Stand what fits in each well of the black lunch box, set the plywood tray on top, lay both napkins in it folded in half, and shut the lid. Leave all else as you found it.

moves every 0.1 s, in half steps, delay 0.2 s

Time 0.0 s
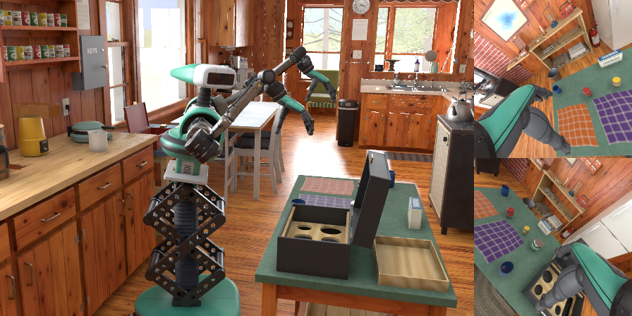C514 R552583682499600499600501504096t515488623i521606624m504606625r487607622l472604602e470594662 L593569790499600500400499496096t515512623i521394624m504394625r487393622l472396602e524560851

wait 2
Li501500500r500511501l500502501
Li502500500m501500500r500542494l502524507
Li502500500m502500500r502563467l506554496
Lr503549448l507560468
Ll505537455
Ll501510466
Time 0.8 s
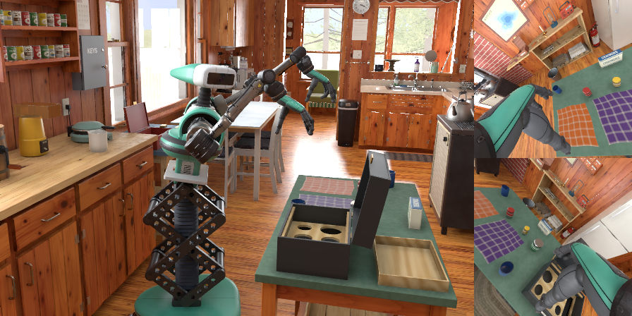C514 R552583682500600499600501504096t515488623i521606624m504606625r487607622l472604602e470594662 L593569790499600500400499496096t515512623i523395624m506394625r489458589l477452596e524560851

Ll500500486
Lr500500498l500498495
Lr500499496l500499497
Ri501500500r500489501l500498501
Ri502500500m501500500r500458494l502476507 Lr500500498
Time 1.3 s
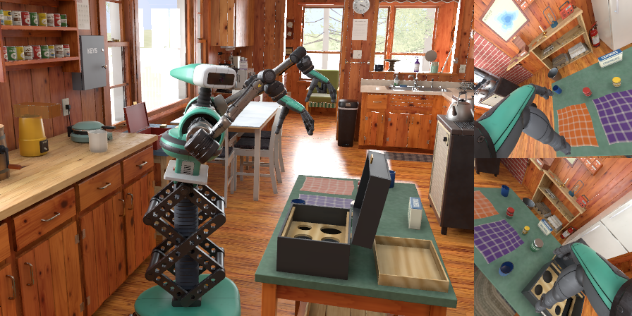C514 R552583682500600499600501504096t515488623i521606624m504606625r487607622l472604602e470594662 L593569790499600500400499496096t515512623i523394624m506394625r490460569l478461561e524560851

Rm502500500r502437467l506446496 Lr500500499
Rm502500500r503451448l507440468
Ri501500500r502479458l505463455
Rl501490466
hold
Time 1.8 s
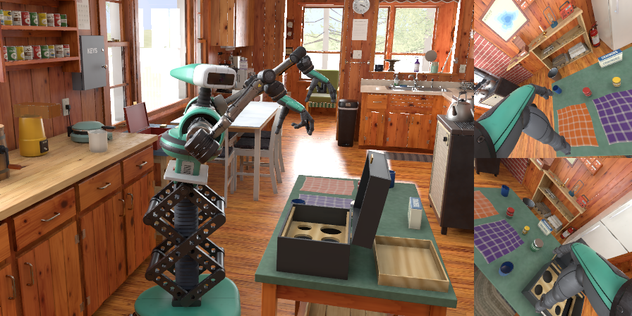C514 R552583682500600499600501504096t515488623i523605624m506606625r490540574l479538576e470594662 L593569790499600500400499496096t515512623i523394624m506394625r490460566l478461560e524560851

Rr500500498l500502495
Rr500500498l500501497
Rr500500498l501500498 L499500497497502501500
Rr500500498 L500502493495504501500
Rr500500498 L499504486491508499500
L498504480487510499500e501504514
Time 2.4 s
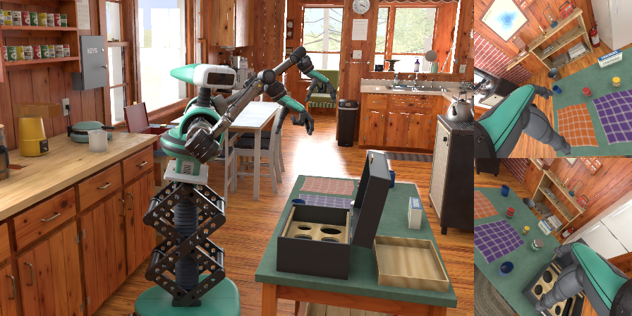C514 R552583682500600499600501504096t515488623i524605624m506606625r490539568l479539560e470594662 L593569790499600499400499496096t515512623i523394624m506394625r490460566l478461560e524561851

Rr500501499 L495504474481514500500e498500520
L493504470477516503500e498504522
L488504465473518502500e502508524
L486502461468518502500e502508527
L480500455465520504500e501512529
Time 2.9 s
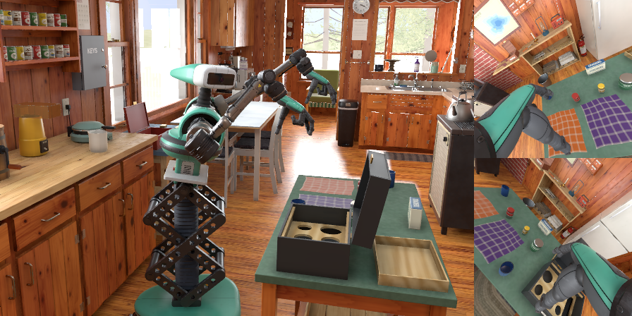C514 R552583682500600499600501504096t515488623i524605624m506606625r490540567l479539560e470594662 L592571783497599484400499508096t515512623i523394624m506394625r490460566l478461560e525562856

L474494454459522506500e501514533
L470488454453522509500e498514538
L464482455449520511500e497516540
L459474459445518513500e496518542
L456464464439516517500e493518547
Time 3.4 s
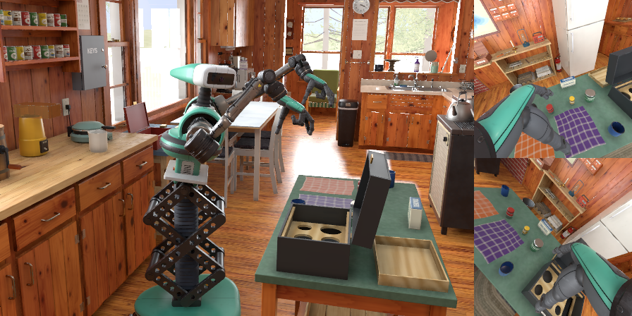C514 R552583682499600499600501504096t515488623i524605624m506606625r490540567l479539560e470594662 L585569770487586451404500527096t515512623i523394624m506394625r490460566l478461560e524565864

L456450473434512521500e491522550
L456440487430510527500e491526550
L460430504425506534500e485528556
L468424525423500542500e477524561
L479426546424496552500e475526560
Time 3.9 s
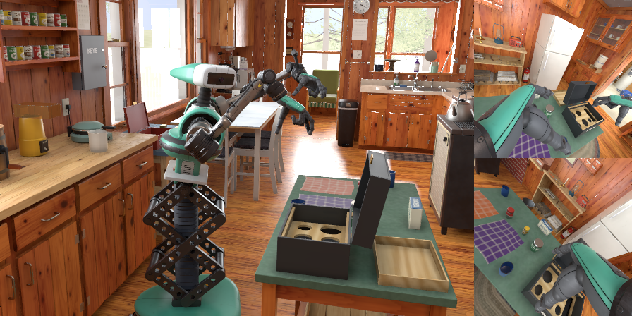C514 R552583682500600499600500504096t515488623i524605624m506606625r490540567l479539560e470594662 L573555761467543416407502537096t515512623i523394624m506394625r490460566l478461560e522570877

L491428565426494560500e469528563
L501438580431492568500e466526559
L510450592434494574500e462530559
Re499500502 L513462599437498577500e459528557
L515476603440500580500
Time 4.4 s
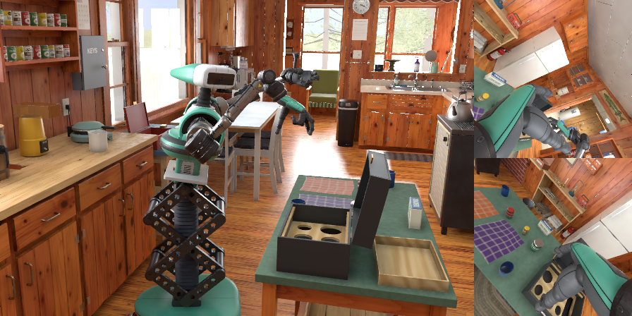C514 R552583682499600499600501504096t515488623i524605624m506606625r490540567l479539560e470594662 L570534776472465410410477537096t515512623i523394624m506394625r490460566l478461560e513577893

L513490602442502584500
L512504601442504584500
L513516599442504584500
L512532596441504586500e438522544
L510544595440504588500e436524541
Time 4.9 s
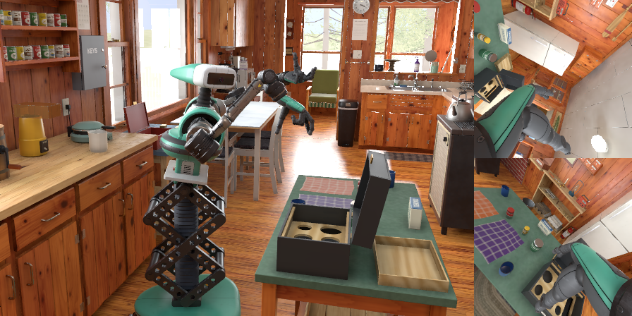C514 R552583682500600499600501504096t515488623i524605624m506606625r490540567l479539560e470594662 L576529804519420444441445559096t515512623i523394624m506394625r490460566l478461560e499583907

L511560598435502592500e431530537
L514574609429496597500e430530530
L517588630419486607500e422532528
L518598651409476611500e422530525
Re503504499 L511594659408466601500e427524516
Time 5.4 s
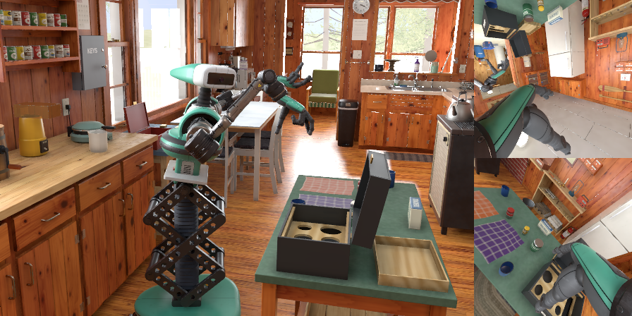C514 R552583682499600499600501504096t515488623i524605624m506606625r490540567l479539560e470594662 L582545833582444489485460591096t515512623i523394624m506394625r490460566l478461560e481590916

L501582653415458586500
L487568637423454573500
L474558620430454565500e451494503
L465550605434454558500e461490502
L456540588437452553500e469492500
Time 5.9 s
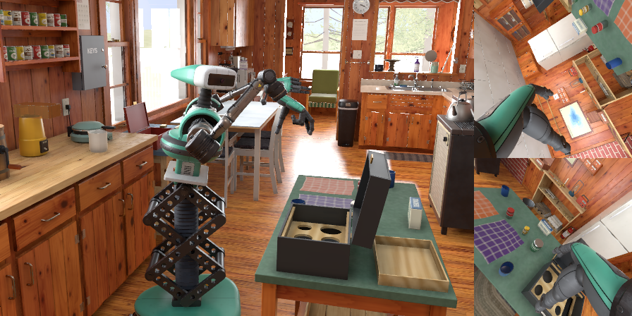C514 R552583682500600499600501504096t515488623i524605624m506606625r490540567l479539560e470594662 L582571873590530532462517591096t515512623i523394624m506394625r490460566l478461560e464593919

L449536572442452549500e479496499
L449524558448454543500
L448516543453456539500
L451508531458456535500
L453502520462458531500e508496498
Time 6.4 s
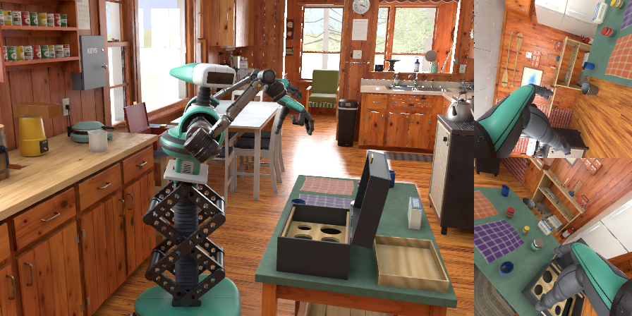C514 R552583682500600499600501504096t515488623i524605624m506606625r490540567l479539560e470593662 L568582893551581531420530552096t515512623i523394624m506394625r490460566l478461560e458592919

L455498512466462529500e514496499
L459496506470466526500e449408483
Re504504500 L465492500475468522500e438388479
L467500492477466526500e446388474
L470496477478466529500
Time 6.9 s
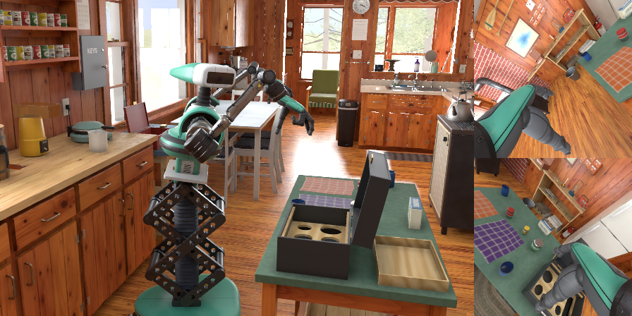C514 R552582682499600499600501504096t515488623i524605624m506606625r490540567l479539560e469592662 L556581898523596515404521516096t515512623i523394624m506394625r490460566l478461560e455587919

L475464464480468525500
L480472460484474523500
L483486474489482514500e506464490
L488494493493490508500e504492498
L493498500495494504500e503496499
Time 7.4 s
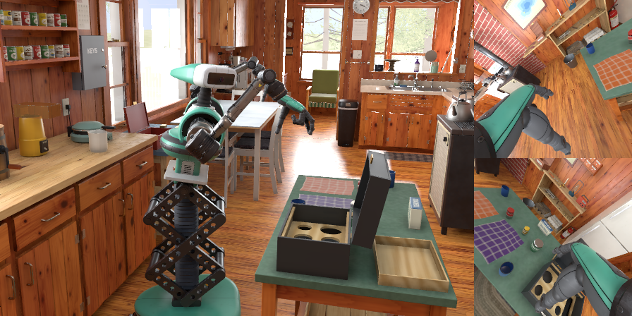C514 R552583681500600499600501504096t515488623i524605624m506606625r490540567l479539560e471594662 L549581894503600503400503491096t515512623i523394624m506394625r490460566l478461560e451572915

L497498501498496503500
hold
hold
hold
hold
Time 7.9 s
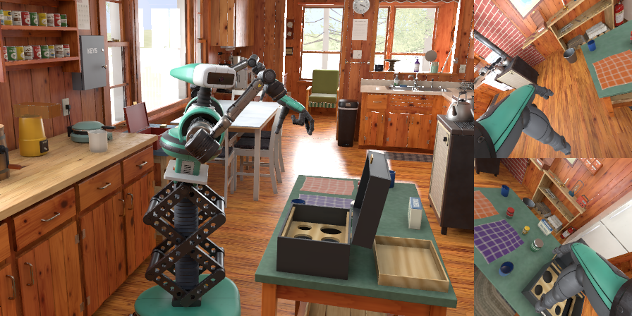C514 R552583682499600499600501504096t515488623i524605624m506606625r490540567l479539560e470594662 L547581893500600500401500486096t515512623i523394624m506394625r490460566l478461560e451571914

R499498502 B500499499
L499500502 B503497493
B507493482
B511488470
B515482459
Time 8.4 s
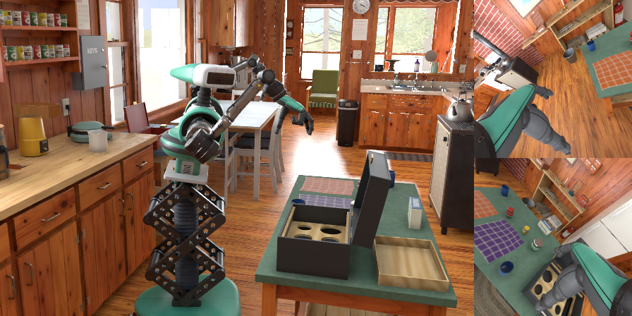C514 R551582680500600499600500502096t515488623i524605624m506606625r490540567l479539560e469594661 L549581892500600500401500487096t515512623i523394624m506394625r490460566l478461560e455571913

B519477449
B522474439
B523471432
B525468426
B529465425
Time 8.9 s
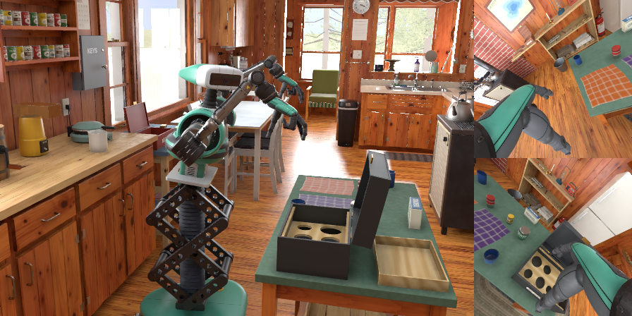C514 R539583653499600499599501484096t515488623i524605624m506606625r490540567l479539560e452594648 L575581861500600500400500505096t515512623i523394624m506394625r490460566l478461560e489571898

B531464422
B530464419
B529465419
B527466421
B524468426
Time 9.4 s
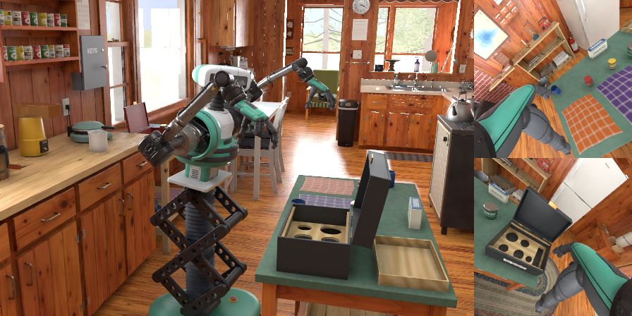C514 R511582615499600499590501457096t515488623i524605624m506606625r490540567l479539560e426595634 L604582805500600500406500534096t515512623i523394624m506394625r490460566l478461560e532568862

B522470433
L506500509 B521472439
B519478450
L530516516 B517485462
B512490472
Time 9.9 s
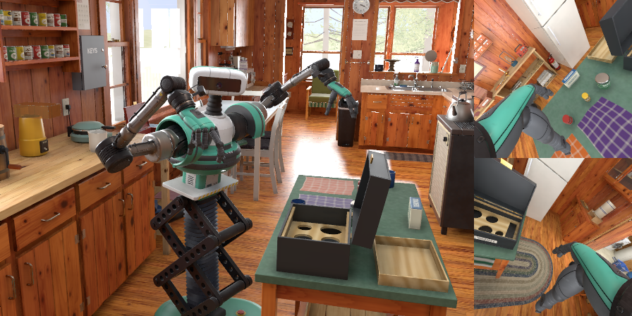C514 R473584586500600501577500436096t515488623i524605624m506606625r490540567l479539560e402593628 L610579747501600501417500556096t515512623i523394624m506394625r490460566l478461560e558571826

B505494482
hold
hold
hold
hold
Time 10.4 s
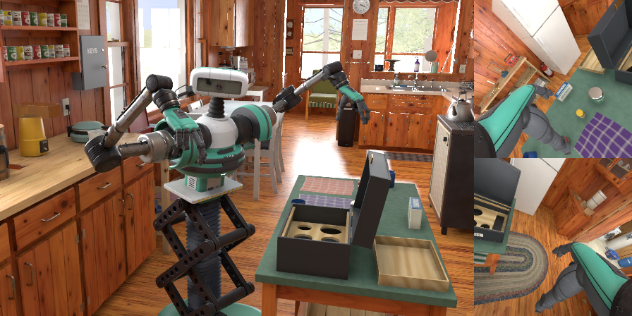C514 R465582583499600500572500431096t515488623i524605624m506606625r490540567l479539560e397592628 L614580734500600500421500561096t515512623i523394624m506394625r490460566l478461560e564572817

hold
hold
hold
hold
hold
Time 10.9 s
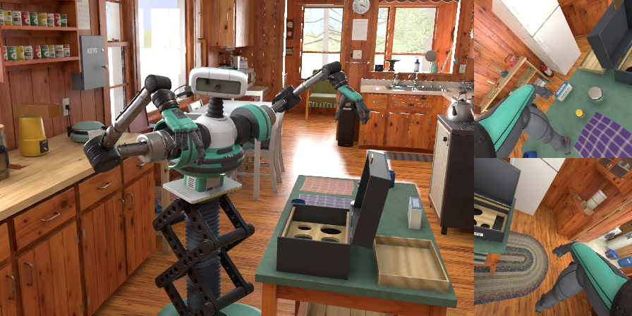C514 R466583583499600500572500431096t515488623i524605624m506606625r490540567l479539560e396592628 L615581734500600500421500561096t515512623i523394624m506394625r490460566l478461560e564572817

hold
R504502500
R504502500
R509502501
R515504502
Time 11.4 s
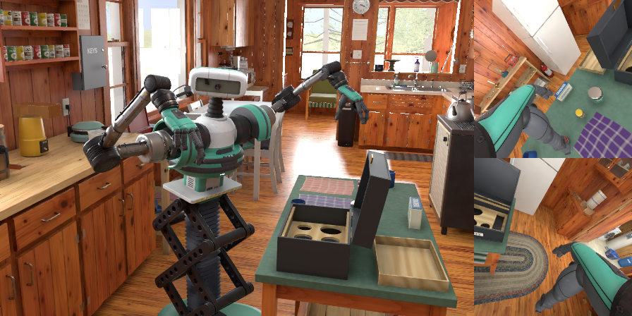C514 R466583583499600500572500431096t515488623i524605624m506606625r490540567l479539560e396592628 L615581734500600500421500561096t515512623i523394624m506394625r490460566l478461560e564572817

R519506504499498502500
R521506504
R525506506497496501500
R528506508497496501500
R531508507498496503500
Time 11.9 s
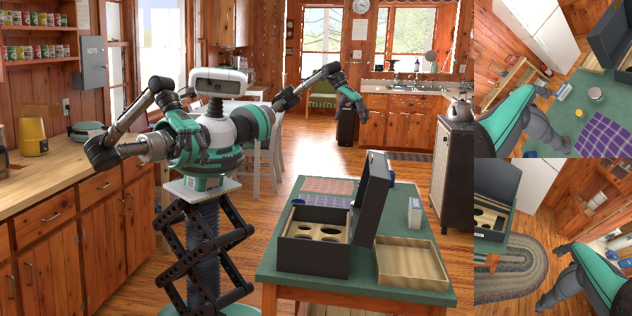C514 R469584584499600499573500432096t515488623i524605624m506606625r490540567l479539560e397591627 L615581734500600500421500561096t515512623i523394624m506394625r490460566l478461560e564572817

R531508507498498503500
R533510508496498502500
R532510510496498502500
R529512510496498502500
R527514509e495510504
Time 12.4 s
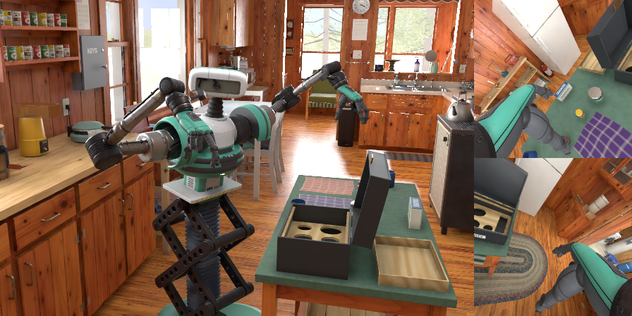C514 R476585586496600496575500434096t515488623i524605624m506606625r490540567l479539560e399589626 L615581734500600500421500561096t515512623i523394624m506394625r490460566l478461560e564572817

R527514509496500502500e492510505
R524514507496500502500e492510505 L504504500
R522514506496500502500e492514505
R519516504497502501500e491518506
R513518501499504502500e489520507
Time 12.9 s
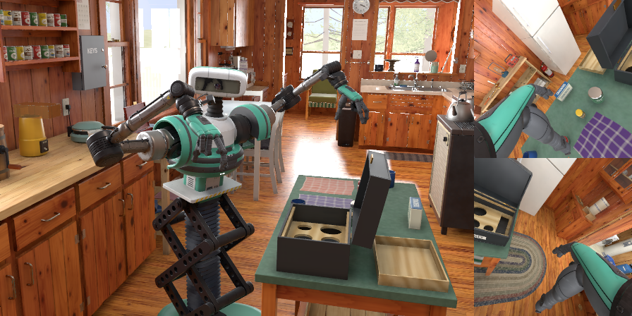C514 R482589589494600493575499434096t515488623i524605624m506606625r490540567l479539560e400587625 L615581734500600500421500561096t515512623i523394624m506394625r490460566l478461560e564572817

R509520501500504500500e486524508
R508522502500504500500e482530510
R505524503501504498500e482536510
R490554489503508507500e478546513
R495528504503506499500e478542513
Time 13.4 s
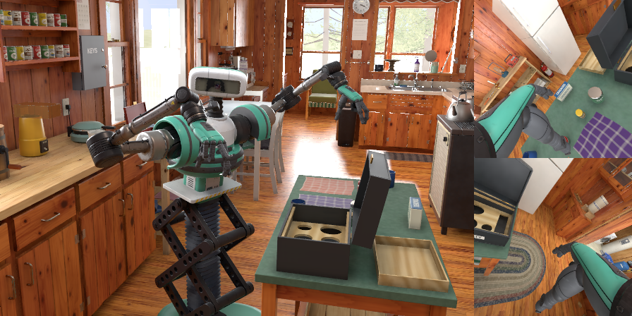C514 R483594589494600492573499432096t515488623i524605624m506606625r490540567l479539560e400589625 L615581734500600500421500561096t515512623i523394624m506394625r490460566l478461560e564572817

R499512509503504495500e450472547 Le491490504
R498510511501504494500
R492530502504506498500
R490532501504506498500e438456563 Le492492502
R492528502504506498500
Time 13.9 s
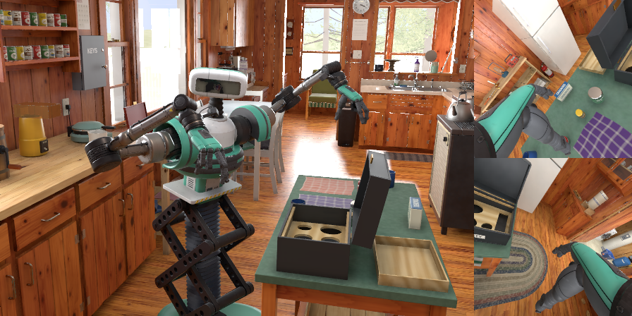C514 R482600590497600496570499429096t515488623i524605624m506606625r490540567l479539560e397593627 L615581734500600500421500561096t515512623i523394624m506394625r490460566l478461560e564572817

R499520502505504496500e452452553 Le491490504
R503516502505502496500
R503514502504502498500
R503510502503502499500e461454544 Le492492502
R503508502
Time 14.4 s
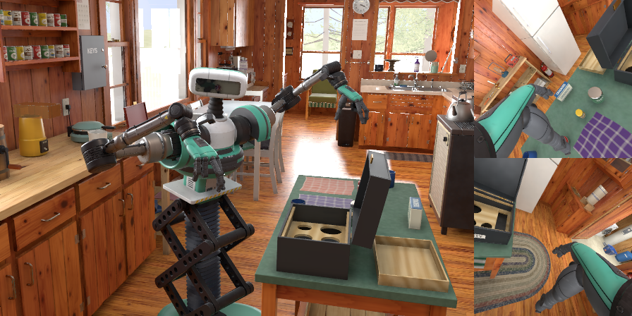C514 R480605591500600499568499427096t515488623i524605624m506606625r490540567l479539560e393594631 L615581734500600500421500561096t515512623i523394624m506394625r490460566l478461560e564572817

Re466452540
Re466452540
Re467452539
Re467452539
Re466452540
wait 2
L505504503
L506502506
L508502507
hold
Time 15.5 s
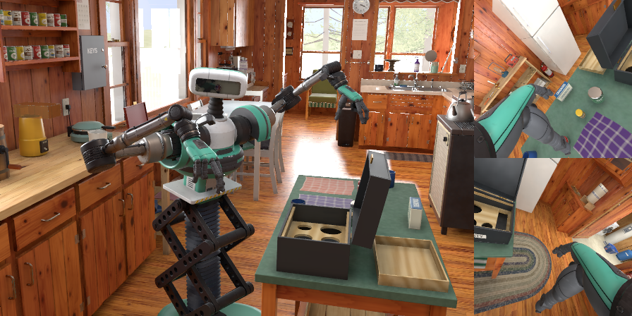C514 R480606591500600500568500426096t515488623i524605624m506606625r490540567l479539560e393595631 L615581734500600500421500561096t515512623i523394624m506394625r490460566l478461560e564573817

hold
hold
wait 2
L506506501
L509506501
hold
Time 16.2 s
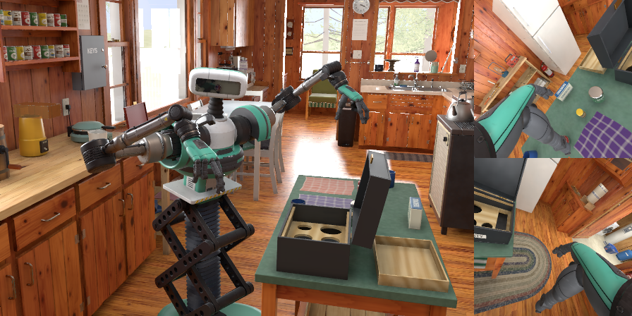C514 R480606591500600500568500426096t515488623i524605624m506606625r490540567l479539560e393595631 L615581735500600500421500561096t515512623i523394624m506394625r490460566l478461560e564573817

L504504500
hold
hold
R505510499502500501500e489522510 L504510500e503508499
R505542499507500504500e498552503 L505524499e519538493
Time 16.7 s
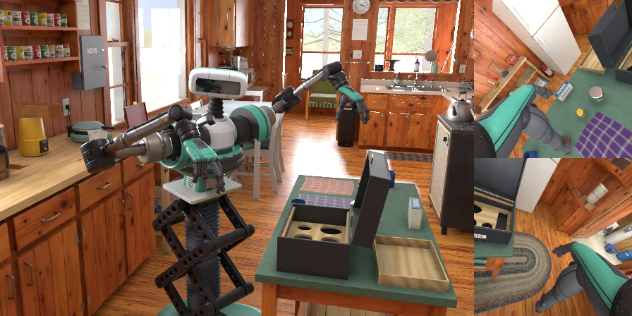C514 R480606591500600500568500426096t515488623i524605624m506606625r490540567l479539560e393595631 L616581735500600500421500561096t515512623i523394624m506394625r490460566l478461560e564573817

R507560500508500507500e504578498 L507536497e526560488
R511540502502498501500e510590495 L508536498e524562487
R511502502496498495500e514584492 L503522502e516544489
R507486504e512562496 L500506507e505516496
hold
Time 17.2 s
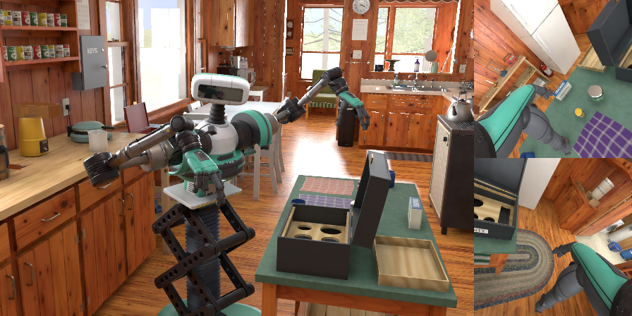C514 R480613591499600501567502426096t515488623i524605624m506606625r490540567l479539560e396608628 L616587734500600500421500561096t515512623i523394624m506394625r490460566l478461560e571589814

R503496502498500499500
hold
R507502497
L505506499
L508512498499500502500
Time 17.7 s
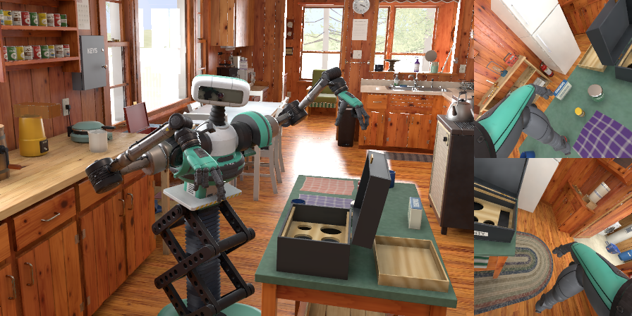C514 R480612591500600500567500426096t515488623i524605624m506606625r490540567l479539560e397610627 L616587735500600500421500561096t515512623i523394624m506394625r490460566l478461560e572589814

L514520497496502502500e496498502
L521534492496504502500e503510499
L530546485496506502500e507516497
L535560477497508505500e507516497
L535572470497510505500e510522495
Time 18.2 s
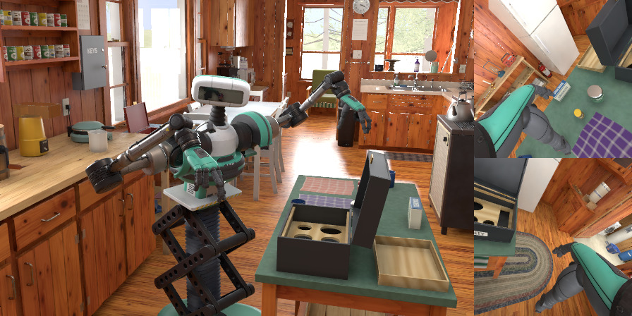C514 R480612591500600500567500426096t515488623i524605624m506606625r490540567l479539560e397610627 L619593732499600498423500563096t515512623i523394624m506394625r490460566l478461560e573593813

L530582458495512504500e520532486
L526584446495516504500e522540478
L522592436496518502500e528540473
L514592427497522501500e528532470
L506592421499524497500e527530463
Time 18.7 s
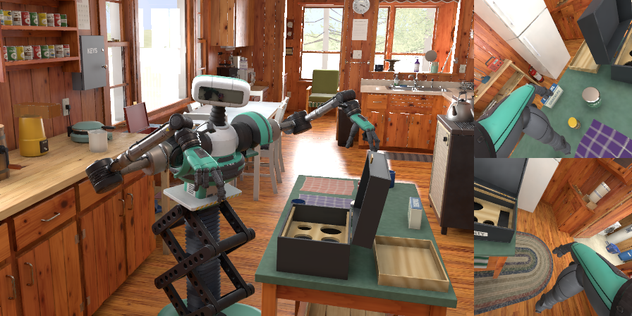C514 R480612591500600500567500426096t515488623i524605624m506606625r490540567l479539560e397610627 L626613720494600495431499572096t515512623i523394624m506394625r490460566l478461560e579602808

L498586419500524496500e527528460
L489580421502524497500e525518463
L484572427503524495500e523512462
L484564434501522494500e520512463
L484552446501520494500e515502472
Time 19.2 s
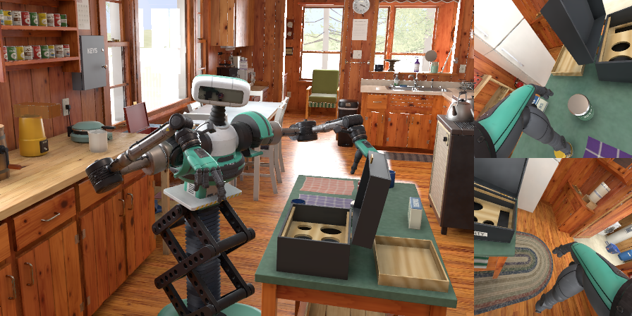C514 R480612591500600500567500426096t515488623i524605624m506606625r490540567l479539560e397610627 L624634700496600498448499586096t515512623i523394624m506394625r490460566l478461560e586609798

L485542458501516494500e512502477
L490528470500510496500e509500482
L496520484501506498500
hold
hold
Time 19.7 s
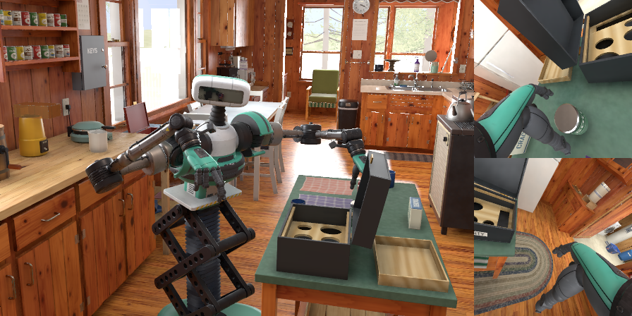C514 R480612591500600500567500426096t515488623i524605624m506606625r490540567l479539560e397610627 L620643690500600500459500591096t515512623i523394624m506394625r490460566l478461560e588610792

hold
L503504499
L503508499t500497501i500506501m500503500
L504526498t500492501i500511501m500508500
L505546496t500488501i500514501m500512500
L505554496t500488500i501512500m500512500
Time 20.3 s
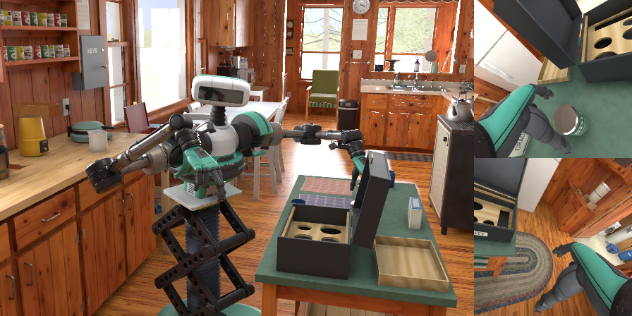C514 R480612591500600500567500426096t515488623i524605624m506606625r490540567l479539560e397610627 L620645690500600500460500591094t515509624i523401625m506397625r490460566l478461560e588611792

L504554498t500489500i501510500m500512500
L503550499t500494500i500504500m500506500
L503542499t500498500i500503500m500505500
L503526499t500493500m500502500
Lt501481500i499508500m500507499r500500497l501500498
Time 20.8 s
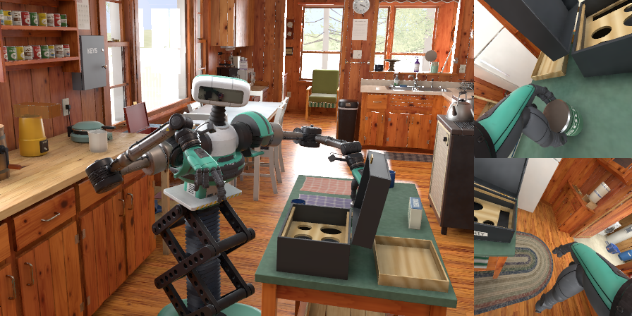C514 R480612591500600500567500426096t515488623i524605624m506606625r490540567l479539560e397610627 L620657690500600500460500592069t515497624i524414626m506413625r490460566l478461560e588614793

L504506500t502470497i499514499m500511498
Lt502468496i499515499m500512498r500500497l501499497
Lt502468496i498517499m500513498r500500497
Lt502470496i498516498m500512498r500500497l501500497
Lt502472497i498515499r500500497l500500498
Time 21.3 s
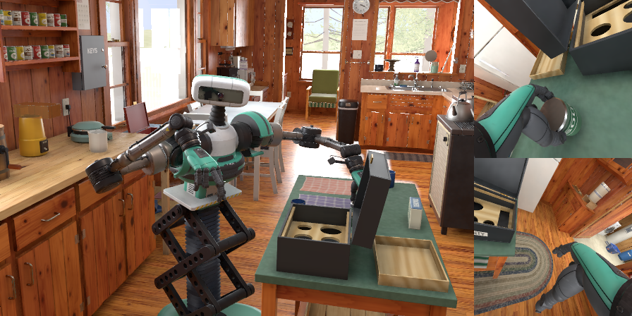C514 R480612591500600500567500426096t515488623i524605624m506606625r490540567l479539560e397610627 L620658690500600500460500592064t515494624i524415626m506415625r490460562l479460557e588614793

Lt502473497i498514499m500510498r500500497l500500498
L505500499t502476498i499512499m500509499l500500498
L505472499t502477498m500508499r500499497l500499498
L505436499l500499498
L503404499t501478498l500499498
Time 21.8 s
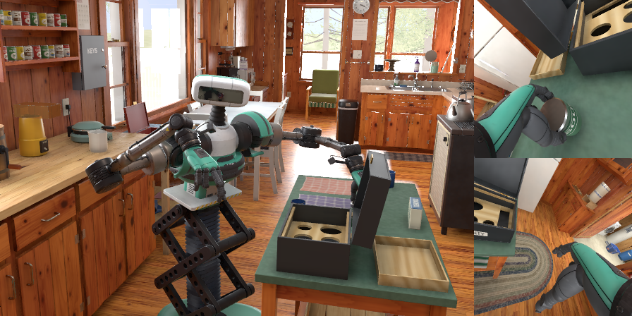C514 R480612591500600500567500426096t515488623i524605624m506606625r490540567l479539560e397610627 L620656690500600501460499592065t515494624i524414625m506415625r490460558l479460553e588614793

L500388500r499499499
L497386498l500499499e512472479
L488394493
L461422476r500498499
L432448459
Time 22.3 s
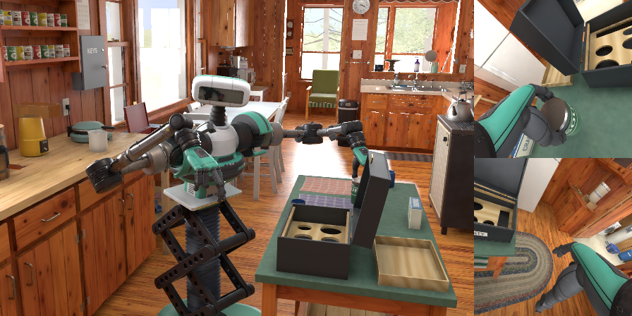C514 R480612591500600500567500426096t515488623i524605624m506606625r490540567l479539560e397610627 L619629689500600500460500591065t515494624i525414625m506415625r490458556l478458551e590608789

L416476446
L415490436
L424500426
L435502414e517496403
L448502405e511490392
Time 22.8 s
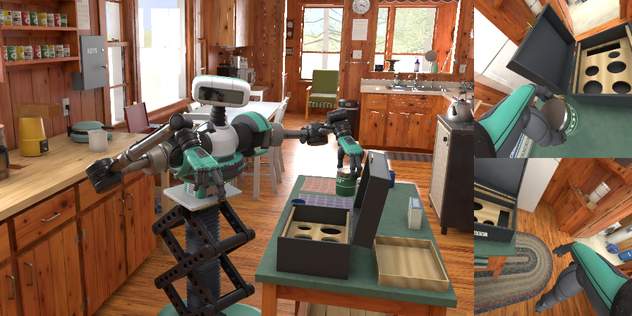C514 R480612591500600500567500426096t515488623i524605624m506606625r490540567l479539560e397610627 L598622674500600500460500591065t515494624i525414625m506415625r490457556l478458551e594608776

L458502400e505490388
L465512404e497496393
L470526414498502499500e492502406
L480550444e492512444
L494568475e495524478
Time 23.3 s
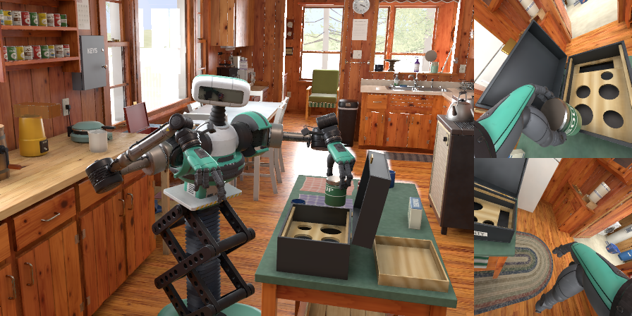C514 R480612591500600500567500426096t515488623i524605624m506606625r490540567l479539560e397610627 L587625650500600500460500592065t515494624i525414625m506415625r490457556l478458551e594608752

L502564497e497522493
L503548502e498514496
L502526501t502479499i498512500
L503510499
hold
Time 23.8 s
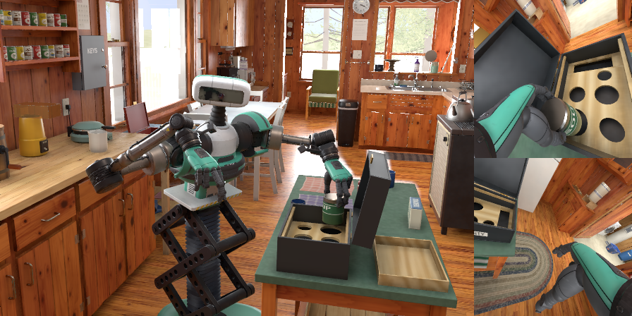C514 R480612591500600500567500426096t515488623i524605624m506606625r490540567l479539560e397610627 L585638647500600500460500592065t515494624i524414625m506415625r490457556l478458551e594613751

Lt502475498i498514499m501510499
Lt502471496i498516498m501512498
Lt502470496i498517498m501513498
L502502501
L500508500t502472497i498516499m500512498
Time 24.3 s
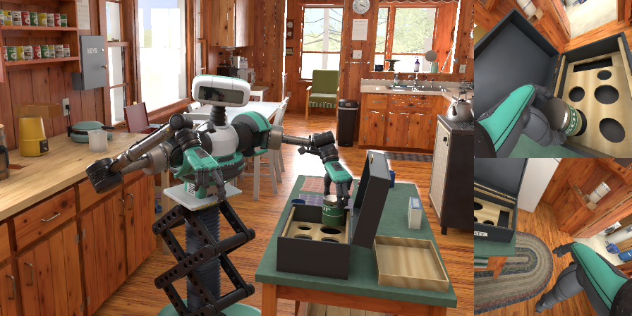C514 R480612591500600500567500426096t515488623i524605624m506606625r490540567l479539560e397610627 L585638647500600500460500592064t515494624i524414625m506415625r490457556l478458551e594613751

L501512498t502474497i498515499m500511498
L499512497t501475497m500510498
L499512497503500499500t501476498i498514499
L498512499
L501512498
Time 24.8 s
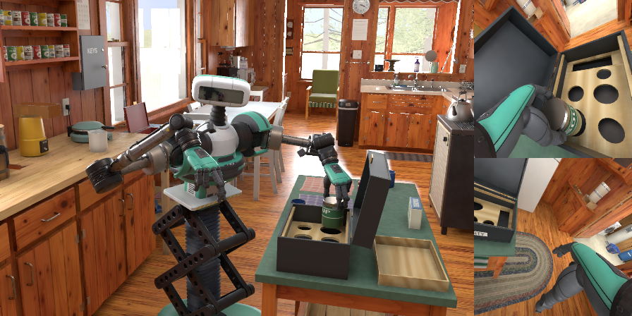C514 R480612591500600500567500426096t515488623i524605624m506606625r490540567l479539560e397610627 L585640646500600500460500592065t515494624i524414626m506415625r490457556l478458551e594614751

L501512498
L503512499t501474497
L502510501
L502510501
L502512501
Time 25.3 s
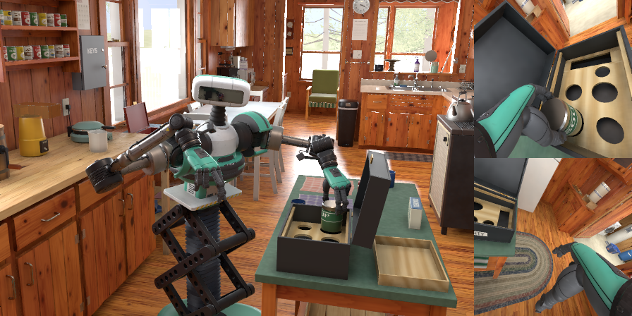C514 R480612591500600500567500426096t515488623i524605624m506606625r490540567l479539560e397610627 L584643646501600501460499592065t515494624i524414626m506415625r490457556l478458551e593615751

L503512499
L503512499
L503512499
L502514501
L503512502t500475497
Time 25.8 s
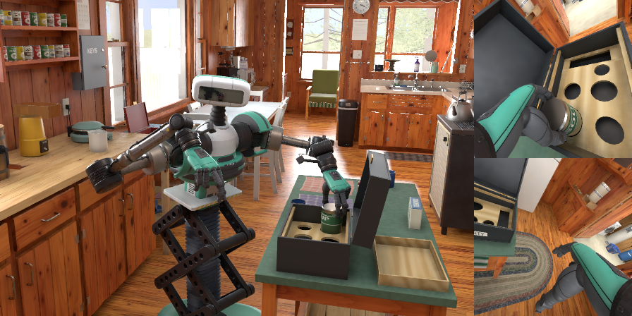C514 R480612591500600500567500426096t515488623i524605624m506606625r490540567l479539560e397610627 L584647646501600501460499592065t515494624i524414626m506415625r490457556l478458551e593617751

L502512501
L503510499
L503512499t501476498i499514499
L503512499
L502512501
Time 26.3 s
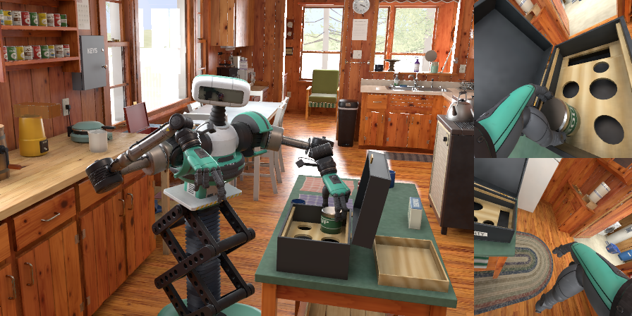C514 R480612591500600500567500426096t515488623i524605624m506606625r490540567l479539560e397610627 L584650646501600501460499592065t514494624i524414626m506414625r490457556l478458551e593618751

L502512501
L503512502
L504512500
L503510499
L503512499
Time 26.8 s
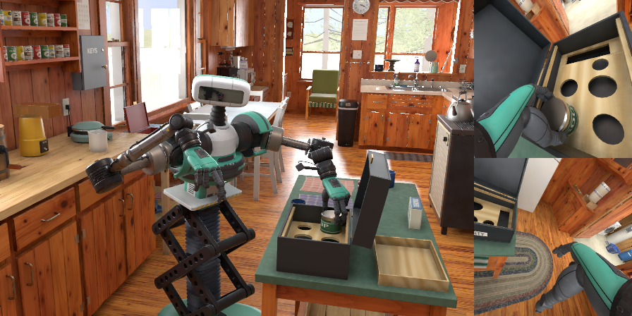C514 R480612591500600500567500426096t515488623i524605624m506606625r490540567l479539560e397610627 L584653646501600501460499592065t514494624i524414626m506414625r490457556l478458551e593619752

L502512501
L502512501
L502512501
L503514499
R504502500 L503500499500500500500t503476498
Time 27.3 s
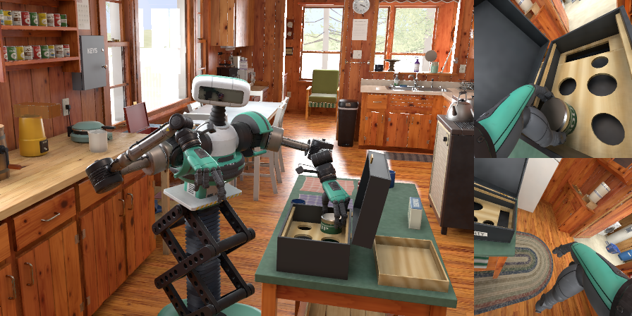C514 R480612591500600500567500426096t515488623i524605624m506606625r490540567l479539560e397610627 L584655646501600501460500592065t514494624i524415625m506415625r490457556l478458551e593620752

hold
hold
hold
hold
hold
Lt501478498i498512499m501508499
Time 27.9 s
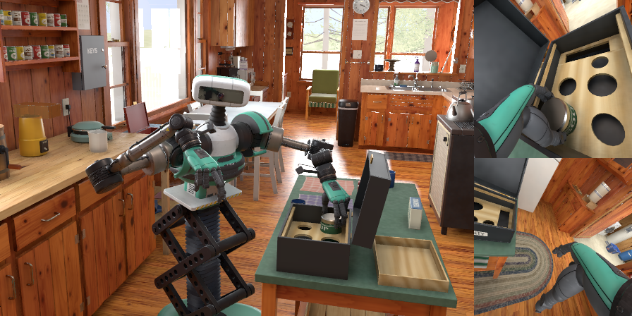C514 R480612591500600500567500426096t515488623i524605624m506606625r490540567l479539560e397610627 L584655646501600501460500592065t515494624i524414625m506415625r490457556l478458551e593621752

Lt501490500i499505500m500504500
L504500498t500501500i500499500m499500500
L505498496t500501500m500499500
Lt500501500i500498500m500498500
L504496498t500501500i500498500m500497500
L503470499t500502500i500496500m500496500
L503438502t500504500i500495500m500494500r500502504l500502504
L507418519500498500500m501495500r500501503l500501503
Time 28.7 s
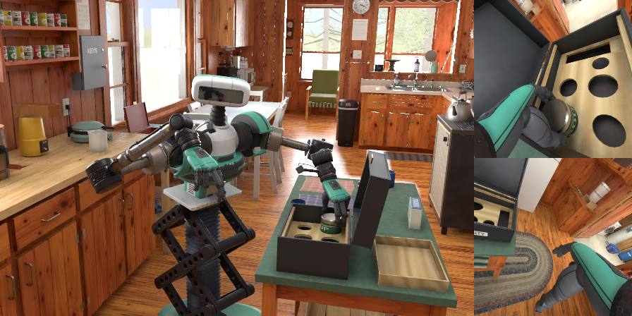C514 R480612591500600500567500426096t515488623i524605624m506606625r490540567l479539560e397610627 L585653645501600501460500592072t515498624i524412625m505412625r490457556l478458551e593619751

L510420541502494501500t500501500r500502506l501502505
L519448572502488501500t500499500r500501504l500500503
L525482597500484500500t500498500r500500504l500500503e507482574
L527502610499484502500r500500502l500500502e501486594
L528504613501484503500r500500502e494486599
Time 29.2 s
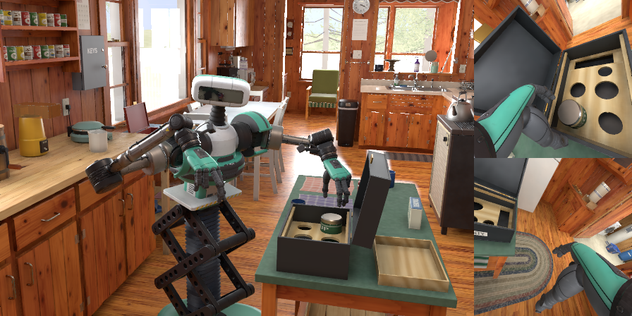C514 R480612591500600500567500426096t515488623i524605624m506606625r490540567l479539560e397610627 L587636656501600501455500589079t515501624i524407625m506406625r490459562l478460556e595613762

L536506611501480503500r500500502l501500501e486486597
L546506605501478503500r500500502l501500501e478480594
L559508596501474503500r500501501
L574504587502470501500r500501501l500501501
L585506575502468501500
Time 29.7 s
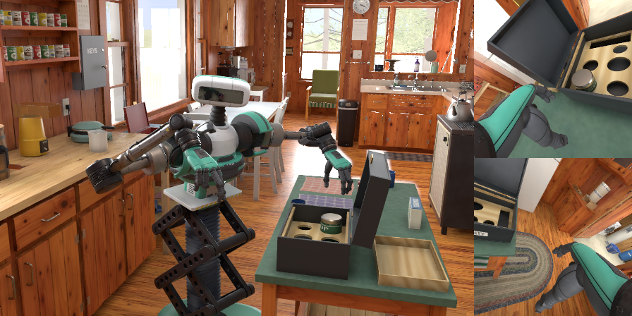C514 R480612591500600500567500426096t515488623i524605624m506606625r490540567l479539560e397610627 L596636684500600500440501580078t515500624i524407625m506406625r490459565l479460559e589609790

L594504564502468501500
L597504559502466501500
L599504557500466500500
L600504556500466500500
L600504556500466500500
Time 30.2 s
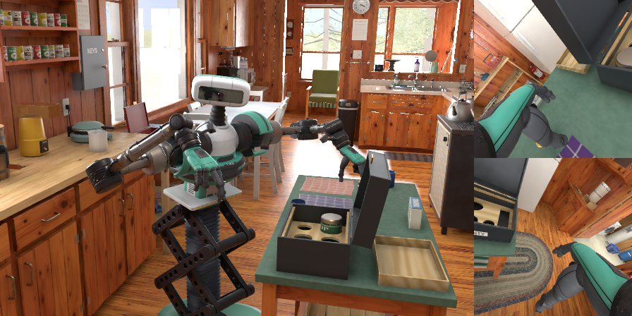C514 R480612591500600500567500426096t515488623i524605624m506606625r490540567l479539560e397610627 L618636702500600500419500559078t515500624i524407625m506406625r490460566l478461559e584606800

L600504556501466498500
L599504557501466498500
L599504557500464500500
L600504556500464500500
L600504556501466498500e511498481
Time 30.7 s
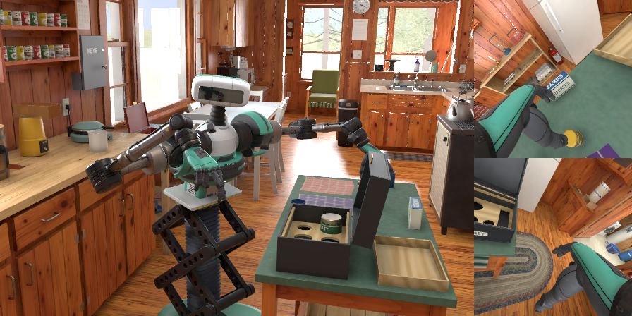C514 R480612591500600500567500426096t515488623i524605624m506606625r490540567l479539560e397610627 L643636718500600500405500531078t515500624i524407625m506406625r490460566l478461559e584606800

L598504555501466498500e516496474
L600502556501466498500
L599504557501466498500
L593502566501468498500
L584502574501472498500
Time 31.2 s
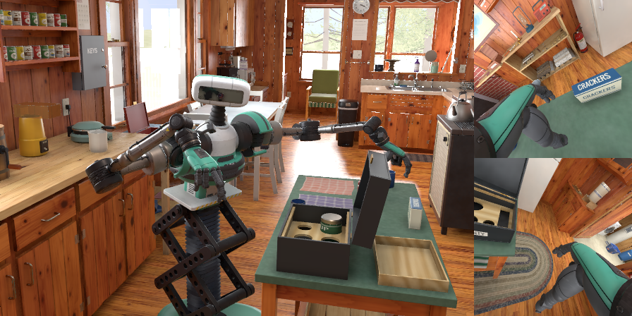C514 R480612591500600500567500426096t515488623i524605624m506606625r490540567l479539560e397610627 L668636733500600500400500500078t515500624i524407625m506406625r490460566l478461559e589608792

L566502587501478498500
L551502597501482498500
L535502608501488498500
L521502611498494499500
L513502611498496499500
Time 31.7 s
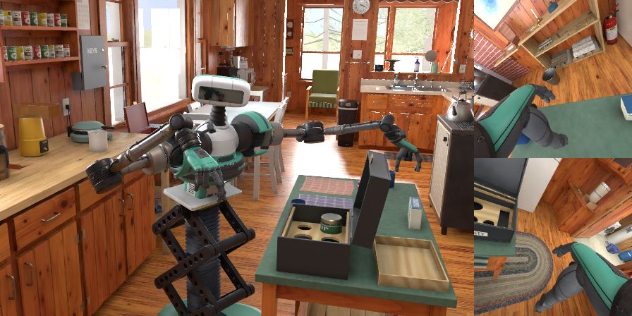C514 R480612591500600500567500426096t515488623i524605624m506606625r490540567l479539560e397610627 L685636755500600501402500479078t515500624i524407625m506406625r490460566l478461559e590607790

L510502611500496500500
L511504609
L513504611500498500500
L513502613500496500500
L513502613
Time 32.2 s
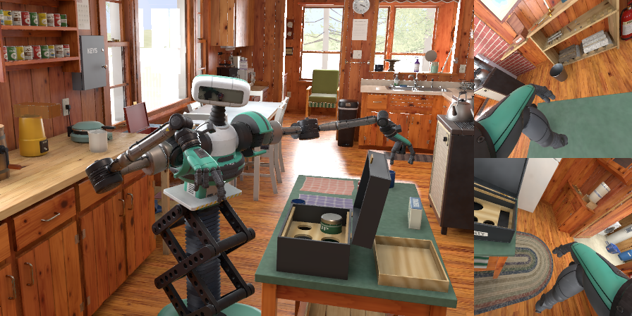C514 R480612591500600500567500426096t515488623i524605624m506606625r490540567l479539560e397610627 L686636784500600500403500476078t515500624i524407625m506406625r490460566l478461559e584605800

L515508610501496498500
L516518605
L516540585
L516560559500498500500
L515562533
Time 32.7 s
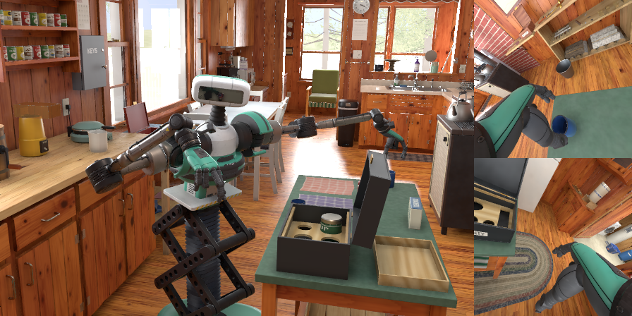C514 R480612591500600500567500426096t515488623i524605624m506606625r490540567l479539560e397610627 L687638812500600500404500473078t515500624i524407625m506406625r490460566l478461559e584605802

L514548515
L513526506
hold
hold
L513502506
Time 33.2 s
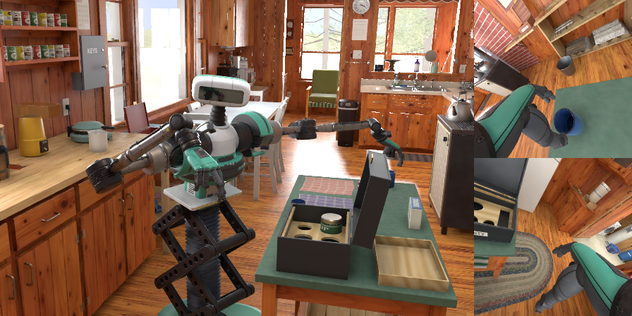C514 R480612591500600500567500426096t515488623i524605624m506606625r490540567l479539560e397610627 L688649817500600500404500472078t515500624i524407625m506406625r490460566l478461559e584607802

L513506506
L513522506
L510538506
L510546506
L510544506
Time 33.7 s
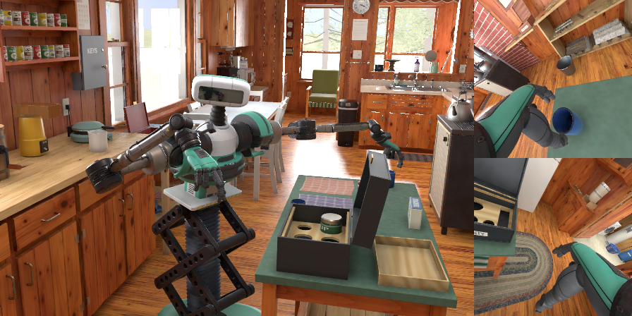C514 R480612591500600500567500426096t515488623i524605624m506606625r490540567l479539560e397610627 L687653818500600501404500472078t515500624i524407625m506406625r490460566l478461559e583607802

L511540505
L511534505
L514522504
hold
hold
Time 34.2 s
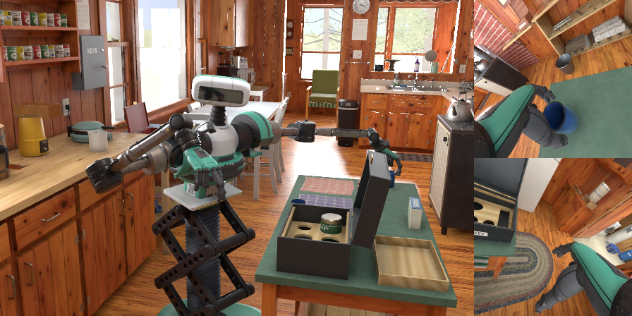C514 R480612591500600500567500426096t515488623i524605624m506606625r490540567l479539560e397610627 L687662818500600500404500472078t515500624i524407625m506406625r490460566l478461559e583609802

hold
Lt500497500i500502500m500503500
Lt500491500i500508500m500508500
Lt500487500i500512500m500512500
Lt500488500i500512500m500512500
Lt500499500i499499500m500499500
Lt500497500i499498500m500498499r500500498l501500499
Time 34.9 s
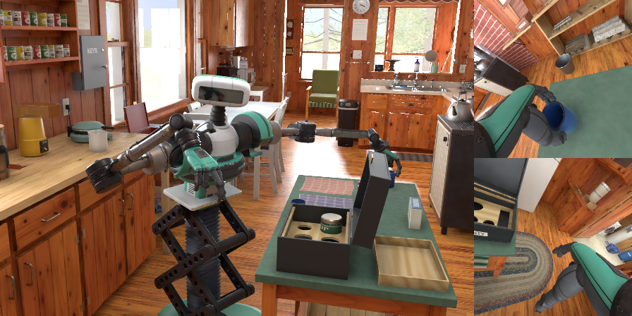C514 R480612591500600500567500426096t515488623i524605624m506606625r490540567l479539560e397610627 L687662818500600500404500472058t515490624i524417626m506416625r490460566l478461559e583610802

Lt501489499i499502500m500501499r500500497l501500497
Lt501480497i500511499m500511498r500500497
Lr500500497l501500497
Lt501483498i499513499m500510499r500500497
Lr500500497l501499498
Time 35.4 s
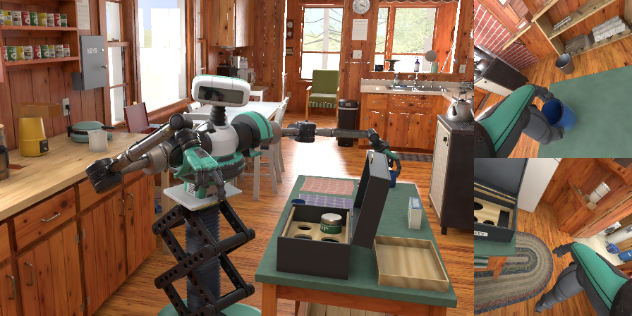C514 R480612591500600500567500426096t515488623i524605624m506606625r490540567l479539560e397610627 L687662818500600501404500472050t515484624i524418625m506419625r490460563l479461557e583610802

Lt501482497r500500497l500500498
Lt502481497l500500498
Lr500499497l500500498
hold
hold
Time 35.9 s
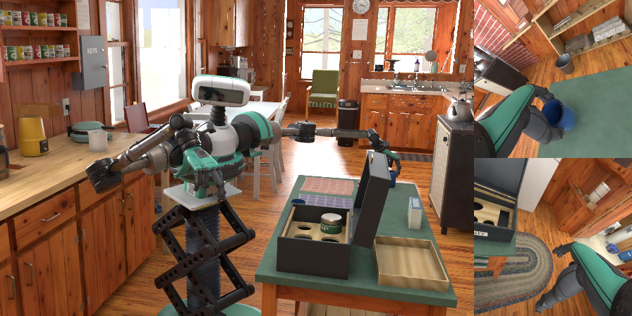C514 R480612591500600500567500426096t515488623i524605624m506606625r490540567l479539560e397610627 L687662818500600501404500472050t515485624i524419626m507421625r491460559l479461553e583609802

L511470497r499499499l500499499
L511436490
L508412479
L506408464r500499499l500499499
L504410447
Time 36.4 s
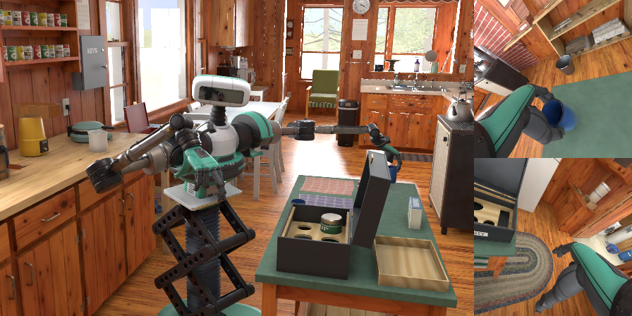C514 R480612591500600500567500426096t515488623i524605624m506606625r490540567l479539560e397610627 L687651815500600500404500472050t515485625i524419626m507421625r490459557l479460552e582607804

L505416433
L505426419
L502436408499502502500
L501456398
L500474392499504502500
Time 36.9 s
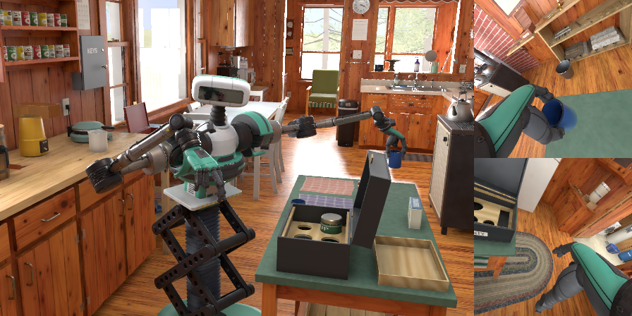C514 R480612591500600500567500426096t515488623i524605624m506606625r490540567l479539560e397610627 L685629796500600500404500473050t515485625i524419626m507421625r490458556l478459551e584604802

L498492387
L497500386499506502500
L495502385499508502500
L490500386498508499500e508502484
L476502389500512500500e505496491
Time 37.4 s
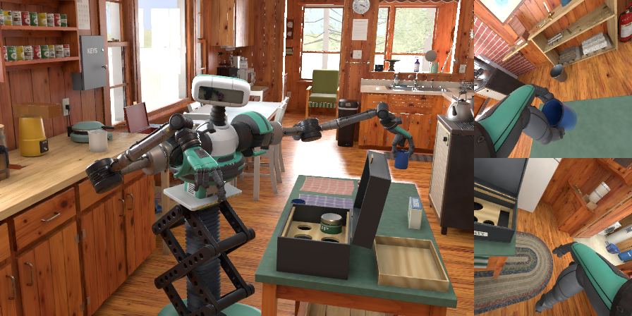C514 R480612591500600500567500426096t515488623i524605624m506606625r490540567l479539560e397610627 L683626767499600500403499477050t515485625i524419626m507421625r490458556l478459551e588607793

L460504396499516502500
L445502406499522502500
L431502416499526502500
L420502423499528502500
L414504429499530502500
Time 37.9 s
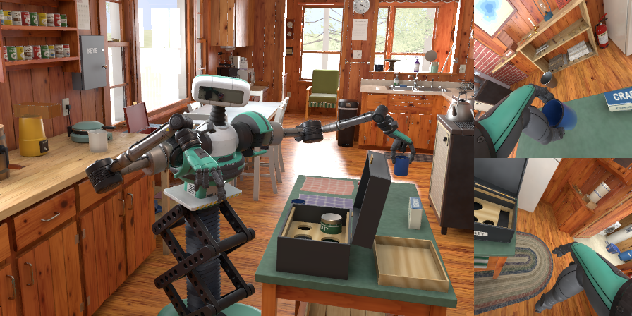C514 R480612591500600500567500426096t515488623i524605624m506606625r490540567l479539560e397610627 L670625740500600500400500492050t515485625i524419626m507421625r490458556l478459551e588607793

L412502433499532502500
L411502434499532502500
L412502433499532502500
L412502433499532502500
L410502432499532502500
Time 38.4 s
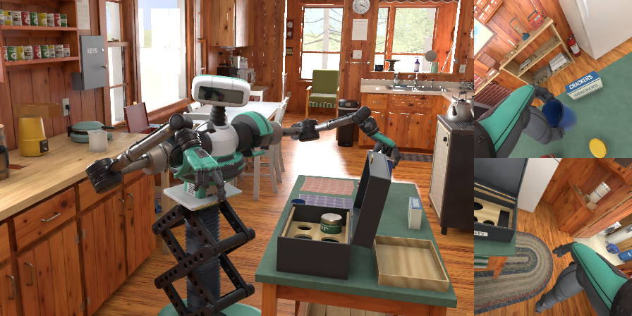C514 R480612591500600500567500426096t515488623i524605624m506606625r490540567l479539560e397610627 L646625722500600500402500520050t515485625i524419626m507421625r490458556l478459551e586607798

L410502432499532502500e506498490
L412502433499532502500
L413500431499532502500
L411502430499532502500
L410502432499532502500
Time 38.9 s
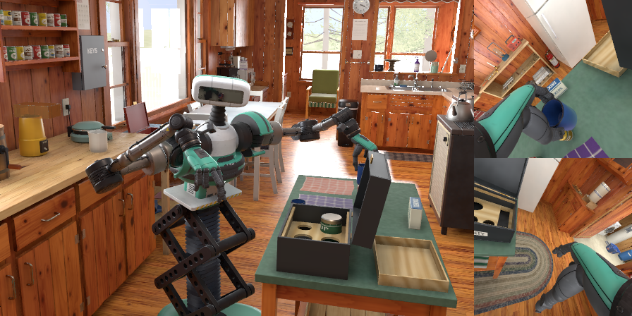C514 R480612591500600500567500426096t515488623i524605624m506606625r490540567l479539560e397610627 L622625704500600500412500547050t515485625i524419626m507421625r490458556l478459551e587608795

L410502432499532502500
L413502431500530500500
L415502428500530500500e524510421
L417502424499528502500e523506409
L422502420499524502500e519506395
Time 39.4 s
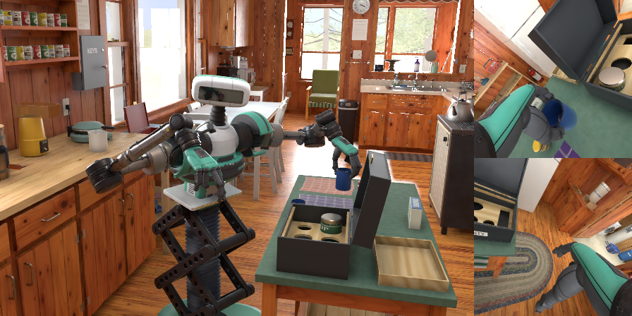C514 R480612591500600500567500426096t515488623i524605624m506606625r490540567l479539560e397610627 L598625686500600500428500569050t515485625i524419626m507421625r490458556l478459551e592612782

L428504414499518502500e515508383
L434502408500514500500e507502376
L439502404500512500500e498496372
L444500403500510500500e488492373
L445502401497508501500e480488378
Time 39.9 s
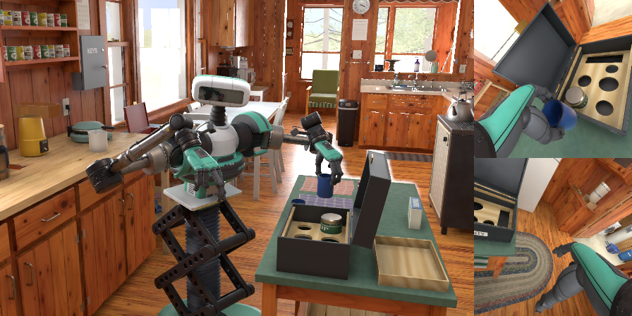C514 R480612591500600500567500426096t515488623i524605624m506606625r490540567l479539560e397610627 L578625663500600500440500580050t515485625i524419626m507421625r490458556l478459551e594613756

L445502401497508501500
L445504401500508500500
L449512403500508500500
L454524414497506501500
L471550443497504501500
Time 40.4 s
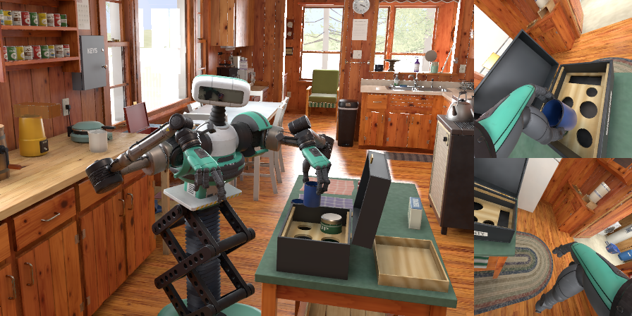C514 R480612591500600500567500426096t515488623i524605624m506606625r490540567l479539560e397610627 L563625637500600501447499584050t515485625i524419626m507421625r490458556l478459551e588611730

L489570472t503481497r500499500l500499500
L502570492e491522492
L504554500
L504530500
L502514501
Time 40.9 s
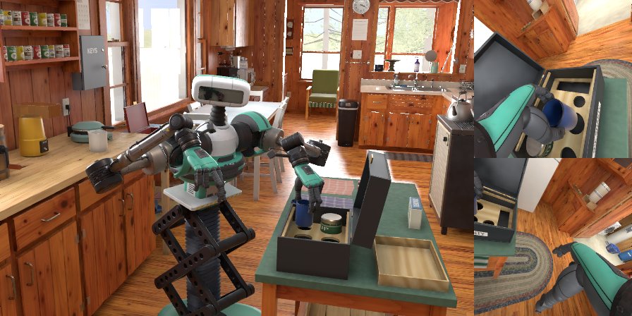C514 R480612591500600500567500426096t515488623i524605624m506606625r490540567l479539560e397610627 L559639629499600500448500585050t516485625i524419626m507421625r490457556l478458551e584616726

L504504500
hold
hold
Lt500480496
L502504501
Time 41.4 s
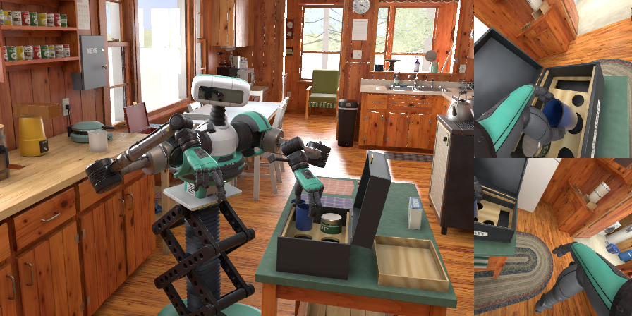C514 R480612591500600500567500426096t515488623i524605624m506606625r490540567l479539560e397610627 L559640629499600500448500585050t516485625i524419626m507421625r490457556l478458551e584617726

L502510501501500498500
L502514501
L503514499503500499500
L503514499
L502514501503500499500
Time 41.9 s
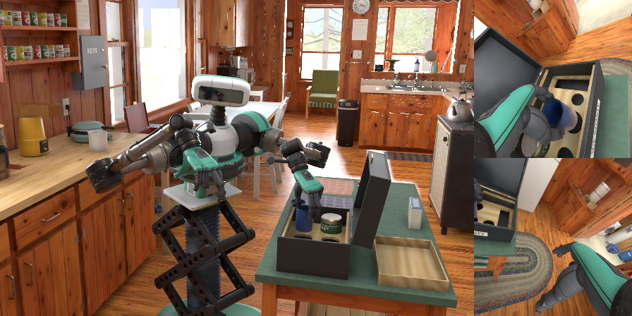C514 R480612591500600500567500426096t515488623i524605624m506606625r490540567l479539560e397610627 L559642629500600501448500585050t515485624i524419626m507421625r490457556l478458551e584618726

L502514501
L502514501501500498500
L503514499
L502514501
L503514502503500499500
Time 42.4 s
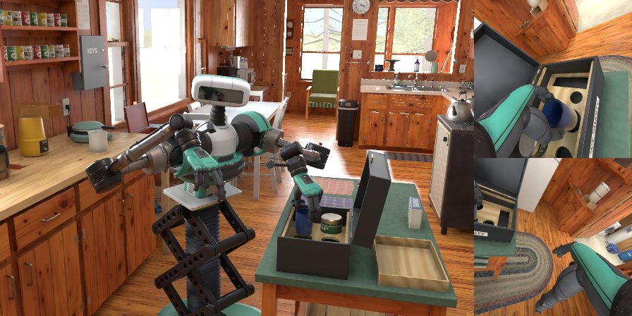C514 R480612591500600500567500426096t515488623i524605624m506606625r490540567l479539560e397610627 L558645629502600502448499585050t515485624i524419626m507421625r490457556l478458551e584619726

L503516502
L503514499
L503514499
L503514499
L504516500
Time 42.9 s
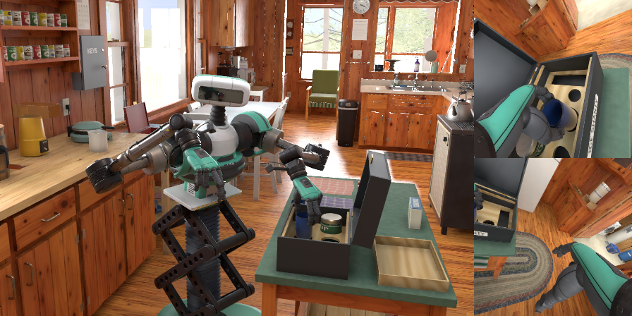C514 R480612591500600500567500426096t515488623i524605624m506606625r490540567l479539560e397610627 L558648630502600503448498585050t515485624i524419626m507421625r490457556l478458551e583620726

L504514500
L504514500
L502514501
L502516501
L503516499
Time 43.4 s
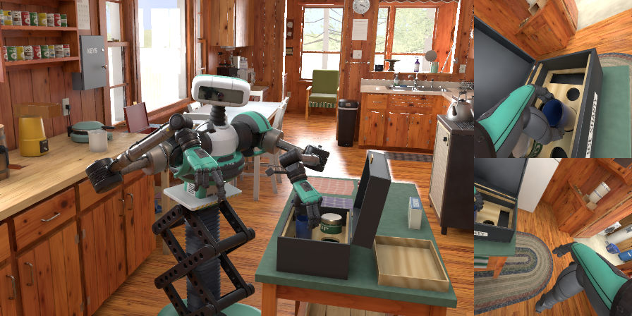C514 R480612591500600500567500426096t515488623i524605624m506606625r490540567l479539560e397610627 L558651630502600503448498585050t515485624i524419626m507421625r490457556l478458551e583621726

L504514500
L503514499
L503514499
L503514499
L503514502
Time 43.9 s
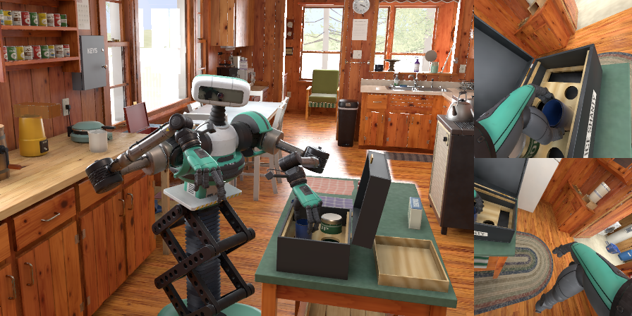C514 R480612591500600500567500426096t515488623i524605624m506606625r490540567l479539560e397610627 L558655629502600503448498585050t515485624i524419626m507421625r490457556l478458551e583623726

L503514502
L504514500
L503516499
L503516499
L502514501e496496488
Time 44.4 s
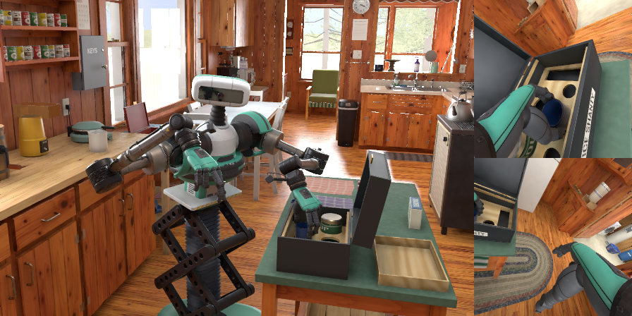C514 R480612591500600500567500426096t515488623i524605624m506606625r490540567l479539560e397610627 L558658630502600503448498585050t515485624i524419626m507421625r490457556l478458551e583624727

L504514500
L504514500
R504502500 L503502499t502481497m500508498
hold
hold
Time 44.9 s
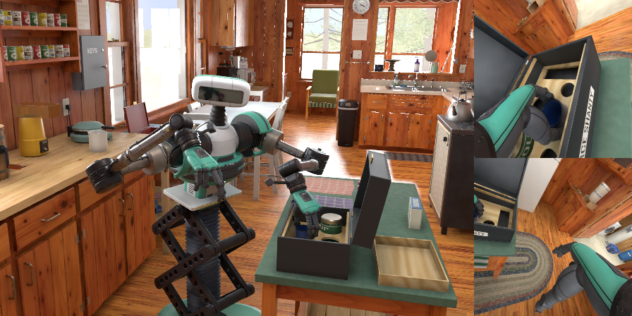C514 R480612591500600500567500426096t515488623i524605624m506606625r490540567l479539560e397610627 L558659630502600503448499585050t515485624i524419626m507421625r490457556l478458551e583624727

hold
hold
hold
Lt501482497i499510499
Lt501491499i499505500m500504499
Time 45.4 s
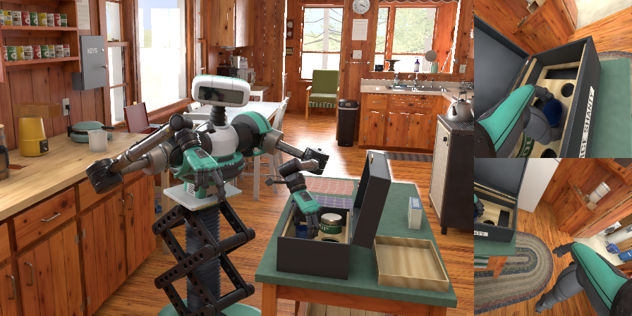C514 R480612591500600500567500426096t515488623i524605624m506606625r490540567l479539560e397610627 L558659630502600503448498585050t515485624i524419626m507421625r490457556l478458551e583624727

L503502502t500501500i500499500m500499500
L503500502
L503500499t500501500i500498500m500498500
L503500499t500501500i500498500m500498500
L503494499t500503500i500497500m500497500
L504466500t500510500i500492500m500492500r500502504l500500502
L503432502t500514500i500487500m500487500r500501504l501502505
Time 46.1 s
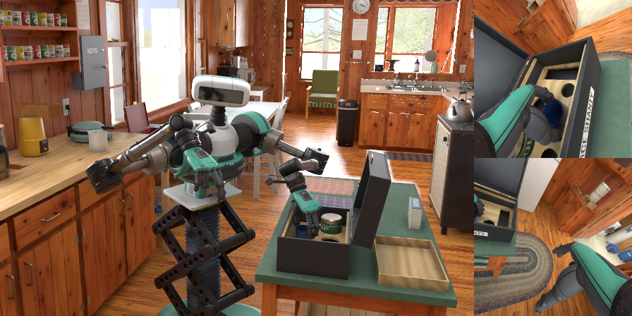C514 R480612591500600500567500426096t515488623i524605624m506606625r490540567l479539560e397610627 L558659630502600503448498585056t515488624i524416626m507418625r490457556l478458551e583624727

L503406507500504500500t500513500i500489500m500487500r500503504l501504505
L502402515500510500500r500501505l501502505
L504432535500522500500r500501505l500500503e513466510
L509468555501532503500r500499503l500500503
L509494566501540503500r500500502
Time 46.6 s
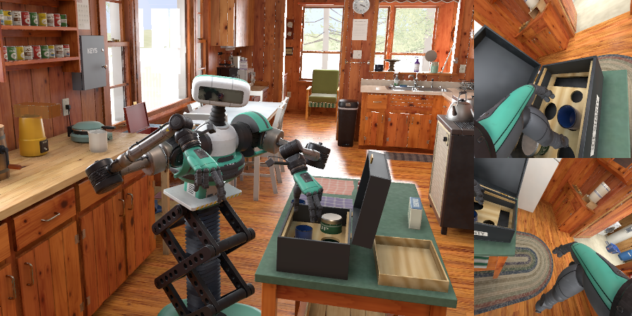C514 R480612591500600500567500426096t515488623i524605624m506606625r490540567l479539560e397610627 L558638632503600503452499588086t515504624i524402626m507403625r490460563l479461557e586616728

L510502569501542503500
L508506568501540503500t500499500
L507504565501540503500
L507504565501540503500
L509504566501540503500
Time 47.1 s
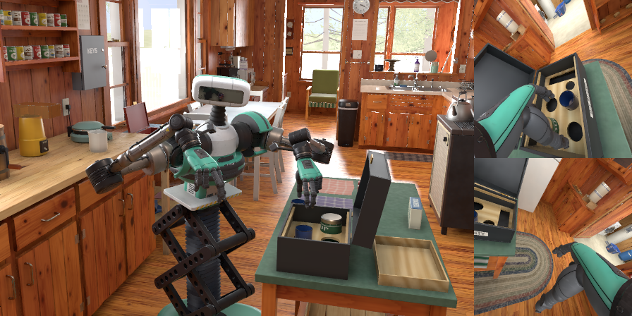C514 R480612591500600500567500426096t515488623i524605624m506606625r490540567l479539560e397610627 L560636649502600502485499599086t515504625i524402626m507403625r490460566l478461559e592619747

L508506568501540503500
L508506568501540503500
L509504566502540501500
L509504566502542501500
L509504566501542503500
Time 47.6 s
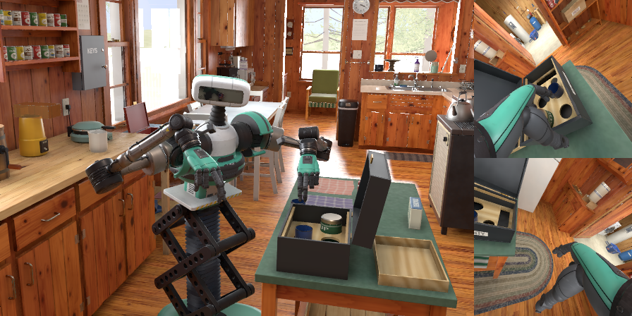C514 R480612591500600500567500426096t515488623i524605624m506606625r490540567l479539560e397610627 L561636666502600500521499598086t515503624i524402626m507403625r490460566l478461559e593620766

L511504567502540504500e496490545
L510504569502540504500
L508506568501540503500
L509506566501540503500
L511506567503540502500
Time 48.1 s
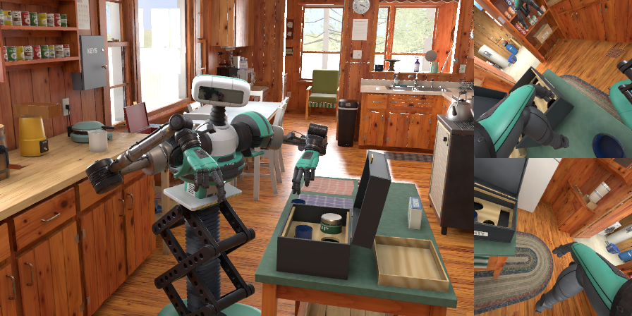C514 R480612591500600500567500426096t515488623i524605624m506606625r490540567l479539560e397610627 L562636684501600500555500583086t515503624i524402626m507403625r490460566l478461559e591618782

L511508567503540502500
L510516565502540501500
L507542554501534503500
L506566541501524503500
L504568524502512501500
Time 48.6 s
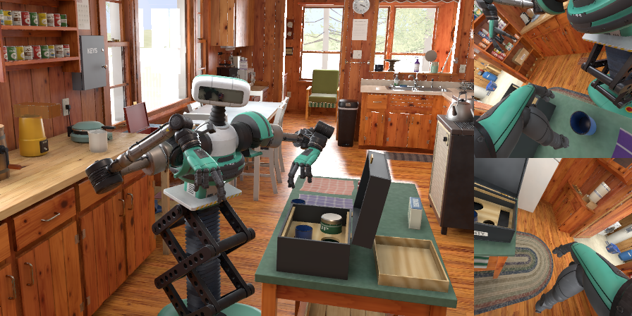C514 R480612591500600500567500426096t515488623i524605624m506606625r490540567l479539560e397610627 L563638701501600499581500559086t515503624i524402626m507403625r490460566l478461559e587615794

L505552510
L504530500502502501500
hold
hold
L503504502
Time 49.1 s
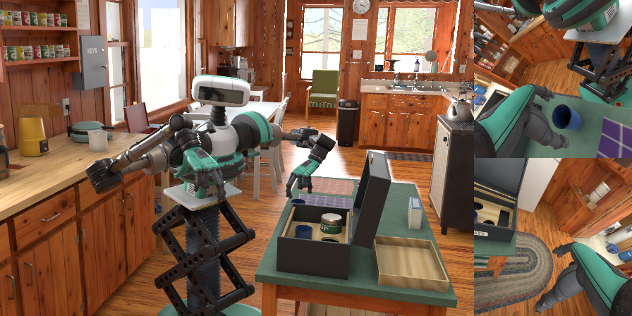C514 R480612591500600500567500426096t515488623i524605624m506606625r490540567l479539560e397610627 L563650705500600500586500551086t515503624i524402626m507403625r490460566l478461559e585616797

L502506501t500498500i500501500m500503500
L498520496t500492500i500507500m500509500
L495536492t499488500i500510500m500512500
L495544492500498500500t499489500i500510499m500512500
L500542496t500489500i500510500m500512500
L501538498t500491500i500510500m500505500
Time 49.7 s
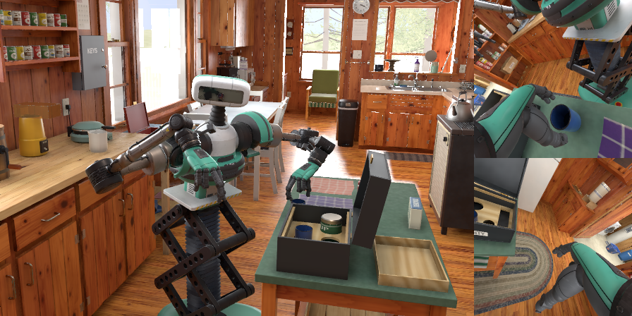C514 R480612591500600500567500426096t515488623i524605624m506606625r490540567l479539560e397610627 L562654704500600500586500552067t515494625i524411626m507413625r490460566l478461559e585618796

L502534501t500503500i500505500m500504500
L503522502t500502500i500500499m500501500
Lt501493499i500502499m500504499
L504504500t501485499i499506500m500506499r500500497l501500498
Lt501481498i499509500m500509498
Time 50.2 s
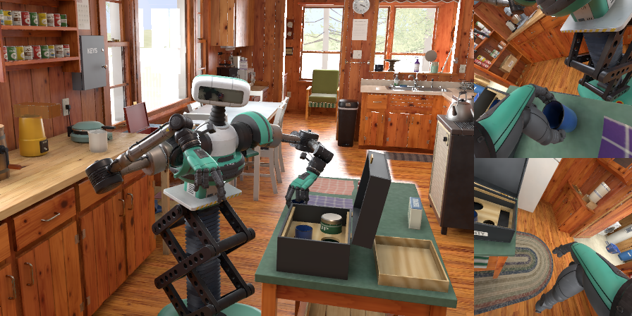C514 R480612591500600500567500426096t515488623i524605624m506606625r490540567l479539560e397610627 L562662703500600500585500552055t515490625i524420625m507421625r490460566l478461559e584619797

Lr500500497l501499497
Lt501481497i499511499m500511498r500500497
Lr500500497l501500498
Lt501480497r500500497l500500498
L502498501i499509499r500500497l500500498
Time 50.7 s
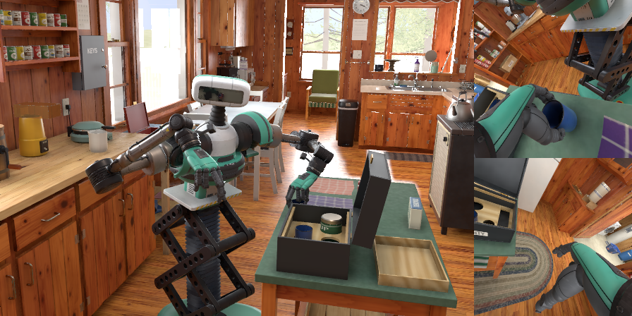C514 R480612591500600500567500426096t515488623i524605624m506606625r490540567l479539560e397610627 L562662703500600500585500552051t515488624i524421626m506422625r490460561l479460556e585619797

L502470501e508490491
L504436500r500499498l500499498
L504410500
L504398500
L506394494r499499499l500499499
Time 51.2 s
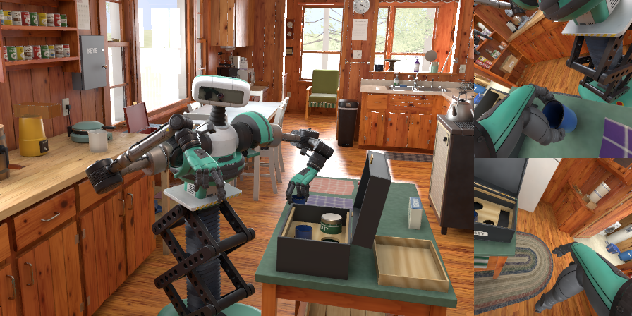C514 R480612591500600500567500426096t515488623i524605624m506606625r490540567l479539560e397610627 L562652703500600500585500552051t515488624i524422626m507422625r491460558l479460553e586616796

L509400482500498500500
L513424452500492500500
L522452422502484501500r500499499l500499499
L526480399502480501500e526504387
L529496391500480500500e519498392
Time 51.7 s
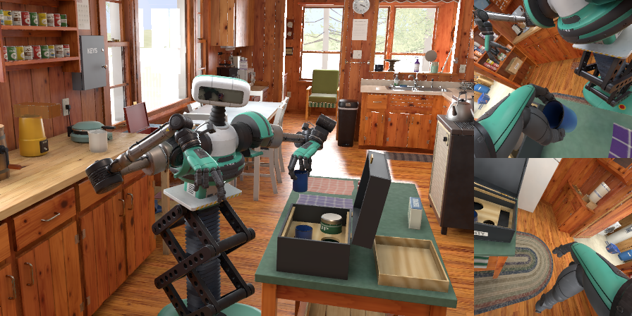C514 R480612591500600500567500426096t515488623i524605624m506606625r490540567l479539560e397610627 L563628696500600500583500556051t515488624i524422626m507422625r490459557l478459552e592617780

L527502390498480499500
L526504392498480499500
L527504390498480499500
L530504389498480499500
L530504389498478499500
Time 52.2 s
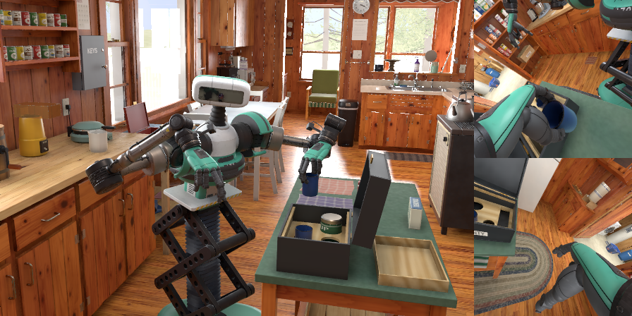C514 R480612591500600500567500426096t515488623i524605624m506606625r490540567l479539560e397610627 L570626669500600501572500570051t515488624i524422626m507422625r490458556l478458551e594617755

L529504391498478499500
L529504391497478498500
L529506391497480498500e470466411
L528516396497480498500
L525530408498482499500
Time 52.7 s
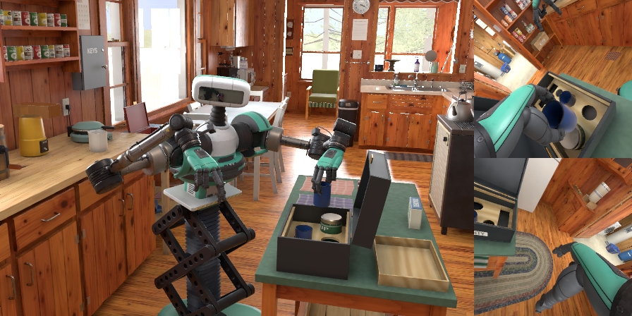C514 R480612591500600500567500426096t515488623i524605624m506606625r490540567l479539560e397610627 L576625640499600501558500582051t515488624i524422626m507422625r490458556l478458551e589611732

L518554439498488499500
L513570471
L510570492
L507554500
L504530500
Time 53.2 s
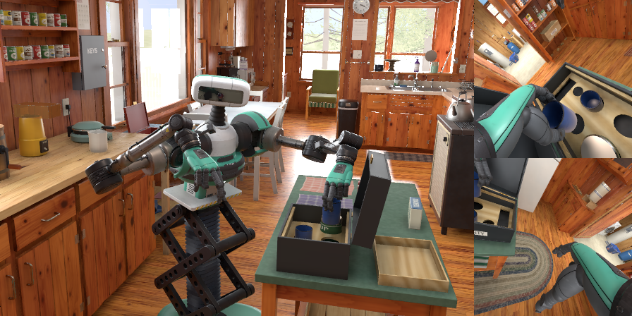C514 R480613591500600500567500426096t515488623i524605624m506606625r490540567l479539560e397610627 L580636624500600500549500587051t515488624i524422626m507422625r490458556l478458551e583613723

hold
hold
hold
L504504500
L503508499
L503512499
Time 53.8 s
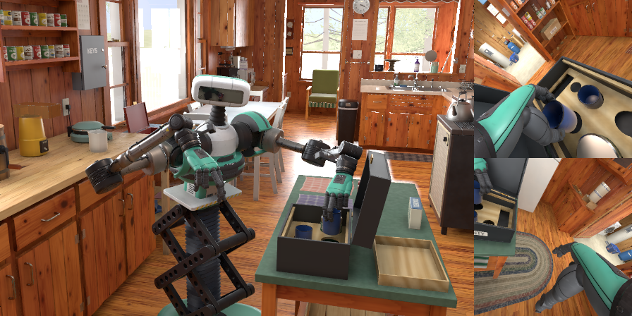C514 R480612591500600500567500426096t515488623i524605624m506606625r490540567l479539560e397610627 L580641624500600500549500587051t515488624i524422626m507422625r490458556l478458551e583615724

L501514498501500498500
L501514498
L501514498
L503516499498500499500
L503516499
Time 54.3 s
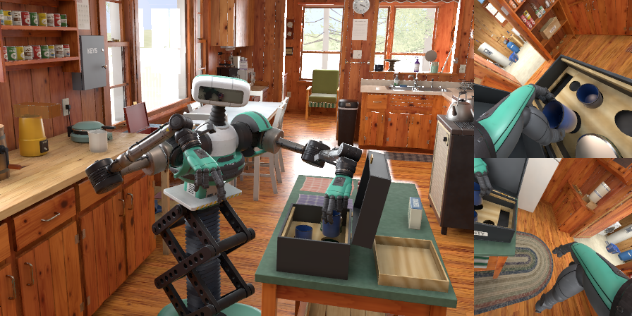C514 R480612591500600500567500426096t515488623i524605624m506606625r490540567l479539560e397610627 L579644624501600500549499587051t515488624i524422626m507422625r490458556l478458551e583616724

L503514499
L503512499
L503514499
L503516499
L504516500
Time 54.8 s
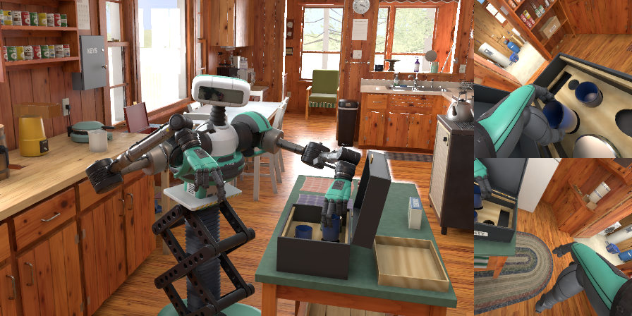C514 R480612591500600500567500426096t515488623i524605624m506606625r490540567l479539560e397610627 L579647623502600499549500587051t515488624i524422626m507422625r490458556l478458551e583618724

L504514500
L503514499
L503514499
L503514499
L504514500
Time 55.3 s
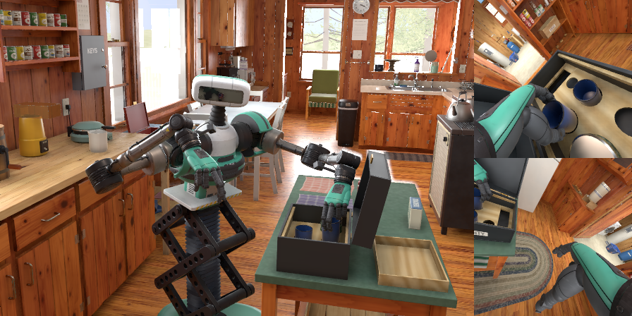C514 R480612591500600500567500426096t515488623i524605624m506606625r490540567l479539560e397610627 L579650624501600499549500587051t515488624i524422626m507422625r490458556l478458551e583620725

L504516500
L503516499e499494495
L503514499
L503512499
L503516499
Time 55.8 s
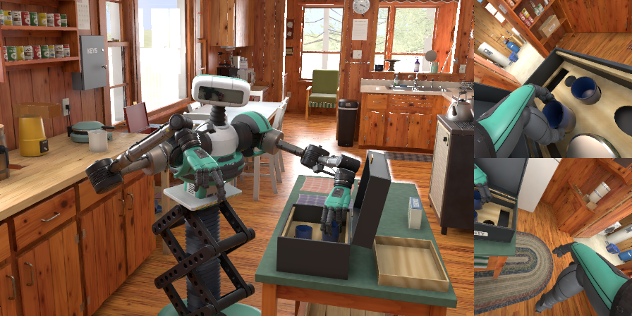C514 R480612591500600500567500426096t515488623i524605624m506606625r490540567l479539560e397610627 L579653623502600500549500587051t515488624i524422626m507422625r490458556l478458551e583620725

L503516499
L503516499
L504514500
L504514500
L503514499
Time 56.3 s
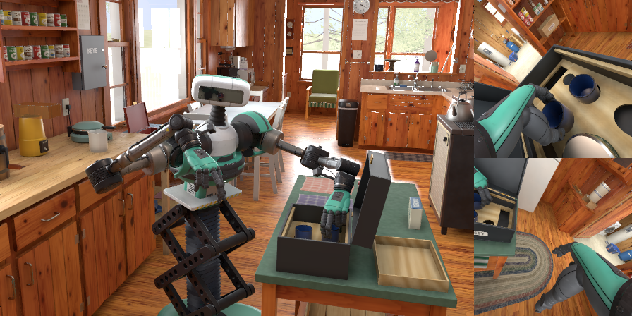C514 R480612591500600500567500426096t515488623i524605624m506606625r490540567l479539560e397610627 L579657623502600500549500587051t515488624i524422626m507422625r490458556l478458551e583622725

L503514499
L503514499
L504514500
L503516499
R504502500 L503502499
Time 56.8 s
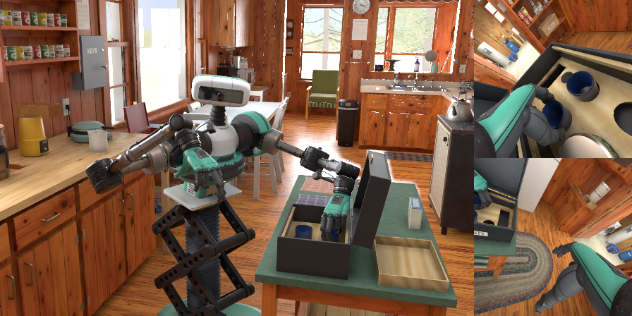C514 R480612591500600500567500426096t515488623i524605624m506606625r490540567l479539560e397610627 L579659623502600499549500587051t515488624i524422626m507422625r490458556l478458551e583623726

hold
hold
hold
hold
hold
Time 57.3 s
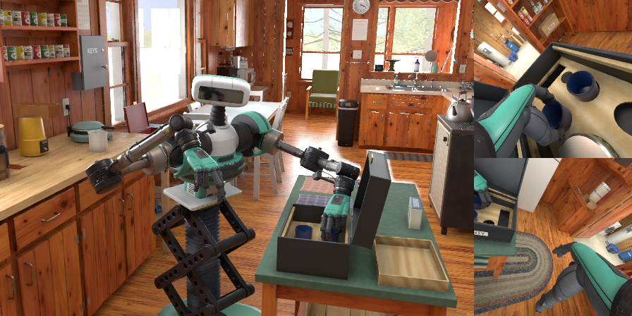C514 R480612591500600500567500426096t515488623i524605624m506606625r490540567l479539560e397611627 L579659623502600499549500587051t515488624i524422626m506422625r490458556l478458551e583623726

Lt500489499i499505499m500505499
Lt500499500i500501500m500501500
L503500499t500501500i500499500m500499500
L504498500t500501500i500498500m500498500
Lt500501500i500498500m500498500
L503494499t500502500i500497500m500497500
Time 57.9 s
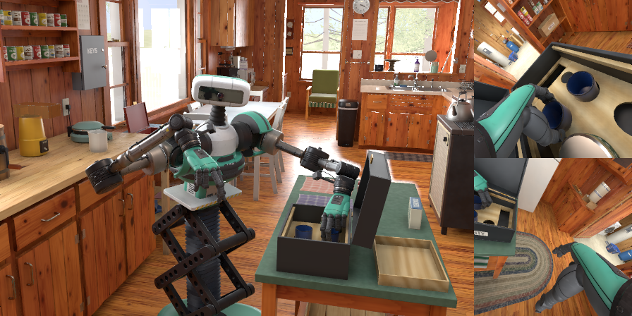C514 R480612591500600500567500426096t515488623i524605624m506606625r490540567l479539560e397610627 L579659623502600499549500587055t515490624i524420626m506421625r490458556l478458551e583623726

L503468499t500507500i500492500m500492500r500502502l500501501
L503434499t500509500i500489500m500489500r500502506l501502505
L504408505t500506500r500501506l500501503
L505404519r500500504l501502505
L512432554502498501500r500500502l500500503
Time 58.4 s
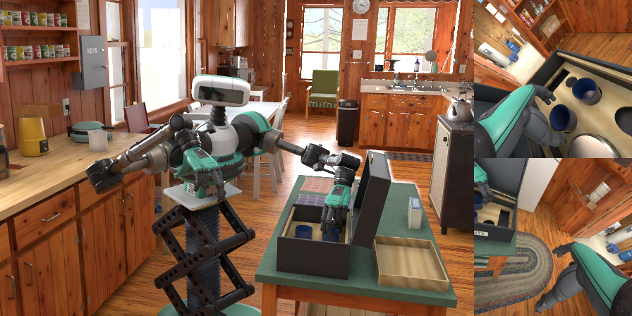C514 R480612591500600500567500426096t515488623i524605624m506606625r490540567l479539560e397610627 L579646624502600499549500587074t515498624i524409626m506409626r490460561l478459555e584618725

L520466587r500500502l500500502e535494570
L526492607502498501500r500500502l500500502e537506593
L525502613501498503500r500500502l501501502
L523506612r500500502
L523506612502498504500
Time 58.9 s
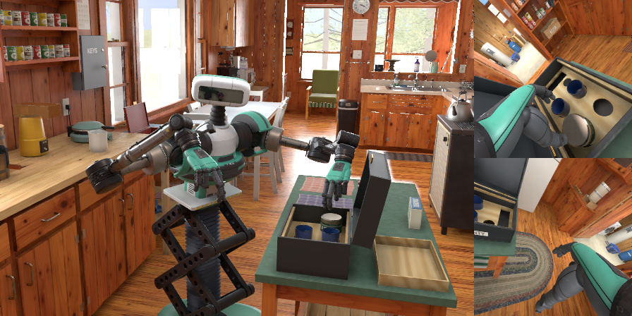C514 R480612591500600500567500426096t515488623i524605624m506606625r490540567l479539560e397611627 L583635645502600499547500588076t514499624i524408626m506408625r490460564l479460559e592617744

L529506611r500500501
L537506609503498502500
L549506604e497488590
L560506597501498503500e492482582
L572504590
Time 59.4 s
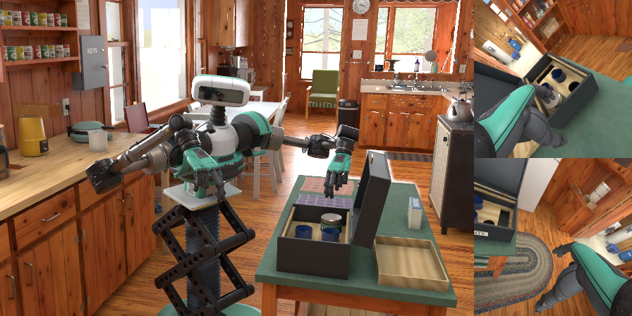C514 R480612591500600500567500426096t515488623i524605624m506606625r490540567l479539560e397611627 L591635674501600500546499589076t515499624i524408626m506408625r490460566l479461559e593618771

L580504584
L586506578
R505502499 L587506576
L587504576
L585504575
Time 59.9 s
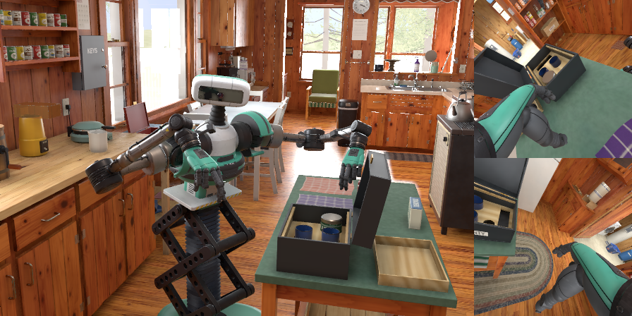C514 R480612591500600500567500426096t515488623i524605624m506606625r490540567l479539560e397610627 L611635696500600500545500589076t515499624i524408626m506408625r490460566l479461559e590615786

L581502579
L574504587
L564504595502502501500e488476535
L554504600
L543502606
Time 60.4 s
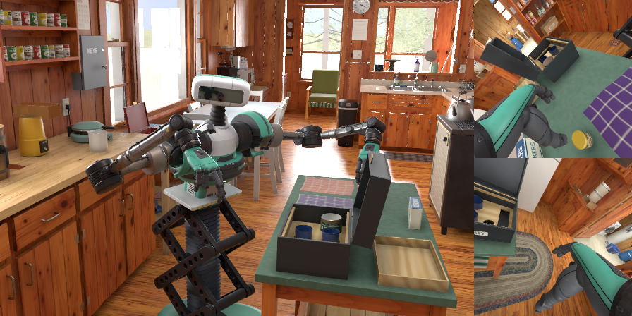C514 R480613591500600500567500426096t515488623i524605624m506606625r490540567l479539560e397611627 L630636718500600500545500589076t515499624i524408626m506408625r490460566l479461559e588612792

L535502608501502498500
L532502609
L530504609500502500500
L530504609
L530510605502502501500
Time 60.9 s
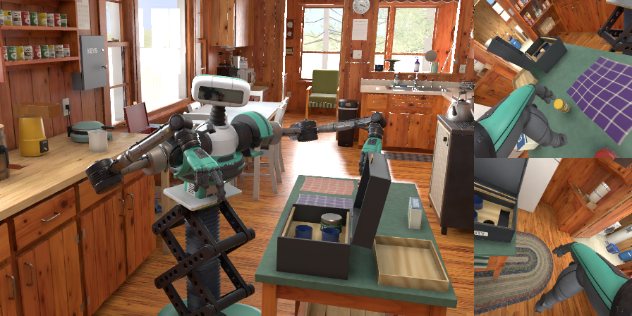C514 R480612591500600500567500426096t515488623i524605624m506606625r490540567l479539560e397611627 L638635746501600500547500588076t515499624i524408626m506408625r490460566l479461559e584607801

L528530589
L523550566
L518554536
L512546514
L510528503
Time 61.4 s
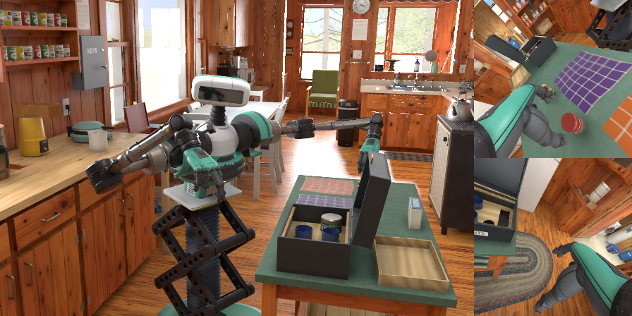C514 R480612591500600500567500426096t515488623i524605624m506606625r490540567l479539560e397611627 L642643766500600500548500588076t515499624i524408626m506408625r490460566l479461559e581606805

L509512501
hold
hold
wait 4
L510522499498502499500t500495500i499505500m500505500
L509542496t500489500i499510500m500511500
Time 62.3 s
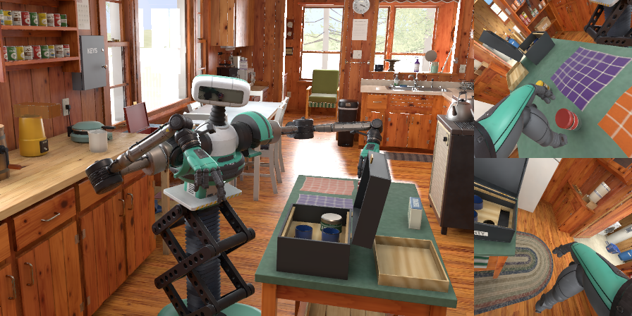C514 R480612591500600500567500426096t515488623i524605624m506606625r490540567l479539560e397611627 L642646767500600501548499588076t515499624i524408626m506408625r490460566l479461559e581607805

L509552496t500489500i500511500m500512500
L508548498t500489500i500511500m500512500
L509542501t500490500i500511500m500507500
L509536501t500491500i500505500m500505500
L509524501t500502500m500501500
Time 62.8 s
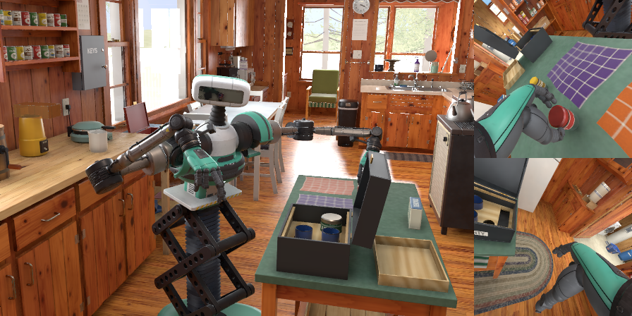C514 R480612591500600500567500426096t515488623i524605624m506606625r490540567l479539560e397611627 L642657766500600500548500588045t515484625i524424626m506424626r490460566l479461559e581608805

Lt501496499i500503499m500503499r500500499l500500499
Lt501488498i499507499m500506498r500500497l500500497
Lt502483496i499508498m500508497
Lt501484497r500500497l501500497
Lt501482497i499511498m499510498r500500497
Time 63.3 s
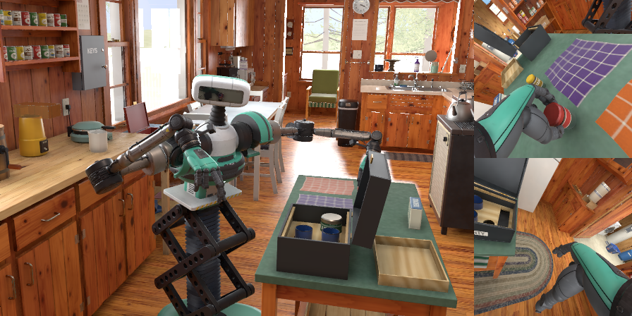C514 R480612591500600500567500426096t515488623i524605624m506606625r490540567l479539560e397611627 L642660766501600500548500588041t515482624i524426625m506427625r490460563l479461557e581609805

Lr500500497l501499498
Lm500510498r500500497l500500498
L509496501t501486498i499508499m500507499r500500497l500500498
L509468501t501487498i499507499m500506499l500500498
L509434501r500499498l500499498
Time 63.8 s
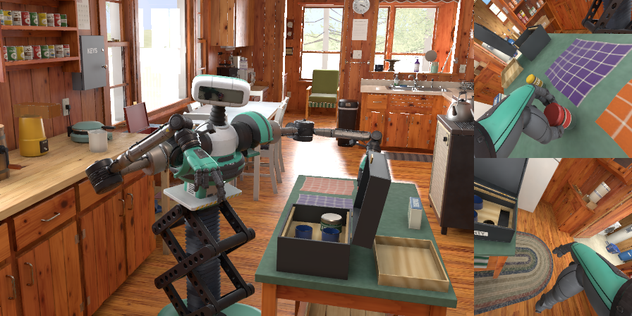C514 R480612591500600500567500426096t515488623i524605624m506606625r490540567l479539560e397611627 L642659766501600500548500588040t515483624i524427625m506428625r490460559l479461554e581609805

L509408501m500506498
L509394501t500485498l500499499
L506390494t500483497i499508499m500507498r499499499l500499499
L501396482499498502500t501482496i499509498m500508497
L490424452501494503500t501481496i499510498m500509497r499499499
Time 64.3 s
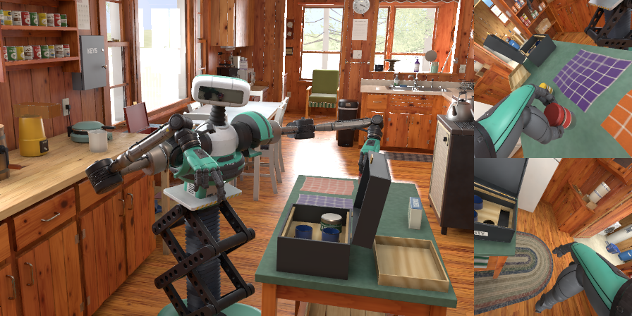C514 R480612591500600500567500426096t515488623i524605624m506606625r490540567l479539560e397611627 L642636765501600500548500588040t515482624i524427625m506428625r490459557l478459551e582606803

L478454421502490501500r500498499l500499500
L469480401502486501500
L466494398499484502500e485484524
L465502395497484501500
L464504394497484501500
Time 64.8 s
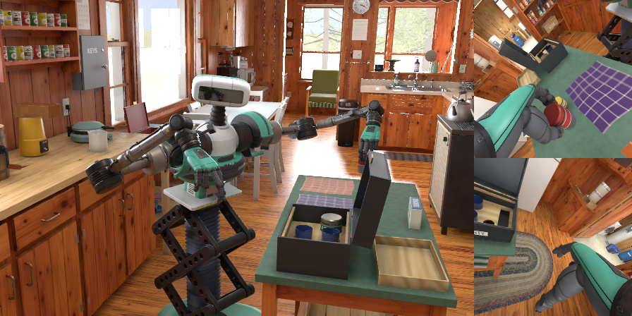C514 R480613591500600500567500426096t515488623i524605624m506606625r490540567l479539560e397611627 L635624746500600501540499592040t514482624i524427625m506428625r490457556l478458551e583605803

L461506395499484502500
L457504397499484502500
L448504401497482501500
L442502406498480499500
L436502409498478499500
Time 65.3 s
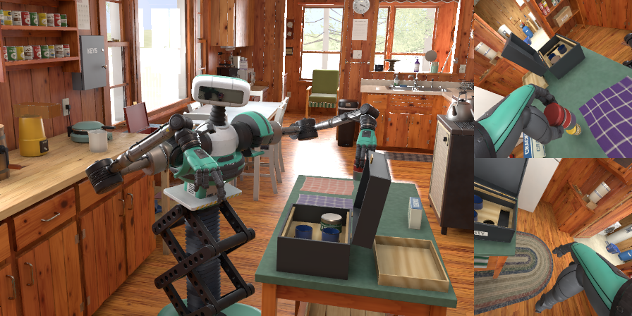C514 R480613591500600500567500426096t515488623i524605624m506606625r490540567l479539560e397610627 L623624719500600501526500597040t514482624i524427625m506428625r490457556l478458551e585607800

L432502412499476502500
L427504416499476502500
L426504418497476501500
L426502418498476499500
L428500419500476500500e527508437
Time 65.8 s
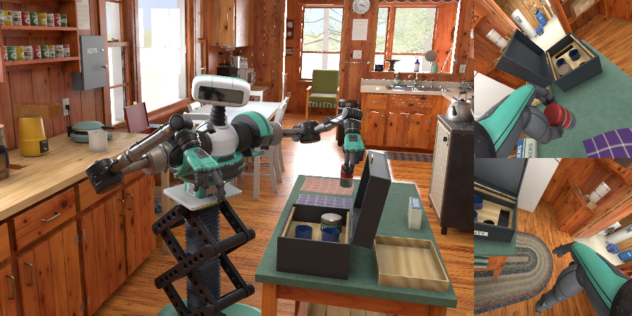C514 R480612591500600500567500426096t515488623i524605624m506606625r490540567l479539560e397610627 L604624696500600500505500600040t514482624i524427625m506428625r490457556l478458551e587609794

L428500419499474502500e528506423
L426502418499474502500e526506411
L426502418500476500500e524506398
L426502418500476500500e519500388
L427504420500476500500
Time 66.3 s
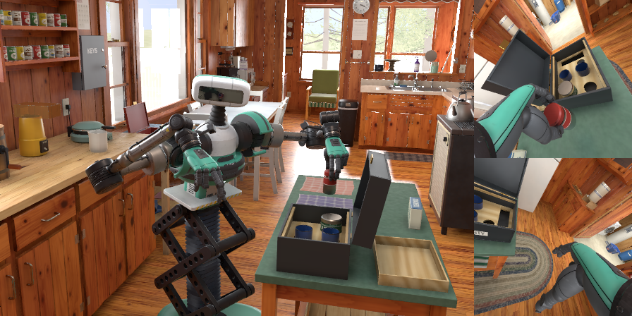C514 R480612591500600500567500426096t515488623i524605624m506606625r490540567l479539560e397610627 L584623675500600500483500599040t514482624i524427625m506428625r490457556l478458551e593612776

L427504420500476500500
L430512423498476499500
L438526429497478501500
L460550455499486502500
L484568481
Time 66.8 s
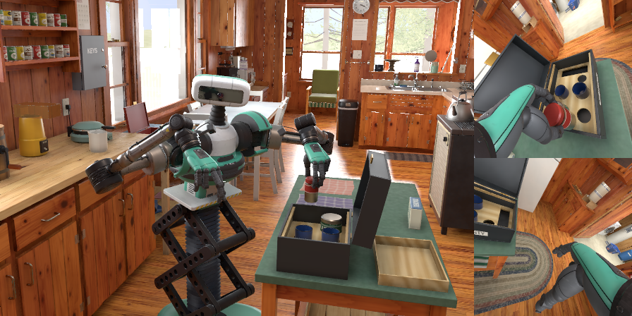C514 R480613591500600500567500426096t515488623i524605624m506606625r490540567l479539560e397610627 L564626654500600500463500593040t514482624i524427625m506428625r490457556l478458551e594612749

L499566497
L503552502e497512493
L504530500
hold
hold
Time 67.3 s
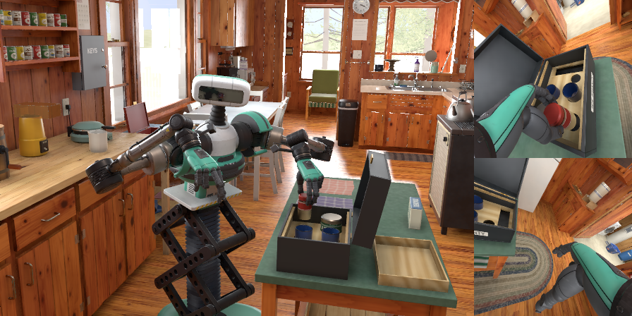C514 R480613591500600500567500426096t515488623i524605624m506606625r490540567l479539560e397611627 L562639652499600500461500592040t514482624i524427625m506428625r490457556l478458551e593617748

L503502502
hold
L504508500
L505512499
L505514499
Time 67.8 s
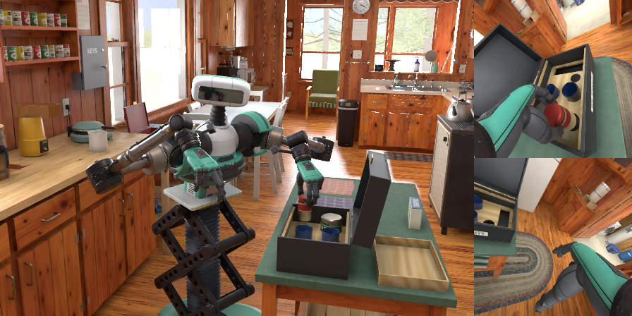C514 R480612591500600500567500426096t515488623i524605624m506606625r490540567l479539560e397610627 L562639652499600500461500592040t514482624i524427625m506428625r490457556l478458551e593617748

L505514499
L505514499502500501500
L505514499
L505514499
L505516499
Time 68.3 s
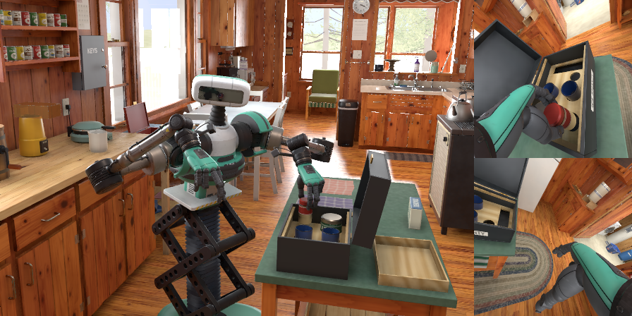C514 R480612591500600500567500426096t515488623i524605624m506606625r490540567l479539560e397611627 L562642651499600501461499592040t514482624i524427625m506428625r490457556l478458551e592618749

L505514499
L504514500
L503514499
L503514499
L503514499
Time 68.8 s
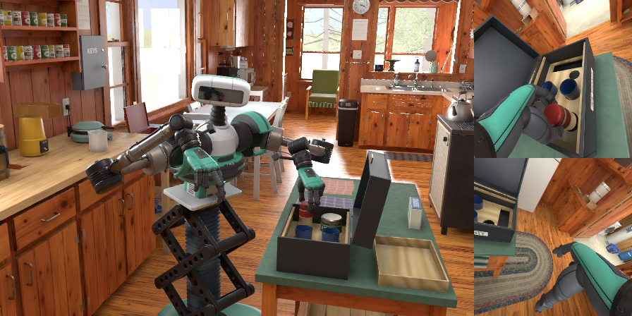C514 R480612591500600500567500426096t515488623i524605624m506606625r490540567l479539560e397611627 L563646651499600501461499592040t514482624i524427625m506428625r490457556l478458551e592620749

L504514500
L504514500
L504514500
L503514499
L502514501
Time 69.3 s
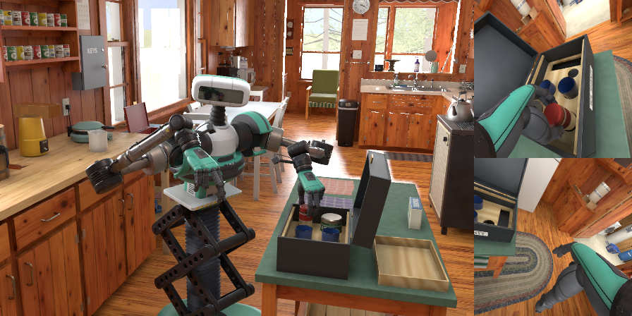C514 R480612591500600500567500426096t515488623i524605624m506606625r490540567l479539560e397611627 L563649651499600501461499592040t514482624i524427625m506428625r490457556l478458551e592621750

L502516501
L504516500
L504514500
L503514499
L502514501
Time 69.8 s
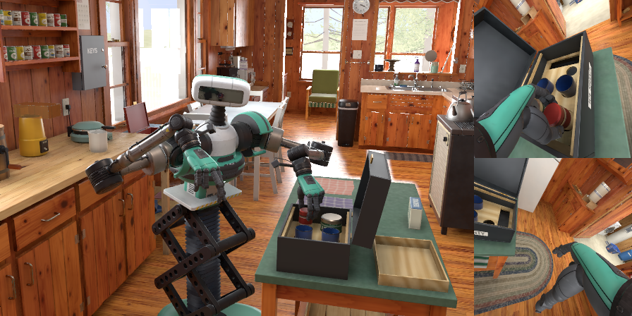C514 R480612591500600500567500426096t515488623i524605624m506606625r490540567l479539560e397611627 L563652651499600501461499592040t514482624i524427625m506428625r490457556l478458551e592623750

L503514499
L504514500
L504514500
L504514500
L503514499
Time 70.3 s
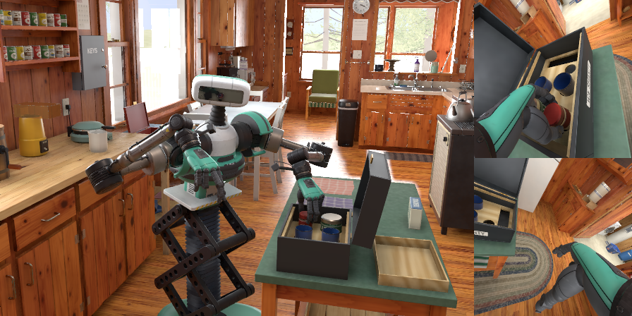C514 R480612591500600500567500426096t515488623i524605624m506606625r490540567l479539560e397611627 L563655651499600501461499592040t514482624i524427625m506428625r490457556l478458551e591624751

L502516501
L502516501
L504516500
L504516500
L504502500
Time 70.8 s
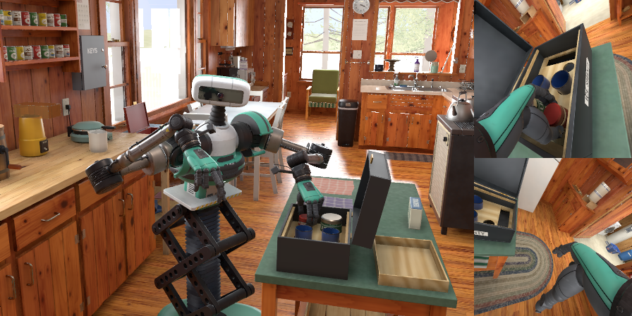C514 R480612591500600500567500426096t515488623i524605624m506606625r490540567l479539560e397610627 L563657651499600500461500592040t514483624i524428625m506428625r490457556l478458551e591625751

R505504499
hold
R504500500
hold
hold
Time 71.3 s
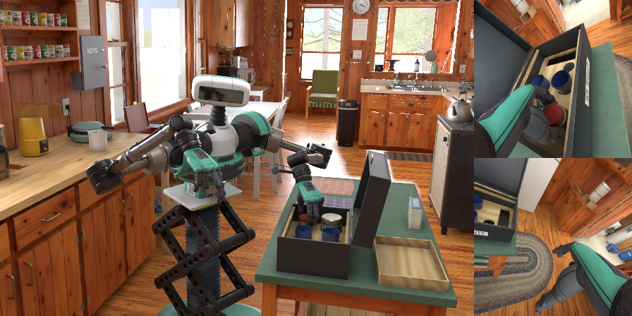C514 R480613591500600500567500426096t515488623i524605624m506606625r490540567l479539560e397611627 L563657651499600501461499592040t514483624i524427625m506428625r490457556l478458551e591625751

Lt501484497i499507498m500506498
L504502500t500494499i500503499m500502499
L504500500t500501500i500499500m500499500
Lt500501500i500499500m500499500
L503500499t500502500i500498500m500499500
L503494499t500502500i500498500m500498500
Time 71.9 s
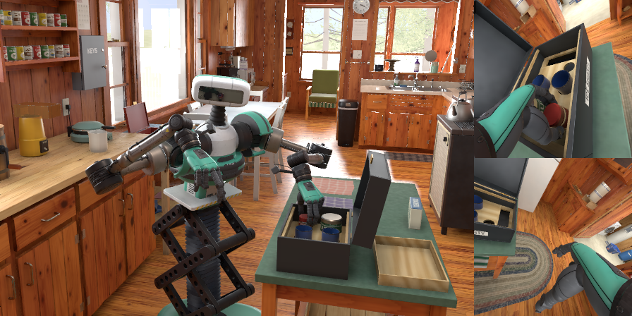C514 R480613591500600500567500426096t515488623i524605624m506606625r490540567l479539560e397611627 L563657651499600501461499592043t514485624i524426625m506427625r490457556l478458551e591625751

L503466499t500504500i500494500m500494500r500500501l500500501
L503436502t501510500i500489500m500488500r500502504l501502503
L509414508501502498500t501508500i500490500m500489500r500501503l501503504
L519412519501506498500t500504500r500502506l500501504
L542440542502516501500m500497500r500500504l500501502
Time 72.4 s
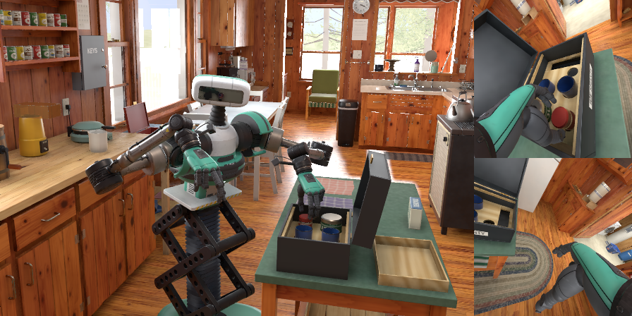C514 R480613591500600500567500426096t515488623i524605624m506606625r490540567l479539560e397611627 L563645651500600501461499592063t515494624i524415625m506416625r490459559l479460554e592620750

L567474567501524503500r500500504l500500502e510480572
L581496579501528503500r500500502e506486595
L582500580499528502500r500500502l500500502
L581504579500528500500r500500502
L579504578500530500500l501500502
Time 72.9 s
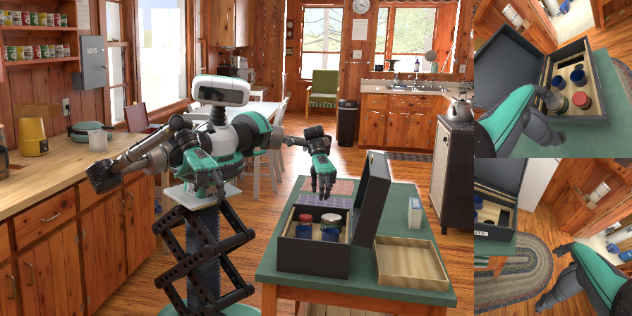C514 R480613591500600500567500426096t515488623i524605624m506606625r490540567l479539560e397611627 L579636668500600501480499598066t515494624i524413625m506413625r490459564l478460557e594616771

L579504578502530501500r500501501
L581504579502530501500
L581504579500530500500
L580504581500530500500l500501501
L580504581502528501500
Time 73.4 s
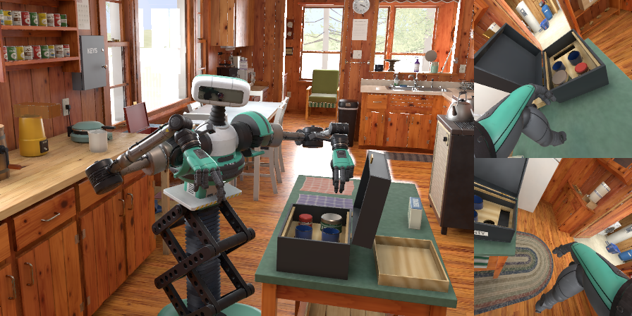C514 R480613591500600500567500426096t515488623i524605624m506606625r490540567l479539560e397611627 L599636688500600500506500600066t515494624i524413625m506413625r490460566l479460559e589612791

L581504579502528501500
L579504578500530500500
L579504578500530500500e499486506
L579506578500530500500
L578512575500528500500
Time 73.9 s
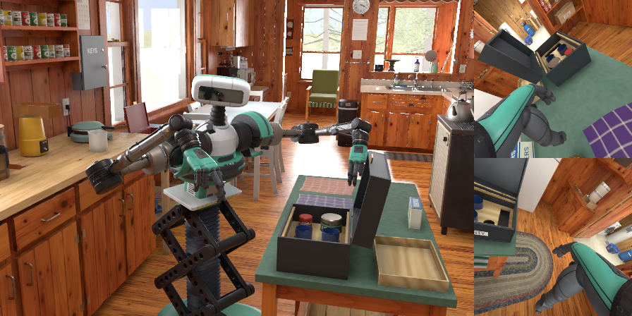C514 R480613591500600500567500426096t515488623i524605624m506606625r490540567l479539560e397611627 L619636709500600500532500595066t515494624i524413625m506413625r490460566l479461560e586610797

L564536560503522499500
L545556541503516499500
L527558521
L514548508500504500500
L506528501
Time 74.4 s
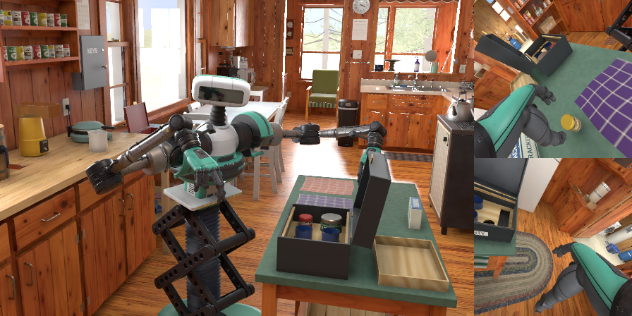C514 R480613591500600500567500426096t515488623i524605624m506606625r490540567l479539560e397611627 L632644723500600500547500588066t515494624i524413625m506413625r490460566l479461560e587612795

hold
L505504499
hold
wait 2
L504522498t500494500i500506500m500506500
L505542496t500489500i500512500m500511500
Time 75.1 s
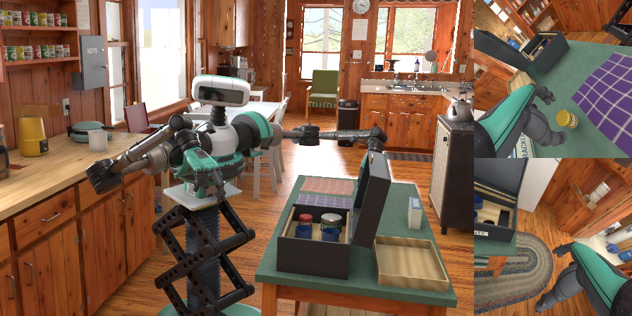C514 R480613591500600500567500426096t515488623i524605624m506606625r490540567l479539560e397611627 L632648723500600500548500588066t515494624i524413625m506413625r490460566l479461560e587613795

L505550496t500488500i500513500m500512500
L507548497t500489500i500512500m500512500
L505544499t500490500i500505500m500510500
L505536499t500492500i500505500m500505500
L505522499t500501500i500501500m501500500
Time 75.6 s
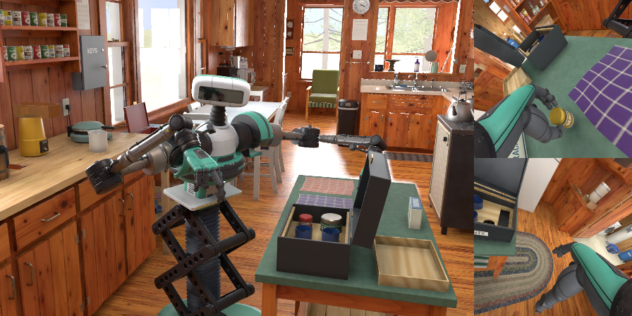C514 R480613591500600500567500426096t515488623i524605624m506606625r490540567l479539560e397611627 L632658723500600500548500588034t515479625i524429625m506430625r490460566l479461560e586615795

L504512500t501495499i499504499m500503499r500500499l500499499
Lt502487497i499507499m500506498r500500497l501500497
Lt502485496i499507498l501500497
Lt501489498i499505499r500500497l501500497
Lt501487497i499508498m499507498r500500497l501500497
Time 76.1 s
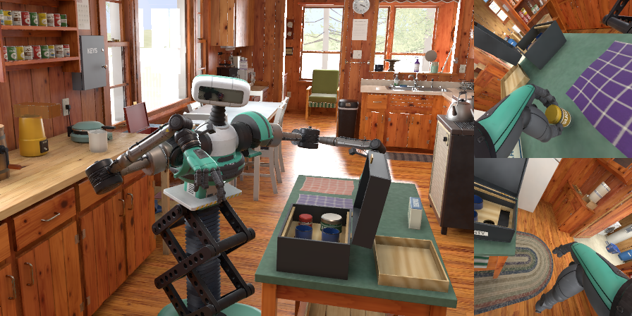C514 R480613591500600500567500426096t515488623i524605624m506606625r490540567l479539560e397611627 L632660723500600500548500588031t515477624i524431625m507431625r490460564l479461557e586615795

Lr500500497
Lr500500497l500500498
L505498499
L505468499r500499497l500499498
L505434499
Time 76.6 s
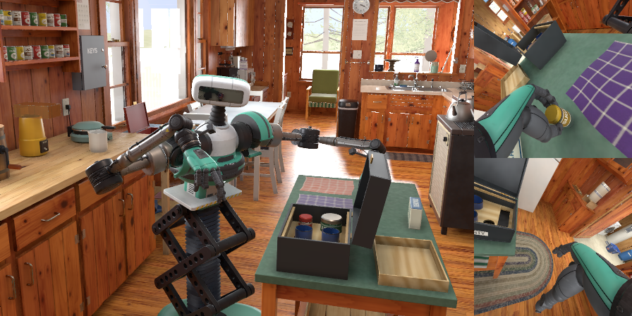C514 R480613591500600500567500426096t515488623i524605624m506606625r490540567l479539560e397611627 L632660723500600500548500588031t515477624i524431625m506432625r491460559l479461554e586615795

L506404501
L504392498t501486497r499499499l500499499
L501390491502498501500t501484496i499509498m500508498e509470489
L492398479502494501500t501482496i499510498r499499499l500499499
L472426453500486500500r500499499l500499499
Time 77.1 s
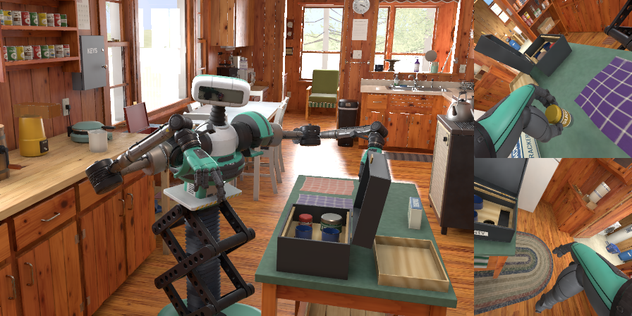C514 R480613591500600500567500426096t515488623i524605624m506606625r490540567l479539560e397611627 L632636722500600500548500588031t515477624i524431625m506432625r490459557l479459552e588611792

L451460426500480500500m500509497r500498499
L442486411500476500500
L439498404500476500500
L439504404499474502500
L438504406499474502500
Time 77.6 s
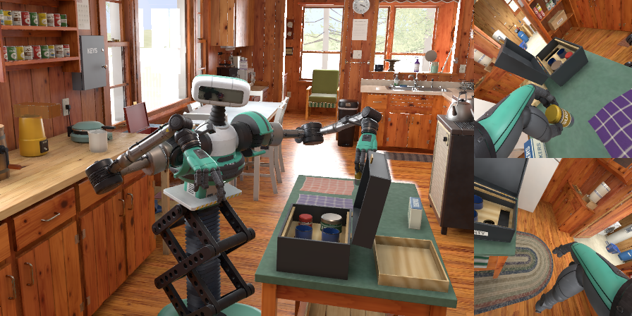C514 R480613591500600500567500426096t515488623i524605624m506606625r490540567l479539560e397611627 L619625703501600501532499595031t514477624i524431625m506432625r490457556l478458551e590610789

L438502406497474501500
L436502405498474499500e515498448
L436502405500474500500e517496438
L438502406500474500500
L438504406499474502500
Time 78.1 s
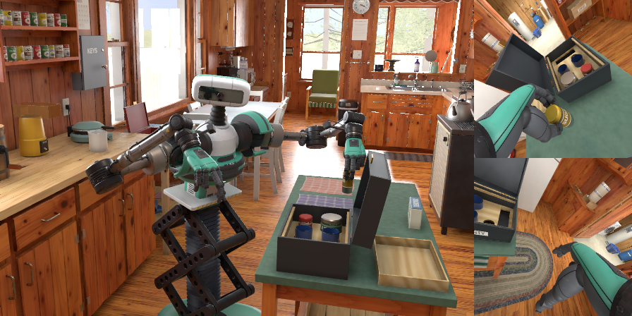C514 R480612591500600500567500426096t515488623i524605624m506606625r490540567l479539560e397611627 L601625679500600501509499600031t514477624i524432625m506432625r490457556l478458551e593611778

L438502406498474499500
L438504406498474499500
L438504406498474499500
L438504406500474500500e489480391
L438502406500474500500
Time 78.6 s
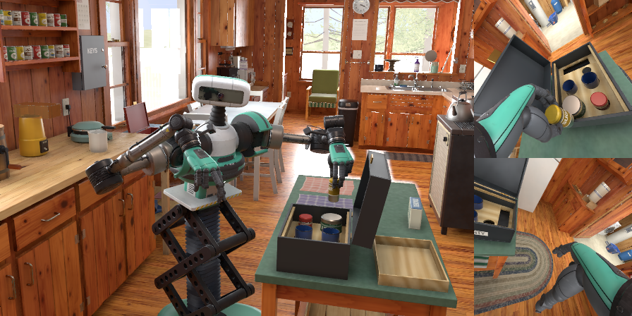C514 R480613591500600500567500426096t515488623i524605624m506606625r490540567l479539560e397611627 L584625654500600501486499599031t514477624i524431625m506432625r490457556l478458551e595611755

L436502405500474500500
L435504407498474499500
L437504408498474499500
L439504407498474499500
L440512410499474502500e432472393
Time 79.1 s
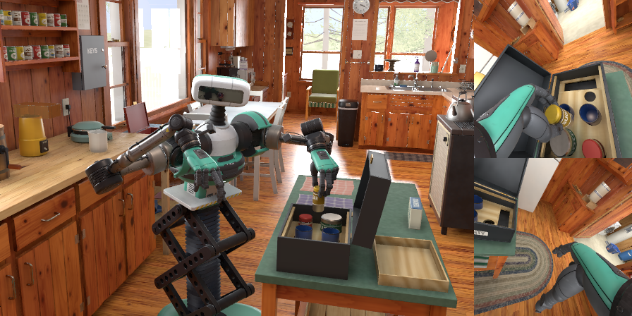C514 R480613591500600500567500426096t515488623i524605624m506606625r490540567l479539560e397611627 L567625629500600501463499593031t514477624i524431625m506432625r490457556l478458551e587607728

L444526419500476500500e429478405
L465552446500484500500e448500438
L487572476
L503570495
L504552500
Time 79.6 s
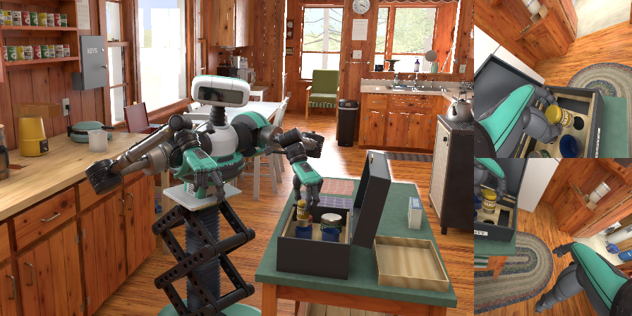C514 R479613591500600500567500426096t515488623i524605624m506606625r490540567l479539560e397611627 L554634612500600501448499586031t514477624i524432625m506432625r490457556l478458551e576606712

L504530500
hold
hold
L503504502
hold
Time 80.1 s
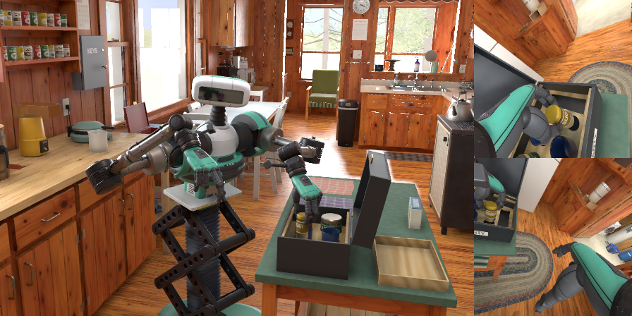C514 R480613591500600500567500426096t515488623i524605624m506606625r490540567l479539560e397611627 L554640612500600501448499586031t514477624i524432625m506432625r490457556l478458551e576610712

L503508502
L502512501
L502514501498500499500
L502514501
L501514503501500498500
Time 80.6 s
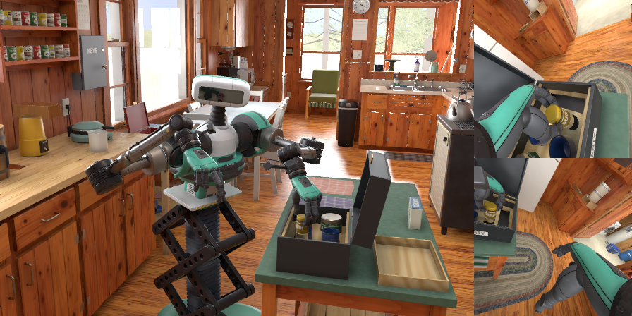C514 R480613591500600500567500426096t515488623i524605624m506606625r490540567l479539560e397611627 L554642612500600500448500586031t514477624i524432625m506432625r490457556l478458551e576611713

L501514503
L502516501t503481496i498510498
L502516501
L502514501
L503514499
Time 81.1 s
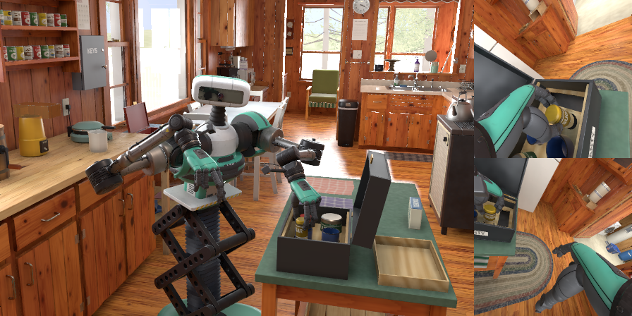C514 R480613591500600500567500426096t515488623i524605624m506606625r490540567l479539560e397611627 L554645613501600501448500586031t515477624i524431626m506432625r490457556l478458551e576612713

L503514499t501483496m500508497
L503514499
L502514501
L504514500
L504514500
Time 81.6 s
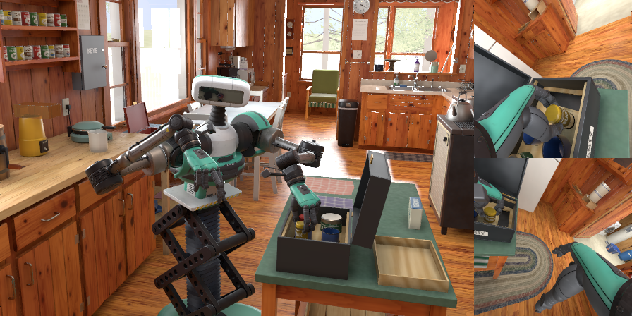C514 R480613591500600500567500426096t515488623i524605624m506606625r490540567l479539560e397611627 L554648612501600501448500586031t515477624i524431626m506432625r490457556l478458551e576613713

L504516500t501484496m500507497
L502516501
L502516501
L502514501t501482495m500508497
L504514500
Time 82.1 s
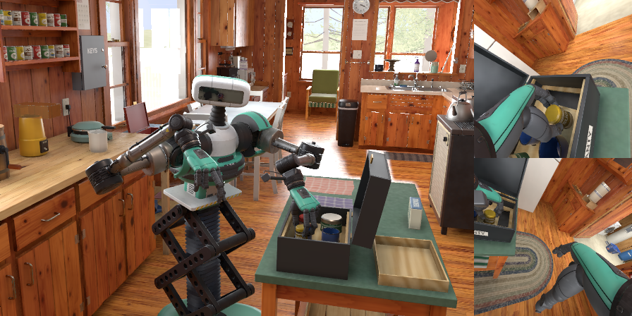C514 R480613591500600500567500426096t515488623i524605624m506606625r490540567l479539560e397611627 L554652613501600501448500586031t515478624i524432626m506432625r490457556l478458551e576615713

L504514500
L503514499
L503514499
L503514499
L503516502
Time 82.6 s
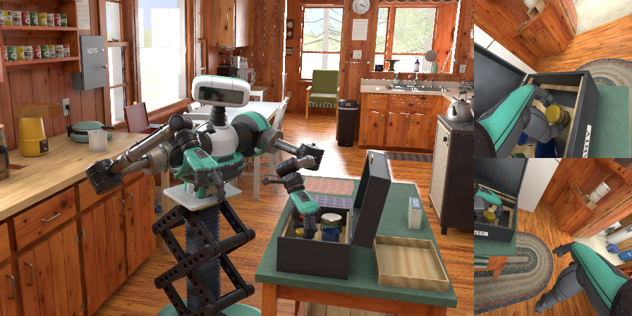C514 R480613591500600500567500426096t515488623i524605624m506606625r490540567l479539560e397611627 L554655612501600501448500586031t515478624i524432626m506432625r490457556l478458551e576616713

L502514501e490494489
L502514501
L503514499
L504516500
L503514499
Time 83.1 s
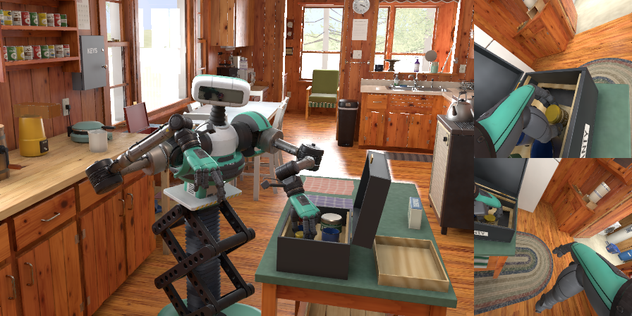C514 R480613591500600500567500426096t515488623i524605624m506606625r490540567l479539560e397611627 L554658613501600501448500586031t514478624i524432626m506432625r490457556l478458551e576617714

L503518499
R505504499 L503502499
hold
hold
hold
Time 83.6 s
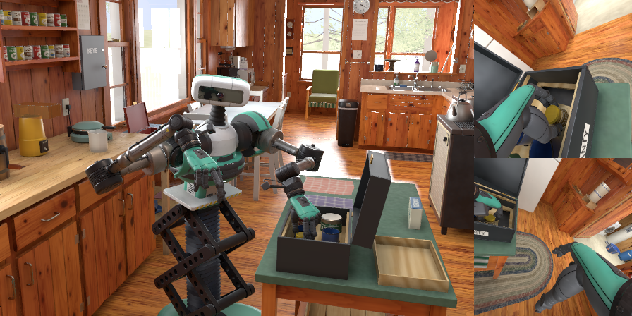C514 R480613591500600500567500426096t515488623i524605624m506606625r490540567l479539560e397611627 L554658612501600501448500586031t514478624i524432626m506433625r490457556l478458551e576617714

hold
hold
L502502501t501488498i499506498m500504499
Lt500498500i500501500m500501500
L504500500t500501500i500499500m500499500
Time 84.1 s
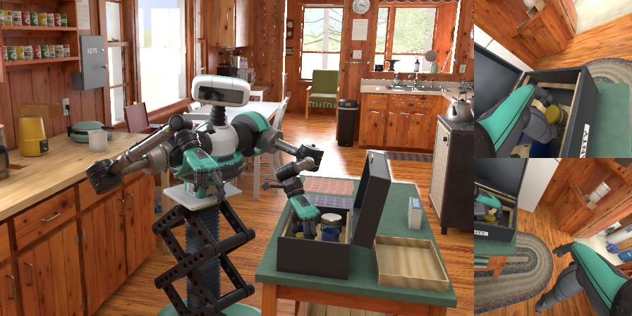C514 R480613591500600500567500426096t515488623i524605624m506606625r490540567l479539560e397611627 L554658612501600501448500586031t514478624i524432626m506432625r490457556l478458551e576617714

R504500500 L504498500t500501500i500498500m500499500
Lt500502500i500498500m500498500
L502494501t500502500i500498500m500498500
L502468501t501507500i500491500m500492500r500501502l500501502
L503436502t501511500i500486500m500487500r500501504l500501503
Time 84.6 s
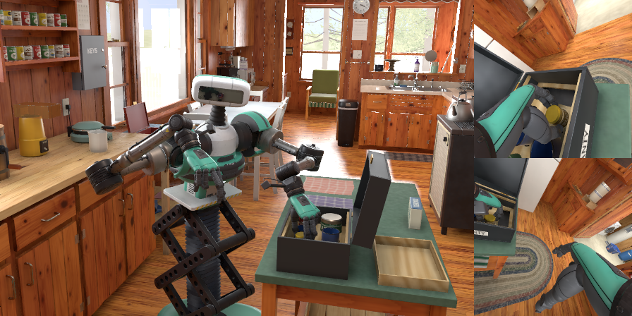C514 R480613591500600500567500426096t515488623i524605624m506606625r490540567l479539560e397611627 L554657613501600501448500586037t514481624i524429626m506430625r490457556l478458551e576617714

L506412509500498500500t501515500i500483500m500483500r500503505l501502506
L515408521500496500500t501512500i500487499m500486500r500501506e501450494
L535436550500492500500t500506500l500500503e521466520
L554470577500490500500t500502500r500499503l500500502e538488546
L563496592501488503500r500500502l500500502e543502564
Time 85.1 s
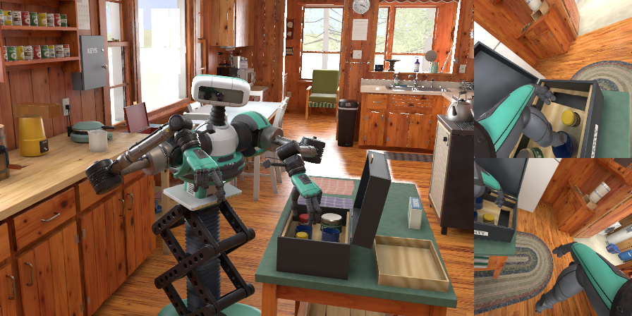C514 R479613591500600500567500426096t515488623i524605624m506606625r490540567l479539560e397611627 L557637617502600500446501584073t515498624i524409625m506410625r490459563l479460557e579608716

L566504596501486503500e540504569
L564506595502484501500r500501501e536504571
L564508595502486501500e531504573
L564506595502486501500r500500501e526502577
L566504596502486501500e520500580
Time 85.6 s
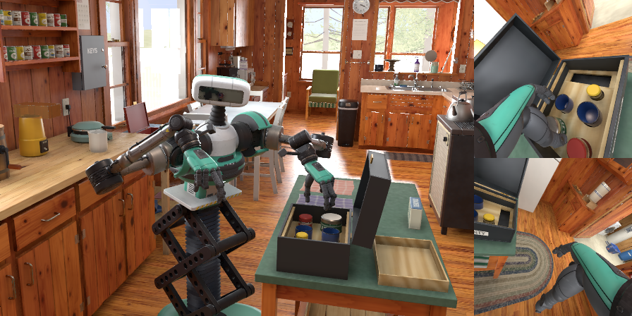C514 R480613591500600500567500426096t515488623i524605624m506606625r490540567l479539560e397611627 L572636642501600500436501577075t515498624i524408625m506409625r490460566l478460559e591611738

L566506596502486501500e514500581
L564506595499486502500e509498582
L565506593499484502500e503496584
L569504591500484500500e498492581
L576504583501486498500e492488575
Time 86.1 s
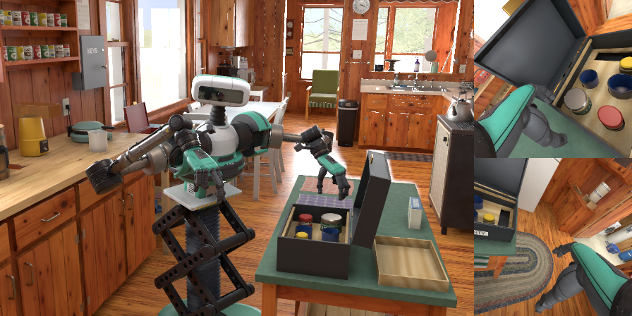C514 R480613591500600500567500426096t515488623i524605624m506606625r490540567l479539560e397611627 L588636666501600499426501568075t515498624i524408625m506409625r490460566l478460559e595611765

L584506574499486497500
L594504561497486493500
L601506550495484490500
L608504535493484489500
L608504526494486487500
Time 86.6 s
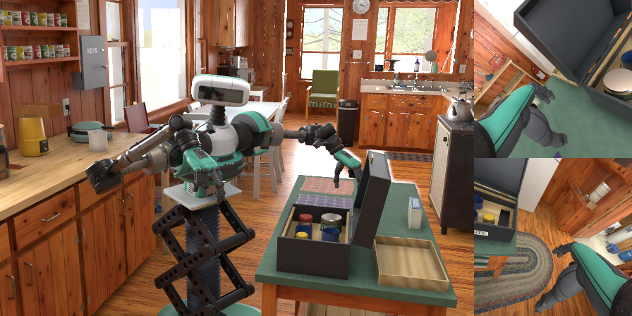C514 R479613591500600500567500426096t515488623i524605624m506606625r490540567l479539560e397611627 L611636685506600497418507557075t515498624i524408625m506409625r490460566l478460559e591609785

L610504522494486487500
L610504522492486486500
L610504522492486486500
L610506522492486486500e501496498
L610504522492486486500
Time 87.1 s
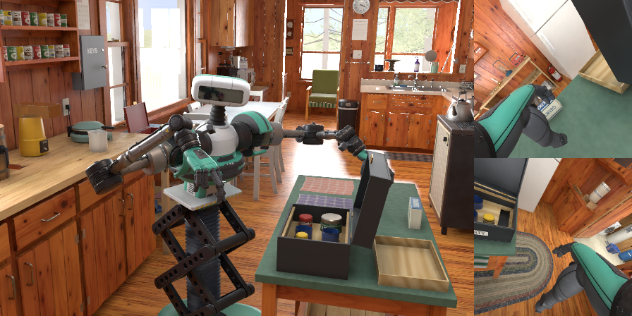C514 R480613591500600500567500426096t515488623i524605624m506606625r490540567l479539560e397611627 L639636691518598492413520545075t515498624i524408625m506409625r490460566l478460559e590610788

L610504522493486484500
L610506520493486484500
L606512518492486486500
L589532514493488489500
L566552510495492490500
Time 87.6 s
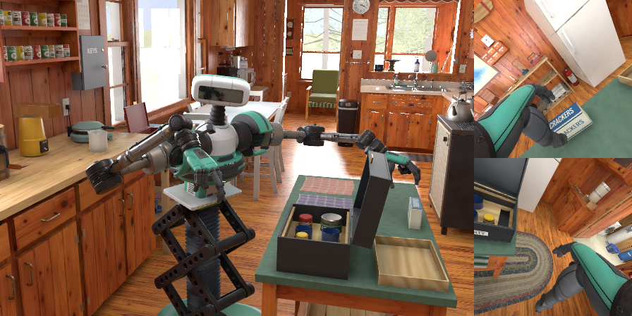C514 R480613591500600500567500426096t515488623i524605624m506606625r490540567l479539560e397611627 L667636697531594489411533533075t515498624i524408625m506409625r490460566l478460559e591611785

L539558505
L517550499499498497500
L505530499
hold
hold
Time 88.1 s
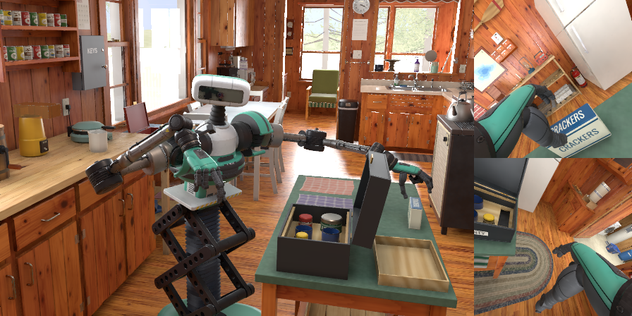C514 R480613591500600500567500426096t515488623i524605624m506606625r490540567l479539560e397611627 L676647699536593489412538528075t515498624i524408625m506409625r490460566l478460559e591615782

hold
hold
hold
L504506498
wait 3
L505526499t500494500i500508500m500506500
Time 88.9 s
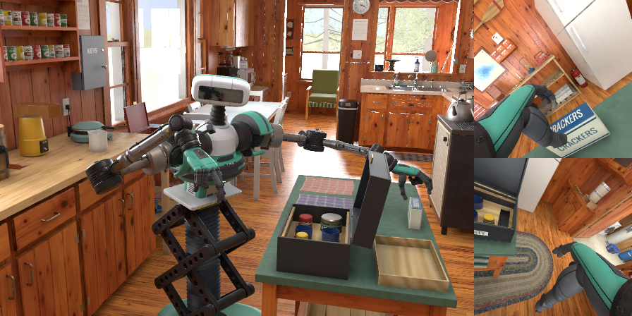C514 R480613591500600500567500426096t515488623i524605624m506606625r490540567l479539560e397611627 L676647698536593489412538528075t515498624i524408625m506409625r490460566l478460559e591615782

L507546497499498502500t500489500i500513500m500511500
L507554497t500488500i500514500m500512500e500504500
L507548497t500489500i500513500m500512500
L504544500t500490500i500505500m500510500
L503540499t500503500i500504500m500505500
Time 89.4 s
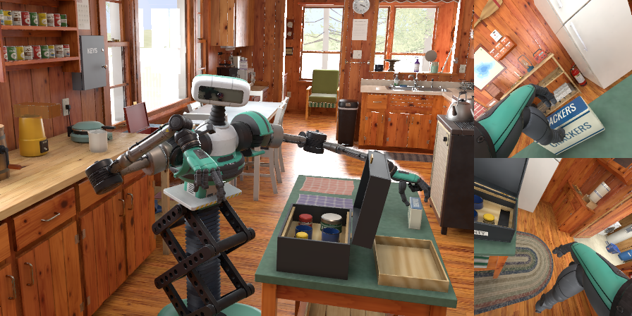C514 R480613591500600500567500426096t515488623i524605624m506606625r490540567l479539560e397611627 L677656698536593489411537527048t515486624i524424625m506422625r490460566l478460559e591617781

L504526500t501499500i500501500m501500500
Lt501492499i499505500m500503499r500500498l501500499
L505506499t501483498i499507499m500506498r500500497l501500497
Lt501483497i499509498m500508497r500500497
Lt501481497i499512498m500511497r500500497l500500498
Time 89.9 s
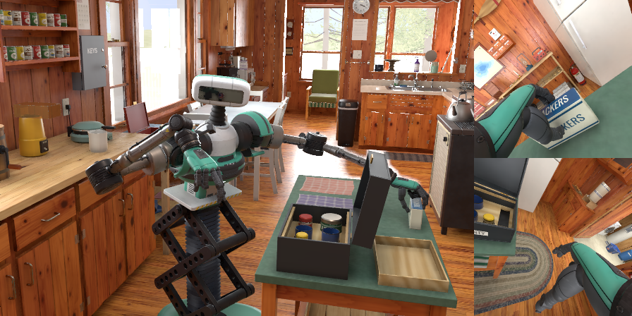C514 R480613591500600500567500426096t515488623i524605624m506606625r490540567l479539560e397611627 L676661698536593489411537527042t515483624i524427625m506426625r490460564l479460558e591619781

Lr500500497l500500498
Lr500500497l500500498
Lt501481496i499510498r500500497l501499498
hold
Lr500499497l500499498
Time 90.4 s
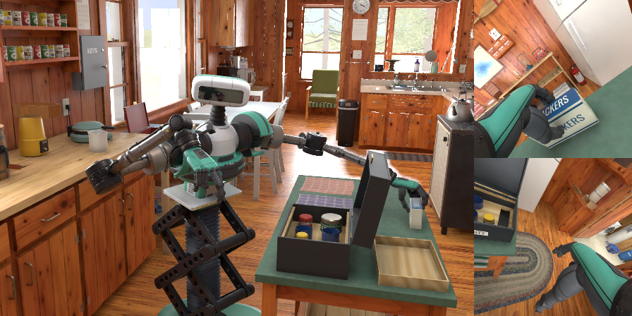C514 R480613591500600500567500426096t515488623i524605624m506606625r490540567l479539560e397611627 L676661698536593489411537527040t515483625i524428625m507428625r490460560l479460554e591619780

L504500500
L504470500
L505434499t502481496m499509498r499499499l500499498
L504402498
L501390498
L494388499500502500500t501482497i499508498m500507498r500499499
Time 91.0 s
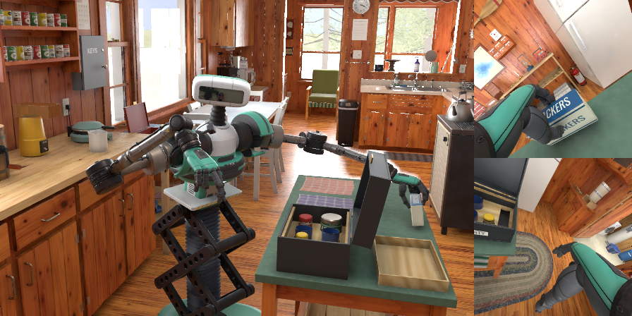C514 R480613591500600500567500426096t515488623i524605624m506606625r490540567l479539560e397611627 L677652698536593489411537527038t515482624i524430625m506429625r490458557l478458551e592616781

L481398493500506500500e502464508
L449426483500514500500t501483497m500506498r500499499e496472521
L420458475500522500500t501484497i499507498e491478534
L401486470502528501500
L397498470502530501500
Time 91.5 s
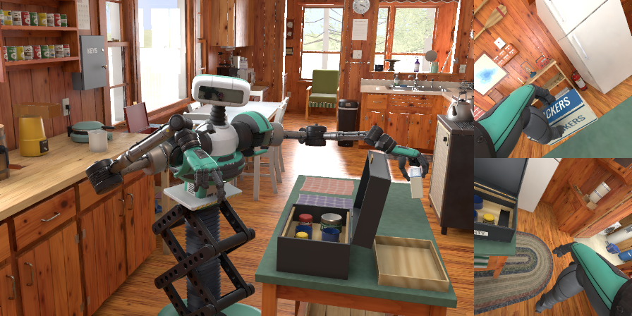C514 R480613591500600500567500426096t515488623i524605624m506606625r490540567l479539560e397611627 L668626696535593486414538533038t515482624i524430625m506429625r490457556l478458551e591609785

L393504468501530503500
L394506466499530502500t501482496i499508498m500507498
L394506466499530502500
L394504466499530502500
L393504468501530503500t501481496
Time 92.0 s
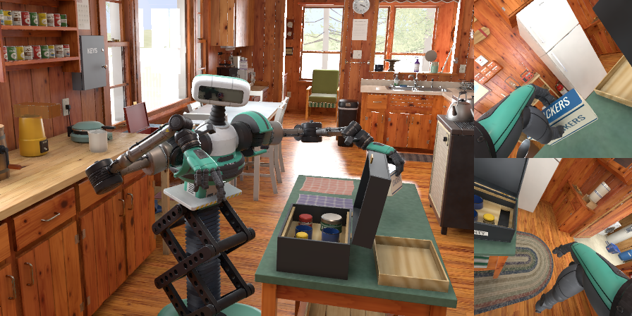C514 R480613591500600500567500426096t515488623i524605624m506606625r490540567l479539560e397611627 L640625687531593478425538554038t515482624i523429625m506429625r490457556l478458550e588608794

L395504469502530501500
L396504467499530502500
L394504466499530502500e507496488
L396504463499530502500
L399502458500530500500
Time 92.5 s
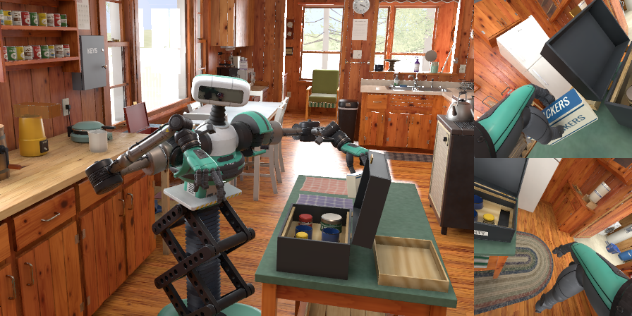C514 R480613591500600500567500426096t515488623i524605624m506606625r490540567l479539560e397611627 L612625679524593471442538572038t515482624i523429625m506429625r490457556l478458550e587607795

L408504444502532501500
L418504431501532503500
L434502416499532502500
L449502403499532502500e525512389
L460502396500530500500e520506381
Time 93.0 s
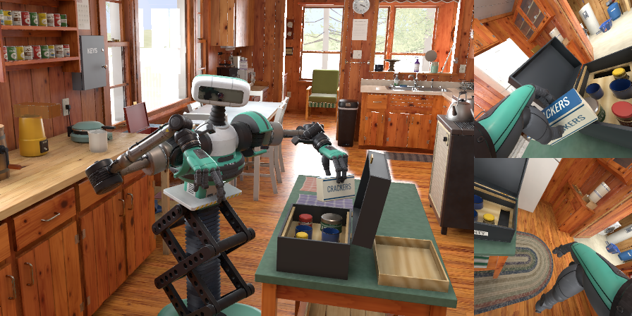C514 R480613591500600500567500426096t515488623i524605624m506606625r490540567l479539560e397611627 L586625664515593466464537586038t515482624i523429625m506429625r490457556l478458550e592611781

L467502393500530500500e512504381
L468504391500530500500e503506380
L470500391499530502500e493500381
L469502393499528502500e484498383
L470500391498528499500e477494383
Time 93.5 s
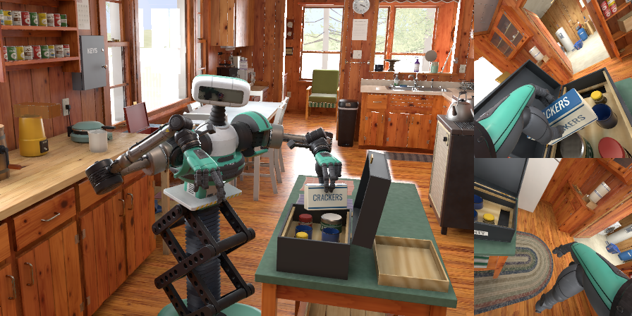C514 R480613591500600500567500426096t515488623i524605624m506606625r490540567l479539560e397611627 L575625636505593464489536592038t515482624i523429625m506429625r490457556l478458550e594613754

L470502391498528499500e468492383
L472504392497528501500e458488384
L473510395497528501500
L475524406498524499500
L485550437498516499500
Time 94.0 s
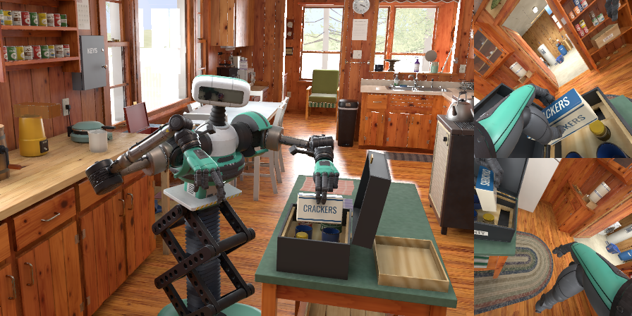C514 R480613591500600500567500426096t515488623i524605624m506606625r490540567l479539560e397611627 L566626608495593464513537592038t515482624i523429625m506429625r490457556l478458550e586612727

L497570470
L507570492499502502500
L507550500
L504528500
hold
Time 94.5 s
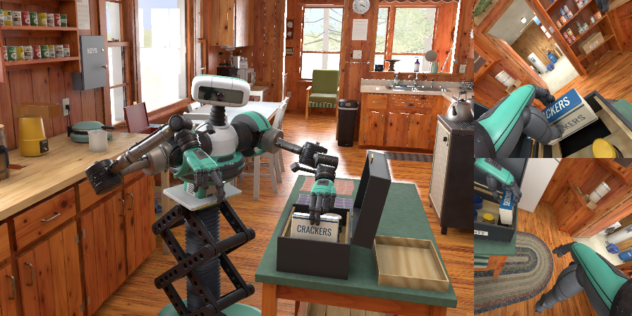C514 R480613591500600500567500426096t515488623i524605624m506606625r490540567l479539560e397611627 L562639597491593464522537590038t515482624i523429625m506429625r490457556l478458550e580618719

hold
hold
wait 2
L504500500
hold
hold
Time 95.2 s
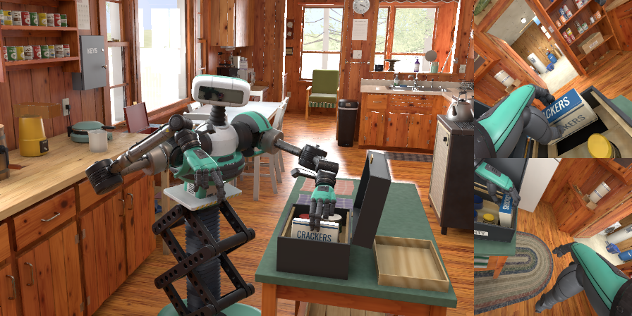C514 R480613591500600500567500426096t515488623i524605624m506606625r490540567l479539560e397611627 L562641597491593464522537590038t515482624i523429625m506429625r490457556l478458550e580619719

hold
L503504502501500498500
L502508504504500498500
L504510505505500499500
L505510503505500499500
L505512503504498498500
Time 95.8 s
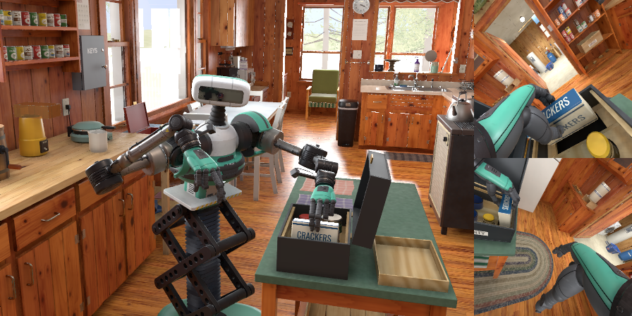C514 R480613591500600500567500426096t515488623i524605624m506606625r490540567l479539560e397611627 L562642598492594466522535591038t515482624i523429625m506429625r490457556l478458550e580619719

L503514502504500498500
L503514502503500499500
L503514502503500499500
L503514502
L504512500t500482496i500508498
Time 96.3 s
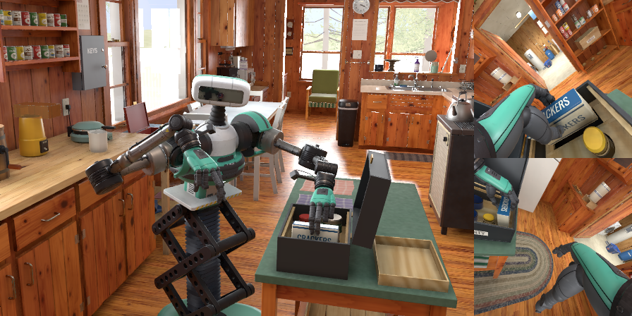C514 R480613591500600500567500426096t515488623i524605624m506606625r490540567l479539560e397611627 L562645598494595469523532592038t515482624i523429625m506429625r490457556l478458550e579619719

L503512499
L503514499
L503514499
L504514498
L504514498
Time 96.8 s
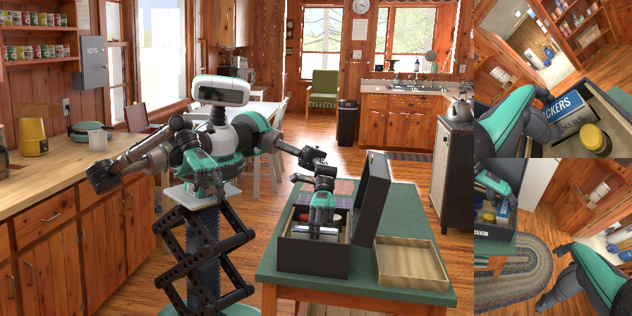C514 R480613591500600500567500426096t515488623i524605624m506606625r490540567l479539560e397611627 L562648598494595469523531592038t514482624i524430625m506429625r490457556l478458550e579620719

L504516498
L504516498
L504516498t503482497i499508499e495492490
L505516499
L504502500
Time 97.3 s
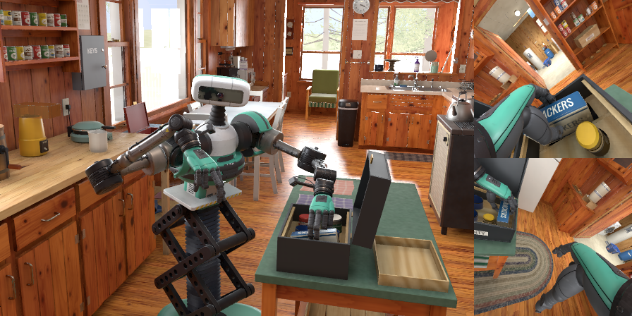C514 R479613591500600500567500426096t515488623i524605624m506606625r490540567l479539560e397611627 L562651598494595469523531592038t514482624i524429625m506429625r490457556l478458550e579621719

R505504499 L505502499
hold
hold
hold
hold
L503500499502500504500
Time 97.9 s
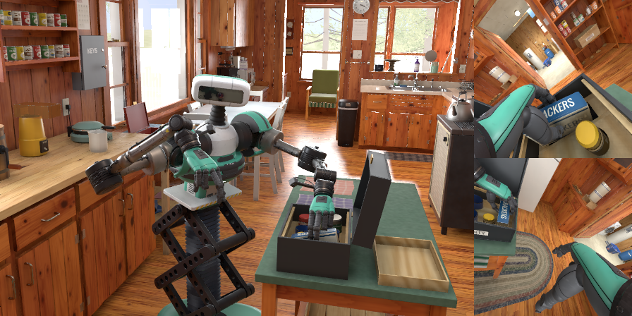C514 R479613591500600500567500426096t515488623i524605624m506606625r490540567l479539560e397611627 L562651598494595469523531592038t514482624i524429625m506429625r490457556l478458550e579620719

L503498499501500505500t503483497m499506499
L503496499501502505500t503484497i499508498
L502498501500502507500
L499496502502502508500t503485498i499507498m500505499
L502498501502502508500t503486498
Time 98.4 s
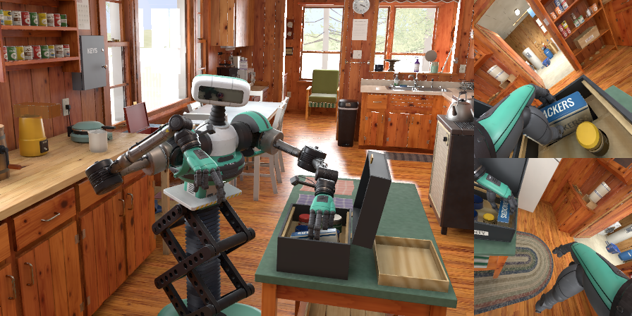C514 R480613591500600500567500426096t515488623i524605624m506606625r490540567l479539560e397611627 L562650598490595470522531592038t514482624i524429625m506429625r490457556l478458550e578620718

L502496501
L502498501501500505500
L500496500502500508500t502485497
L500498500
L502498501501502503500
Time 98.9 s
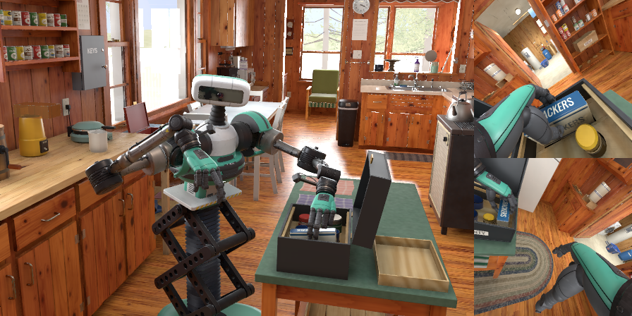C514 R480613591500600500567500426096t515488623i524605624m506606625r490540567l479539560e397611627 L561649599485595472521531593038t515482624i524429625m506429626r490457556l478458550e578621718

hold
L503502499t502484497i499508498m499506498
hold
Lm500506498
Lt503484497
hold
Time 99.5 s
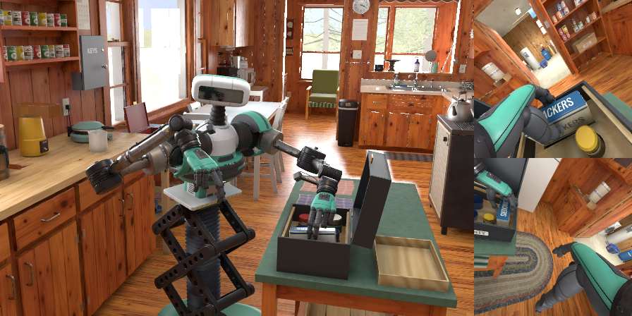C514 R480613591500600500567500426096t515488623i524605624m506606625r490540567l479539560e397611627 L561648599483595473522531593038t515482624i524429625m506429625r490457556l478458550e578621718

hold
hold
L502502501
hold
Lt503483497i499509498
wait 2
L503502502
L503502507501498503500
L505502510
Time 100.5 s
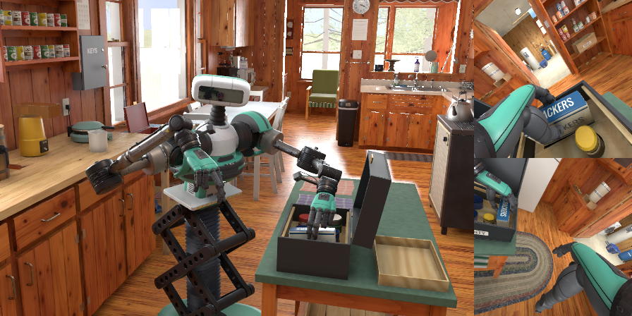C514 R480613591500600500567500426096t515488623i524605624m506606625r490540567l479539560e397611627 L561648599483595473522531593038t515482624i524429625m506429625r490457556l478458550e578621718

L506502509500498500500
hold
L503502502
hold
hold
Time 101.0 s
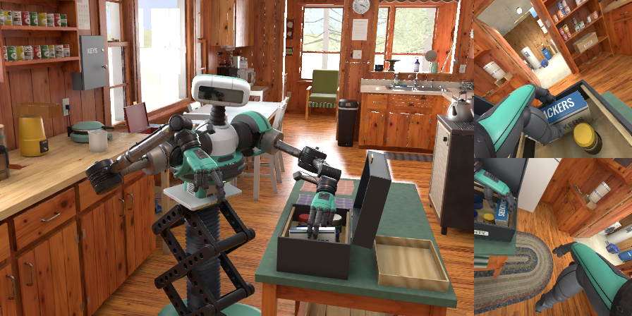C514 R479613591500600500567500426096t515488623i524605624m506606625r490540567l479539560e397611628 L561648600484595472520531593038t515482624i524429625m506429625r490457556l478458550e579621720

L504504498504500500500
L502504497507500500500
L501504494508500498500
L501504494508500498500
L501506494508500498500
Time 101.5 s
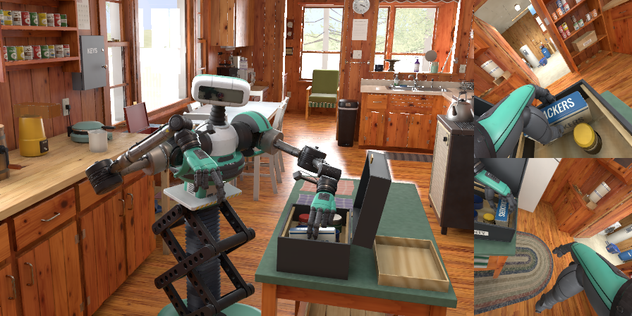C514 R480613591500600500567500426096t515488623i524605624m506606625r490540567l479539560e397611627 L561649600484596476520527594038t515482624i524429625m506429625r490457556l478458550e578620718

L502508497507500500500
L502512497
L502514497
L503516499
L501516498
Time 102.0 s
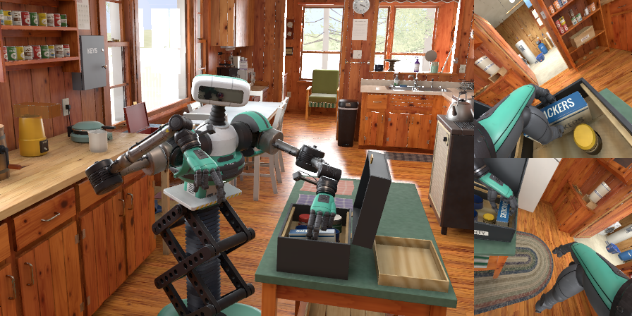C514 R480613591500600500567500426096t515488623i524605624m506606625r490540567l479539560e397611627 L561650599485597480521523595037t515482624i524429625m506429625r490457556l478458550e576619715

L502514497
hold
L501508498503500499500
hold
hold
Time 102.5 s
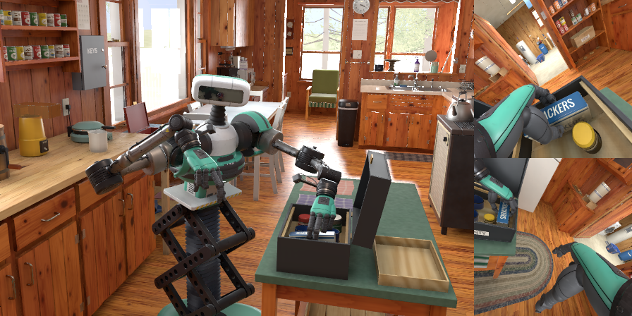C514 R480613592500600500567500426096t515488623i524605624m506606625r490540567l479539560e397611627 L561652599485597479521523595037t515482624i524430625m506430625r490457556l478458550e576620715

L504508498498500503500t502484497
L505508499494500506500
L506508501491500506500
L506506501491500506500t502485497
L505508499491500506500i499508498
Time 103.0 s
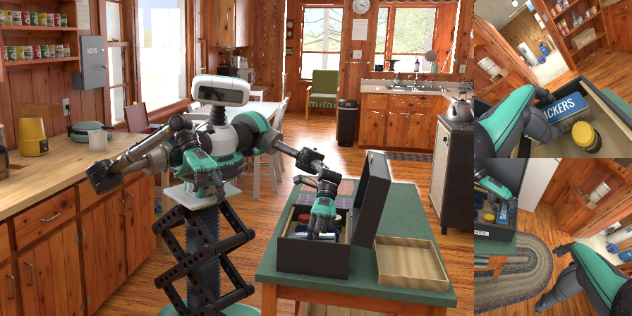C514 R479613591500600500567500426096t515488623i524605624m506606625r490540567l479539560e397611628 L561653599483595476520528594037t515482624i524430625m506429625r490457556l478458550e577622717

L505512499492500505500
L505514499492500505500t503484497
L507516497494500506500
L508518495494500506500t503482497i499509498m500506498
L506518494494500506500
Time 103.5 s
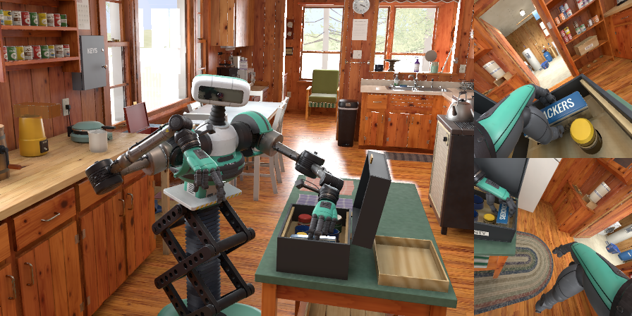C514 R480613591500600500567500426096t515488623i524605624m506606625r490540567l479539560e397611627 L562655598478593469519535592038t515482624i524430625m506429625r490457556l478458550e577626719

L505516496494500506500
L505516496495500504500
L505516496496500502500
hold
hold
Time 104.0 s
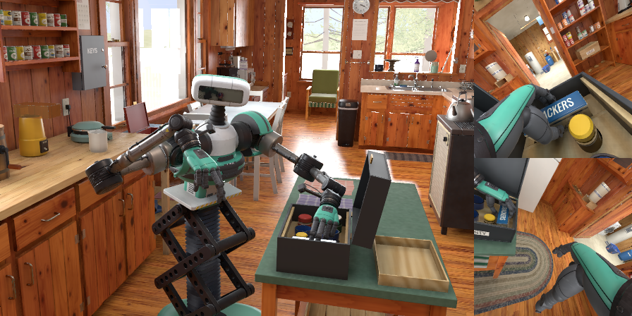C514 R479613592500600500567500426096t515488623i524605624m506606625r490540567l479539560e397611628 L562657598475591466518539590038t516482624i524430625m506430625r490457556l478458550e575629719

Lt501486498i499506499m500505499
L505512496t500495500i500502500m500502500
L505510499t500501500i500499500m500499500
L504510500t500501500i500499500m500499500
L505508503t500501500i500498500m500498500
L505498503t500502500i500498500m500497500
L505468503t500505500i500493500m500493500r500501501l500501501
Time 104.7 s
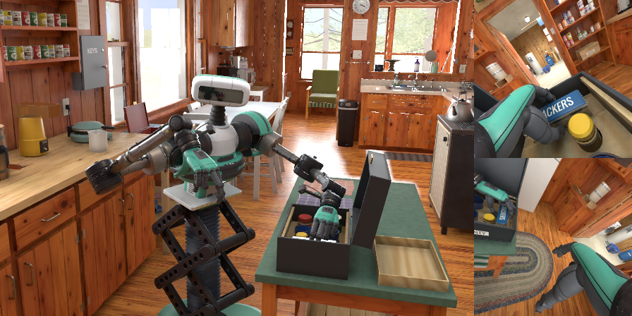C514 R479613591500600500567500426096t515488623i524605624m506606625r490540567l479539560e397611627 L562658598475590465518539590042t516485624i525428625m506428625r490457556l478458550e576630720

L504434500t500503500m500493500r500501502l501503503
L505408503t499500500i499495500r500502506l500501504e515448490
L507402511502502497500r500501504l500501503e518442494
L516424540505504489500l500501505e529448518
L526452569508506479500r500500502l501501504e536460541
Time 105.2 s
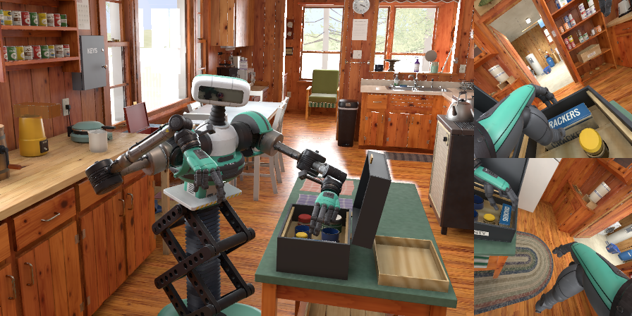C514 R479613591500600500567500426096t515488623i524605624m506606625r490540567l479539560e397611627 L563640600476591466518539590052t515487624i524420625m507420625r490459561l478460554e580621720

L534478591511508474500l501500504e540468557
L536492599513508471500r500500502
L537502602513510471500r500500502
L537502602513510471500r500500502
L536502603513510471500r500500502
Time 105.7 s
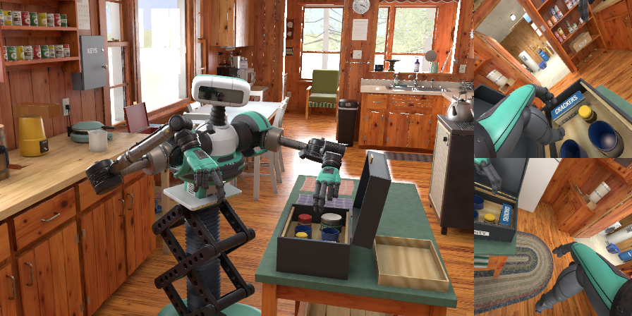C514 R480613591500600500567500426096t515488623i524605624m506606625r490540567l479539560e397611627 L570632622496597474532525591052t515487624i524420625m507420625r490459564l479461559e590615737

L535500605514510469500
L536502606516510470500r500500501
L537502604515510472500e510470569
L543502603510510471500
L548502602507510474500
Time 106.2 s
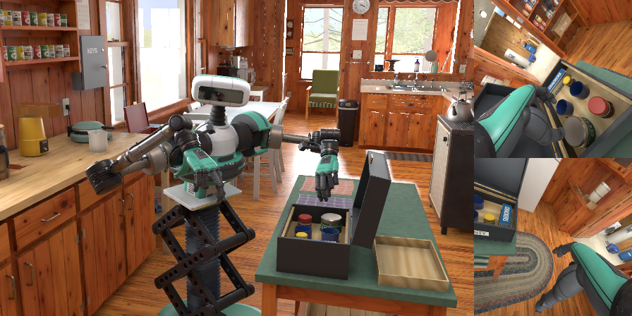C514 R479613591500600500567500426096t515488623i524605624m506606625r490540567l479539560e397611627 L579632649521597485543505590052t515487624i524420625m507420625r490459566l479461559e595610758

L560506597503512476500
L573506588496514479500
L584506577489518484500
L591506569484518488500
L590506559482518491500
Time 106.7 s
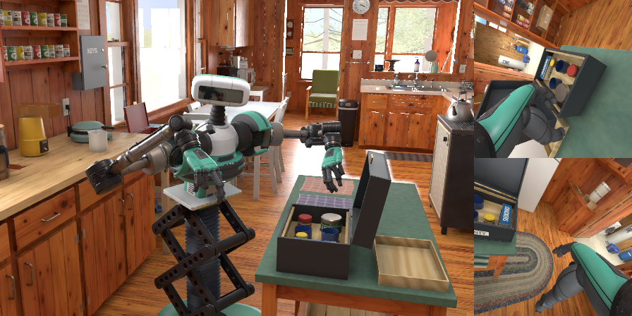C514 R479613591500600500567500426096t515488623i524605624m506606625r490540567l479539560e397611628 L596631673539590479553496585052t515487624i524420625m507420625r490459566l479461559e592608784

L582506550483516494500
L565506535486512496500
L548506525490508497500
L527504514495504497500
hold
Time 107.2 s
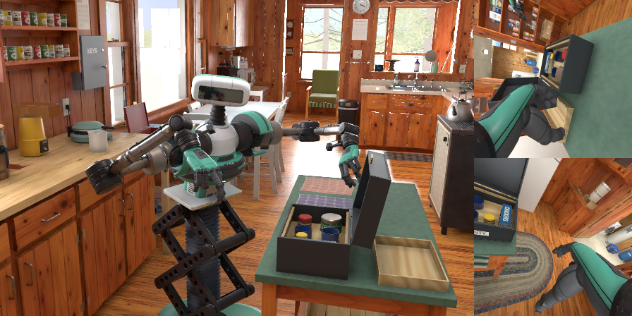C514 R480613591500600500567500426096t515488623i524605624m506606625r490540567l479539560e397611628 L614631684541583462563505577052t515487624i524420625m507420625r490459566l479461559e586608797

L504504500
hold
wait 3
R507502500500496500500
R513506501499492502500
R518508501499486502500e500528504
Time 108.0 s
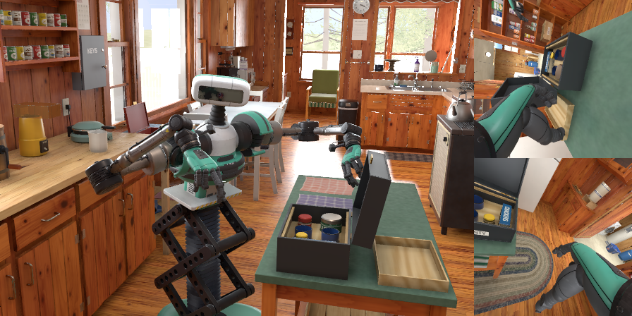C514 R480613591500600500567500426096t515488623i524605624m506606625r490540567l479539560e397611628 L615631685541582461563504577052t515487624i524420625m507420625r490459566l479461559e586608797

R524510503499478502500e507532500
R530512504497472501500e507534500
R535516505496468502500e508532498
R539518505495464501500e511532497 Le500490500
R547516507493458500500e512532496
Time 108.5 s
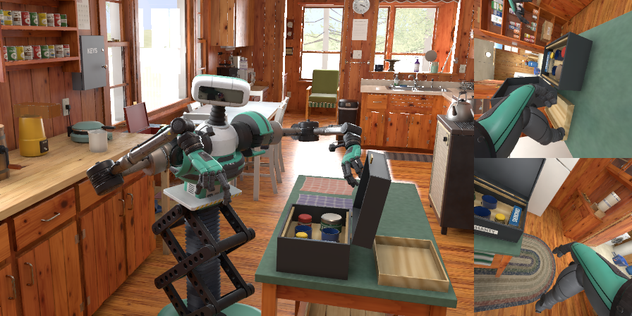C514 R484615592499600498579500439096t515488623i524605624m506606625r490540567l479539560e399611626 L615631685541582461563504577052t515487624i524420625m507420625r490459566l479461559e586608797

R552516506491454499500e513530494
R559518507489452495500e520528491
R565516509487450494500e523538488
R565516509485448493500e541558483
R568514508484448492500e544562482
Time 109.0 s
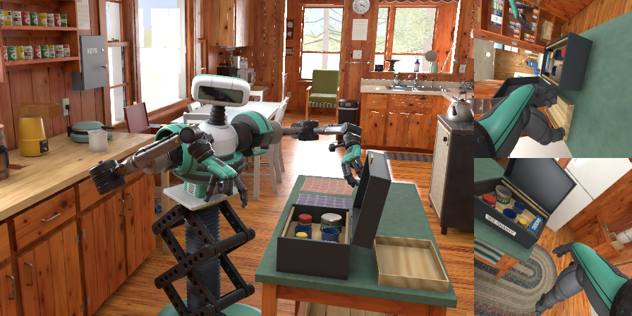C514 R494620593501600491597497474096t515488623i524605624m506606625r490540567l479539560e402610623 L615631685541582461563504577052t515487624i524420625m507420625r490459566l479461559e586607797

R568516508484450492500e532538486
R564514506481452493500e514504492
R560514506480454490500e502486497
R555514505478456489500e494474499
R550516502478462489500e488470500
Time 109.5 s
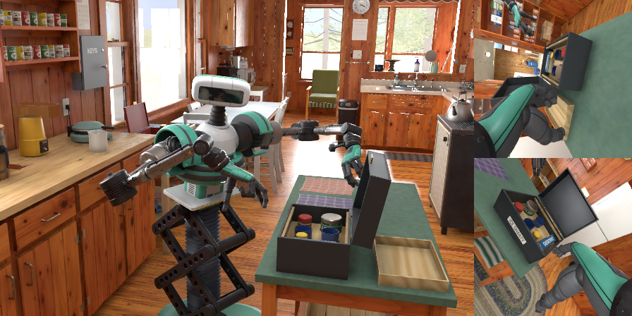C514 R508625595512597478598492520096t515488623i524605624m506606625r490540567l479539560e413618618 L615631685541582461563504577052t515487624i524420625m507420625r490459566l479461559e586607797

R547516500480466490500e486468501
R542514500480468490500e485470502
R536512498480472490500e484470504
R533510496482476491500e484474504
R528510496485480493500e486476503
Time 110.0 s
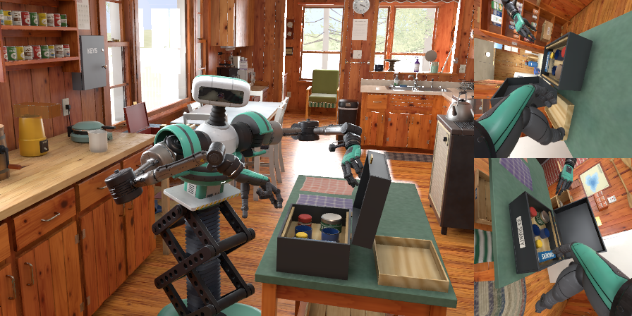C514 R520628595529590467585492552096t515488623i524605624m506606625r490540567l479539560e416614616 L615631685541582461563504577052t515487624i524420625m507420625r490459566l479461559e586607797

R525510497487482494500e486478503
R521508496489486495500e482484506
R515506498490490497500e482484506
R510504499495494497500
hold
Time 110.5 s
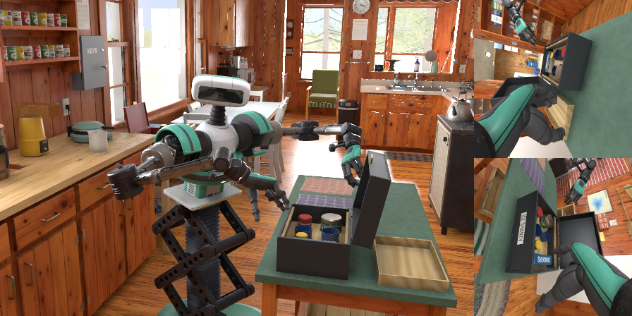C514 R526629593539584462575495566096t515488623i524605624m506606625r490540567l479539560e418611614 L615631685541582461563504577052t515487624i524420625m507420625r490459566l479461559e586607797

R505502499500500500500
hold
hold
hold
hold
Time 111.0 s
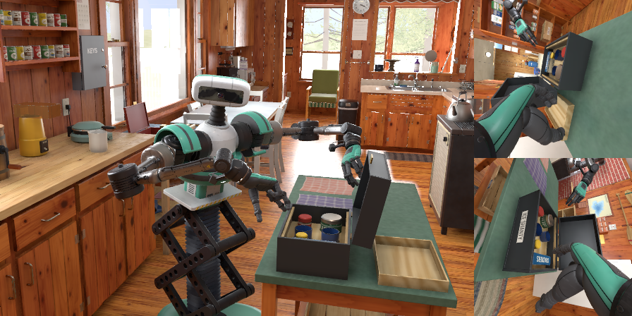C514 R527629593541583461574495567096t515488623i524605624m506606625r490540567l479539560e418611614 L615631685541582461563504577052t515487624i524420625m507420625r490459566l479461559e586607797

hold
R508504502
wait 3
B500499501
B502493507
B505483516
B510472526
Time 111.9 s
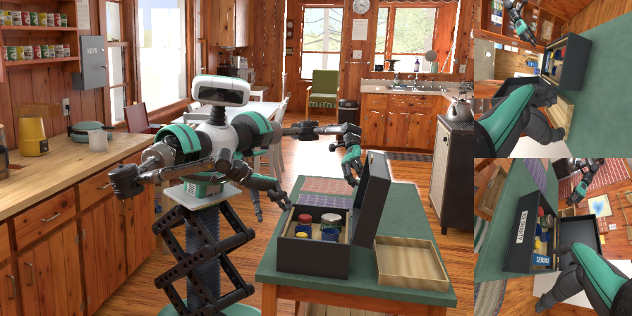C514 R528629593541583461573495568096t515488623i524605624m506606625r490540567l479539560e418611613 L615631685541582461563505578052t515487624i524420625m507420625r490459566l479461559e585607797

B513462535
B516453544
R505506496 B519446552
B524441559
B526439563
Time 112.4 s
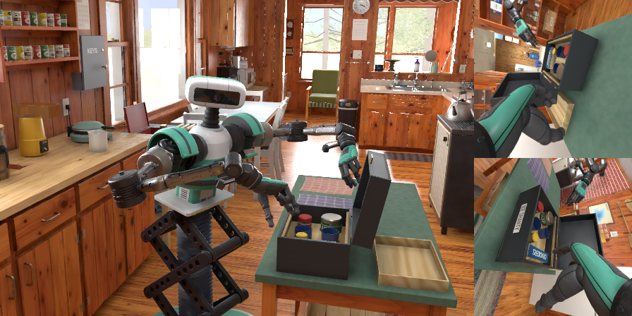C514 R536629582546582467564496577096t515488623i524605624m506606625r490540567l479539560e425611587 L610631684546582467552505585052t515487624i524420625m507420625r490459566l479461559e567607791

B527437563
B525436561
B522436558
B519440555
B517447550
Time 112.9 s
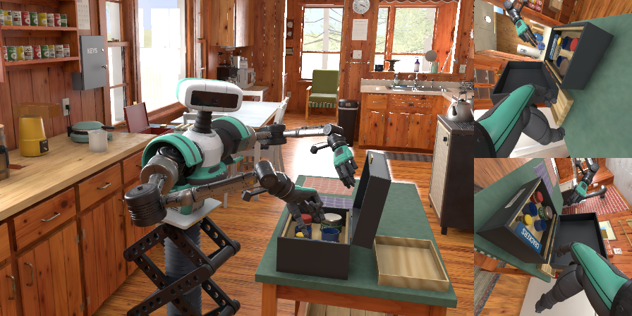C514 R558630565552583479545495589096t515488623i524605624m506606625r490540567l479539560e448611547 L607632682552583479532504595052t515487624i524420625m507420625r490459566l479461559e542608775

B514455543
B511464534
B508473525
B505483515
hold
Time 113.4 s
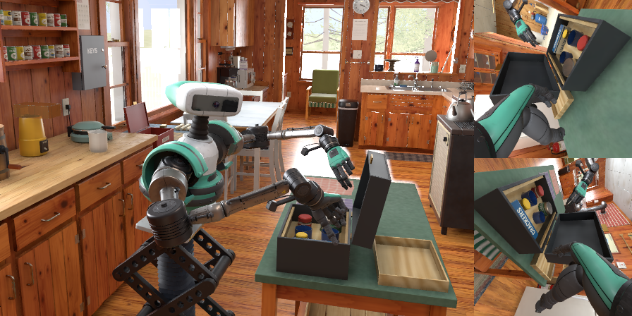C514 R571630558554583486531495595096t515488623i524605624m506606625r490540567l479539560e466611523 L603631681555583486518504598052t515487624i524420625m507420625r490459566l479461559e525608763

hold
hold
hold
hold
R531516491t500501500i500497501m500499500 L532514486
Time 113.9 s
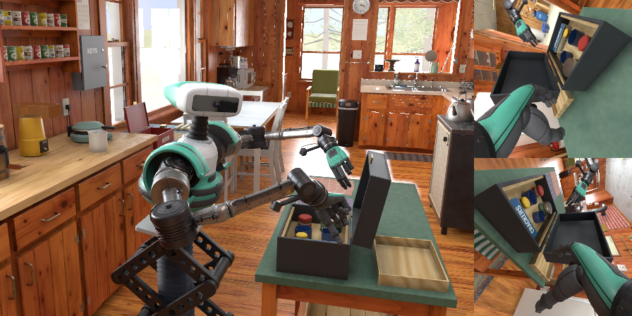C514 R572630559555583486530496595096t515488623i524605624m506606625r490540567l479539560e467611522 L603631682555582487517505598052t515487624i524420625m507420625r490459566l479461559e524608762

R561524488t500506501i500490501m500493500 L564524480
R588534486t500511501i500486501m500488500 L591534473
R599536483t500515501i500488500m500488500 L602536471
R600538481t500512500i500490500m500488500 L603536469
R600538479t500512500i500489500m500488500 L601536468e550508441
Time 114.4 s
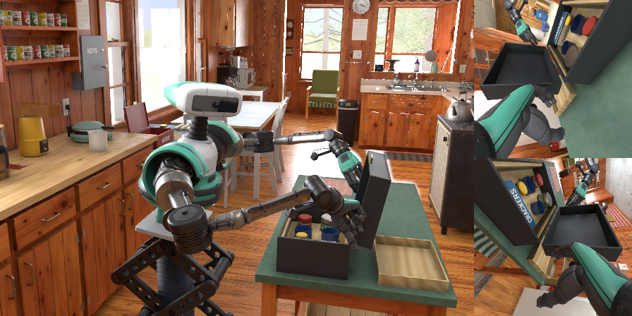C514 R587636555554583487530495595079t515499624i524591626m506595625r490540567l479539560e481617526 L618637676554583487517505598052t515487624i524420625m507420625r490459566l479461559e536613752

R599538480t500506500i500496500m500489500 L599536464
R598538485t500506500i500496500m500495500e562498537 L594536461
R593540498t500501500i500500499m501500500 L577540451
R585540510t500510499i500494499m500496499r500500498l500501499 L560540440
R573540523t500501500i500499500m500498500r500500499 L541538436
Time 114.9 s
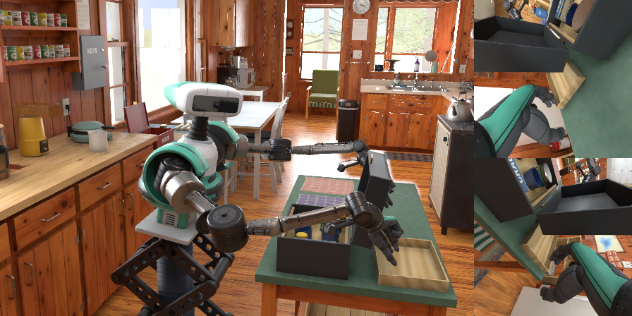C514 R611645552554583487530495595056t515511624i524582625m506582625r490540567l479539560e503619539 L641646666554583487517505598052t515487624i524420625m507420625r490459566l479461559e550616729

R564538529499500497500t500507499i500496500m500496499 L528534435501498498500
R557536537t500498500i500501500m500501500r500500501l500500501 L521532435
R552534538i500501500m500501500 L518530436
R542530530498500499500 L516526447
R533524522 L513522459501498498500
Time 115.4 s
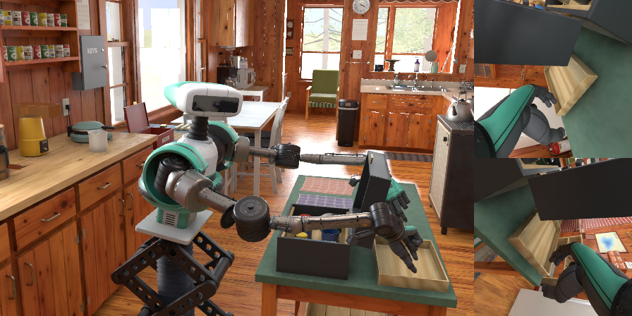C514 R625655560555583488530495595050t515515624i524579625m506580625r490540566l479539560e516619554 L646655649555583487516504599052t515487624i524420625m507420625r490459566l479461559e555618712

R524514510 L512514477
hold
hold
hold
hold
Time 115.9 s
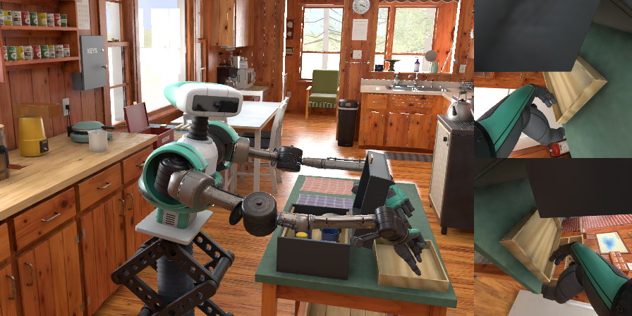C514 R628657564555582487530495595051t515514624i524580625m506580625r490540566l479539560e520619559 L647657644555582488515504599052t515487624i524420625m507420625r490459566l479461559e555618707

hold
hold
R513504494
hold
R512504496
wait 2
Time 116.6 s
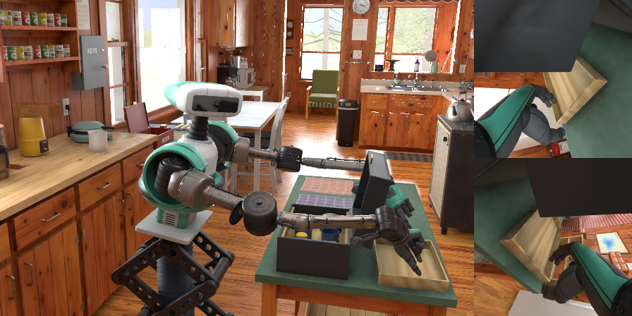C514 R629658564555582487529495595051t515514624i524580625m506580625r490540566l479539560e520618559 L647657644555582488515504599052t515487624i524420625m507420625r490459566l479461559e555618708

R512518507t500505500i500495500m500496500 L507518488t500495500i500505500m500505500
R512532519 L505532480497498501500
R512540523t500505500i500495500m500496500 L505540480t500495500i500505500m500505500
R511540516t500504500i500495500m500496500 L507538485500498500500t500496500i500505500m500505500
R511538509t500503500i500496500m500496500 L508538491500498500500t500496500i500504500m500505500e497508524
R511536502t500503500i500496500m500496500 L509534496t500496500i500504500m500505500
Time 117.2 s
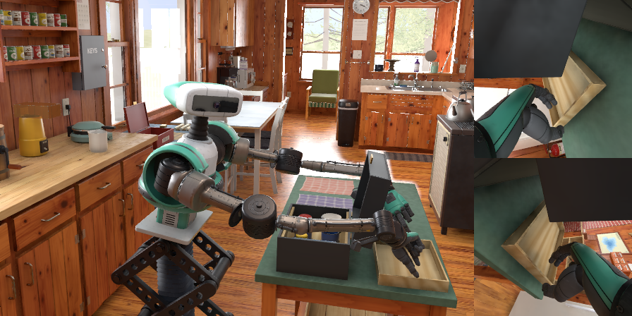C514 R629663568555583487530496595041t515519624i524575625m506576625r490540566l479539560e519622560 L646663641555583488514505599041t515482624i524426625m506425625r490459566l479461559e555621706

R512534496t500503500i500496500m500496500 L510530499t500496500i500504500m500505500
R512530496t500503500i500496500m500496500 L511528497t500496500i500504500m500505500
R512520496t500503500i500496500m500496500 L511520497t500495500i500504500m500505500
Rt500504500i500496500m500496500 Lt500495500i500504500m500505500
Ri500496500m500496500 Lt500495500i500504500m500505500
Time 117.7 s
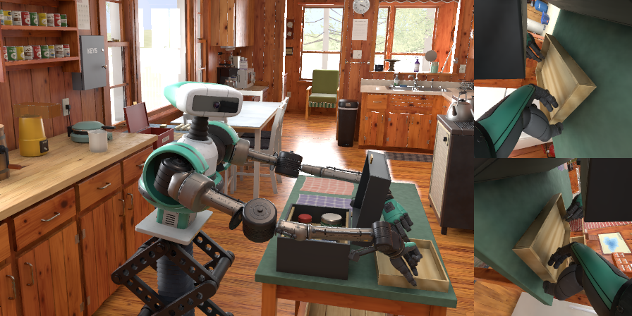C514 R629671569555582487529496596030t515523624i524568625m506569625r490540566l479539560e520625562 L646670640555583488514505599028t515476625i524432625m506434625r490459566l479461559e554624704

R512504496t500504500i500496500m500496500 Lt500495500i500504500m500505500
Rt500504500i500496500m500496500 Lt500495500i500505500m500505500
Rt500504500i500496500m500496500 Lt500495500i500505500m500506500
Rt500504500i500495500m500496500 Lt500495500i500505500m500506500
Rt500504500i500495500m500496500 Lt500497500i500505500m500506500
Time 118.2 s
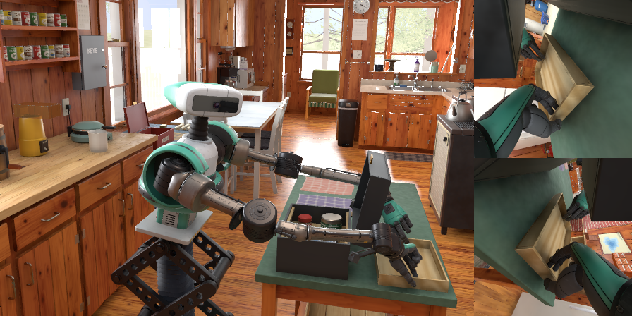C514 R629671569555582487529496595018t515529624i524561625m506563625r490540566l479539560e520625562 L646671640555582488514505599012t515468625i524439625m506442626r490459566l479461559e554624704

Rt500499500i500495500m500496500 Lt500500499i500505500m500505500
Ri500495500m500496500 Li500505500
Ri500495500m500496500 Lt500498499i500504500
Ri500496500m500496500 Lt501487497i499504498m499505497r500500499l500500499
Ri500497500m500496500 Lt502476492i498507496m499510494r500500497l500500497
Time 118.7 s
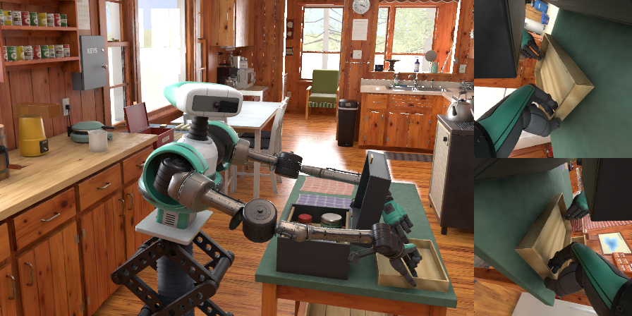C514 R629671569555582487529496595011t515529624i524554626m506557625r490540566l479539560e520625562 L646670640555582488514505599005t515467624i524447626m507448626r490459566l479461559e554624704

Rm500496500 Lt503471488i497510495m498514492
Rt500509499i499497499m500498499r500500499l500500499 Lm498514491r500500497l501500497
Rt501518495i498493497m499495497r500500497l500500497 Lm497515491r500500497
Rt503527490i497489494m499492494l501500497 Li498510495l501499498
R512504496t503526489i497489495m499492495r500500497 Lt503473488r500500497l500499498
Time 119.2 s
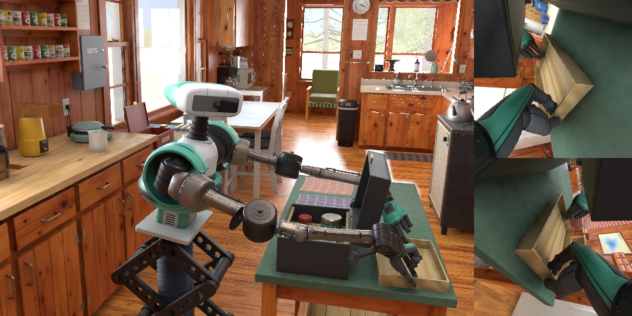C514 R629671569555582487529496595004t515531624i523549625m506551624r490540566l478539559e520625562 L646671640555582488514505599000t515463624i523449624m508449625r490460562l479461556e554624704

Rt503526489i496488494m500491495r500500497l501501498
R510504495r500500497l501500498 Li497509496r500499497l500500498
R511504493r500500497l500500498
R511504493r500500497l500500498 Ll500499498
Lt505473488r499499499
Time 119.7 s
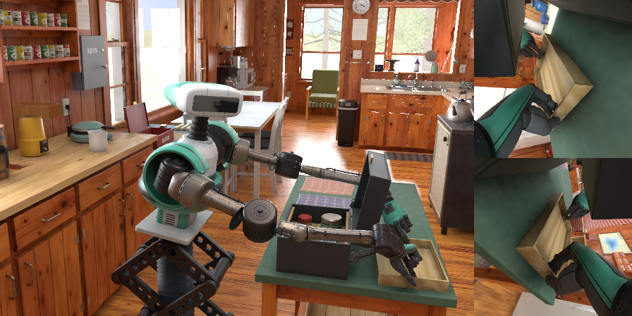C514 R628671568555582487529496595000t515534624i524548624m508549623r490540561l479540555e520625562 L646671640555583488514505599000t514463624i523450624m505448626r490459558l479460553e554624704

Ri495487494r500501497l500501498
hold
Lm500516491r500499499
Rt504525490r500501499l500501499
R512500496 L512500500
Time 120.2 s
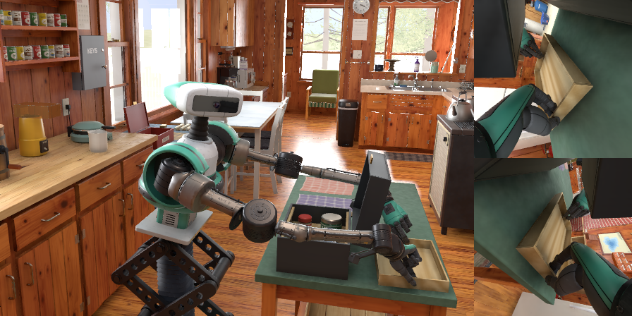C514 R628671568555583487529496595000t514534623i520548625m508550623r490541557l478541552e520625562 L646671640555583488514505599000t514463624i522449624m505448626r490458556l478459551e554624704

R519482495499500495500 L519482500499500495500
R529462494497500489500m497491495r499501499l500500499 L527460498497500489500
R536448494497500482500e484488465 L535446496496500484500
R542442493495500478500e484488469 L541444494495498478500
R545442492495502474500e487496471 L545442495493498473500
R548442490494502471500e488496477 L548442494492500471500
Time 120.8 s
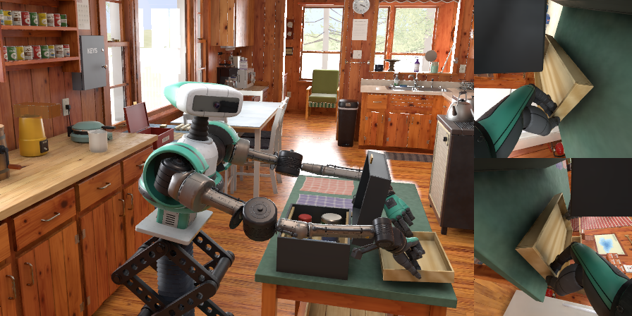C514 R633662567563577485529495596000t514534623i520548625m506550623r490542556l478542551e520622561 L650661640562577486515506599000t514463624i522449624m505448626r490457556l478459551e555621705

R548436490493502470500e490494478 L548438494493500473500
R547428491493500473500e493490481 L548430494493500473500
R542422493494500475500e494486480 L543422495495500474500
R538418495495500478500e493482477 L536416498495500478500
R533410496495502481500e491478476 L531412500495500481500
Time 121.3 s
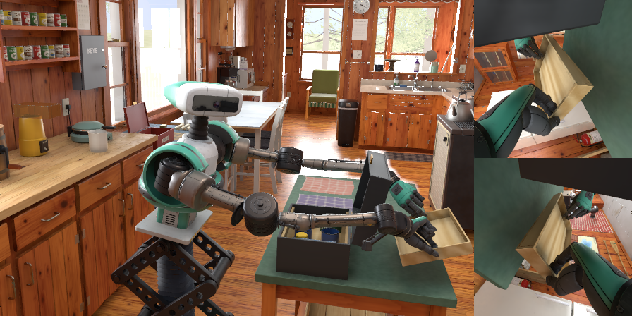C514 R643644566579558481528494596000t514534623i520548625m506550623r490542556l478542551e521618562 L660643638579558482516508598000t514463624i522449624m505448626r490457556l478459551e556618704

R525410497498500485500e491476476 L525410501496500484500
R518404497498500487500e489472472 L519406500496498488500
R511404497498500492500e485468470 L511404502496498491500
R503400499499500495500 L503400502
R496400500499500497500 L496398502
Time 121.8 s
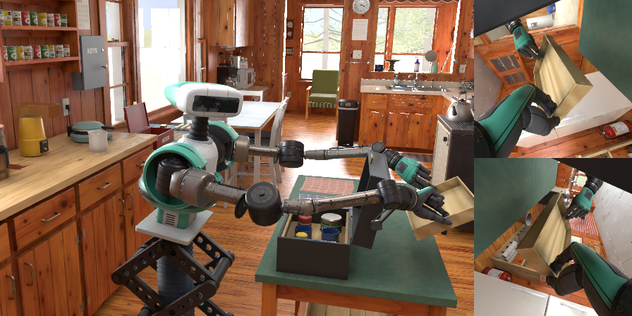C514 R647619566587546479527493596000t514534624i520548625m506550623r490542556l478542551e523610561 L664619639587545481517509598000t514463624i522449624m505449626r490457556l478459551e557609705

R493398500 L493398503500500500500t504473489i499509496m500516490
R493398500 L491398504
R490398501i499486493r500501500 L491398504e493446526
R487398502 L488398504e492442525
R474400505501500503500 L476400509501500503500
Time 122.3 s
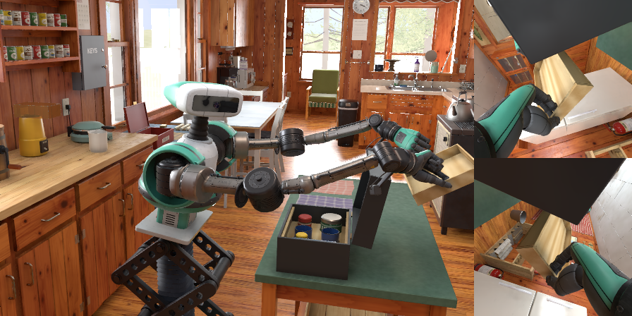C514 R643593567587544479527493596000t514534623i520548625m506550623r490542556l478542551e522598560 L661592639588544480518509598000t514463624i523450624m505449626r490457556l478459551e557597705

R457410509500500507500i497489495 L458408512502500508500
R433430513502500513500e456474438 L436428517503500514500
R412452517505500519500e445484425 L418450520505500519500
R399476520504500524500i495490496e443490424 L406474525505502522500
R394494520506500525500e443498428 L400490526506502525500
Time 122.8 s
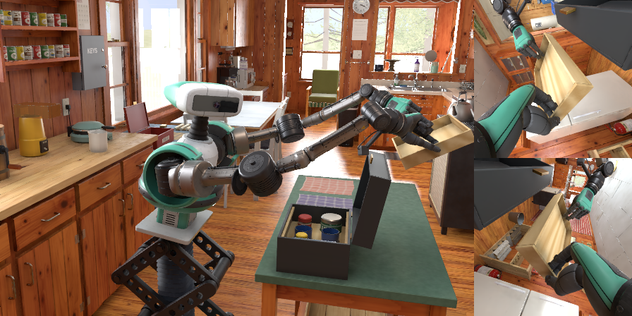C514 R630570571585549479527493596000t515534624i525548625m506550623r490543556l478542551e516589553 L648569643584550481518508598000t514463624i523449624m505448626r490457556l478459551e554586713

R393500522506502525500i495489495e441498436 L400498526506502525500e473492584
R392502521506502525500t503524490i496487494e443496444 L398500525506500525500e469488577
R390500520506500525500e441492450 L395502527505500522500e469492575
R390508520505500522500 L396508528505500522500e470500566
R393508519505500519500i493489495 L398508529505500519500m499518489e466496564
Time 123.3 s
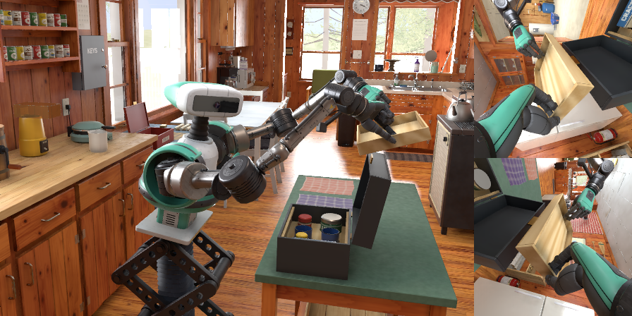C514 R601568577572566481530494595000t516535624i527548625m506550623r490543556l478542551e504589539 L620567649572567483517507598000t514463624i523449624m505448626r490457556l478459551e549585730

R394512520503500518500 L398510529505500519500e462494563
R394512520503500518500i494487494 L397514531503500518500
R395518518503500518500t503523491i495485493 L398520529503500518500
R404540516504500516500 L408540528504500516500
R420564512503498514500 L424564524503500514500t502476489i497511495
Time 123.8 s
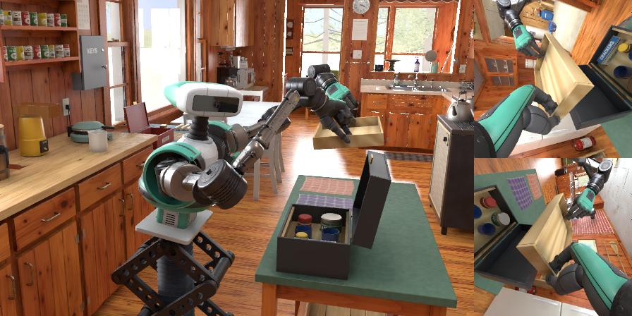C514 R572570585561577484531495595000t515536623i526549625m506551624r490543556l478542551e492590531 L591569656561578485517506598000t515462624i523448625m508447626r490457556l478459551e542586743

R449590504503498511500e426532464 L452592518
R475606499e427534470 L478608510501500505500
R493616496e427532474 L496616507e448534551
R501618494501500503500t503521491i494483492m499488494e430530481 L507618504m497520488e450530547
R504616493e432524485 L509618505e450524540
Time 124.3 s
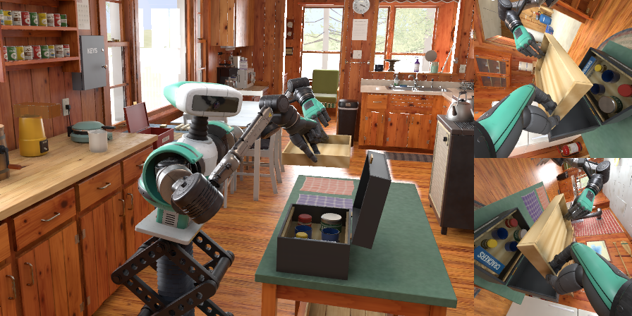C514 R556590588555582486531495595000t516537624i525550626m506552624r490543556l478542551e477599523 L575589660555582486517505598000t515461624i522447625m508447626r490457556l478459551e532595756

R506616494e437522488 L507618504
R506616494i496481490e440514491 L508616502
R509612494e446512493 L511612502
R510596492 L512598503
R511582493i495482492 L512582503
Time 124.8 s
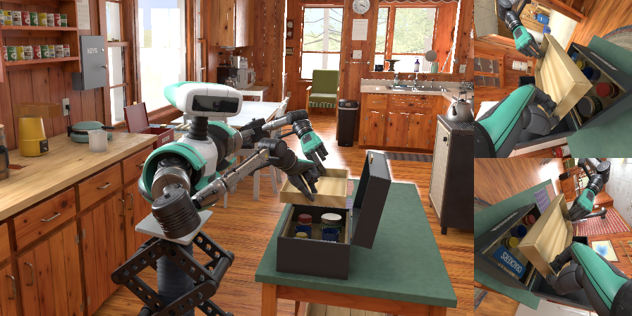C514 R556620588554583486531496595000t515537623i523550626m505552624r490543556l478542551e466605521 L575619659555583486517505598000t514461624i522447625m506446626r490457556l478459551e525602762

R511562493 L515562502500498500500
R511548493 L513550501
R510528492500502500500 L511530502
R507512492
hold
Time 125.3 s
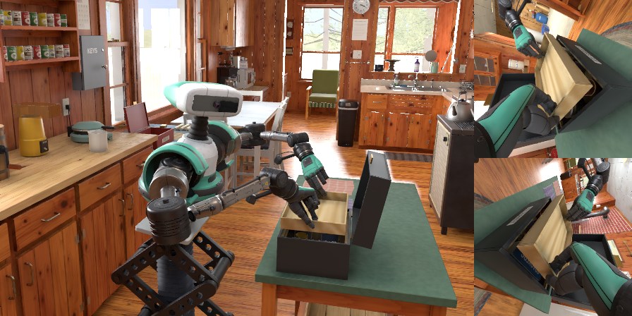C514 R558637588554583486531496595000t515536624i524549625m505551624r490543556l478542551e464609521 L577636659554583487517505598000t514461624i522448625m506447626r490457556l478459551e524605763

L509502505t504477490m499521487
hold
R507506492 L510506503
R508510491500500500500 L511512502
R508514491 L511514502
R508514491 L511514502
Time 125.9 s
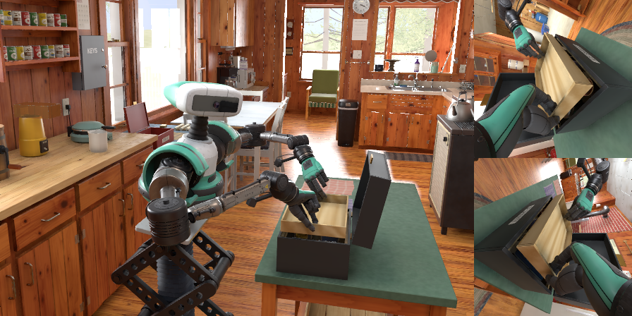C514 R558638588554583486531496595000t515536624i524549625m505551624r490543556l478542551e464609521 L577637659554583487517505598000t515461624i522448625m506447626r490457556l478459551e524606763

R508514491 L511514502
R507514492 L510514503
R506516494 L507514504
R506516494 L507516504
R504514493 L507516504
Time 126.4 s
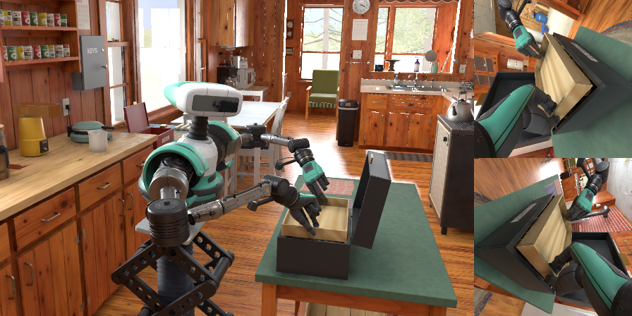C514 R558641587554583486531496595000t515536624i524549625m505551624r490543556l478542551e464609521 L577640659554583487517505598000t515461624i522448625m506447626r490457556l478459551e524606762

R504514493 L510516503
R504514493 L508514502
R506514494 L507516504
R506514494 L507514504
R506514494500500500500
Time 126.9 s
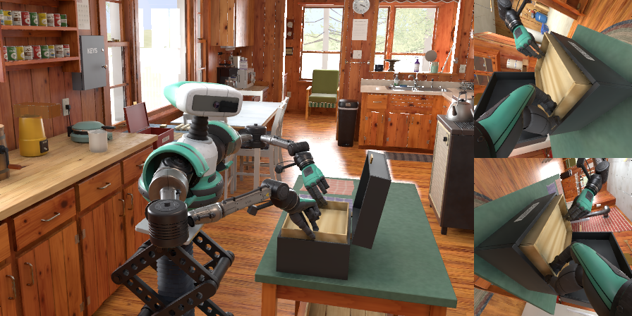C514 R558644587554583486531495595000t515536624i524549625m505551624r490543556l478542551e463610521 L577643658555583486517505598000t515461624i522448625m506447626r490457556l478459551e524607763

R505504499 L505504499500500500500
R505504496
hold
hold
hold
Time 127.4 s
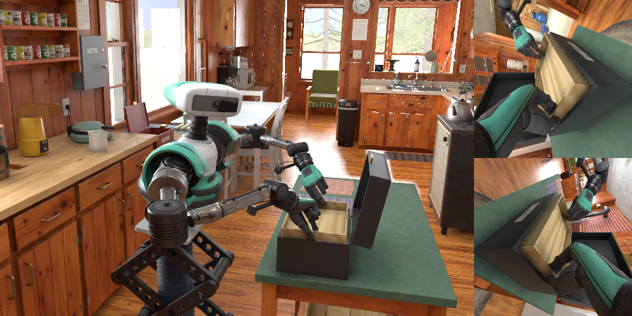C514 R558644588555583486531495595000t515535624i524548625m505550624r490543556l478542551e463610521 L577643658555582486517505598000t514462624i522449624m506448626r490457556l478459551e524607763

hold
Lt503478491m499515492
Lt502482493i500504498m499516490
Lt501500501i501485504m498518481r500500501
Lt500523504i498463504m498516467r500501502l500500501
Ri494483491m500490494 Lt498539501i495456501m499510456r500502506l501502503
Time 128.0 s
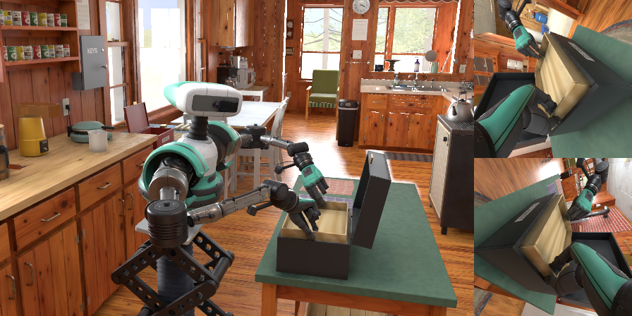C514 R558644588555583486531495595000t515535624i524548625m505550624r490543556l478542551e463610521 L577643658555582486517505598002t515463624i523446625m507448624r490457556l478459551e524607763

R507504492 Lt501537498i495468497m500506462r500502508l500501504
Rt503521492 Lt501529495i495480495m500506473l501502506
Lm501500490r500500504
Ll500501504
Rt502520493i494484492m497493496 Li499498499m501499497
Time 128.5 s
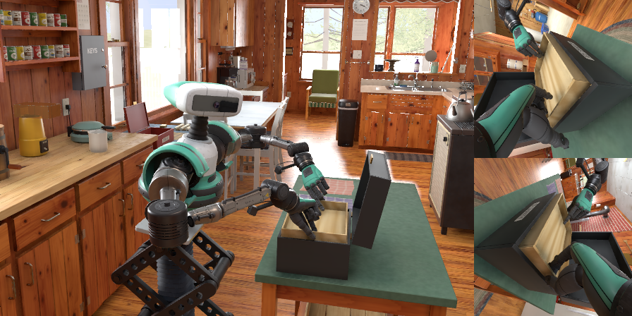C514 R558644587555583486531495595000t515534624i524547625m508549623r490543556l478542551e463610521 L577643659555582486517505598068t515510624i516396625m505457578r490460565l479461558e524607763

Rt502518494i496489495m497492496
Rt501504500i499507502m497490488r500500501
Rt501481503i499533504m499487471r500499502l500499501
Rt499463501i494551501m499491458r500498506l501499503
Rt500459498i494542498m499496461r500498508l500499505
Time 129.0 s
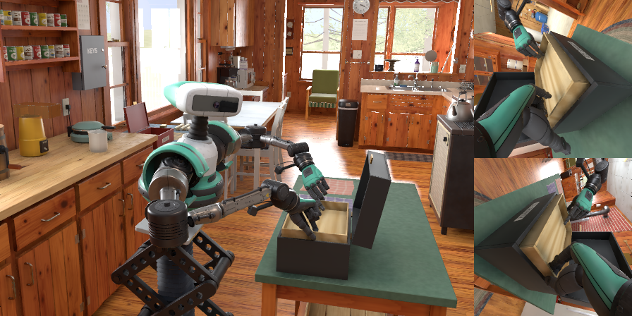C514 R559644588554583486531495595008t515530625i524558628m506548616r490543557l478541551e464610521 L577644659555582486517505598071t515512623i515397625m506456575r490460566l478461560e524607763

R502502489t500472496i495526495m501497475l501498507
Ri496511496m501501494r500499504l501499505
Rm501501496r500500502l501499503
Rr500500501
R505492499t500508501i499497500l500500501 L504494500t500491502i500504501
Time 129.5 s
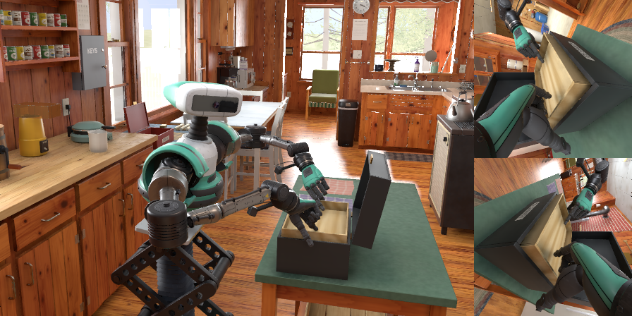C514 R558644587555583486531495595068t515489623i516602625m506543577r490540566l479539559e463610521 L577643658555582486517505598071t515512623i515397625m506456575r490460566l478461560e524607763

R504464498t500513501i499491500 L503462499t500485502i500510501
R505438503502504501500t500515501i500491500 L505436503501496503500t500484501i500511500
R510434522504512505500t500512500i500493499 L511436516499486509500t500489500
R519448542506522509500t500512500i500492499 L519454530496474514500t500491499i500508499
R527472556509528512500t500513500i500489500 L526478539497468517500t500488500i500511500
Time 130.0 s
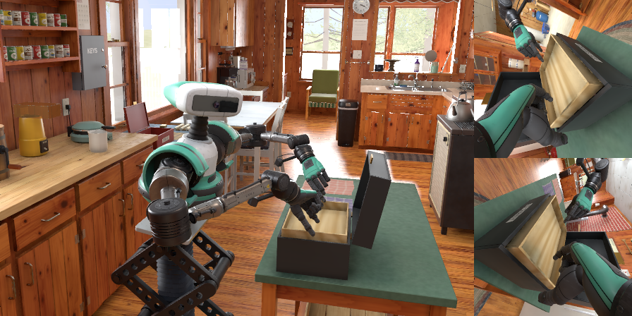C514 R559634589553583485535494594047t515505624i515590626m506544575r490540566l479539560e467609522 L578633660554584489512506599047t515495625i515410626m506456575r490460566l478461560e524605762

R528492562511532513500t500512500i500488500 L527494540496466519500t500488500i500512500
R528500562511534513500t500510500i500488500 L527502540496466519500t500489500i500512500
R527500563512534512500t500499500i500498500 L525502541497466517500t500499500i500504500
R527500563512534512500t501511498i501487498m500500498r500500499l500500499e580492542 L525500541497464517500t501490498i501512498m500500498r500500499l501499499
R527500563511534513500t500501500i500496500m500500499r501500500l501500500e578488545 L526500542497464517500t500500499i500503500m499500500r500500501l501500500
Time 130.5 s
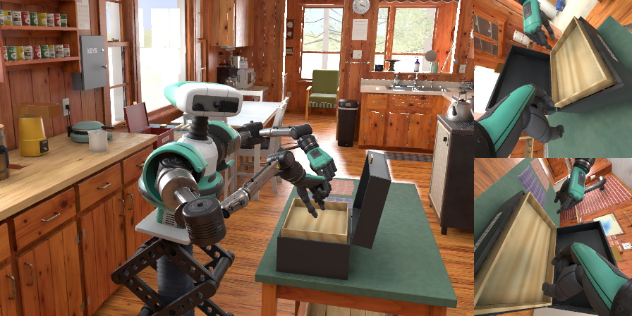C514 R565630604538590480560492579024t515520625i515575626m506544575r490540566l479539560e489611528 L583630671541591500481509598025t515481624i515426625m506456575r490460566l478461560e521604764

R529502564511534513500t500503500i500497500m500500501r500500501e575486550 L527500540496466519500t500497500i500502500r500500501
R529504564512534512500t500511498i501489498m500500499r500500499l500500499 L527502540496466519500t500492499i500508499m500500499r500500499l500500499
R528502562512534512500t500499500i499500500m500500499r500500499l500500499 L527502540499466518500t500502501i499499500m501500500r500500499l500500499
R526502560511534513500t499498501m500500501r499500500l500500501 L526502542499466518500t500499500i500501500
R528500562511534513500i499507501r500500501l500500501 L526500542497466517500t499503501i499496501m500500501r500500501l500500501
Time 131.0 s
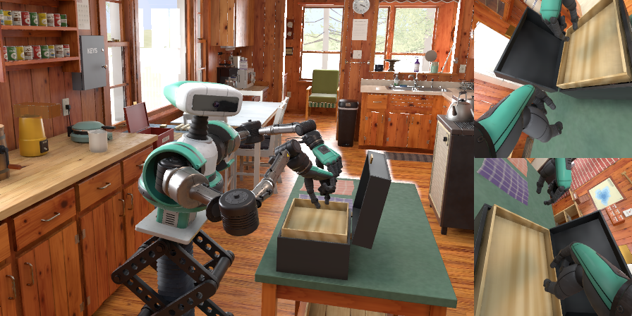C514 R572630621522596481582493556010t515529623i516564624m506544573r490540565l479539559e509610543 L589630682525597507450506587014t515474623i516434625m506457573r490460565l479461559e520603765

R527502563512534512500t500498500m500500501 L526502542496466519500
R527502563512534512500i500501500 L526502542496466519500t500501500
R528502562512532512500 L526502542497466517500i500499500
R528502562511532513500 L526502542499466518500
R528504562511534513500 L526502542499466518500
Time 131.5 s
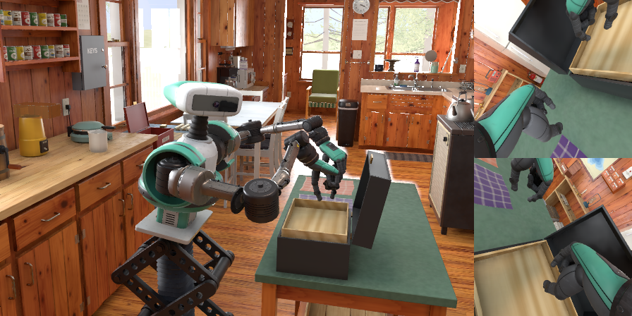C514 R578630637505599487596499528018t515523624i515570625m506544574r490540566l479539560e523608562 L594630693506599508426499567019t515477624i515430626m506457574r490460566l479461560e521603764

R528502562512534512500e527478575 L524502538497468517500
R528502559510532511500 L522502532497474512500
R523502554510530511500 L516502524498480511500
R520502547508526510500 L511502516500486507500
R516502535506518506500e506482541 L508502507
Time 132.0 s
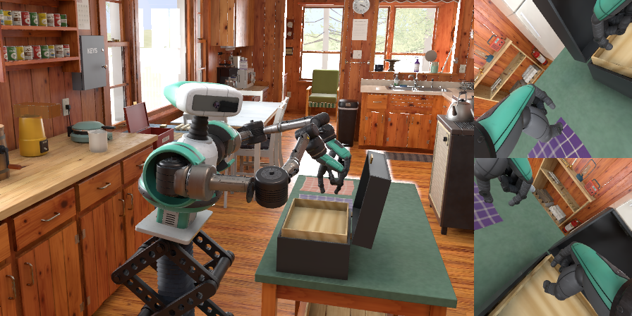C514 R584630653491600497600509499018t515523624i515570625m506544574r490540566l479539560e529605582 L598630703490599506412489546019t515477624i515430625m506456574r490460566l479461560e523603763

R512502523505512503500e503480523 L506502501500498500500
R507504511
R505504503502502501500
hold
hold
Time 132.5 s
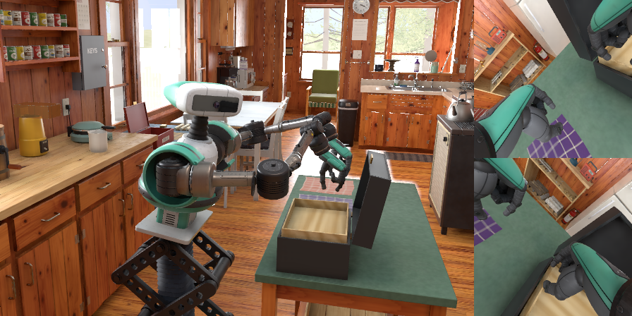C514 R586630659488599502599512489018t515523624i515570625m506544574r490540566l479539560e530603588 L599630704489599505411488543019t515477624i515430625m506456574r490460566l479461560e524603763

hold
hold
R504500500 L504502498
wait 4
B498504500
B495511500
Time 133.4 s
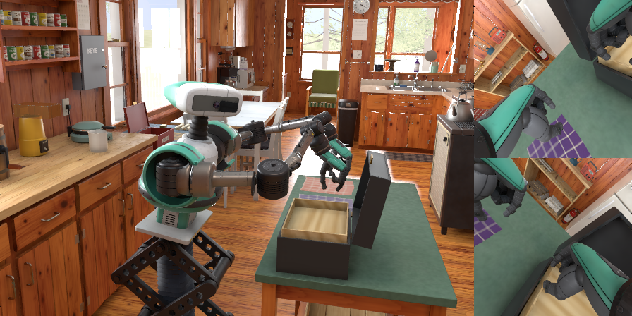C514 R586629659488599502599512489018t515523624i515570625m506544574r490540566l479539560e530603588 L599630703489599505411488543019t515477624i515430625m506456574r490460566l479461560e524603763

L503502502 B492518500
B490524500
B487529500
B484535500
B482539499
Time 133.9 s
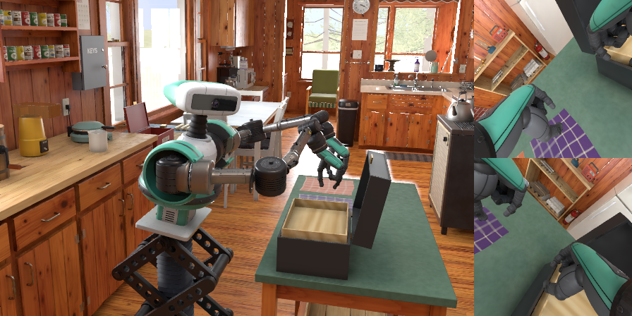C514 R584629669488599502599512489018t515523624i515570625m506544574r490540566l479539560e528603599 L597630714489599505411488543019t515477624i515430625m506456574r490460566l479461560e522603773

B482542499
B481543500
B480545500
B479545500
B480545500
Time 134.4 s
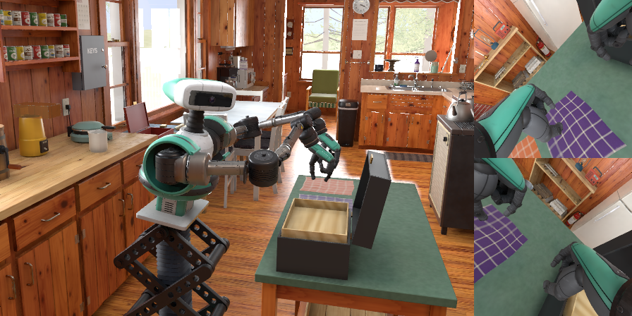C514 R580630693488599502599512489018t515523624i515570625m506544574r490540566l479539560e524603623 L593630737489599505411488543019t515477624i515430625m506456574r490460566l479461560e518603797

B481542500
B483540499
B486536498
B488531499
B489524500
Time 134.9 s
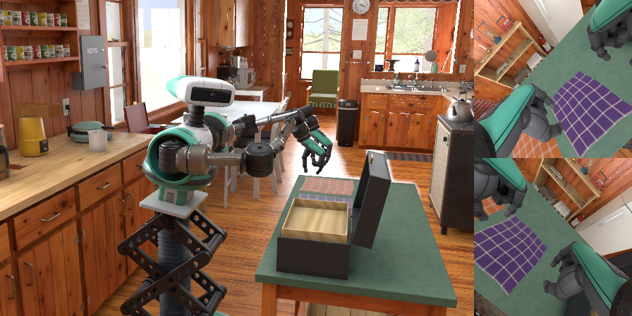C514 R577630718487599501599513489018t515523624i515570625m506544574r490540566l479539560e520603644 L590631762489599504411488544019t515477624i515430625m506456574r490460566l479461560e514603820

B492518502
B495513503
hold
hold
hold
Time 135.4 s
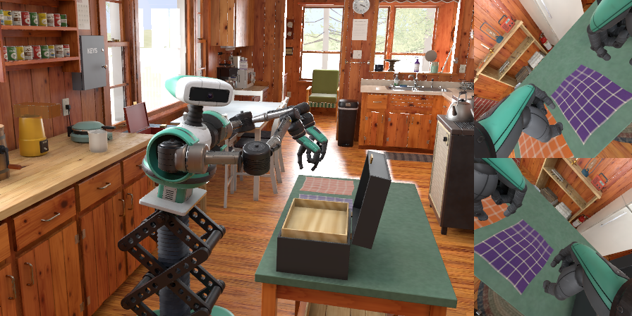C514 R575630726488599501599512489018t515523624i515570625m506544574r490540566l479539560e518602655 L588630771489599505411488544019t515477624i515430625m506456574r490460566l479461560e510602831

hold
hold
hold
hold
hold
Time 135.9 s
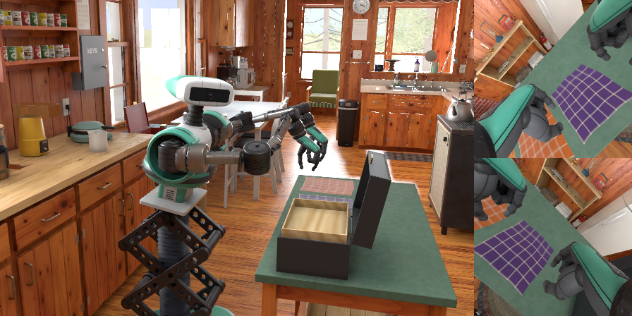C514 R575630726488599502599512489018t515523624i515570625m506544574r490540566l479539560e518602655 L588630770489599505411488544019t515477624i515430625m506456574r490460566l479461560e510602831

hold
hold
hold
R505512499 L505512499
R523542493 L521542496
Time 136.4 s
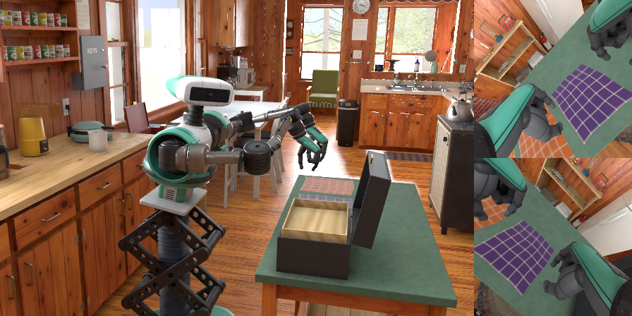C514 R575630725488599502599512489018t515523624i515570625m506544574r490540566l479539560e518602655 L588630770489599505411488544019t515477624i515430625m506456574r490460566l479461560e510602831

R541574487 L536574494
R552594484 L547594491
R556602485 L552596492
R556604485 L553590490
R553594485501498498500 L550588491499498497500
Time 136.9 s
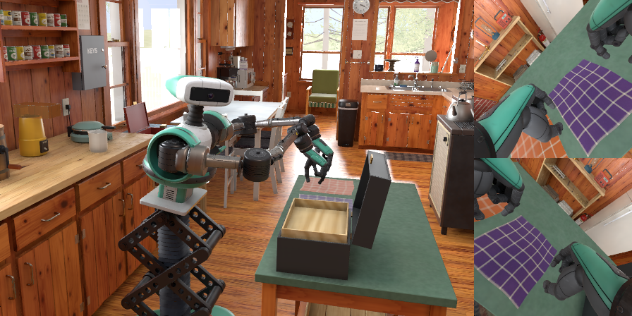C514 R585649722487599501599513489019t515523624i515570625m506544574r490540566l479539560e518611656 L597649769488599505411487544019t515477624i515430625m506456574r490460566l479461560e515607828

R547586484 L542590493
R537578490 L531580495
R519566495 L516564496
R505548499 L504546498
R498526499 L498526499
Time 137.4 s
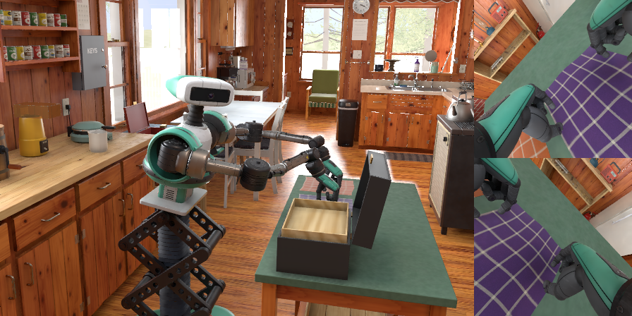C514 R595671719487599501599513490018t515523624i515570625m506544574r490540566l479539560e516620661 L607670767489599505411488543019t515477624i515430625m506456574r490460566l479461560e520614822

R498512499 L498510499
R498510499 L498506499
R498508499 L500508500
hold
hold
Ri500501501
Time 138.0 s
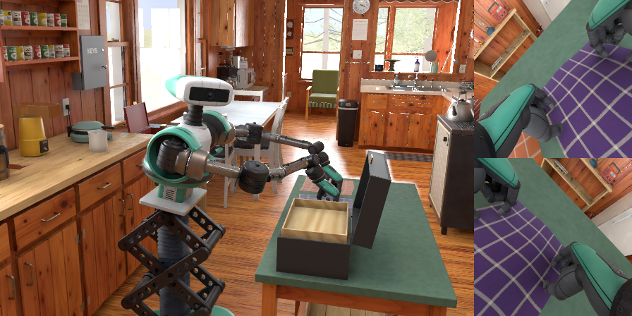C514 R595674719489599501599511490018t515523624i515570625m506544574r490540566l479539560e516621661 L606673767490599505410489543019t515477624i515430625m506456574r490460566l479461560e520615822

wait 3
R486506503e501496491 L485506505
R473506507e501490482 L471506508
R464506509499500502500e501492479 L464506509
R463508508499500502500i501493499 L465508512501500503500
R473510507498500492500i501490499 L473510509497500493500i501507499
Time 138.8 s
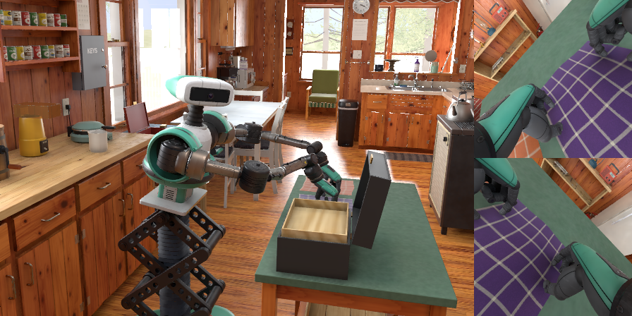C514 R592673720490599501599510490022t515523624i514578626m506543574r490540566l479539560e516619657 L604673768491599504410490543022t515477624i514424626m506456574r490460566l479461560e517614825

R485512502499500483500i502489499 L485512505493500484500i501508499
R492510502498500487500i502489499 L492510502494500487500i501509499
Rt500501500 Li501509499
Rt501510498i502485497m500500498r500500498l500500498 Li501509499
Rt502518496i503478495m500500497r500500497l501500497
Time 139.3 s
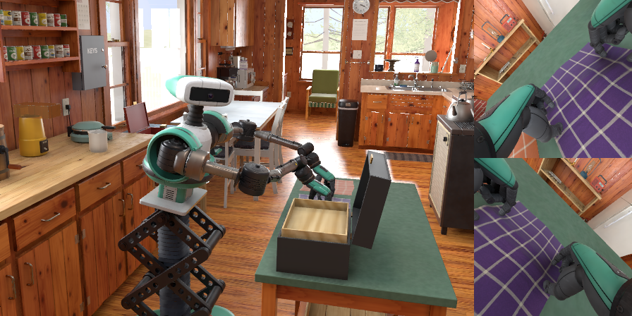C514 R589674721500600500599500489021t515523624i515575626m506543574r490540566l479539560e516621653 L600673769500600500410500543020t515477624i515427626m506457574r490460566l479461560e511612830

R495506501t501517495i502479494m500500497r500500497 Li501505499
Rt501513497i502485496m500500497r500500497l501501497 Lt500497500i501502500
R497500501500500500500t500508498i501492498m500500497r500500497 Li500501500
R500500500i501493498m500500497r500500497l500500498 Lt500496500i500501500
R500502500t501508497i501491497m500500497r500500497l500500498 Lt500497500i500501500
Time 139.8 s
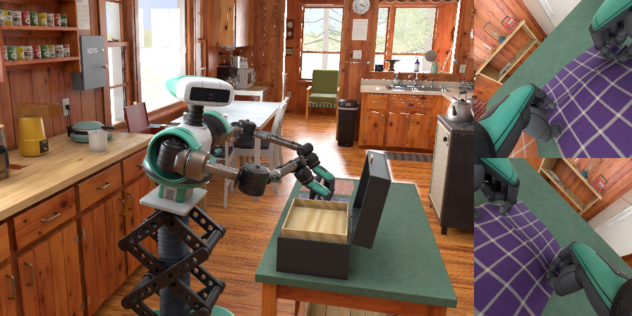C514 R588675721499600500599501489000t516540621i517555622m506543570r490540562l479540556e516621653 L600673769500600500410500543018t515476624i515428625m506457574r490460566l479461560e511612830

Rt500509497i501490497m500500497l500500498 Lt500497500i500501500
R500504500t500510497m500500497r500501497l500501498 Lt500497500
Rt501511497i502489496m500500497l500501498 Lt500497500
R501506498t501512496i502488495m500501498 Lt500497500
Rm500501498r499501499l500501499
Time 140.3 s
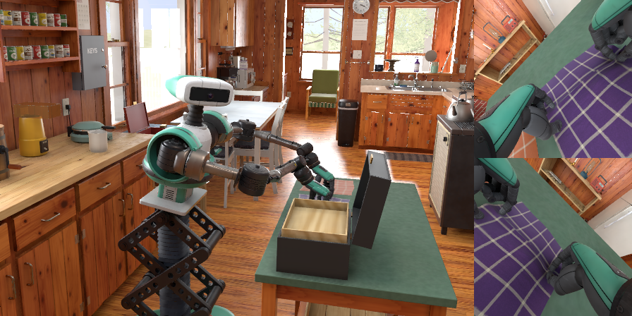C514 R588675721500600500599500489000t516540621i517554623m507544565r490541558l479540552e516621654 L600673769500600500410500543014t515471624i515427626m506457574r490460566l479461560e511612830

Lt499498501
R501506498r499501499 Lt499498501
Rr500502499 Lt500497500
R501504498 Lt500495500
Lt500494500
R501506498 L502504501
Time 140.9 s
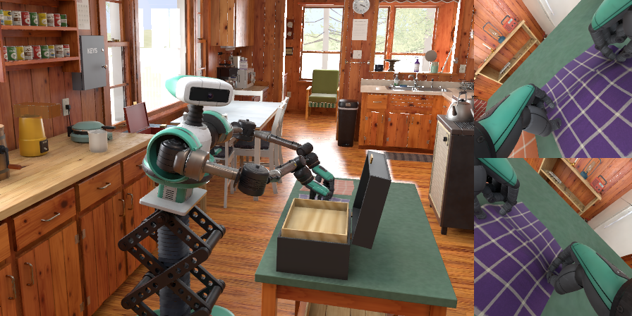C514 R588675721500600500599500489000t516541622i517555623m507545563r490543556l478542551e516621654 L599673769500600500410500543011t515467625i515427626m506457574r490460566l479461560e511612830

Lt500492499
Lt500491499
L502504501t500489499
Lt500488498
hold
L503504499t500491497i500506499l500500499
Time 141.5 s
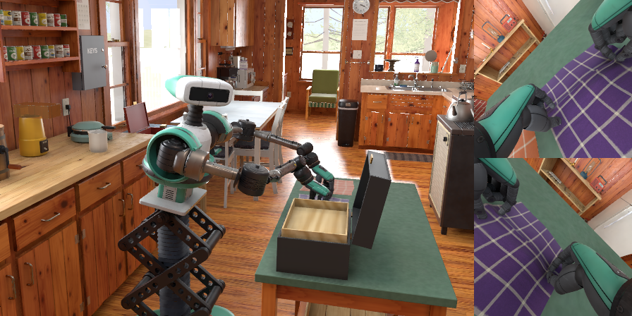C514 R588675721500600500599500489000t516541622i517555623m507545563r490543556l478542551e516621654 L599673769499600501410499543005t515462626i515428626m506457574r490460566l479461560e511612830

Lt501485494i502514497m500500497r500500497l500500498
Lt502481491i503520495l501500497
Lt502485493m500500497r500500497
R501504498 L500502500i502514496m500500497r500500497l501499497
Lm500500497r500500497
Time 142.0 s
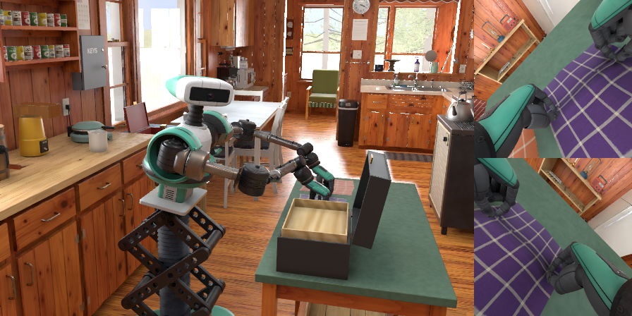C514 R588675721500600500599500489000t516541622i517555623m507545563r490543556l478542551e516621653 L599674769499600501410499543000t516450622i516435624m506457571r490460564l479461557e511612829

L500504500m500500497r500500497l500500498
Lm500500497r500500497l500500498
L500506500m500500497l500500498
Lm500500497r500499497l500499498
R501506498 Lm500500497l500499498
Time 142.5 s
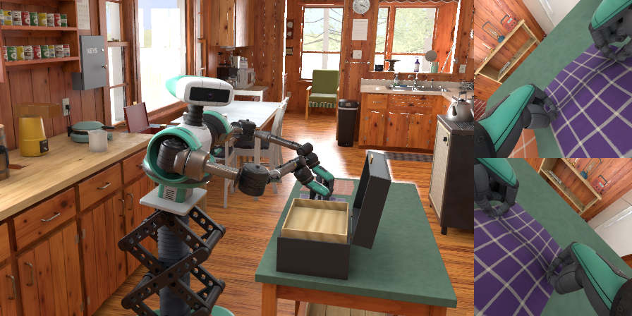C514 R588675721500600500599500489000t516541622i517555623m507545563r490543556l478542551e516621654 L599674769500600501410499543000t516450622i516435624m506456567r490460559l479460554e511612830

Lm500499498
Lr500499499l500499499
Lm500499499
Lr499499499
Lr499499499
hold
Lr500499500
R501504498 L500504500
R501494498 L500488500
R501478498 L502466501
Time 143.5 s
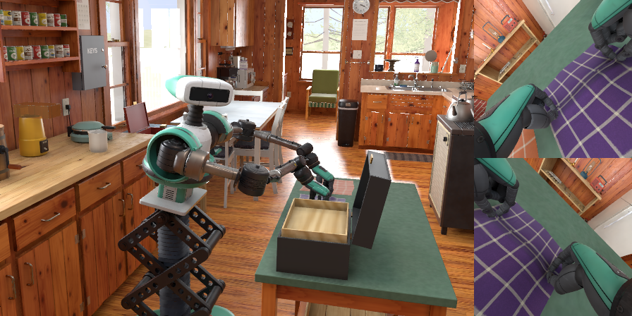C514 R588675721500600500599500489000t516541622i517555623m507545563r490543556l478542551e516621654 L599674769500600500410500543000t516450622i516435624m506455563r490457556l478458551e511612830

R501462498 L503452499
R498456499 L499450497i501515496
R498462499 L498466499
R501470498 Lt501486494i502515495
R501482498 Lt502485494
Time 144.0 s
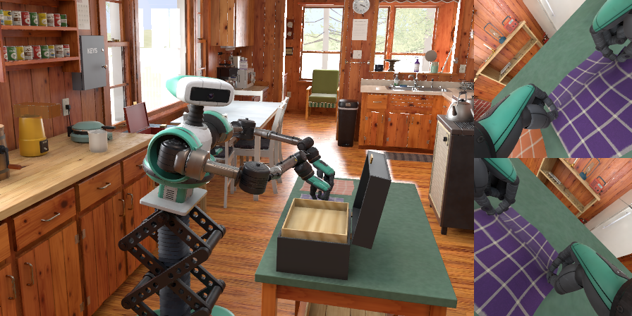C514 R588667721499600500599501489000t516541622i517555623m507545563r490543556l478542551e516618653 L599665769499600501410499543000t516450622i516436625m506455563r490457556l478458551e511610830

R500492500
Li502516495
hold
hold
Lt502485494
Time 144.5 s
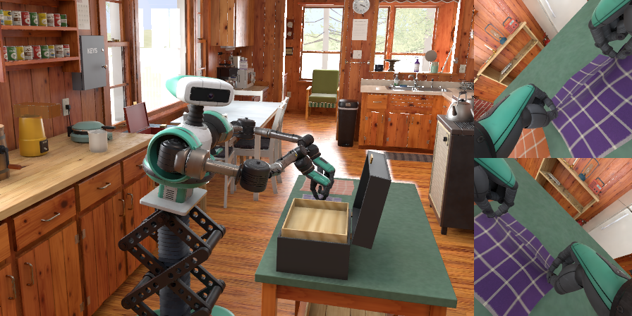C514 R588664721499600500599501489000t516541622i517555623m507545563r490543556l478542551e517617653 L600664769499600501410499543000t515449623i515435625m506455563r490457556l478458551e511610830

R498500499
R497498498 L496498500
R497498498 Lt502485493
Lt502483493i503519494
hold
hold
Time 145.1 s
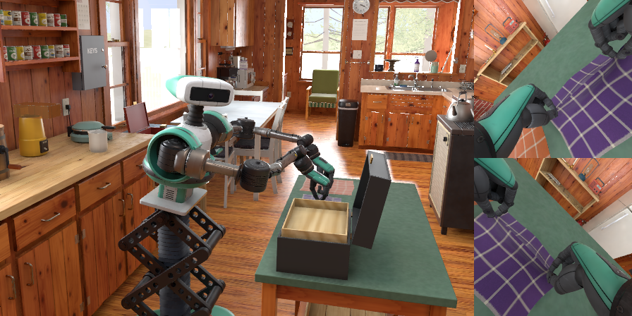C514 R588664721499600500599501489000t516541622i517555623m507545563r490543556l478542551e516617652 L599664769499600501410499543000t515449623i515434625m506455563r490457556l478458551e510610830

R487470499 L488468500
R472436500e504470486 L476434502
R463412499i502487495e503458483 L466412503
R461408499e503458488 L461406502
R460406497t501512496e503458490 L461404499499502502500
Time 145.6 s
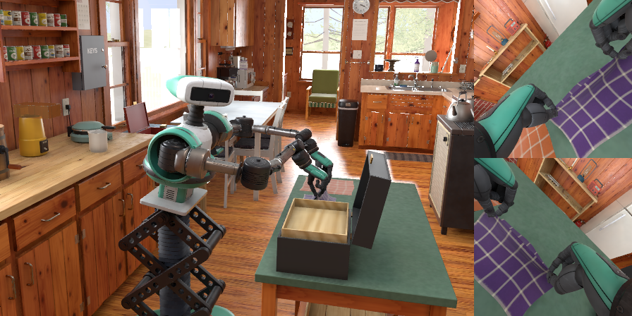C514 R583653721500600500599500489000t516541622i516555623m507545563r490543556l478542551e517612650 L595653769500600501410499543000t515448623i515434625m506454563r490457556l478458551e507607832

R457410490499502502500 L459410491
R451422468t501513495 L452422471
R445438443t501513495i502486494 L446436446502500501500
R442464418 L440460422
R443486405 L442482406
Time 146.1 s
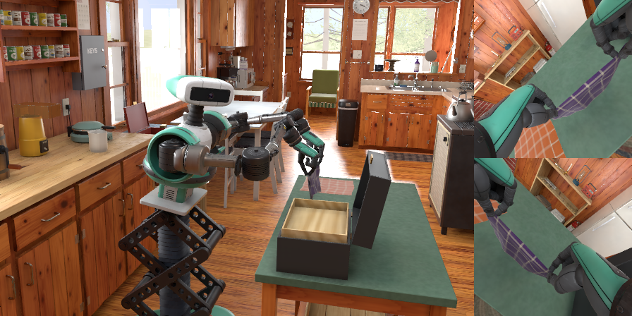C514 R571631716500600500599500488000t516541622i516555624m507545563r490543556l478542551e516604642 L583632764499600500410499544000t515448623i515434625m506454563r490457556l478458551e505603834

R446500397e457510401 L444496400
R446502397e447508402 L445500399e556504466
R448502396e439510404 L445500399
R449502394e428510410 L447498398
R455502393 L452502394500500500500
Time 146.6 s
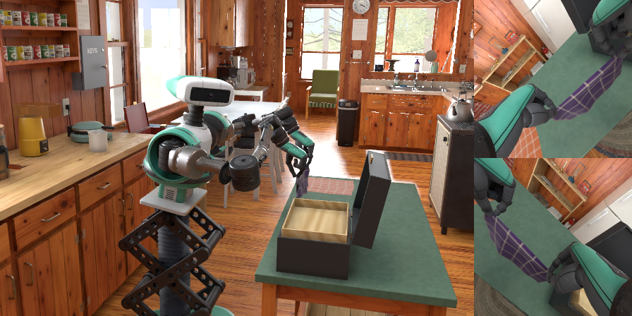C514 R556629691500600500599500488000t516541622i516555624m507545563r490543556l478541551e504607617 L568629739499600501410499544000t515448623i515434625m506454563r490457556l478458551e517604826

R460500392 L458500392
R467504389 L463502391
R471502386 L470502388
R473502386 L472502387e560492389
R475502387e381486449 L472500387e550488387
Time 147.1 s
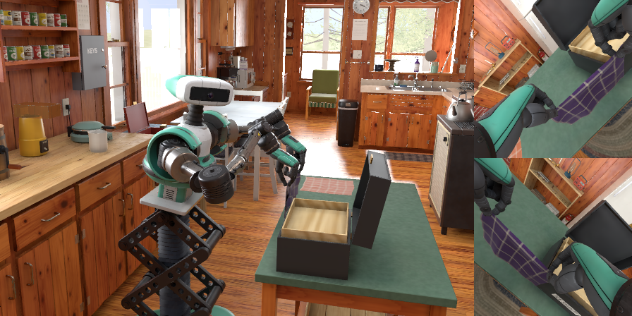C514 R545630663500600500599500488000t516541622i516555624m507545563r490543556l478542551e480609597 L557630711499600501410499544000t515448623i515434625m506454563r490457556l478458551e536606804

R475502387 L472500387e538488383
R476500385 L472500387i503520493e527488383
R476500385 L471502386e517488384
R478500386 L471502386e508488383
R478502386 L472502387e498488387
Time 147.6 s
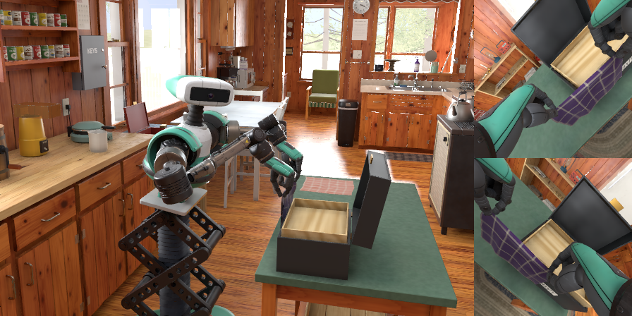C514 R538630634499600500599501489000t516541622i516555624m507545563r490543556l478542551e449604588 L550630682498600501410498544000t516448623i515434625m506454563r490457556l478458551e545602774

R482504386 L476504389e489488391
R499506397 L496508399
R520512414 L518514413
R547518442 L547518442
R568522469 L567522466
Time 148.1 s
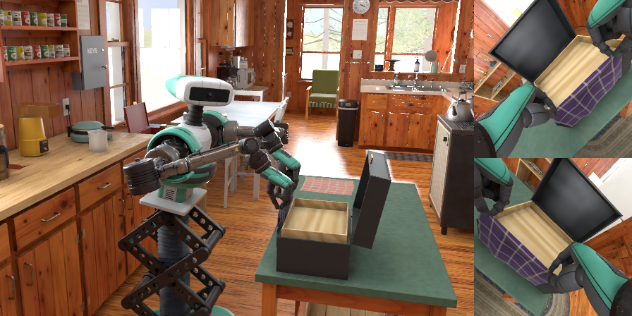C514 R535631607499600500599501489000t516541622i516555624m507545563r490543556l478541551e432600589 L547631656498600501410498544000t516448623i515434625m506454563r490457556l478458551e542600748

R577522481 L578522479
R578518484 L577520481
R576516483499500497500 L574520482e496502488
R575520485 L574522482
R573522484 L574526482e494500480
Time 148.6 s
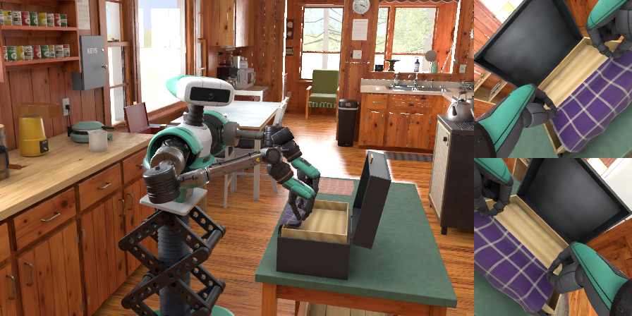C514 R554637601498600500599502489000t516541622i516555624m507545563r490543556l478542551e450607588 L565636649498600501410498544000t516448623i515434625m506454563r490457556l478458551e541602744

R570526484 L571530482e491492476
R561522488 L560524485e491482476
R545516492 L545516488e491482480
R521508496 L525510494e496492488
R507502500
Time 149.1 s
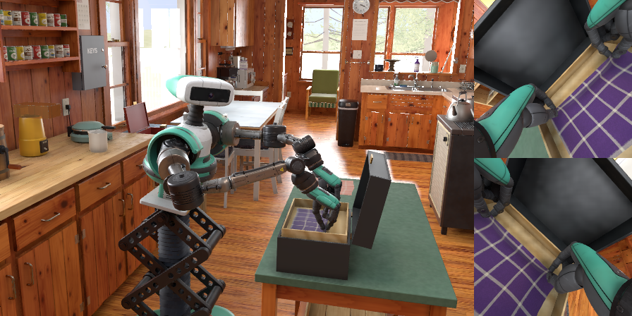C514 R570643597499600500599501489000t516541622i516555624m507545563r490543556l478542551e465611591 L582642645498600501410498544000t515448623i515434625m506454563r490457556l478458551e539599738

hold
R500498500
hold
hold
hold
hold
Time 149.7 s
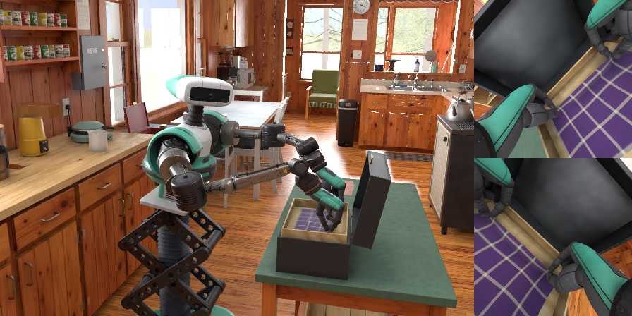C514 R571643597499600500599501489000t516541622i516555624m507545563r490543556l478542551e466612591 L583643645499600500410499544000t515448623i515434625m506454563r490457556l478458551e539599738

hold
R501498498t501511496i502488495m500500501r500500501 L501500498t502488494i503518494m500501501
R504498498t500500499i500499499m500499505r500499502l500499501 L504500498t500504499i501509497m500500502r500501504l501502502
R508500498t499487502i499511502m500499510r500499505l501498506 L507500497t500518501i500499499m500504507r500502508l500501504
R511500497t499483502i498515502m500500506r500498505l501498507 L511500497t500521501i499495500m500502510r500501506l500501505
R513500498t500485502i499514502m500500503 L512500496t499525501i499492501r500500502l500501504
R514500497i500506500m499500502r500500502l500500504 L512500496t499515500r500500502l500500502
R514500497t500497500r500500502l500500502 L514500497t500507500m500499502l500500502
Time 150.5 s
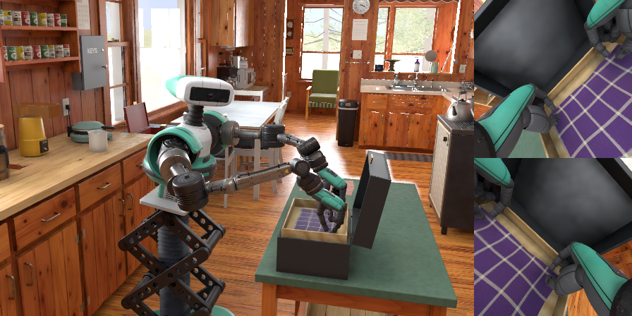C514 R573643596499600500599501489012t515528624i515567625m507544571r490541561l479539557e468612592 L585643644499600501410499544007t516466624i515432625m506458571r490459563l478460556e538599736

R509494496m500500502r500500502 L511494497t500501500r500500502
R497468501i499501500m500500502r500500502 L496466502r500500502
R482440510r500500502 L481438512r500501501l501500501
R476432539499502502500e498474496 L480434544502500501500r500501501
R480444572501502505500r500499501 L489450580504502505500e528474578
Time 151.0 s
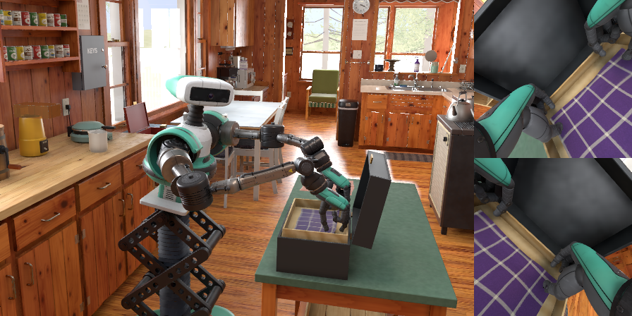C514 R574639596499600500599501489018t515523624i515570625m506543574r490541564l479539560e469611592 L586638644499600500410499544019t515477624i515429625m507456574r490459566l478460558e538597737

R491468595502504508500 L504474605505504508500l500501501e531486596
R501490606501504510500 L513492613504504509500e526500604
R504502610501504510500 L518502614504504509500e519508600
R504500610502504508500 L518502614504504509500e511508598
R506500609500504507500 L522498614505506508500e502508597
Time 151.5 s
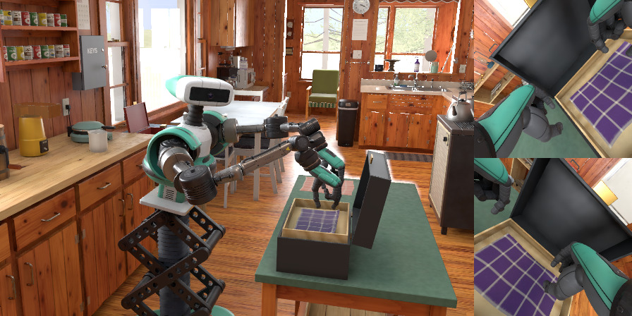C514 R572629617494600501599506486019t515523624i515570625m506543574r490540566l479539560e476607595 L585630667495600503411494546019t515477624i515429625m507456574r490460566l478461560e544594761

R509500608501504505500 L525500613504506505500e496512596
R514498609501504505500 L530500612502506504500e490510590
R515500610501506503500 L533502611502506504500e486510585
R521498608500506500500 L535498608501506503500e481508577
R522502607500506500500 L535500608502506501500e479512574
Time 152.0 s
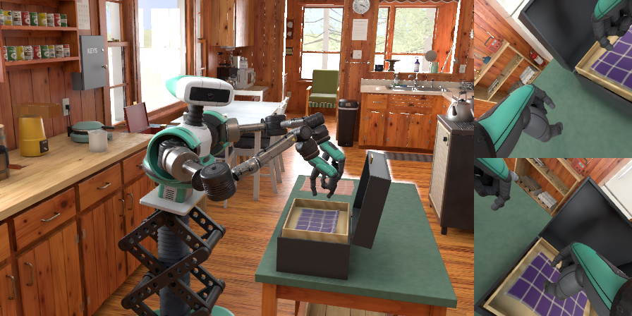C514 R574629646488599502598512482019t515523624i515570625m506543574r490540566l479539560e492606605 L592630696490599506414489550019t515477624i515429625m507456574r490460566l478461560e543597785

R524498608500506500500 L538496607500508500500e475508569
R522502607502506501500 L537502609502508501500e473510563
R524496608500506500500 L540498608500506500500e473506556
R522502607500506500500 L537502609500506500500e474508550
R524500608500506500500 L538498607500508500500e473506544
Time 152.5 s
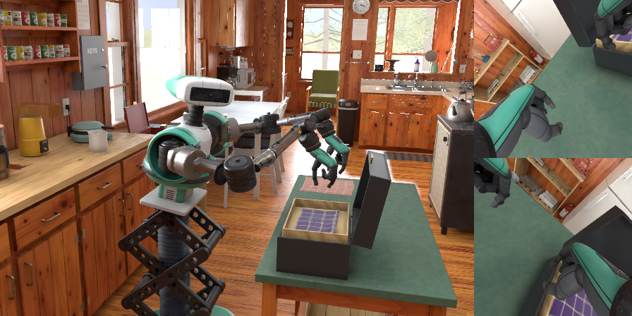C514 R581629674488599503596512476019t515523624i515570625m506543574r490540566l479539560e508604623 L601629725490599507418488556019t515477624i515429625m507456574r490460566l478461560e537599803

R524500608501506498500 L536500606500508500500
R524498608501508498500 L536514603500506500500
R523504605 L532534597502506501500
R522520602500506500500e513474594 L525556571
R520538594500506500500e505466587 L515572544500502500500
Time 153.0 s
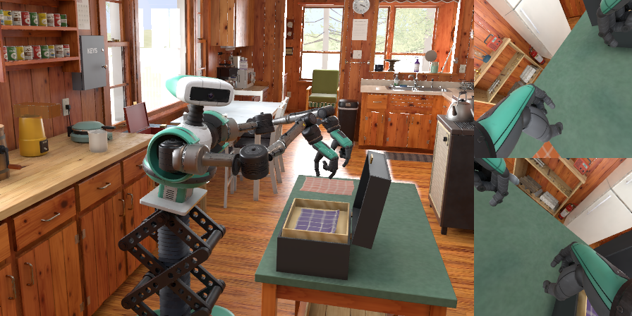C514 R588629702488599504595513470019t515523624i515570625m506543574r490540566l479539560e517601648 L611632753491599507421489560019t515477624i515429625m507456574r490460566l478461560e531602812

R514556565e502478562 L508566521
R509570538501502498500e501502533 L503548507
R505564515501502498500 L499524497
R501548503 L498510496
R499524497
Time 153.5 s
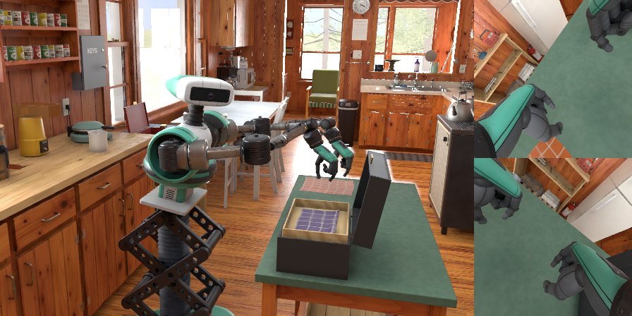C514 R592642721488599504594512467019t515523624i515570625m506543574r490540566l479539560e518598663 L614647762491599507422488562019t515477624i515429625m507456574r490460566l478461560e529607815

hold
hold
hold
B500501501
B503507505
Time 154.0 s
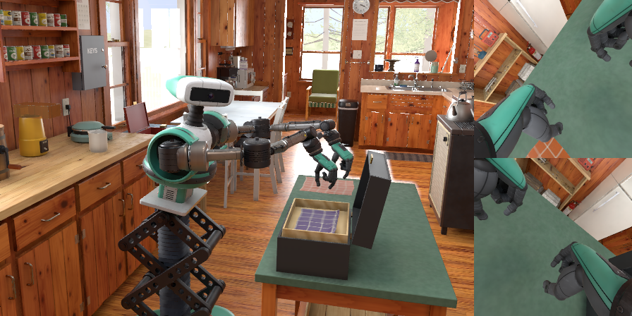C514 R592647721489599504594512467019t515523624i515570625m506543574r490540566l479539560e518600663 L614647762491599507422488562019t515477624i515429625m507456574r490460566l478461560e529607815

B508520513
B514534524
B520547535
B524556542
R515512490 B523558540
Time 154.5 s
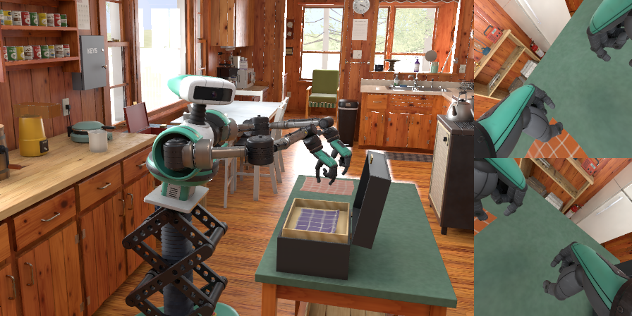C514 R597645742489599503596511473019t515523624i515570625m506543574r490540566l479539560e529600677 L616645784491599507418489557019t515477624i515429625m507456574r490460566l478461560e530607830

L511506486502502501500 B520556537
B516550533
B512542528
B508530521
B504516511
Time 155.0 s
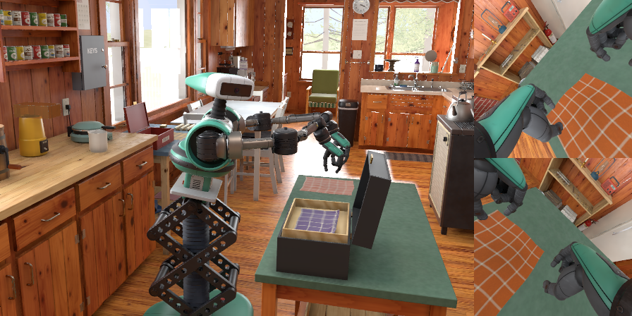C514 R611647786488599501598512485019t515523624i515570625m506543574r490540566l479539560e550600712 L625647831490599505412489546019t515477624i515429625m507456574r490460566l478461560e533607864

hold
hold
hold
hold
hold
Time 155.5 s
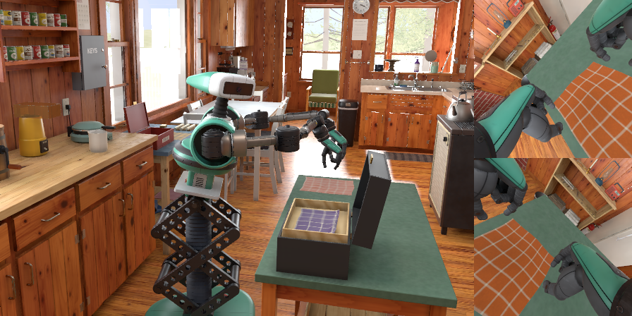C514 R611646791488599502598512487019t515523624i515570625m506543574r490540566l479539560e552600717 L624646836490599506411488545019t515477624i515429625m507456574r490460566l478461560e532607869

hold
hold
L501500494
hold
hold
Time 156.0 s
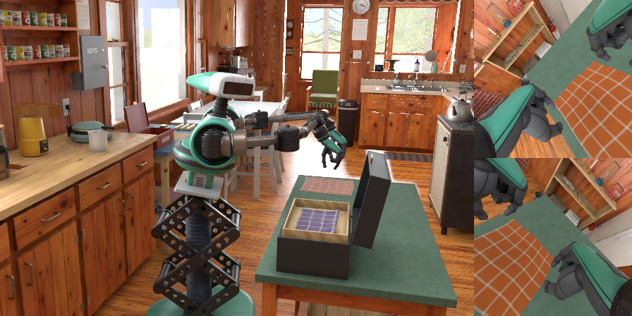C514 R612647793488599501598512487019t515523624i515570625m506543574r490540566l479539560e552600718 L625647837490599506411488544019t515477624i515429625m507456574r490460566l478461560e532607870

R502510497 L503510499
R502534492 L501534498
R505562489 L499562497
R507582485 L498584499
R508590484 L500592500
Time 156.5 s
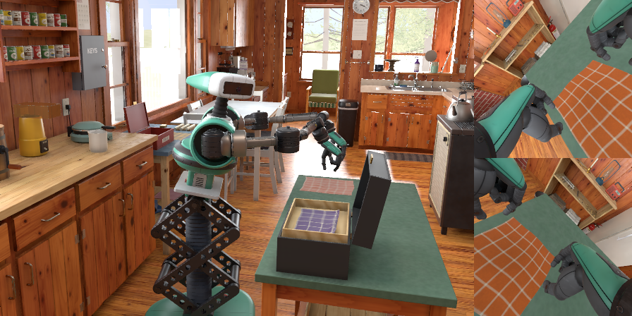C514 R612653792488599501598512487019t515523624i515570625m506543574r490540566l479539560e553603717 L624653837490599506411488544019t515477624i515429625m507456574r490460566l478461560e531609870

R506584487 L500586500
R503574490503498499500 L498574499
R501558494 L499558497500498500500
R500544496500500500500 L501544498
R501526498 L501526498
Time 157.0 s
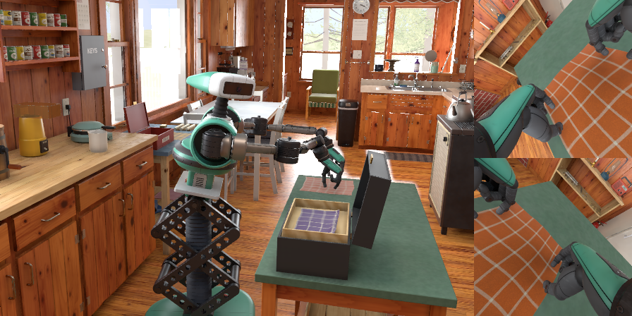C514 R613672789488599502599512488019t515523624i515570625m506543574r490540566l479539560e552613715 L623672838490599506411488544019t515477624i515429625m507456574r490460566l478461560e530615870

R498520499 L498520499i500499501
R500516500i500501501 L500518500
R501514498 L503516499
Li500499501
R501512498i500502501
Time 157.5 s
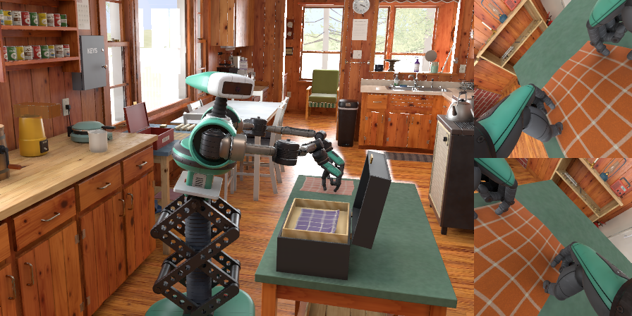C514 R613673789490599501599510488018t515523624i515569625m506543574r490540566l479539560e552614716 L624673837491599505411490544018t515477624i515431625m507456574r490460566l478461560e530616870

hold
Ri500503501 L500516500
Li500497501
hold
R497512501 L497516501
R486512503i500504500 L486514503
R474510505 L474512508
R467510508 L466514510
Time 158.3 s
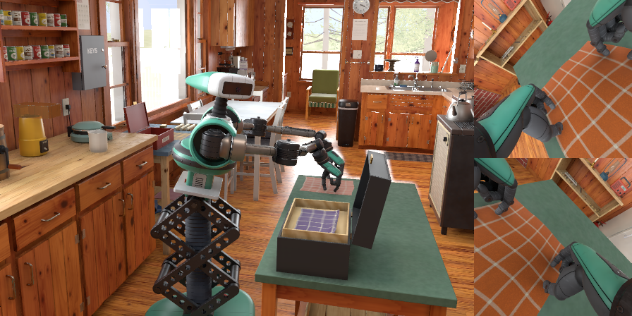C514 R612673789490599501599510488020t515523624i515572626m506543574r490540566l479539560e552614715 L623673838491600505411490544020t515477624i515428626m507456574r490460566l478461560e529616871

R466512510499498502500i501495500 L467516508500502504500i502506500
R473514507498498492500i501490500e496512507 L475518506496502495500i502511499
R484516504498500485500i502488500e494520506 L485518505491500488500i503514499
R493514500500500488500i502486499 Li503515498
Ri502485499 L496514502497500501500i502515498
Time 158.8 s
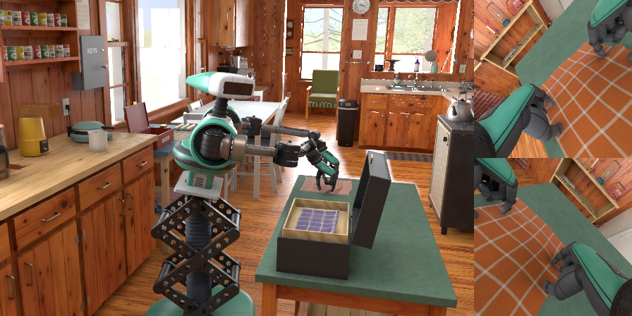C514 R606673791498600500599502488023t515523624i514580626m506543574r490540566l479539560e552616713 L617673839498600501410498544023t515477624i514422626m507456574r490460566l478461560e521615876

Ri502485498 Lt500498500i501510498
Ri502487498 Lt501488498i501514497m500500498r500500498l501499498
Rt500501500i501492499 Lt501480495i502520495m500500497r500500497
Rt500504500i500499499 Lt501481495i502519495m500500497r500500497l501499497
R497508501i499501500 Lt501487496i502514496m500500497r500500497
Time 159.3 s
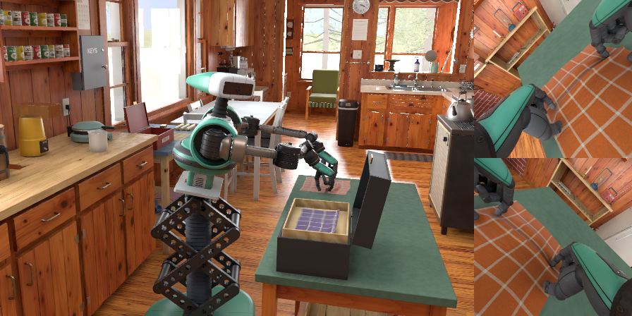C514 R606674791500600500599500488019t515523624i516570626m506543574r490540566l479539560e552616712 L617674839499600500410499544004t516466622i516438624m507456572r490460565l479461558e520615877

Rt500504500 Lt501492497i501509497m500500497r500500497l500500498
Rt500504500 Lt501492497i501510497m500500497r500500497l500500498
Rt500504500 Lt501491498m500500497r500500497l500500498
Rt500504500 L501508498t501490497i502511496m500500497r500499497l500499498
Rt500504500 Lt501489497i502512496m500500497r500499497l500499498
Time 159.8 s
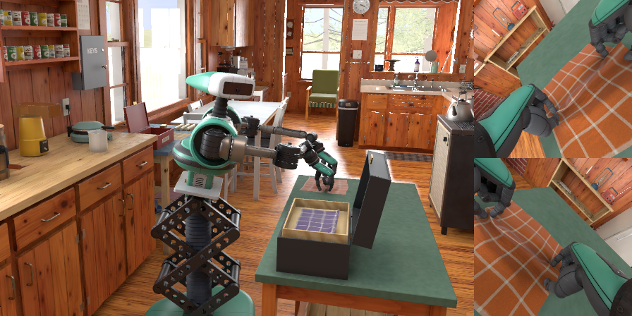C514 R606674791500600500599500488014t515529624i515572626m506543574r490540566l479539560e552616712 L617674839498600500410499544000t516460621i516444623m507456568r490460560l479460555e520615877

Li502513496m500500497l500499498
Rt500503500 Lr500499498l500499498
Rt500503500 Lt502488496i503514495m500499498
Rt500503500 Lt502487495r500499499
Rt500503500 Li502514494r499499499
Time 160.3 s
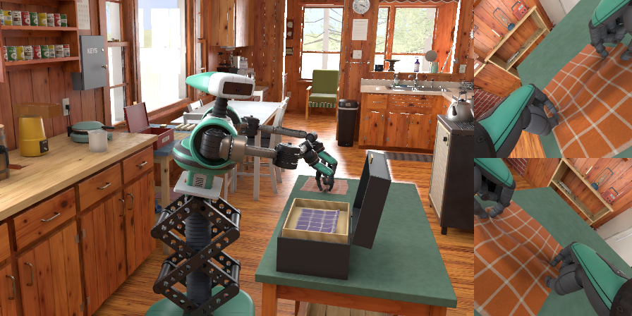C514 R606674791500600500599500488009t515534624i515572626m506543574r490540566l479539560e552616712 L617674839499600500410499544000t516460622i517444624m507456564r490459557l478458551e520615877

Rt500503500 Lt501486495r499498499
Rt500503500i501500500 L501508498
Rt499503500
Rt499504500 Li503515494
hold
R501508498499500502500t500505500i500499500
Rt500507500
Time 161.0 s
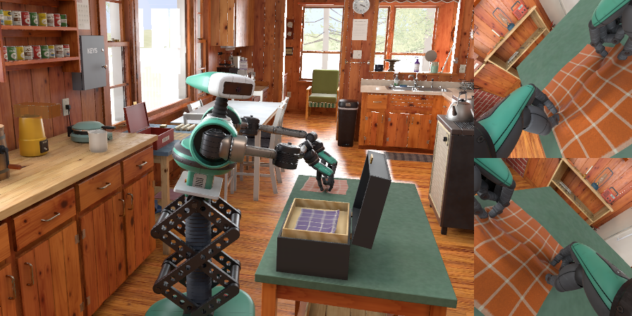C514 R606674791499600500599501488005t515538625i515573626m506543574r490540566l479539560e552616712 L616674840498600500410499544000t516459622i517444624m507455563r490457556l478458551e520615877

Rt500507500
Rt500504499i500498500
Rt501512496i501488498m500500499r500500499l500500499 L504510498
Rt502520492i502481495m500500497r500500497l501500497
Rt502524491i502479494m500500497
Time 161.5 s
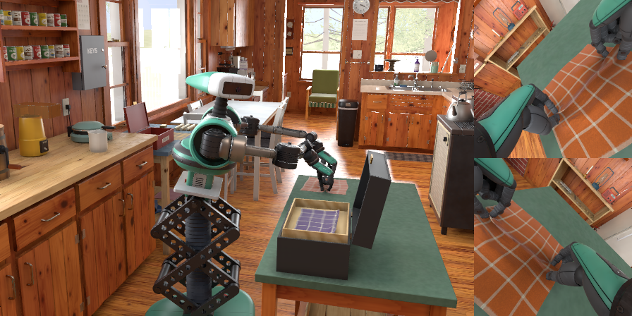C514 R605674791499600500599501488001t515541626i515571626m506543574r490540566l479539560e552616712 L616674840498600500410499544000t516459623i517444624m507455563r490457556l478458551e520615877

R504506498t502519492m500500497r500500497l501501497
Rm500500497r500500497 L502508497
R502508497t504517493i503483495m500500497r500500497l500500498
Rm500500497r500500497l500500498 L504508498
Rt504518492i503483494m500500497l500500498
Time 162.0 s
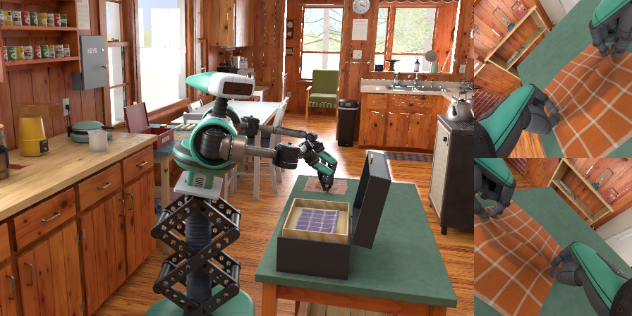C514 R606674791499600500599501488000t514550623i515563624m506544570r490540561l479540555e552616712 L616674840498600500410499544000t516459623i518444624m507455563r490457556l478458551e520615877

Rt503518492m500500497r500501497l500501498
Rm500500497l500501498
R501496498m500500497 L504498498
R502476497m500500497r499501499l500501499 L502476497
R504458498m500500497l500501499 L504458498
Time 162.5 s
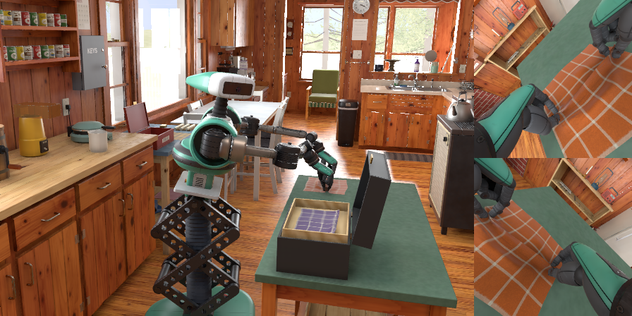C514 R606673791499600500599501488000t514550623i516563625m506545566r490541557l479541552e552616712 L616674840498600500410498544000t516459623i518445624m507455563r490457556l478458551e520615877

R502452497r500501499 L501452498
R500464496m500500498r500501499 L501464498
R500484496 L502482497
hold
Rr500501500
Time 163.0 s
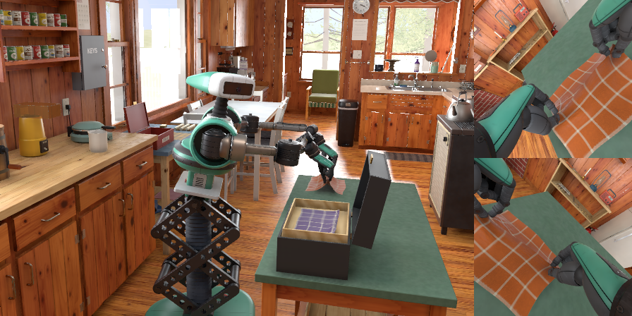C514 R606664791499600500599501488000t514550623i516563625m506545564r490542556l478542551e553613711 L616664840498600500410498544000t516459623i518445624m507455563r490457556l478458551e519613877

hold
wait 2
R504508498 L504506498
R505508496
hold
R502504497
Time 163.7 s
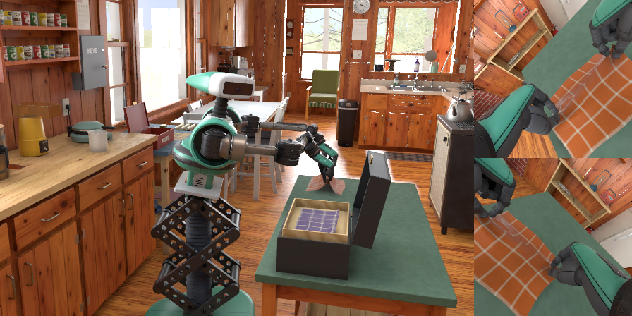C514 R606664791499600500599501488000t514550623i516563625m506546564r490543556l478542551e553613712 L617664840498600500410498544000t516459623i518445624m507455563r490457556l478458551e520613877

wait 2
R493488496500498500500 L488488497500496500500
R481462496500492500500e503474502 L468462499500492500500
R470440496500486500500e503464495 L448438501500488500500
R463430496500484500500e503464495 L439428500502486501500
R461426495499484502500e502464497 L436426498502484501500
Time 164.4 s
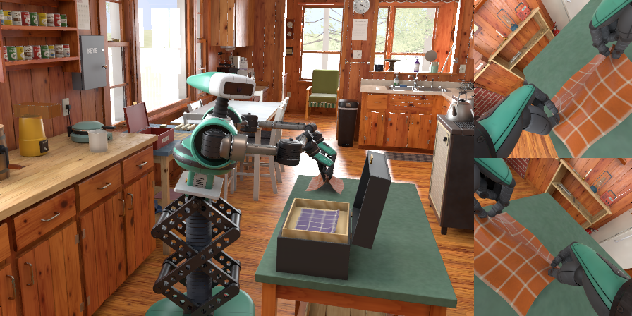C514 R604659791499600500600501492000t514550623i516563625m506546564r490543556l478542551e554609708 L612659840498600500409499541000t516459623i518445624m507455563r490457556l478458551e514610880

R459430491499486502500e501466498 L432430496501484503500
R453432488499488502500e499466497 L431432491499488502500
R444440480500492500500e500470493 L429438483499492502500
R437450473e500474493 L428448475
R439458470501498503500 L433456471
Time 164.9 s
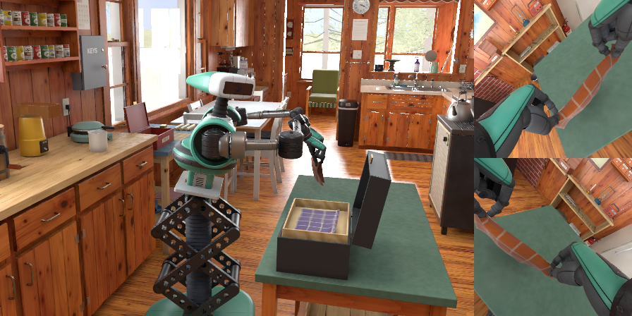C514 R592640790499600500600501504000t514550623i516563625m506546564r490543556l478542551e554601702 L594640839499600500404499529000t516459623i518445624m507455563r490457556l478458551e500603885

R448468473 L446468474501500503500
R461480479499500502500e499476506 L461478479
R478490487e499472513 L478488487
R492498493 L492496493
hold
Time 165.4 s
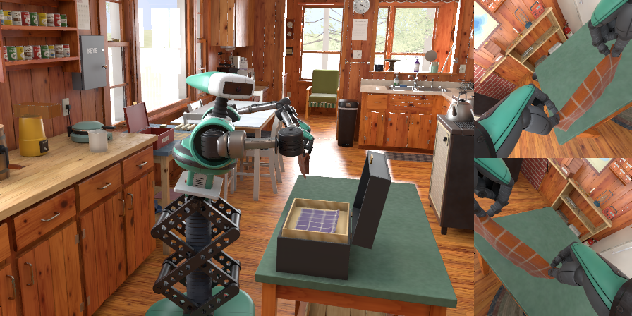C514 R577630784499600500600501506000t514550623i516563625m506546564r490543556l478542551e553596696 L579630834499600500404499527000t516459623i518445624m507455563r490457556l478458551e492601887

hold
hold
hold
hold
hold
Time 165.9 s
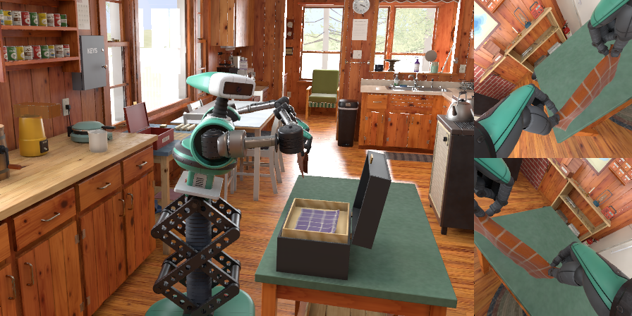C514 R577630784499600500600501506000t514550623i516563625m506546564r490543556l478542551e553596696 L579630834498600500404498528000t516459623i518445624m507455563r490457556l478458551e492601887

B499497499
B498491497
B496483495
B494475493
B492467491
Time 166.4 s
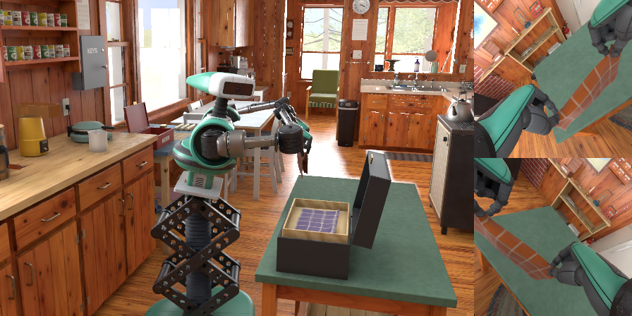C514 R577630782499600499600501505000t514550623i516563625m506546564r490543556l478542551e552596692 L579630832498600499404498528000t516459623i518445624m507455563r490457556l478458551e492601883

B490460488
B488454486
B487449485
B486444484
B485441483
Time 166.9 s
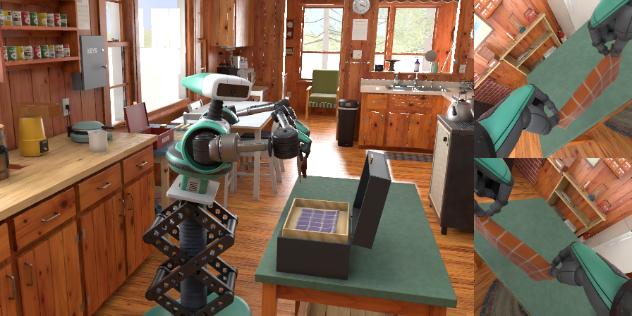C514 R572630758499600499600501501000t514550623i516563625m506546564r490543556l478542551e543596667 L575630807498600500405498532000t516459623i518445624m507455563r490457556l478458551e491601861

B484439482
R500502496 B484438482
B484437482
B485438482
B485441482
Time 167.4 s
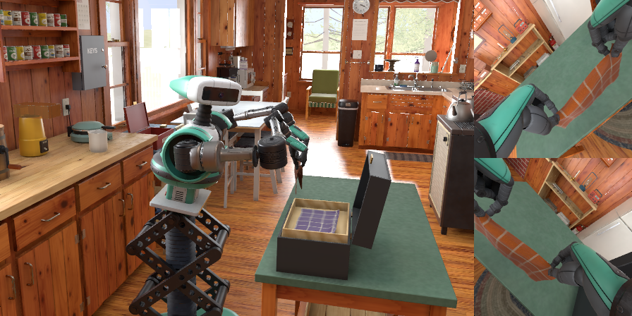C514 R561630720499600500600501495000t514550623i516563625m506546564r490543556l478542551e527596631 L569630769498600500407498538000t516459623i518445624m507455563r490457556l478458551e488601827

B486444483
B487448485
B489454487
B491460487
B495466488
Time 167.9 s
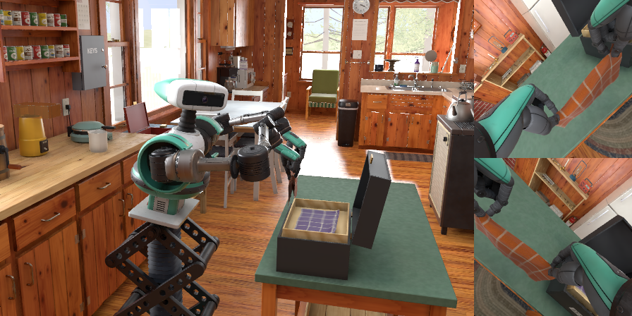C514 R550630685499600500599501489000t514550623i516563625m506546564r490543556l478542551e510596600 L559630733498600501410498543000t516459623i518445624m507455563r490457556l478458551e482601798

B498473492
B499482496
B500491499
hold
hold
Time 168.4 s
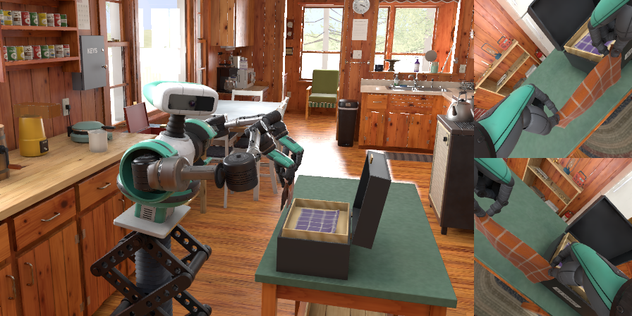C514 R544630667498600501599502485000t514550623i516563625m506546564r490543556l478542551e503596588 L555630714498600501412498546000t516459623i518445624m507455563r490457556l478458551e478600786

hold
hold
hold
hold
hold
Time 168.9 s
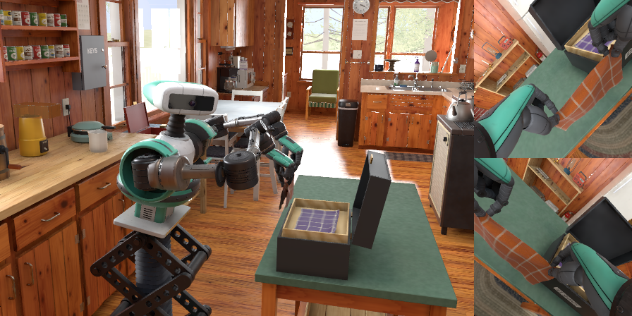C514 R544630669498600500599501486000t514550623i516563625m506546564r490543556l478542551e504596589 L555630717498600500411498546000t516459623i518445624m507455563r490457556l478458551e478600786

hold
hold
hold
hold
hold
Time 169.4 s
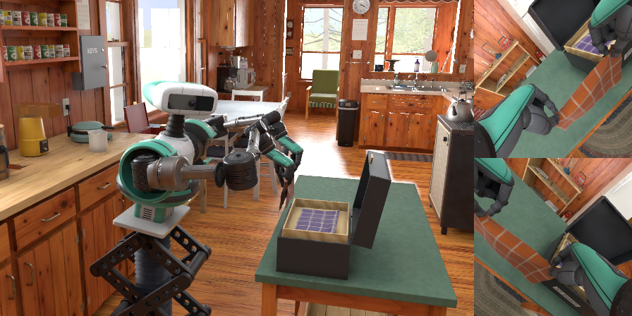C514 R544630668499600500599501486000t514550623i516563625m506546564r490543556l478542551e504596589 L555630716498600500411498546000t516459623i518445624m507455563r490457556l478458551e478600786

hold
hold
hold
hold
hold
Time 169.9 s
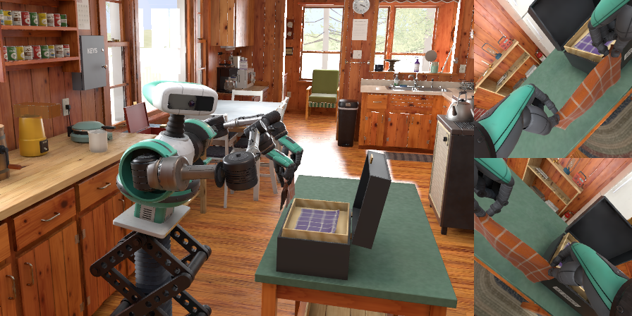C514 R544630668499600500599501486000t514550623i516563625m506546564r490543556l478542551e504596589 L555630716498600500411498546000t516459623i518445624m507455563r490457556l478458551e478600786

hold
hold
hold
hold
hold
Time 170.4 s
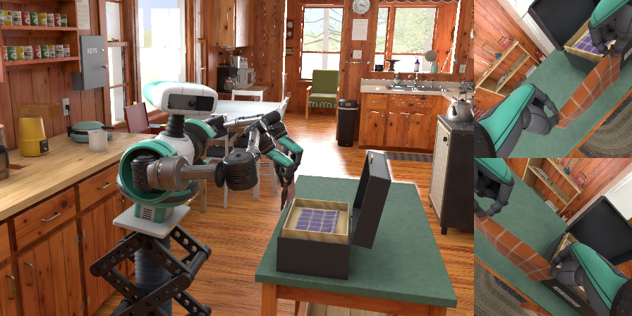C514 R544630668499600500599501486000t514550623i516563625m506546564r490543556l478542551e504596589 L555630716498600500411498546000t516459623i518445624m507455563r490457556l478458551e478600786

hold
hold
hold
hold
R499500462 L499500462
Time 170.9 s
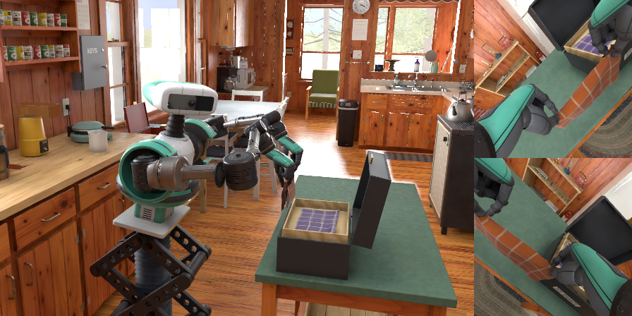C514 R544630668499600500599501486000t514550623i516563625m506546564r490543556l478542551e504596589 L555630716498600500411498546000t516459623i518445624m507455563r490457556l478458551e478600786

R497500428 L498500426
R494500398 L494500398
R490500386e457508409 L489500388
R486500384e446506404 L482500386
R481502388e438508409 L479500389
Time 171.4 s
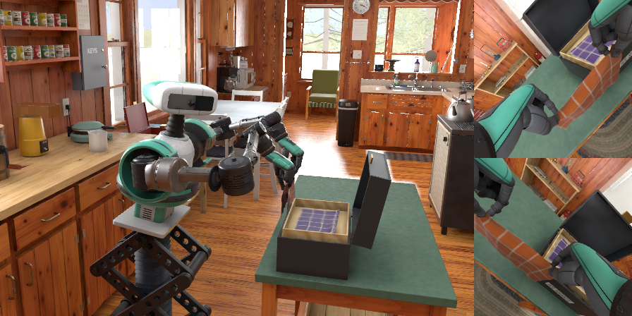C514 R542630653499600500599501486000t514550623i516563625m506546564r490543556l478542551e497598572 L554630701498600500411498546000t516459623i518445624m507455563r490457556l478458551e493603780

R479502389e431510414 L476502389
R477504388e421510417 L475504387500502500500
R478504386500502500500e413510424 L475502387e576500417
R481504388e409510433 L479502389e567496412
R499508401e422510451 L499508401e555500417
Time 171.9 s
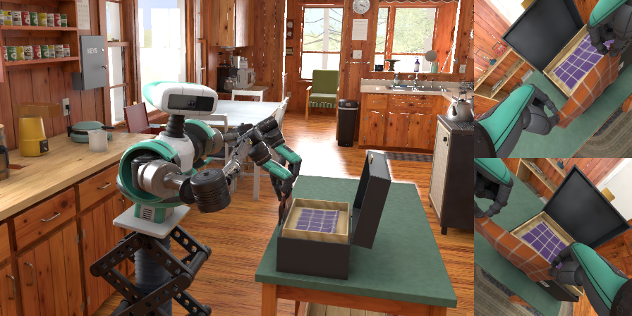C514 R536630625499600500599501486000t514550623i516563625m506546564r490543556l478542551e477601549 L548630672498600500412498547000t516459623i518445624m507455563r490457556l478458551e516606761

R525514420e449510472 L524516418e541506429
R554520446e488510493 L551522447e522508455
R570522470e516510508 L570524470
R576522483e532508517 L577522481
R578520484 L578518484
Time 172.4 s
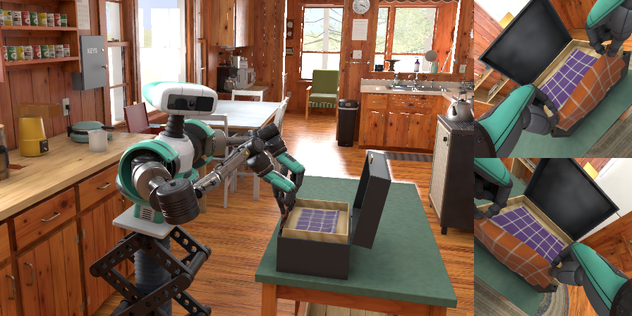C514 R540633604498600500599502485000t514550623i516563625m506546564r490543556l478542551e466604542 L552633651497600501412497547000t516459623i518445624m507455563r490457556l478458551e526607744

R577520481 L577518481
R577522481 L577524481
R576526483 L576528483
R570526484 L575528485
R558524489 L562524486
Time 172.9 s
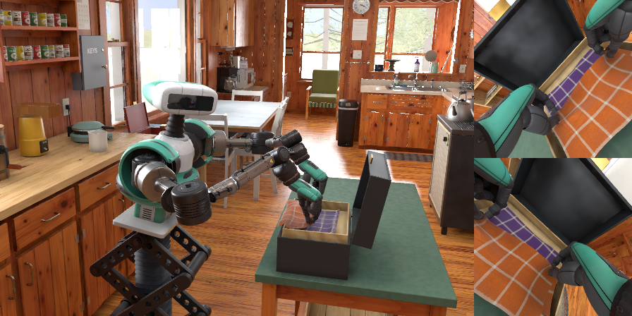C514 R560638599498600500599502485000t514550623i516563625m506546564r490543556l478542551e475606548 L571638647497600501412497547000t516459623i518445624m507455563r490457556l478458551e529609737

R546518490 L546518490
R525512494 L526510495
Re503494502
L503502499
R501500498
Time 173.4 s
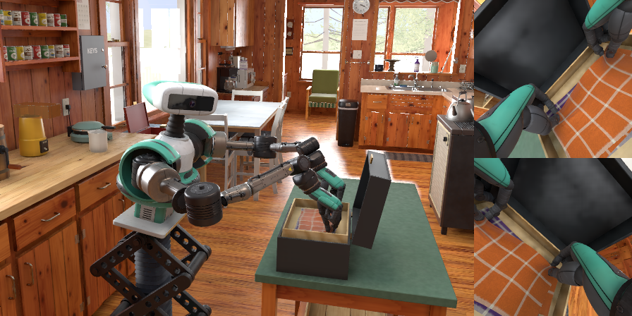C514 R571643596498600500599502485000t514550623i516563625m506546564r490543556l478542551e479608551 L583643644497600500412497547000t516459623i518445624m507455563r490457556l478458551e530611732

hold
hold
hold
R503500499 L503500499
hold
hold
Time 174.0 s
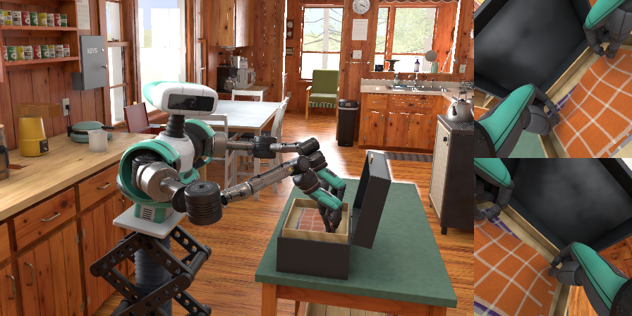C514 R571643597499600500599501485000t514550623i516563625m506546564r490543556l478542551e479607551 L583643644498600500412498547000t516459623i518445624m507455563r490457556l478458551e530611732

R502502497
hold
R502502497t503514494i502485495m500499500 L502502497t501489495i501512495m500500501r500500501
R504502498t502499499i501493498m500498503r500498504l500500502 L505502496t500499499i499503499m500501505r500502503l501501503
R507502497t501482501i499502500m500497506r500497508l501498503 L508502495t499511501i498491501m500501506r500503508l501503505
R510502495t501478501i499505501m500499505r500498505l501497507 L510500495t499515502i498487502m499501509r500501505l500502504
R513502494t500478500i499507501m500500504r500500503 L513500494t500514502i499487502r500500503
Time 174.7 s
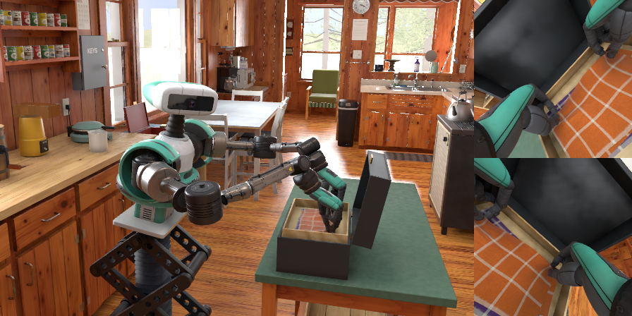C514 R572643597499600500599501485000t515545624i516562624m506543567r490541560l478541553e480607551 L583643644498600500412498547000t515462622i516444624m507456567r490459560l479460554e530611732

R516502493t499489500r500500502 L515502495t500507501m500500505r500500502l500500502
R516502496m500500502l500500502 L515502495i499498500m500500502
R516502496m500500502r500500502 L516502493r500500502l501500502
R507484497m500500502r500500502 L508486495r500500502l501500502e501484503
R491456499m500500502 L493460500
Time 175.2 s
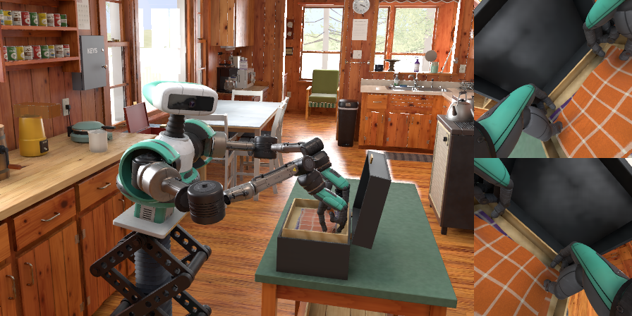C514 R575643596498600500599502485016t515525624i515569625m506543572r490540565l479539559e482607553 L587643644498600500412498547016t515475624i515431626m506457574r490459564l478461558e530611730

R481426505499500497500m500501502 L472438511501498498500
R482410515499502495500 L453432523
R494402525499502490500e512456512 L440440536500496500500
R510402534498504485500 L434458551500494500500
R519404535497506482500 L430472558502494501500
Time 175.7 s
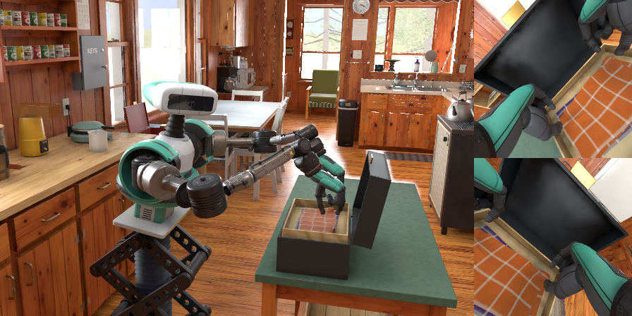C514 R572624599503600499599497484016t515525624i515569625m506544574r490540566l479539559e482600553 L578629648499600500411499545016t515475624i515432626m506457574r490459565l479461559e529604735

R520406536497506482500 L428476561502494501500
R520404536497504482500 L428476561502494501500
R519404537497504482500e525450541 L426476560502494501500e463486569
R529408534497506482500 L431480556502494501500
R541414529497506482500 L438480552500494500500
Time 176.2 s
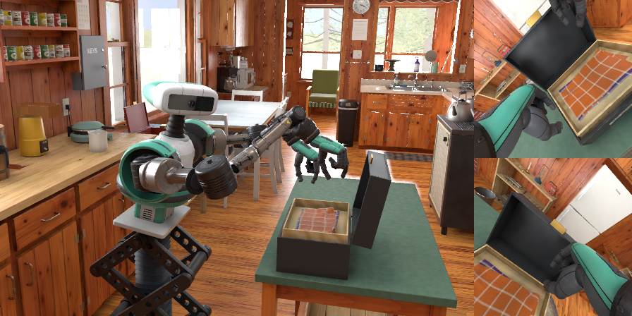C514 R578598609519598496596480480016t515525624i515569625m506544574r490540566l479539559e489589562 L559621664500600500409500540016t515475624i515432626m506457574r490459565l479461559e522602752

R563432519498504485500 L452484541502496501500
R586454508499502490500 L466488529502496501500
R597480494499502495500 L481494516
R594498487 L492500505
R579504485
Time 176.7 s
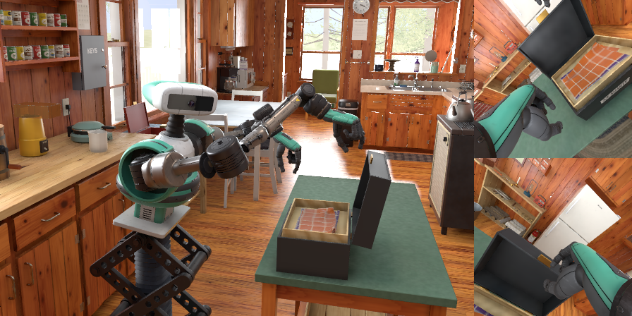C514 R595582613529596493593471477016t515525624i515569625m506544574r490540566l479539559e497581578 L547617675501600500407501537016t515475624i515432626m506457574r490459565l479461559e516601761

R559506487
R537504490
hold
hold
R502504497501500498500
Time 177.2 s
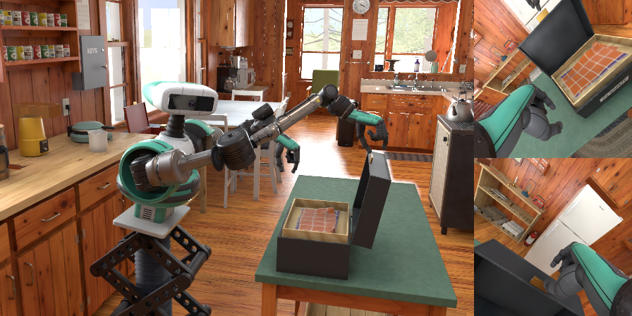C514 R608582611529595492593470477016t515525624i515569625m506544574r490540566l479539559e501580590 L547617675500600500407500537016t515475624i515432626m506457574r490459565l479461559e516601762

hold
hold
R470498496t501498500i500502500e487498459
R434496493e475498426 L501500498
R405496487t500498500
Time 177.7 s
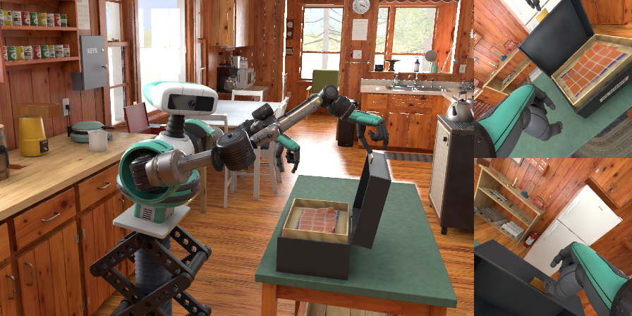C514 R606582611530595493592469477017t515525624i515569625m506544574r490540566l479539559e500580587 L547617675500600500407500537016t515475624i515432626m506457574r490459565l479461559e516601762

R396502486502502504500
R399520481505508510500
R409544477506514518500
R422566471508520521500e475516457
R434580467511524525500e478520463
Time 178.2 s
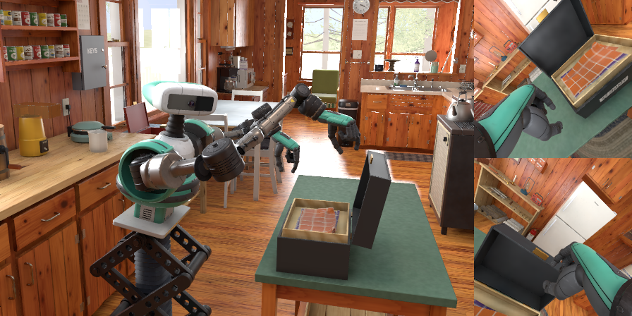C514 R581585608526596494592474472019t515523624i515571625m506544574r490540566l479539559e490584566 L547617675500600500407500537016t515475624i515432626m506457574r490459565l479461559e516601762

R440586464511526528500
R444590466511526528500
R446588465512526526500
R447590468511526525500
R457590471508520521500e481530477
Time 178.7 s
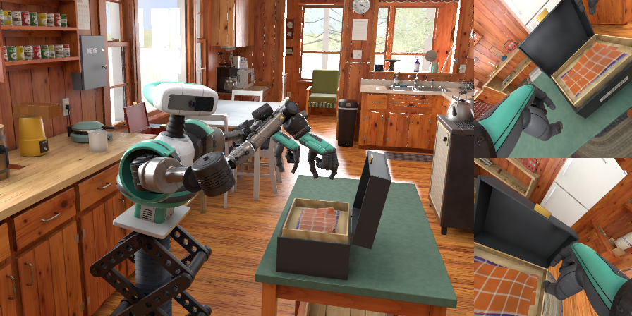C514 R564607601504600500587496450019t515523624i515571625m506544574r490540566l479539559e485592557 L547617675500600500407500537016t515475624i515432626m506457574r490459565l479461559e516601762

R469590479507514516500
R482586484504508509500
R489582491
R496566495
R500548496
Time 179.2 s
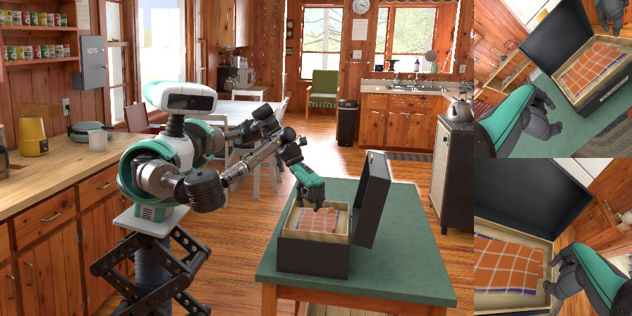C514 R555629597494600505580508441019t515523624i515571625m506544574r490540566l479539559e480601551 L547617675500600500407500537016t515475624i515432626m506457574r490459565l479461559e516600762

R502526497
hold
hold
hold
R500512496
R500532496
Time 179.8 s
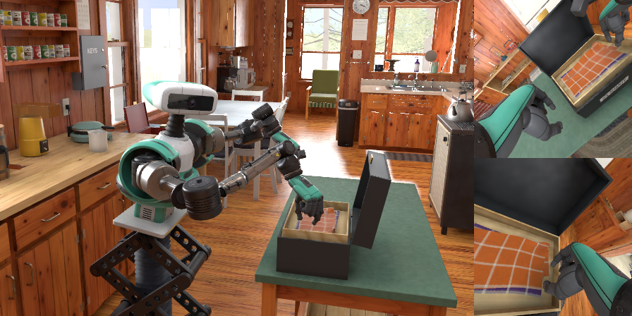C514 R555635597493600505580508441019t515523624i515571625m506544574r490540566l479539559e479603550 L547617675500600500407500537016t515475624i515432626m506457574r490459565l479461559e516600762

R500546496
R500546496502500501500
R500534496
R499522497
R500512500
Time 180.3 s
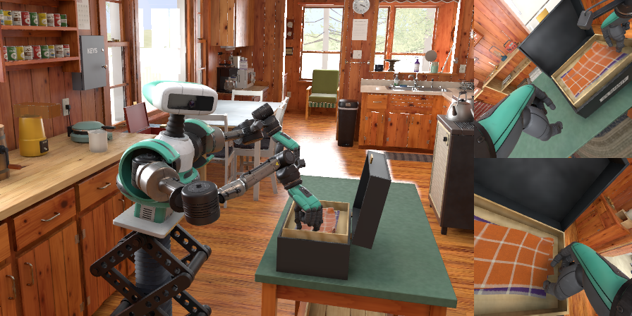C514 R555644596493600505580509441019t515523624i515571625m506544574r490540566l479539559e478607550 L547617675500600500407500537016t515475624i515432626m506457574r490459565l479461559e516600762

R501510498
R501510498i499500500
hold
hold
Ri500501501
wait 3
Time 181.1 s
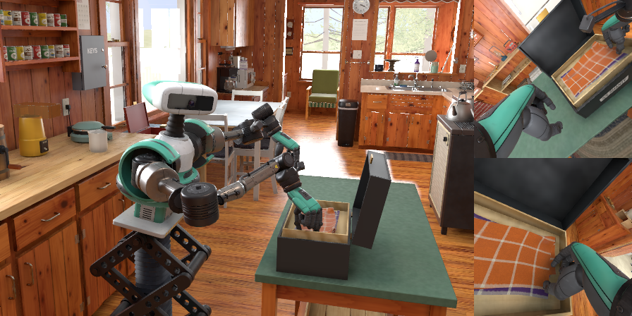C514 R555645596494600505580508441019t515523624i515570625m506544574r490540566l479539559e477608549 L547617675500600500407500537016t515475624i515432626m506457574r490459565l479461559e516600762

R499512497497500498500
R498512499494500494500
R498512499496500495500
hold
hold
hold
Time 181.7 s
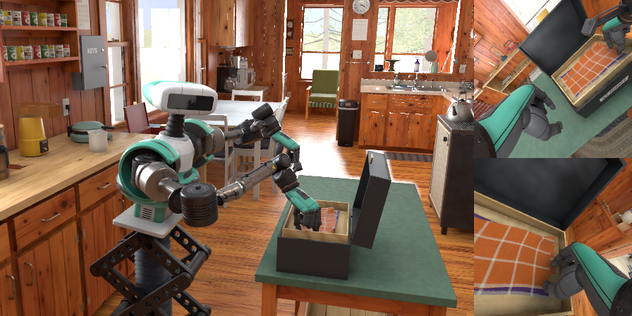C514 R555645596498600502580502440019t515523624i515570625m506544574r490540566l479539559e477608549 L547617675500600500407500537016t515475624i515432626m506457574r490459565l479461559e516600762

Ri500502500
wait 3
R498510499501506503500t500503500i500499501
R496510500500510500500t500505500i500493500
R493510500500514500500t500505500i500490500
R491510499501514503500t500504500i500493500
R493510500501516503500t500504500i500495500
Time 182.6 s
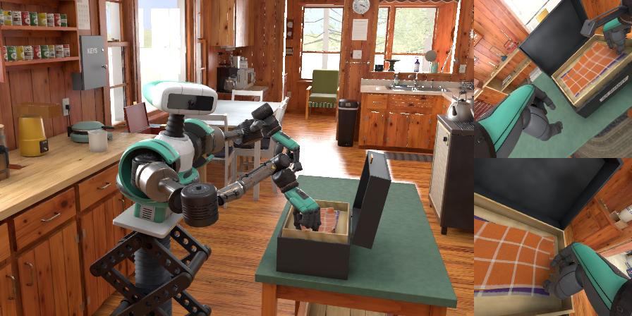C514 R554645597500600501577501437015t515526624i515568626m506544574r490540566l479539559e478608550 L547617675500600500407500537016t515475624i515432626m506457574r490459565l479461559e516600762

R493510500501518503500t500504500
R496510500501516503500t500499500
R496510500501512503500t501513496i503485495m500500498r500500499l500500499
Rt503524491i505474489m500500497r500500497l501500497
R499508497501502503500t502524491i504476490m500500497
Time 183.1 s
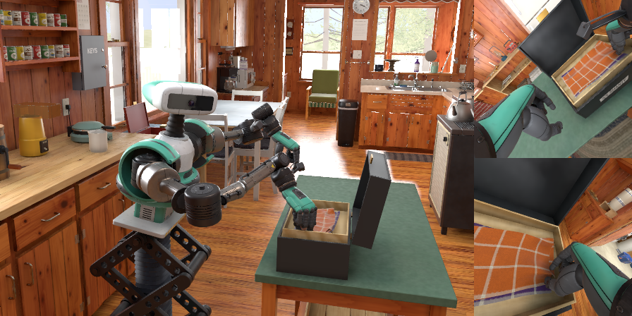C514 R552645597500600501568501427007t515531624i515561626m506544574r490540566l479539559e480609552 L547617675500600500407500537016t515475624i515432626m506457574r490459565l479461559e516600762

R502506497t502516494i503486494m500500497r500500497l501501497
Rt501513495i502488495m500500497r500500497l501500497
Rt501509497i500492497m500500497r500500497l500500498
Rt500506499i498495499m500500497r500500497l500500498
Rt501503500i500498500m500500497r500500497l500500498
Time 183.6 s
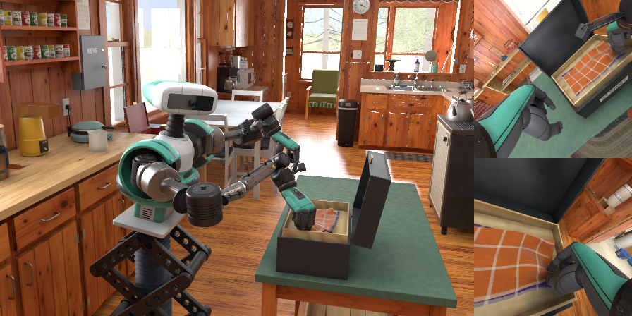C514 R552646597499600502567502425000t515537622i518552623m506544569r490540561l480539555e480609552 L547617675500600500407500537016t515475624i515432626m506457574r490459565l479461559e516600762

R500504496t501502500i500499500m500500497r500501498l500501498
R500500496t501501500i500499500l500501500
R502494497i499500500m500500501r499501501
R502488497t501500500i499501500m500500503r499501502l500500502
R501490498m500500504r500500503l500500503
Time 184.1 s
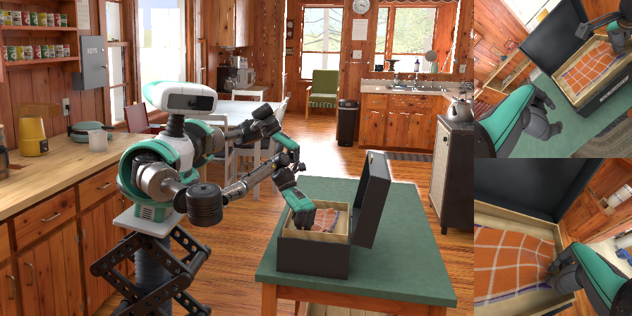C514 R552645597498600502567502425000t515536623i517553624m506544565r491541558l479540553e480608552 L547617675500600500407500537016t515475624i515432626m506457574r490459565l479461559e516600762

R501496498t500499500m500500503r500500503
Ri500501501m500500503r500499503l500499502
Rl501499502
Rm500500502r500500502
hold
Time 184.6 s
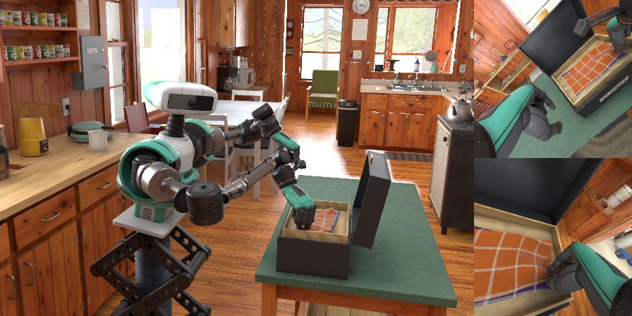C514 R552643597498600502566502425000t515535624i516555625m507544570r490541562l478540556e480608552 L547617675500600500407500537016t515475624i515432626m506457574r490459565l479461559e516600762

R504500498t500500501r500500501l500500501
R510496495m500500501
R518494490
R523496488t500501500i500499500
R526500488
R523504488
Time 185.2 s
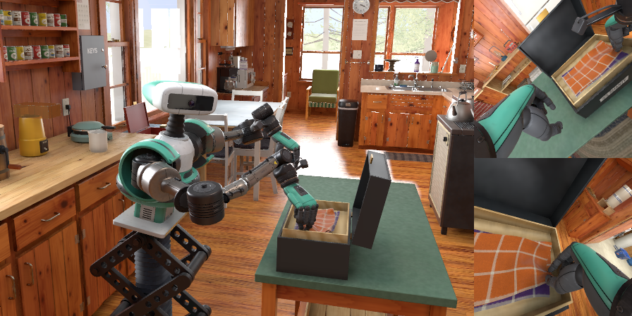C514 R554642596498600502567502425000t515535624i516555626m506544572r490540564l479539558e481607553 L547617675500600500407500537016t515475624i515432626m506457574r490459565l479461559e516600762

R519506488t500501500i500499500r500500501
R511506493
hold
Rt500501500i500499500
hold
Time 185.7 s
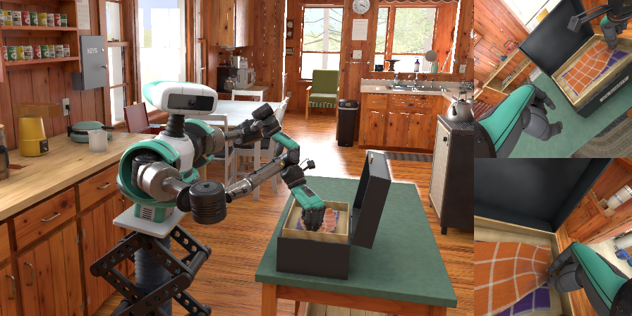C514 R559643594498600502566502425000t515536625i516554626m506544572r490540565l479539558e482608554 L547617675500600500407500537016t515475624i515432626m506457574r490459565l479461559e516600762

Ri500499500m500500501
Rt500502500i500498500
hold
hold
Rt500502499i501497499
hold
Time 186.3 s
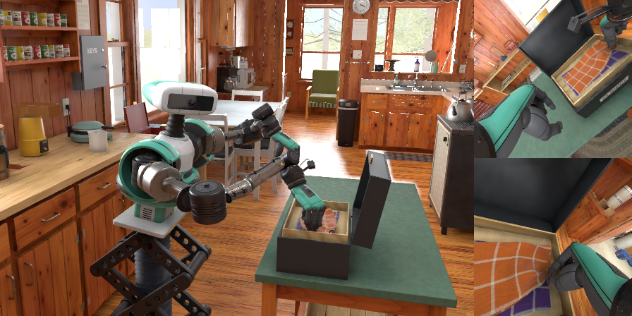C514 R559643594498600502567502425000t515537625i516553626m506544573r490540565l479539558e482608554 L547617675500600500407500537016t515475624i515432626m506457574r490459565l479461559e516600762

Rt500501500i500501500
R499502497t500495500i499508500l500500501
R498502499t499489500i498514500m500500501r500500501
R497502498t500489500i499514500
R497502498
R497500498t500497500
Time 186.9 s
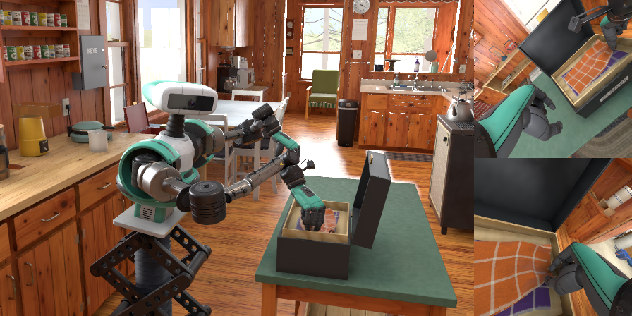C514 R558643594498600502567502425011t515528625i515565626m507544574r490540566l478539559e482608553 L547617675500600500407500537016t515475624i515432626m506457574r490459565l479461559e516600762

R498496499
R498488499e503486502
R500476500
R502460501
R503446502
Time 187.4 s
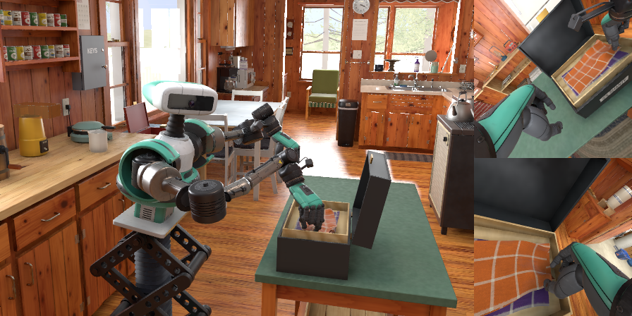C514 R557640595498600502566502425015t515526624i516568626m507544574r490540566l478539559e482606553 L547617675500600500407500537016t515475624i515432626m506457574r490459565l479461559e516601762

R505436503e513464513
R503452502e510464511
hold
hold
hold
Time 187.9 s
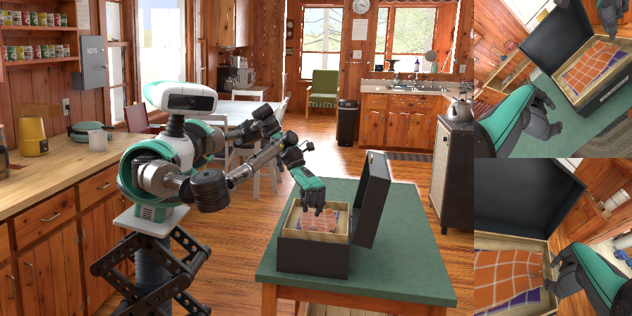C514 R557628596498600502566503425015t515526624i516568626m507544574r490540566l478539559e484599555 L547617675500600500407500537016t515475624i515432626m506457574r490459565l479461559e516600762

R502502497
hold
R506492501498498499500
R518470513496488495500
R529444525493478489500
R539424533492472486500
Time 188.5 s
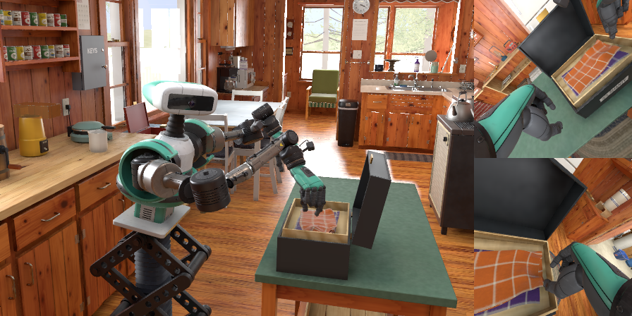C514 R558626596499600501567502426015t515526624i516568626m507544574r490540566l478539559e484598556 L547617675500600500407500537016t515475624i515432626m506457574r490459565l479461559e516601762

R544414536492468483500
R544412539492466483500e517456529
R544414539490468482500
R545412537490468482500
R548414536492468483500
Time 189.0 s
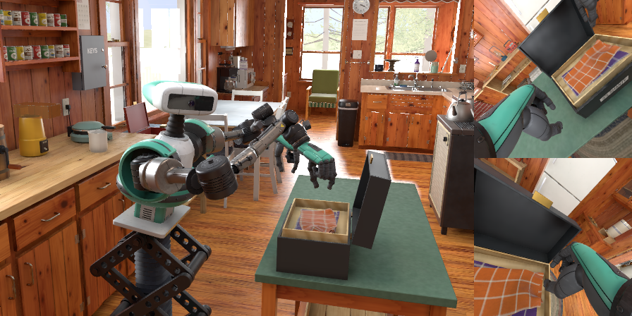C514 R569605605512599495584487447015t515526624i516568626m507544574r490540566l478539559e489589562 L547617675500600500407500537016t515475624i515432626m506457574r490459565l479461559e516601762

R556420531493468484500
R570430524493472484500
R587452511496480488500
R599472499496488491500e528480559
R598492489499494495500
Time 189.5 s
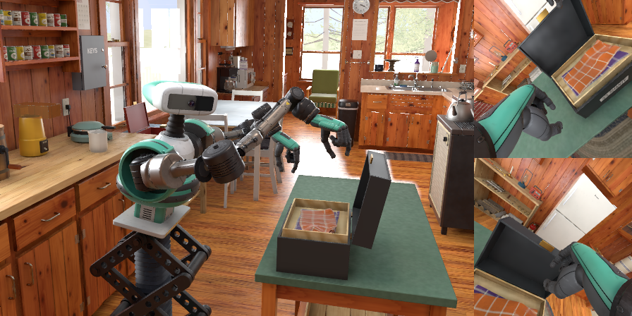C514 R585584614527596492592472473015t515526624i516568626m507544574r490540566l478539559e494582573 L547617675500600500407500537016t515475624i515432626m506457574r490459565l479461559e516601762

R587500485
R568506485
R545506488
R524506491
hold
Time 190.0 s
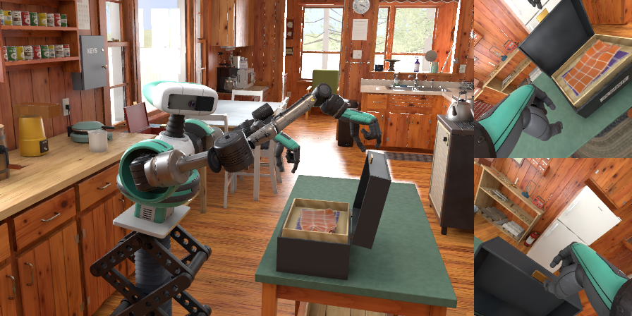C514 R606582612530595492592469477015t515526624i516568626m507544574r490540566l478539559e500580588 L547617675500600500407500537016t515475624i515432626m506457574r490459565l479461559e516601762

hold
hold
hold
R498518499t500502500i499497500
R496534500t500506500i500494500
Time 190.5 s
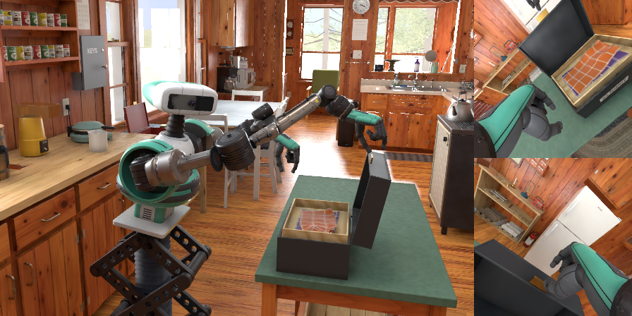C514 R607582611530595492592469477015t515526625i516568626m507544574r490540566l478539559e500580588 L547617675500600500407500537016t515475624i515432626m506457574r490459565l479461559e516601762

R495540497501500503500t500506500i500493500
R490534497500500500500t500505500i501493500
R472516504498500492500t500500499i501493500
R448502508496500484500t500508498i501490497m500500499r500500499e472508434
R422498513496500476500t500510497i501490496m500500498r500500498l501500499
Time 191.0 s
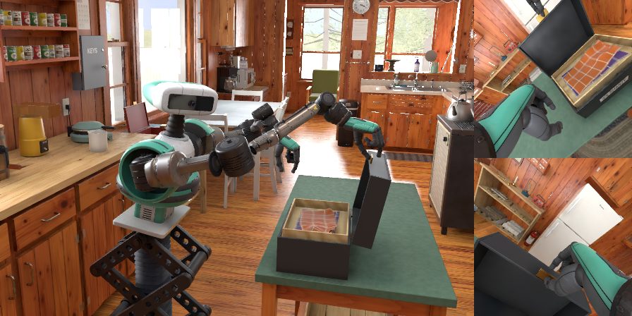C514 R605589611531595492592468477005t515532625i516560626m507544574r490540566l478539559e499585580 L547617675500600500407500537016t515475624i515432626m506457574r490459565l479461559e516601762

R405502517494498471500t501510498i502491496m500500497r500500497l501500498
R399510520494498468500t501508498i501493497m500500497
R401518520494500468500t501508498i501492497r500500498l500501498
R404528519493500470500t500509497i501491497m500500498r500501498e466514456
R407536518493500470500t501510496i502489496l500501499
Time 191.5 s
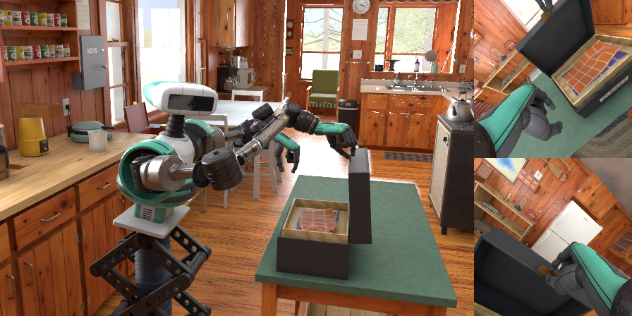C514 R584589617554583487581444480000t515537623i517554624m507544571r490540563l479539557e488590561 L547617675500600500407500537016t515475624i515432626m506457574r490459565l479461559e516601762

R411546516493500470500t501512496i502488495m500500498l500500499
R416554515494500468500t501513496i502487495r500500499l500500499
R422562513494500468500t501514495i502487494l500500499e493532489
R427568512493502470500t501515495i503485494m500500499r500500498l500500499e503532499
R433576511493502470500t501517494i503484493m500500498l500500499e510540506
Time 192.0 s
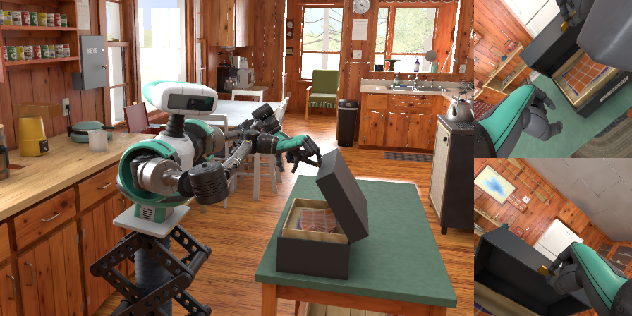C514 R561599623576563482561422485000t516538623i517553624m507544568r490541561l478540555e482597553 L547617675500600500407500537016t515475624i515432626m506457574r490459565l479461559e516601762

R438580509494502468500t501518493i503483493r499501498l500501498e516546512
R446588507494500468500t501519492i502482491m500500498e518554520
R455590505494502468500t501520492i503481491m500500497r500501498l500501498e514578520
R463590503493502470500t501517493i503484493r500501498e502598520
R471588501494502471500t500516494i502486494m500501498r500501498l501500498e491602518
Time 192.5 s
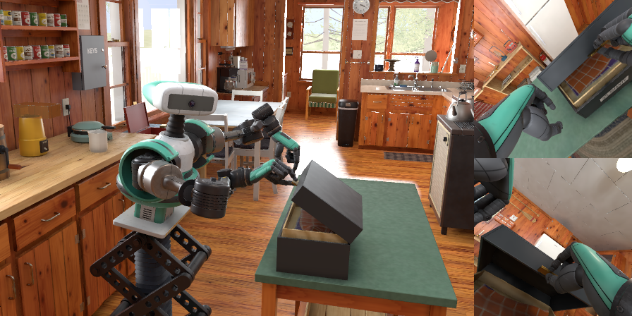C514 R545618627590537478536407491000t516538624i517552624m507544566r490542559l478541553e484611556 L547617675500600500407500537016t515475624i515432626m506457574r490459565l479461559e516601762

R479580499495502474500t500514495i502488495e481592516
R487572499495502478500t500513495i502490496e476580516
R493562496495502481500t500511496i502491497m500500499e476566513
R498556496496502484500t499510496i501492497l500501500e478558513
R500548496495502485500t499510497i501492497e478550513
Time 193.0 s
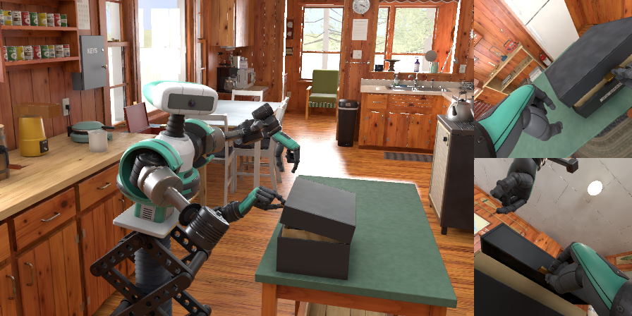C514 R538637628596514477514401496000t516537624i517552624m507545563r490543556l479541551e479633559 L547617675500600500407500537016t515475624i515432626m506457574r490459565l479461559e516600762

R502540497496502488500t499509497i501493497e479542511
R503534495r500500499e483532508
R504530493e484524507
R506530494t500504499i502487496e487522506
R508532495t500504499i502483494e487520506
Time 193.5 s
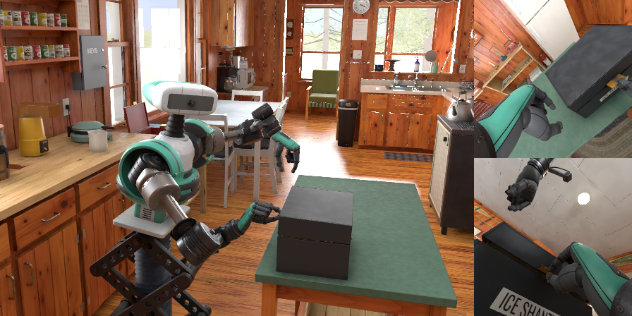C514 R536646629597503477503400499000t515542622i516558626m507545563r490543556l478542551e474642561 L547617675500600500407500537016t515475624i515432626m506457574r490459565l479461559e516601762

R509532494t501505498i503480493e487520506
R510530492t499493503i500494498m499498512r500497510l501497509e487518506
Rt500491503i501493498
Rt499492503i500489497r500499508
Rt500497501i502483496m500501502r500500502
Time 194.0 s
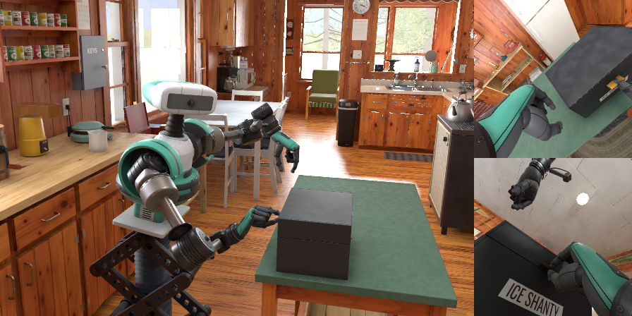C514 R536650629597503477503400499000t515543623i515567628m506543569r490540561l479540556e471646562 L547617675500600500407500537016t515475624i515432626m506457574r490459565l479461559e516601762

R508512495i502481495r500500501
R502502497500500500500i503479495
Ri503477494
Ri504477493
Ri504477493
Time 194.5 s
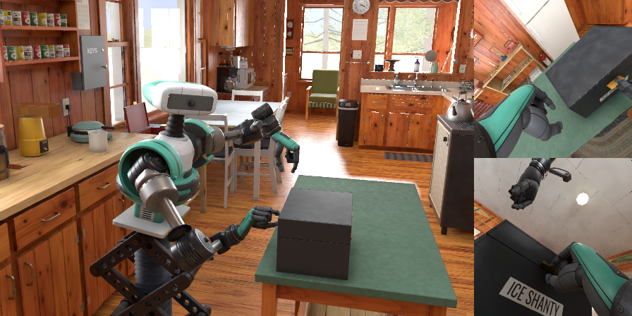C514 R536649629597502477502400498001t515537625i515563627m506544574r490540566l479539560e471646561 L547617675500600500407500537016t515475624i515432626m506457574r490459565l479461559e516601762

Ri504477492
R504510498t500496500i503481492
R504506498t500491500i502487493
R496502500t500486500i501494493e486514501
R469500505t500483500i500503495e465530500
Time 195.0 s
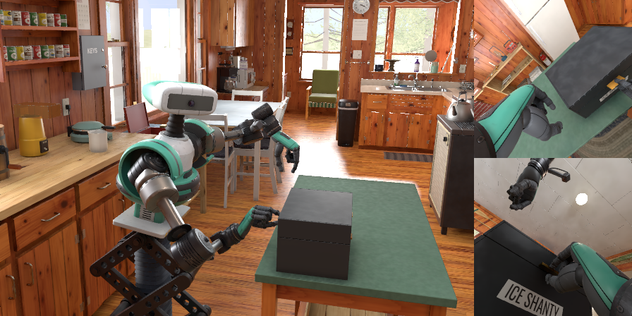C514 R536649628597502477502400498004t515533625i516561626m506544574r490540566l479539560e471646561 L547617675500600500407500537016t515475624i515432626m506457574r490459565l479461559e516601762

R443502501t500485500i499510498e449532495
R431504475500502500500i499515502e429520478
R431506444i499515504e420496458
R434510423e424472444
R442510418i500505502e434458443
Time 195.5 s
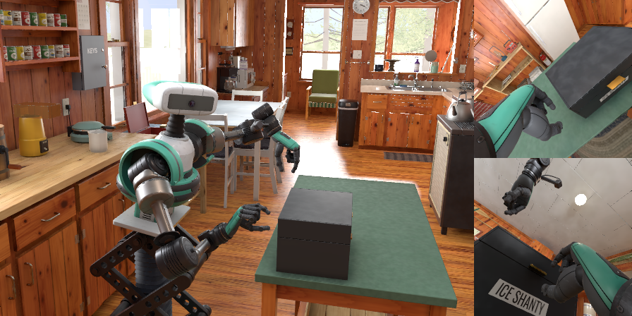C514 R522649624597503477503400499029t515515625i515574624m506544574r490540566l479539560e456650556 L547617675500600500407500537016t515475624i515432626m506457574r490459565l479461559e516600762

R449510422e443454451
R456510434
R468508448
R480506464
R491504480
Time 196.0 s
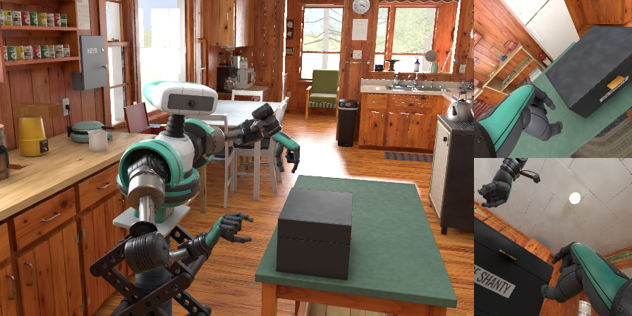C514 R509650607597503477503400499032t515514625i515579626m506544574r490540566l479539560e441638544 L547617675500600500407500537016t515475624i515432626m506457574r490459565l479461559e516601762

hold
hold
hold
hold
hold
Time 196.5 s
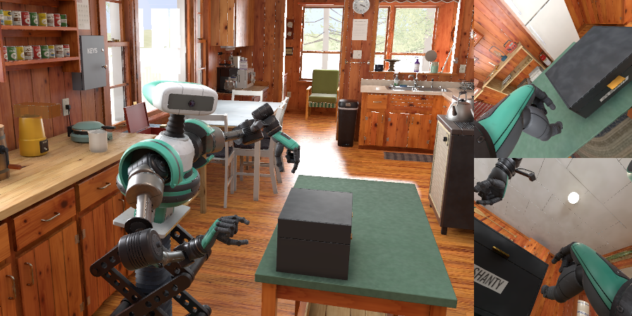C514 R507650605597503477503400499032t515514625i515579626m506544574r490540566l479539560e439637543 L547617675500600500407500537016t515475624i515432626m506457574r490459565l479461559e516601762

hold
hold
hold
hold
hold
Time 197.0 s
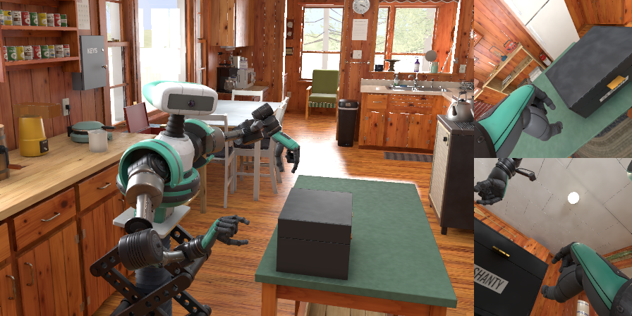C514 R507650605597503477503400499032t515514625i515579626m506544574r490540566l479539560e439637543 L547617675500600500407500537016t515475624i515432626m506457574r490459565l479461559e516601762

done
